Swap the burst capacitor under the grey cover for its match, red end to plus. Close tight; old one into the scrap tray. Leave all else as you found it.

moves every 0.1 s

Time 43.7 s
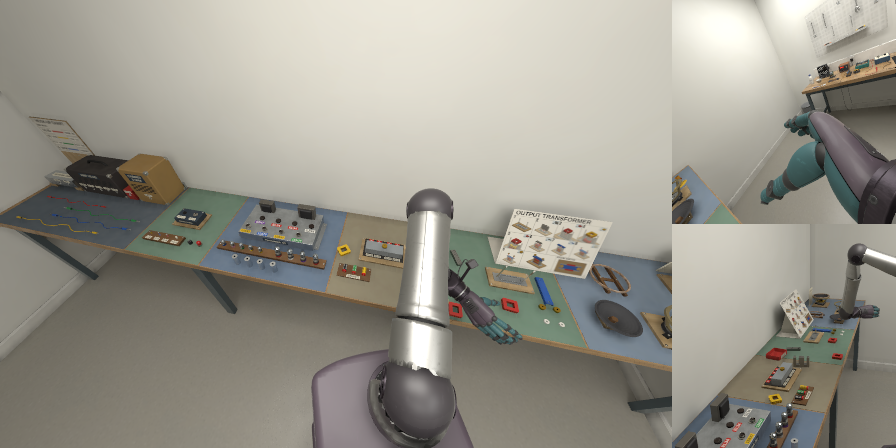C547 R634685320591540487495480402096t515488623i521606624m504606625r487607622l472604602e554592345

R500499499
B505500500
B516499500
B531497500
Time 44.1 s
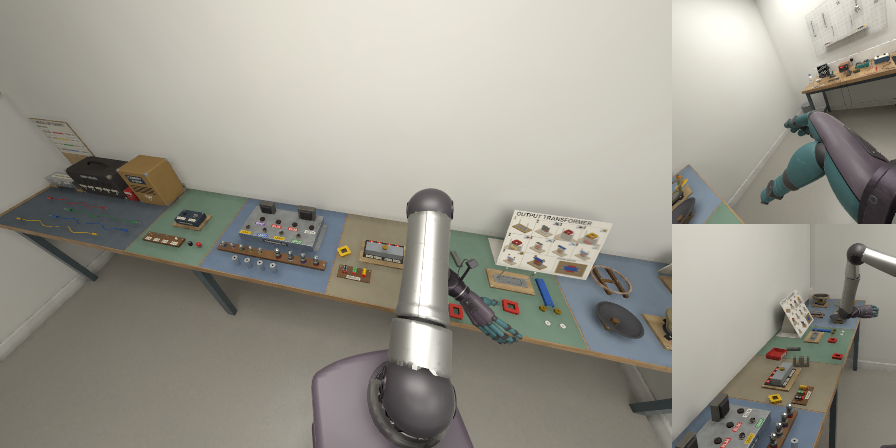C547 R634684321591540487495480402096t515488623i521606624m504606625r487607622l472604602e554592346

R499501502 B544496499
B551496499
B549496499
B540497500
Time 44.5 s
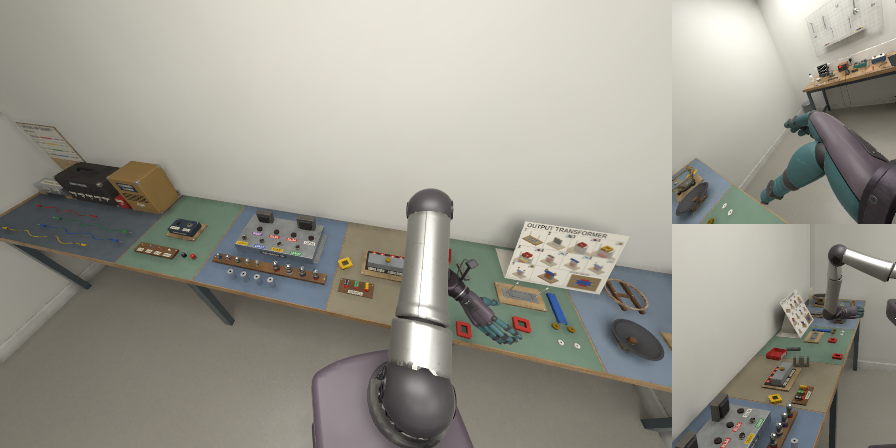C548 R634685320591540487495480402096t515488623i521606624m504606625r487607622l472604602e555592342

B526498500
hold
hold
hold
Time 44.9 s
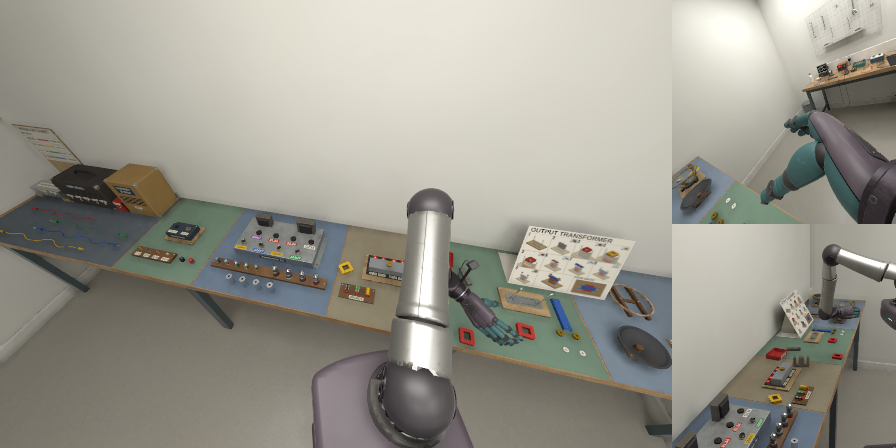C547 R634684319591540487494480402096t515488623i521606624m504606625r487607622l472604602e555592345

hold
hold
hold
hold
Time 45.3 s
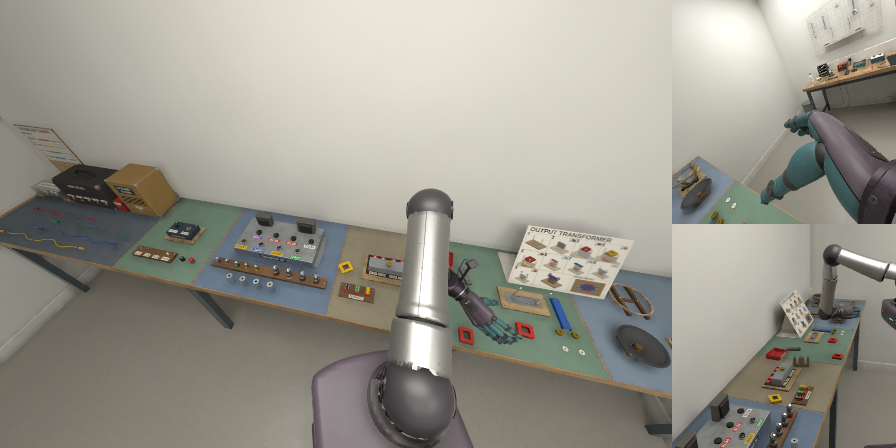C547 R634685320591540487495480402096t515488623i521606624m504606625r487607622l472604602e554592345

hold
hold
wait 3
Ri501500500r500489501l500498501
Ri502500500m501500500r500458494l502476507
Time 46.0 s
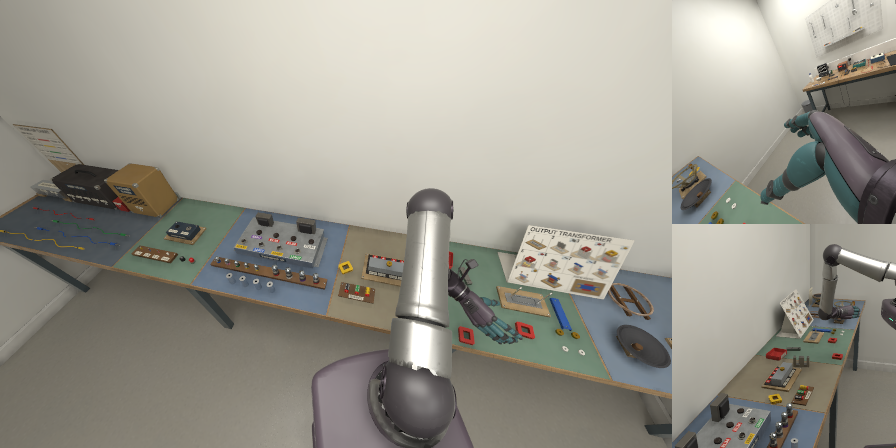C547 R634685320591540487495480402096t515488623i521606624m504606625r487604622l472604603e554592345

Ri502500500m502500500r502437467l506446496
Rm502500500r503450448l507439468
Rr502477457l505462455
Rl501489465
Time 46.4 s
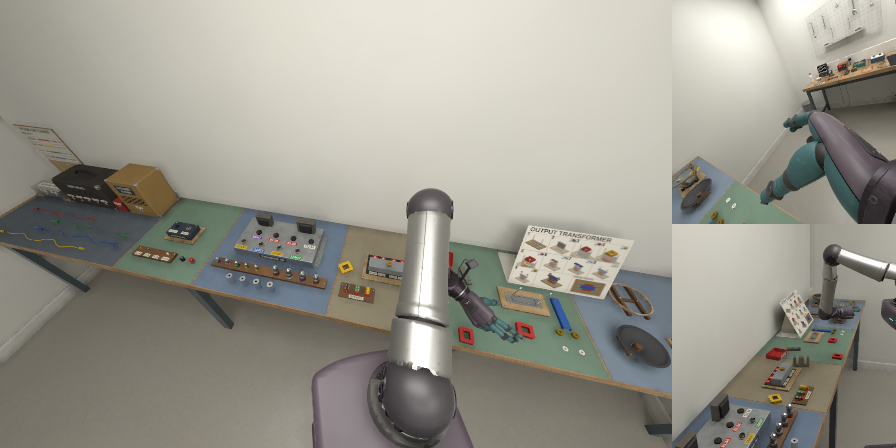C547 R634685320591540487495480402096t515488623i523606624m506606625r490540572l479538570e554592345

Rl500500486
Rt500501500i501499500m500499500r500501495l500501494
R495494503508501496500t500512501i500485501m500488500
R488487510519503490500i500485501
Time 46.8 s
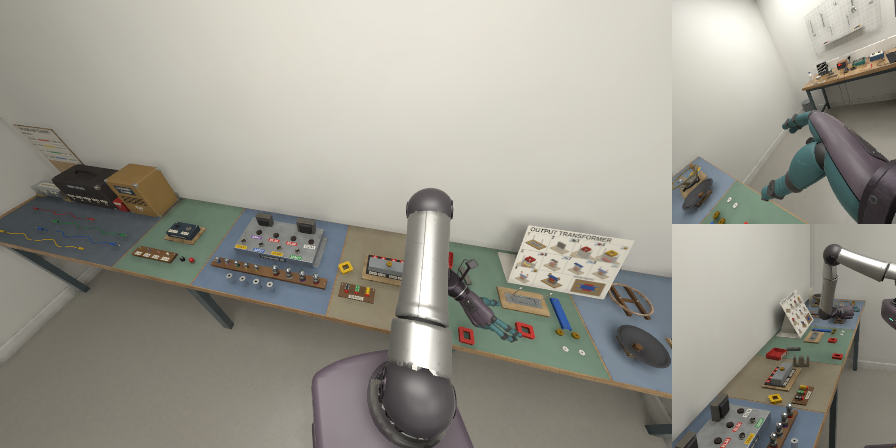C547 R633684321591539488494484402088t515495624i523596626m506599625r490540567l478539560e554592345

R480478518532505484500t500514501i500487500m500488500
R476473523540506480500t500512500i500489500m500488500
R473470525544508478500t500513500i500488500m500488500
R473470526545509477500t500513500i500488500m500488500
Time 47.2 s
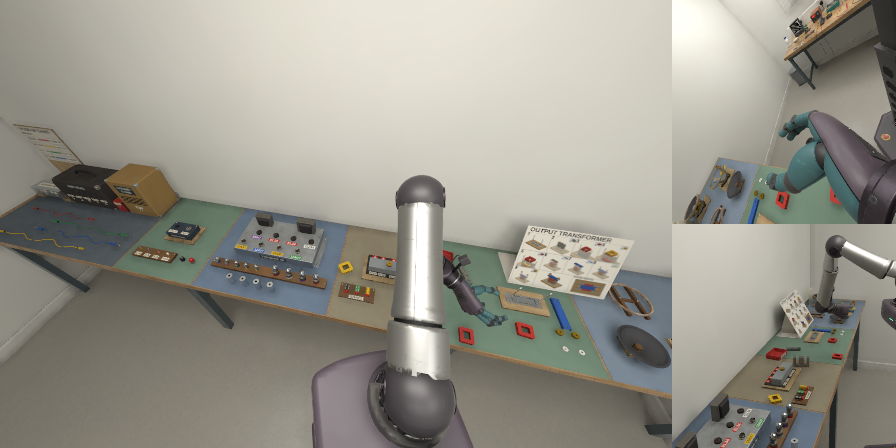C547 R626675328597522495488529405057t515510624i523581625m506584625r490540566l478539560e546581343

R472470527546510478500t500511500i500495500m500488500
R473471528546511478500t500503500i500495500m500495500
R473471529546512479500t500502500m500496500
R473472529546514480500t500504499m500497499l501500499
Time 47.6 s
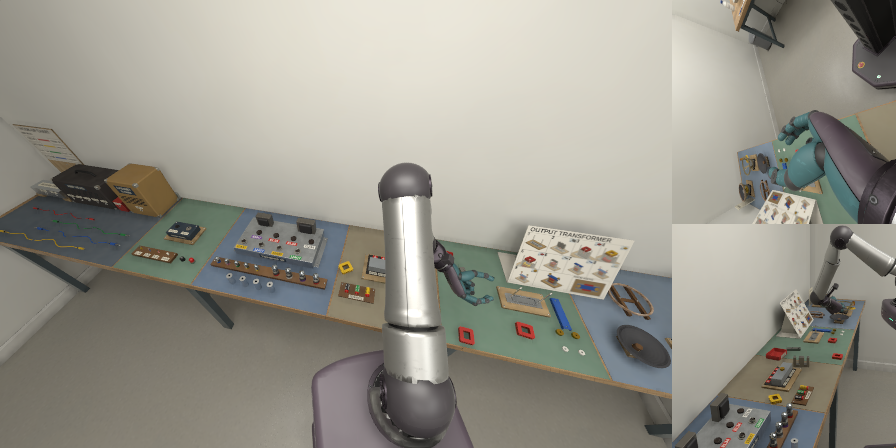C547 R618665338599502488491574434043t515517624i523574625m506576625r490540566l478539560e535571338

R474472530547515482500t502522495i499490498m500488497r500500497l501500498
R474472530547517484500t501509499i500495499m500495499r500500499l500500499
R474473531547518485500t500495501i501502500m500503501
R474474531546519486500r500500501l500500501
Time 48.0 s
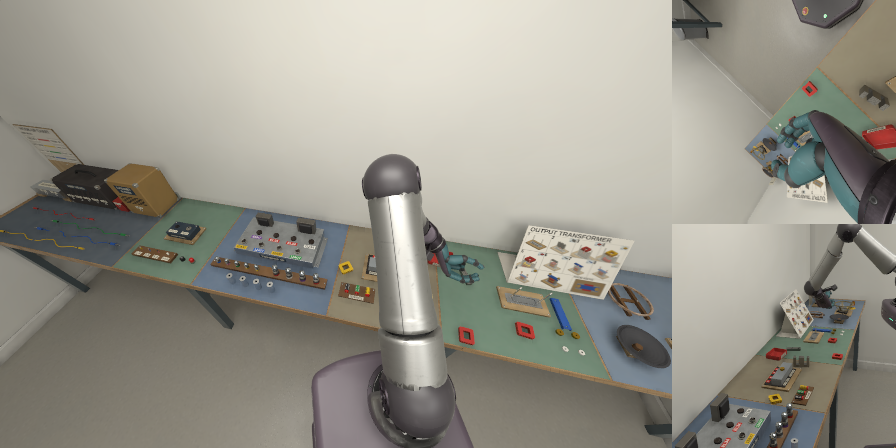C547 R610656346596495471497597475028t516527623i523570624m506570624r490540565l478539559e526563331

R474475531546520488500t499492501r500500501
R474475531547520489500m500501500
R475476531547521491500
R475477530547522492500
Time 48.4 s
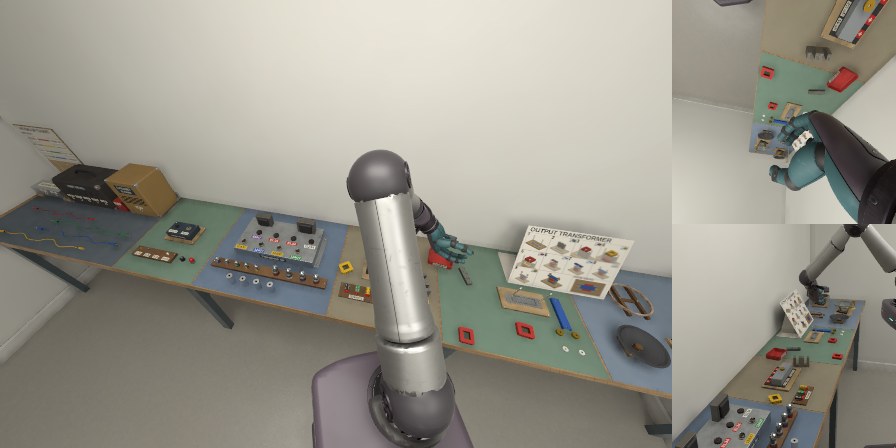C547 R600648356585507448512594533040t515520624i524574625m506574625r490540566l479539560e519557325

R475478530546523494500
R475479530546523496500
R475480529546524498500
R476481529546524499500
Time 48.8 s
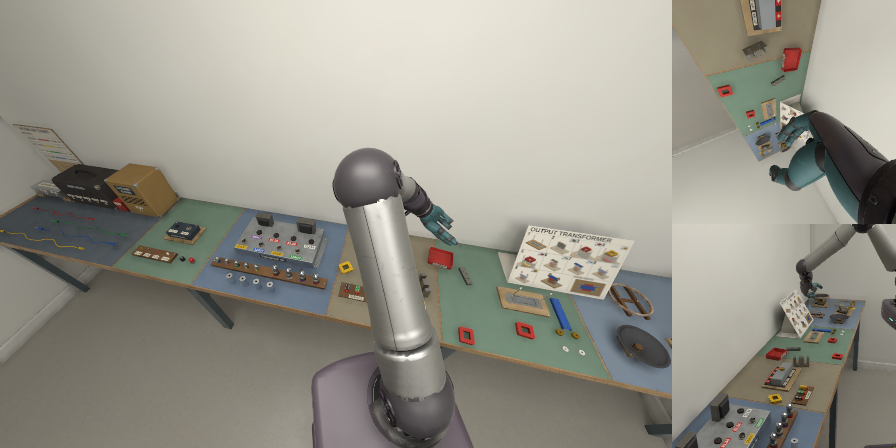C547 R591642366570535438529565570040t515520624i524574625m506574625r490540566l479539560e513553318

R476483528546525501500
R476485527545525503500
R476486526545526505500
R476488525545526507500
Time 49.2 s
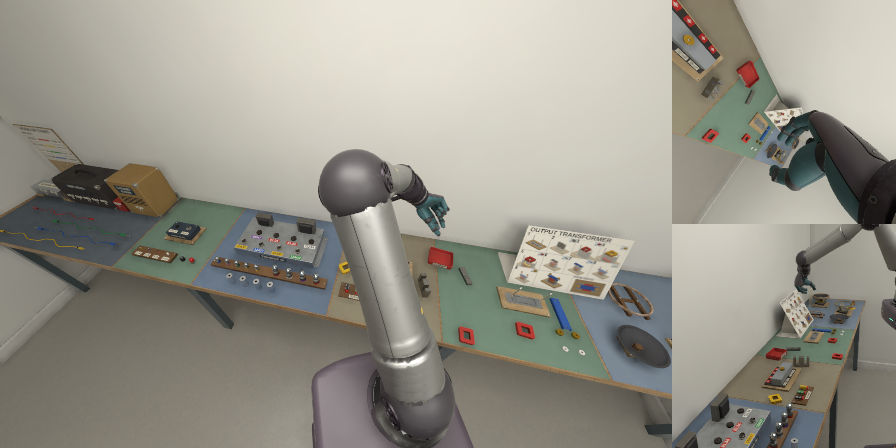C547 R582639376551568447550527582040t515520624i524574625m506574625r490540566l479539560e508550313

R476489525544526508500
R476491524543525510500
R477493523542525511500
R478494522541525513500
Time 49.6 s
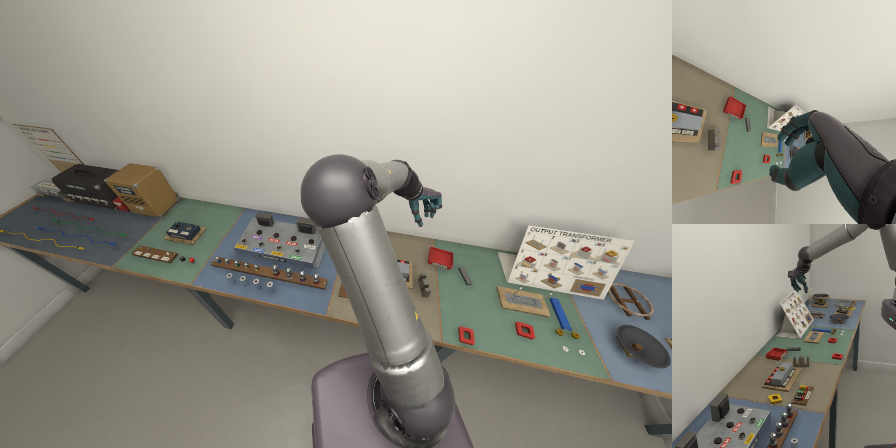C547 R574637384533590470569499573040t515520624i524574625m506574625r490540566l479539560e503549308

R478495521539524514500
R478496521538524515500
R478498520537523515500
R479499519536522515500
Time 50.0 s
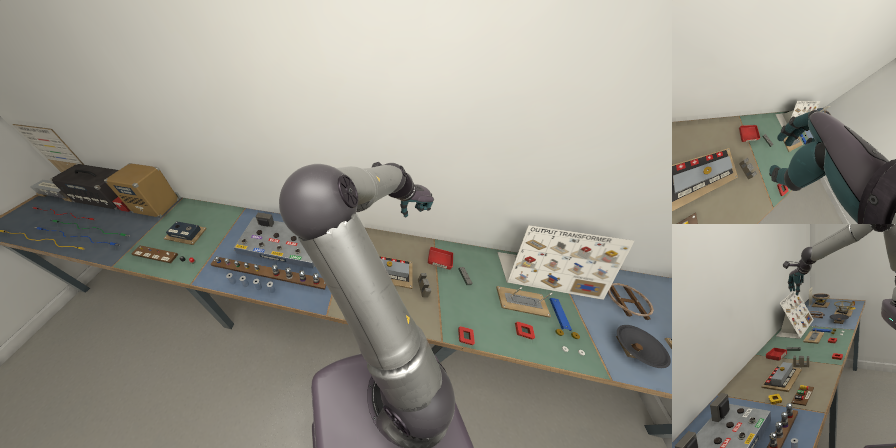C547 R565636393512599510588485544040t515520624i524574625m506574625r490540566l479539560e496551305

R484499515528517512500
R491499508517510507500
hold
R501499500
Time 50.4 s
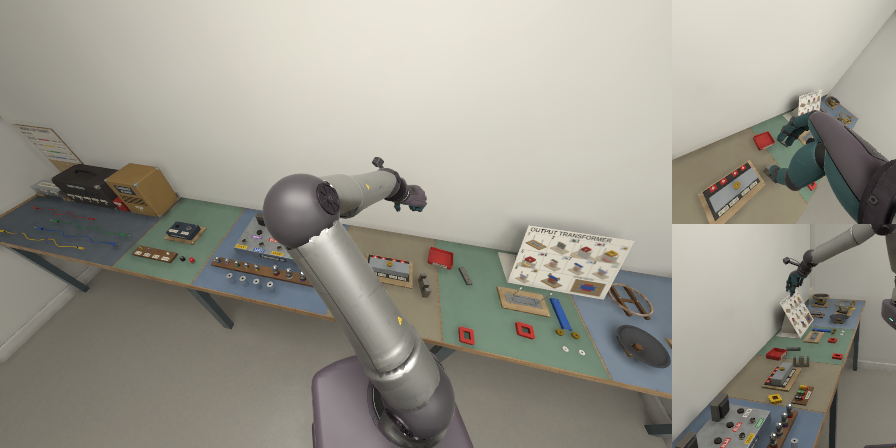C547 R561636397506596529594485530040t515520624i524574625m506574625r490540566l479539560e491554303

hold
hold
hold
hold
R502500498
hold
hold
R502499498
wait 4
R501502499
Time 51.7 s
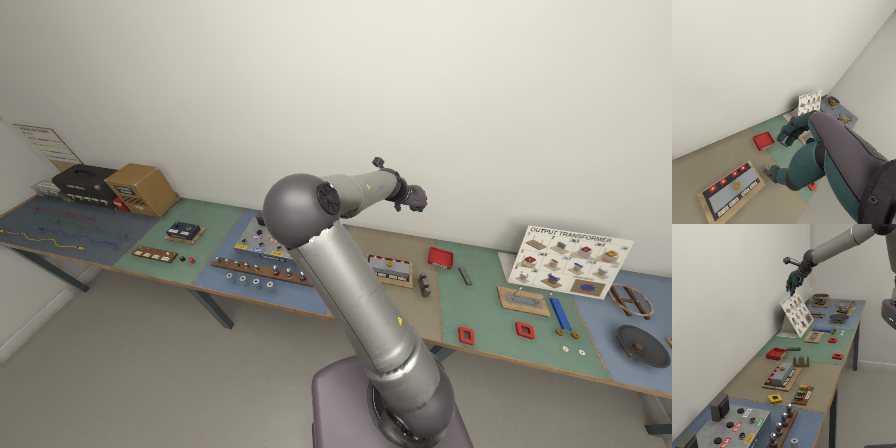C547 R561636397506596529594485530040t515520624i524574625m506574625r490540566l479539560e491553303

R501506499e500507501
R501511499e500512501
R502517499e501518500
R502521499e501522500
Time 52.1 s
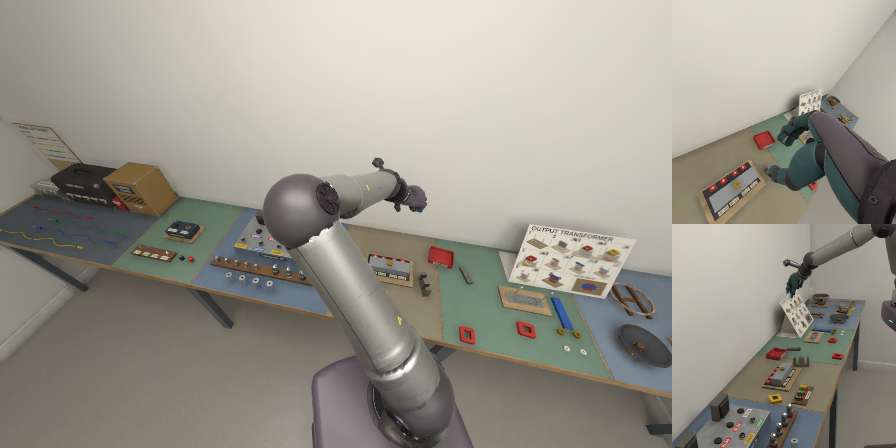C547 R561636397506596529594485530040t515520624i524574625m506574625r490540566l479539560e491554304

R502526499e500526501
R501530499e499529502
R501532499e499530503
R501532498e499530502
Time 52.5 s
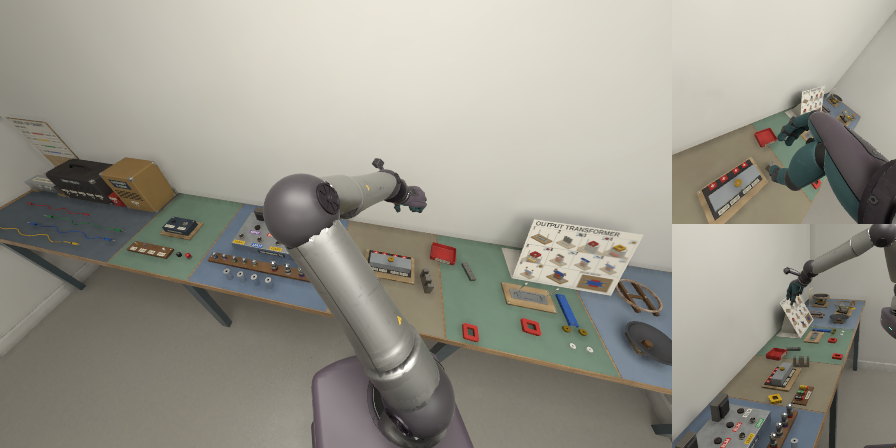C547 R561637397506596529594485530040t515520624i524574625m506574625r490540566l479539560e491554304

R501529498e500529501
R502527498e500529500
R501527499e500529500
R501527499e500529501
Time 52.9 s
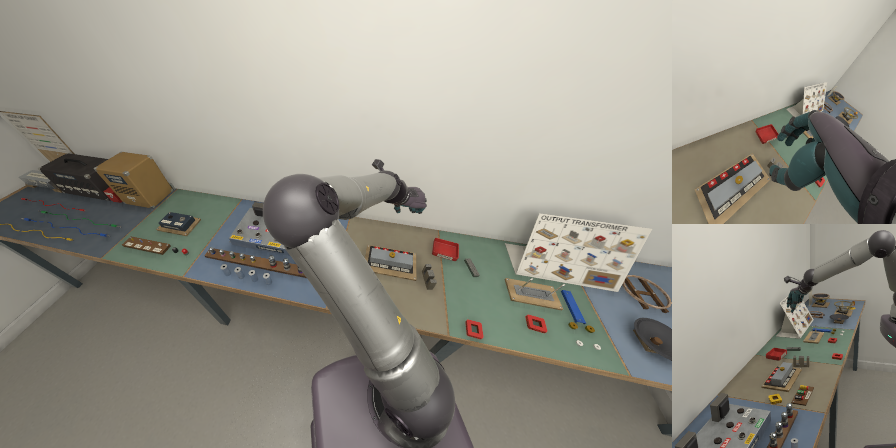C547 R561638397506596529594485530040t515520624i524574625m506574625r490540566l479539560e491555304

R501528500e500529501
R501527499e500528501
R501526499e500527501
R501525499e500526501
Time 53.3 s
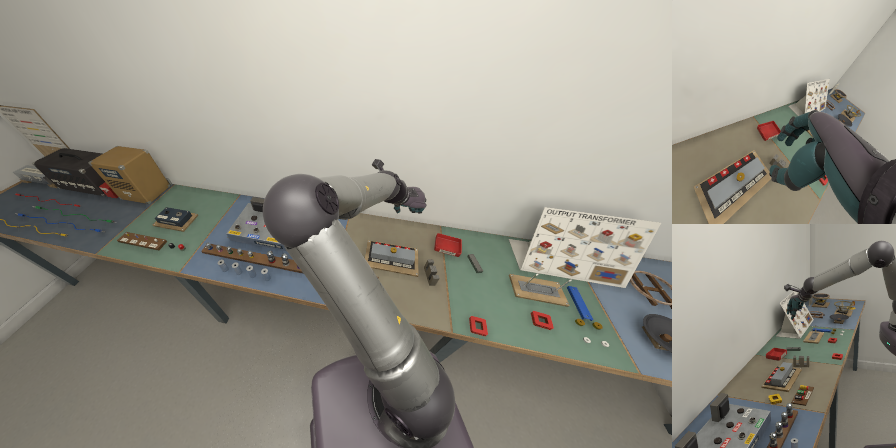C547 R561638397506596529594485530040t515520624i524574625m506574625r490540566l479539560e491554304

R501525499e500526501
R501526499e500526501
R502526499e500526501
R502525499e500526501
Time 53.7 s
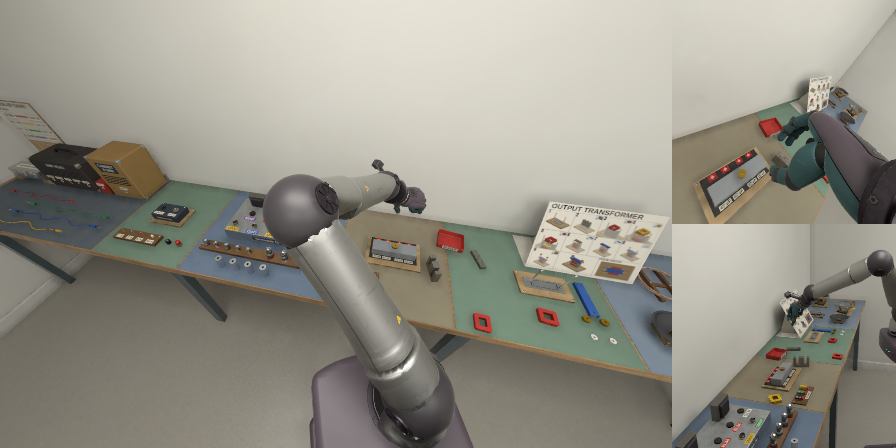C547 R561638397506596529594485530040t515520624i524574625m506574625r490540566l479539560e490554304

R502525499e500526500
R501524499e501526500
R501526499e500527500
R501525499e500527500
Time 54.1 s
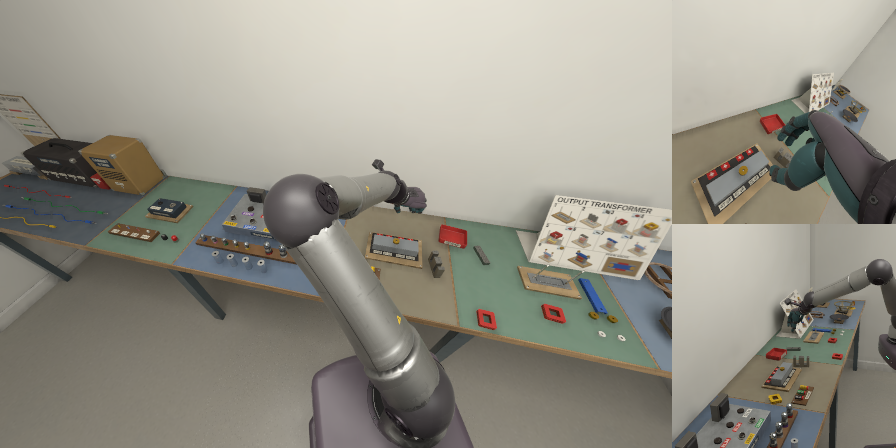C547 R561638397506596529594485530040t515520624i524574625m506574625r490540566l479539560e491554304

R501526499e500527500
R501526499e500527500
R501527499e500527500
R501527499e500528501
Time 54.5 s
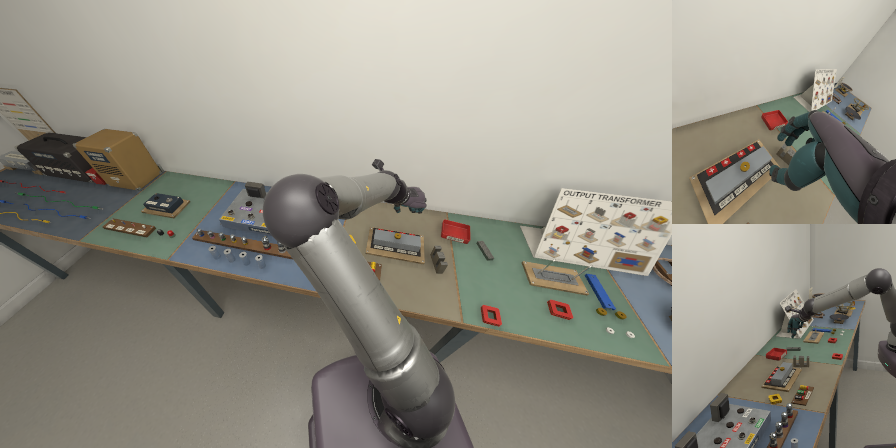C547 R561638397506596529594485530040t515520624i524574625m506574625r490540566l479539560e491554304

R501526499e500527500
R501527499e500527500
R501526499e500527500
R501527499e500527500
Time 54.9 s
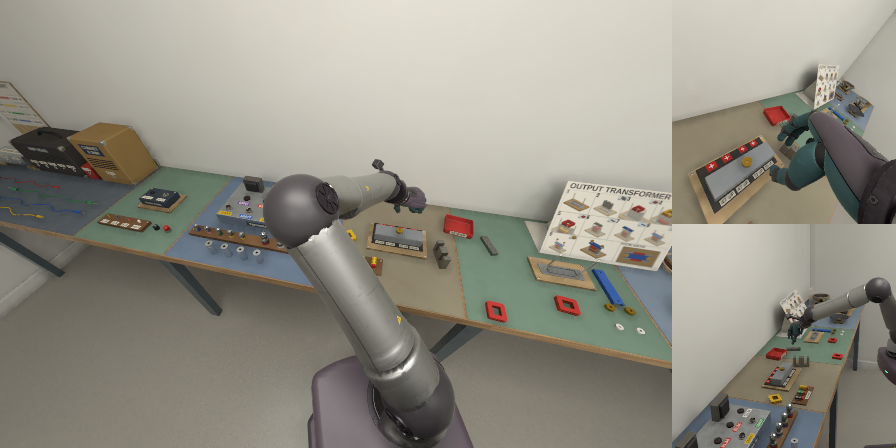C547 R561638397506596529594485530040t515520624i524574625m506574625r490540566l479539560e491554304

R501525499e500527500
R501523499e501526499
R501519499e501524497
R501514499e501518498
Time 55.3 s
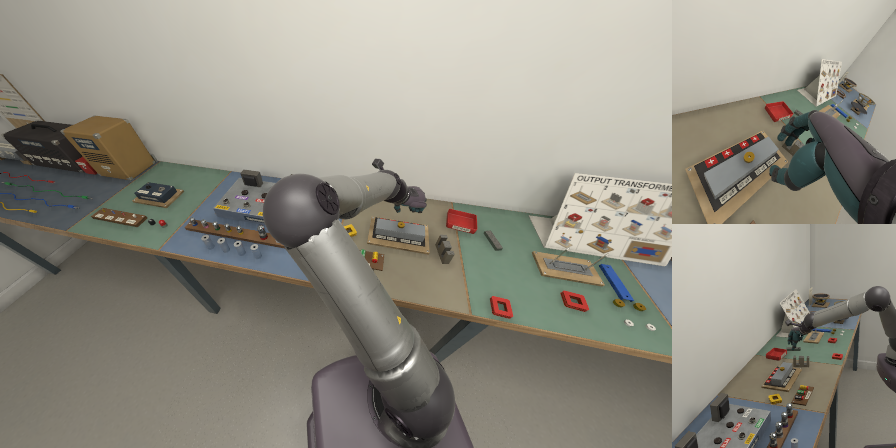C547 R561637397506596529594485530040t515520624i524574625m506574625r490540566l479539560e491554304

R501509499e501511499
Re500505500
hold
hold
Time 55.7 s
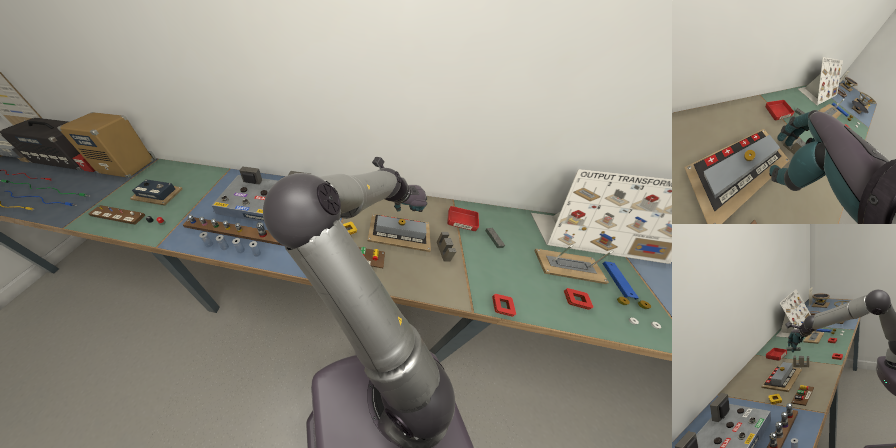C547 R561636397506596529594485530040t515520624i524574625m506574625r490540566l479539560e491553303

hold
R504510506497502502500
R507521513493505503500
R510532521490508504500
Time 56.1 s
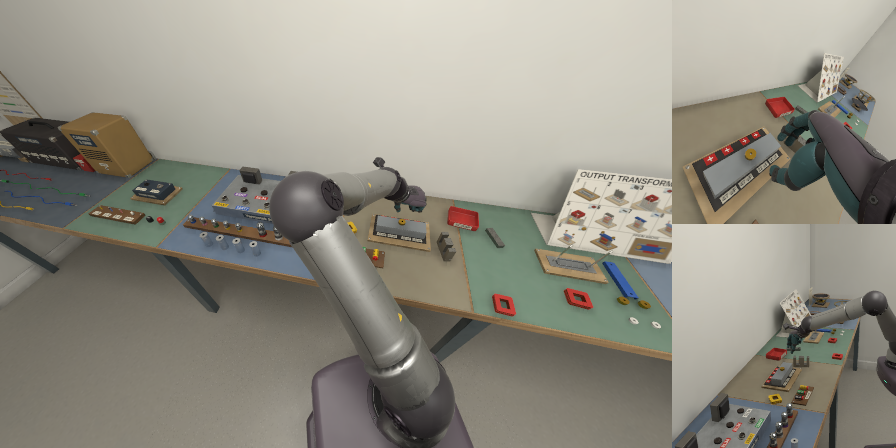C547 R562640400505597524595488528040t515520624i524574625m506574625r490540566l479539560e492555307

R512539524488509504500
R512541526487509504500
R513543525486509504500
R512544524487509504500
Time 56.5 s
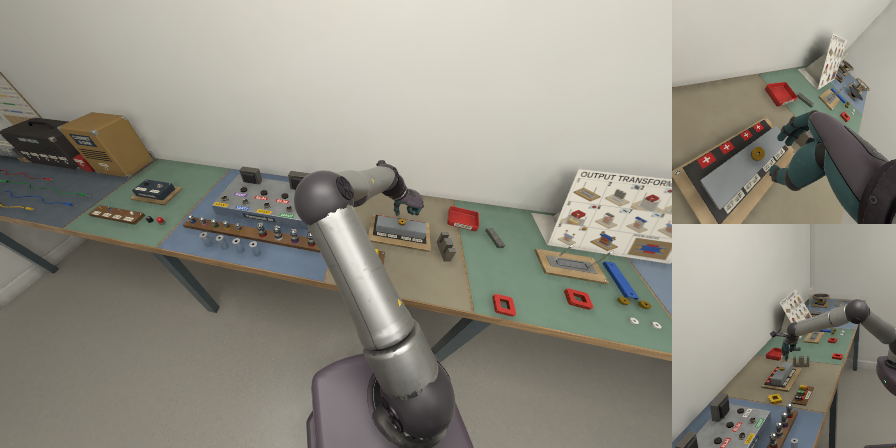C547 R566653407503600509598495519040t515520624i524574625m506574625r490540566l479539560e497565322

R511544521488508504500
R508541515492506503500
R505535508
R502527502
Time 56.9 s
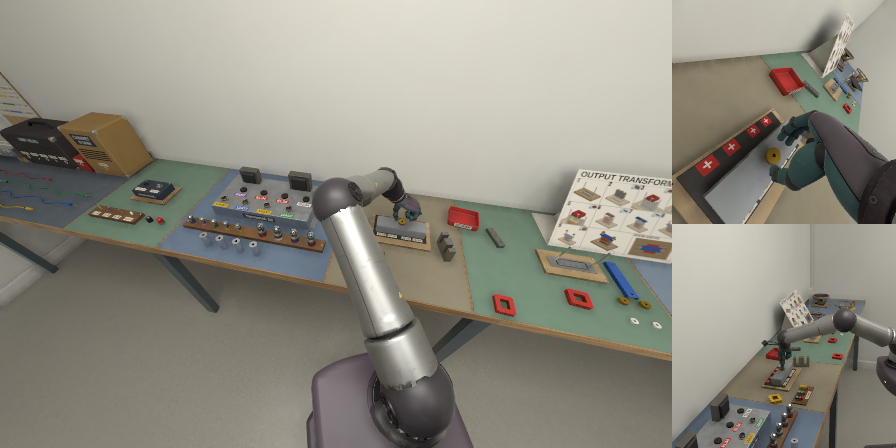C547 R568666412500600500599500513040t515520624i524574625m506574625r490540566l479539560e502577334

R500520500
R500512499
hold
hold
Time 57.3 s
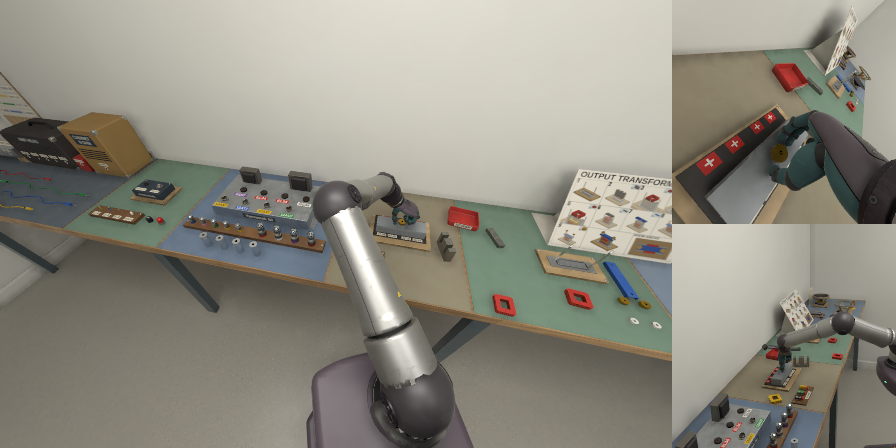C547 R568671412500600500599500513040t515520624i524574625m506574625r490540566l479539560e502580335

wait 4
R501499500
hold
hold
hold
Rt500506500i500495500m500494500
Rt500505500i499499500m500498500
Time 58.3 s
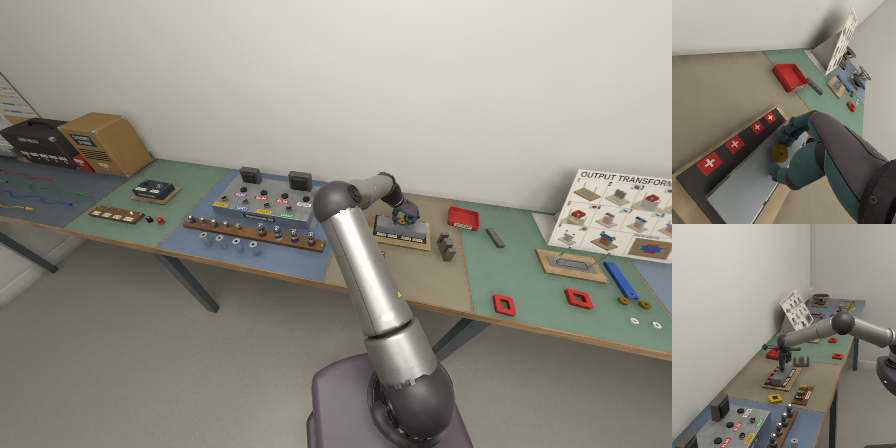C547 R568671412500600500599500513035t515522624i524571625m506571625r490540566l479539560e502580336

R500499500t502521495i499490498m500491497r500500498l500500498
Rt500503500i500496500m500495500r501500500l501500500
Rt499496501m500497501r500500501
Rt500499501i500502501m500502501r500500501l500500501
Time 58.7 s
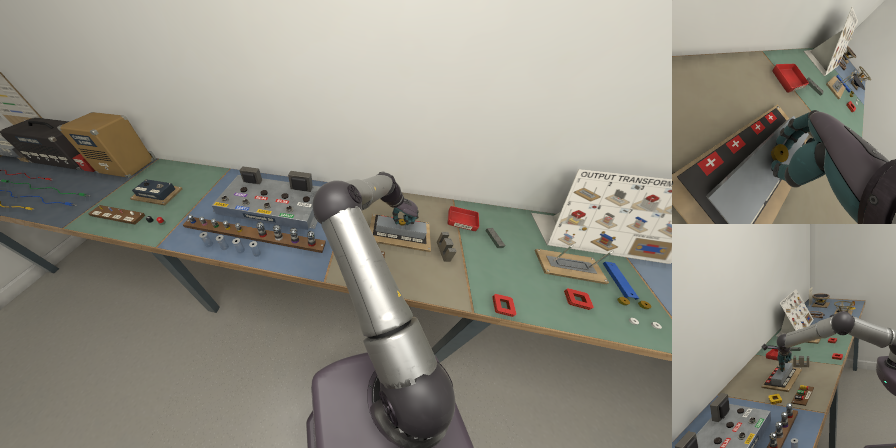C547 R568670412500600500599500513027t515526624i524567625m506567625r490540566l479539559e502580336

Rt502523493i498490497m500491496r499500498l500500499
Rt505543480i497480493m499481491r500500497l500500497
Rt507548472i497476490m499477489r500500497
Rr500500497l501501497
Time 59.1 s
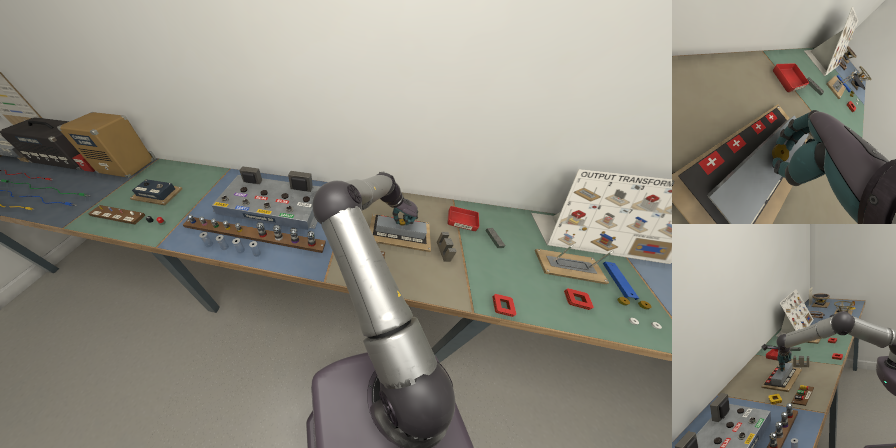C547 R568671412500600500599500513018t515531623i523564624m505564623r490540563l479539557e502580335

Rt507546473i497475490m500478489r500500497
Ri497476490r500500497l501501498
Rt505542477i498478492m500480491r500500497l500500498
Rt504537482i499481494m500483493l500500498
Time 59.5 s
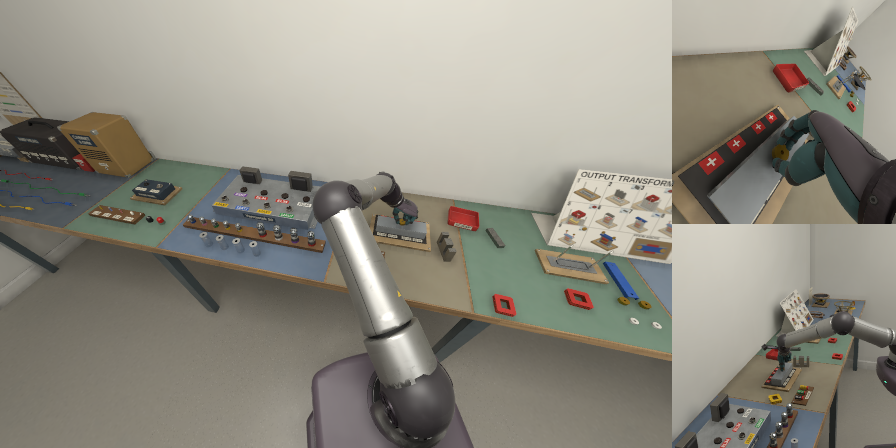C547 R568671412500600500599500513019t515531624i523564624m506564624r490540560l479540554e502580335

R502499499500498500500t503532486i499485495m500486494r500501497l500500498
R502499499500489500500t502526490i498488496m499489496l500501498
R502500499500476500500t501520493i499491497m500492497
R502500499500458501500t501517495i500493498m500493498r500501499l500501499
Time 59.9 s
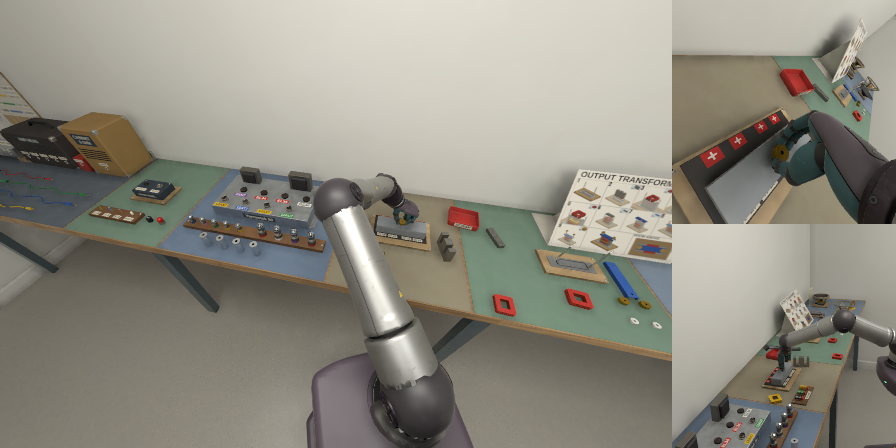C547 R568671412500600500596500528020t515530624i523564625m506564624r490541557l478541552e503578334

R502501499500444501500t501516495i500494498m500494498l500501499
R502501499500439500500t501520494i499492498m500493498r499501499
R501501499500441500500t502525491i498490497m500491496r499501499
R500500499501445500500t503532487i498487496m500488495r499502499
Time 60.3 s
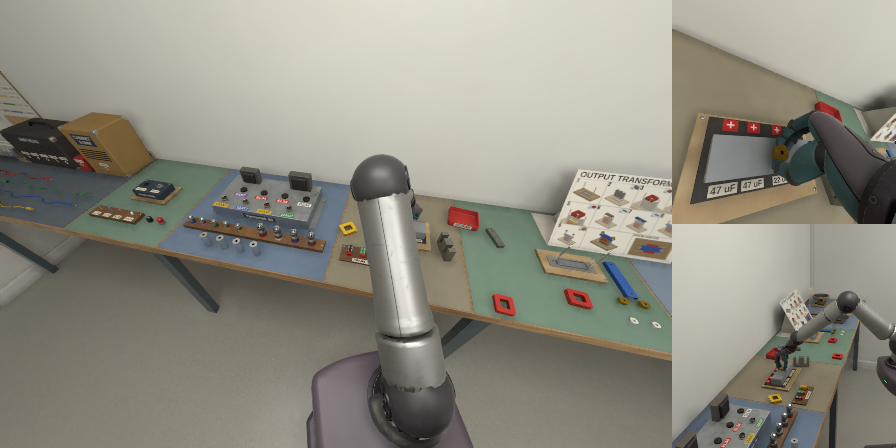C547 R568671413500600499560501580020t516529624i524564625m506563624r490542556l478542551e521562330

R500500499501449500500t503532486e608477479
R500500499501452500500t503535485i497484495m499486495e609491477
R500500499501453500500e608505475
R500500500501450501500t503533486e609520474
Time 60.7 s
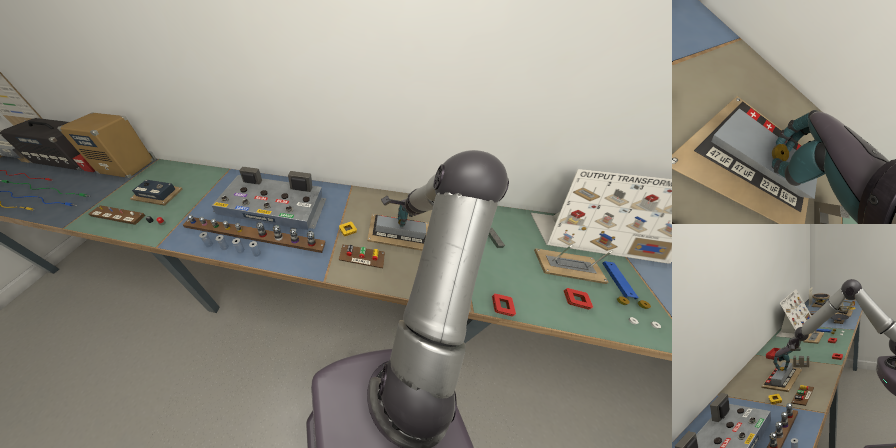C547 R567671412501600498517501598019t516530624i523564625m505563624r489543556l478542551e554557324

R500500500501446502500t502530488i498485495m501487495
R501499500501452502500t501526490i499487496m501489496
R501499500502468502500t501523492i499489497m501491497
Rt500521493i499491497m500492497
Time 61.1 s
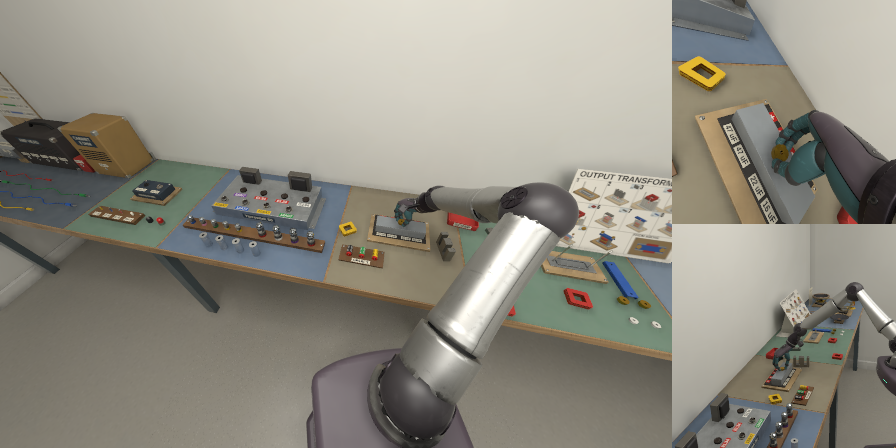C547 R567671412500600499464501593019t516530624i524564625m506563625r489543556l478542551e582566317

Rt499518495i499492498m500494498
Rt499515495i499494498m500495498
Rt499515496
R500500499500500500500t500511497i499496499m500497499
Rt500504500i500498500m500499500
Rt500499500i500501500m500501500
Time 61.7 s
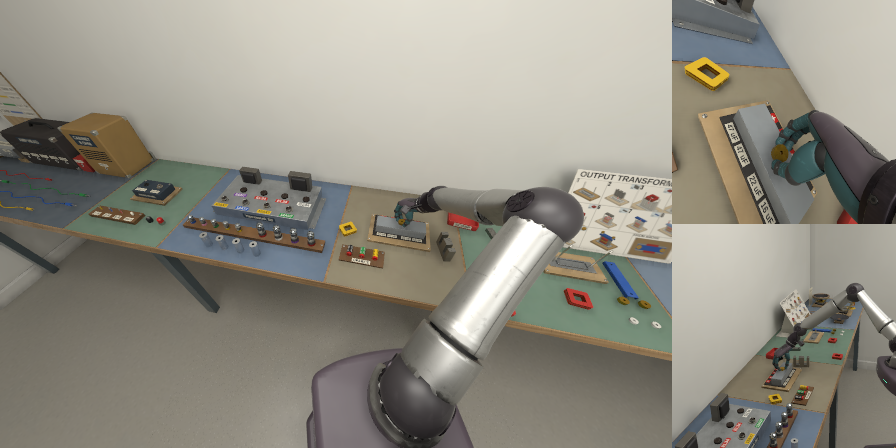C547 R568671412500600500462500592022t516528625i524564625m506564625r489543556l478542551e585568316

Rt500497500i500503500m500503500
R500500499t500495500i500505500m500505500
Rt500490499i500510500m500510500r500498504l500498504
Rt500493500i500507500m500507500r500499503l500499503
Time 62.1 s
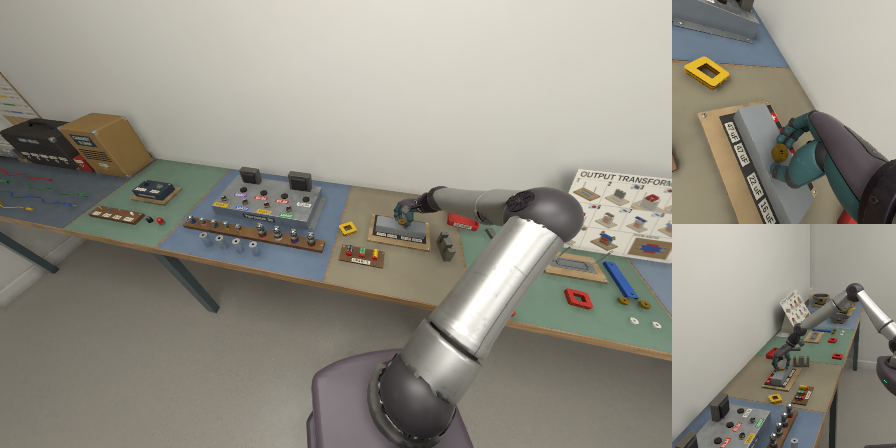C547 R568671412500600500462500592037t515521624i524572625m506572625r490542558l478541553e585568316

Rr500498507l501498506
R501499500r500499504l501500503
R510499504t500501500r500500504l500500503
R520499506r500500502l500500502
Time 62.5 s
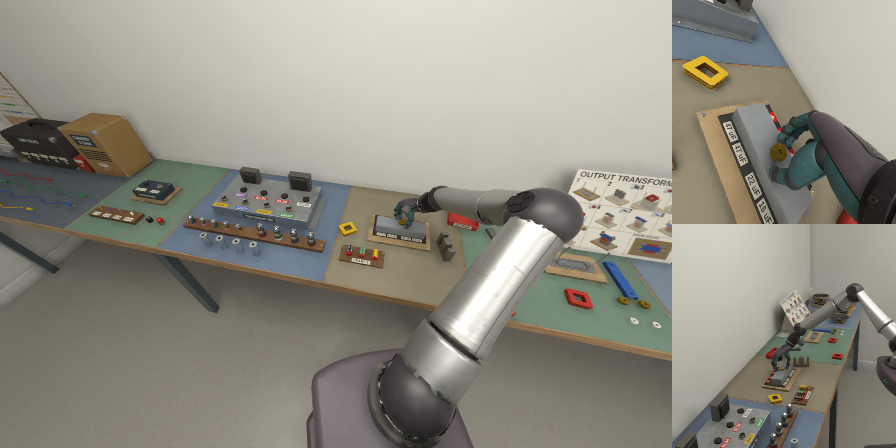C547 R569671413500600500462500592040t515519624i524574625m506574625r490541563l478540557e585568316

R525499499r500500502
R520499489r500500502
R501499482l501500501
R480499481r500499501
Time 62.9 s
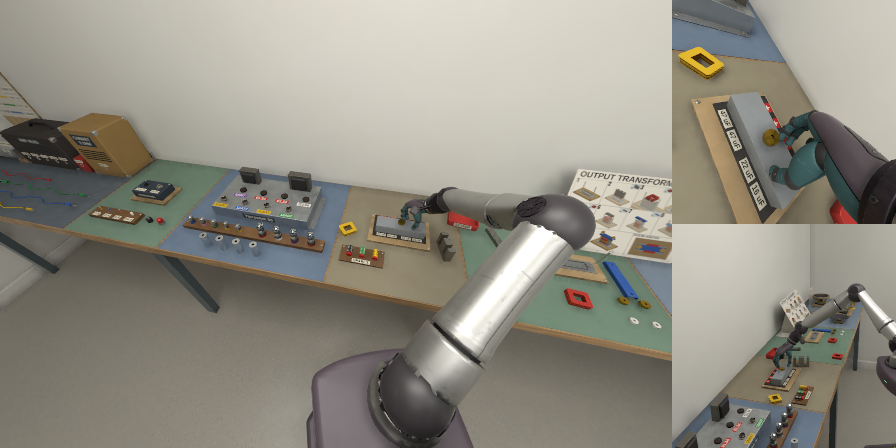C547 R574671411500600500462500593041t515519624i524575625m506574625r490541565l478540559e588570314

R465499482l501499501
R457500482
R467500493i500491500
R482500507
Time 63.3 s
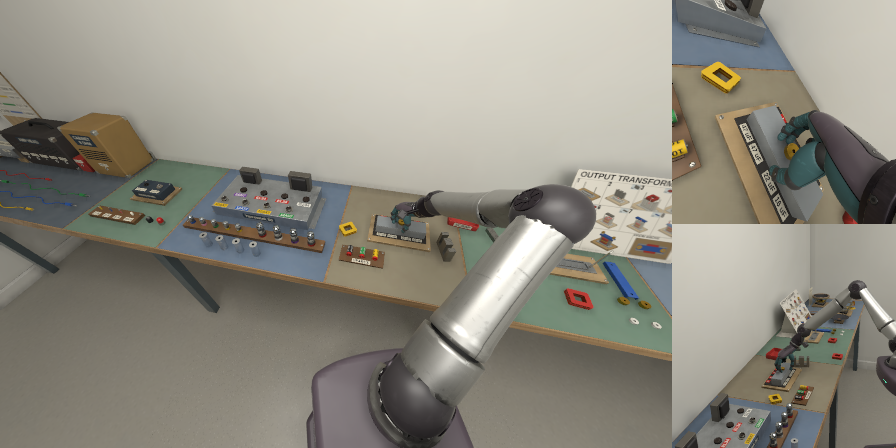C547 R563671407500600500462500593041t515519624i524574626m506576625r490540566l479539560e584564313

R514499521i500499500m501494499
R537499524m501499500
R543500511i500501500
R533499495
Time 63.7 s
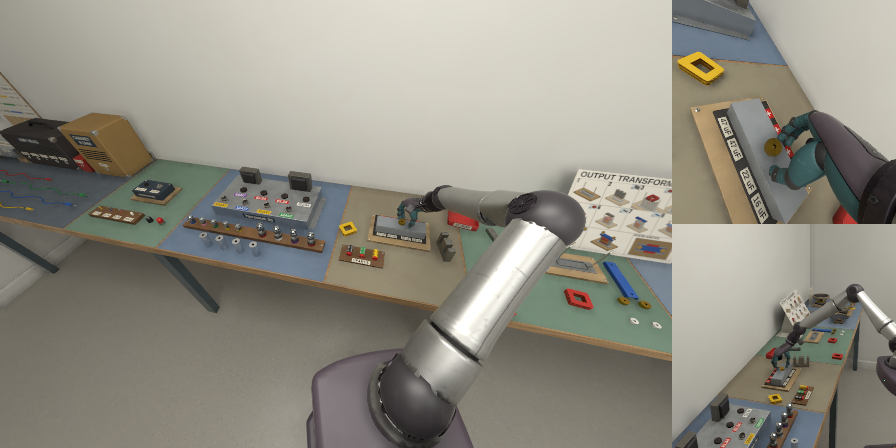C547 R573671413500600500462500593040t515519624i524574626m507574625r490540566l479539560e586569315

R505499485
R481499481
R464499481
R458500482
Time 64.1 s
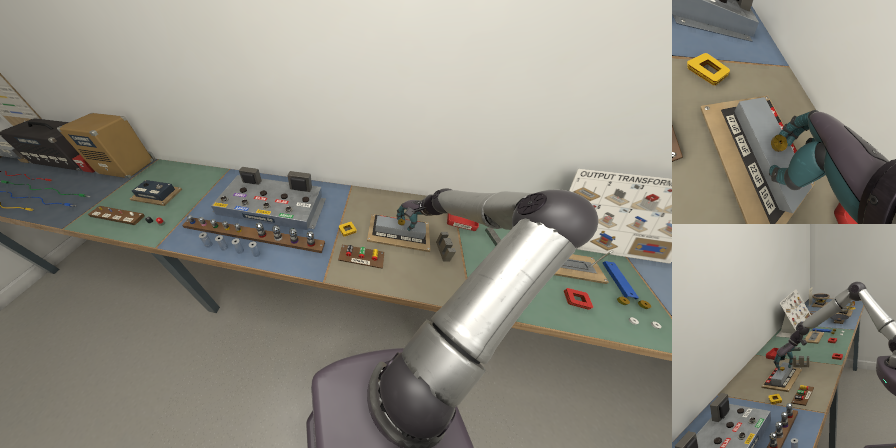C547 R570670409500600500462500593044t515519624i523582626m507574625r490540566l479539560e586567312

R467500493i502491499
R483500507
R514499521i500499500m500495499
R537500524m500499500
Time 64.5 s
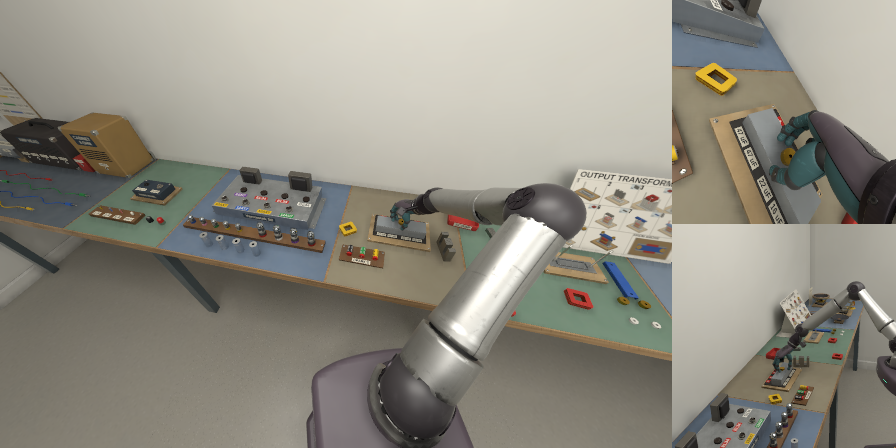C547 R565670411500600500462500592040t515519624i524574625m507574625r490540566l479539560e583566315

R543500511i499501500
R533499495
R505498485
R481499481
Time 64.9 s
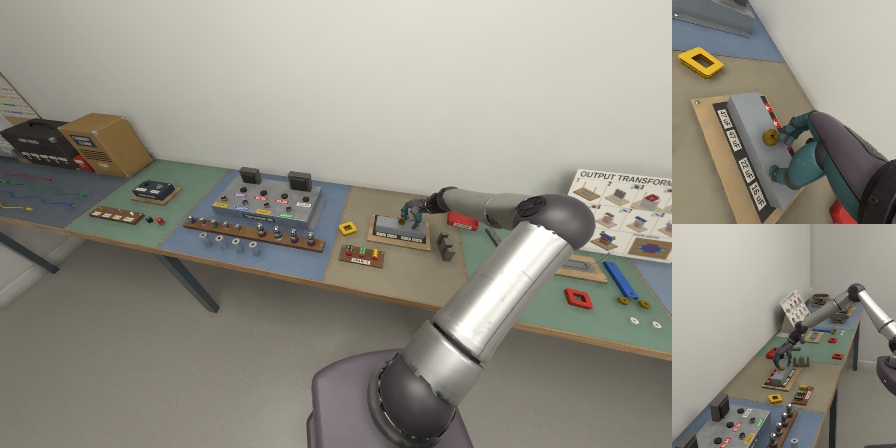C547 R574670411500600500462500593040t515519624i523575625m507574625r490540566l479539560e588570314

R464499482
R458500482
R466500493i502491499
R483500506i501495500
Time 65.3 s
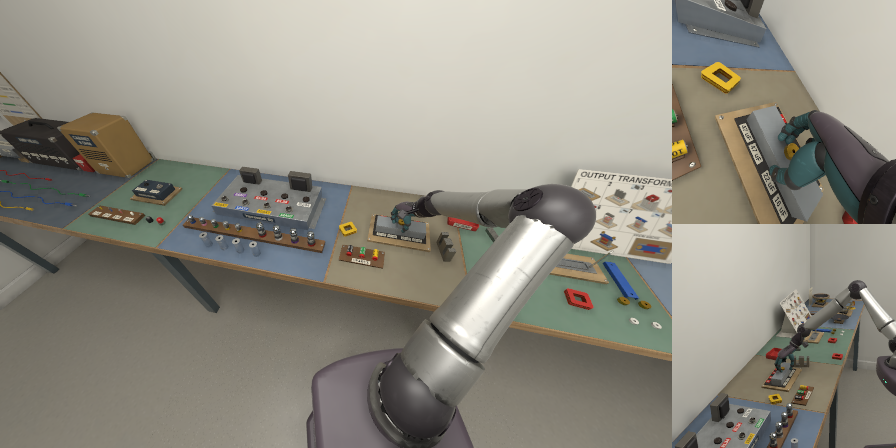C547 R563670407500600500462500593041t515519624i524574625m507576625r490540566l479539560e584564313

R514499521i500499500m500495499
R537500524m500499500
R543500511i500501500
R533499495i500501500m500501500
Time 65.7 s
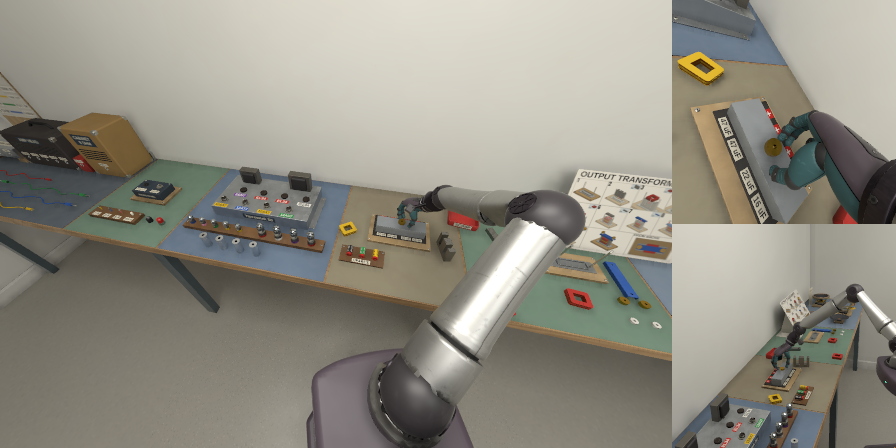C547 R571671413500600500462500592040t515519624i524574625m507574625r490540566l479539560e586569316

R506498485
R481499481
R464499482
R457500482
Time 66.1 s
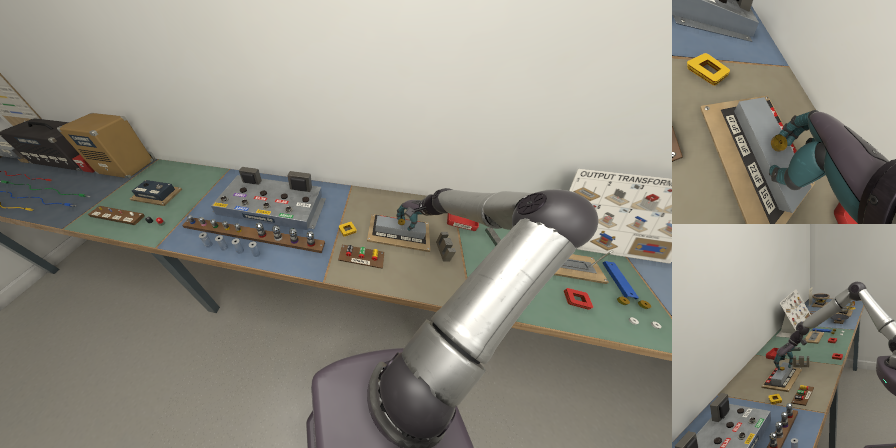C547 R569670408500600501463499593045t515520624i523580626m506578626r490540566l479539560e586567312

R466500493i501491499
R483500507i500495500m501493499
R514499521i500499500m500495499
R537500524m500499500
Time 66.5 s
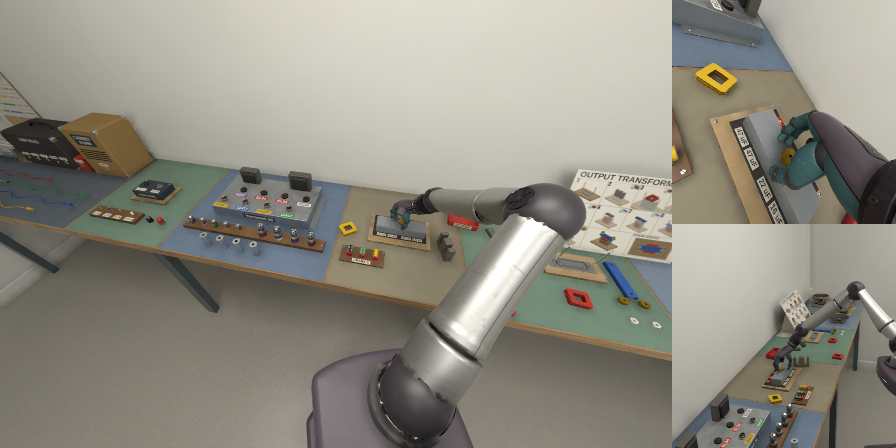C547 R565670411500600500462500592039t515519624i524573625m507574625r490540566l479539560e583565315

R544500511i500501500
R533499495
R506498484
R481499481
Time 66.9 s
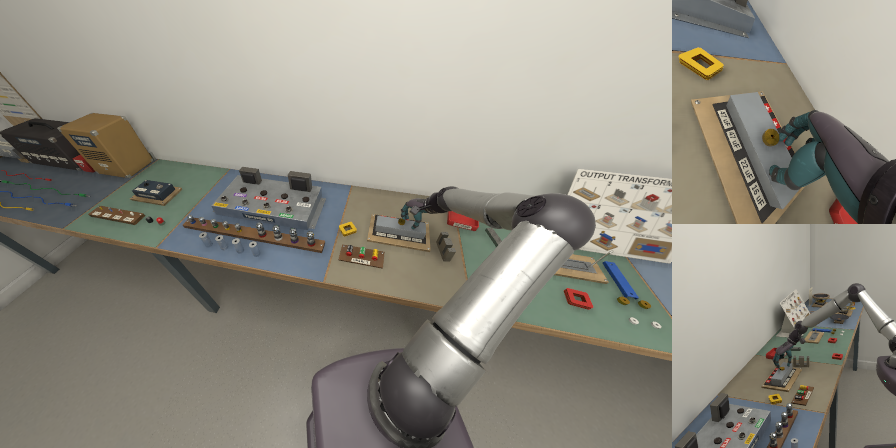C547 R574670411500600500462500593040t515520624i523575625m507574625r490540566l479539560e588569314

R464499482
R458500483
R474500497i501491499
R493500512
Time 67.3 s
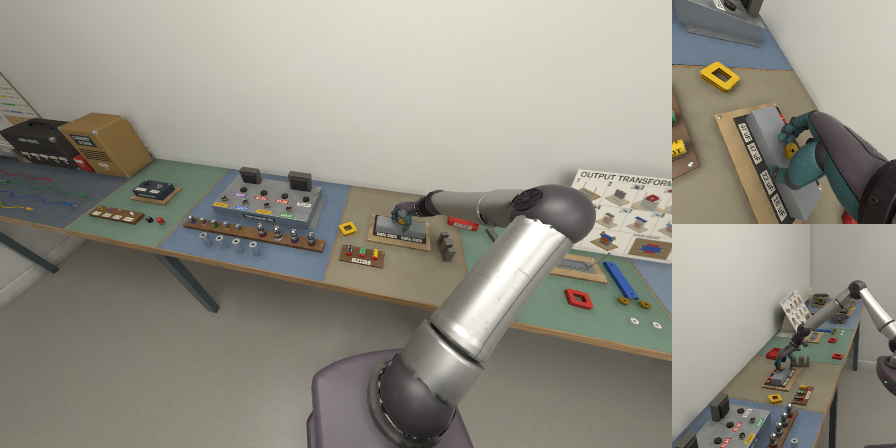C547 R565670408500600500462500593041t515520624i524574625m507577626r490540566l479539560e584564313

R506499519i500499500m500494499
R506500514
Ri500501500m500499500
Rm500501500
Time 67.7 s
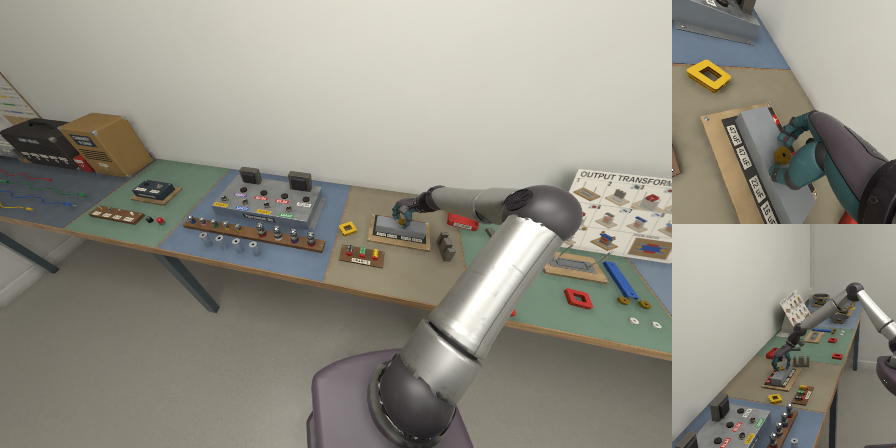C547 R566670412500600500462500592039t515519624i524574625m507573625r490540566l479539560e584567316

R499499499
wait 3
R498499499
hold
hold
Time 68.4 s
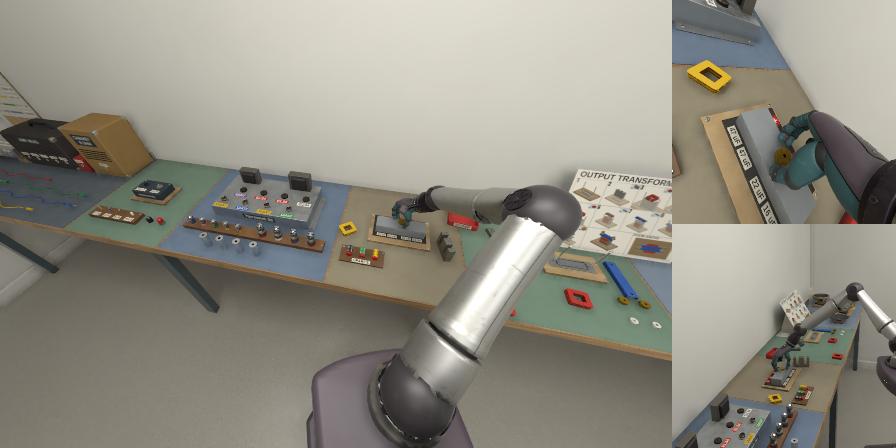C547 R566670412500600500462500592040t515520624i524574625m507574625r490540566l479539560e583567316

hold
hold
R513499504
R526499507
R532499501
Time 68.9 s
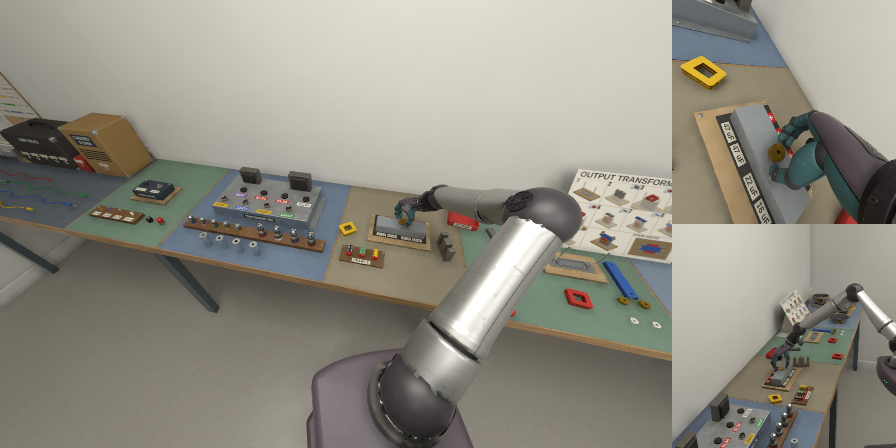C547 R570670414500600500462500592040t515520624i524574625m507574625r490540566l479539560e585568316

R525499490
R502498482
R480499481
R464499482
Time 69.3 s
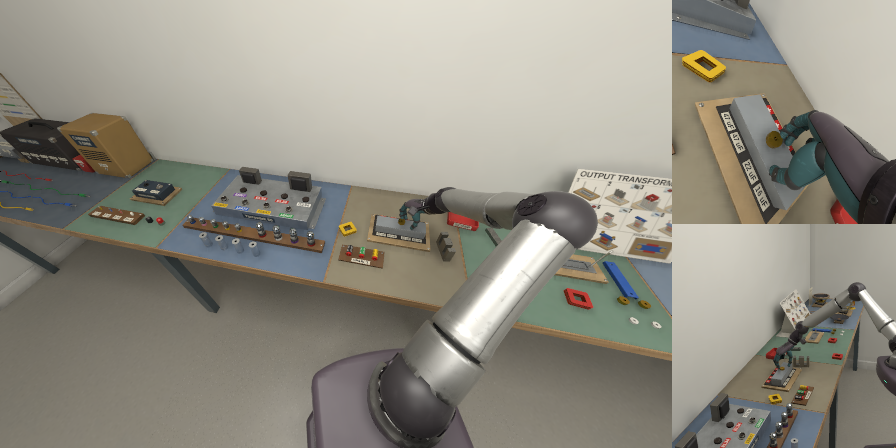C547 R571670410500600501463500593043t515520624i522580625m507574625r490540566l479539560e587568313

R458500482i501496500
R467500493i501492500
R483500507
R514499522i500499500m500497500
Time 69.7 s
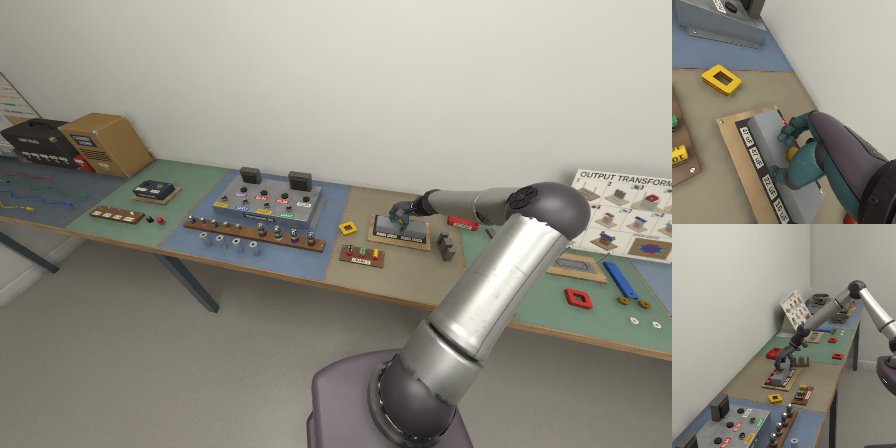C547 R562670408500600500462500593040t515519624i524573625m507575625r490540566l479539560e583564314

R537499524i500501500
R544500511
R533499495
R506499484
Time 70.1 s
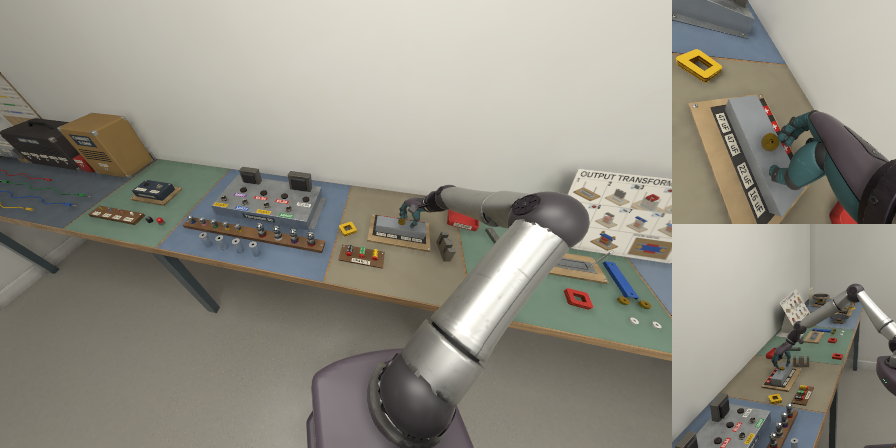C547 R574670412500600500462500592040t515519624i524574625m507574625r490540566l479539560e587570315

R481499481
R464499482
R457500482
R467499493i501491500
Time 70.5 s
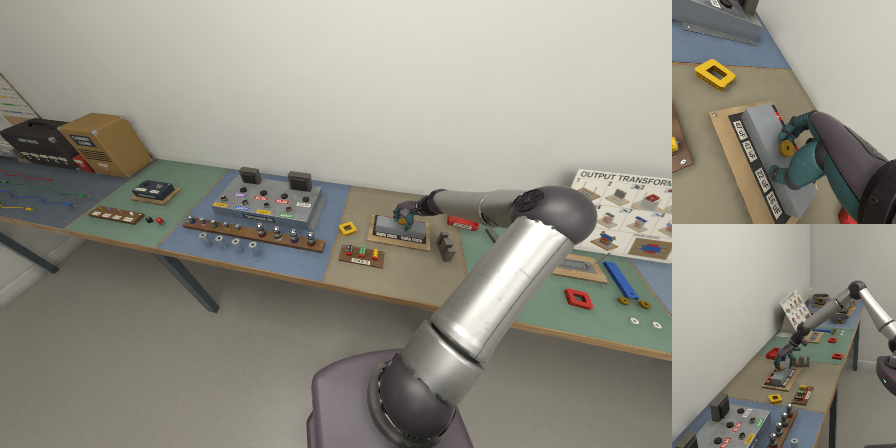C547 R566670408500600500462500593044t515519624i524577626m506580627r490540566l479539560e584565312

R483500507i500497500
R514499522m500497499
R537500524i500501500
R543500511
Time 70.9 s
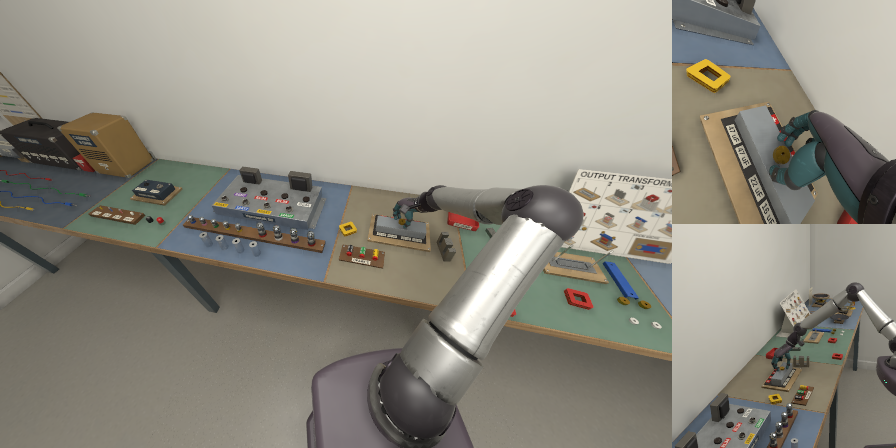C547 R569670413500600500462500592040t515519624i524574626m506574625r490540566l479539560e584567316

R533499495m500501500
R506498484
R481499481
R464499482
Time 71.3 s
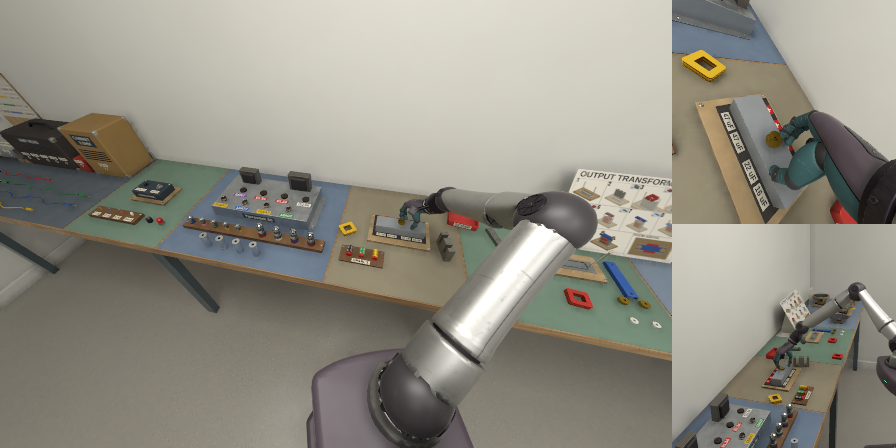C547 R571670410500600501463500593043t515520624i523581626m506574625r490540566l479539560e587568313

R457500482
R467499493i500492499
R483500507m501493499
R514499522i500499500
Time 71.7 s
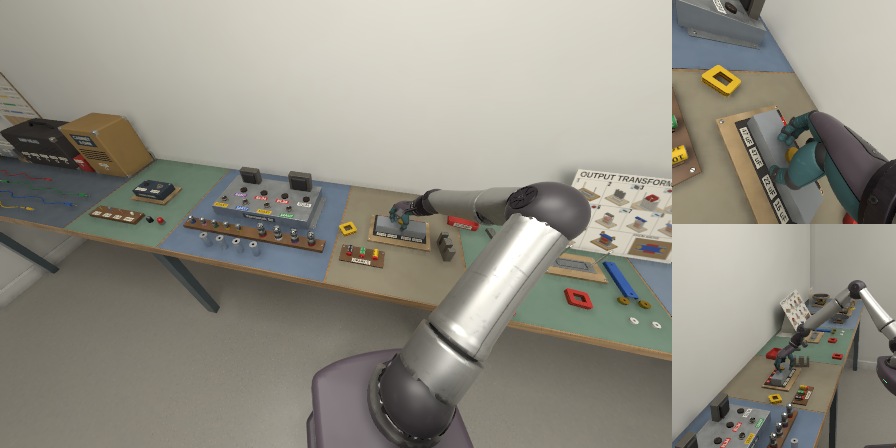C547 R562670409500600500462500592040t515519624i524574625m507574625r490540566l479539560e583564314

R537500524i500501500m500499500
R544500511
R533499495
R506499484
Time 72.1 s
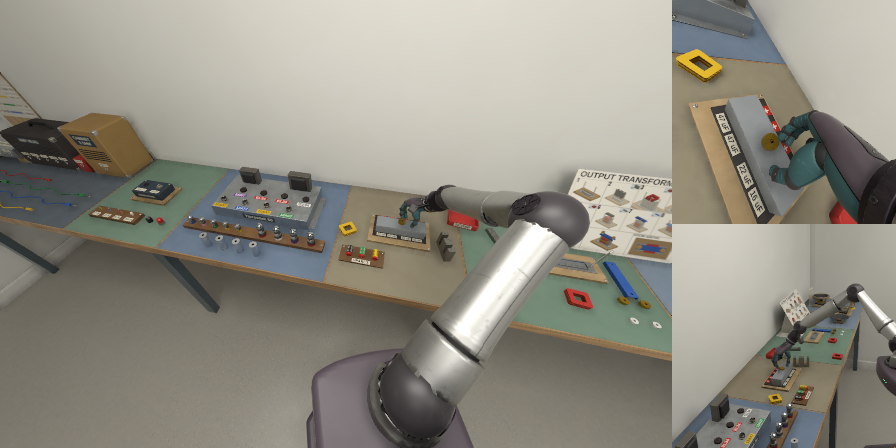C547 R574670412500600500462500592040t515519624i524575625m506574625r490540566l479539560e587569315

R481499481
R464499482
R457499482i501496500
R467499493i501491500
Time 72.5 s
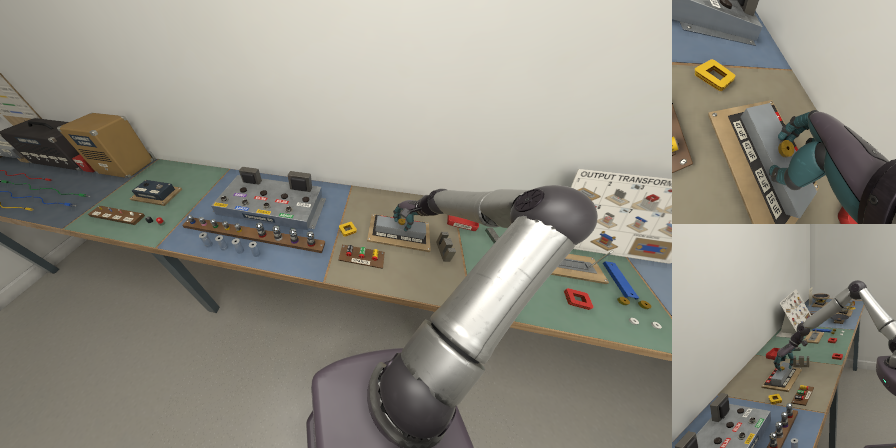C547 R565670407500600500462500593043t515519624i524575626m506580626r490540566l479539560e584565312

R483500507i500496500
R514499522i500499500m500497499
R537500524i500501500
R543500511
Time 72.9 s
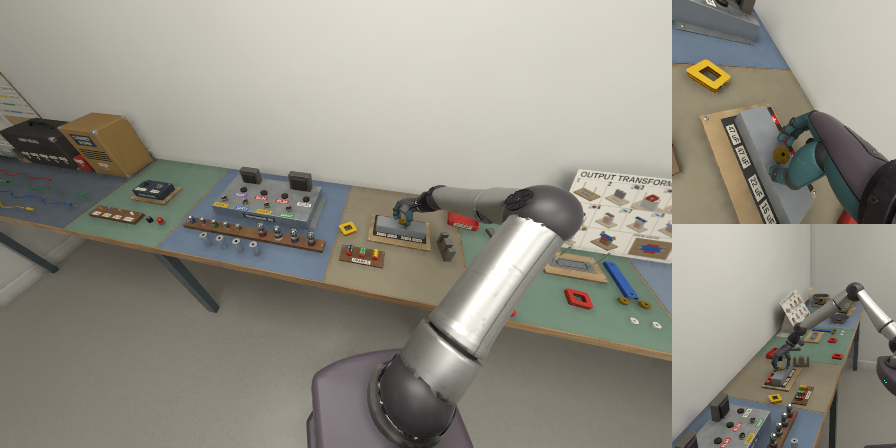C547 R569670413500600500462500592040t515519624i524574626m506574625r490540566l479539560e584567316

R533499495
R506499484
R481499481
R464499482
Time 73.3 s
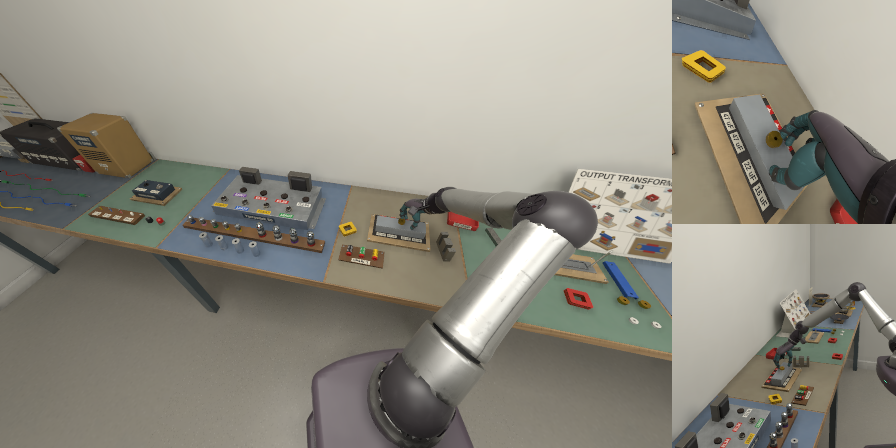C547 R572670410500600501463500593043t515519624i523580626m506574625r490540566l479539560e587568313

R457500482
R467499493i501492499
R483500507
R513499521
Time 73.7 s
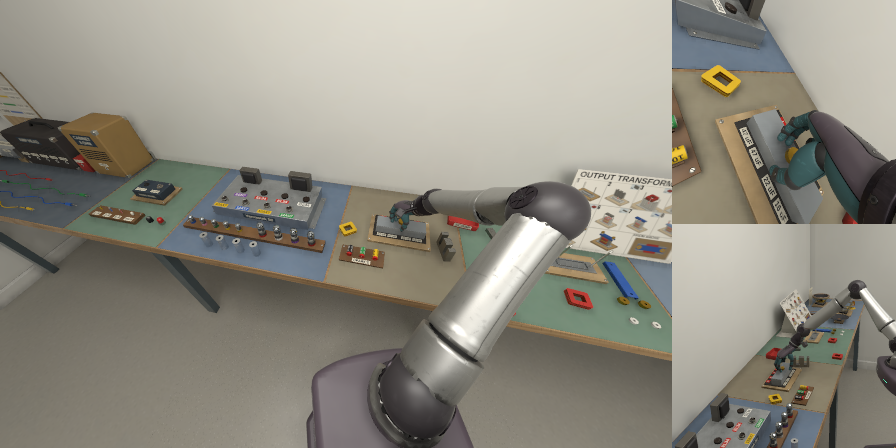C547 R562669409500600500462500592040t515519624i524573625m506574625r490540566l479539560e582564314

R537500524i500501500
R544500511
R533499495
R506499484
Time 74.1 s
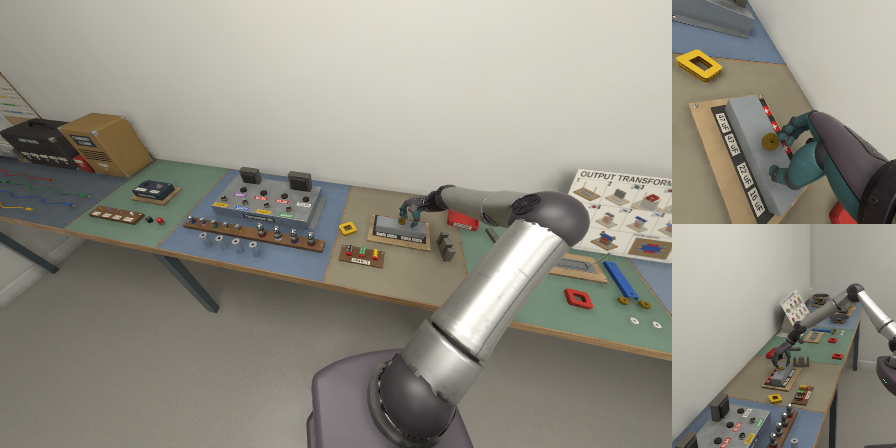C547 R574670412500600500462500592040t515519624i524574625m506574625r490540566l479539560e587569315

R481498482
R464499482
R458500483i501496500
R475500497i500491500
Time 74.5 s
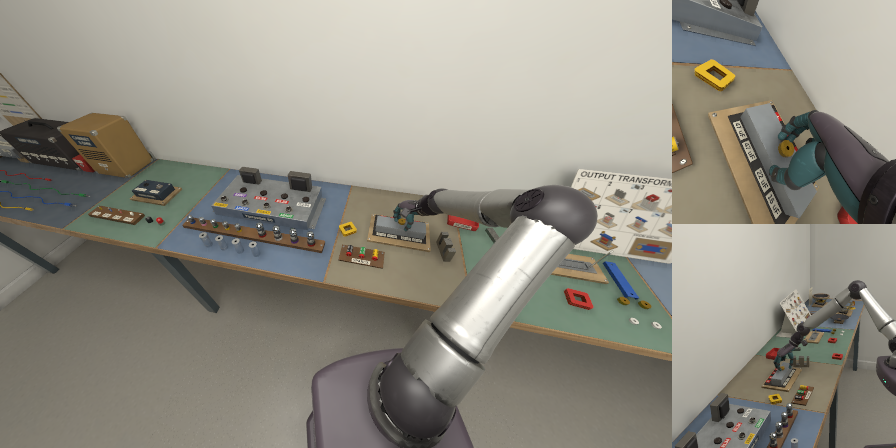C547 R565670407500600500462500593043t515520624i524575625m506579626r490540566l479539560e584565312

R494500513i500496500
R506499520i500499500m500496500
Ri500501500m500499500
hold
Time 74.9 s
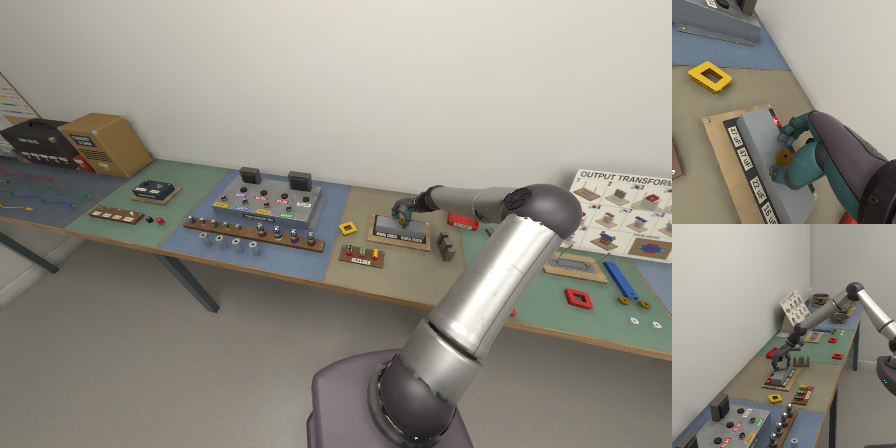C547 R565670412500600500462500592039t515519624i524574626m506573625r490540566l479539560e583567316

Rm500501500
hold
hold
R514499504
R527499506
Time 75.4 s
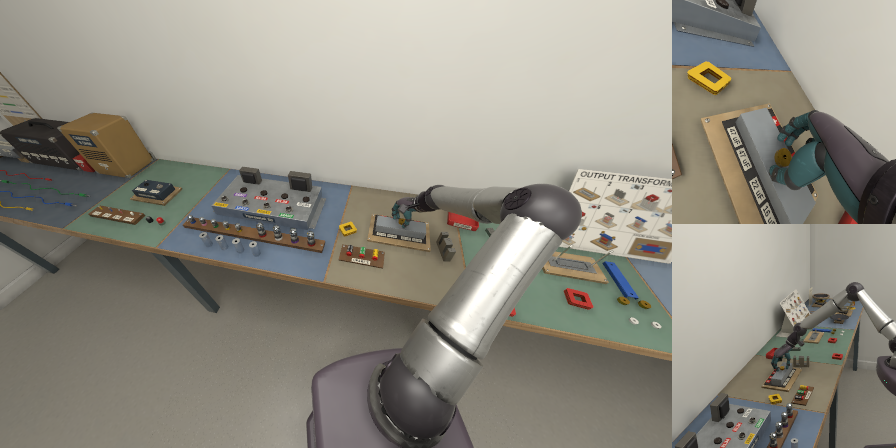C547 R566670412500600500462500592040t515520624i524574626m506574625r490540566l479539560e583567316

R532499500
R525499490
R503498483
R481498481
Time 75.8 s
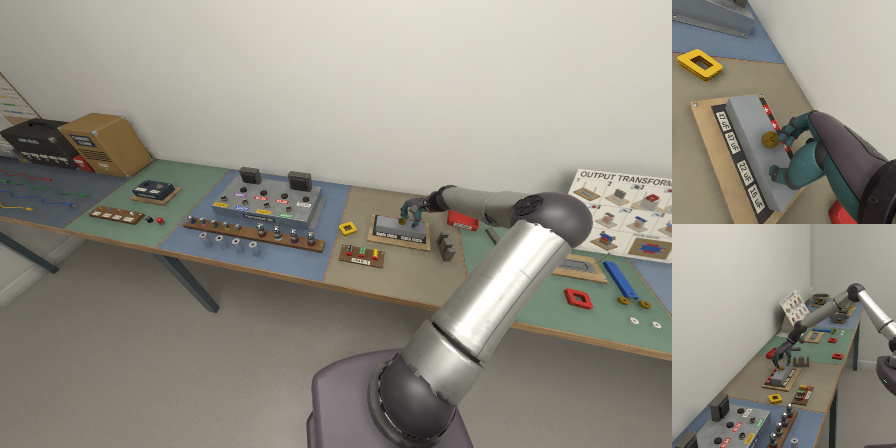C547 R574670411500600500462500593040t515520624i524574626m506574625r490540566l479539560e587569313

R464499481
R459500483
R476500498i500492499
R496500514i500498499m500493499
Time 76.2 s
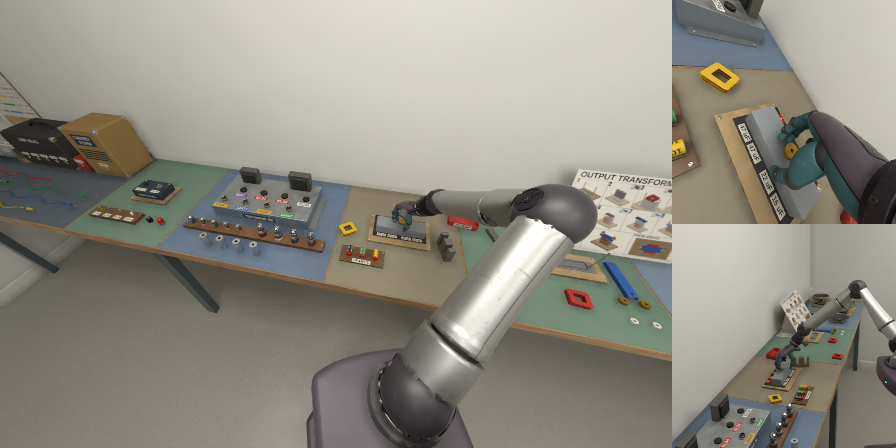C547 R564669407500600500462500592041t515520624i524574625m506577626r490540566l479539560e583564313

R507500520m500496500
R506500514i500501500m500499500
hold
Rm500501500
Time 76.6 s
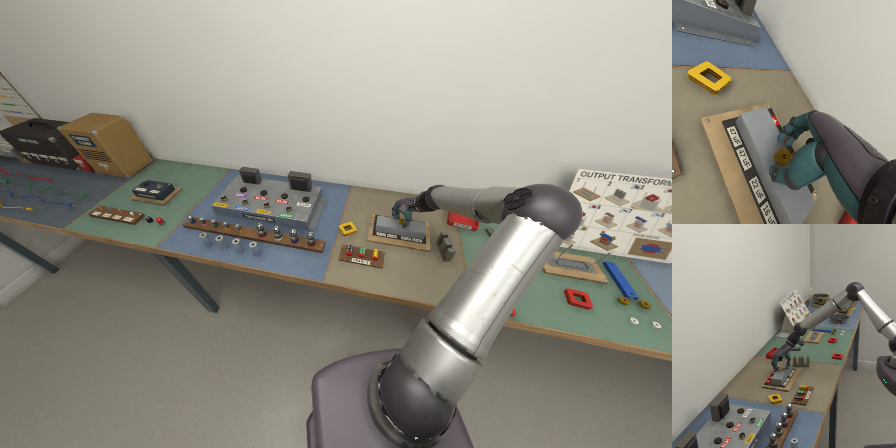C547 R566670412500600500462500592040t515519624i524574625m506574625r490540566l479539560e583567316

hold
hold
R503500500t500505500i500496500m500495500
R505500500
R505500499t500505500i500496500m500495500
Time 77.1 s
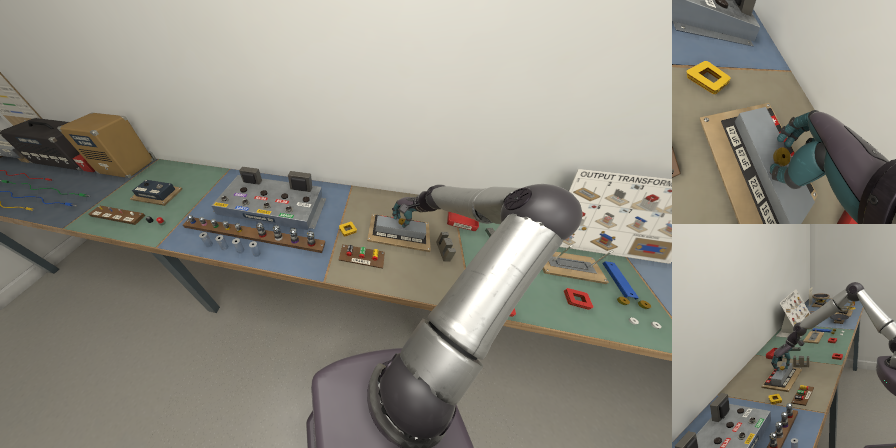C547 R566670412500600500462500592033t515523624i524571625m506571625r490540566l479539560e583567316

R503500499t500504500i500496500m500495500
Rt500504500i500496500m500495500
R500500499500499500500t499504500i500496500m500495500
R500499499500493500500t499501500i500496500m500495500
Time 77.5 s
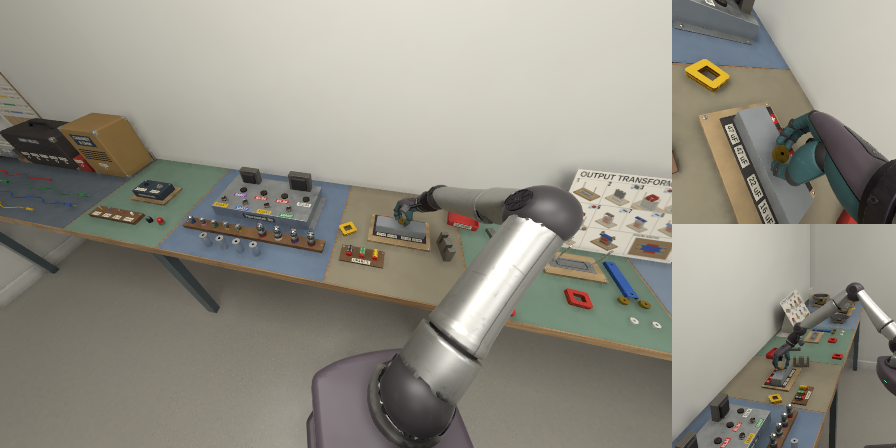C547 R567670412500600500462500592025t516526625i524567625m506566625r490540566l479539560e584567316

R500499499500485500500t500499500i500496501m500500499
R500499499500474500500i500496500m500500499
R500499499500465500500i500495500
R500499499500459500500i500493499
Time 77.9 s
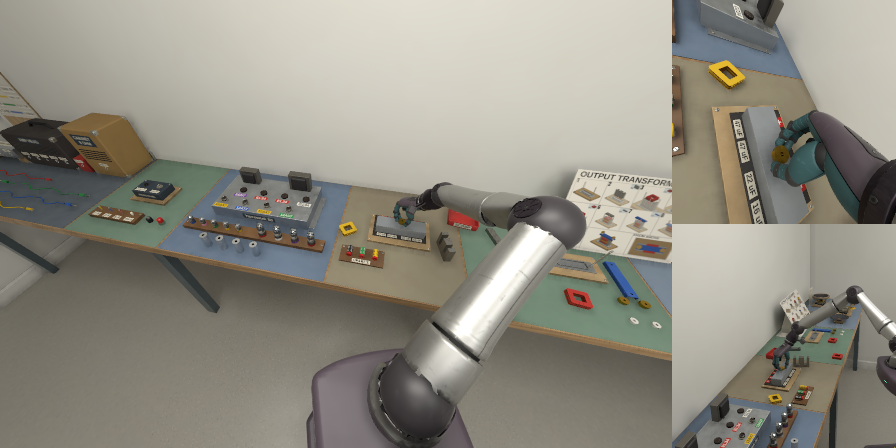C547 R567670412500600500441501581024t515525625i524563626m506565625r490540566l479539560e590574316

R500499499500457500500t500508498i499497499m500498499
R500499499500456500500t501514497i499495498m500495499r500500497l500500498
R500498499500459501500t502520495i498493497m500493498l501500497
R498488500500471501500i498491497r500500497
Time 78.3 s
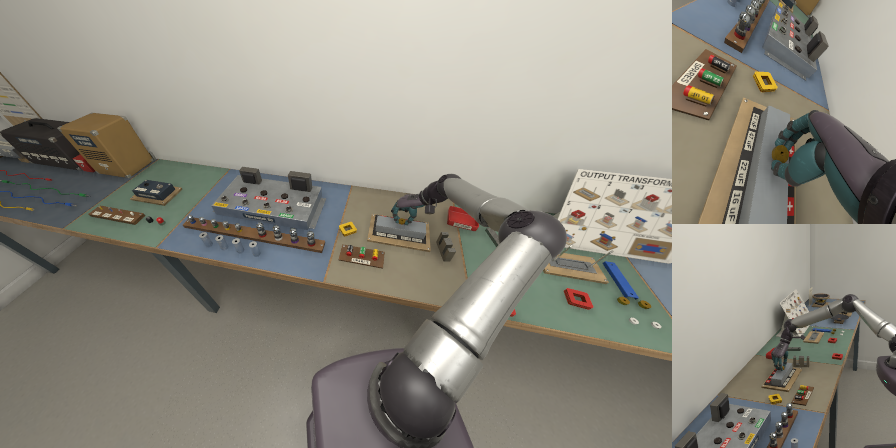C547 R567670412500600500410501544021t515528624i524562626m506564625r490540564l479539558e593587321

R494478502500487501500i498490497m499492497r500500497l501501497
R480476509500508500500t501517495
R464482516500524500500t501512497i499492498m500495498r500500497l500500498
R452490523500535500500r500501497l500500498
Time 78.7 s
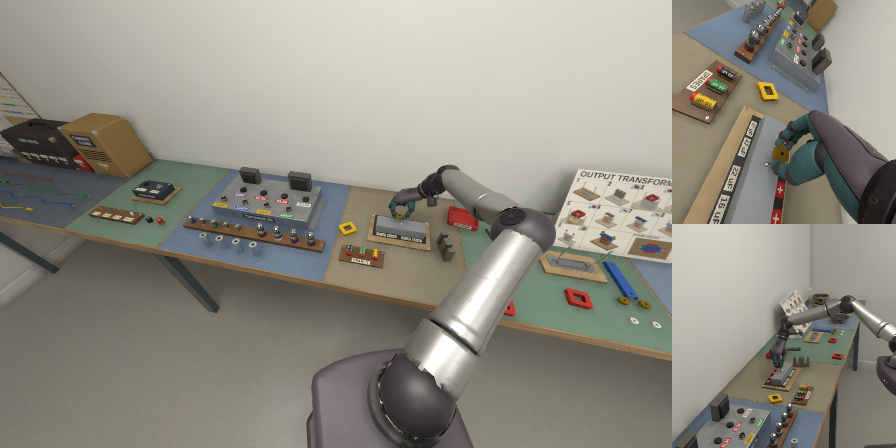C547 R564664414500600500407500538020t515528624i524562626m506563625r490540561l479540555e590585323

R447495526500539500500t501513497m500495498l500500498
R445497527501541500500t501515496i498491497m500493498r500501497l500501498
R445499526501542499500t501516495i498490497m500493497r500501498l500501498
R444500526501542499500t501517495m500492497r500501498
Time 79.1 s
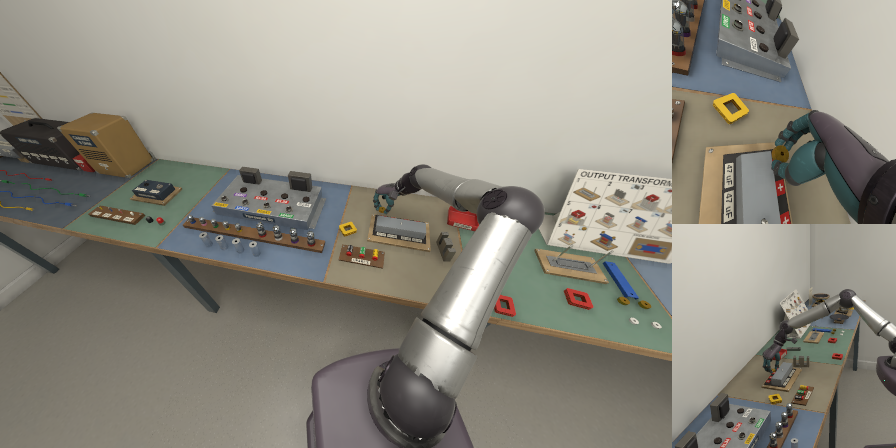C547 R545663423500600499436501577020t515528624i524562626m506564625r490541557l478540552e578573326

R447503525501540500500r500501499l500501499
R458516520501531500500t502517495r500501499l500501499
R473532514502521500500
R487545506
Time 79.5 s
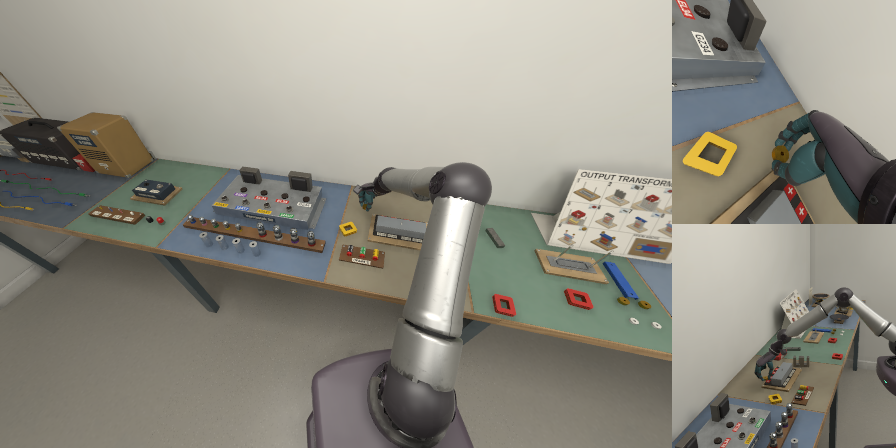C547 R532666430500600499466501594020t515528624i524562626m506564625r490542556l478541551e556567332

R496549502t502512497i498493498m500495498r499501499
R499542500
R500533499
R500519499t501512497i499492497
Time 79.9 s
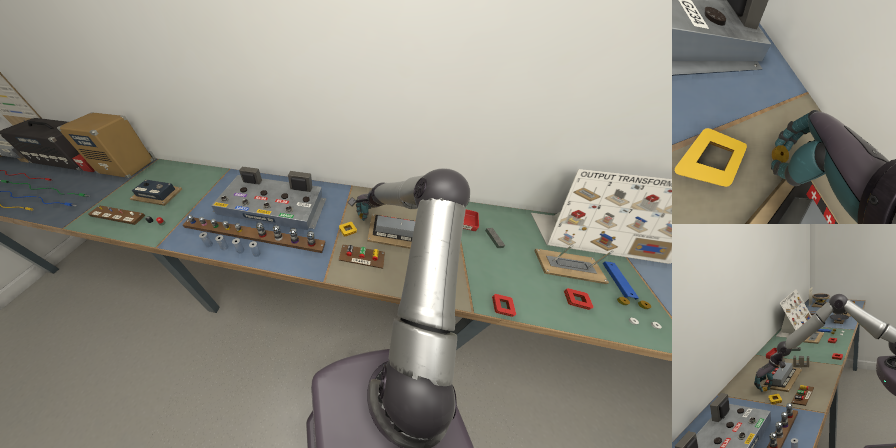C547 R529682431500600500472500596021t516528624i524562626m506564625r490543556l478542551e553575338

hold
hold
hold
hold
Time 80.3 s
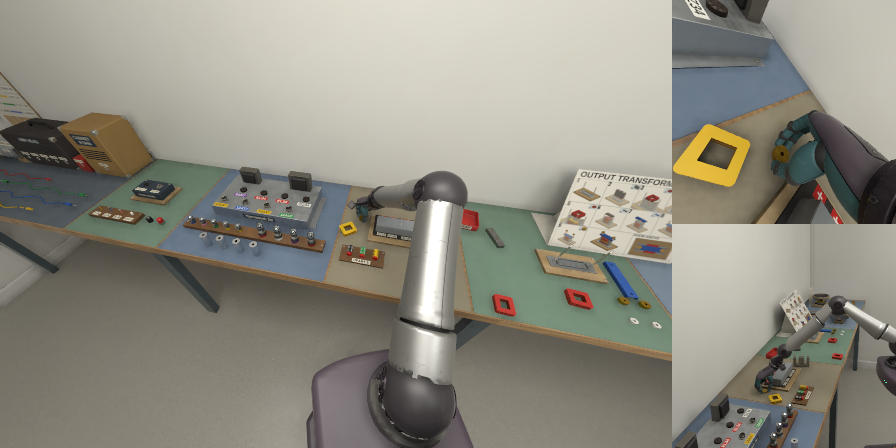C547 R530684431500600500472500596020t516527624i524562625m506563625r489543555l478542551e553576339

R500501499t500510498i499495499m500496499
Rt500503500i500498500m500499500
Rt500499500i500501500m500501500
R500498499t500497500i500503500m500503500
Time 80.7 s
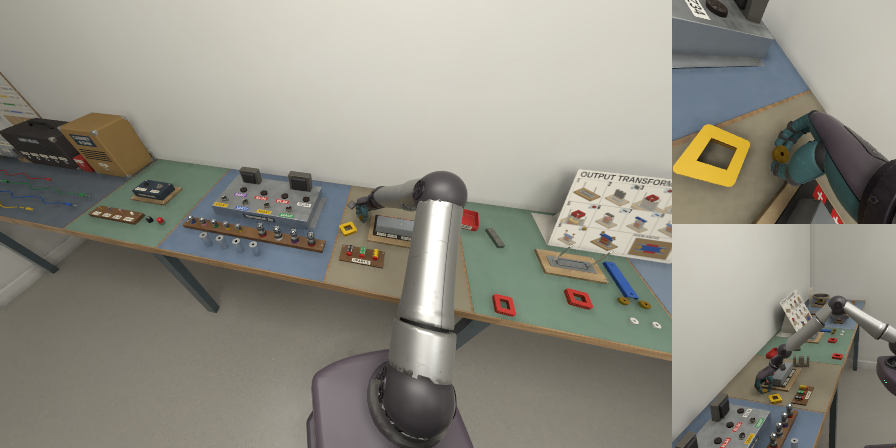C547 R529684431500600500472500596022t515526625i524562626m506564625r489543555l478542551e553576339

R500485499t500495500i500505500m500505500
R501469499500501500500t500484499i500520499m500517500r500498504l501499504
R503452498501502500500t500477499i500527499m500525500r500499503l500499503
R508447494504503500500t500482499r500498507l501498506
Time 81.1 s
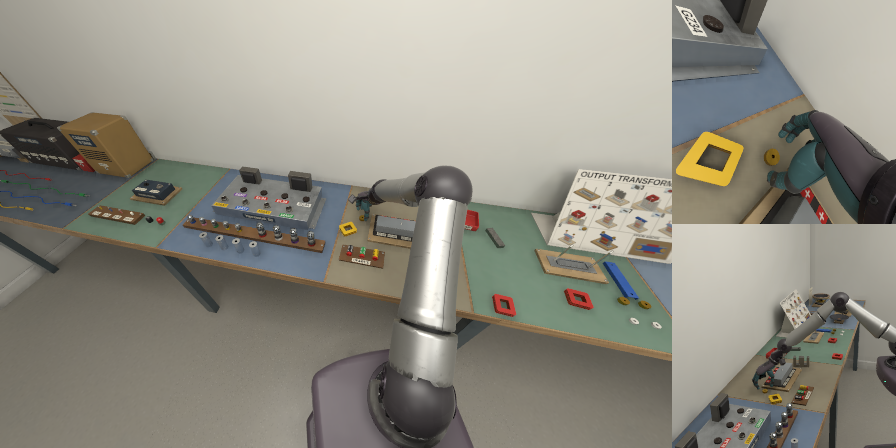C547 R530677431500600500473500596055t515511624i524581625m507581625r490541558l478541553e552571336

R523454486512509500500t500491500i499511500m500511500r500499504l500499503
R541467475520515501500l500500503
R556482466524520501500r500500502l500500502
R564491462522523501500
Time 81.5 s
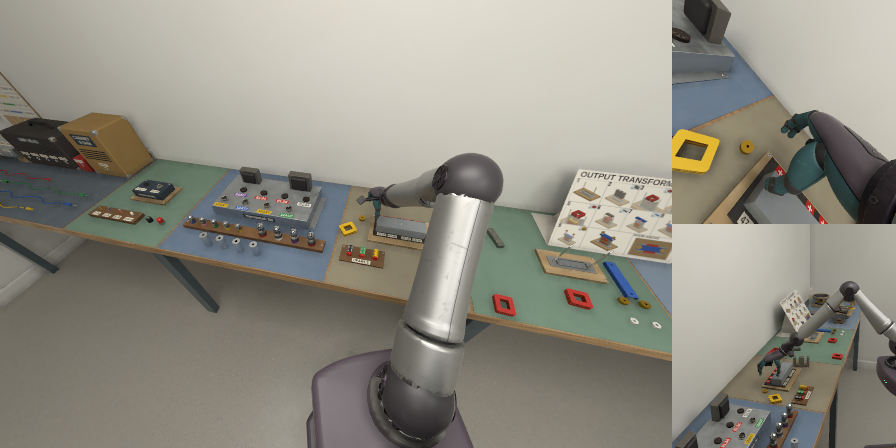C547 R540665426500598518486482597075t515502624i524592625m507591625r490540563l478540557e555559326

R566498462514525501500r500500502
R564502465506525502500r500500502l501500501
R555514472501521503500l501500501
R542527479499515502500
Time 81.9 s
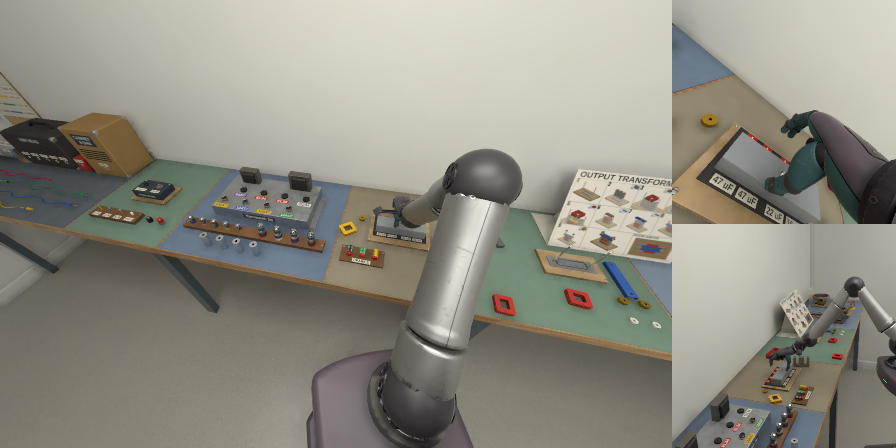C547 R561665415505596529513471595075t515502624i523592625m507591625r490540565l478539559e556554320

R525536487498509501500r500500501
R512535493
R503524497
hold
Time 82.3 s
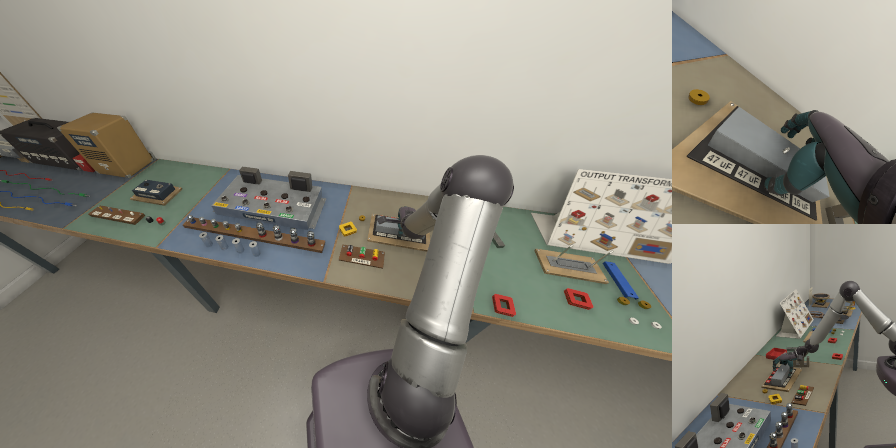C547 R567677412506596527521473594075t515502624i523592625m507591625r490540566l479539559e558559325

R500504499500500500500
hold
hold
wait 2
Rt500505500i500495500m500495500
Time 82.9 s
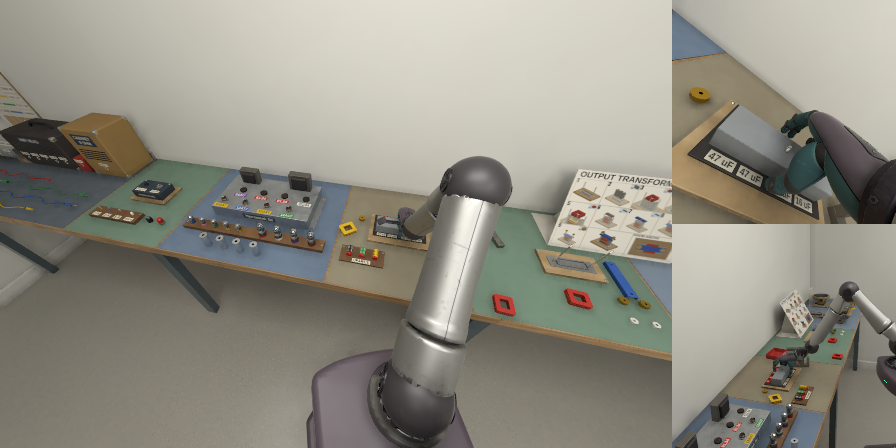C547 R567677412506596527521473594074t515502624i523592625m507591625r490540566l479539559e558560325

hold
Ri500495500m500495500
Rt500504500i500495500m500495500
Rt500504500i500495500m500495500
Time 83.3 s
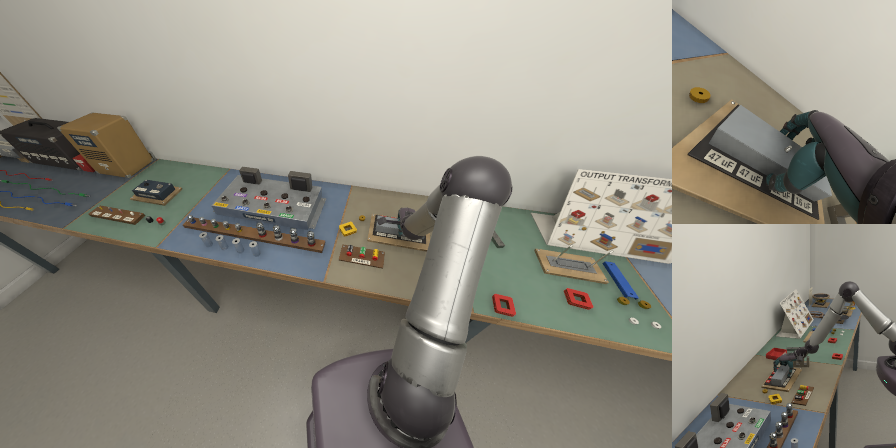C547 R567677412506596527521473594062t515508624i523585625m507584625r490540566l479539559e558560325

Rt500504500i500495500m500495500
Rt500504500i500495500m500495500
Rt500499500i500495500m500499500
Rt500504500i500498500m500498500
Rt501513499i500496500m500495499r500500498l500500498
Rt501521498i499493499m500491498r500500497
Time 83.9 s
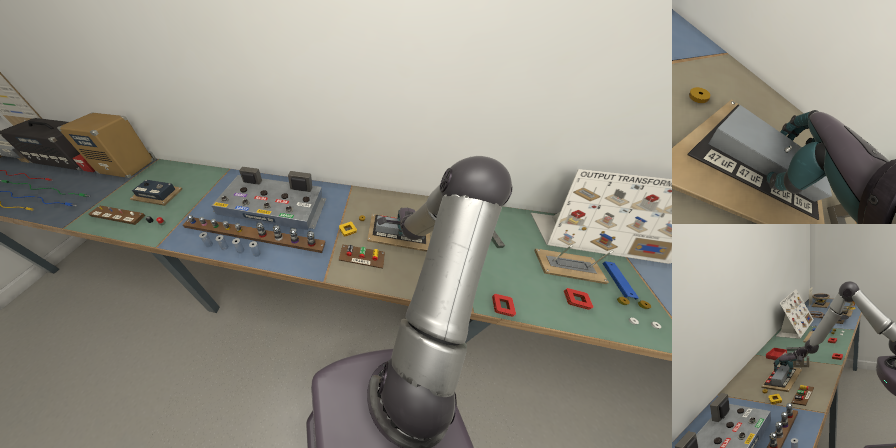C547 R567677412506596527521473594056t515511624i524581626m507581625r490540565l478539558e558560325

Rt501521498i499491499l501500497
R500492499t501522497i499489498m499488497r500500497
R500479499r500500497l501501498
R500465495501500500500l501501498
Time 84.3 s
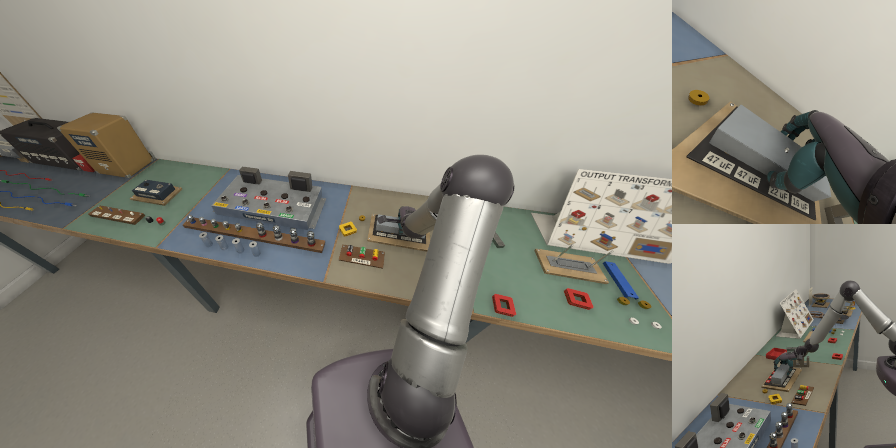C547 R567676412506596526521473594054t515511625i523580625m506580625r490540562l479540556e558559324

R501456487i500490499m500490498r500500497l500500498
R504459471501500500500l500500498
R508472451502500500500e511472458
R511485435503500500500r500501498l500501498e518476456
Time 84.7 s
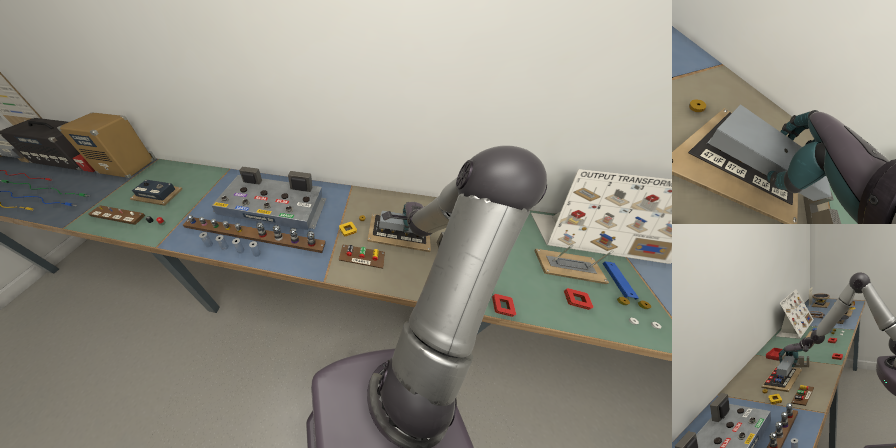C547 R569663402506596528521471594054t515511625i524580625m507580625r490540559l479540553e557549314

R512495427503500499500e520481457
R512498424503500499500e517483458
R511499424503500499500r500501498l500501499
R511505427
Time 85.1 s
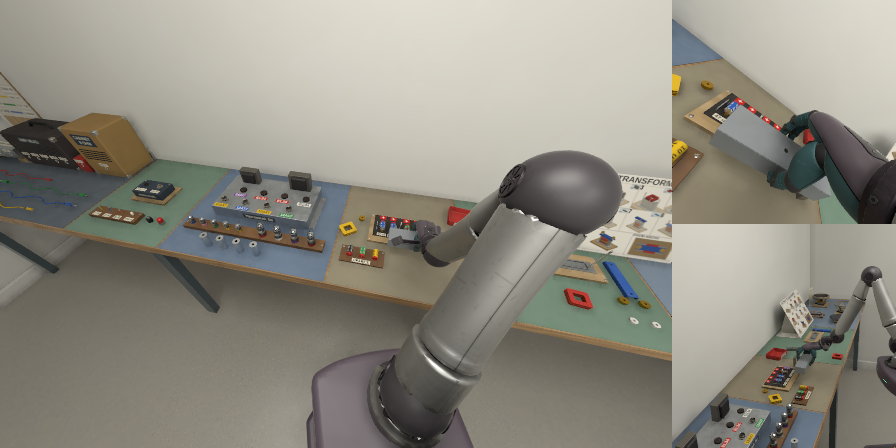C547 R573662378508595532520467592054t515511625i524580625m507580625r490541557l478542551e563543300

R509516435502500500500
R507531450i499490499r500502499
R504543470
R502545487
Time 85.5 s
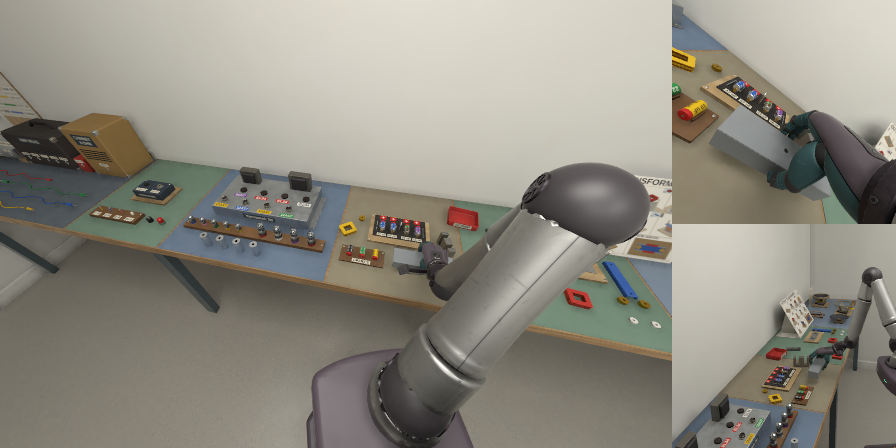C547 R576672364507594533521466592054t515511625i524580625m507580625r490543556l478542551e571546299

R500540496500500500500
R500527499
R500515499
hold
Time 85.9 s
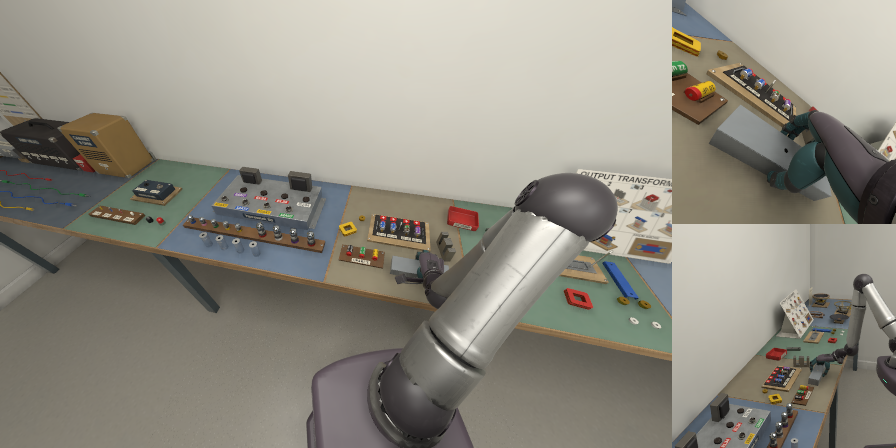C547 R576681363507594533520466592054t515511625i524580625m507580625r490543556l478542551e578555307

hold
R499500498
hold
R499501498t501516498i499492499m500492498
Rt500505500i500497500m500497500
R500502499t500499500i500501500m500501500
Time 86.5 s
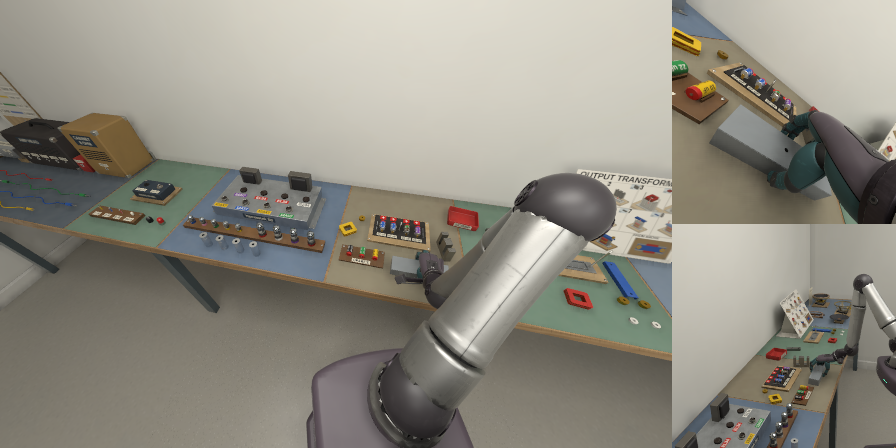C547 R576681363507594533520466592054t515512624i524581625m507581625r490543556l478542551e578556307

R500501499t500497500i500503500m500503500
R500498499t500495500i500504500m500504500
R500484500t500490500i500510500m500510500r500498504l501498502
R500471501t500492500l500499503
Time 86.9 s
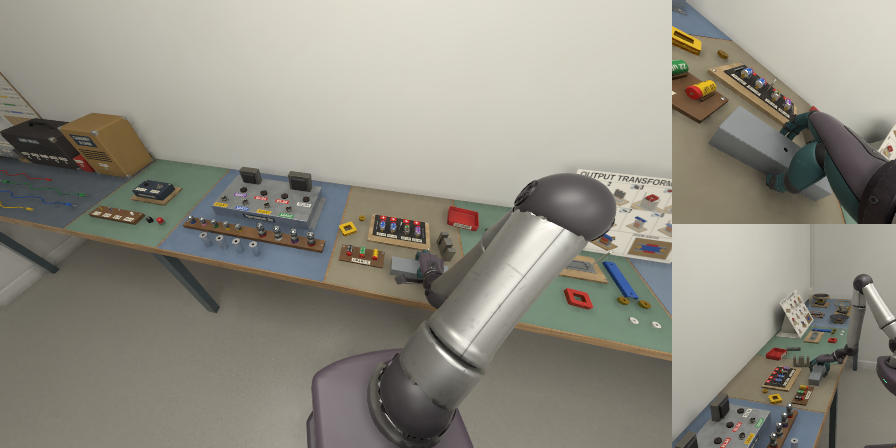C547 R576680363507594533520466592067t515505625i524587625m507587625r490543556l478541552e578555307

R501461505t500496500i500505500m500505500r500498507l500498506
R502461509r500500504l500500504
R502471508t500501500r500500502l500500502
R501484505r500500502l501500502
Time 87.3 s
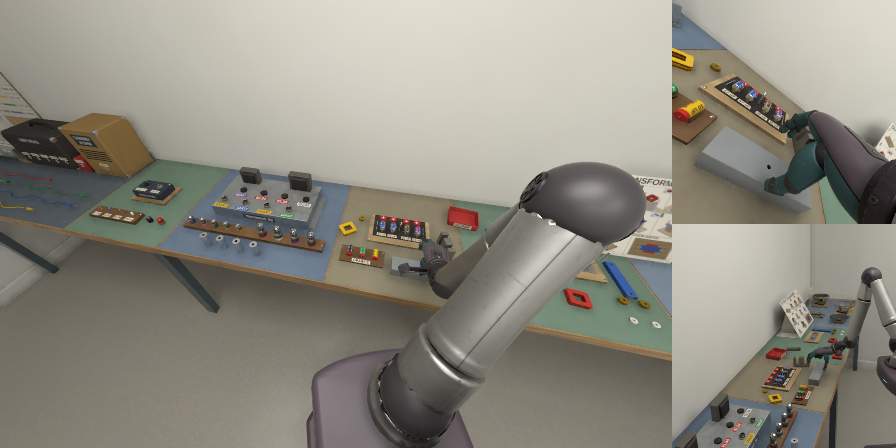C547 R576669365507594533520466592076t515501625i524592625m507592625r490541562l478540557e570545298

Rl500500502
hold
Rr500500502l500500501
hold
Rr500499502l501499501
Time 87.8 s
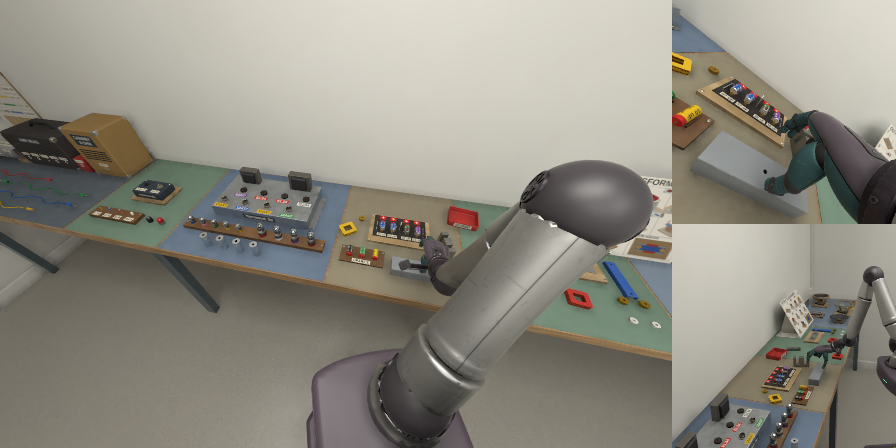C547 R576667366507594533520466592076t515502625i524592625m507592625r490540566l479539559e569544297

hold
R501500500
hold
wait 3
Rm499498500
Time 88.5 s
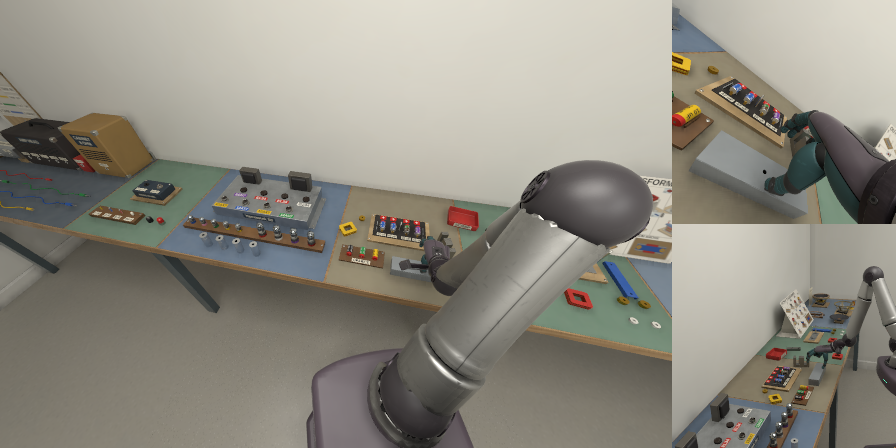C547 R576667366507594533520466592076t515502625i524592625m507592625r490540566l479539560e569544297

Rt500497500i498504500m499486497
Rt500492500i495509500m498468483
Rt500488499i492512499m499457461
Rt500490498i493509498m501469456
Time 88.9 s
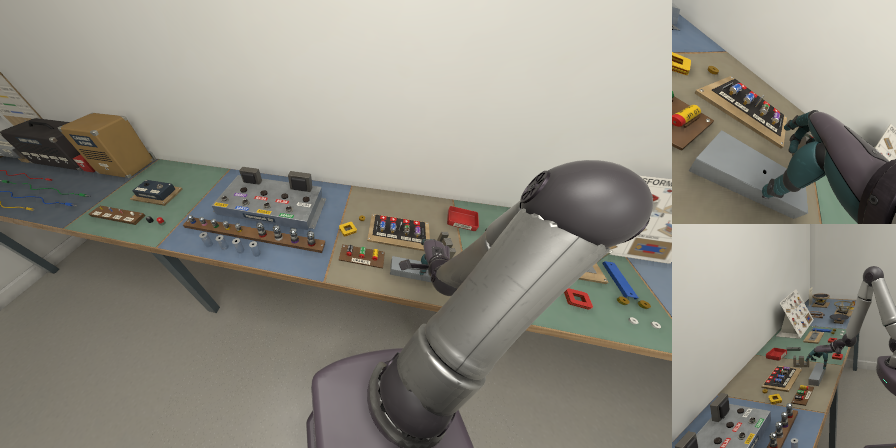C547 R576667366507594533520466592071t515492624i517603625m505551597r490540566l479539560e569544297

Rm501486469
hold
Rm500499495
hold
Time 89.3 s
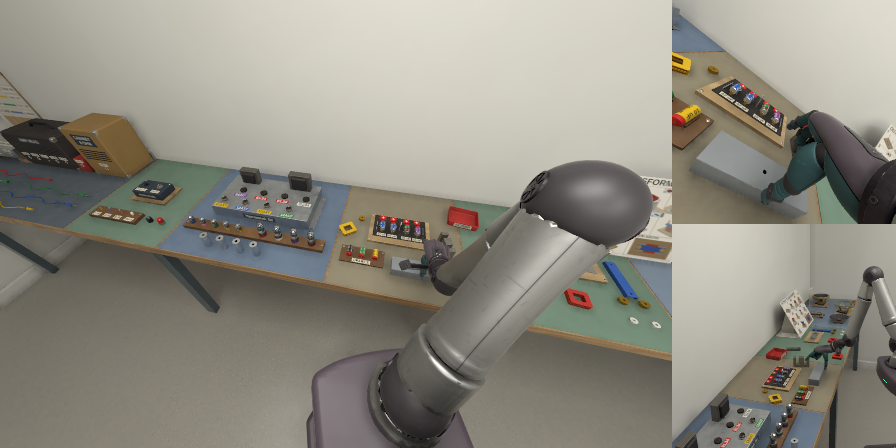C547 R576667366507594533520466592072t515488623i515606624m506544575r490540566l479539560e569544297

hold
R500492507501499502500t500510502i500490502
R500485516502499504500t500518502i500482502
R500484529503498507500
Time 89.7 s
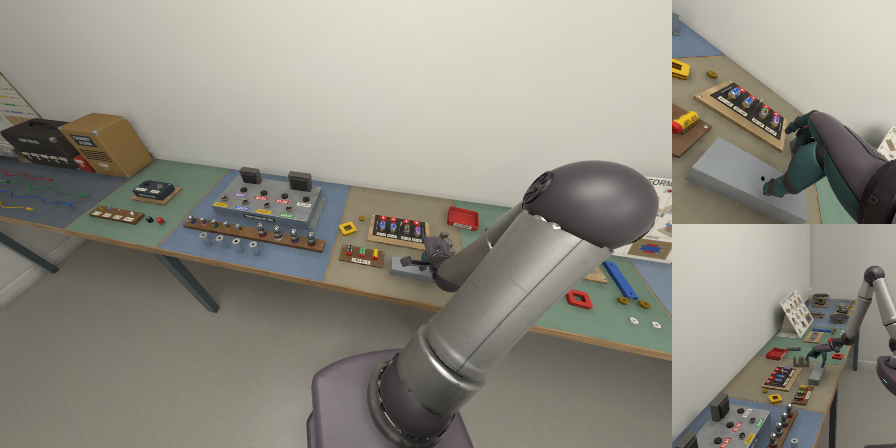C547 R576666368506594534520466592058t515497624i515595626m506544574r490540566l479539560e569544296

R500489540503498509500t500512500i500489500e512507500
R500495547501498509500t500511500i500490500e517513508
R499498551499499508500t500506500i500495500r500500499
R499498552495499506500t501520498i501482498m500500498r500500498l500500498
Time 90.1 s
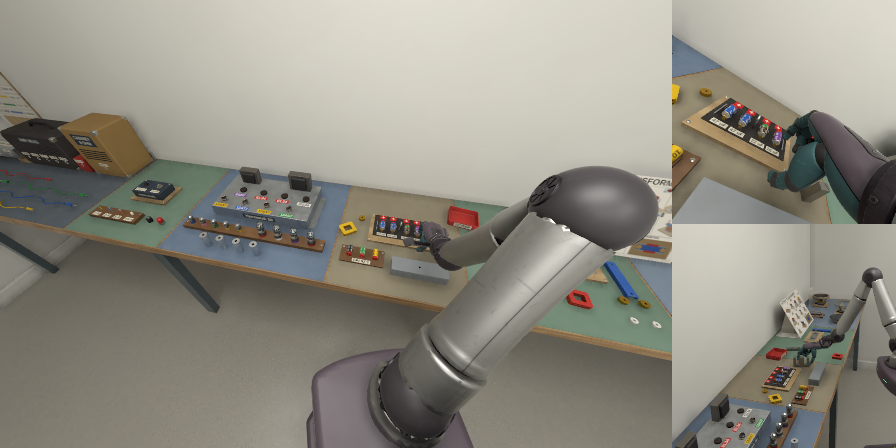C547 R576663382496594535522467592036t515512625i515582626m506544574r490540566l479539560e573546298

R498498553490500503500t500503500i500497500m500500501r499500500l500500499
R498498554485500499500t500502500i500495500m500500501l500500501
R496499554481500496500t500494500i500505500r500500501l500500501
R496502550480500495500t500497500i500503500
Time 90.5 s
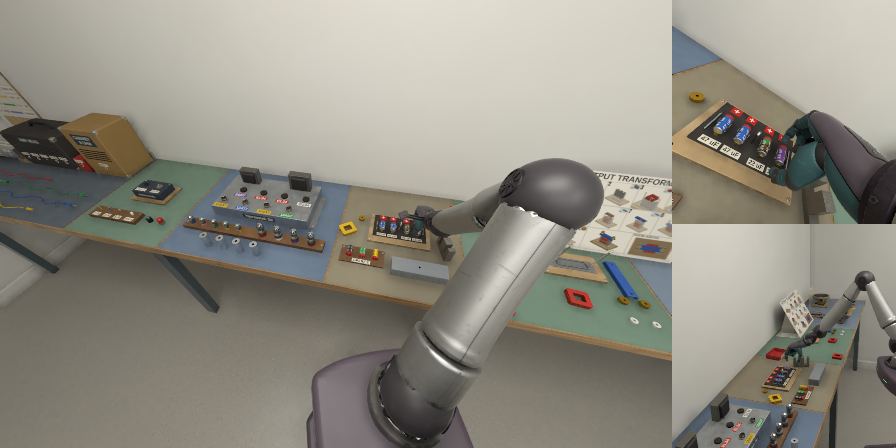C547 R575663399495598521522480596028t515517624i515575625m506543574r490540566l479539560e569550307

R496507544481500495500
R497513530486500496500
R498518518491500497500
R499515507
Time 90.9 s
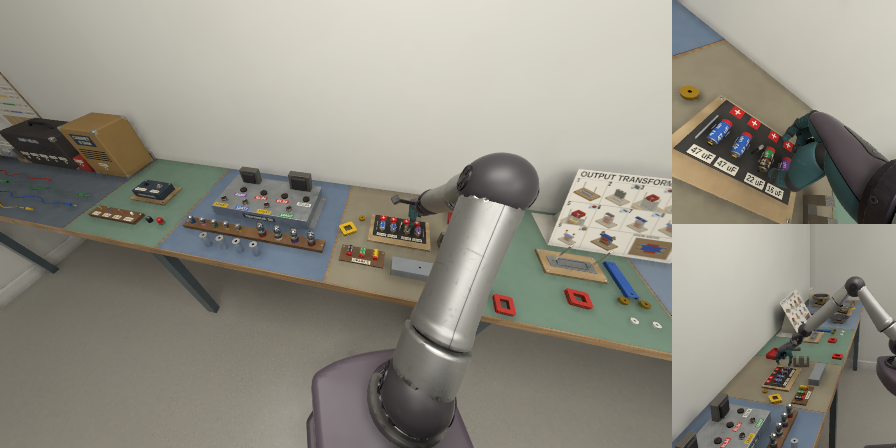C547 R574667410499600503521497598031t515515624i515578625m506544574r490540566l479539560e561555318

hold
hold
hold
R500510499
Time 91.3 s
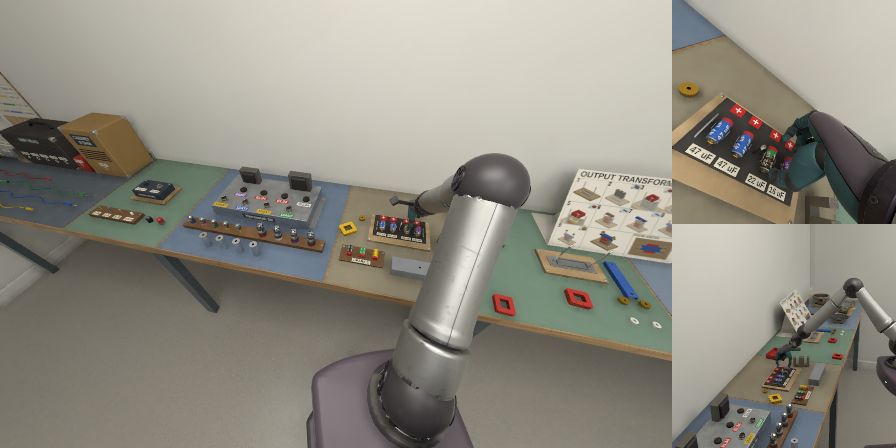C547 R574669411500600502521498598031t515515624i515578625m506544574r490540566l479539560e560556321

R500520500
R500526500
R500524500
R500515499
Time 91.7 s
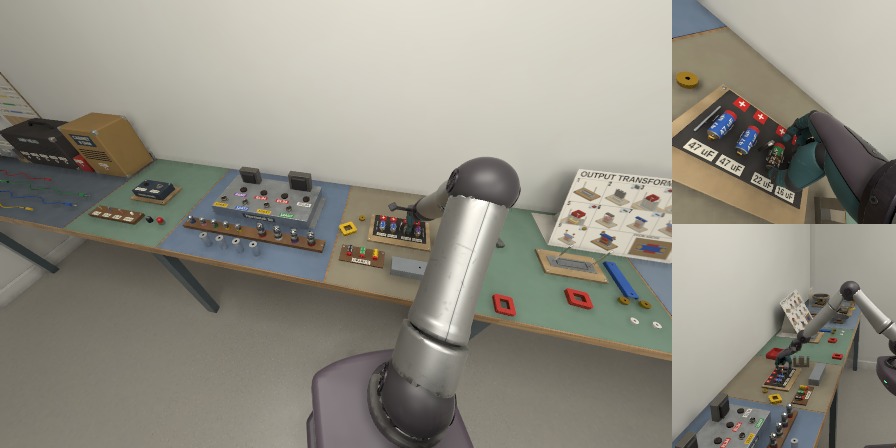C547 R574677411500600502521498598031t515515624i515578625m506544574r490540566l479539560e560560324

hold
R500502499
hold
hold
hold
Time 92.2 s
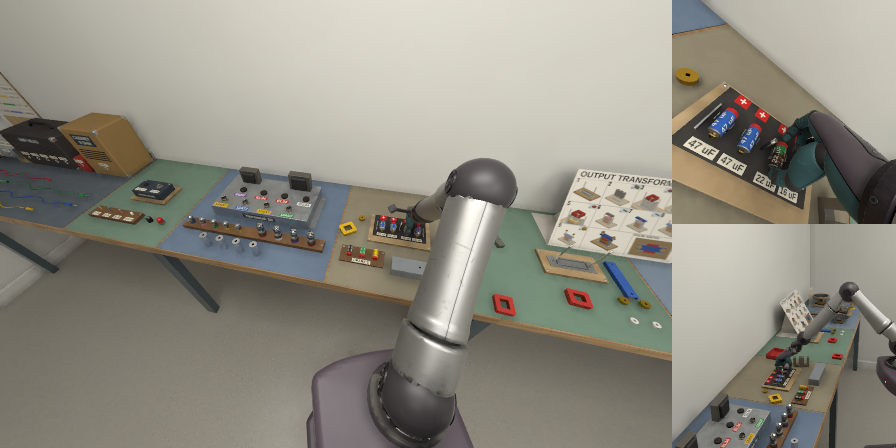C547 R574678411500600502521498598031t515515624i515578625m506544574r490540566l479539560e560561325

Rt500506500i500495500
hold
Rt500501500i500495500
Ri500495500
Rt500501500i500499500
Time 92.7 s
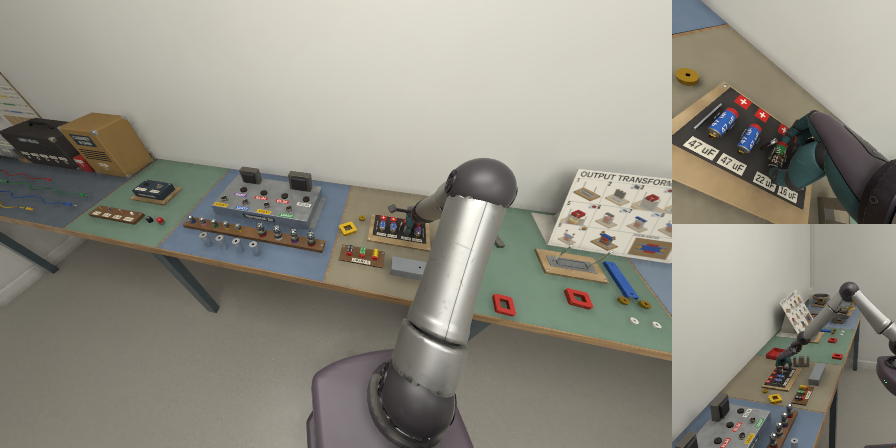C547 R574678411500600502521498598028t515516625i515573626m506544574r490540566l479539560e560561325

Rt501516497i501487497m500500498r500501499l500500499
R500498499t501512498i501492498m500500497r500500498l500500498
R500496499r500500497
R500494499t501511499i501491499m500500498r500500497l501501498
R500492499t501512498i501490498
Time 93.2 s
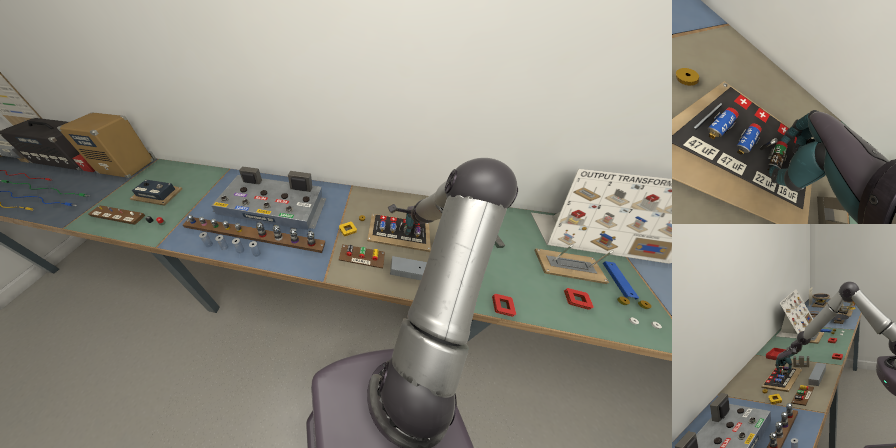C547 R574678411500600502521498598025t515518624i515573625m506544571r490540563l479539557e560561325

R500490499t501513498i501488498m500500498r500501499
R500489500t501515497i501486497r500501499l500500499
R500485500
R500483499t500508499i500495499
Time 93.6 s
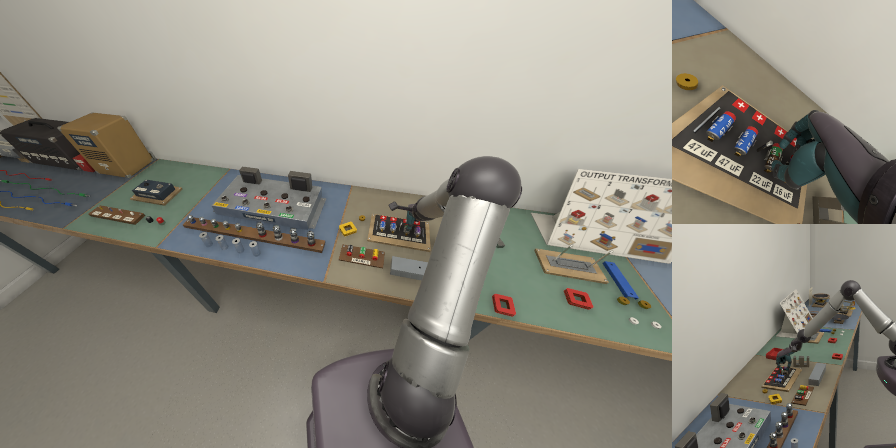C547 R574675411500600502521498598008t516530622i516561623m506543569r490541562l479540556e560559324

R500482499i500500501
Rt500501501i500499501m500500501
Rt499499502i499502502m500500505r500499504l500499504
R500498499t499500502i499500502
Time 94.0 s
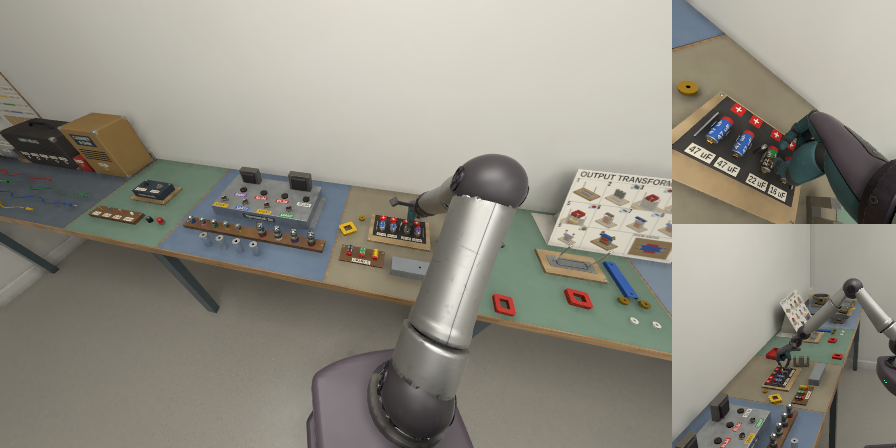C547 R574670411500600502521498598006t516531623i516561624m506543571r490541563l479539557e560557321

Rt499502501i499499501
R500499499t500505500i500495500
Rt500506500i500494500
Rt500505500i501494500
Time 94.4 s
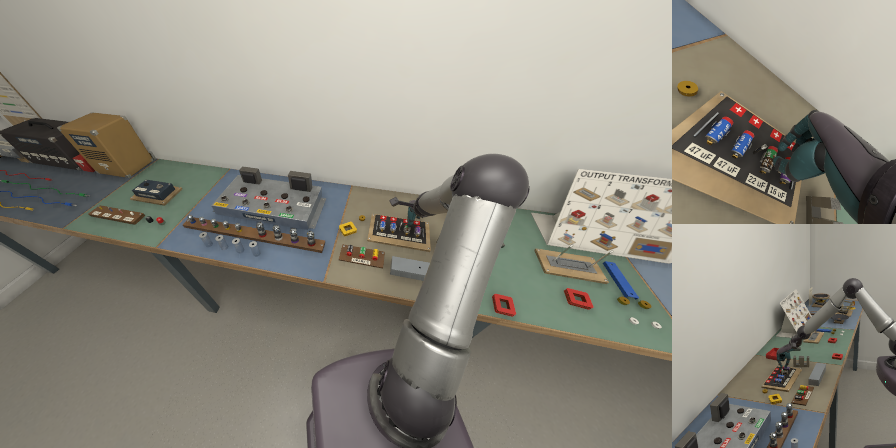C547 R574670411500600502521498598001t515535624i516558626m506543574r490540566l478539560e560557321

Rt500504500i501494500
Ri501495500
R500501499t500487500i499514499
R500504499t500477500i498525499
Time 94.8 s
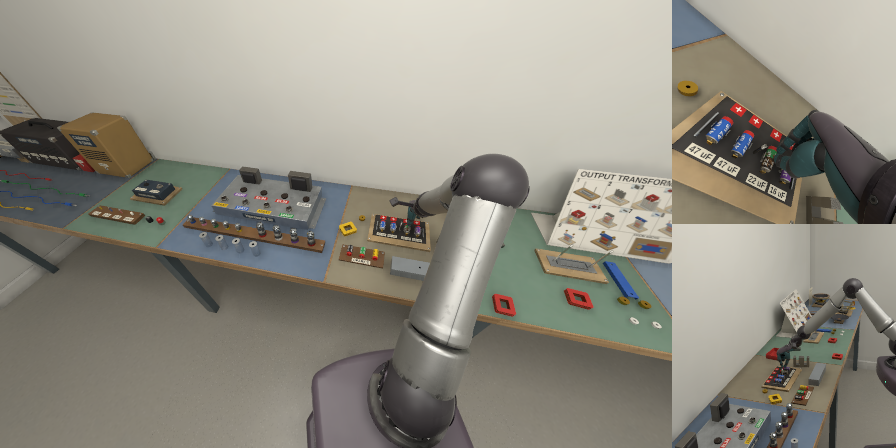C547 R574670411500600502521498598000t515536625i516555626m506543574r490540566l478539560e560557321

R500507499
R500508499
R500509499i500504500
R500509499
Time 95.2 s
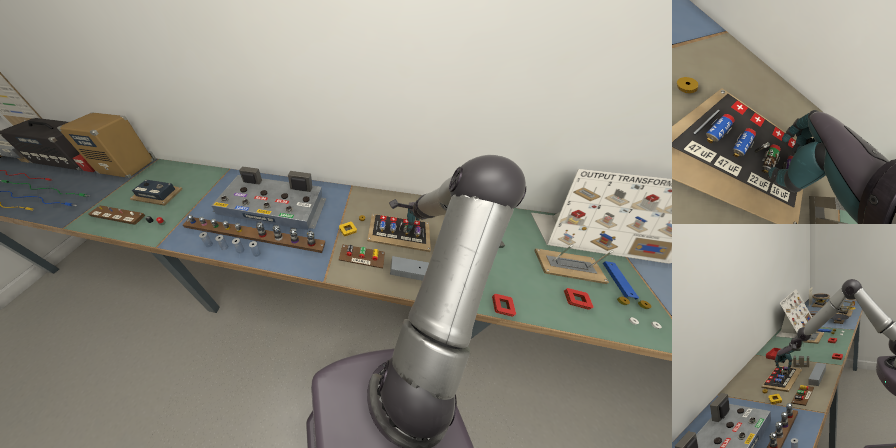C547 R574673411500600502521498598030t515516624i515578625m506543574r490540566l478539560e560558322

R500509499
R500508499
R499508499
R499508499
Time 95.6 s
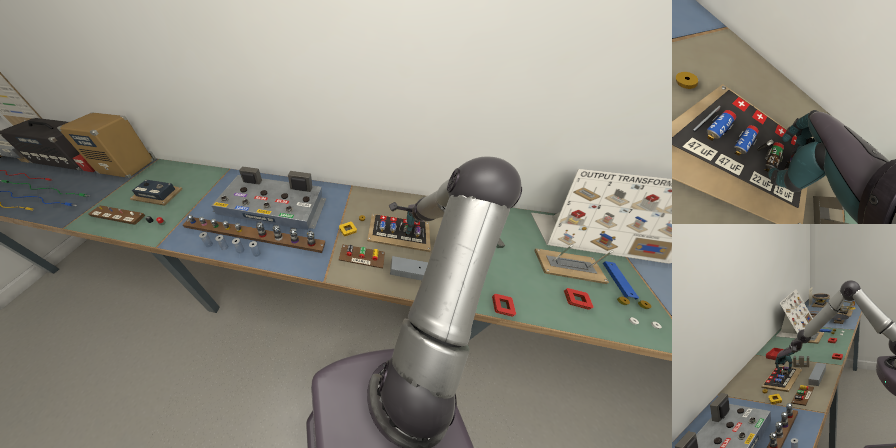C547 R575676411500600502521498598031t515515624i515579625m506543574r490540566l478539560e561560324

R499507499
hold
hold
hold
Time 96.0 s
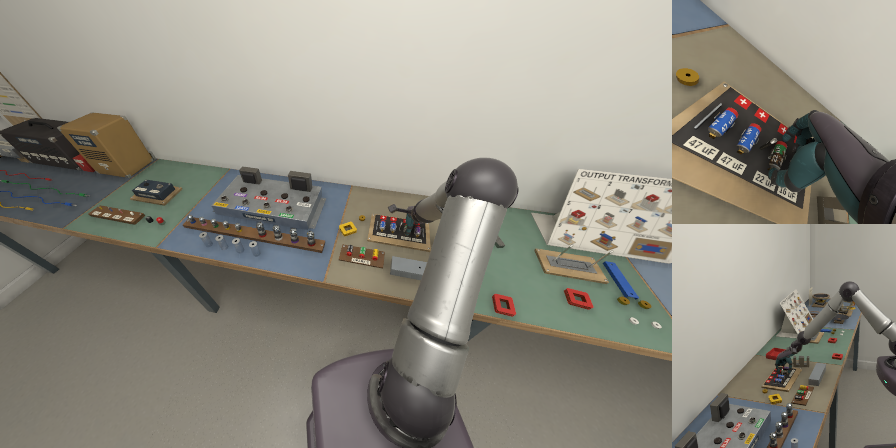C547 R574678411500600502521498598031t515515624i515578625m506543574r490540566l478539560e560561325

Rt500503500i500499500
Rt500506500i500495500
Rt500506500
Rt500501500i500495500
Rt500499500i500498500
Rt502523495i503478495m500500498r500500499l500500498
Rt504544483i506460483m500500497r500500497l501500497
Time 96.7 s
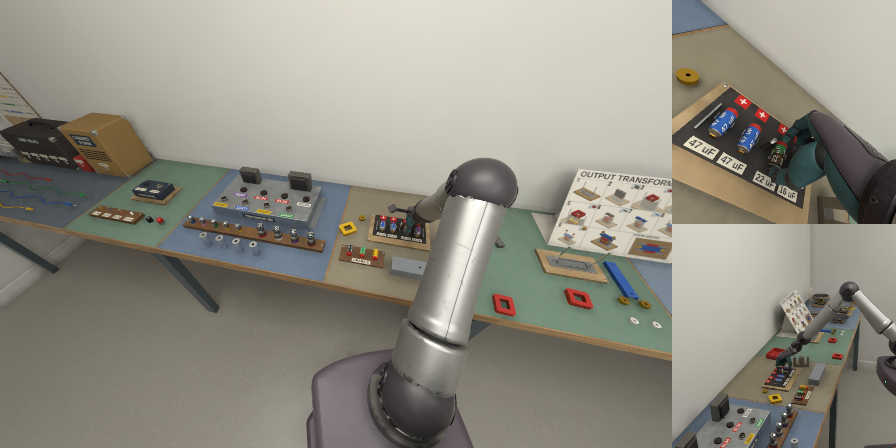C547 R574678411500600502521498598025t515519624i515573625m506543574r490540566l478539559e560561325

Rt507555471i509450471m500500497
Rt507554472m500500497r500500497l501501497
Rt507554472i509449471m500500497r500500497
Ri510447471m500500497l501500498
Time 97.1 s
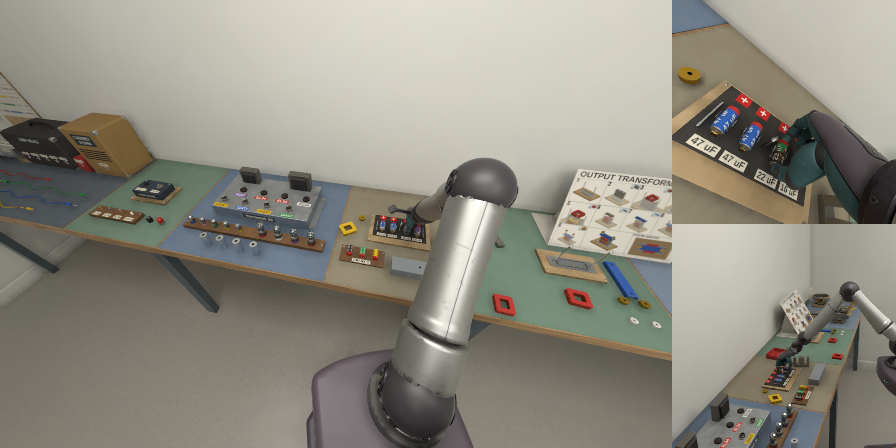C547 R574678411500600501521499598021t515523624i515575624m506543570r491540562l479540556e561561325

Rt507550473m500500497r500500497l500500498
hold
Rm500500497r499500497l500500498
hold
Rm500500497r500501498l500501498
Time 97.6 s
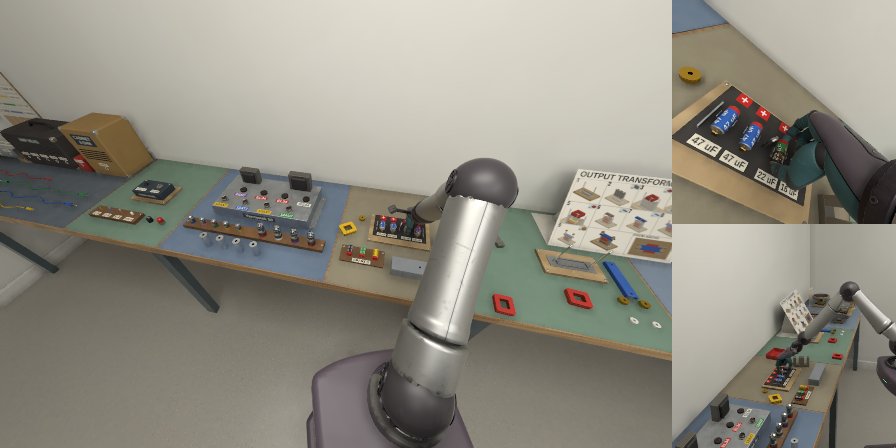C547 R574678411500600501521499598021t515523624i515575624m506544565r490540558l479540553e561561325

R501497501
R501497500
R501495500m500502499r499501499l500501499
R501493500
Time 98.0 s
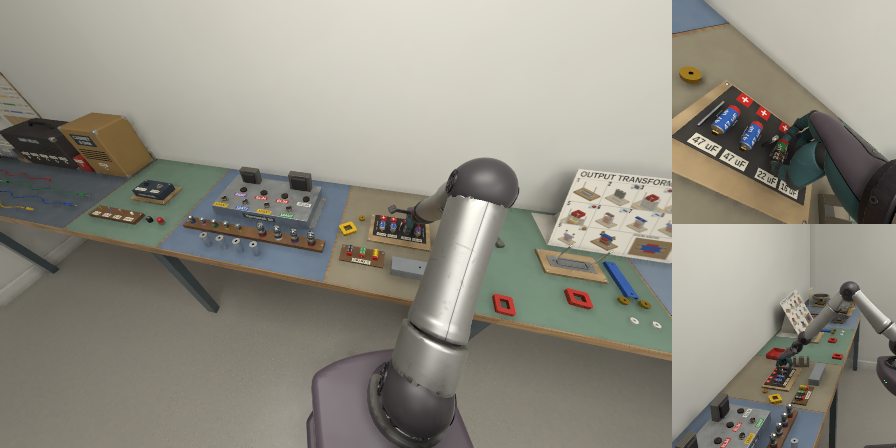C547 R574678410500600501521499598021t515525623i514576624m506545563r490541556l478541551e561560325

R501491501
R501490501t507548475i511443470r500502499
R500491501
R500491501
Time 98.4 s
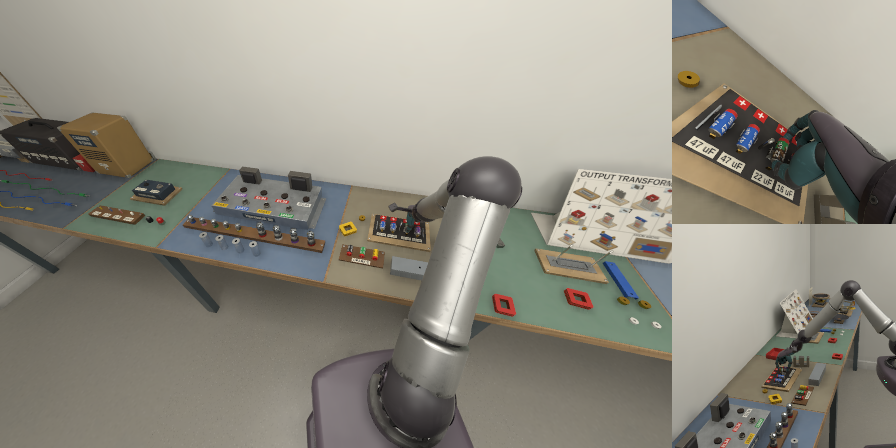C547 R574676411500600502521498598020t515528623i514580624m506545563r490543556l478541551e560559324

R500493500t506545476i511441469
R500493499
R500492499t505542477i512438469
R500491499
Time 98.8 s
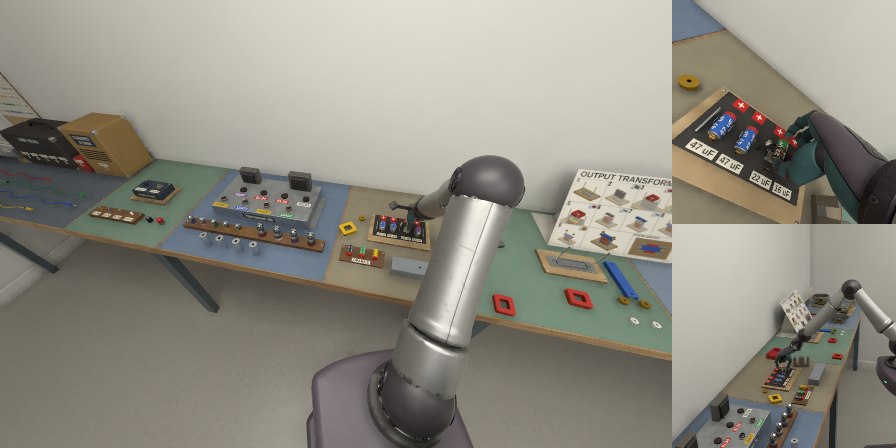C547 R574674411500600502521498598019t516530623i514581623m506545563r490543555l478541551e560558323

R500490499
R500489499
hold
R500495499
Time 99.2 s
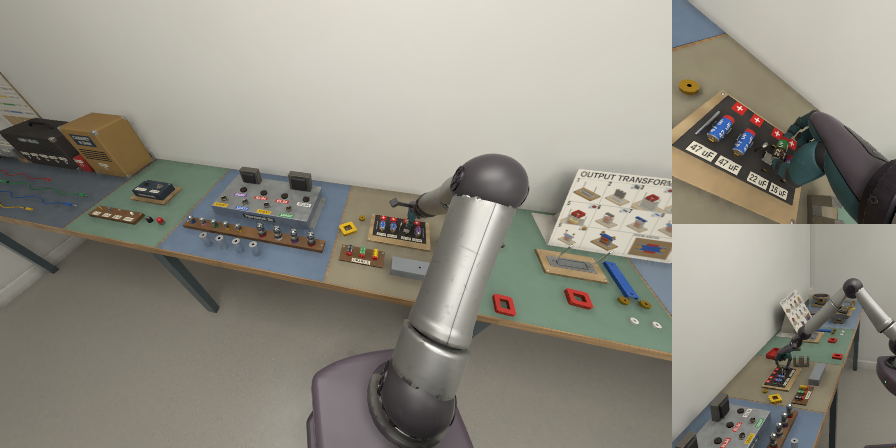C547 R574671411500600502521498598019t516529623i514581623m506545563r490543555l478541551e560557321

hold
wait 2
R501497499
R504487500501502500500t503536482i509445478
R510477502501504500500t501529488i508451484l500501500
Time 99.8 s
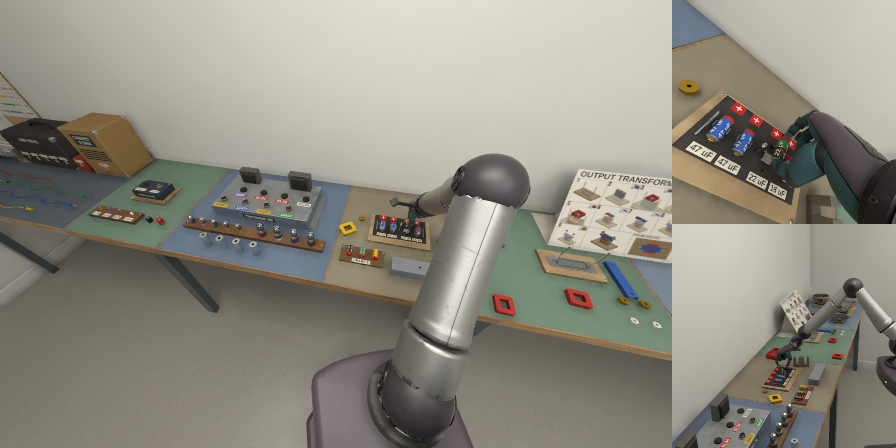C547 R575670411500600502522498598019t515529623i514581623m506545563r490543555l478541551e560556320

R526474506502511501500t500522492i506457489
R543480511502517503500t501518494i505461491
R557489514503523504500t502519494i503466492
R564495516503525504500t505525493i499474493
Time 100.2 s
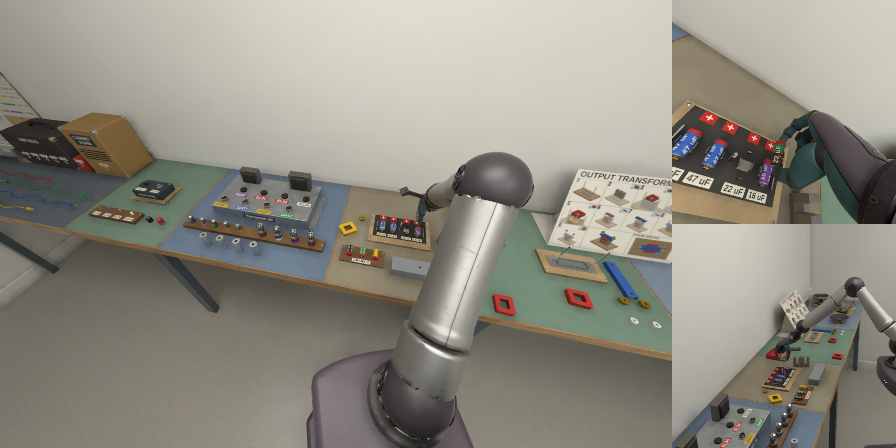C547 R586663414498600504537497593024t511520624i519572625m506545563r490543555l478542551e560556320

R566498517504526504500t506526494i499477494
R567498517504526504500t507524494i501477494
R567499517504527504500i502477494
R567499517504527504500t504523494i503478494
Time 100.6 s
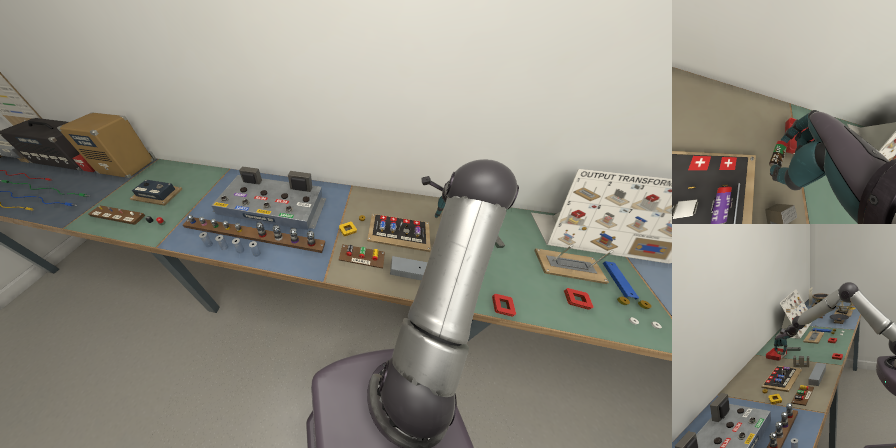C547 R608663420495599509562496578024t515520624i515573625m506545563r490543555l478542551e562563327

R566499517504527504500t502522494
R566499517504527503500
R564502516504526503500t501521495
R558506515503523503500i502479495
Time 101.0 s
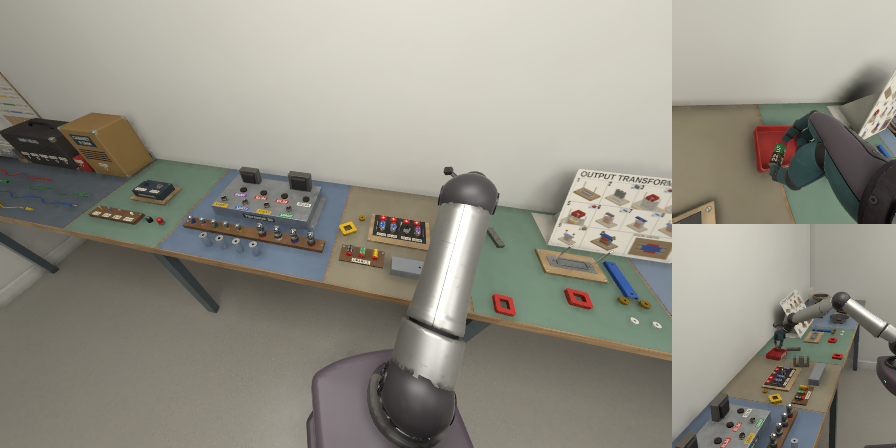C547 R629663426494599515583497555024t515520624i515573625m506545563r490543555l478542551e565576335

R544515511503518502500
R528521507502511501500
R513518503501506500500
hold
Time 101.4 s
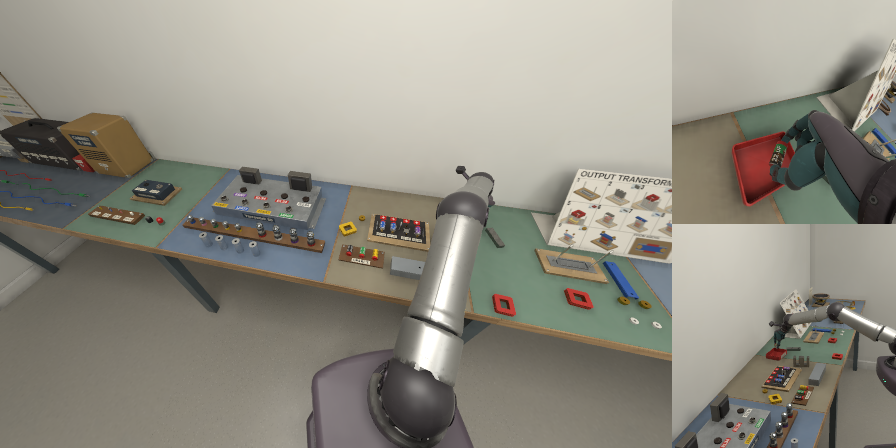C547 R640668429494598518591498542024t515520624i514573625m506545563r490543555l478542551e569590339

hold
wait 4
R499498499
hold
hold
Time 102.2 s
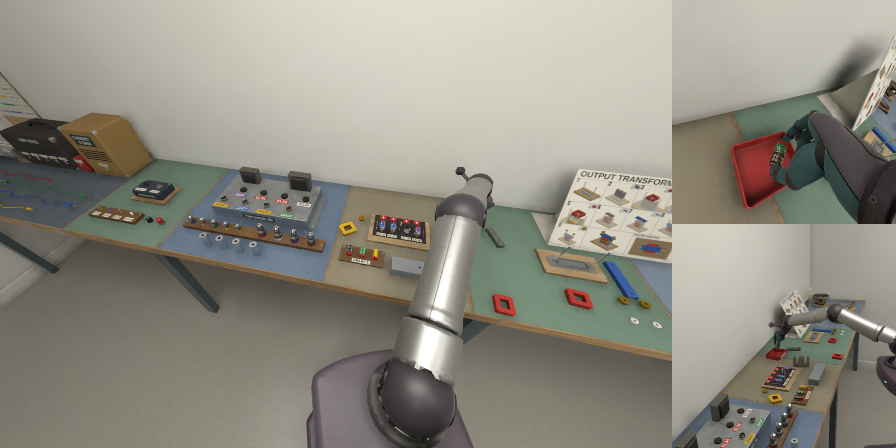C547 R641670430494598518591498541024t515520624i514573625m506545563r490543555l478542551e569591340

R499507498
R499517497
R499526497
R499528497
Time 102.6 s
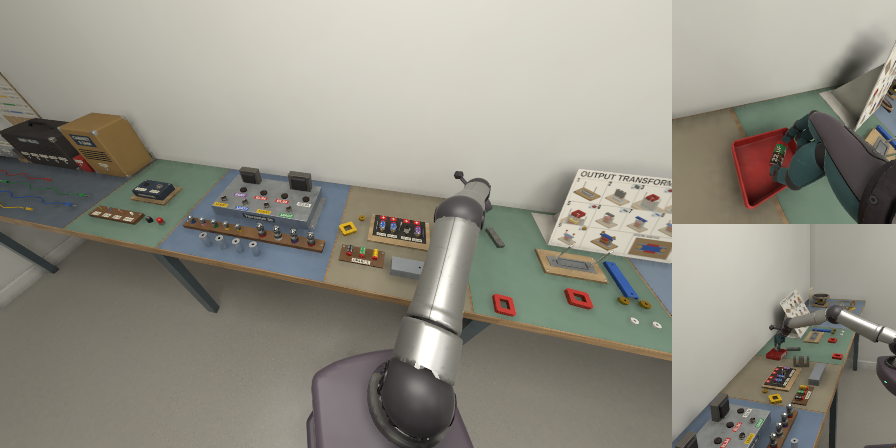C547 R641675429494598518591498541024t515520624i514573625m506545563r490543555l478542551e569593340

R499525498
R499519498
R499512498
hold
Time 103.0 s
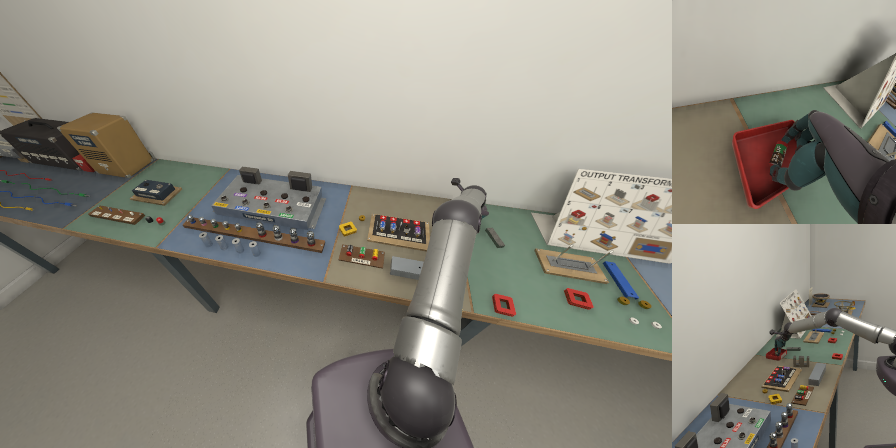C547 R641681429494598518591498541024t515520624i514573625m506545563r490543555l478542551e570597341

hold
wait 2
R500500499t501511498i502489498
Rt500501500i500499500
Rt500498500i500502500
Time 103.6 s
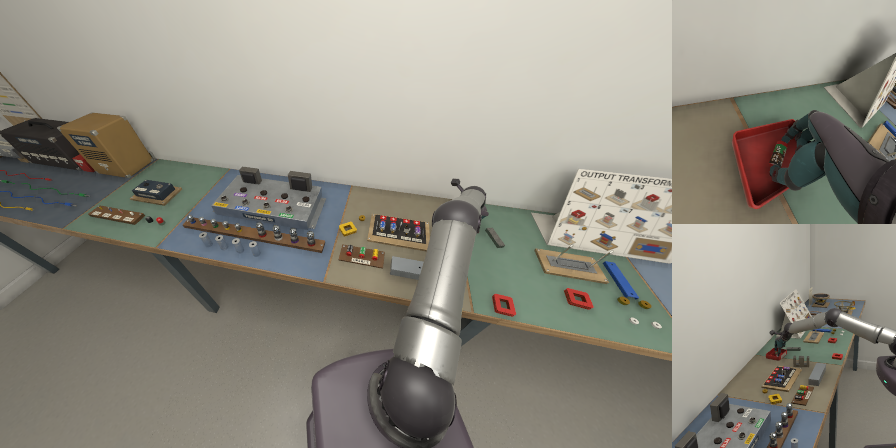C547 R641682429494598518591498541026t515519624i515574625m506545563r490543555l478542551e570597341

R499496499t500496500i500504500
R499484499t500496500i500504500
R497470499
R490458495500501500500i500501500m500499505r500498504l501498503
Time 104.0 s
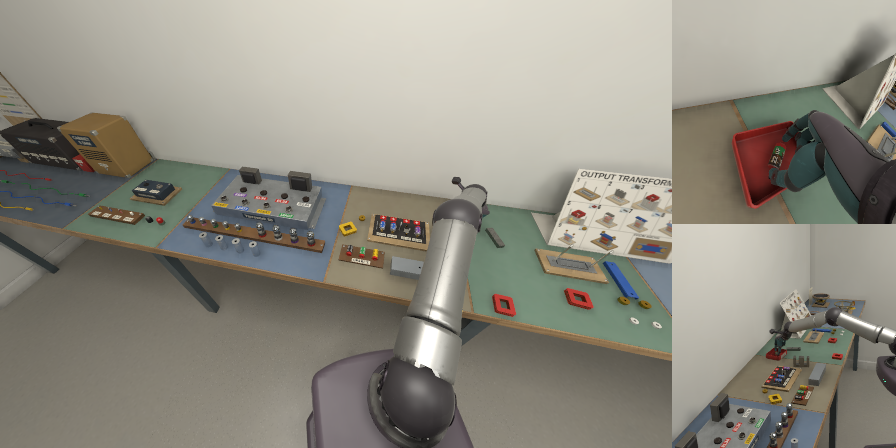C547 R641679429495598518591498541032t515515624i514578625m506545563r490543555l478542551e569595341

R479455490499503500500m500498507l501497505
R462465483498506500500m500498507r500498507l501497505
R447479477497508500500t500501500m500500506r500500504l500499505
R437491472497510500500m500500505r500500502
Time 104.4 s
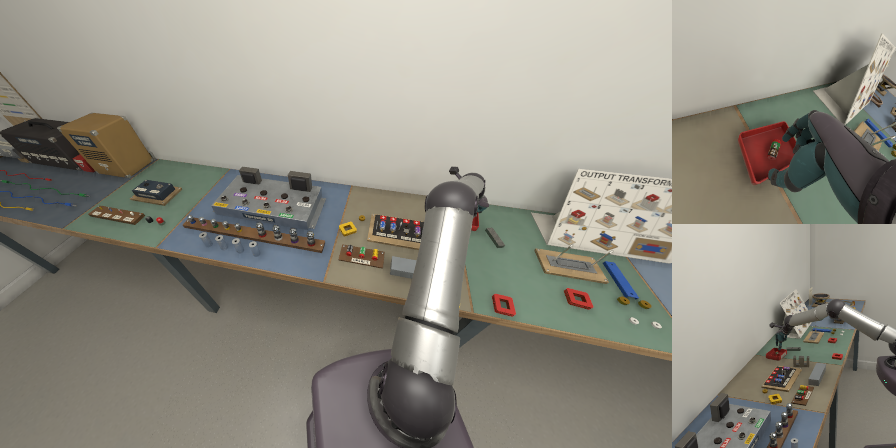C547 R631667425495598517593498536032t515515624i515578625m506543571r490541562l478539556e559581340

R434496470497510500500r500500502l500500503e437468497
R434498469497510500500r500500502
R434499470496510500500r500500502l501500501
R433500470496511500500r500500502
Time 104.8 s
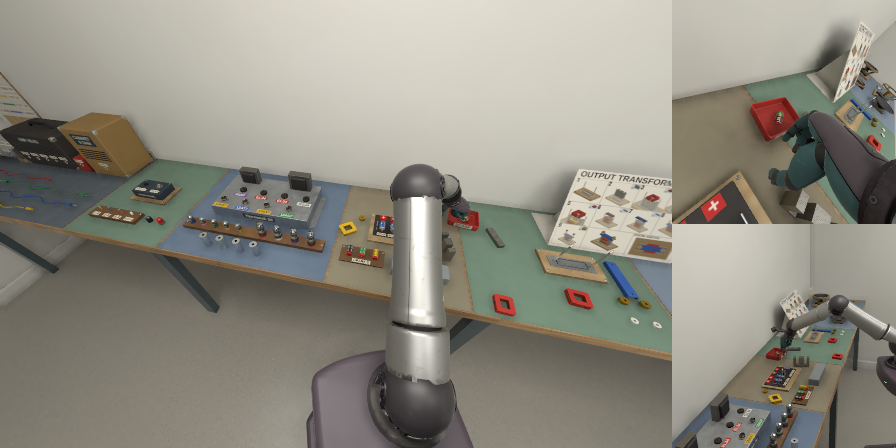C547 R613666417497599515596499527031t515515624i515578625m506543574r490541564l478539559e538571338

R433500470496511500500
R433499470496511500500r500499501
R433499470496510500500
R433499470496510500500
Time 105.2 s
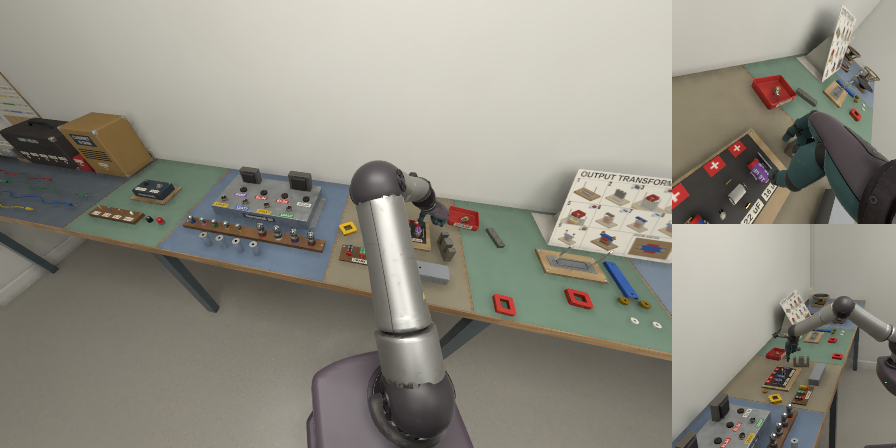C547 R592666407498599511599500515031t515515624i515578625m506543574r490540566l479539559e518567333

R433500470496510500500
R434500471497511500500
R434500471497511500500
R434500471497510500500
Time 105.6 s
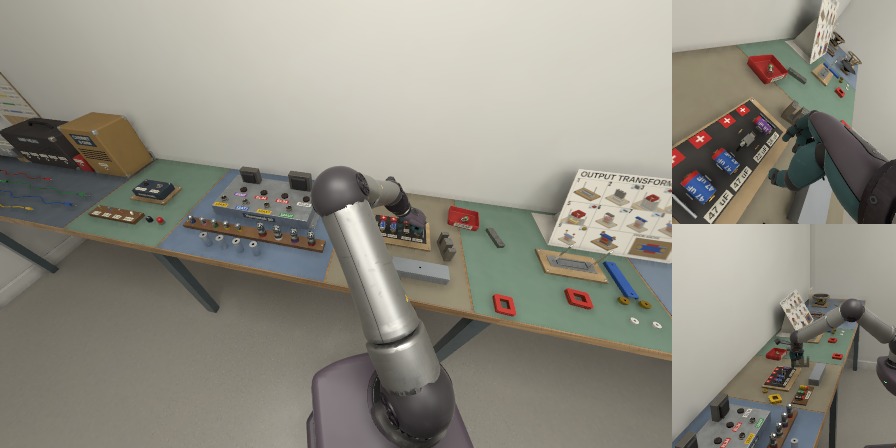C547 R567666396500600508600500502031t515515624i515578625m506543574r490540566l479539559e501566326

R434500471496510501500
R434500470496510501500
R435500470496510501500
R436500471496510500500e474498475
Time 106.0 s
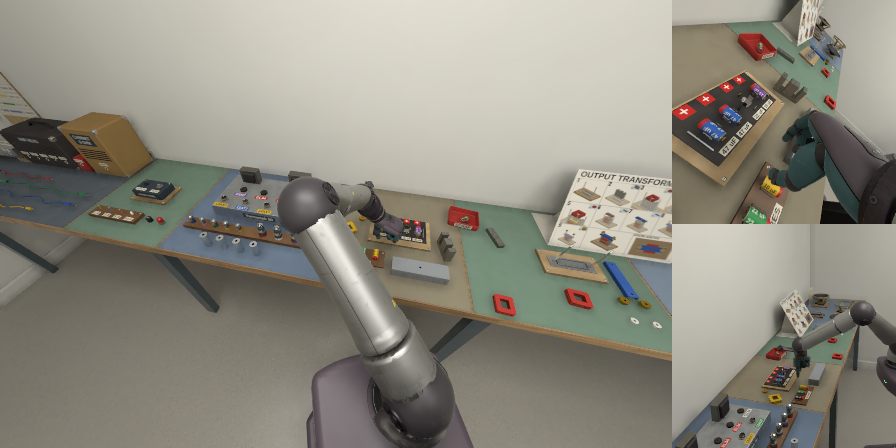C547 R546666386500600504600500490031t515515624i515578625m506543574r490540566l479539559e489565316

R439502473496510500500
R450510477497508500500
R464516483498506501500
R480515490
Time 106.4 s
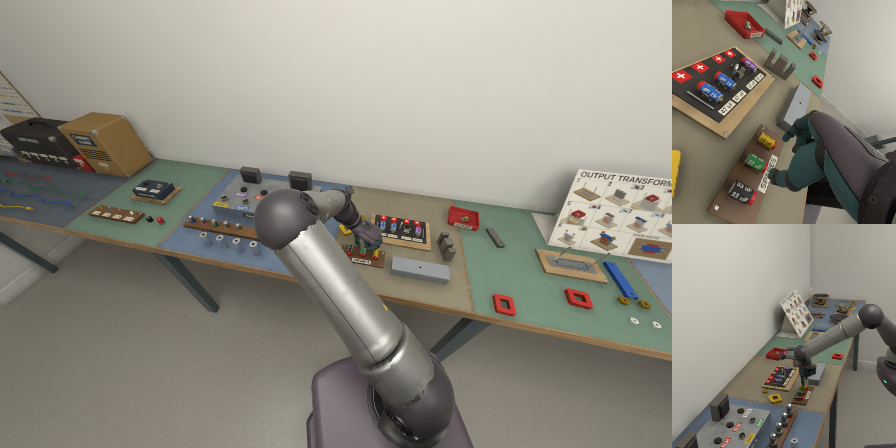C547 R529668378501600501598499481031t515515624i515578625m506543574r490540566l479539559e483566311

R491509495
hold
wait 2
R501500500
R501502501t500505500i500495500
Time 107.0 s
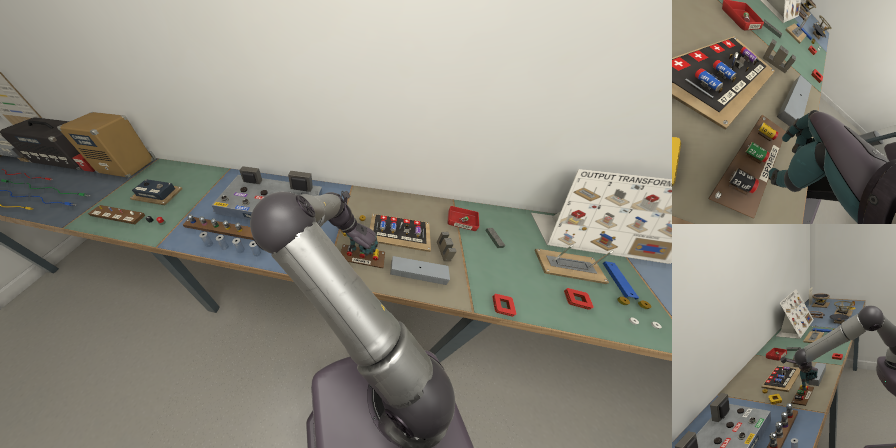C547 R526671377500600500598500479031t515515624i515578625m506543574r490540566l479539559e482567311

R502507502
R502512503t500505500i500495500
R503515504t500504500i500494500
R502515504t500504500
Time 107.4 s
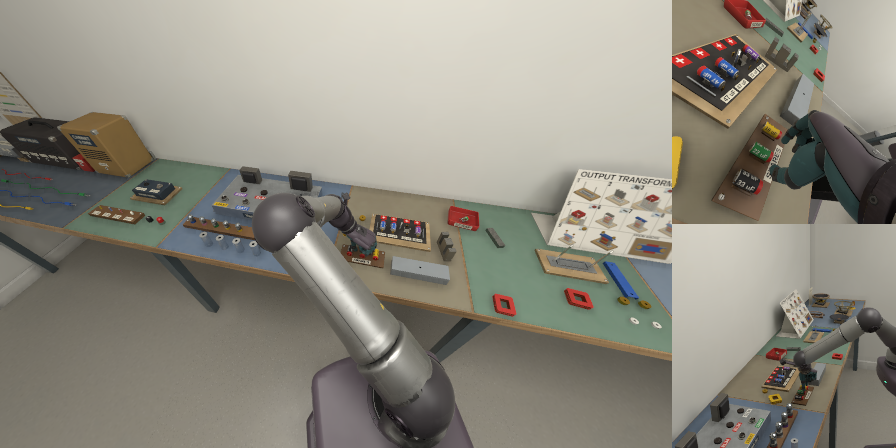C547 R526674378500600500598500480022t515521624i515573626m506543574r490540566l479539559e481569313

R502515503t500504500i500496500
R501516501t500503499i500496499
R501516500t501510498i502489498m500500498r500500498l500500498
R501513499t500504499i500495499m500501500r500501500l501500500
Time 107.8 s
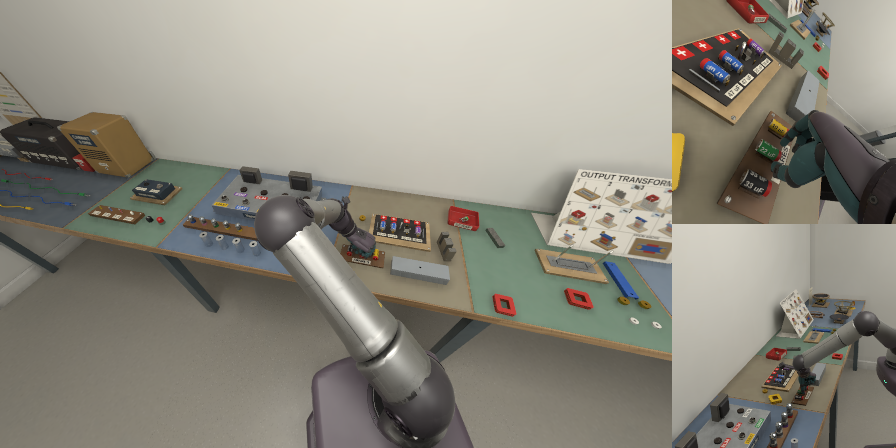C547 R526679379500600500598500479016t515525624i515568625m506543574r490540566l479539559e481573315

R501508499t501509498i501491498m500500498r500501498l500500499
Rt500496501i499506501m500500501r500500501l500500501
hold
Rt499493502i499508502m500500502
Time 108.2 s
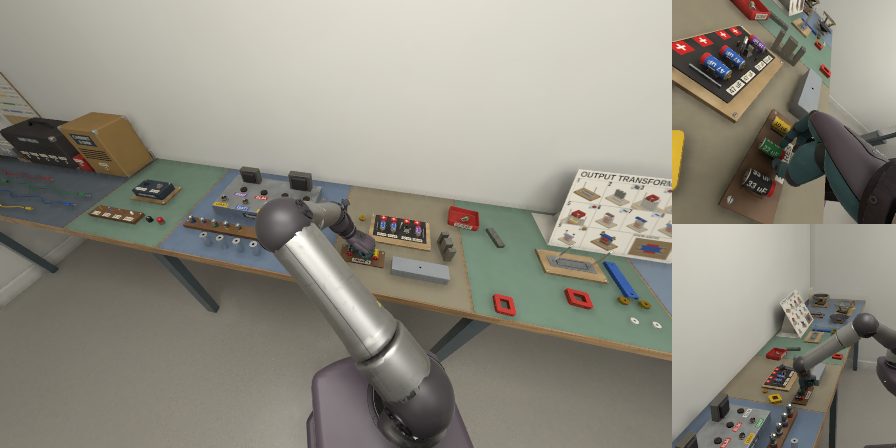C547 R526681379500600500598500480010t516529623i516564625m506543573r490540565l479539559e480574316

Rt499497501i499503501
Rt500499500
Ri500499500
R502500500
R503500500
hold
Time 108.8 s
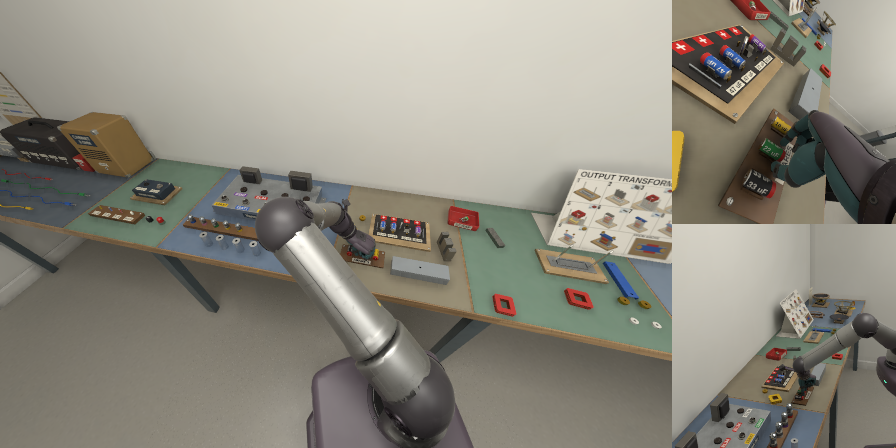C547 R527682379500600500598500480016t515525624i515569626m506543574r490540566l479539559e480574316

hold
hold
Rt500504500i500493499
hold
Rt500504500i500494500
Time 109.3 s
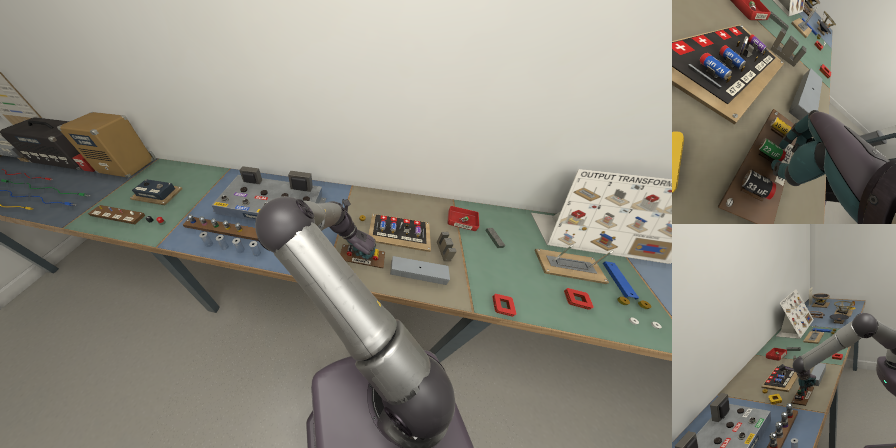C547 R527682379500600500598500480010t515528624i515563625m506543574r490540566l479539559e480574316

Rt500504500i501496500
Rt500499500i500498500
Rt500504499i500496499m500500499
R501498499t501507498i501493498m500500497r500500498l500500498
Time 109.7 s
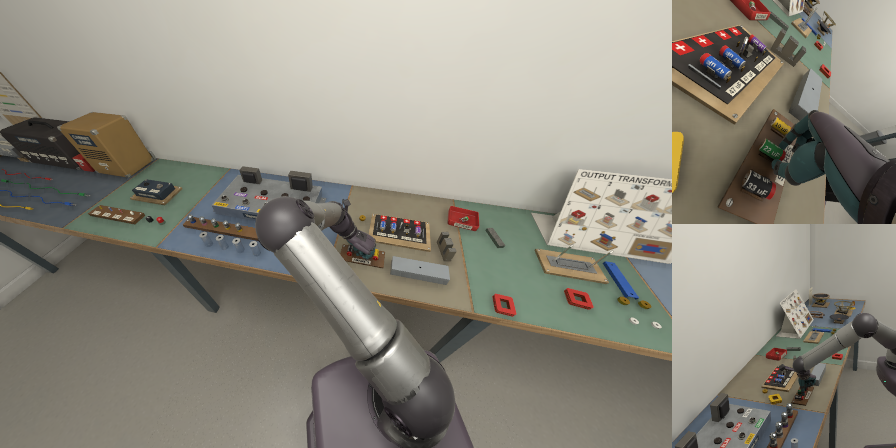C547 R527682379500600500598500480009t515529624i515561626m506543574r490540566l479539559e480574316

R501487499r500500497
R501473499t500509498i501491497m500500497l501500497
R502461500500498500500t500509498i501490497m500500497r500500497
R504456502501494499500t501511498i502489497m500500497r500500497l501501498
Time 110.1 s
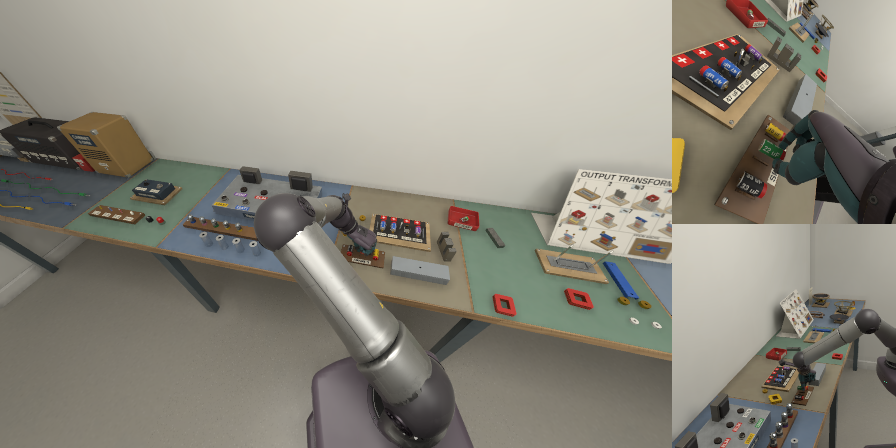C547 R527673379500600500598500481007t515530624i516560625m506544570r490540562l479539556e481570314

R511459507502480498500t501512497i502488496m500500497l500501498
R519466512503466496500t501513497i502487496m500500497r500500497l500500498
R526478516503454495500m500500497l500500498
R529488518504448495500
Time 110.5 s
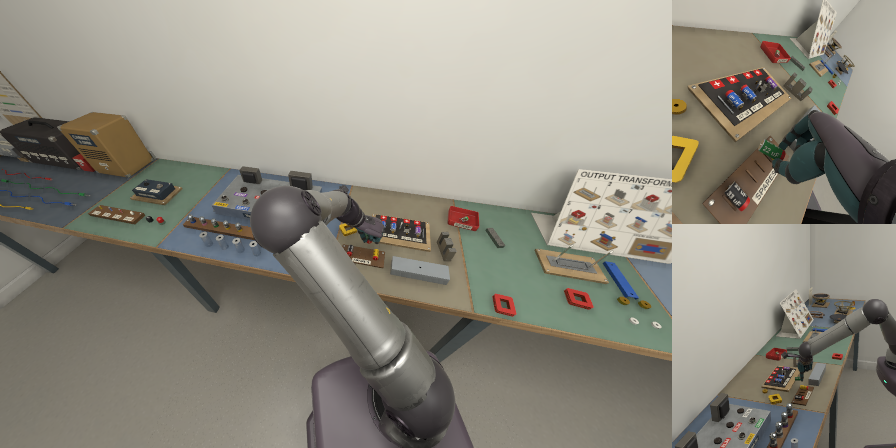C547 R533663384503600503598496517007t515531624i516560625m507544566r490540559l479540553e484561307

R530495519504446495500m500500497r500501498l500501498
R530498519504445495500
R530499519504445495500
R530500519504444495500t502513496m500501498r499501499l500501499
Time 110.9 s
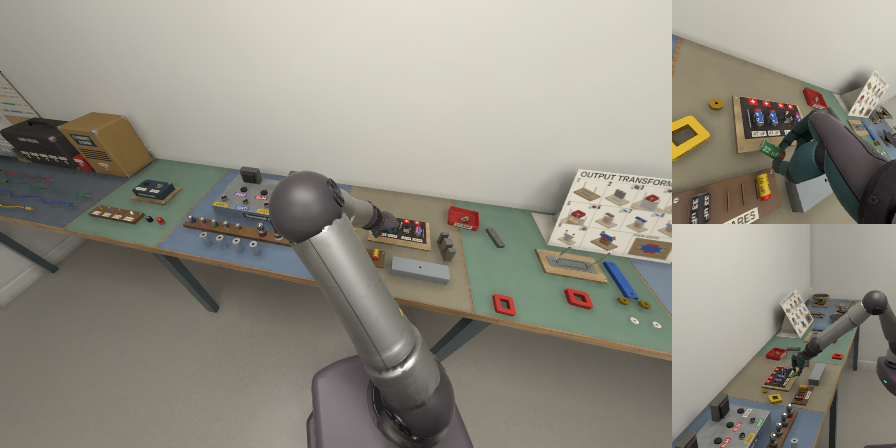C547 R543662391505599509570490570007t515531624i516560625m507544564r491541557l478541552e492554306

R530500519503446496500
R530500519502447496500e576484525
R529499519501449497500r500501499e584488524
R528498519501450497500
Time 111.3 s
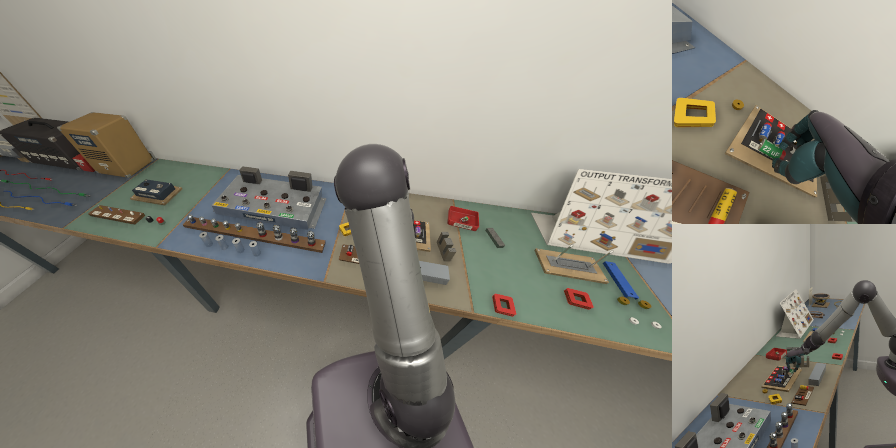C547 R551663398503599513518487597007t515531624i516560626m507545562r490542556l478542551e514549314

R528498519500450498500
R529498519499448498500
R531500519496446498500
R532501519495445497500
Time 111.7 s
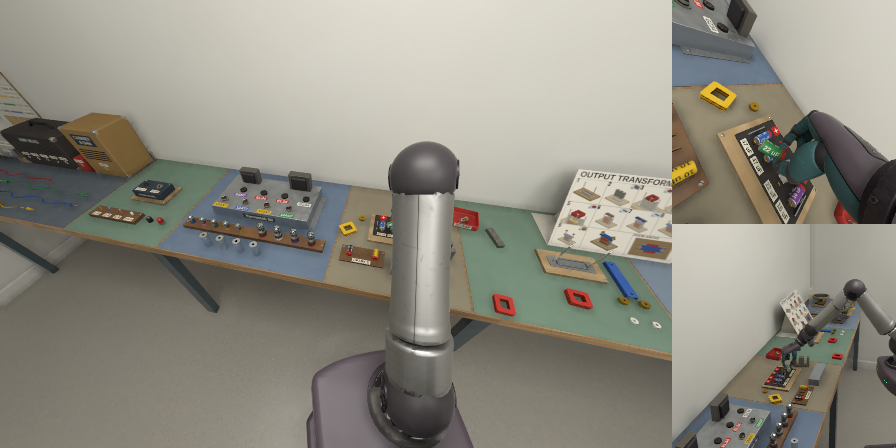C547 R560662405499599512461488591007t515531624i516560626m507545562r490542556l478542551e534552322

R533502519494445497500
R533502519494445496500
R531503518494447496500
R529506517494450496500
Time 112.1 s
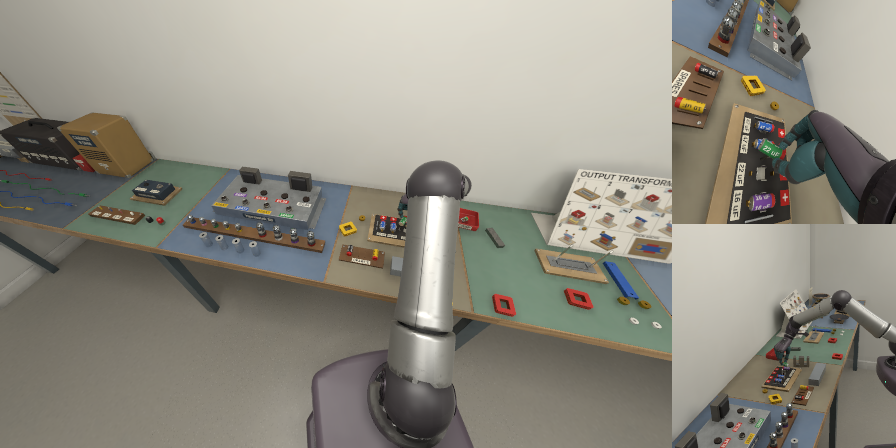C547 R570663411499600505415496553007t515531624i516560626m507545562r490542556l478542551e547568335

R524511515495456497500
R517522510496470498500
R508528505498484499500
R502523501499494500500
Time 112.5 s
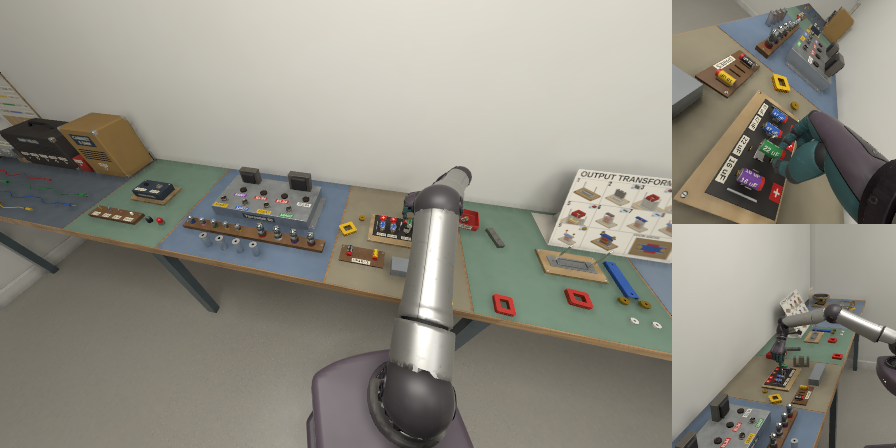C547 R575670414500600500403500522007t515531624i516560626m507545562r490542556l478542551e557587343

hold
hold
R500500499501500500500
hold
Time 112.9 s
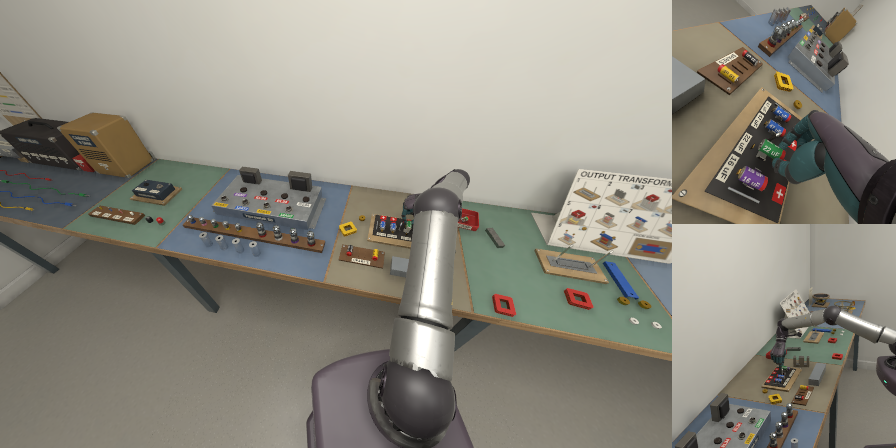C547 R575672414500600500402500521007t515531624i516560626m507545562r490542556l478542551e558590344

hold
R499500499
R499506500500501500500
R498512500499502500500
R498515500
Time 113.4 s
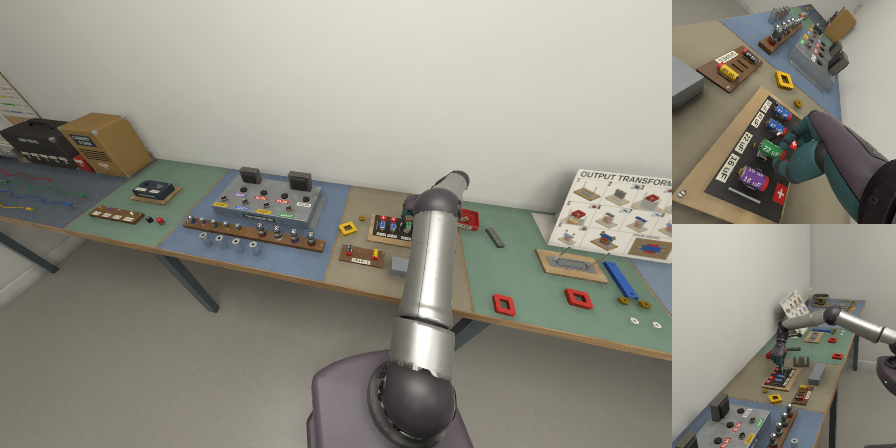C547 R575674415500600500402500522007t515531624i516560626m507545562r490542556l478542551e558591344

R499514500
R499512499
R500510499
R500507499
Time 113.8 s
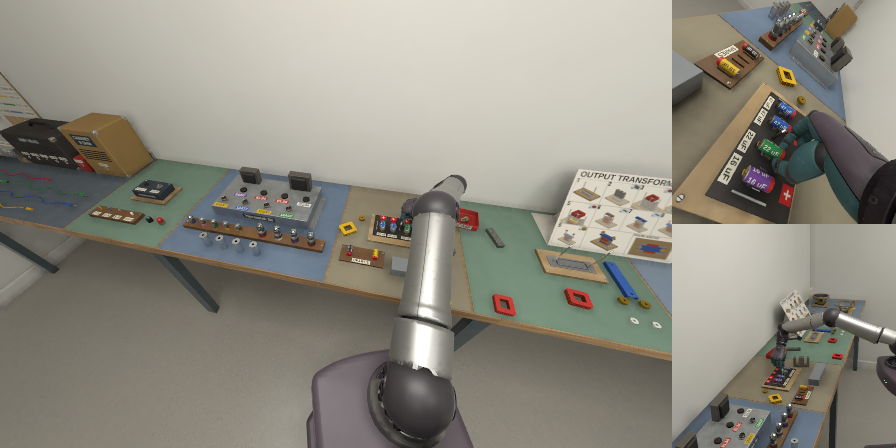C547 R575678415500600499403500523007t516531624i516560626m507545562r490542556l478542551e558593345

R500504500
hold
hold
R500501499t500510498i502490497r500501500
R500502499t500503499i501497499r500501500
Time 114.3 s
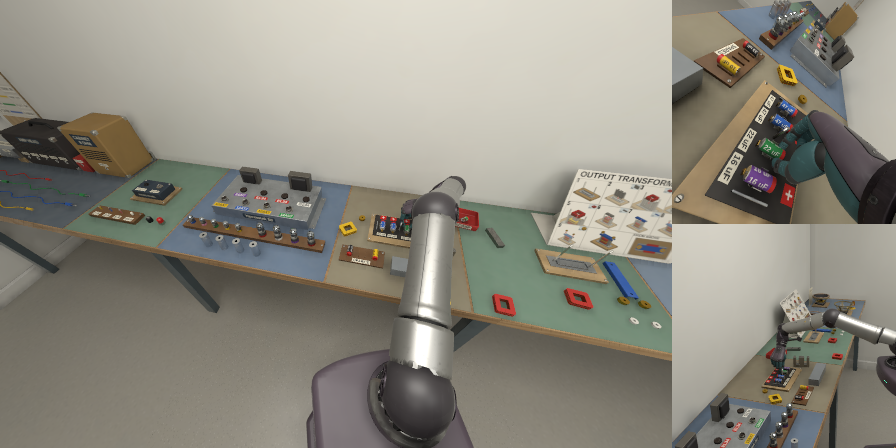C547 R575679415500600499403500523007t516531624i516560626m507545562r490542556l478542551e558594345

R500501499t500499500i500501500r500499500
R500499499t500497500i499503500r500499500
R500490498501504500500t500496500i499504500
R499479497501510500500
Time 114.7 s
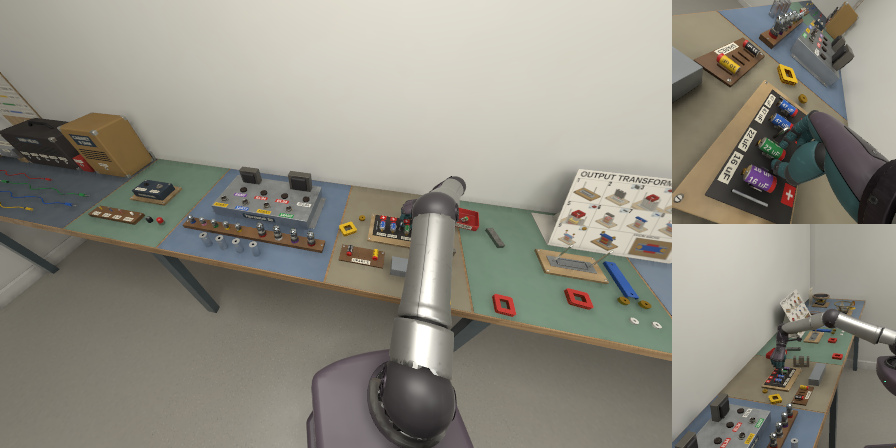C547 R575679415500600499403500523011t516528624i515563626m507545562r490542556l478542551e558594345

R499476495503523500500t500499500i500503500m500500502r500499502l500499501
R499480493504537500500m500497504r500497503l501497503
R499486491504548501500t499501500m500500505r500499506l501498505
R499490490504553501500m500498506r500500504
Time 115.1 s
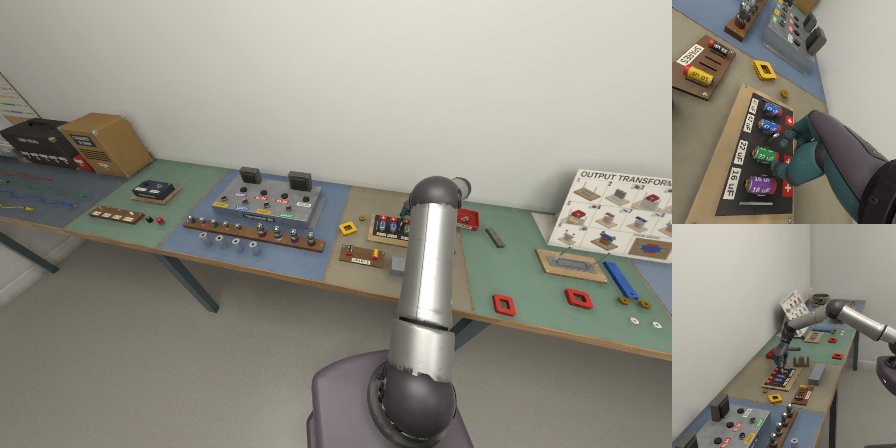C547 R575673414500600503416498555013t516527624i515566626m507543566r490540560l479539554e552579340

R500493491502555500500m499500507r500500503
R500496492501556500500r500500502l500500502e467463480
R500499495499556501500m500501504r500500502
R500501496498556502500r500500502l500500502
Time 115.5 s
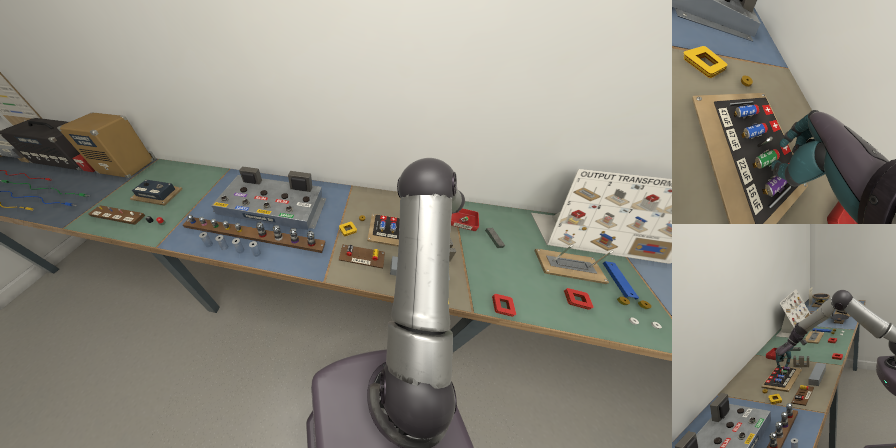C547 R575671412501600504464496593013t515527624i515566626m506543573r490540563l479539557e541565334

R500502498497552502500r500500502
R500501499497545501500r500500502l500500502
R500500500498531501500
hold
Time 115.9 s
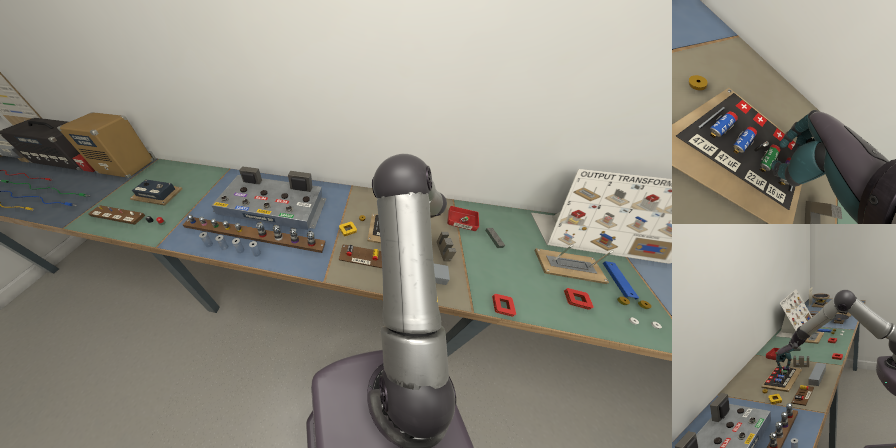C547 R575672411500600500516500599013t515527624i515566626m507543574r490540566l478539559e529563332

hold
hold
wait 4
R499500499
hold
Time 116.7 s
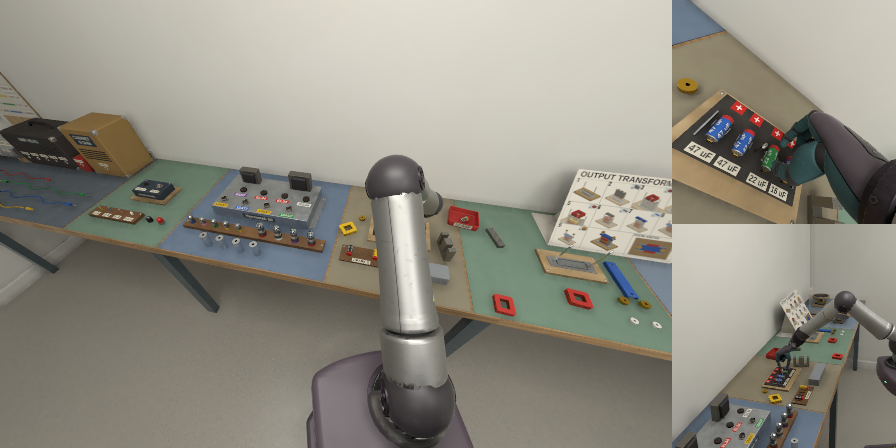C547 R575672411500600500521500598013t515527624i515566626m507543574r490540566l478539560e527564332

hold
R500500499
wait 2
R500507499
R500513499
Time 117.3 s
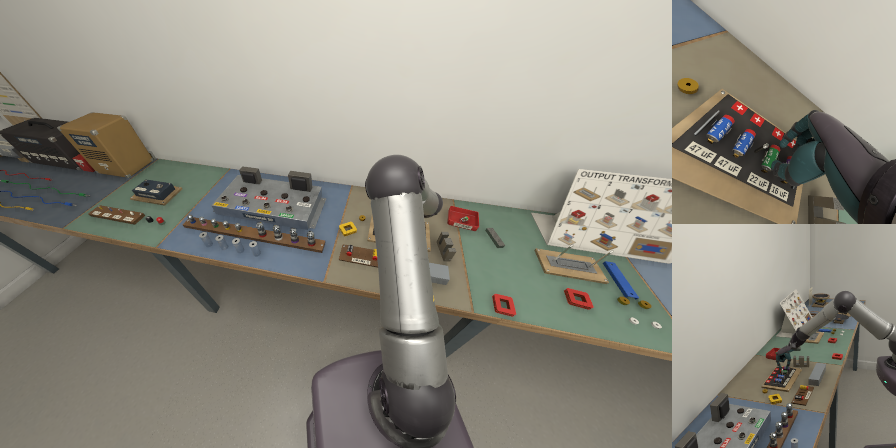C547 R575672411500600500521500598013t515527624i515566626m507543574r490540566l478539560e528564332

R500518499
R501517499
R500517499
R500520498
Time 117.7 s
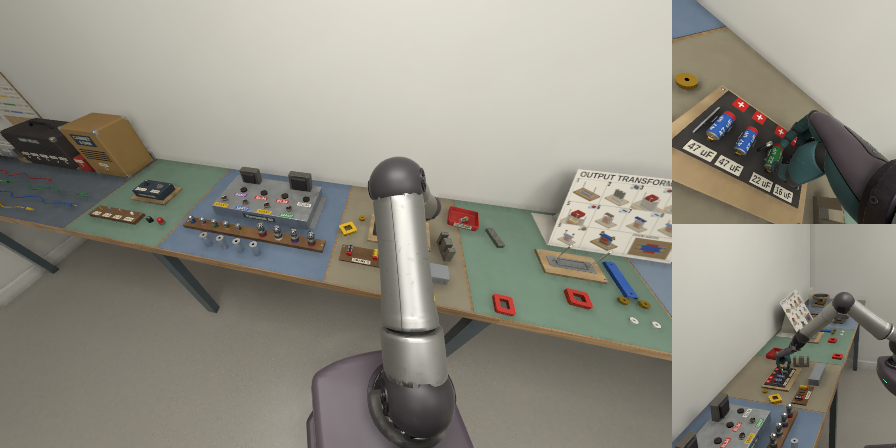C547 R575675412500600501522499598014t515526624i515565625m507543574r490540566l478539560e529566335

R500521498t500502500
hold
Ri499502500
Rt501506499i501495499
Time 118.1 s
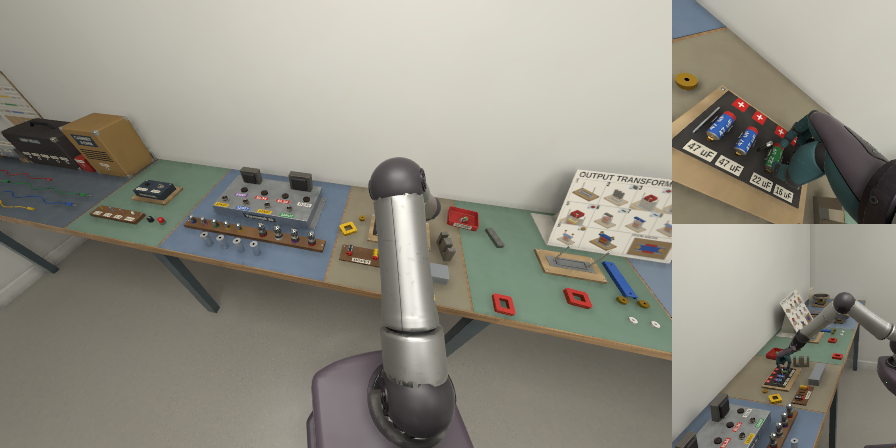C547 R575676413500600501522499598014t515526624i515566625m507543574r490540566l478539560e530566336

Rt501507499i501493499m500500498r500500498l501500498
Rm500500497
R499515498t501505499i501495499m500500498
R499504498500500499500t501499500i500502500m499500500r499500500
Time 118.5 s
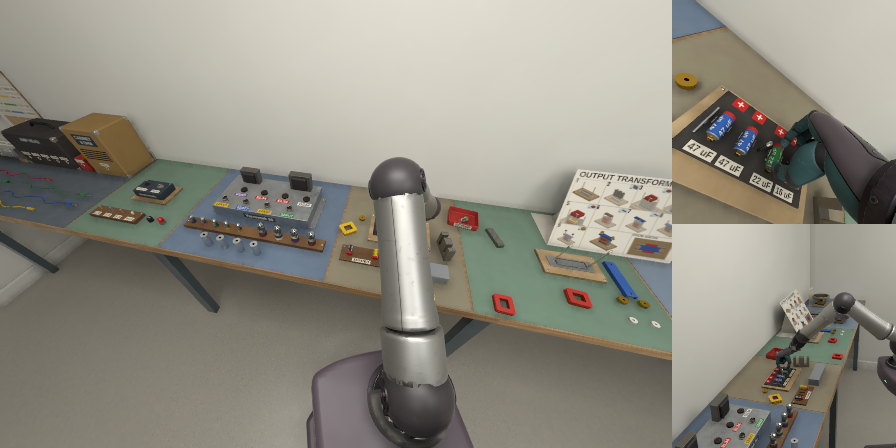C547 R575675413500600501522499598014t515525624i515565625m507544572r490540564l479539558e530566336

R499498498501500499500t500492500i499510500m500500502r500500502l500500501
R499495498t500490501i499513501m500500502r500500502l500500502
Rt500488501i499514501m500500502
R501496498t500492501i500505500
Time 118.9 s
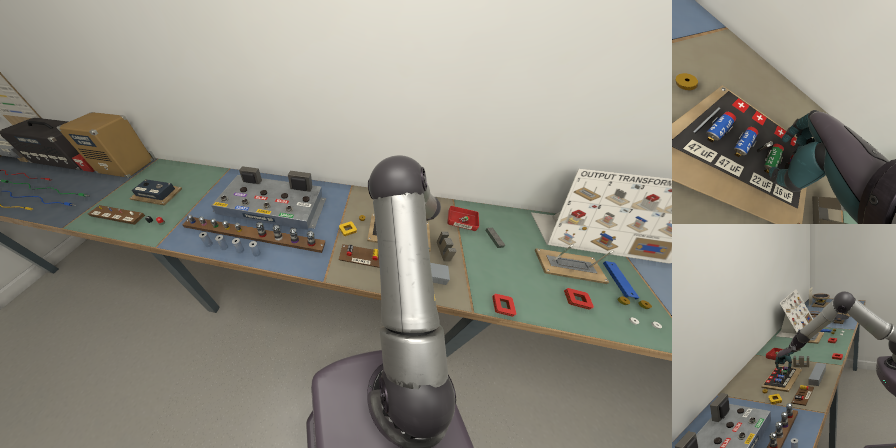C547 R574675411501600502522498598031t515516624i515579626m506544574r490540566l479539560e529564333

R501500498t500498500
R501506499
R500509499
R500509499
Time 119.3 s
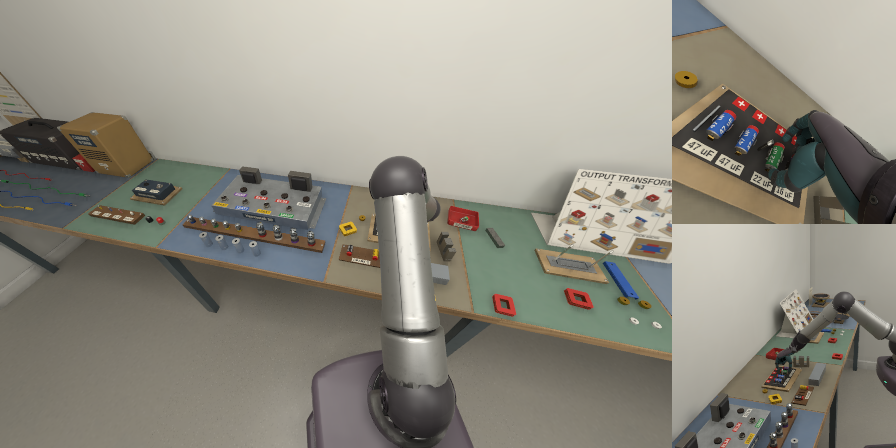C547 R575676411501600502522498598032t515515624i515578625m506544574r490540566l479539560e529565333

R500507499
hold
hold
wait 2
Rt500505500i500495500
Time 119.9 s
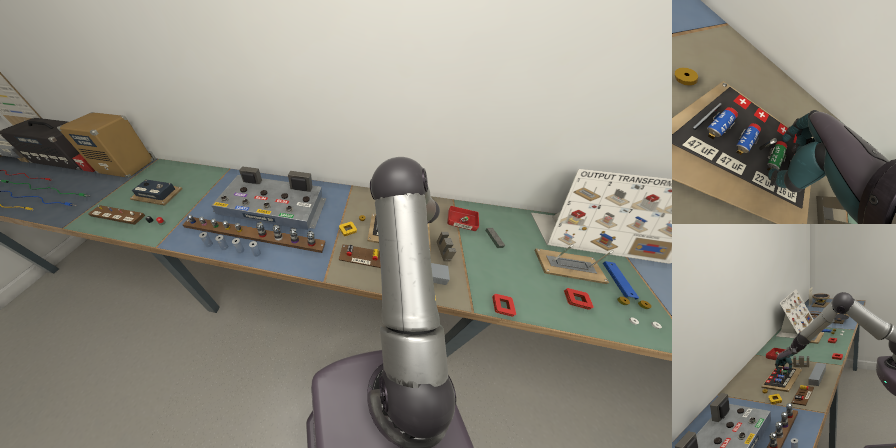C547 R575678411501600502522498598032t515515624i515578625m506544574r490540566l479539560e530566334

hold
Rt500505500i500495500
Rt500499500i500495500
Rt500502500i500498500
Rt501509499i501492499m500500498r500500498l500500498
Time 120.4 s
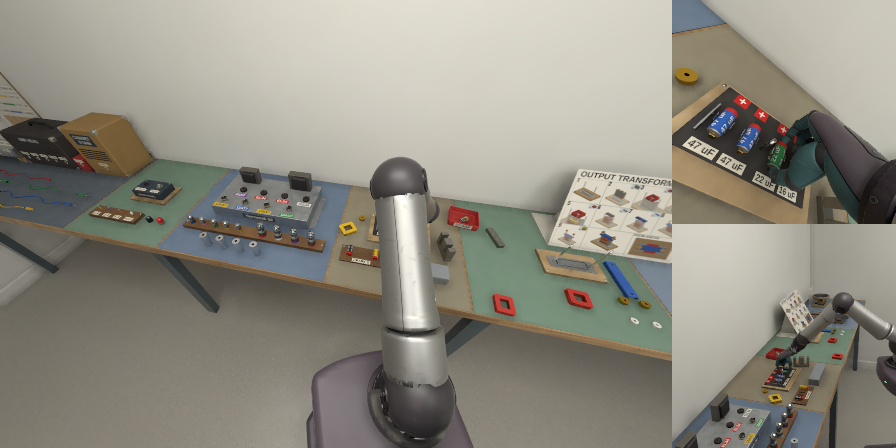C547 R575678411501600502522498598027t515517625i515574626m506544574r490540566l479539560e530566334

Rt502517497i502486497m500500497r500500497
Rt501519496i502484496m500500497l501500497
Rt501519496i502482496m500500497r500500497l501501497
R500497500m500500497r500500497
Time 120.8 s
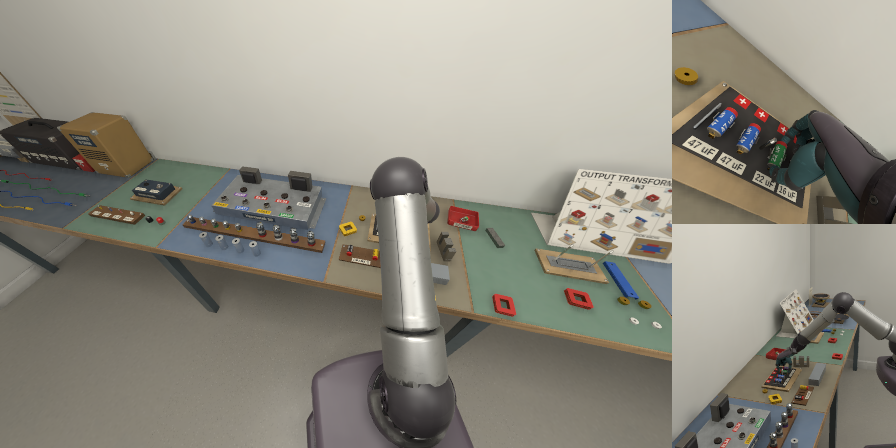C547 R575678411501600502522498598024t515519624i515572625m506544570r490540562l479540556e530566334

Ri502483496m500500497r500500497l501500498
Rm500500497r500500497l500500498
R500497499
Rm500500497r500501497l500500498
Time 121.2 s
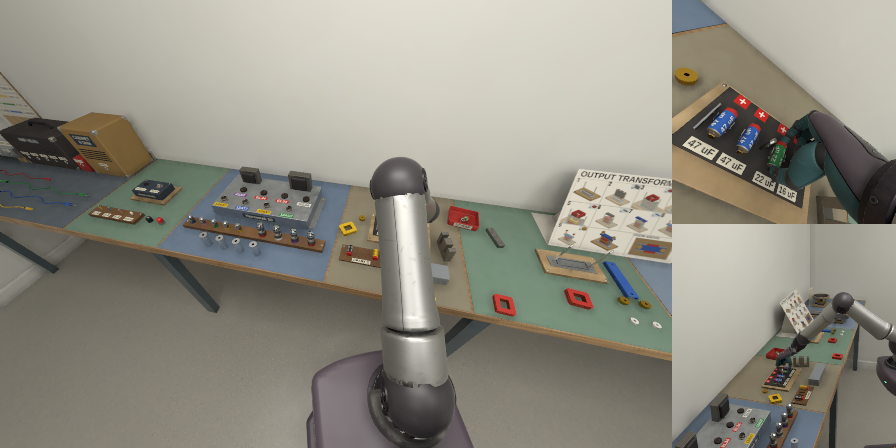C547 R575678411501600502522498598025t515519624i515572625m506544567r490540559l479540554e530566334

hold
Rm500500497l500501498
Rt501514497i501487497l500501499
Rt500505499i500496499m500500501l500500501
R500498499t500499500i500501500r500500501
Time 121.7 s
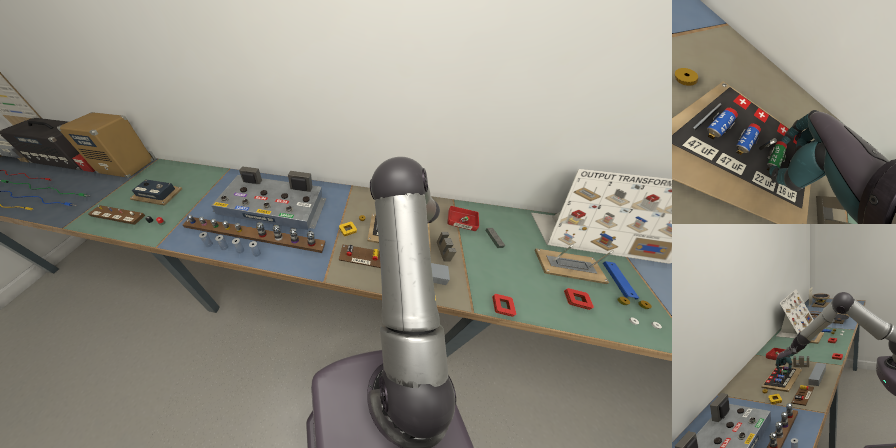C547 R575678411501600502522498598025t515518624i515573625m506544564r491541557l479540552e530566334

Rt500497500i500503500
R500496499t500496500i500505500
R500487499t500484500i500517500m500500504r500500503l501499502
R500474496t500486500i500516500m500500506r500500504l500499504
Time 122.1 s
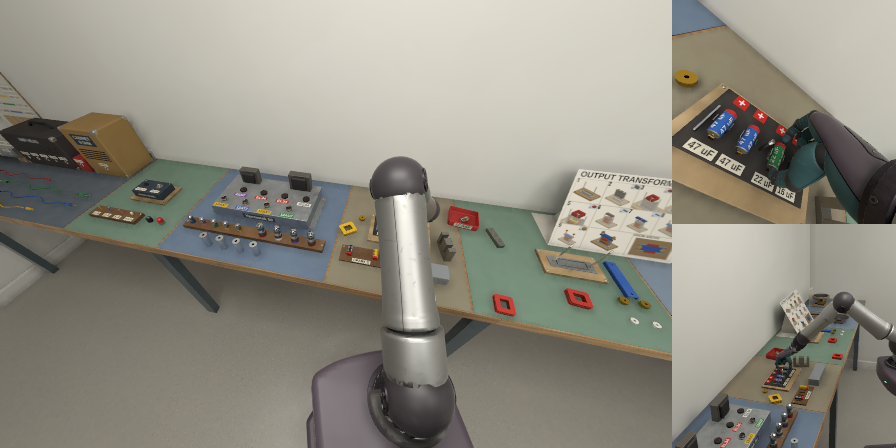C547 R575676411501600502522498598036t515512625i515580626m506544567r491541559l479540554e529565333

R500464485502500500500m500500506l500499503
R501462472504500499500t500498500m500500504
R501472455507500499500m500500503r499500502l500500502
R500485443508499499500
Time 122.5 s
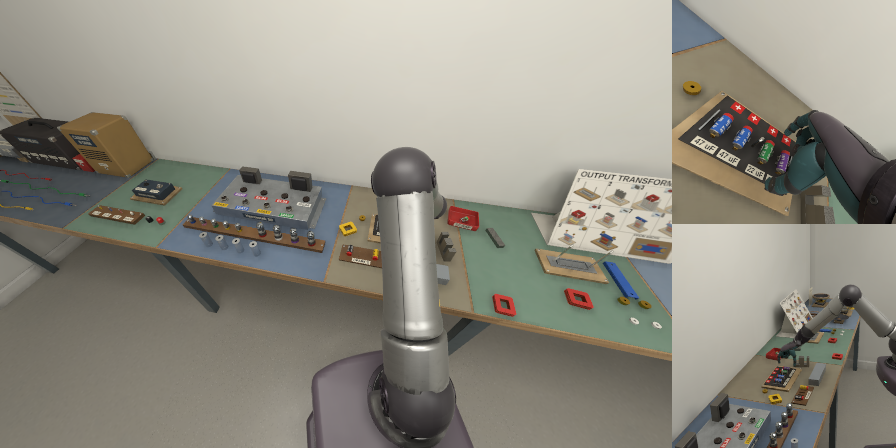C547 R575665405501600506522494597051t515502625i515591625m506543573r490541562l478539557e529555325

R501495432509500498500r500500502
R501500427510500497500r500500502l501500502e484485480
R502500424511500497500r500500502e482491486
R503501424511500497500r500500502
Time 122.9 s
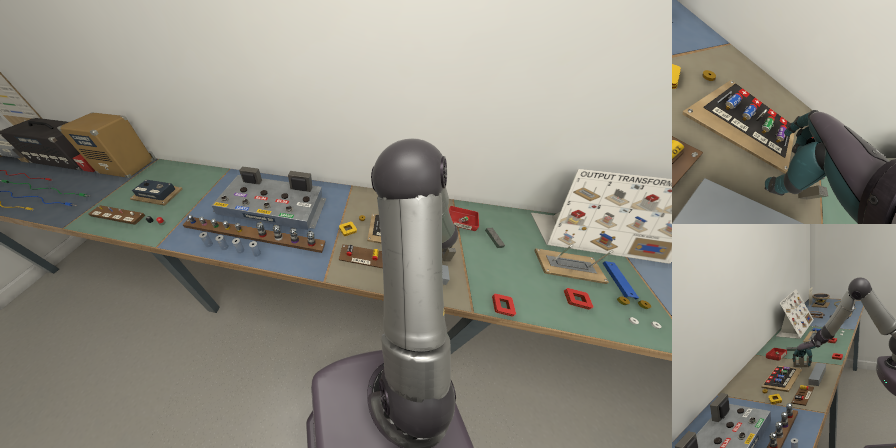C547 R575664383503599517521483596050t515502625i515591625m506543574r490540565l479539559e526549317

R503506434510500497500
R503514448508500498500
R502516467
R502511483502500499500
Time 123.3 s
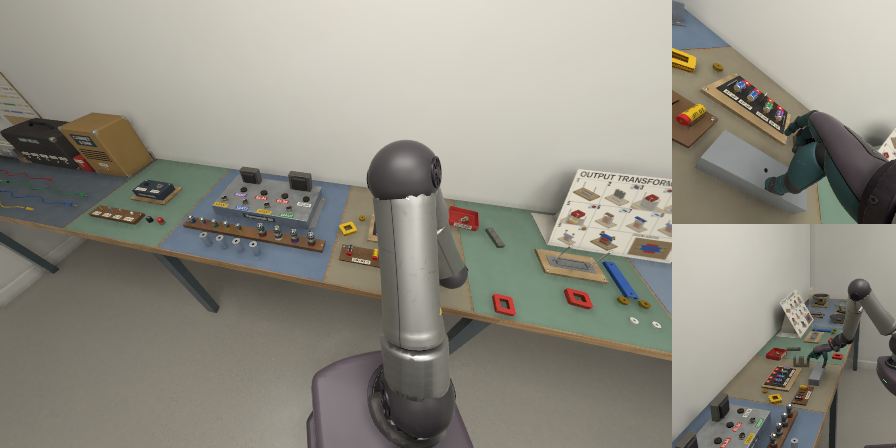C547 R576667365506596527520473594050t515502625i515591625m506543574r490540566l479539560e526550319

hold
hold
hold
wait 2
Rt500498500i502503501m500500507
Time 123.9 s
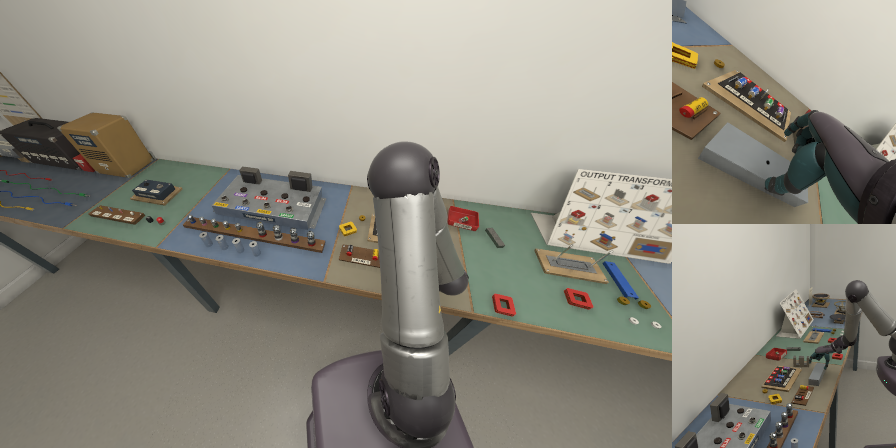C547 R576669363506596527520472594050t515502625i515591625m506543574r490540566l479539560e526552321

Rt500493500i505508500m499508528
Rt500488499i507512499m499535546
Rt501488498i507510498m500550541
Ri504506499m501548521
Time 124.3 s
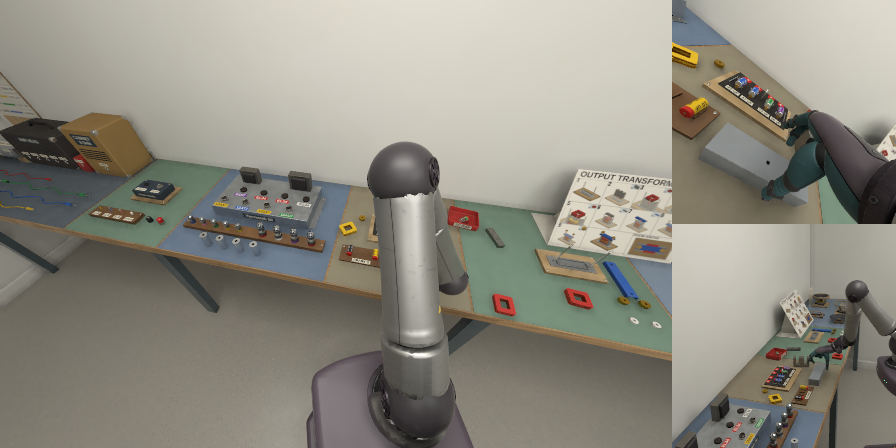C547 R576669363506596527520472594082t515491624i522603625m506573621r490540566l479539560e526552321

Rm501531504
Rt500499500m501517500
Rm500508500
hold
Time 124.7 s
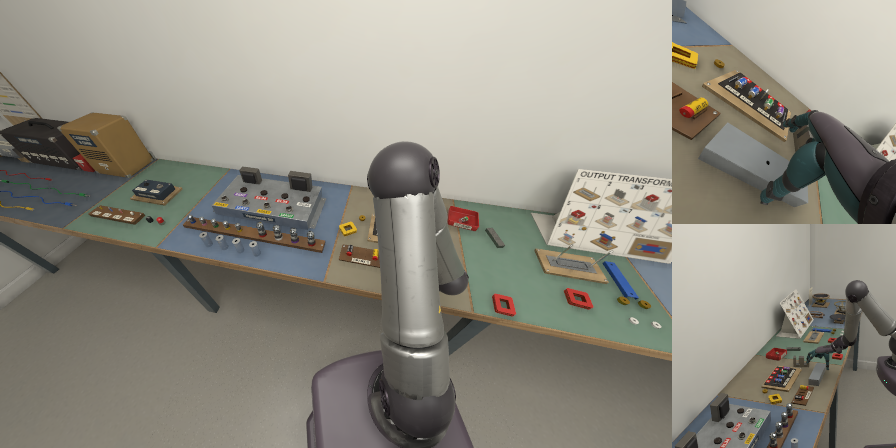C547 R576669363506596527520472594096t515488623i523606624m507606625r490540566l479539560e526552321

R500500499t500505501i500498501m500498500
R500507499t500511501i500488501m500488500
R500516499t500513501
R500524499t500506500i500490500m500489500
R500527499t500504500m500495500
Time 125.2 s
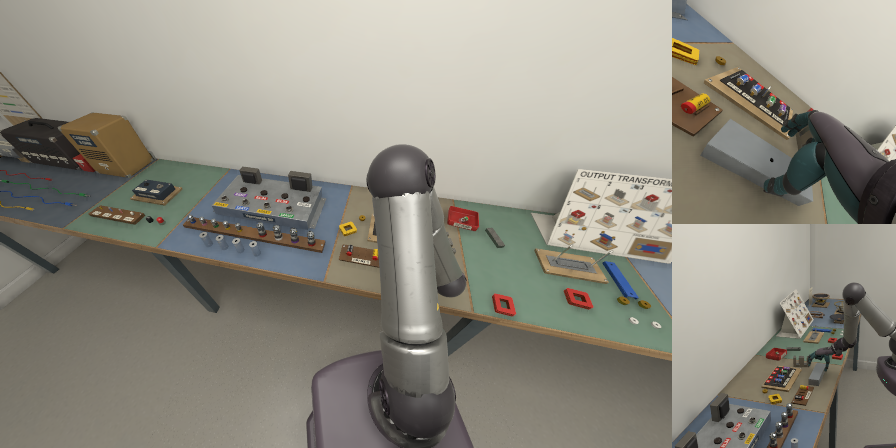C547 R576671363506596527520472594080t515500624i523594626m506595625r490540566l479539560e526555325

R500525499t500505500m500498500e501528526
R500523499t500502500m500499500e501526522
R500516499e500519516
hold
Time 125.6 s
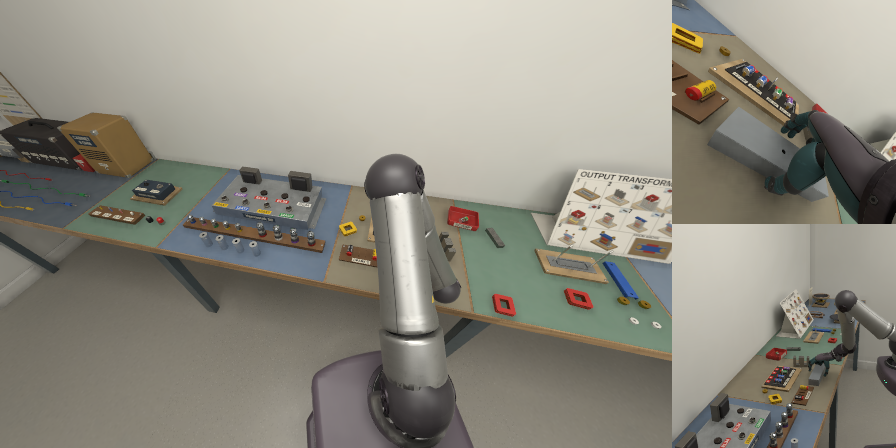C547 R576680363506596527520472594074t515503624i523591626m506591625r490540566l479539560e527563332

hold
R500501499
hold
hold
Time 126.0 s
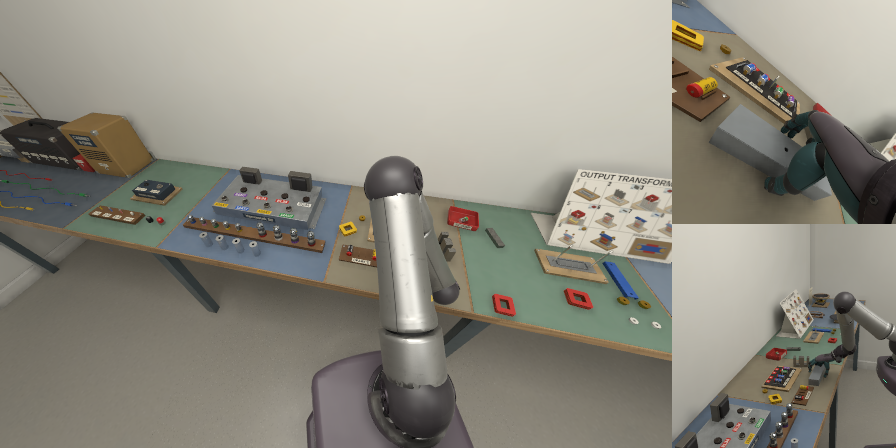C547 R576682363506596527520472594074t515503624i523591626m506591625r490540566l479539560e527565333

Rt500505500i500496500m500495500
hold
Rt500505500i500496500m500495500
Rt500505500i500496500m500495500
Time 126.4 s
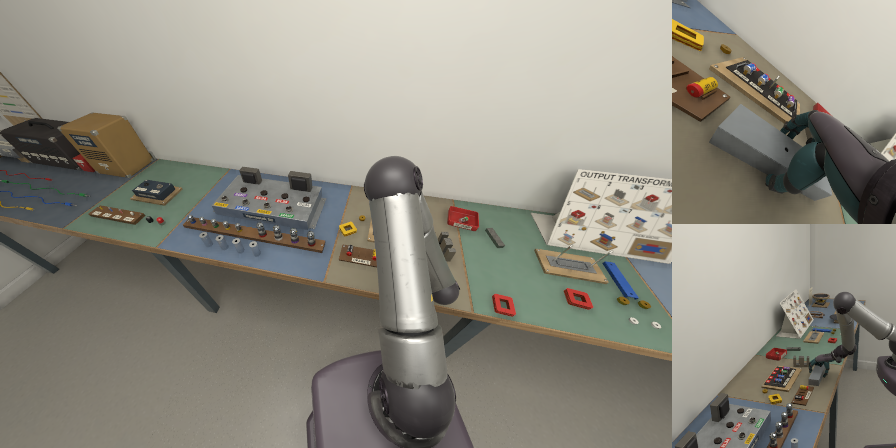C547 R576682363506596527520472594065t516507624i523587626m506586625r490540566l479539560e527565333

Rt499505500i500496500m500495500
Rt499505500i500496500m500495500
Rt500499500i500496500m500495500
Rt500499500i501495500m500500499
hold
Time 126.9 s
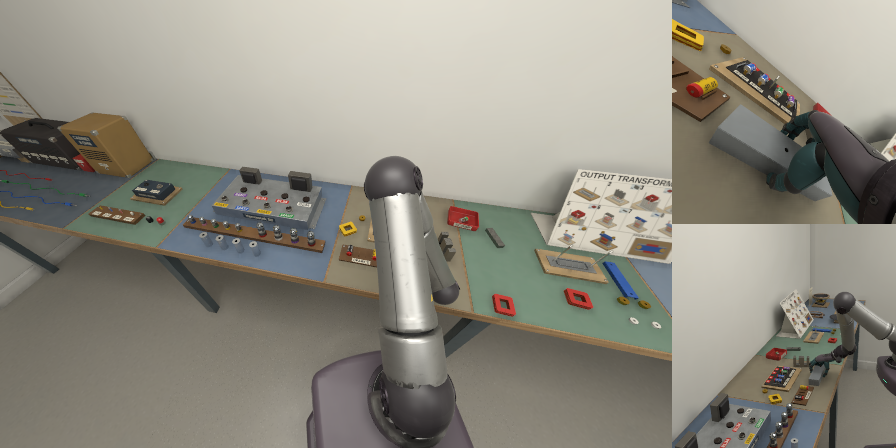C547 R576682363506596527520472594058t515509624i524581626m506582625r490540566l479539560e527565333

Rt500502500i500500499m500499500
Rt500510500i499497500m500494500r500500499l500501499
Rt501518499i499493500m500491499r500500497l500500497
R501495499t501522497i499490499m500489497l501500497
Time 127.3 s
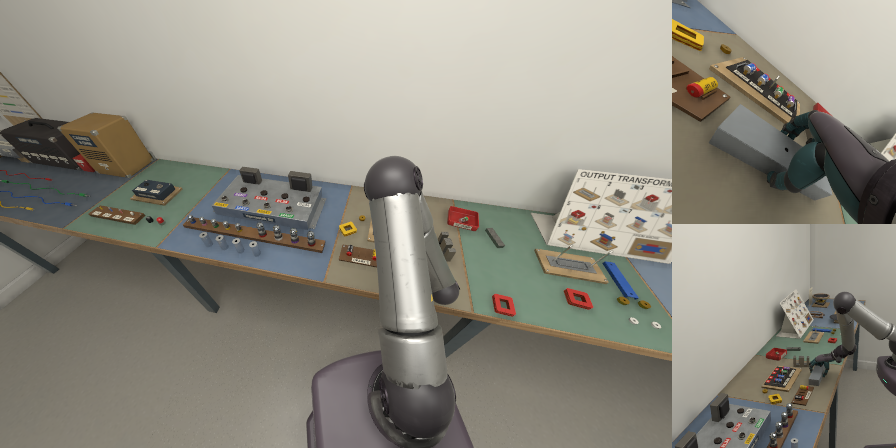C547 R576682363506596527520472594056t515511625i524581626m506581625r490540565l479539559e527565333

R501484499i499490499m500489498r500500497l501500497
R501471500t501521497i499489499m500488498r500500497l501501497
R500460500r500500497
R499455504r500500497l500500498
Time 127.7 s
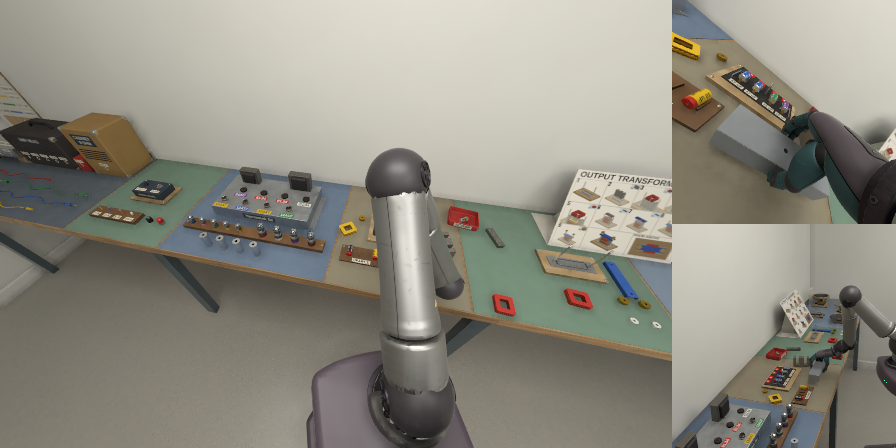C547 R576673363506596527520472594053t515512624i523580626m506580625r490540561l479540555e526558327

R497458517501500500500r500500497l500500498
R495465533e489477469
R492478550502500500500
R490488561503500500500r500501498l500501498
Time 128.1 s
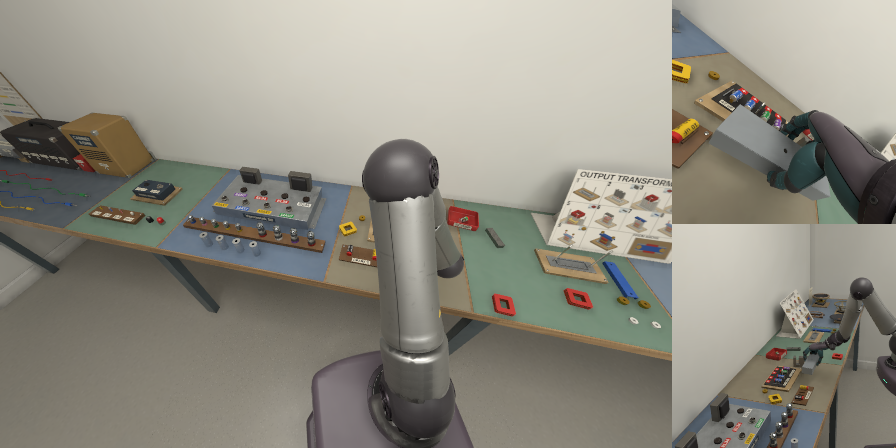C547 R574663374506596528520471594053t515511625i523580626m506580625r491540558l479540553e524548316

R489495567
R488498570503500499500
R488499570503500499500r499501499l500501499e488522521
R488499567504500499500e489523522
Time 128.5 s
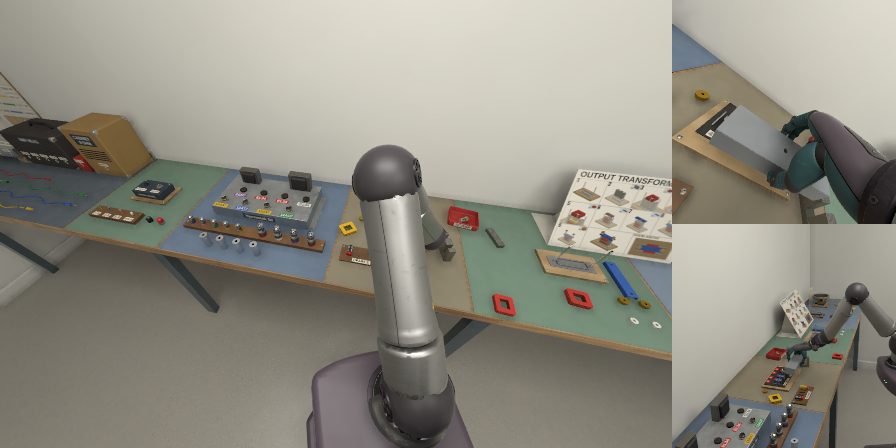C547 R570662397507595531520469593053t515511625i523580626m506580625r490541556l478541551e520553321

R489499559
R492499546r500502499
R495499528502501500500
hold
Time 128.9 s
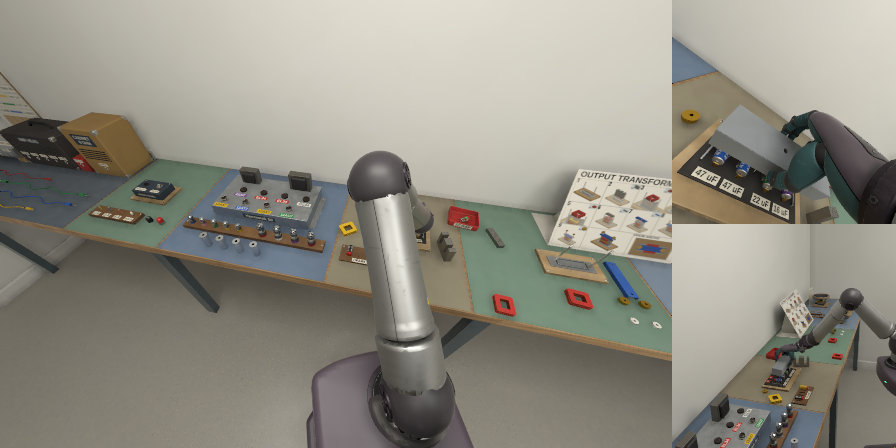C547 R568662412507594533520466592053t515511625i523580626m506580625r490543556l478542551e519558326

hold
hold
R501511500495499501500
R501522501489499502500
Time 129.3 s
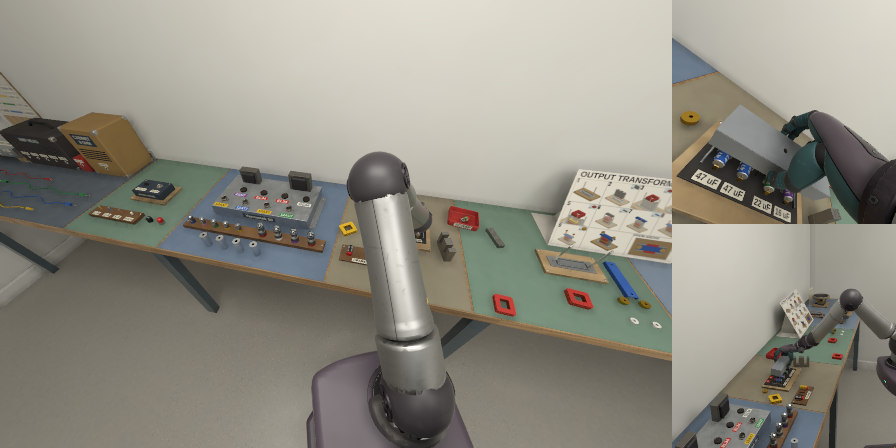C547 R567664412507595531520468593053t515511625i523580626m506580625r490543555l478542551e519559327

R501527502488500502500
R502524501491500502500
R501519500
R501516499498500501500
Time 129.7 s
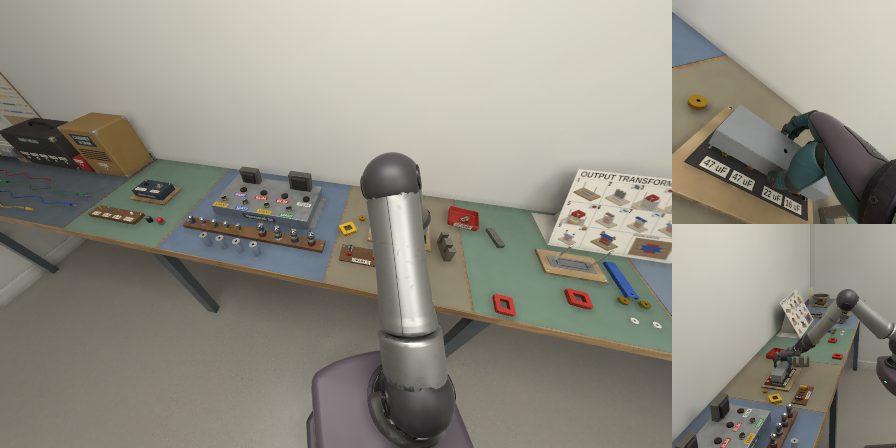C547 R568672412505598521521478595053t515511625i523580626m506580625r490543555l478542551e525561330

R500515499
R500514499
R500510499
hold
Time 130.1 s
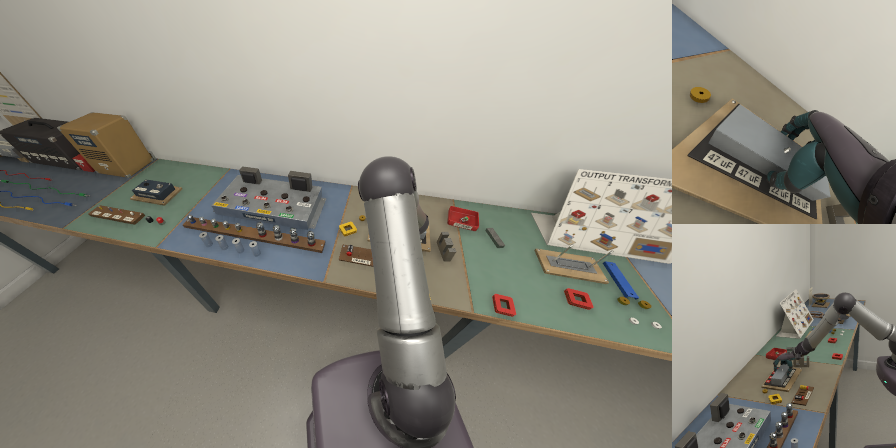C547 R568677412504598521521479595053t515511625i523580626m506580625r490543555l478542551e524565333

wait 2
R500500499t501516498i500493499m500492498
Rt500505500i500498500m500497500
Rt500499500i500501500m500501500
R500497499t500497500i500503500m500503500
R499487500t500496500i500505500m500505500
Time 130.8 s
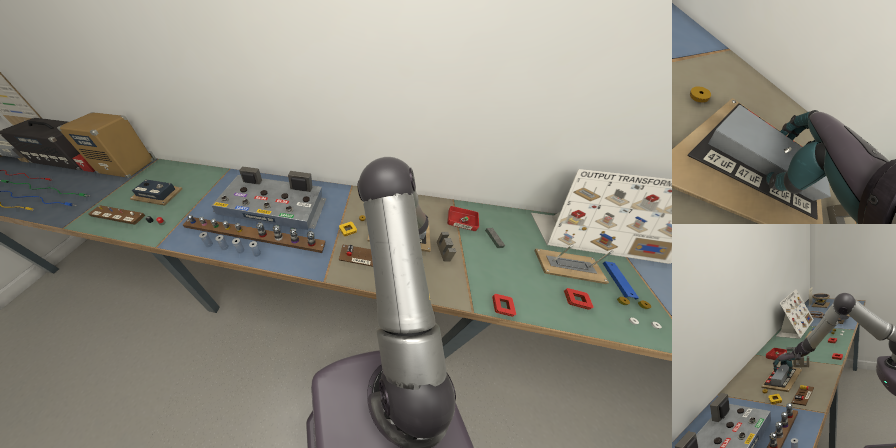C547 R567677412504598521521479595059t515509625i524582626m506582626r490543555l478542551e524565333

R497476501499499499500t500492500i500509500m500509500r500498504l500499503e506482486
R491472504496495497500t500495500i500507500m500507500e513476481
R484474507493491495500t500498500r500498507l501498506e523476480
R478480510490489494500r500500504l500499503e542476480
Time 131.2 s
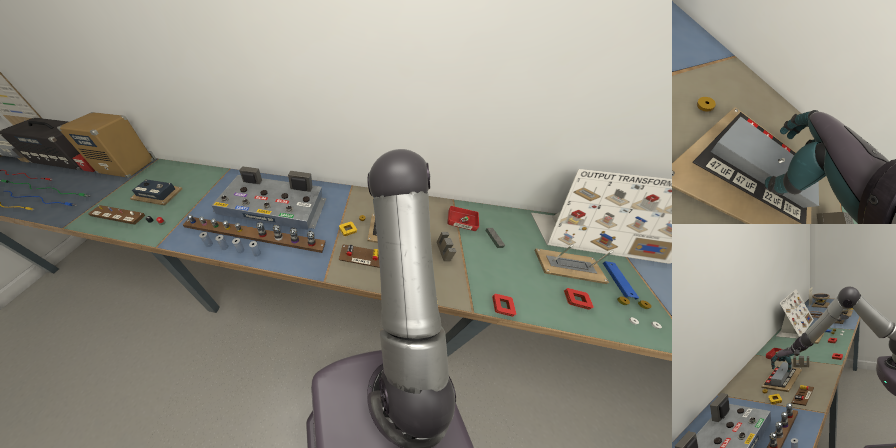C547 R564669414507598516514483597071t515503625i524589626m507590626r490541561l479540555e528559328

R479485511491489493500t500501500r500500502e562482482
R482488511493490494500r500500502l500500502e576490483
R485491510495491495500e573500487
R484493509495491496500r500500502
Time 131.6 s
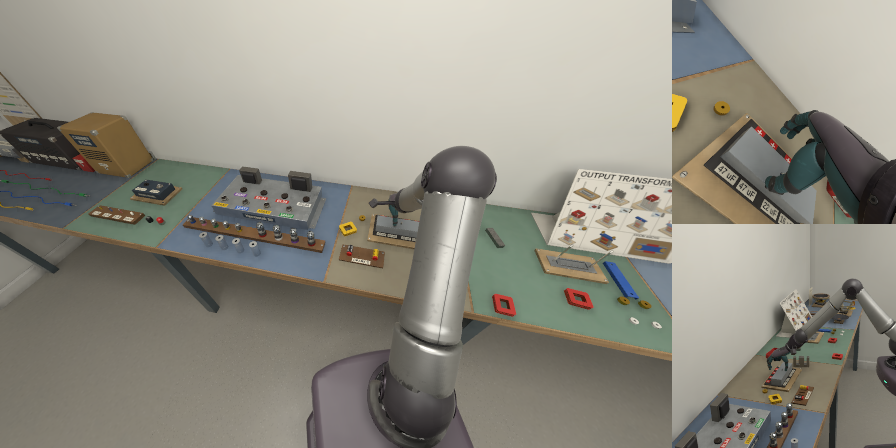C547 R559666417512599509504490599071t515504625i524590626m507590626r490541564l478539557e548554323

R483495509495491497500r500500502l501500502
R482497508495492497500
R483498508495492497500r500499501
R478500510494489498500r500499501e518516508
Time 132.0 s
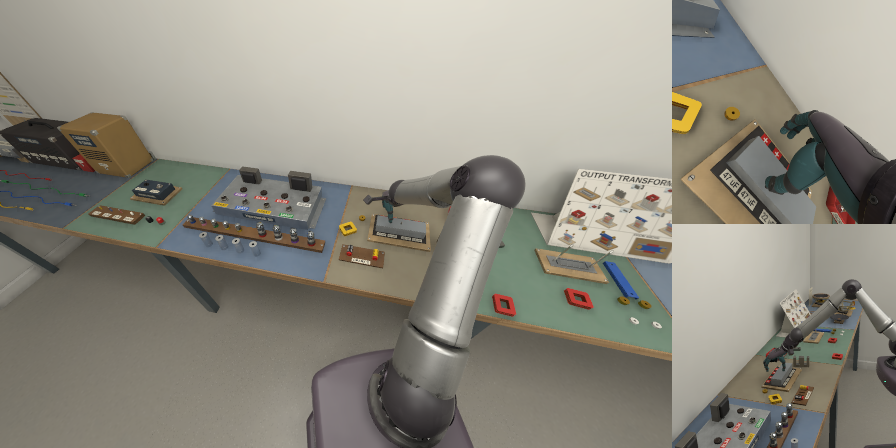C547 R553665420516599504493497600071t515504625i524590626m507590626r490541566l479539559e561558322

R465500516493481500500e530530513
R453501523493474504500
R447501526494469510500
R452504525497471513500
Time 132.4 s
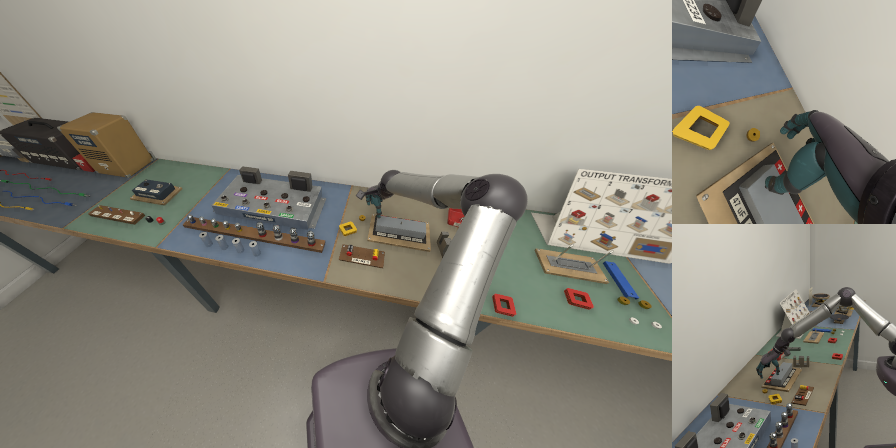C547 R540666426512599500471504596071t515504625i524590626m507590626r490540566l479539559e571570327

R464511519499477513500
R476516512500485509500
R487513506500492505500
R494507502
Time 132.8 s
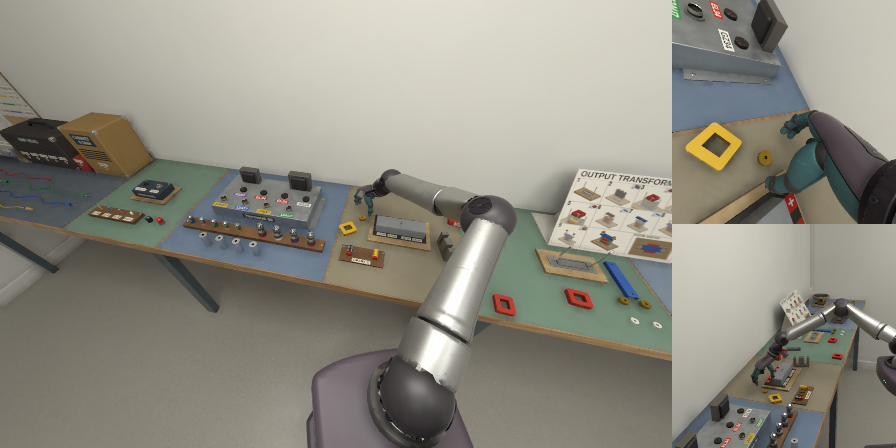C547 R530670431501600500451501587071t515504625i524590626m507590626r490540566l479539559e579586332

hold
hold
hold
R500506499t500503500i500498500m500496500
R500513498t500511500i500489500m500488500
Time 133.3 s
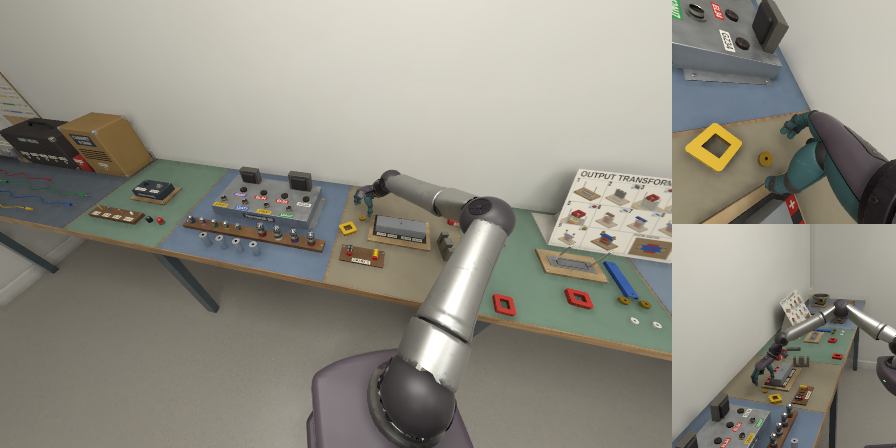C547 R530671431500600500450500587070t515505625i524589626m507589626r490540566l479539559e579588333

R500519498t500511500m500488500
R499520498t500510500i500489500m500489500
R499520499t500503500i500495500
R499520499t500502500i500496500
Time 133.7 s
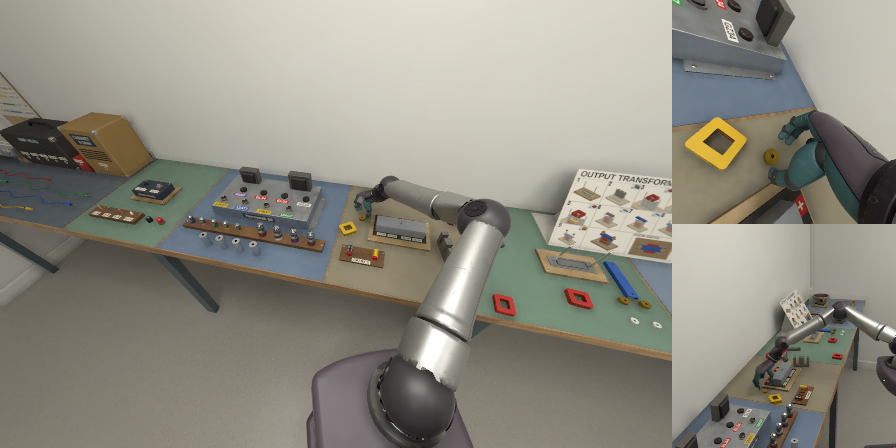C547 R530677431500600500450500587045t515516625i524576626m506575626r490540566l479539559e579590334

R500520499t500503500
R500519499t500502499i500497499m500498499
R500513499t500508499i500495499m500496499r500501498l500500498
R500507499t500501500i500501500m500501500r499500500l500499500
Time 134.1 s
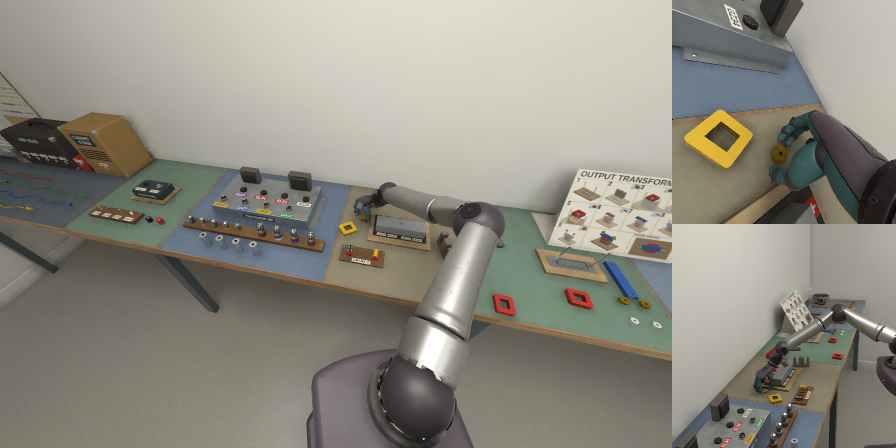C547 R530684431500600500450501587038t515520624i524573625m506572625r490540566l479539559e579594336

Ri500502500l500500501
Rr500500501
hold
hold
Rt500506500i500496500m500495500
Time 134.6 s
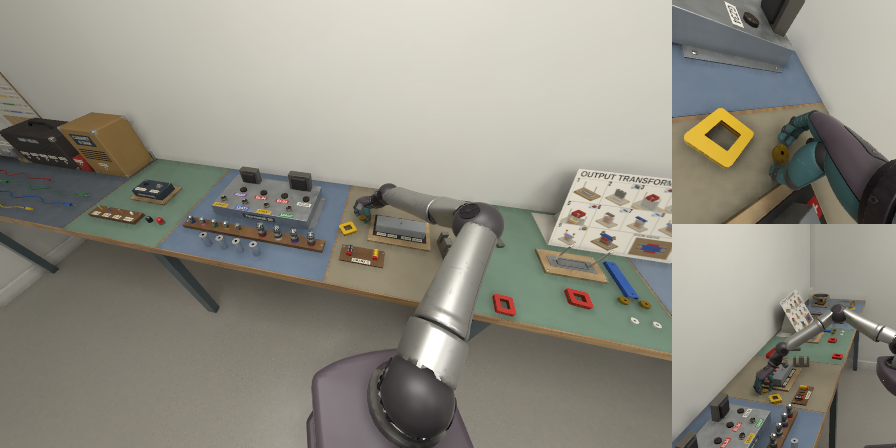C547 R530684431500600500450500587040t515519624i524574625m506574625r490540566l479539560e579594336

hold
Rm500495500
Rt500504500i500496500m500495500
Rt500504500m500495500
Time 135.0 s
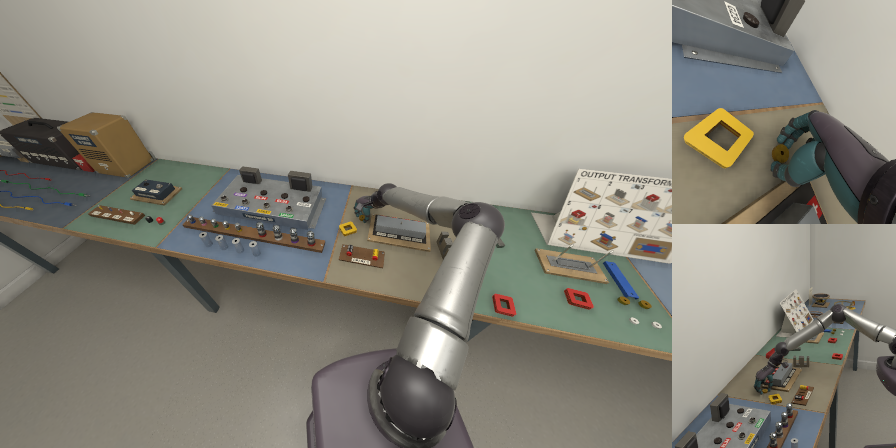C547 R530684431500600500450500587028t515526625i524569625m506567625r490540566l479539560e579594336

Rt500504500i500496500m500495500
Rt500502500i500496501m500495500
Rt500499500m500500499
R500499499i500495500
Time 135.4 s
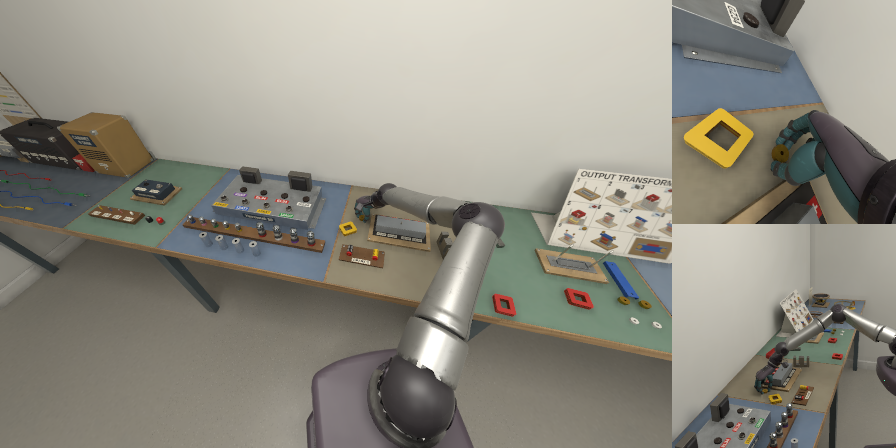C547 R530684431500600500450500587025t515526625i524565626m507565625r490540566l479539560e579594336

Ri500493499
Rt500505499i500497499m500498500
Rt501511498i499497499m500496500r500500498l500500498
Rt501514497i499497499m500495499r500500497l501500497
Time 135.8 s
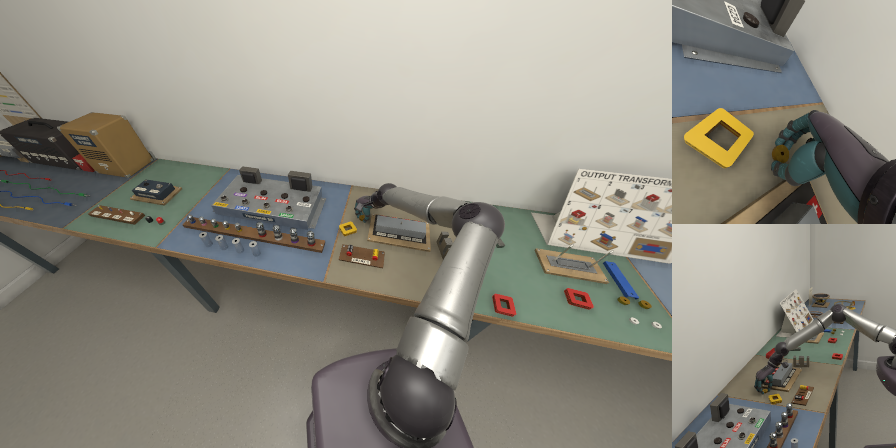C547 R530684431500600500450500587022t515527625i524563626m507565625r490540565l479539559e579594336

Ri499495498r500500497
R500492499t501512497i499493498m499494498r500500497l501501497e504501498
R500480499r500500497e504495496
R500468499r500500497l500500498e504488493
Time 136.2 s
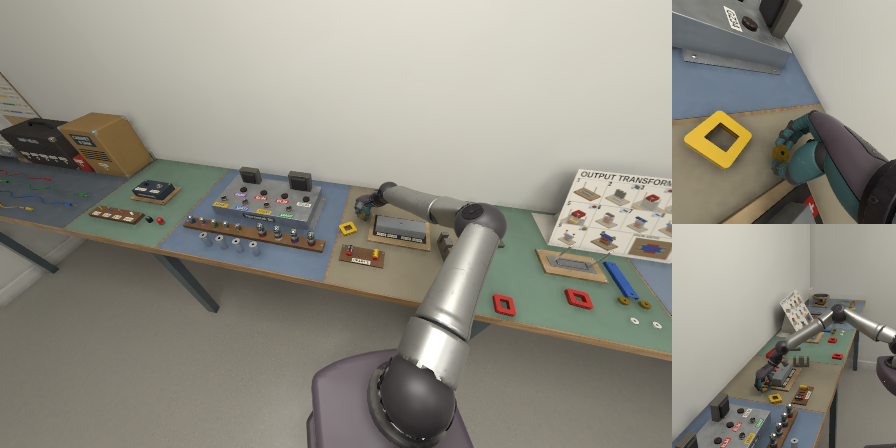C547 R530681431500600500450500587021t515528624i524563625m506564625r490540561l479540555e579594335

R500460499r500500497l500500498e501481492
R502456498500498500500
R507455495500495500500r500501497l500501498
R520461489500489500500
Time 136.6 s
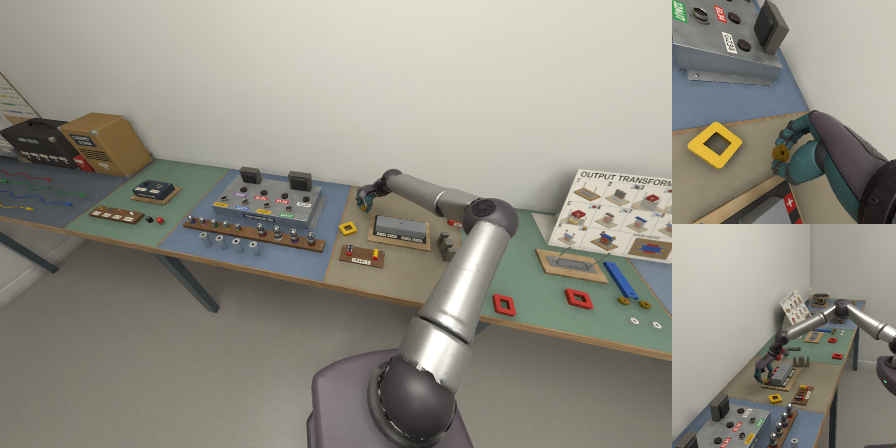C547 R530669431500600500449500586021t515528624i524563626m506564625r490540559l479540553e581588332

R536473481500480500500t502514496m500494497l500501498
R551487474500472501500t502516496i498492498m500493497r499501498
R559495470500467501500t502517495i498491497
R562498468500465501500r500501499
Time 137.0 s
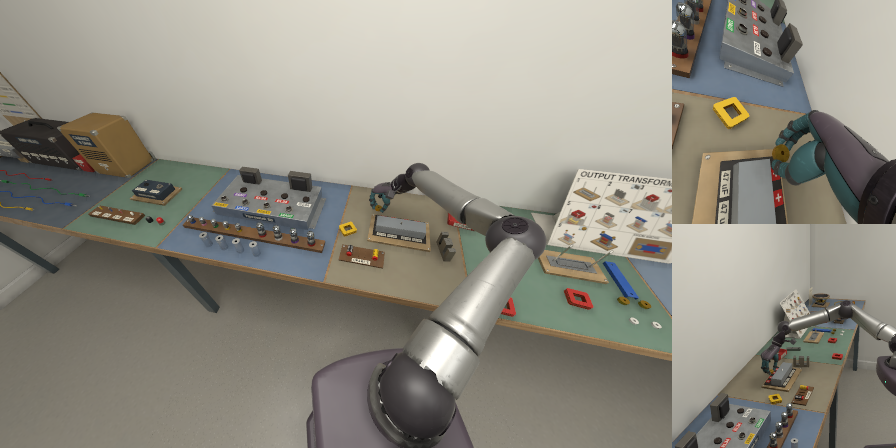C547 R546663423500600500425500566020t515529624i524563626m506564625r490542556l478541551e593594325

R561499468500464501500r500502499e526535484
R556501470500467501500e518530489
R547506475500473500500e511525495
R533507482499481500500
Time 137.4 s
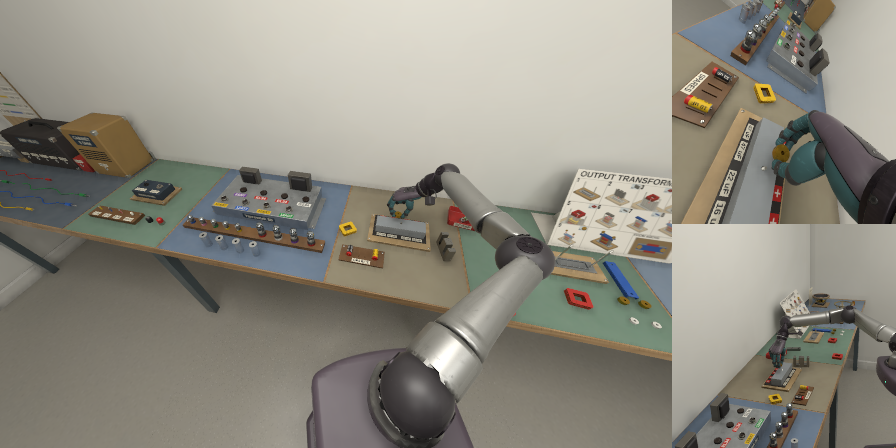C547 R564664414500600501407499537020t515529624i524563625m506564625r490543556l478541551e600603320

R518506489499489500500
hold
Rt501514496i499492498
Rt501511497i499494498m500495498
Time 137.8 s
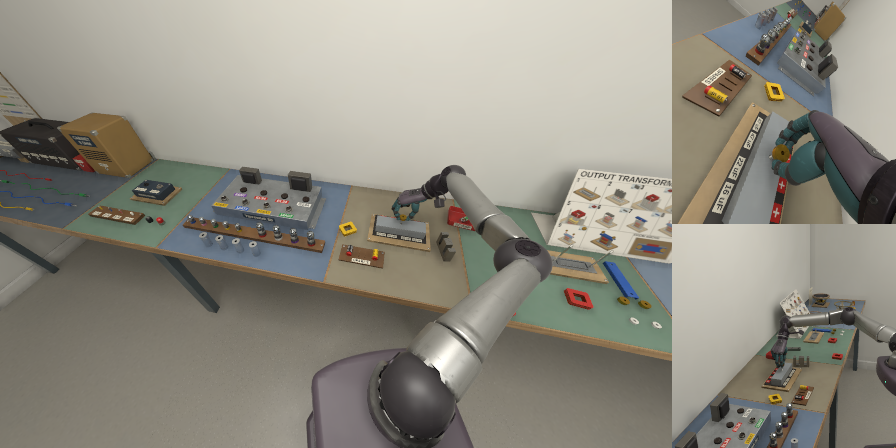C547 R567665412499600500405499530020t515528624i524563626m506564625r490543556l478541551e601606320

hold
R500501499
R500506499t501512497
R499512498
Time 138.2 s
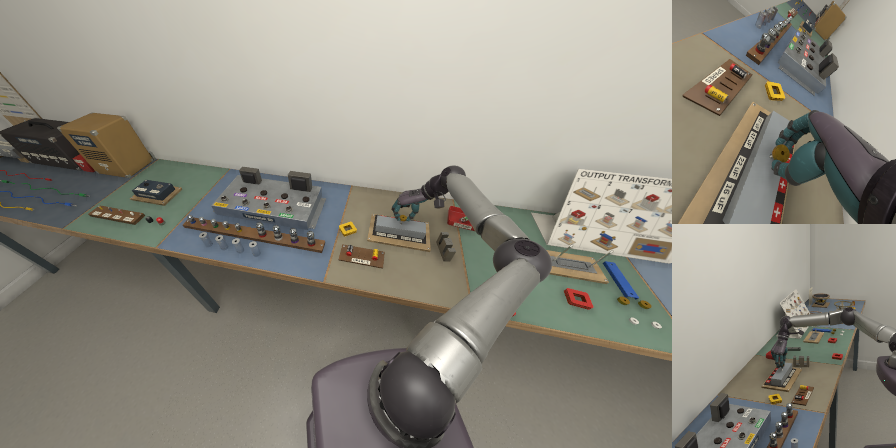C547 R567666412499600500405500530021t515528624i524563625m506564625r490543556l478541551e601606320

R499514498
R499513498500501499500
R500508499501509499500
R499504499501519500500
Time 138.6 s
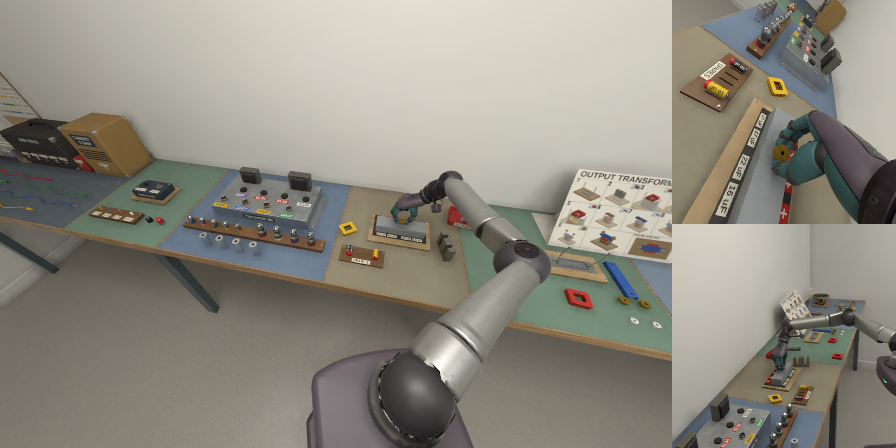C547 R567670412500600500406500534021t515528624i524563625m506564625r490543556l478541551e601608320

R500500499500533500500
R500499499500544500500e514469471
R499499499500551500500t502513497
R499499499501551500500m500494498
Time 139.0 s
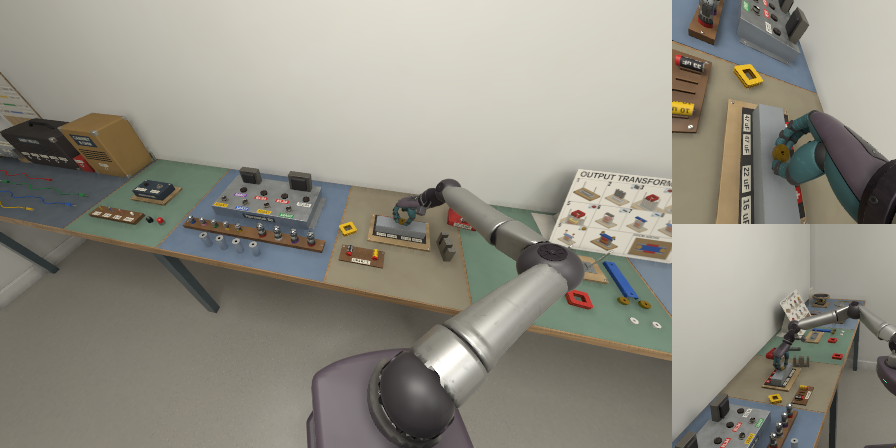C547 R567670412501600499432501574021t515528624i524563625m506564625r490543556l478541551e605599312

R499499499501538501500
R500499499501522501500t502512497m500495498
hold
hold
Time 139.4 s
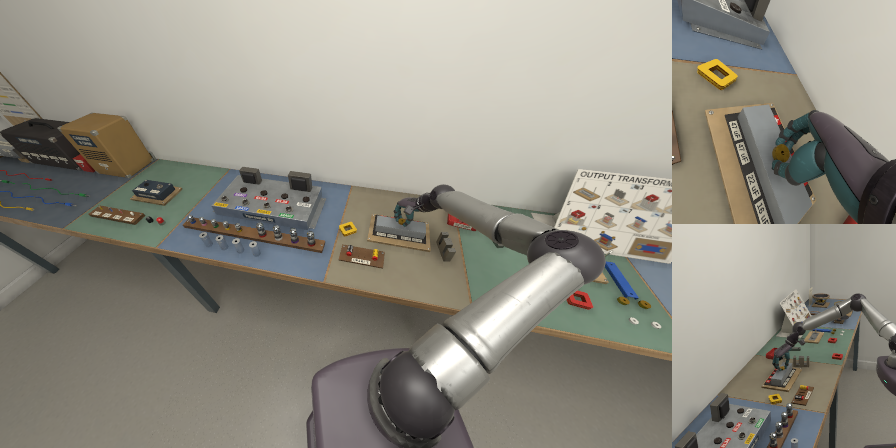C547 R567670412499600500454500589021t515528624i524563625m506564625r490543556l478541551e603587309

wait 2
Rt501506499i499497499m500497499
Rt499500500i500499500m500499500
Rt500498500i500502500m500502500
Rt500496500i500504500m500504500
Rt501491500i500510500m500510500r500499502l500499502
Ri500509500r500496503l500499504
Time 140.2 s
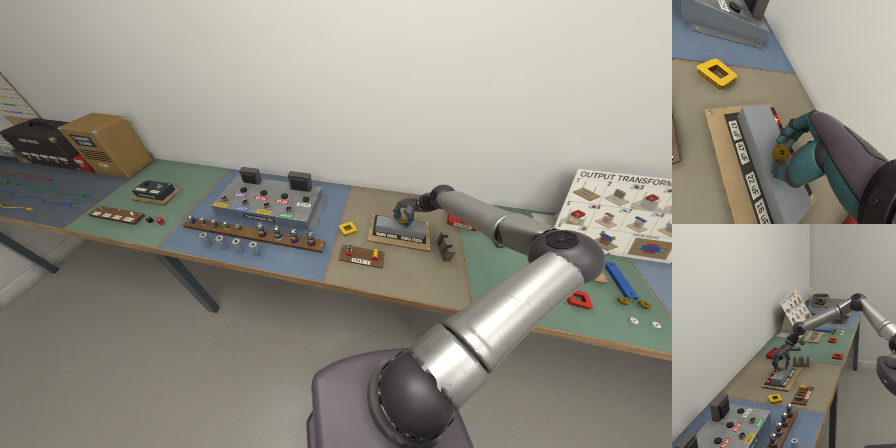C547 R567670412500600500454500589035t515521625i524571625m506572625r490542557l478541552e603587309

Rt500495500m500505500r500499505l500499503
Rt500499500r500499503l501499505
Rr500501505
Rr500499505l501499504
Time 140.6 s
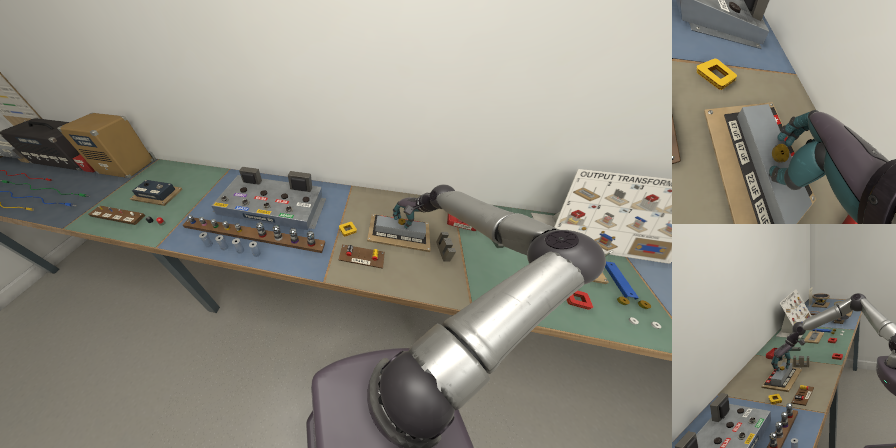C547 R567670412500600500454500589041t515519625i524575625m506574625r490541562l479539558e603587309

R494499496r500499504l500500502
R484498492r500500502l500500501
R481497485r500500501
R486497478
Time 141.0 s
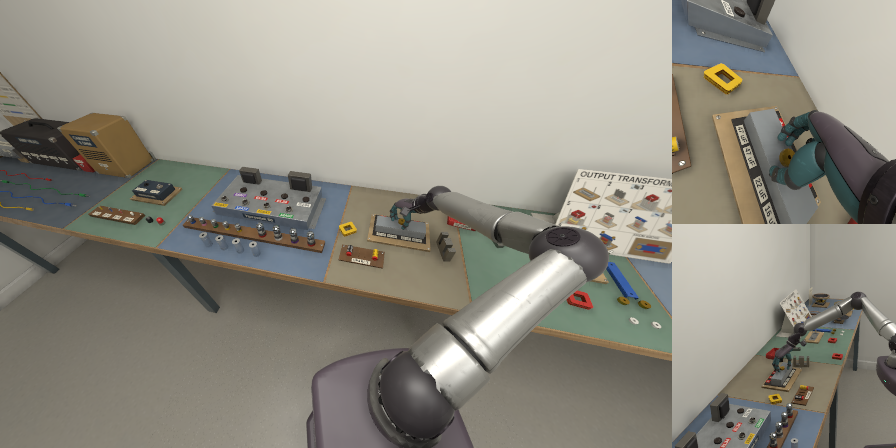C547 R564670410500600500454500589041t515519625i524575625m506574625r490540565l478539559e602584309

R502498481
R519499494
R531499508e512521496
R540500517m500498500e512527501
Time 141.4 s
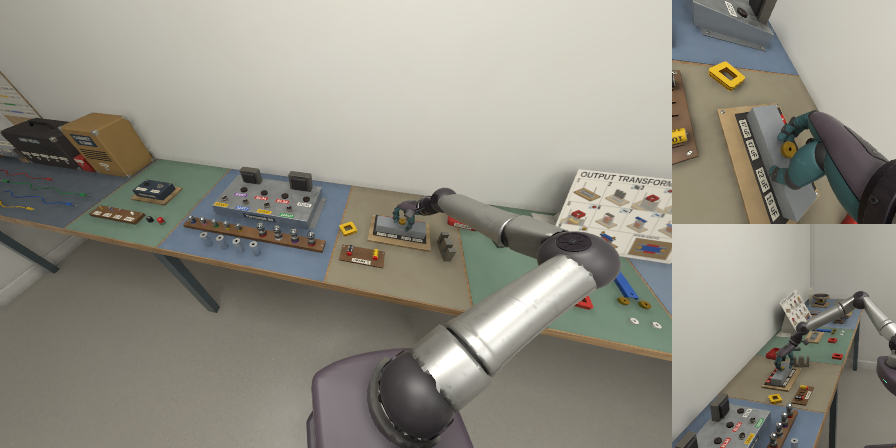C547 R568669408500600500453500588044t515519625i524575625m507580626r490540566l478539559e604583306

R535500519m499494499e507523505
R516500519i499496500m500493499e499515512
R488500510i498492500m500499500e492501513
R461499495i499497500e487484509
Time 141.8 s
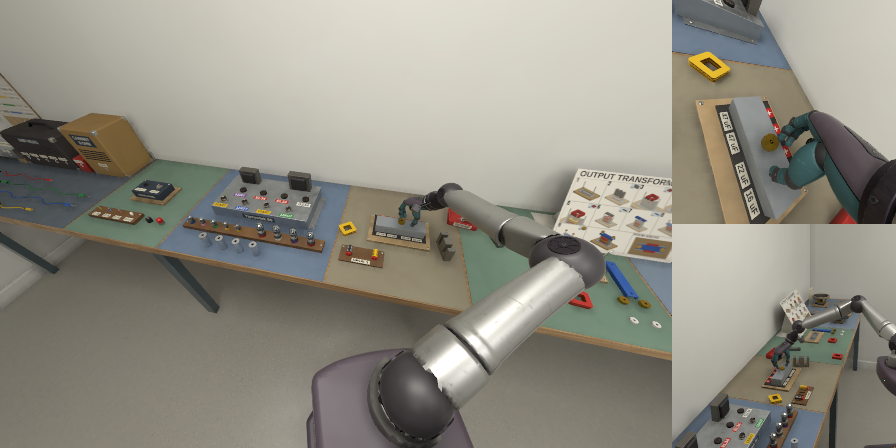C547 R572670414499600500454500589040t515519625i523574626m506573625r490540566l478539559e604589308

R457499480i500500499e489474499
R470498471i500501500e495474489
R495499477e503488486
R517500493e508505491
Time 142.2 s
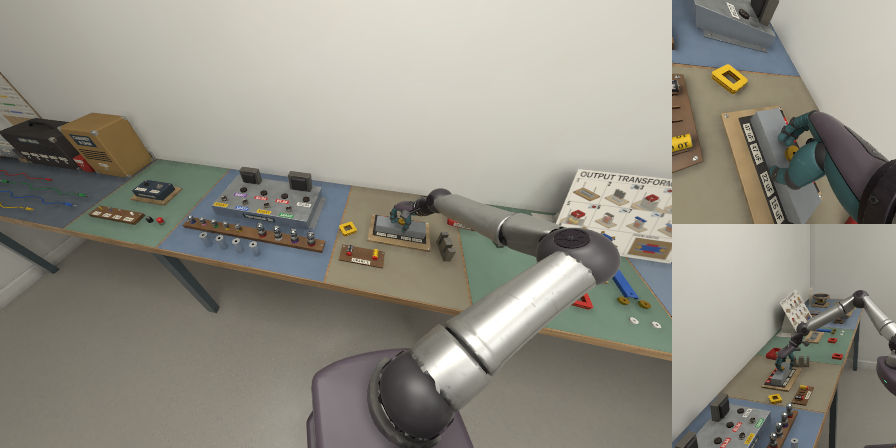C547 R564669406500600500454500589041t515519625i523574626m506575626r490540566l478539559e602582307

R530500508500500500500e511519497
R540500517
R535500519
R517500519m499493498
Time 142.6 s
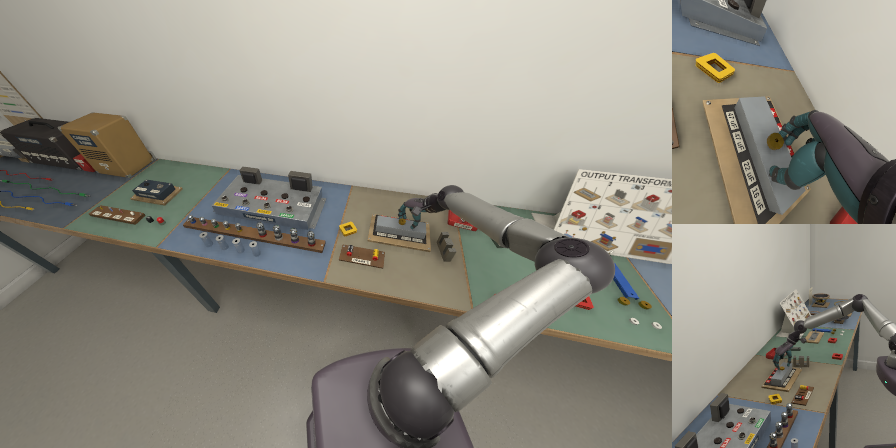C547 R574670411500600500454500589043t515519625i524578626m506575625r490540566l478539559e605588306

R489500510i499493499m500498500
R461499496m500501500
R457499480i500499500
R470499471i500501500m500501500
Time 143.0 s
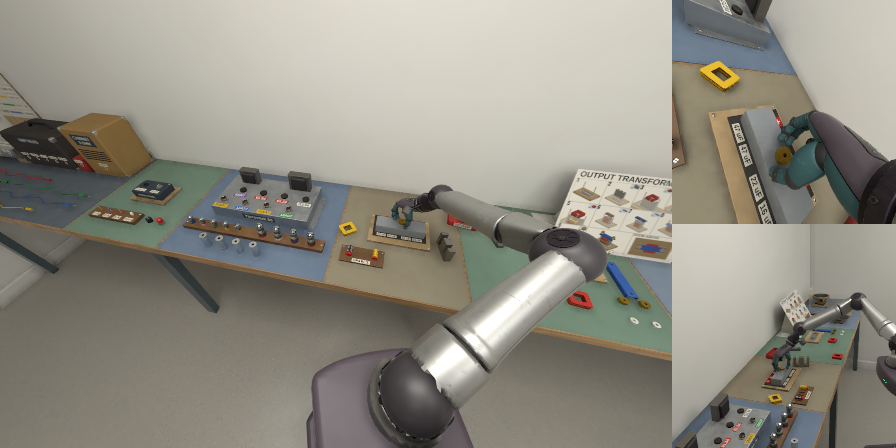C547 R564670410500600500454500589041t515519625i523574625m506575625r490540566l478539559e602585309

R495500477
R517500493
R531500508e513522496
R540500517
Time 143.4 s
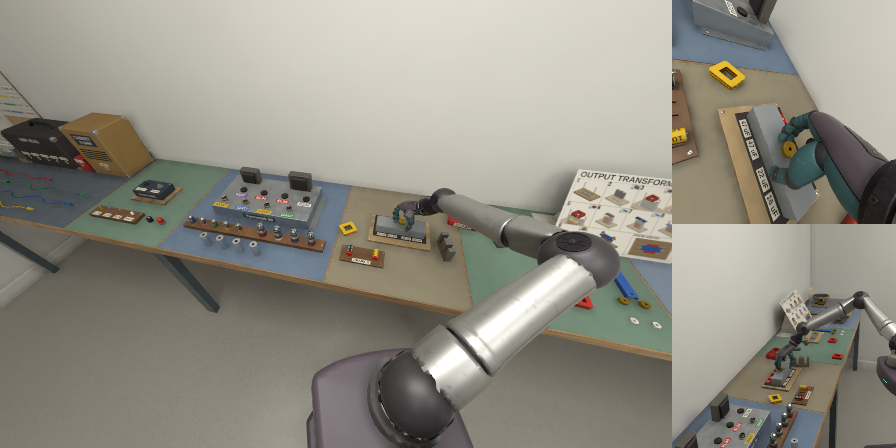C547 R566670408500600500453500589044t515519625i523575625m508580626r490540566l478539559e604584306

R535500519m499494499
R517500519i499496500m499493499
R489500511i499492500m500498500
R461499496i500497500
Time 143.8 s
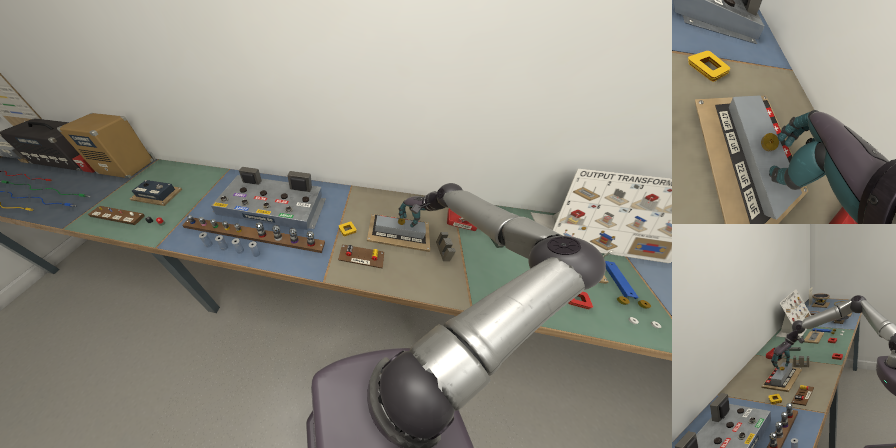C547 R572670414500600500454500589040t515519625i524574626m506573625r490540566l478539559e604590308

R457499480i500500499m500501500
R469498470i500501500
R495499477
R517499493
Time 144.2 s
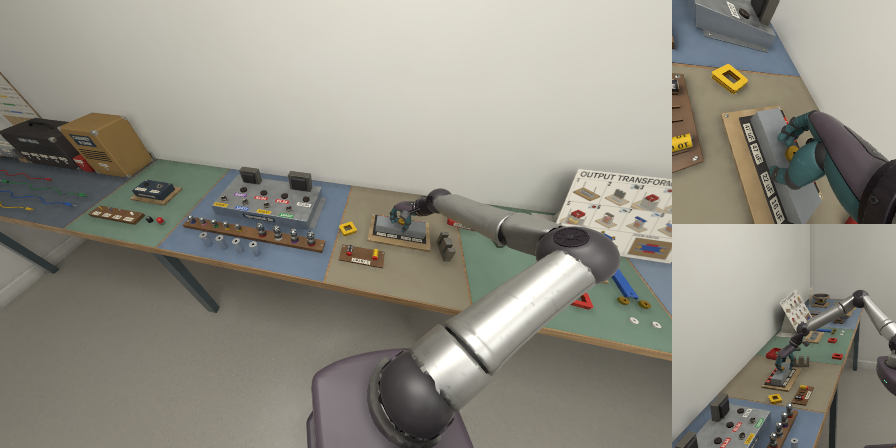C547 R564670406500600500454500589041t515519625i524574626m506575625r490540566l478539559e602581307

R531500509e513522496
R540500517
R535500519m499494499
R517500519m499494499
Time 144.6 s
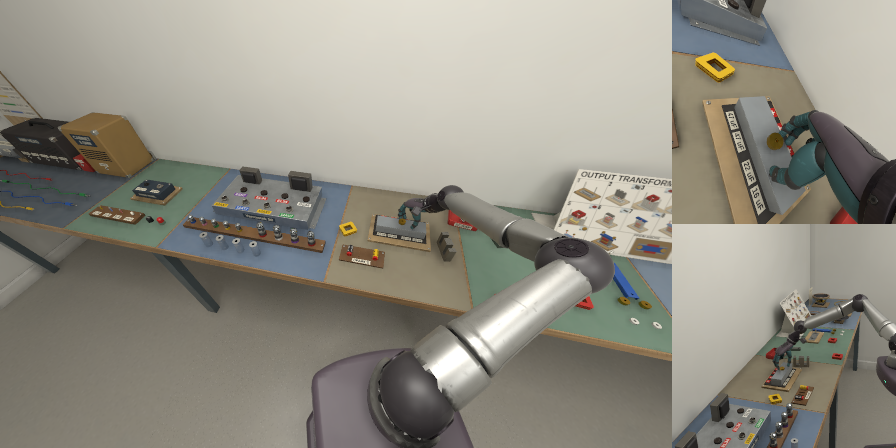C547 R574670411500600500454500589042t515519625i524578626m506574625r490540566l478539559e605588306

R489500510i499493499m500499500
R461499495
R457499480i500499500
R469499471i500501500
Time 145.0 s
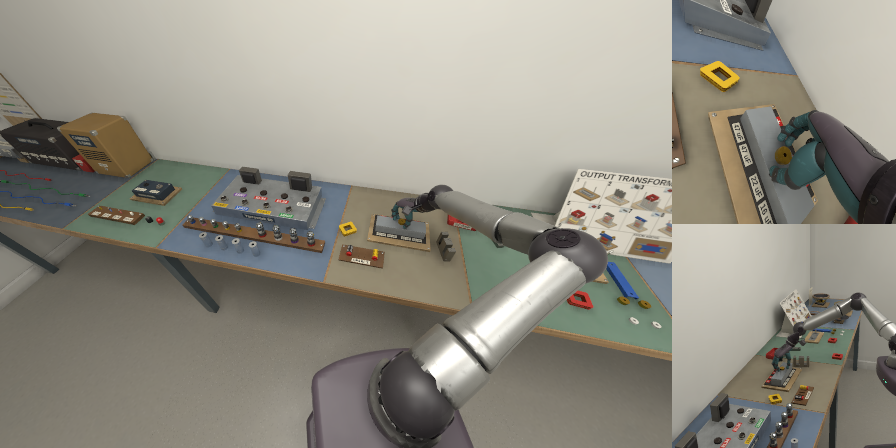C547 R564670410500600500454500589040t515519625i524574625m506574625r490540566l478539559e602585309

R495500477
R517499493e510508490
R531500508
R540500517
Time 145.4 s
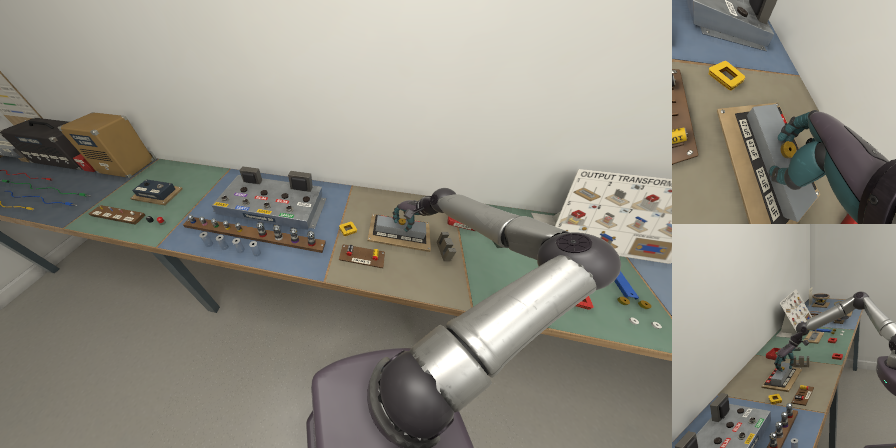C547 R568670408500600500454500589044t515519625i524575625m508581626r490540566l478539559e604584306

R531500518m498494499
R504500515i499496500m499493499
R484500510i498492500m500498500
R480499506i499497500m500501500
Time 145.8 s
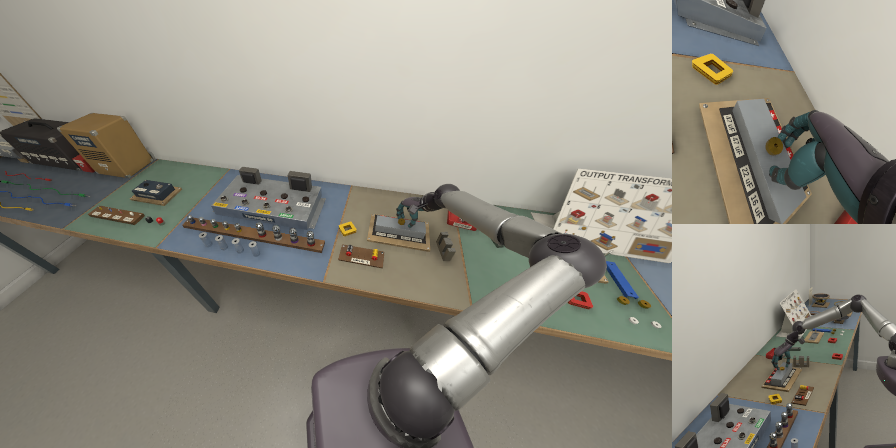C547 R570670413500600500454500589040t515519625i523574626m506573625r490540566l478539559e604588308

Rm500501500
Ri501501500
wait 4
R499499499
hold
hold
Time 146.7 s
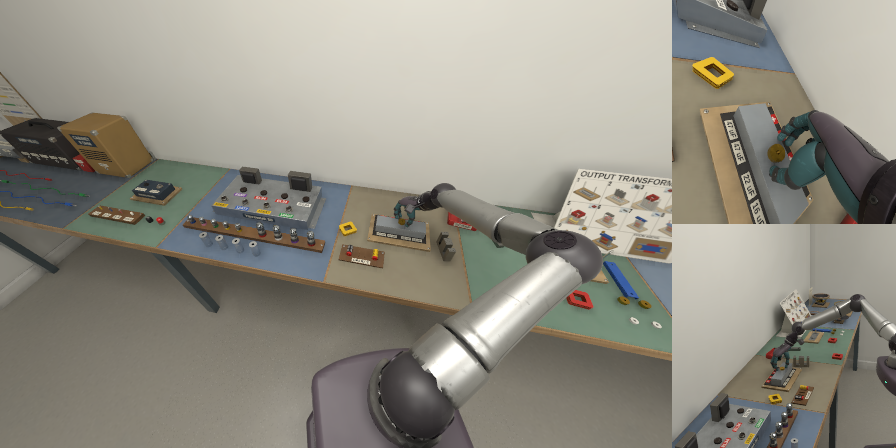C547 R568670414500600500454500589040t515519625i524574626m506574625r490540566l478539559e603587310

R486499492
R476499484
R477499476
R490499474e503487485
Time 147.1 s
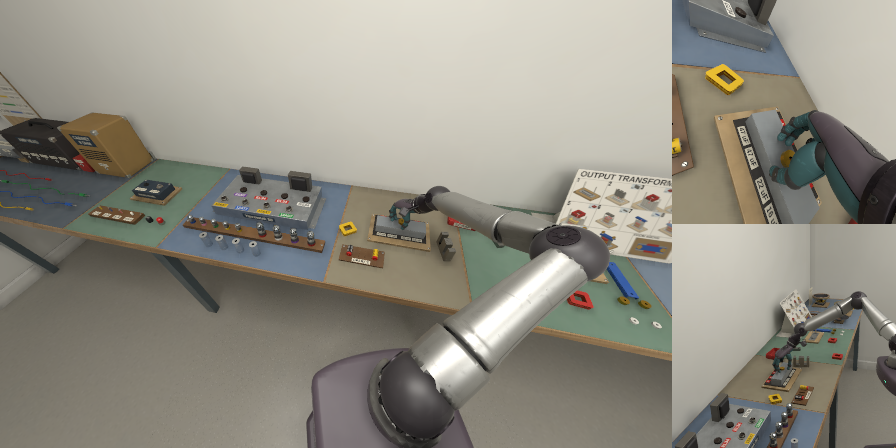C547 R563670409500600500454500589041t515519625i524574626m506574625r490540566l478539559e601583309

R511499486
R526500501
R536500514
R540500519
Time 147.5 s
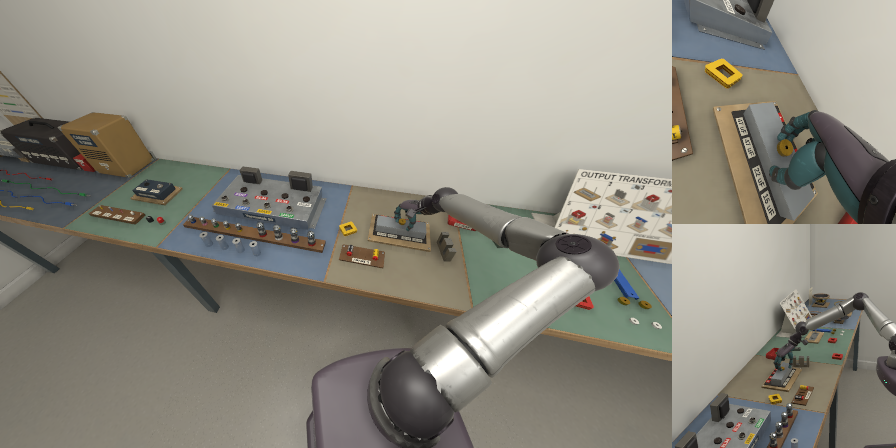C547 R568670409500600500454500589044t515519625i524574626m507580626r490540566l478539559e605585306

R525500519m499493499
R504500516i498494499
R473499503
R456499487m500501500e488478504
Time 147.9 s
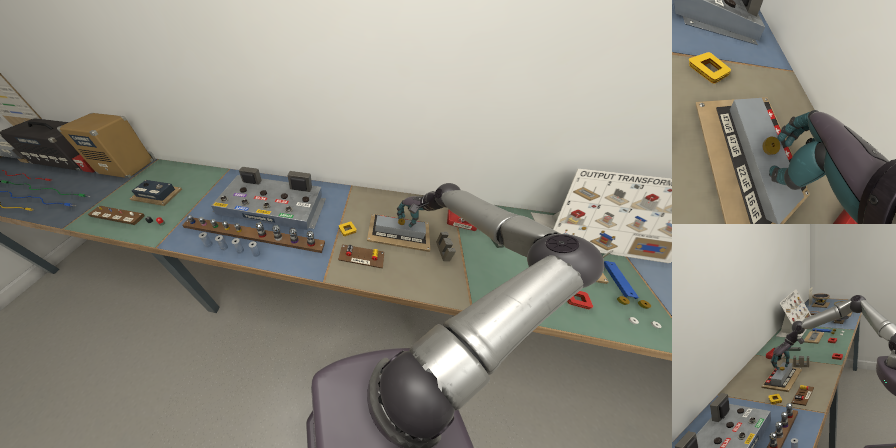C547 R570670413500600500454500589040t515519625i524574625m506574625r490540566l478539559e604589309

R462499474m500501500
R481499472
R507500485
R524499501
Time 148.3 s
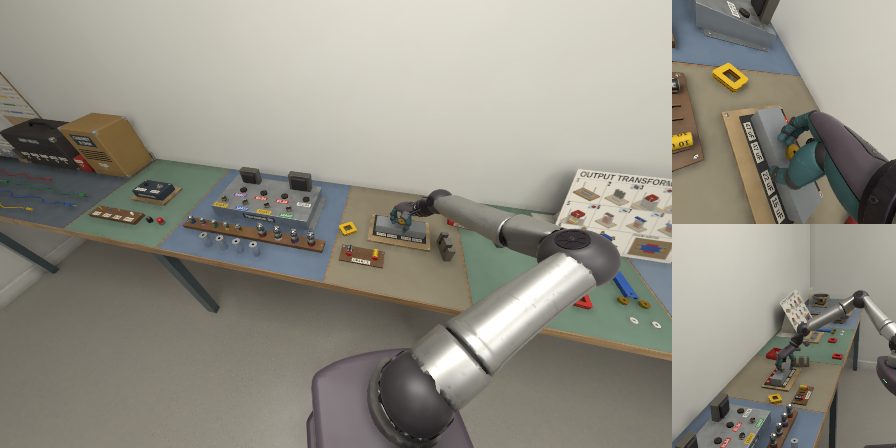C547 R564670407500600500454500589041t515519625i524574625m507576626r490540566l478539559e603582306

R535500514
R540500518i500501500m499497499
R525500519m499493499
R505500517i498495500
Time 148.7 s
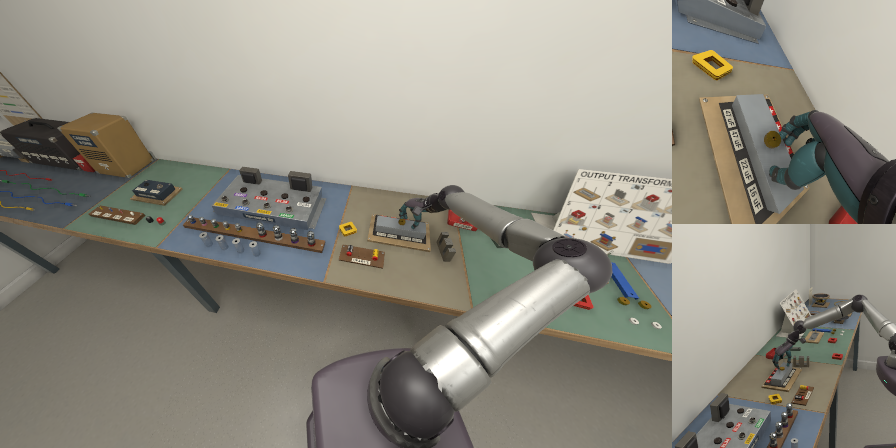C547 R574670412500600500454500589042t515519625i524576625m506574625r490540566l478539559e605589307

R474499503i499495500m500499500e491495511
R456500487i500499500
R461499474m500501500
R481499472
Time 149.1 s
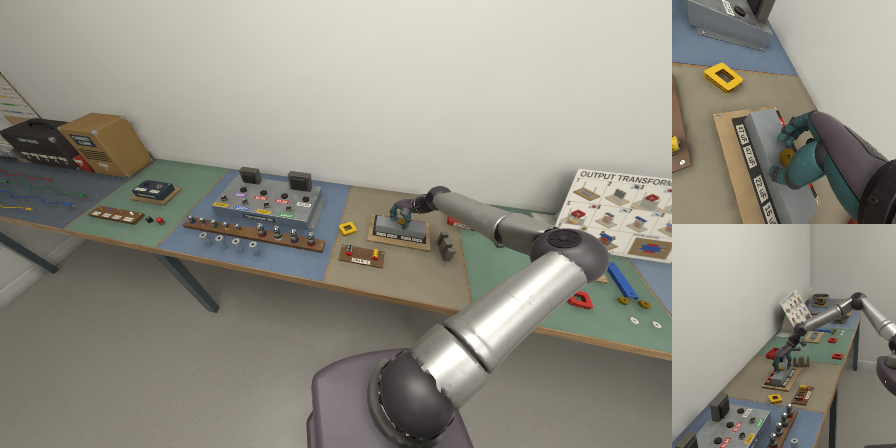C547 R563670409500600500454500589041t515519625i524574625m506574625r490540566l478539559e602585309

R507499485
R525499501
R535499514
R540500518m499497499
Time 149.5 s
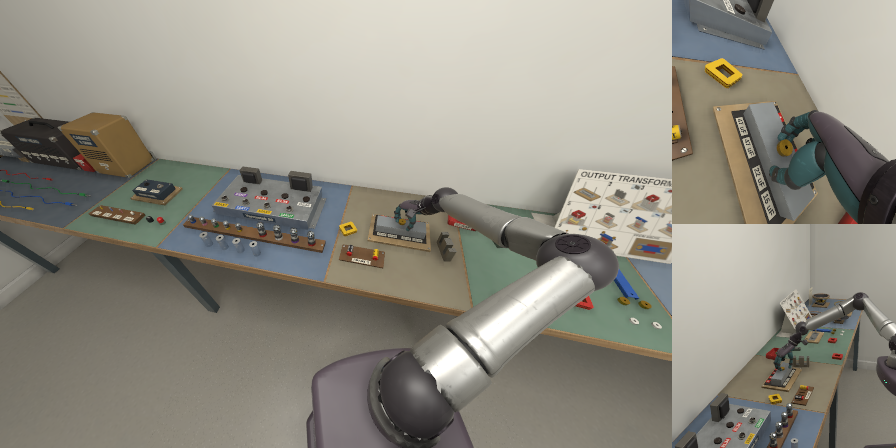C547 R570670409500600500454500589045t515519625i525577625m507579626r490540566l478539559e605585306

R525500519m499493499
R505500516i498494500
R474500503m500499500e491494511
R456500487i500499500e488480505
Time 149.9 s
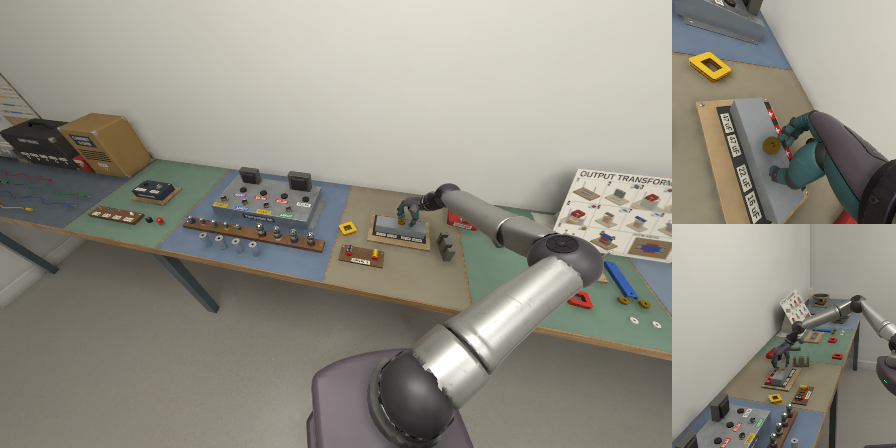C547 R570670413500600500454500589040t515519625i523574626m506574625r490540566l478539559e604589309

R461499474m500501500
R481498472
R507499485
R525500501
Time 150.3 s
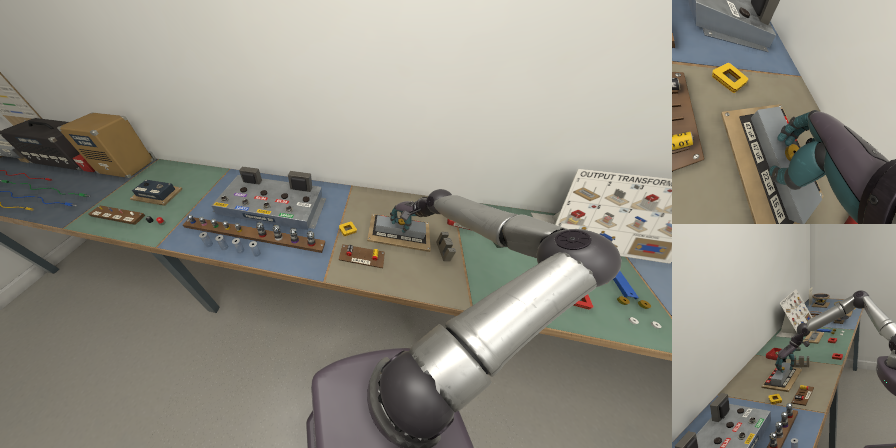C547 R564670407500600500454500589041t515519625i524574625m507576625r490540566l478539559e603582306

R535500514
R540500518
R525500519m499493499
R505500517
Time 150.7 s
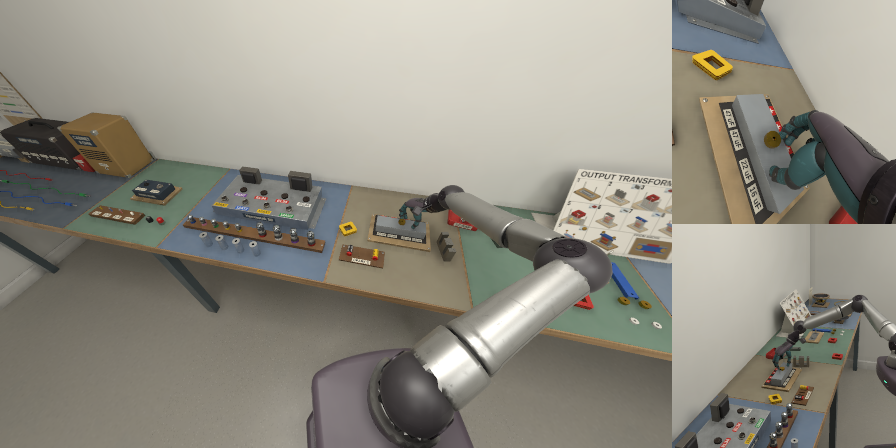C547 R574670412500600500454500589041t515519625i524576626m506574625r490540566l478539559e605589307

R474500503i499495500m500499500e491494511
R456499487i500499500e488480505
R461499474
R481498472i500501500
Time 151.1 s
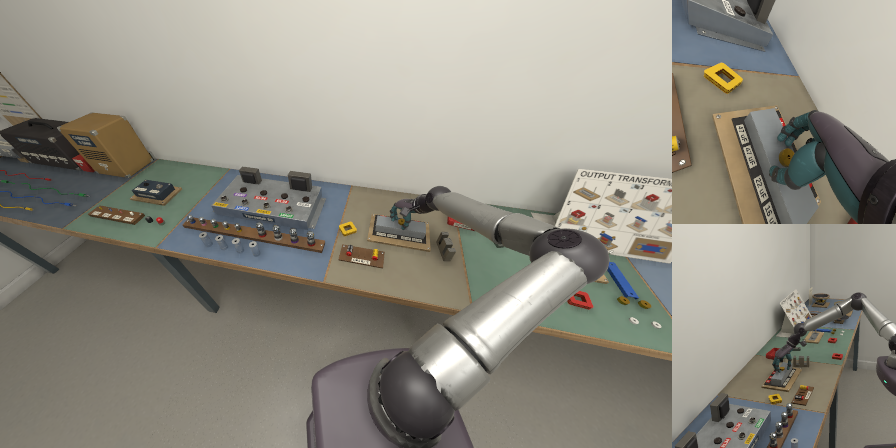C547 R563670409500600500454500589040t515519625i524574625m506574625r490540566l479539559e603585309

R507500485
R525500501
R535500514
R540500518
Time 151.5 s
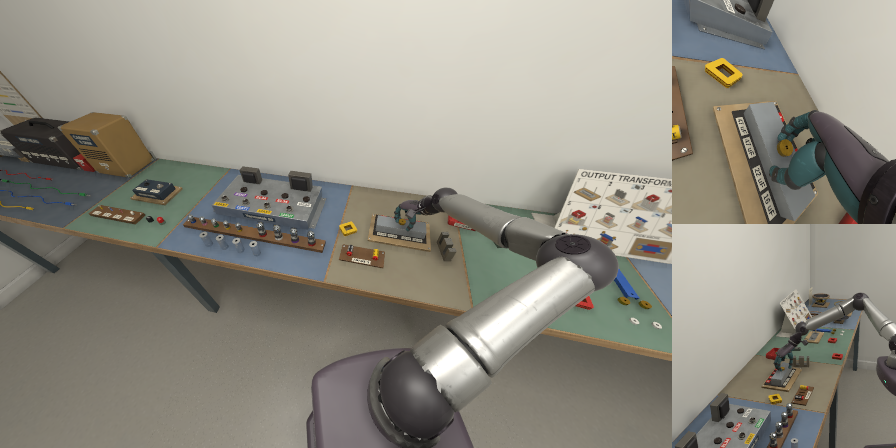C547 R570670409500600500453500589045t515519625i525577626m507579626r490540566l478539559e605586306

R525500519m498493499
R504500516i499494499m499497499
R474499503e491494511
R456499487i500499500m500501500
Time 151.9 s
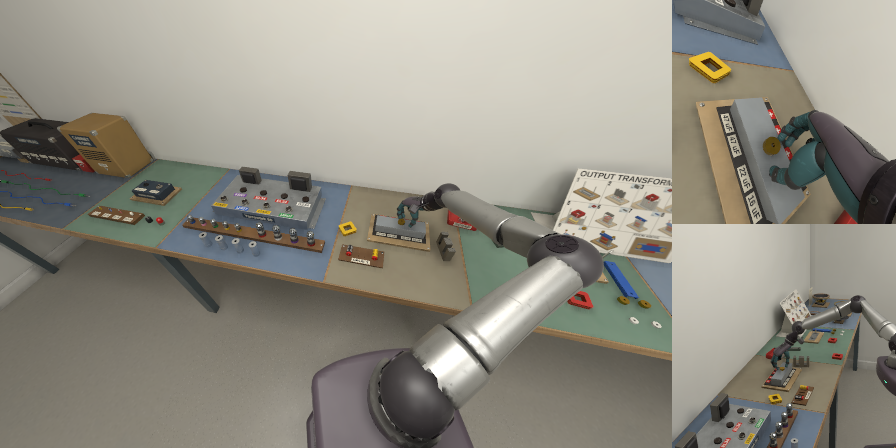C547 R570670413500600500454500589040t515519625i524574625m506573625r490540566l478539559e604590309

R462499474
R481499472
R507500485
R525499501
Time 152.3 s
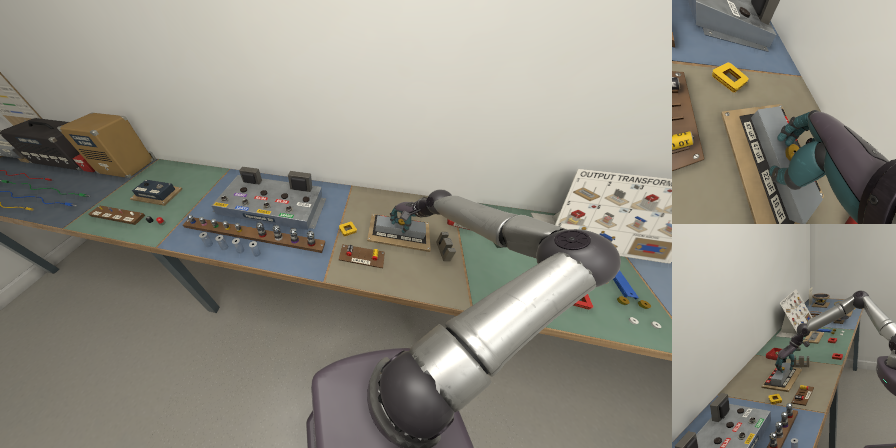C547 R564670406500600500454500589041t515519625i524574625m506575625r490540566l479539559e603583306

R535499514
R539500518
R517500516m499492499
R493500513m500497499e494506514
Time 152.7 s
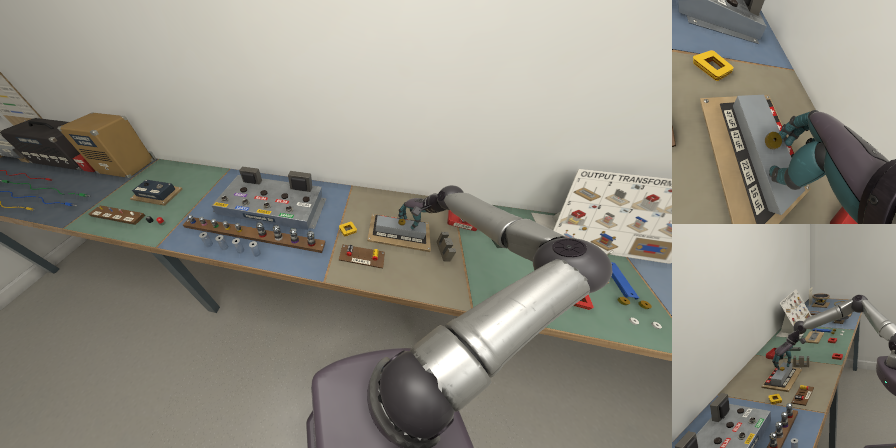C547 R573670412500600500454500589041t515519625i524576626m506574625r490540566l478539559e605589307

R480499508i499494500m500499500
R484499504i499498500m500501500
Ri500500499
Ri500501500
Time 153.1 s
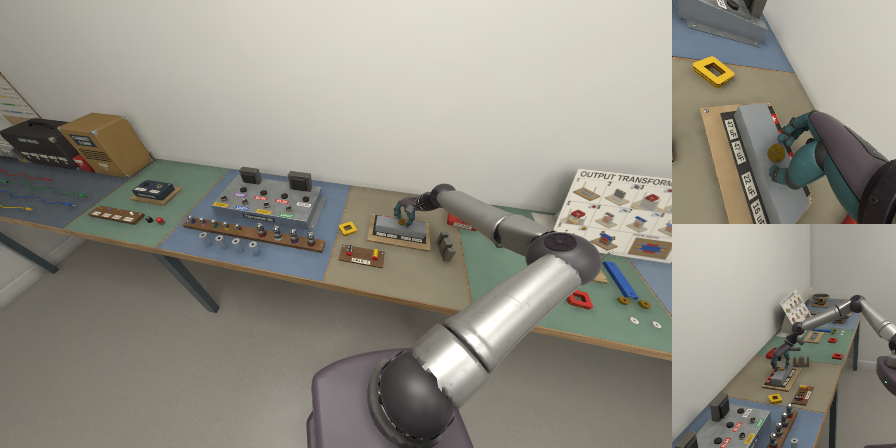C547 R568670414500600500454500589040t515519625i523573625m506574625r490540566l478539559e603589310

hold
hold
R497499497t500511500i500489500m500489500
R495499495t501514498i500493499m500494499r500500499
Rt500504500i500495500m500497500r500500501
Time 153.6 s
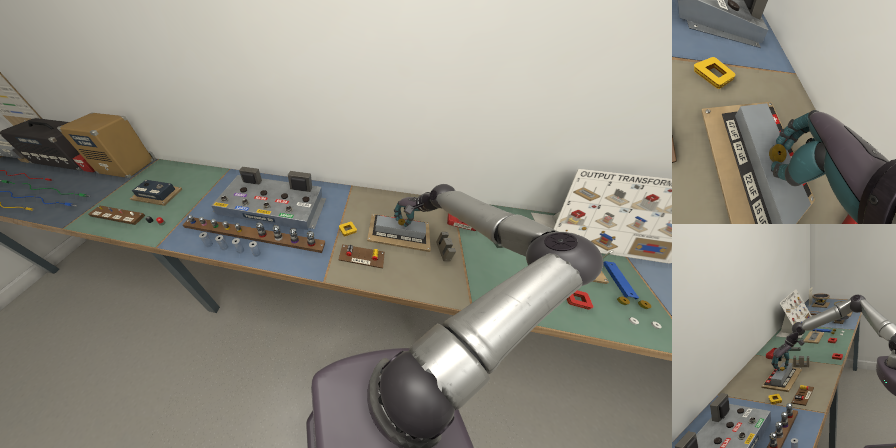C547 R568670413500600500454500589026t514527624i524566625m506567625r490540565l479539559e603588309

Rt501506498i500496499m500497499r500500501
Rt503526491i498487496m500487496r500500498l500500499
R499500499500501500500t506543479i497478492m499479491r500500497l501500497
R499499499500509500500t507545476i497477491m499481491r500500497
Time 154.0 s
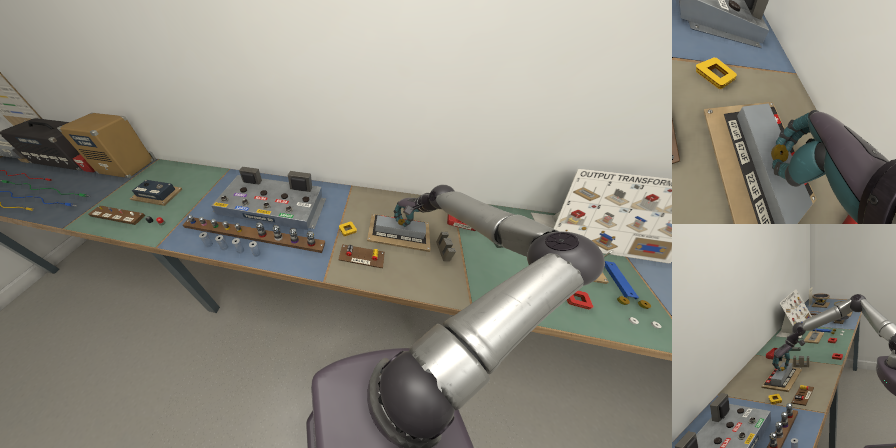C547 R567671412500600500455500589019t515529623i523563625m505562624r490540564l479539557e603588309

R498499500500520500500t507548472i497475489m499480489r500500497l501501497
R498500500500531500500t507546474i496476490m500481491r500500497
R497500500500539500500t506541479i493480492m502485493r500500497l500500498
R496499500500543500500t511531486i490485494m504493497r500500497l500500498
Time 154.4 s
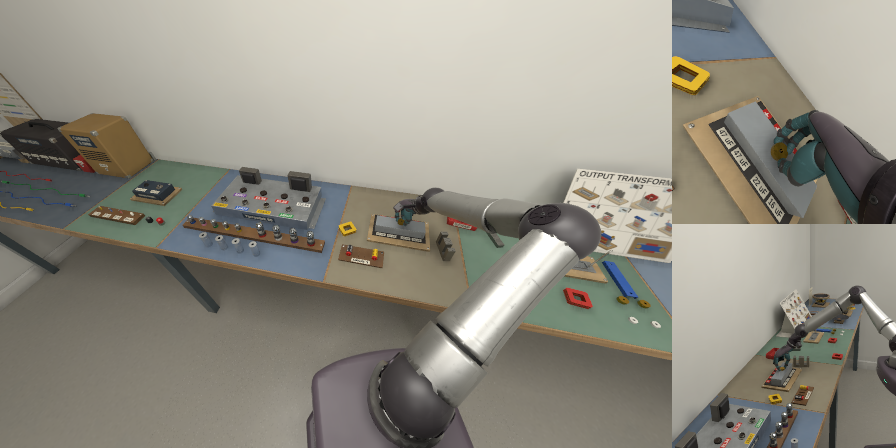C547 R568671413500600499487501599012t507534622i526564625m505559622r490540560l479540555e592573313

R496499500500544500500t513523491i493486495m502496498l500500498
R496498499501543499500t515515495i496490496m501499499r500501497l500501498e391458531
R496498500501545499500t516507499i497493498m501502501l500501498e394475529
R496497501501550499500t513502500i499495499m501504502r500501498l500501498
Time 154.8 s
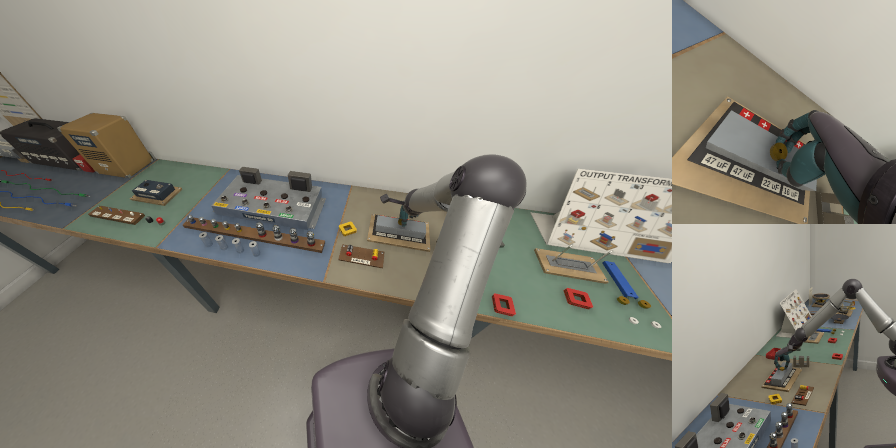C547 R568671412500600499535501594017t510531623i524566625m506561623r490541557l478541552e560557322

R496497501501555499500t511504500i498493498r499501499
R496497502501559499500t510511497i498489497m500499500
R497497502501561499500t509522493i498487496m499492497r499502500
R497497502501562499500t509533486i498482493m499487494
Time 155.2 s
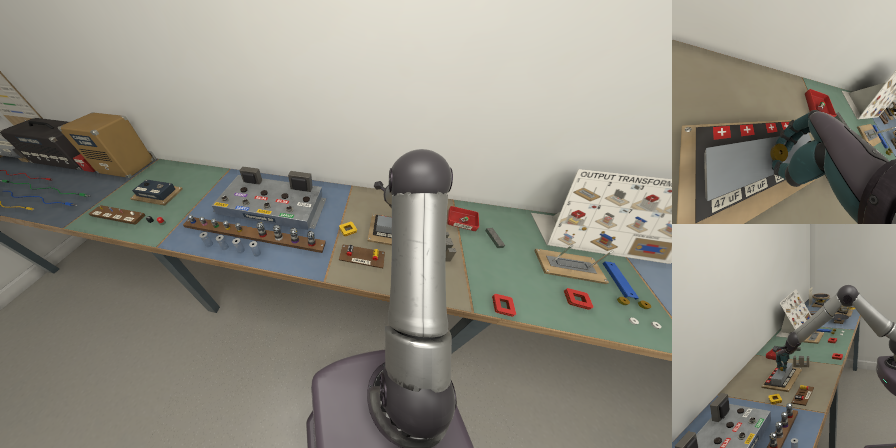C547 R568671412499600499585501553020t515529624i522564625m506562624r490542556l478541551e536559329

R497497502501555499500t508535484i498481493e476528522
R497497502500537499500t508536484i498480493m500488495r500501499
Rt509535485
R498497502500507500500t510532487i498481493m500489495
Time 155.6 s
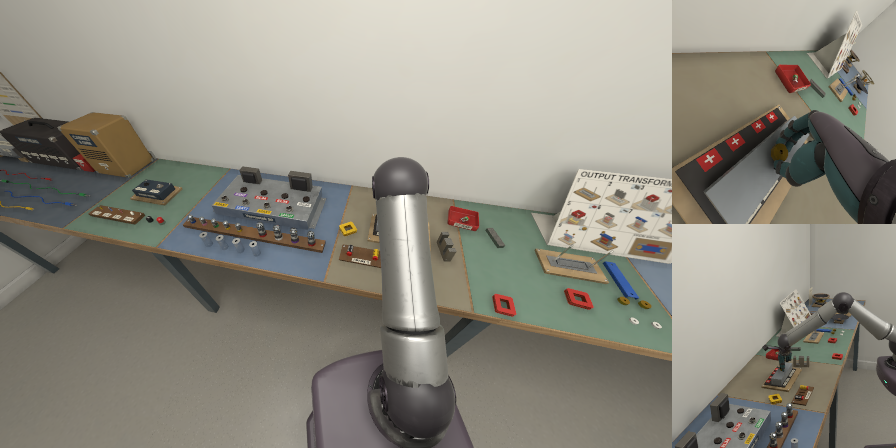C547 R568671412500600499599500516018t512530624i523564625m506562624r490543556l478541551e530566334

Rt510528490i499484495m500490496
R499498502501501500500t510521493i499487496m500493497l500501500
Rt510515496i499490497m500496499
R499498502t509511497i498492497m500498499
Rt506508498i499494498m500499499
Rt502504499i500497499m500499499
R499499502t499500500i501500500m500499500
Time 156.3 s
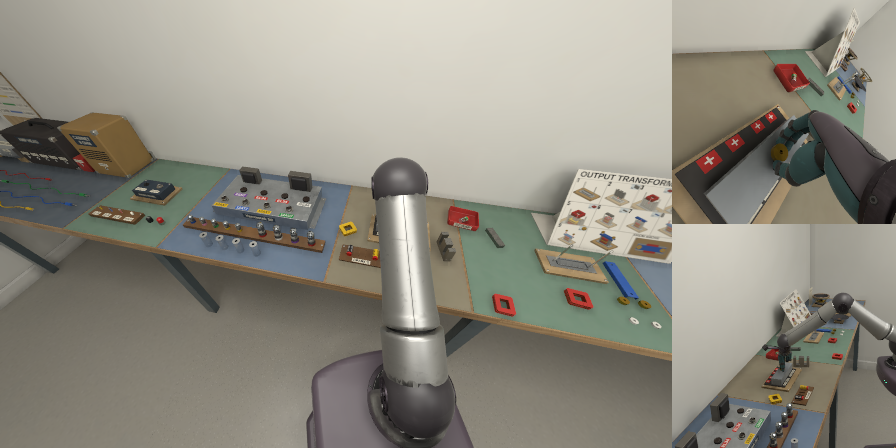C547 R568671412500600499599500515021t513528624i523565625m506563624r490543556l478542551e530566335

R499498502t500498500i500503500m500502500
R499497501t501496500i500505500m500504500
R499488500t503486500i500514500m500515500r500498503l500499501
R500477499t502484500i500514500m500520500r500499503l501498505
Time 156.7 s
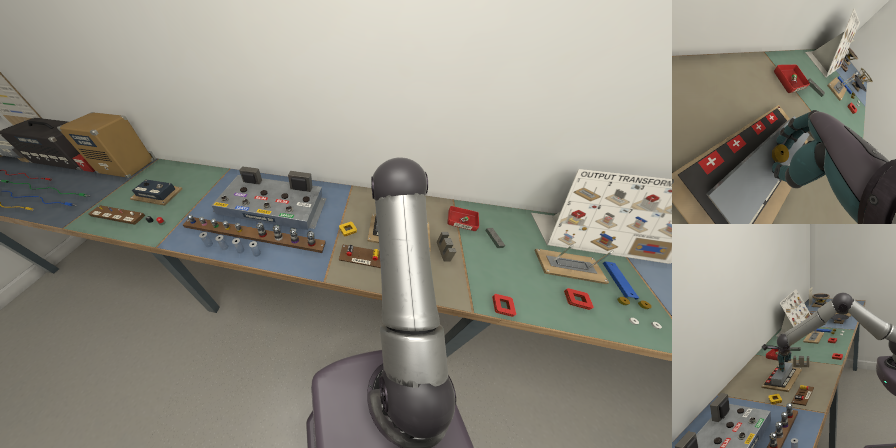C547 R567670412500600500599500515033t513523624i524571625m506570625r490543556l478542551e530566334

R499464494502500497500t502488500m500515500r500498506l501497505
R497457488504500493500t501496500m500505500r500499504l501498505
R494453479507500488500l500500503
R492453472510500484500r500500502l500500503
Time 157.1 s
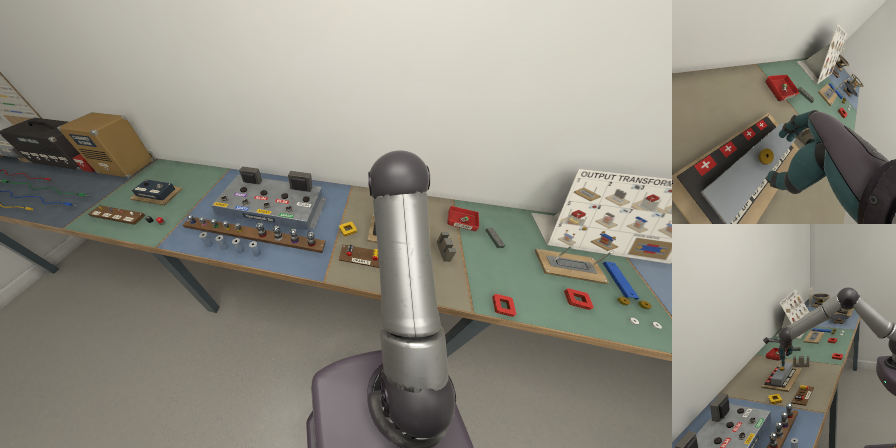C547 R567658410506600504599493515056t515512624i524581625m506583625r490541562l478539557e526559328

R491456469511500483500m500499500r500500502e469471463
R491461471511500484500r500500502
R494472479508500488500r500500502l501500501
R498484488
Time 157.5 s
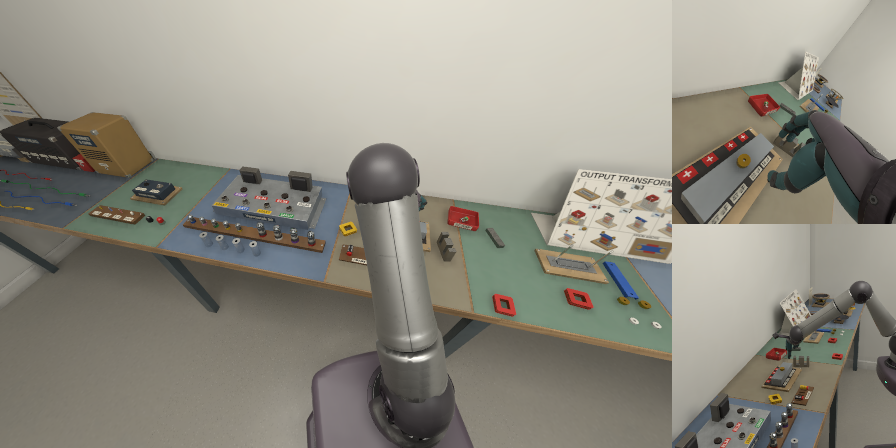C547 R565644401524596516596474513055t515512624i524581625m506582625r490541564l478539559e517550316

R500494495
Rr500499501
hold
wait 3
R502500499
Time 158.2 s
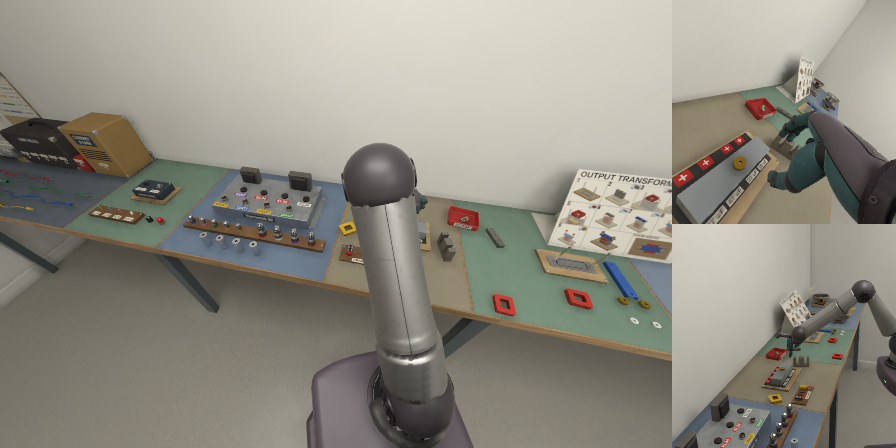C547 R565643400526595517595472512055t515512624i524581625m506582625r490540566l479539559e516549315

hold
hold
hold
hold
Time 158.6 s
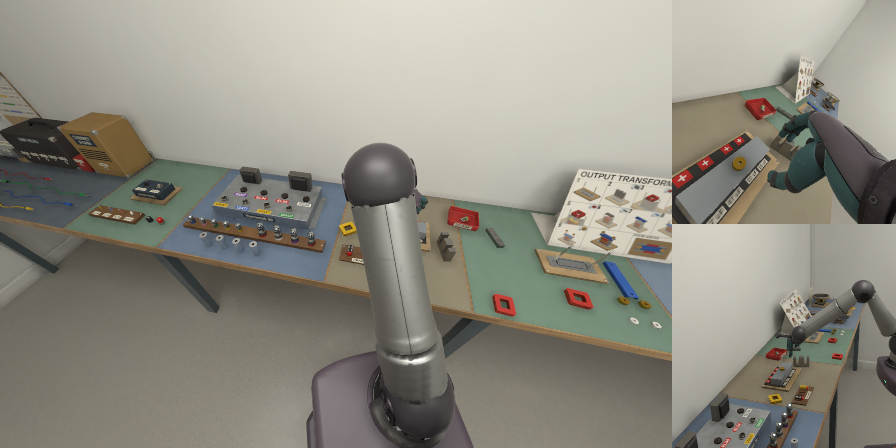C547 R565643400526595517595472512055t515512624i524581625m506582625r490540566l479539559e516549315

hold
hold
hold
hold
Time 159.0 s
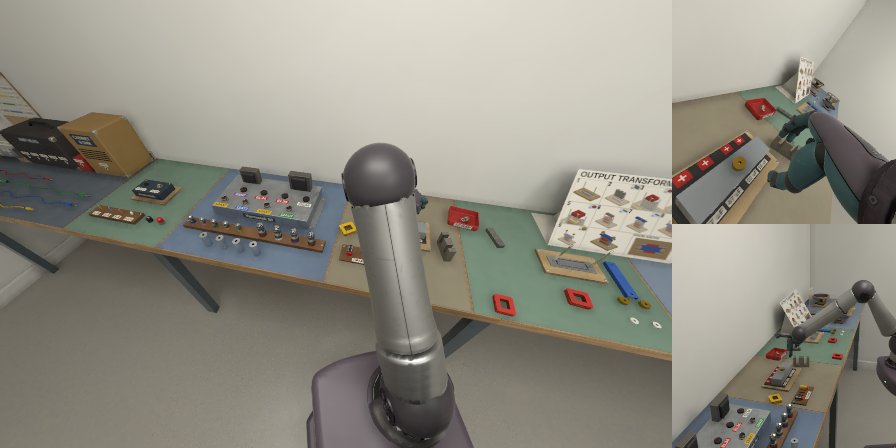C547 R565643400526595517595472512055t515512624i524581625m506582625r490540566l479539559e516549315

done
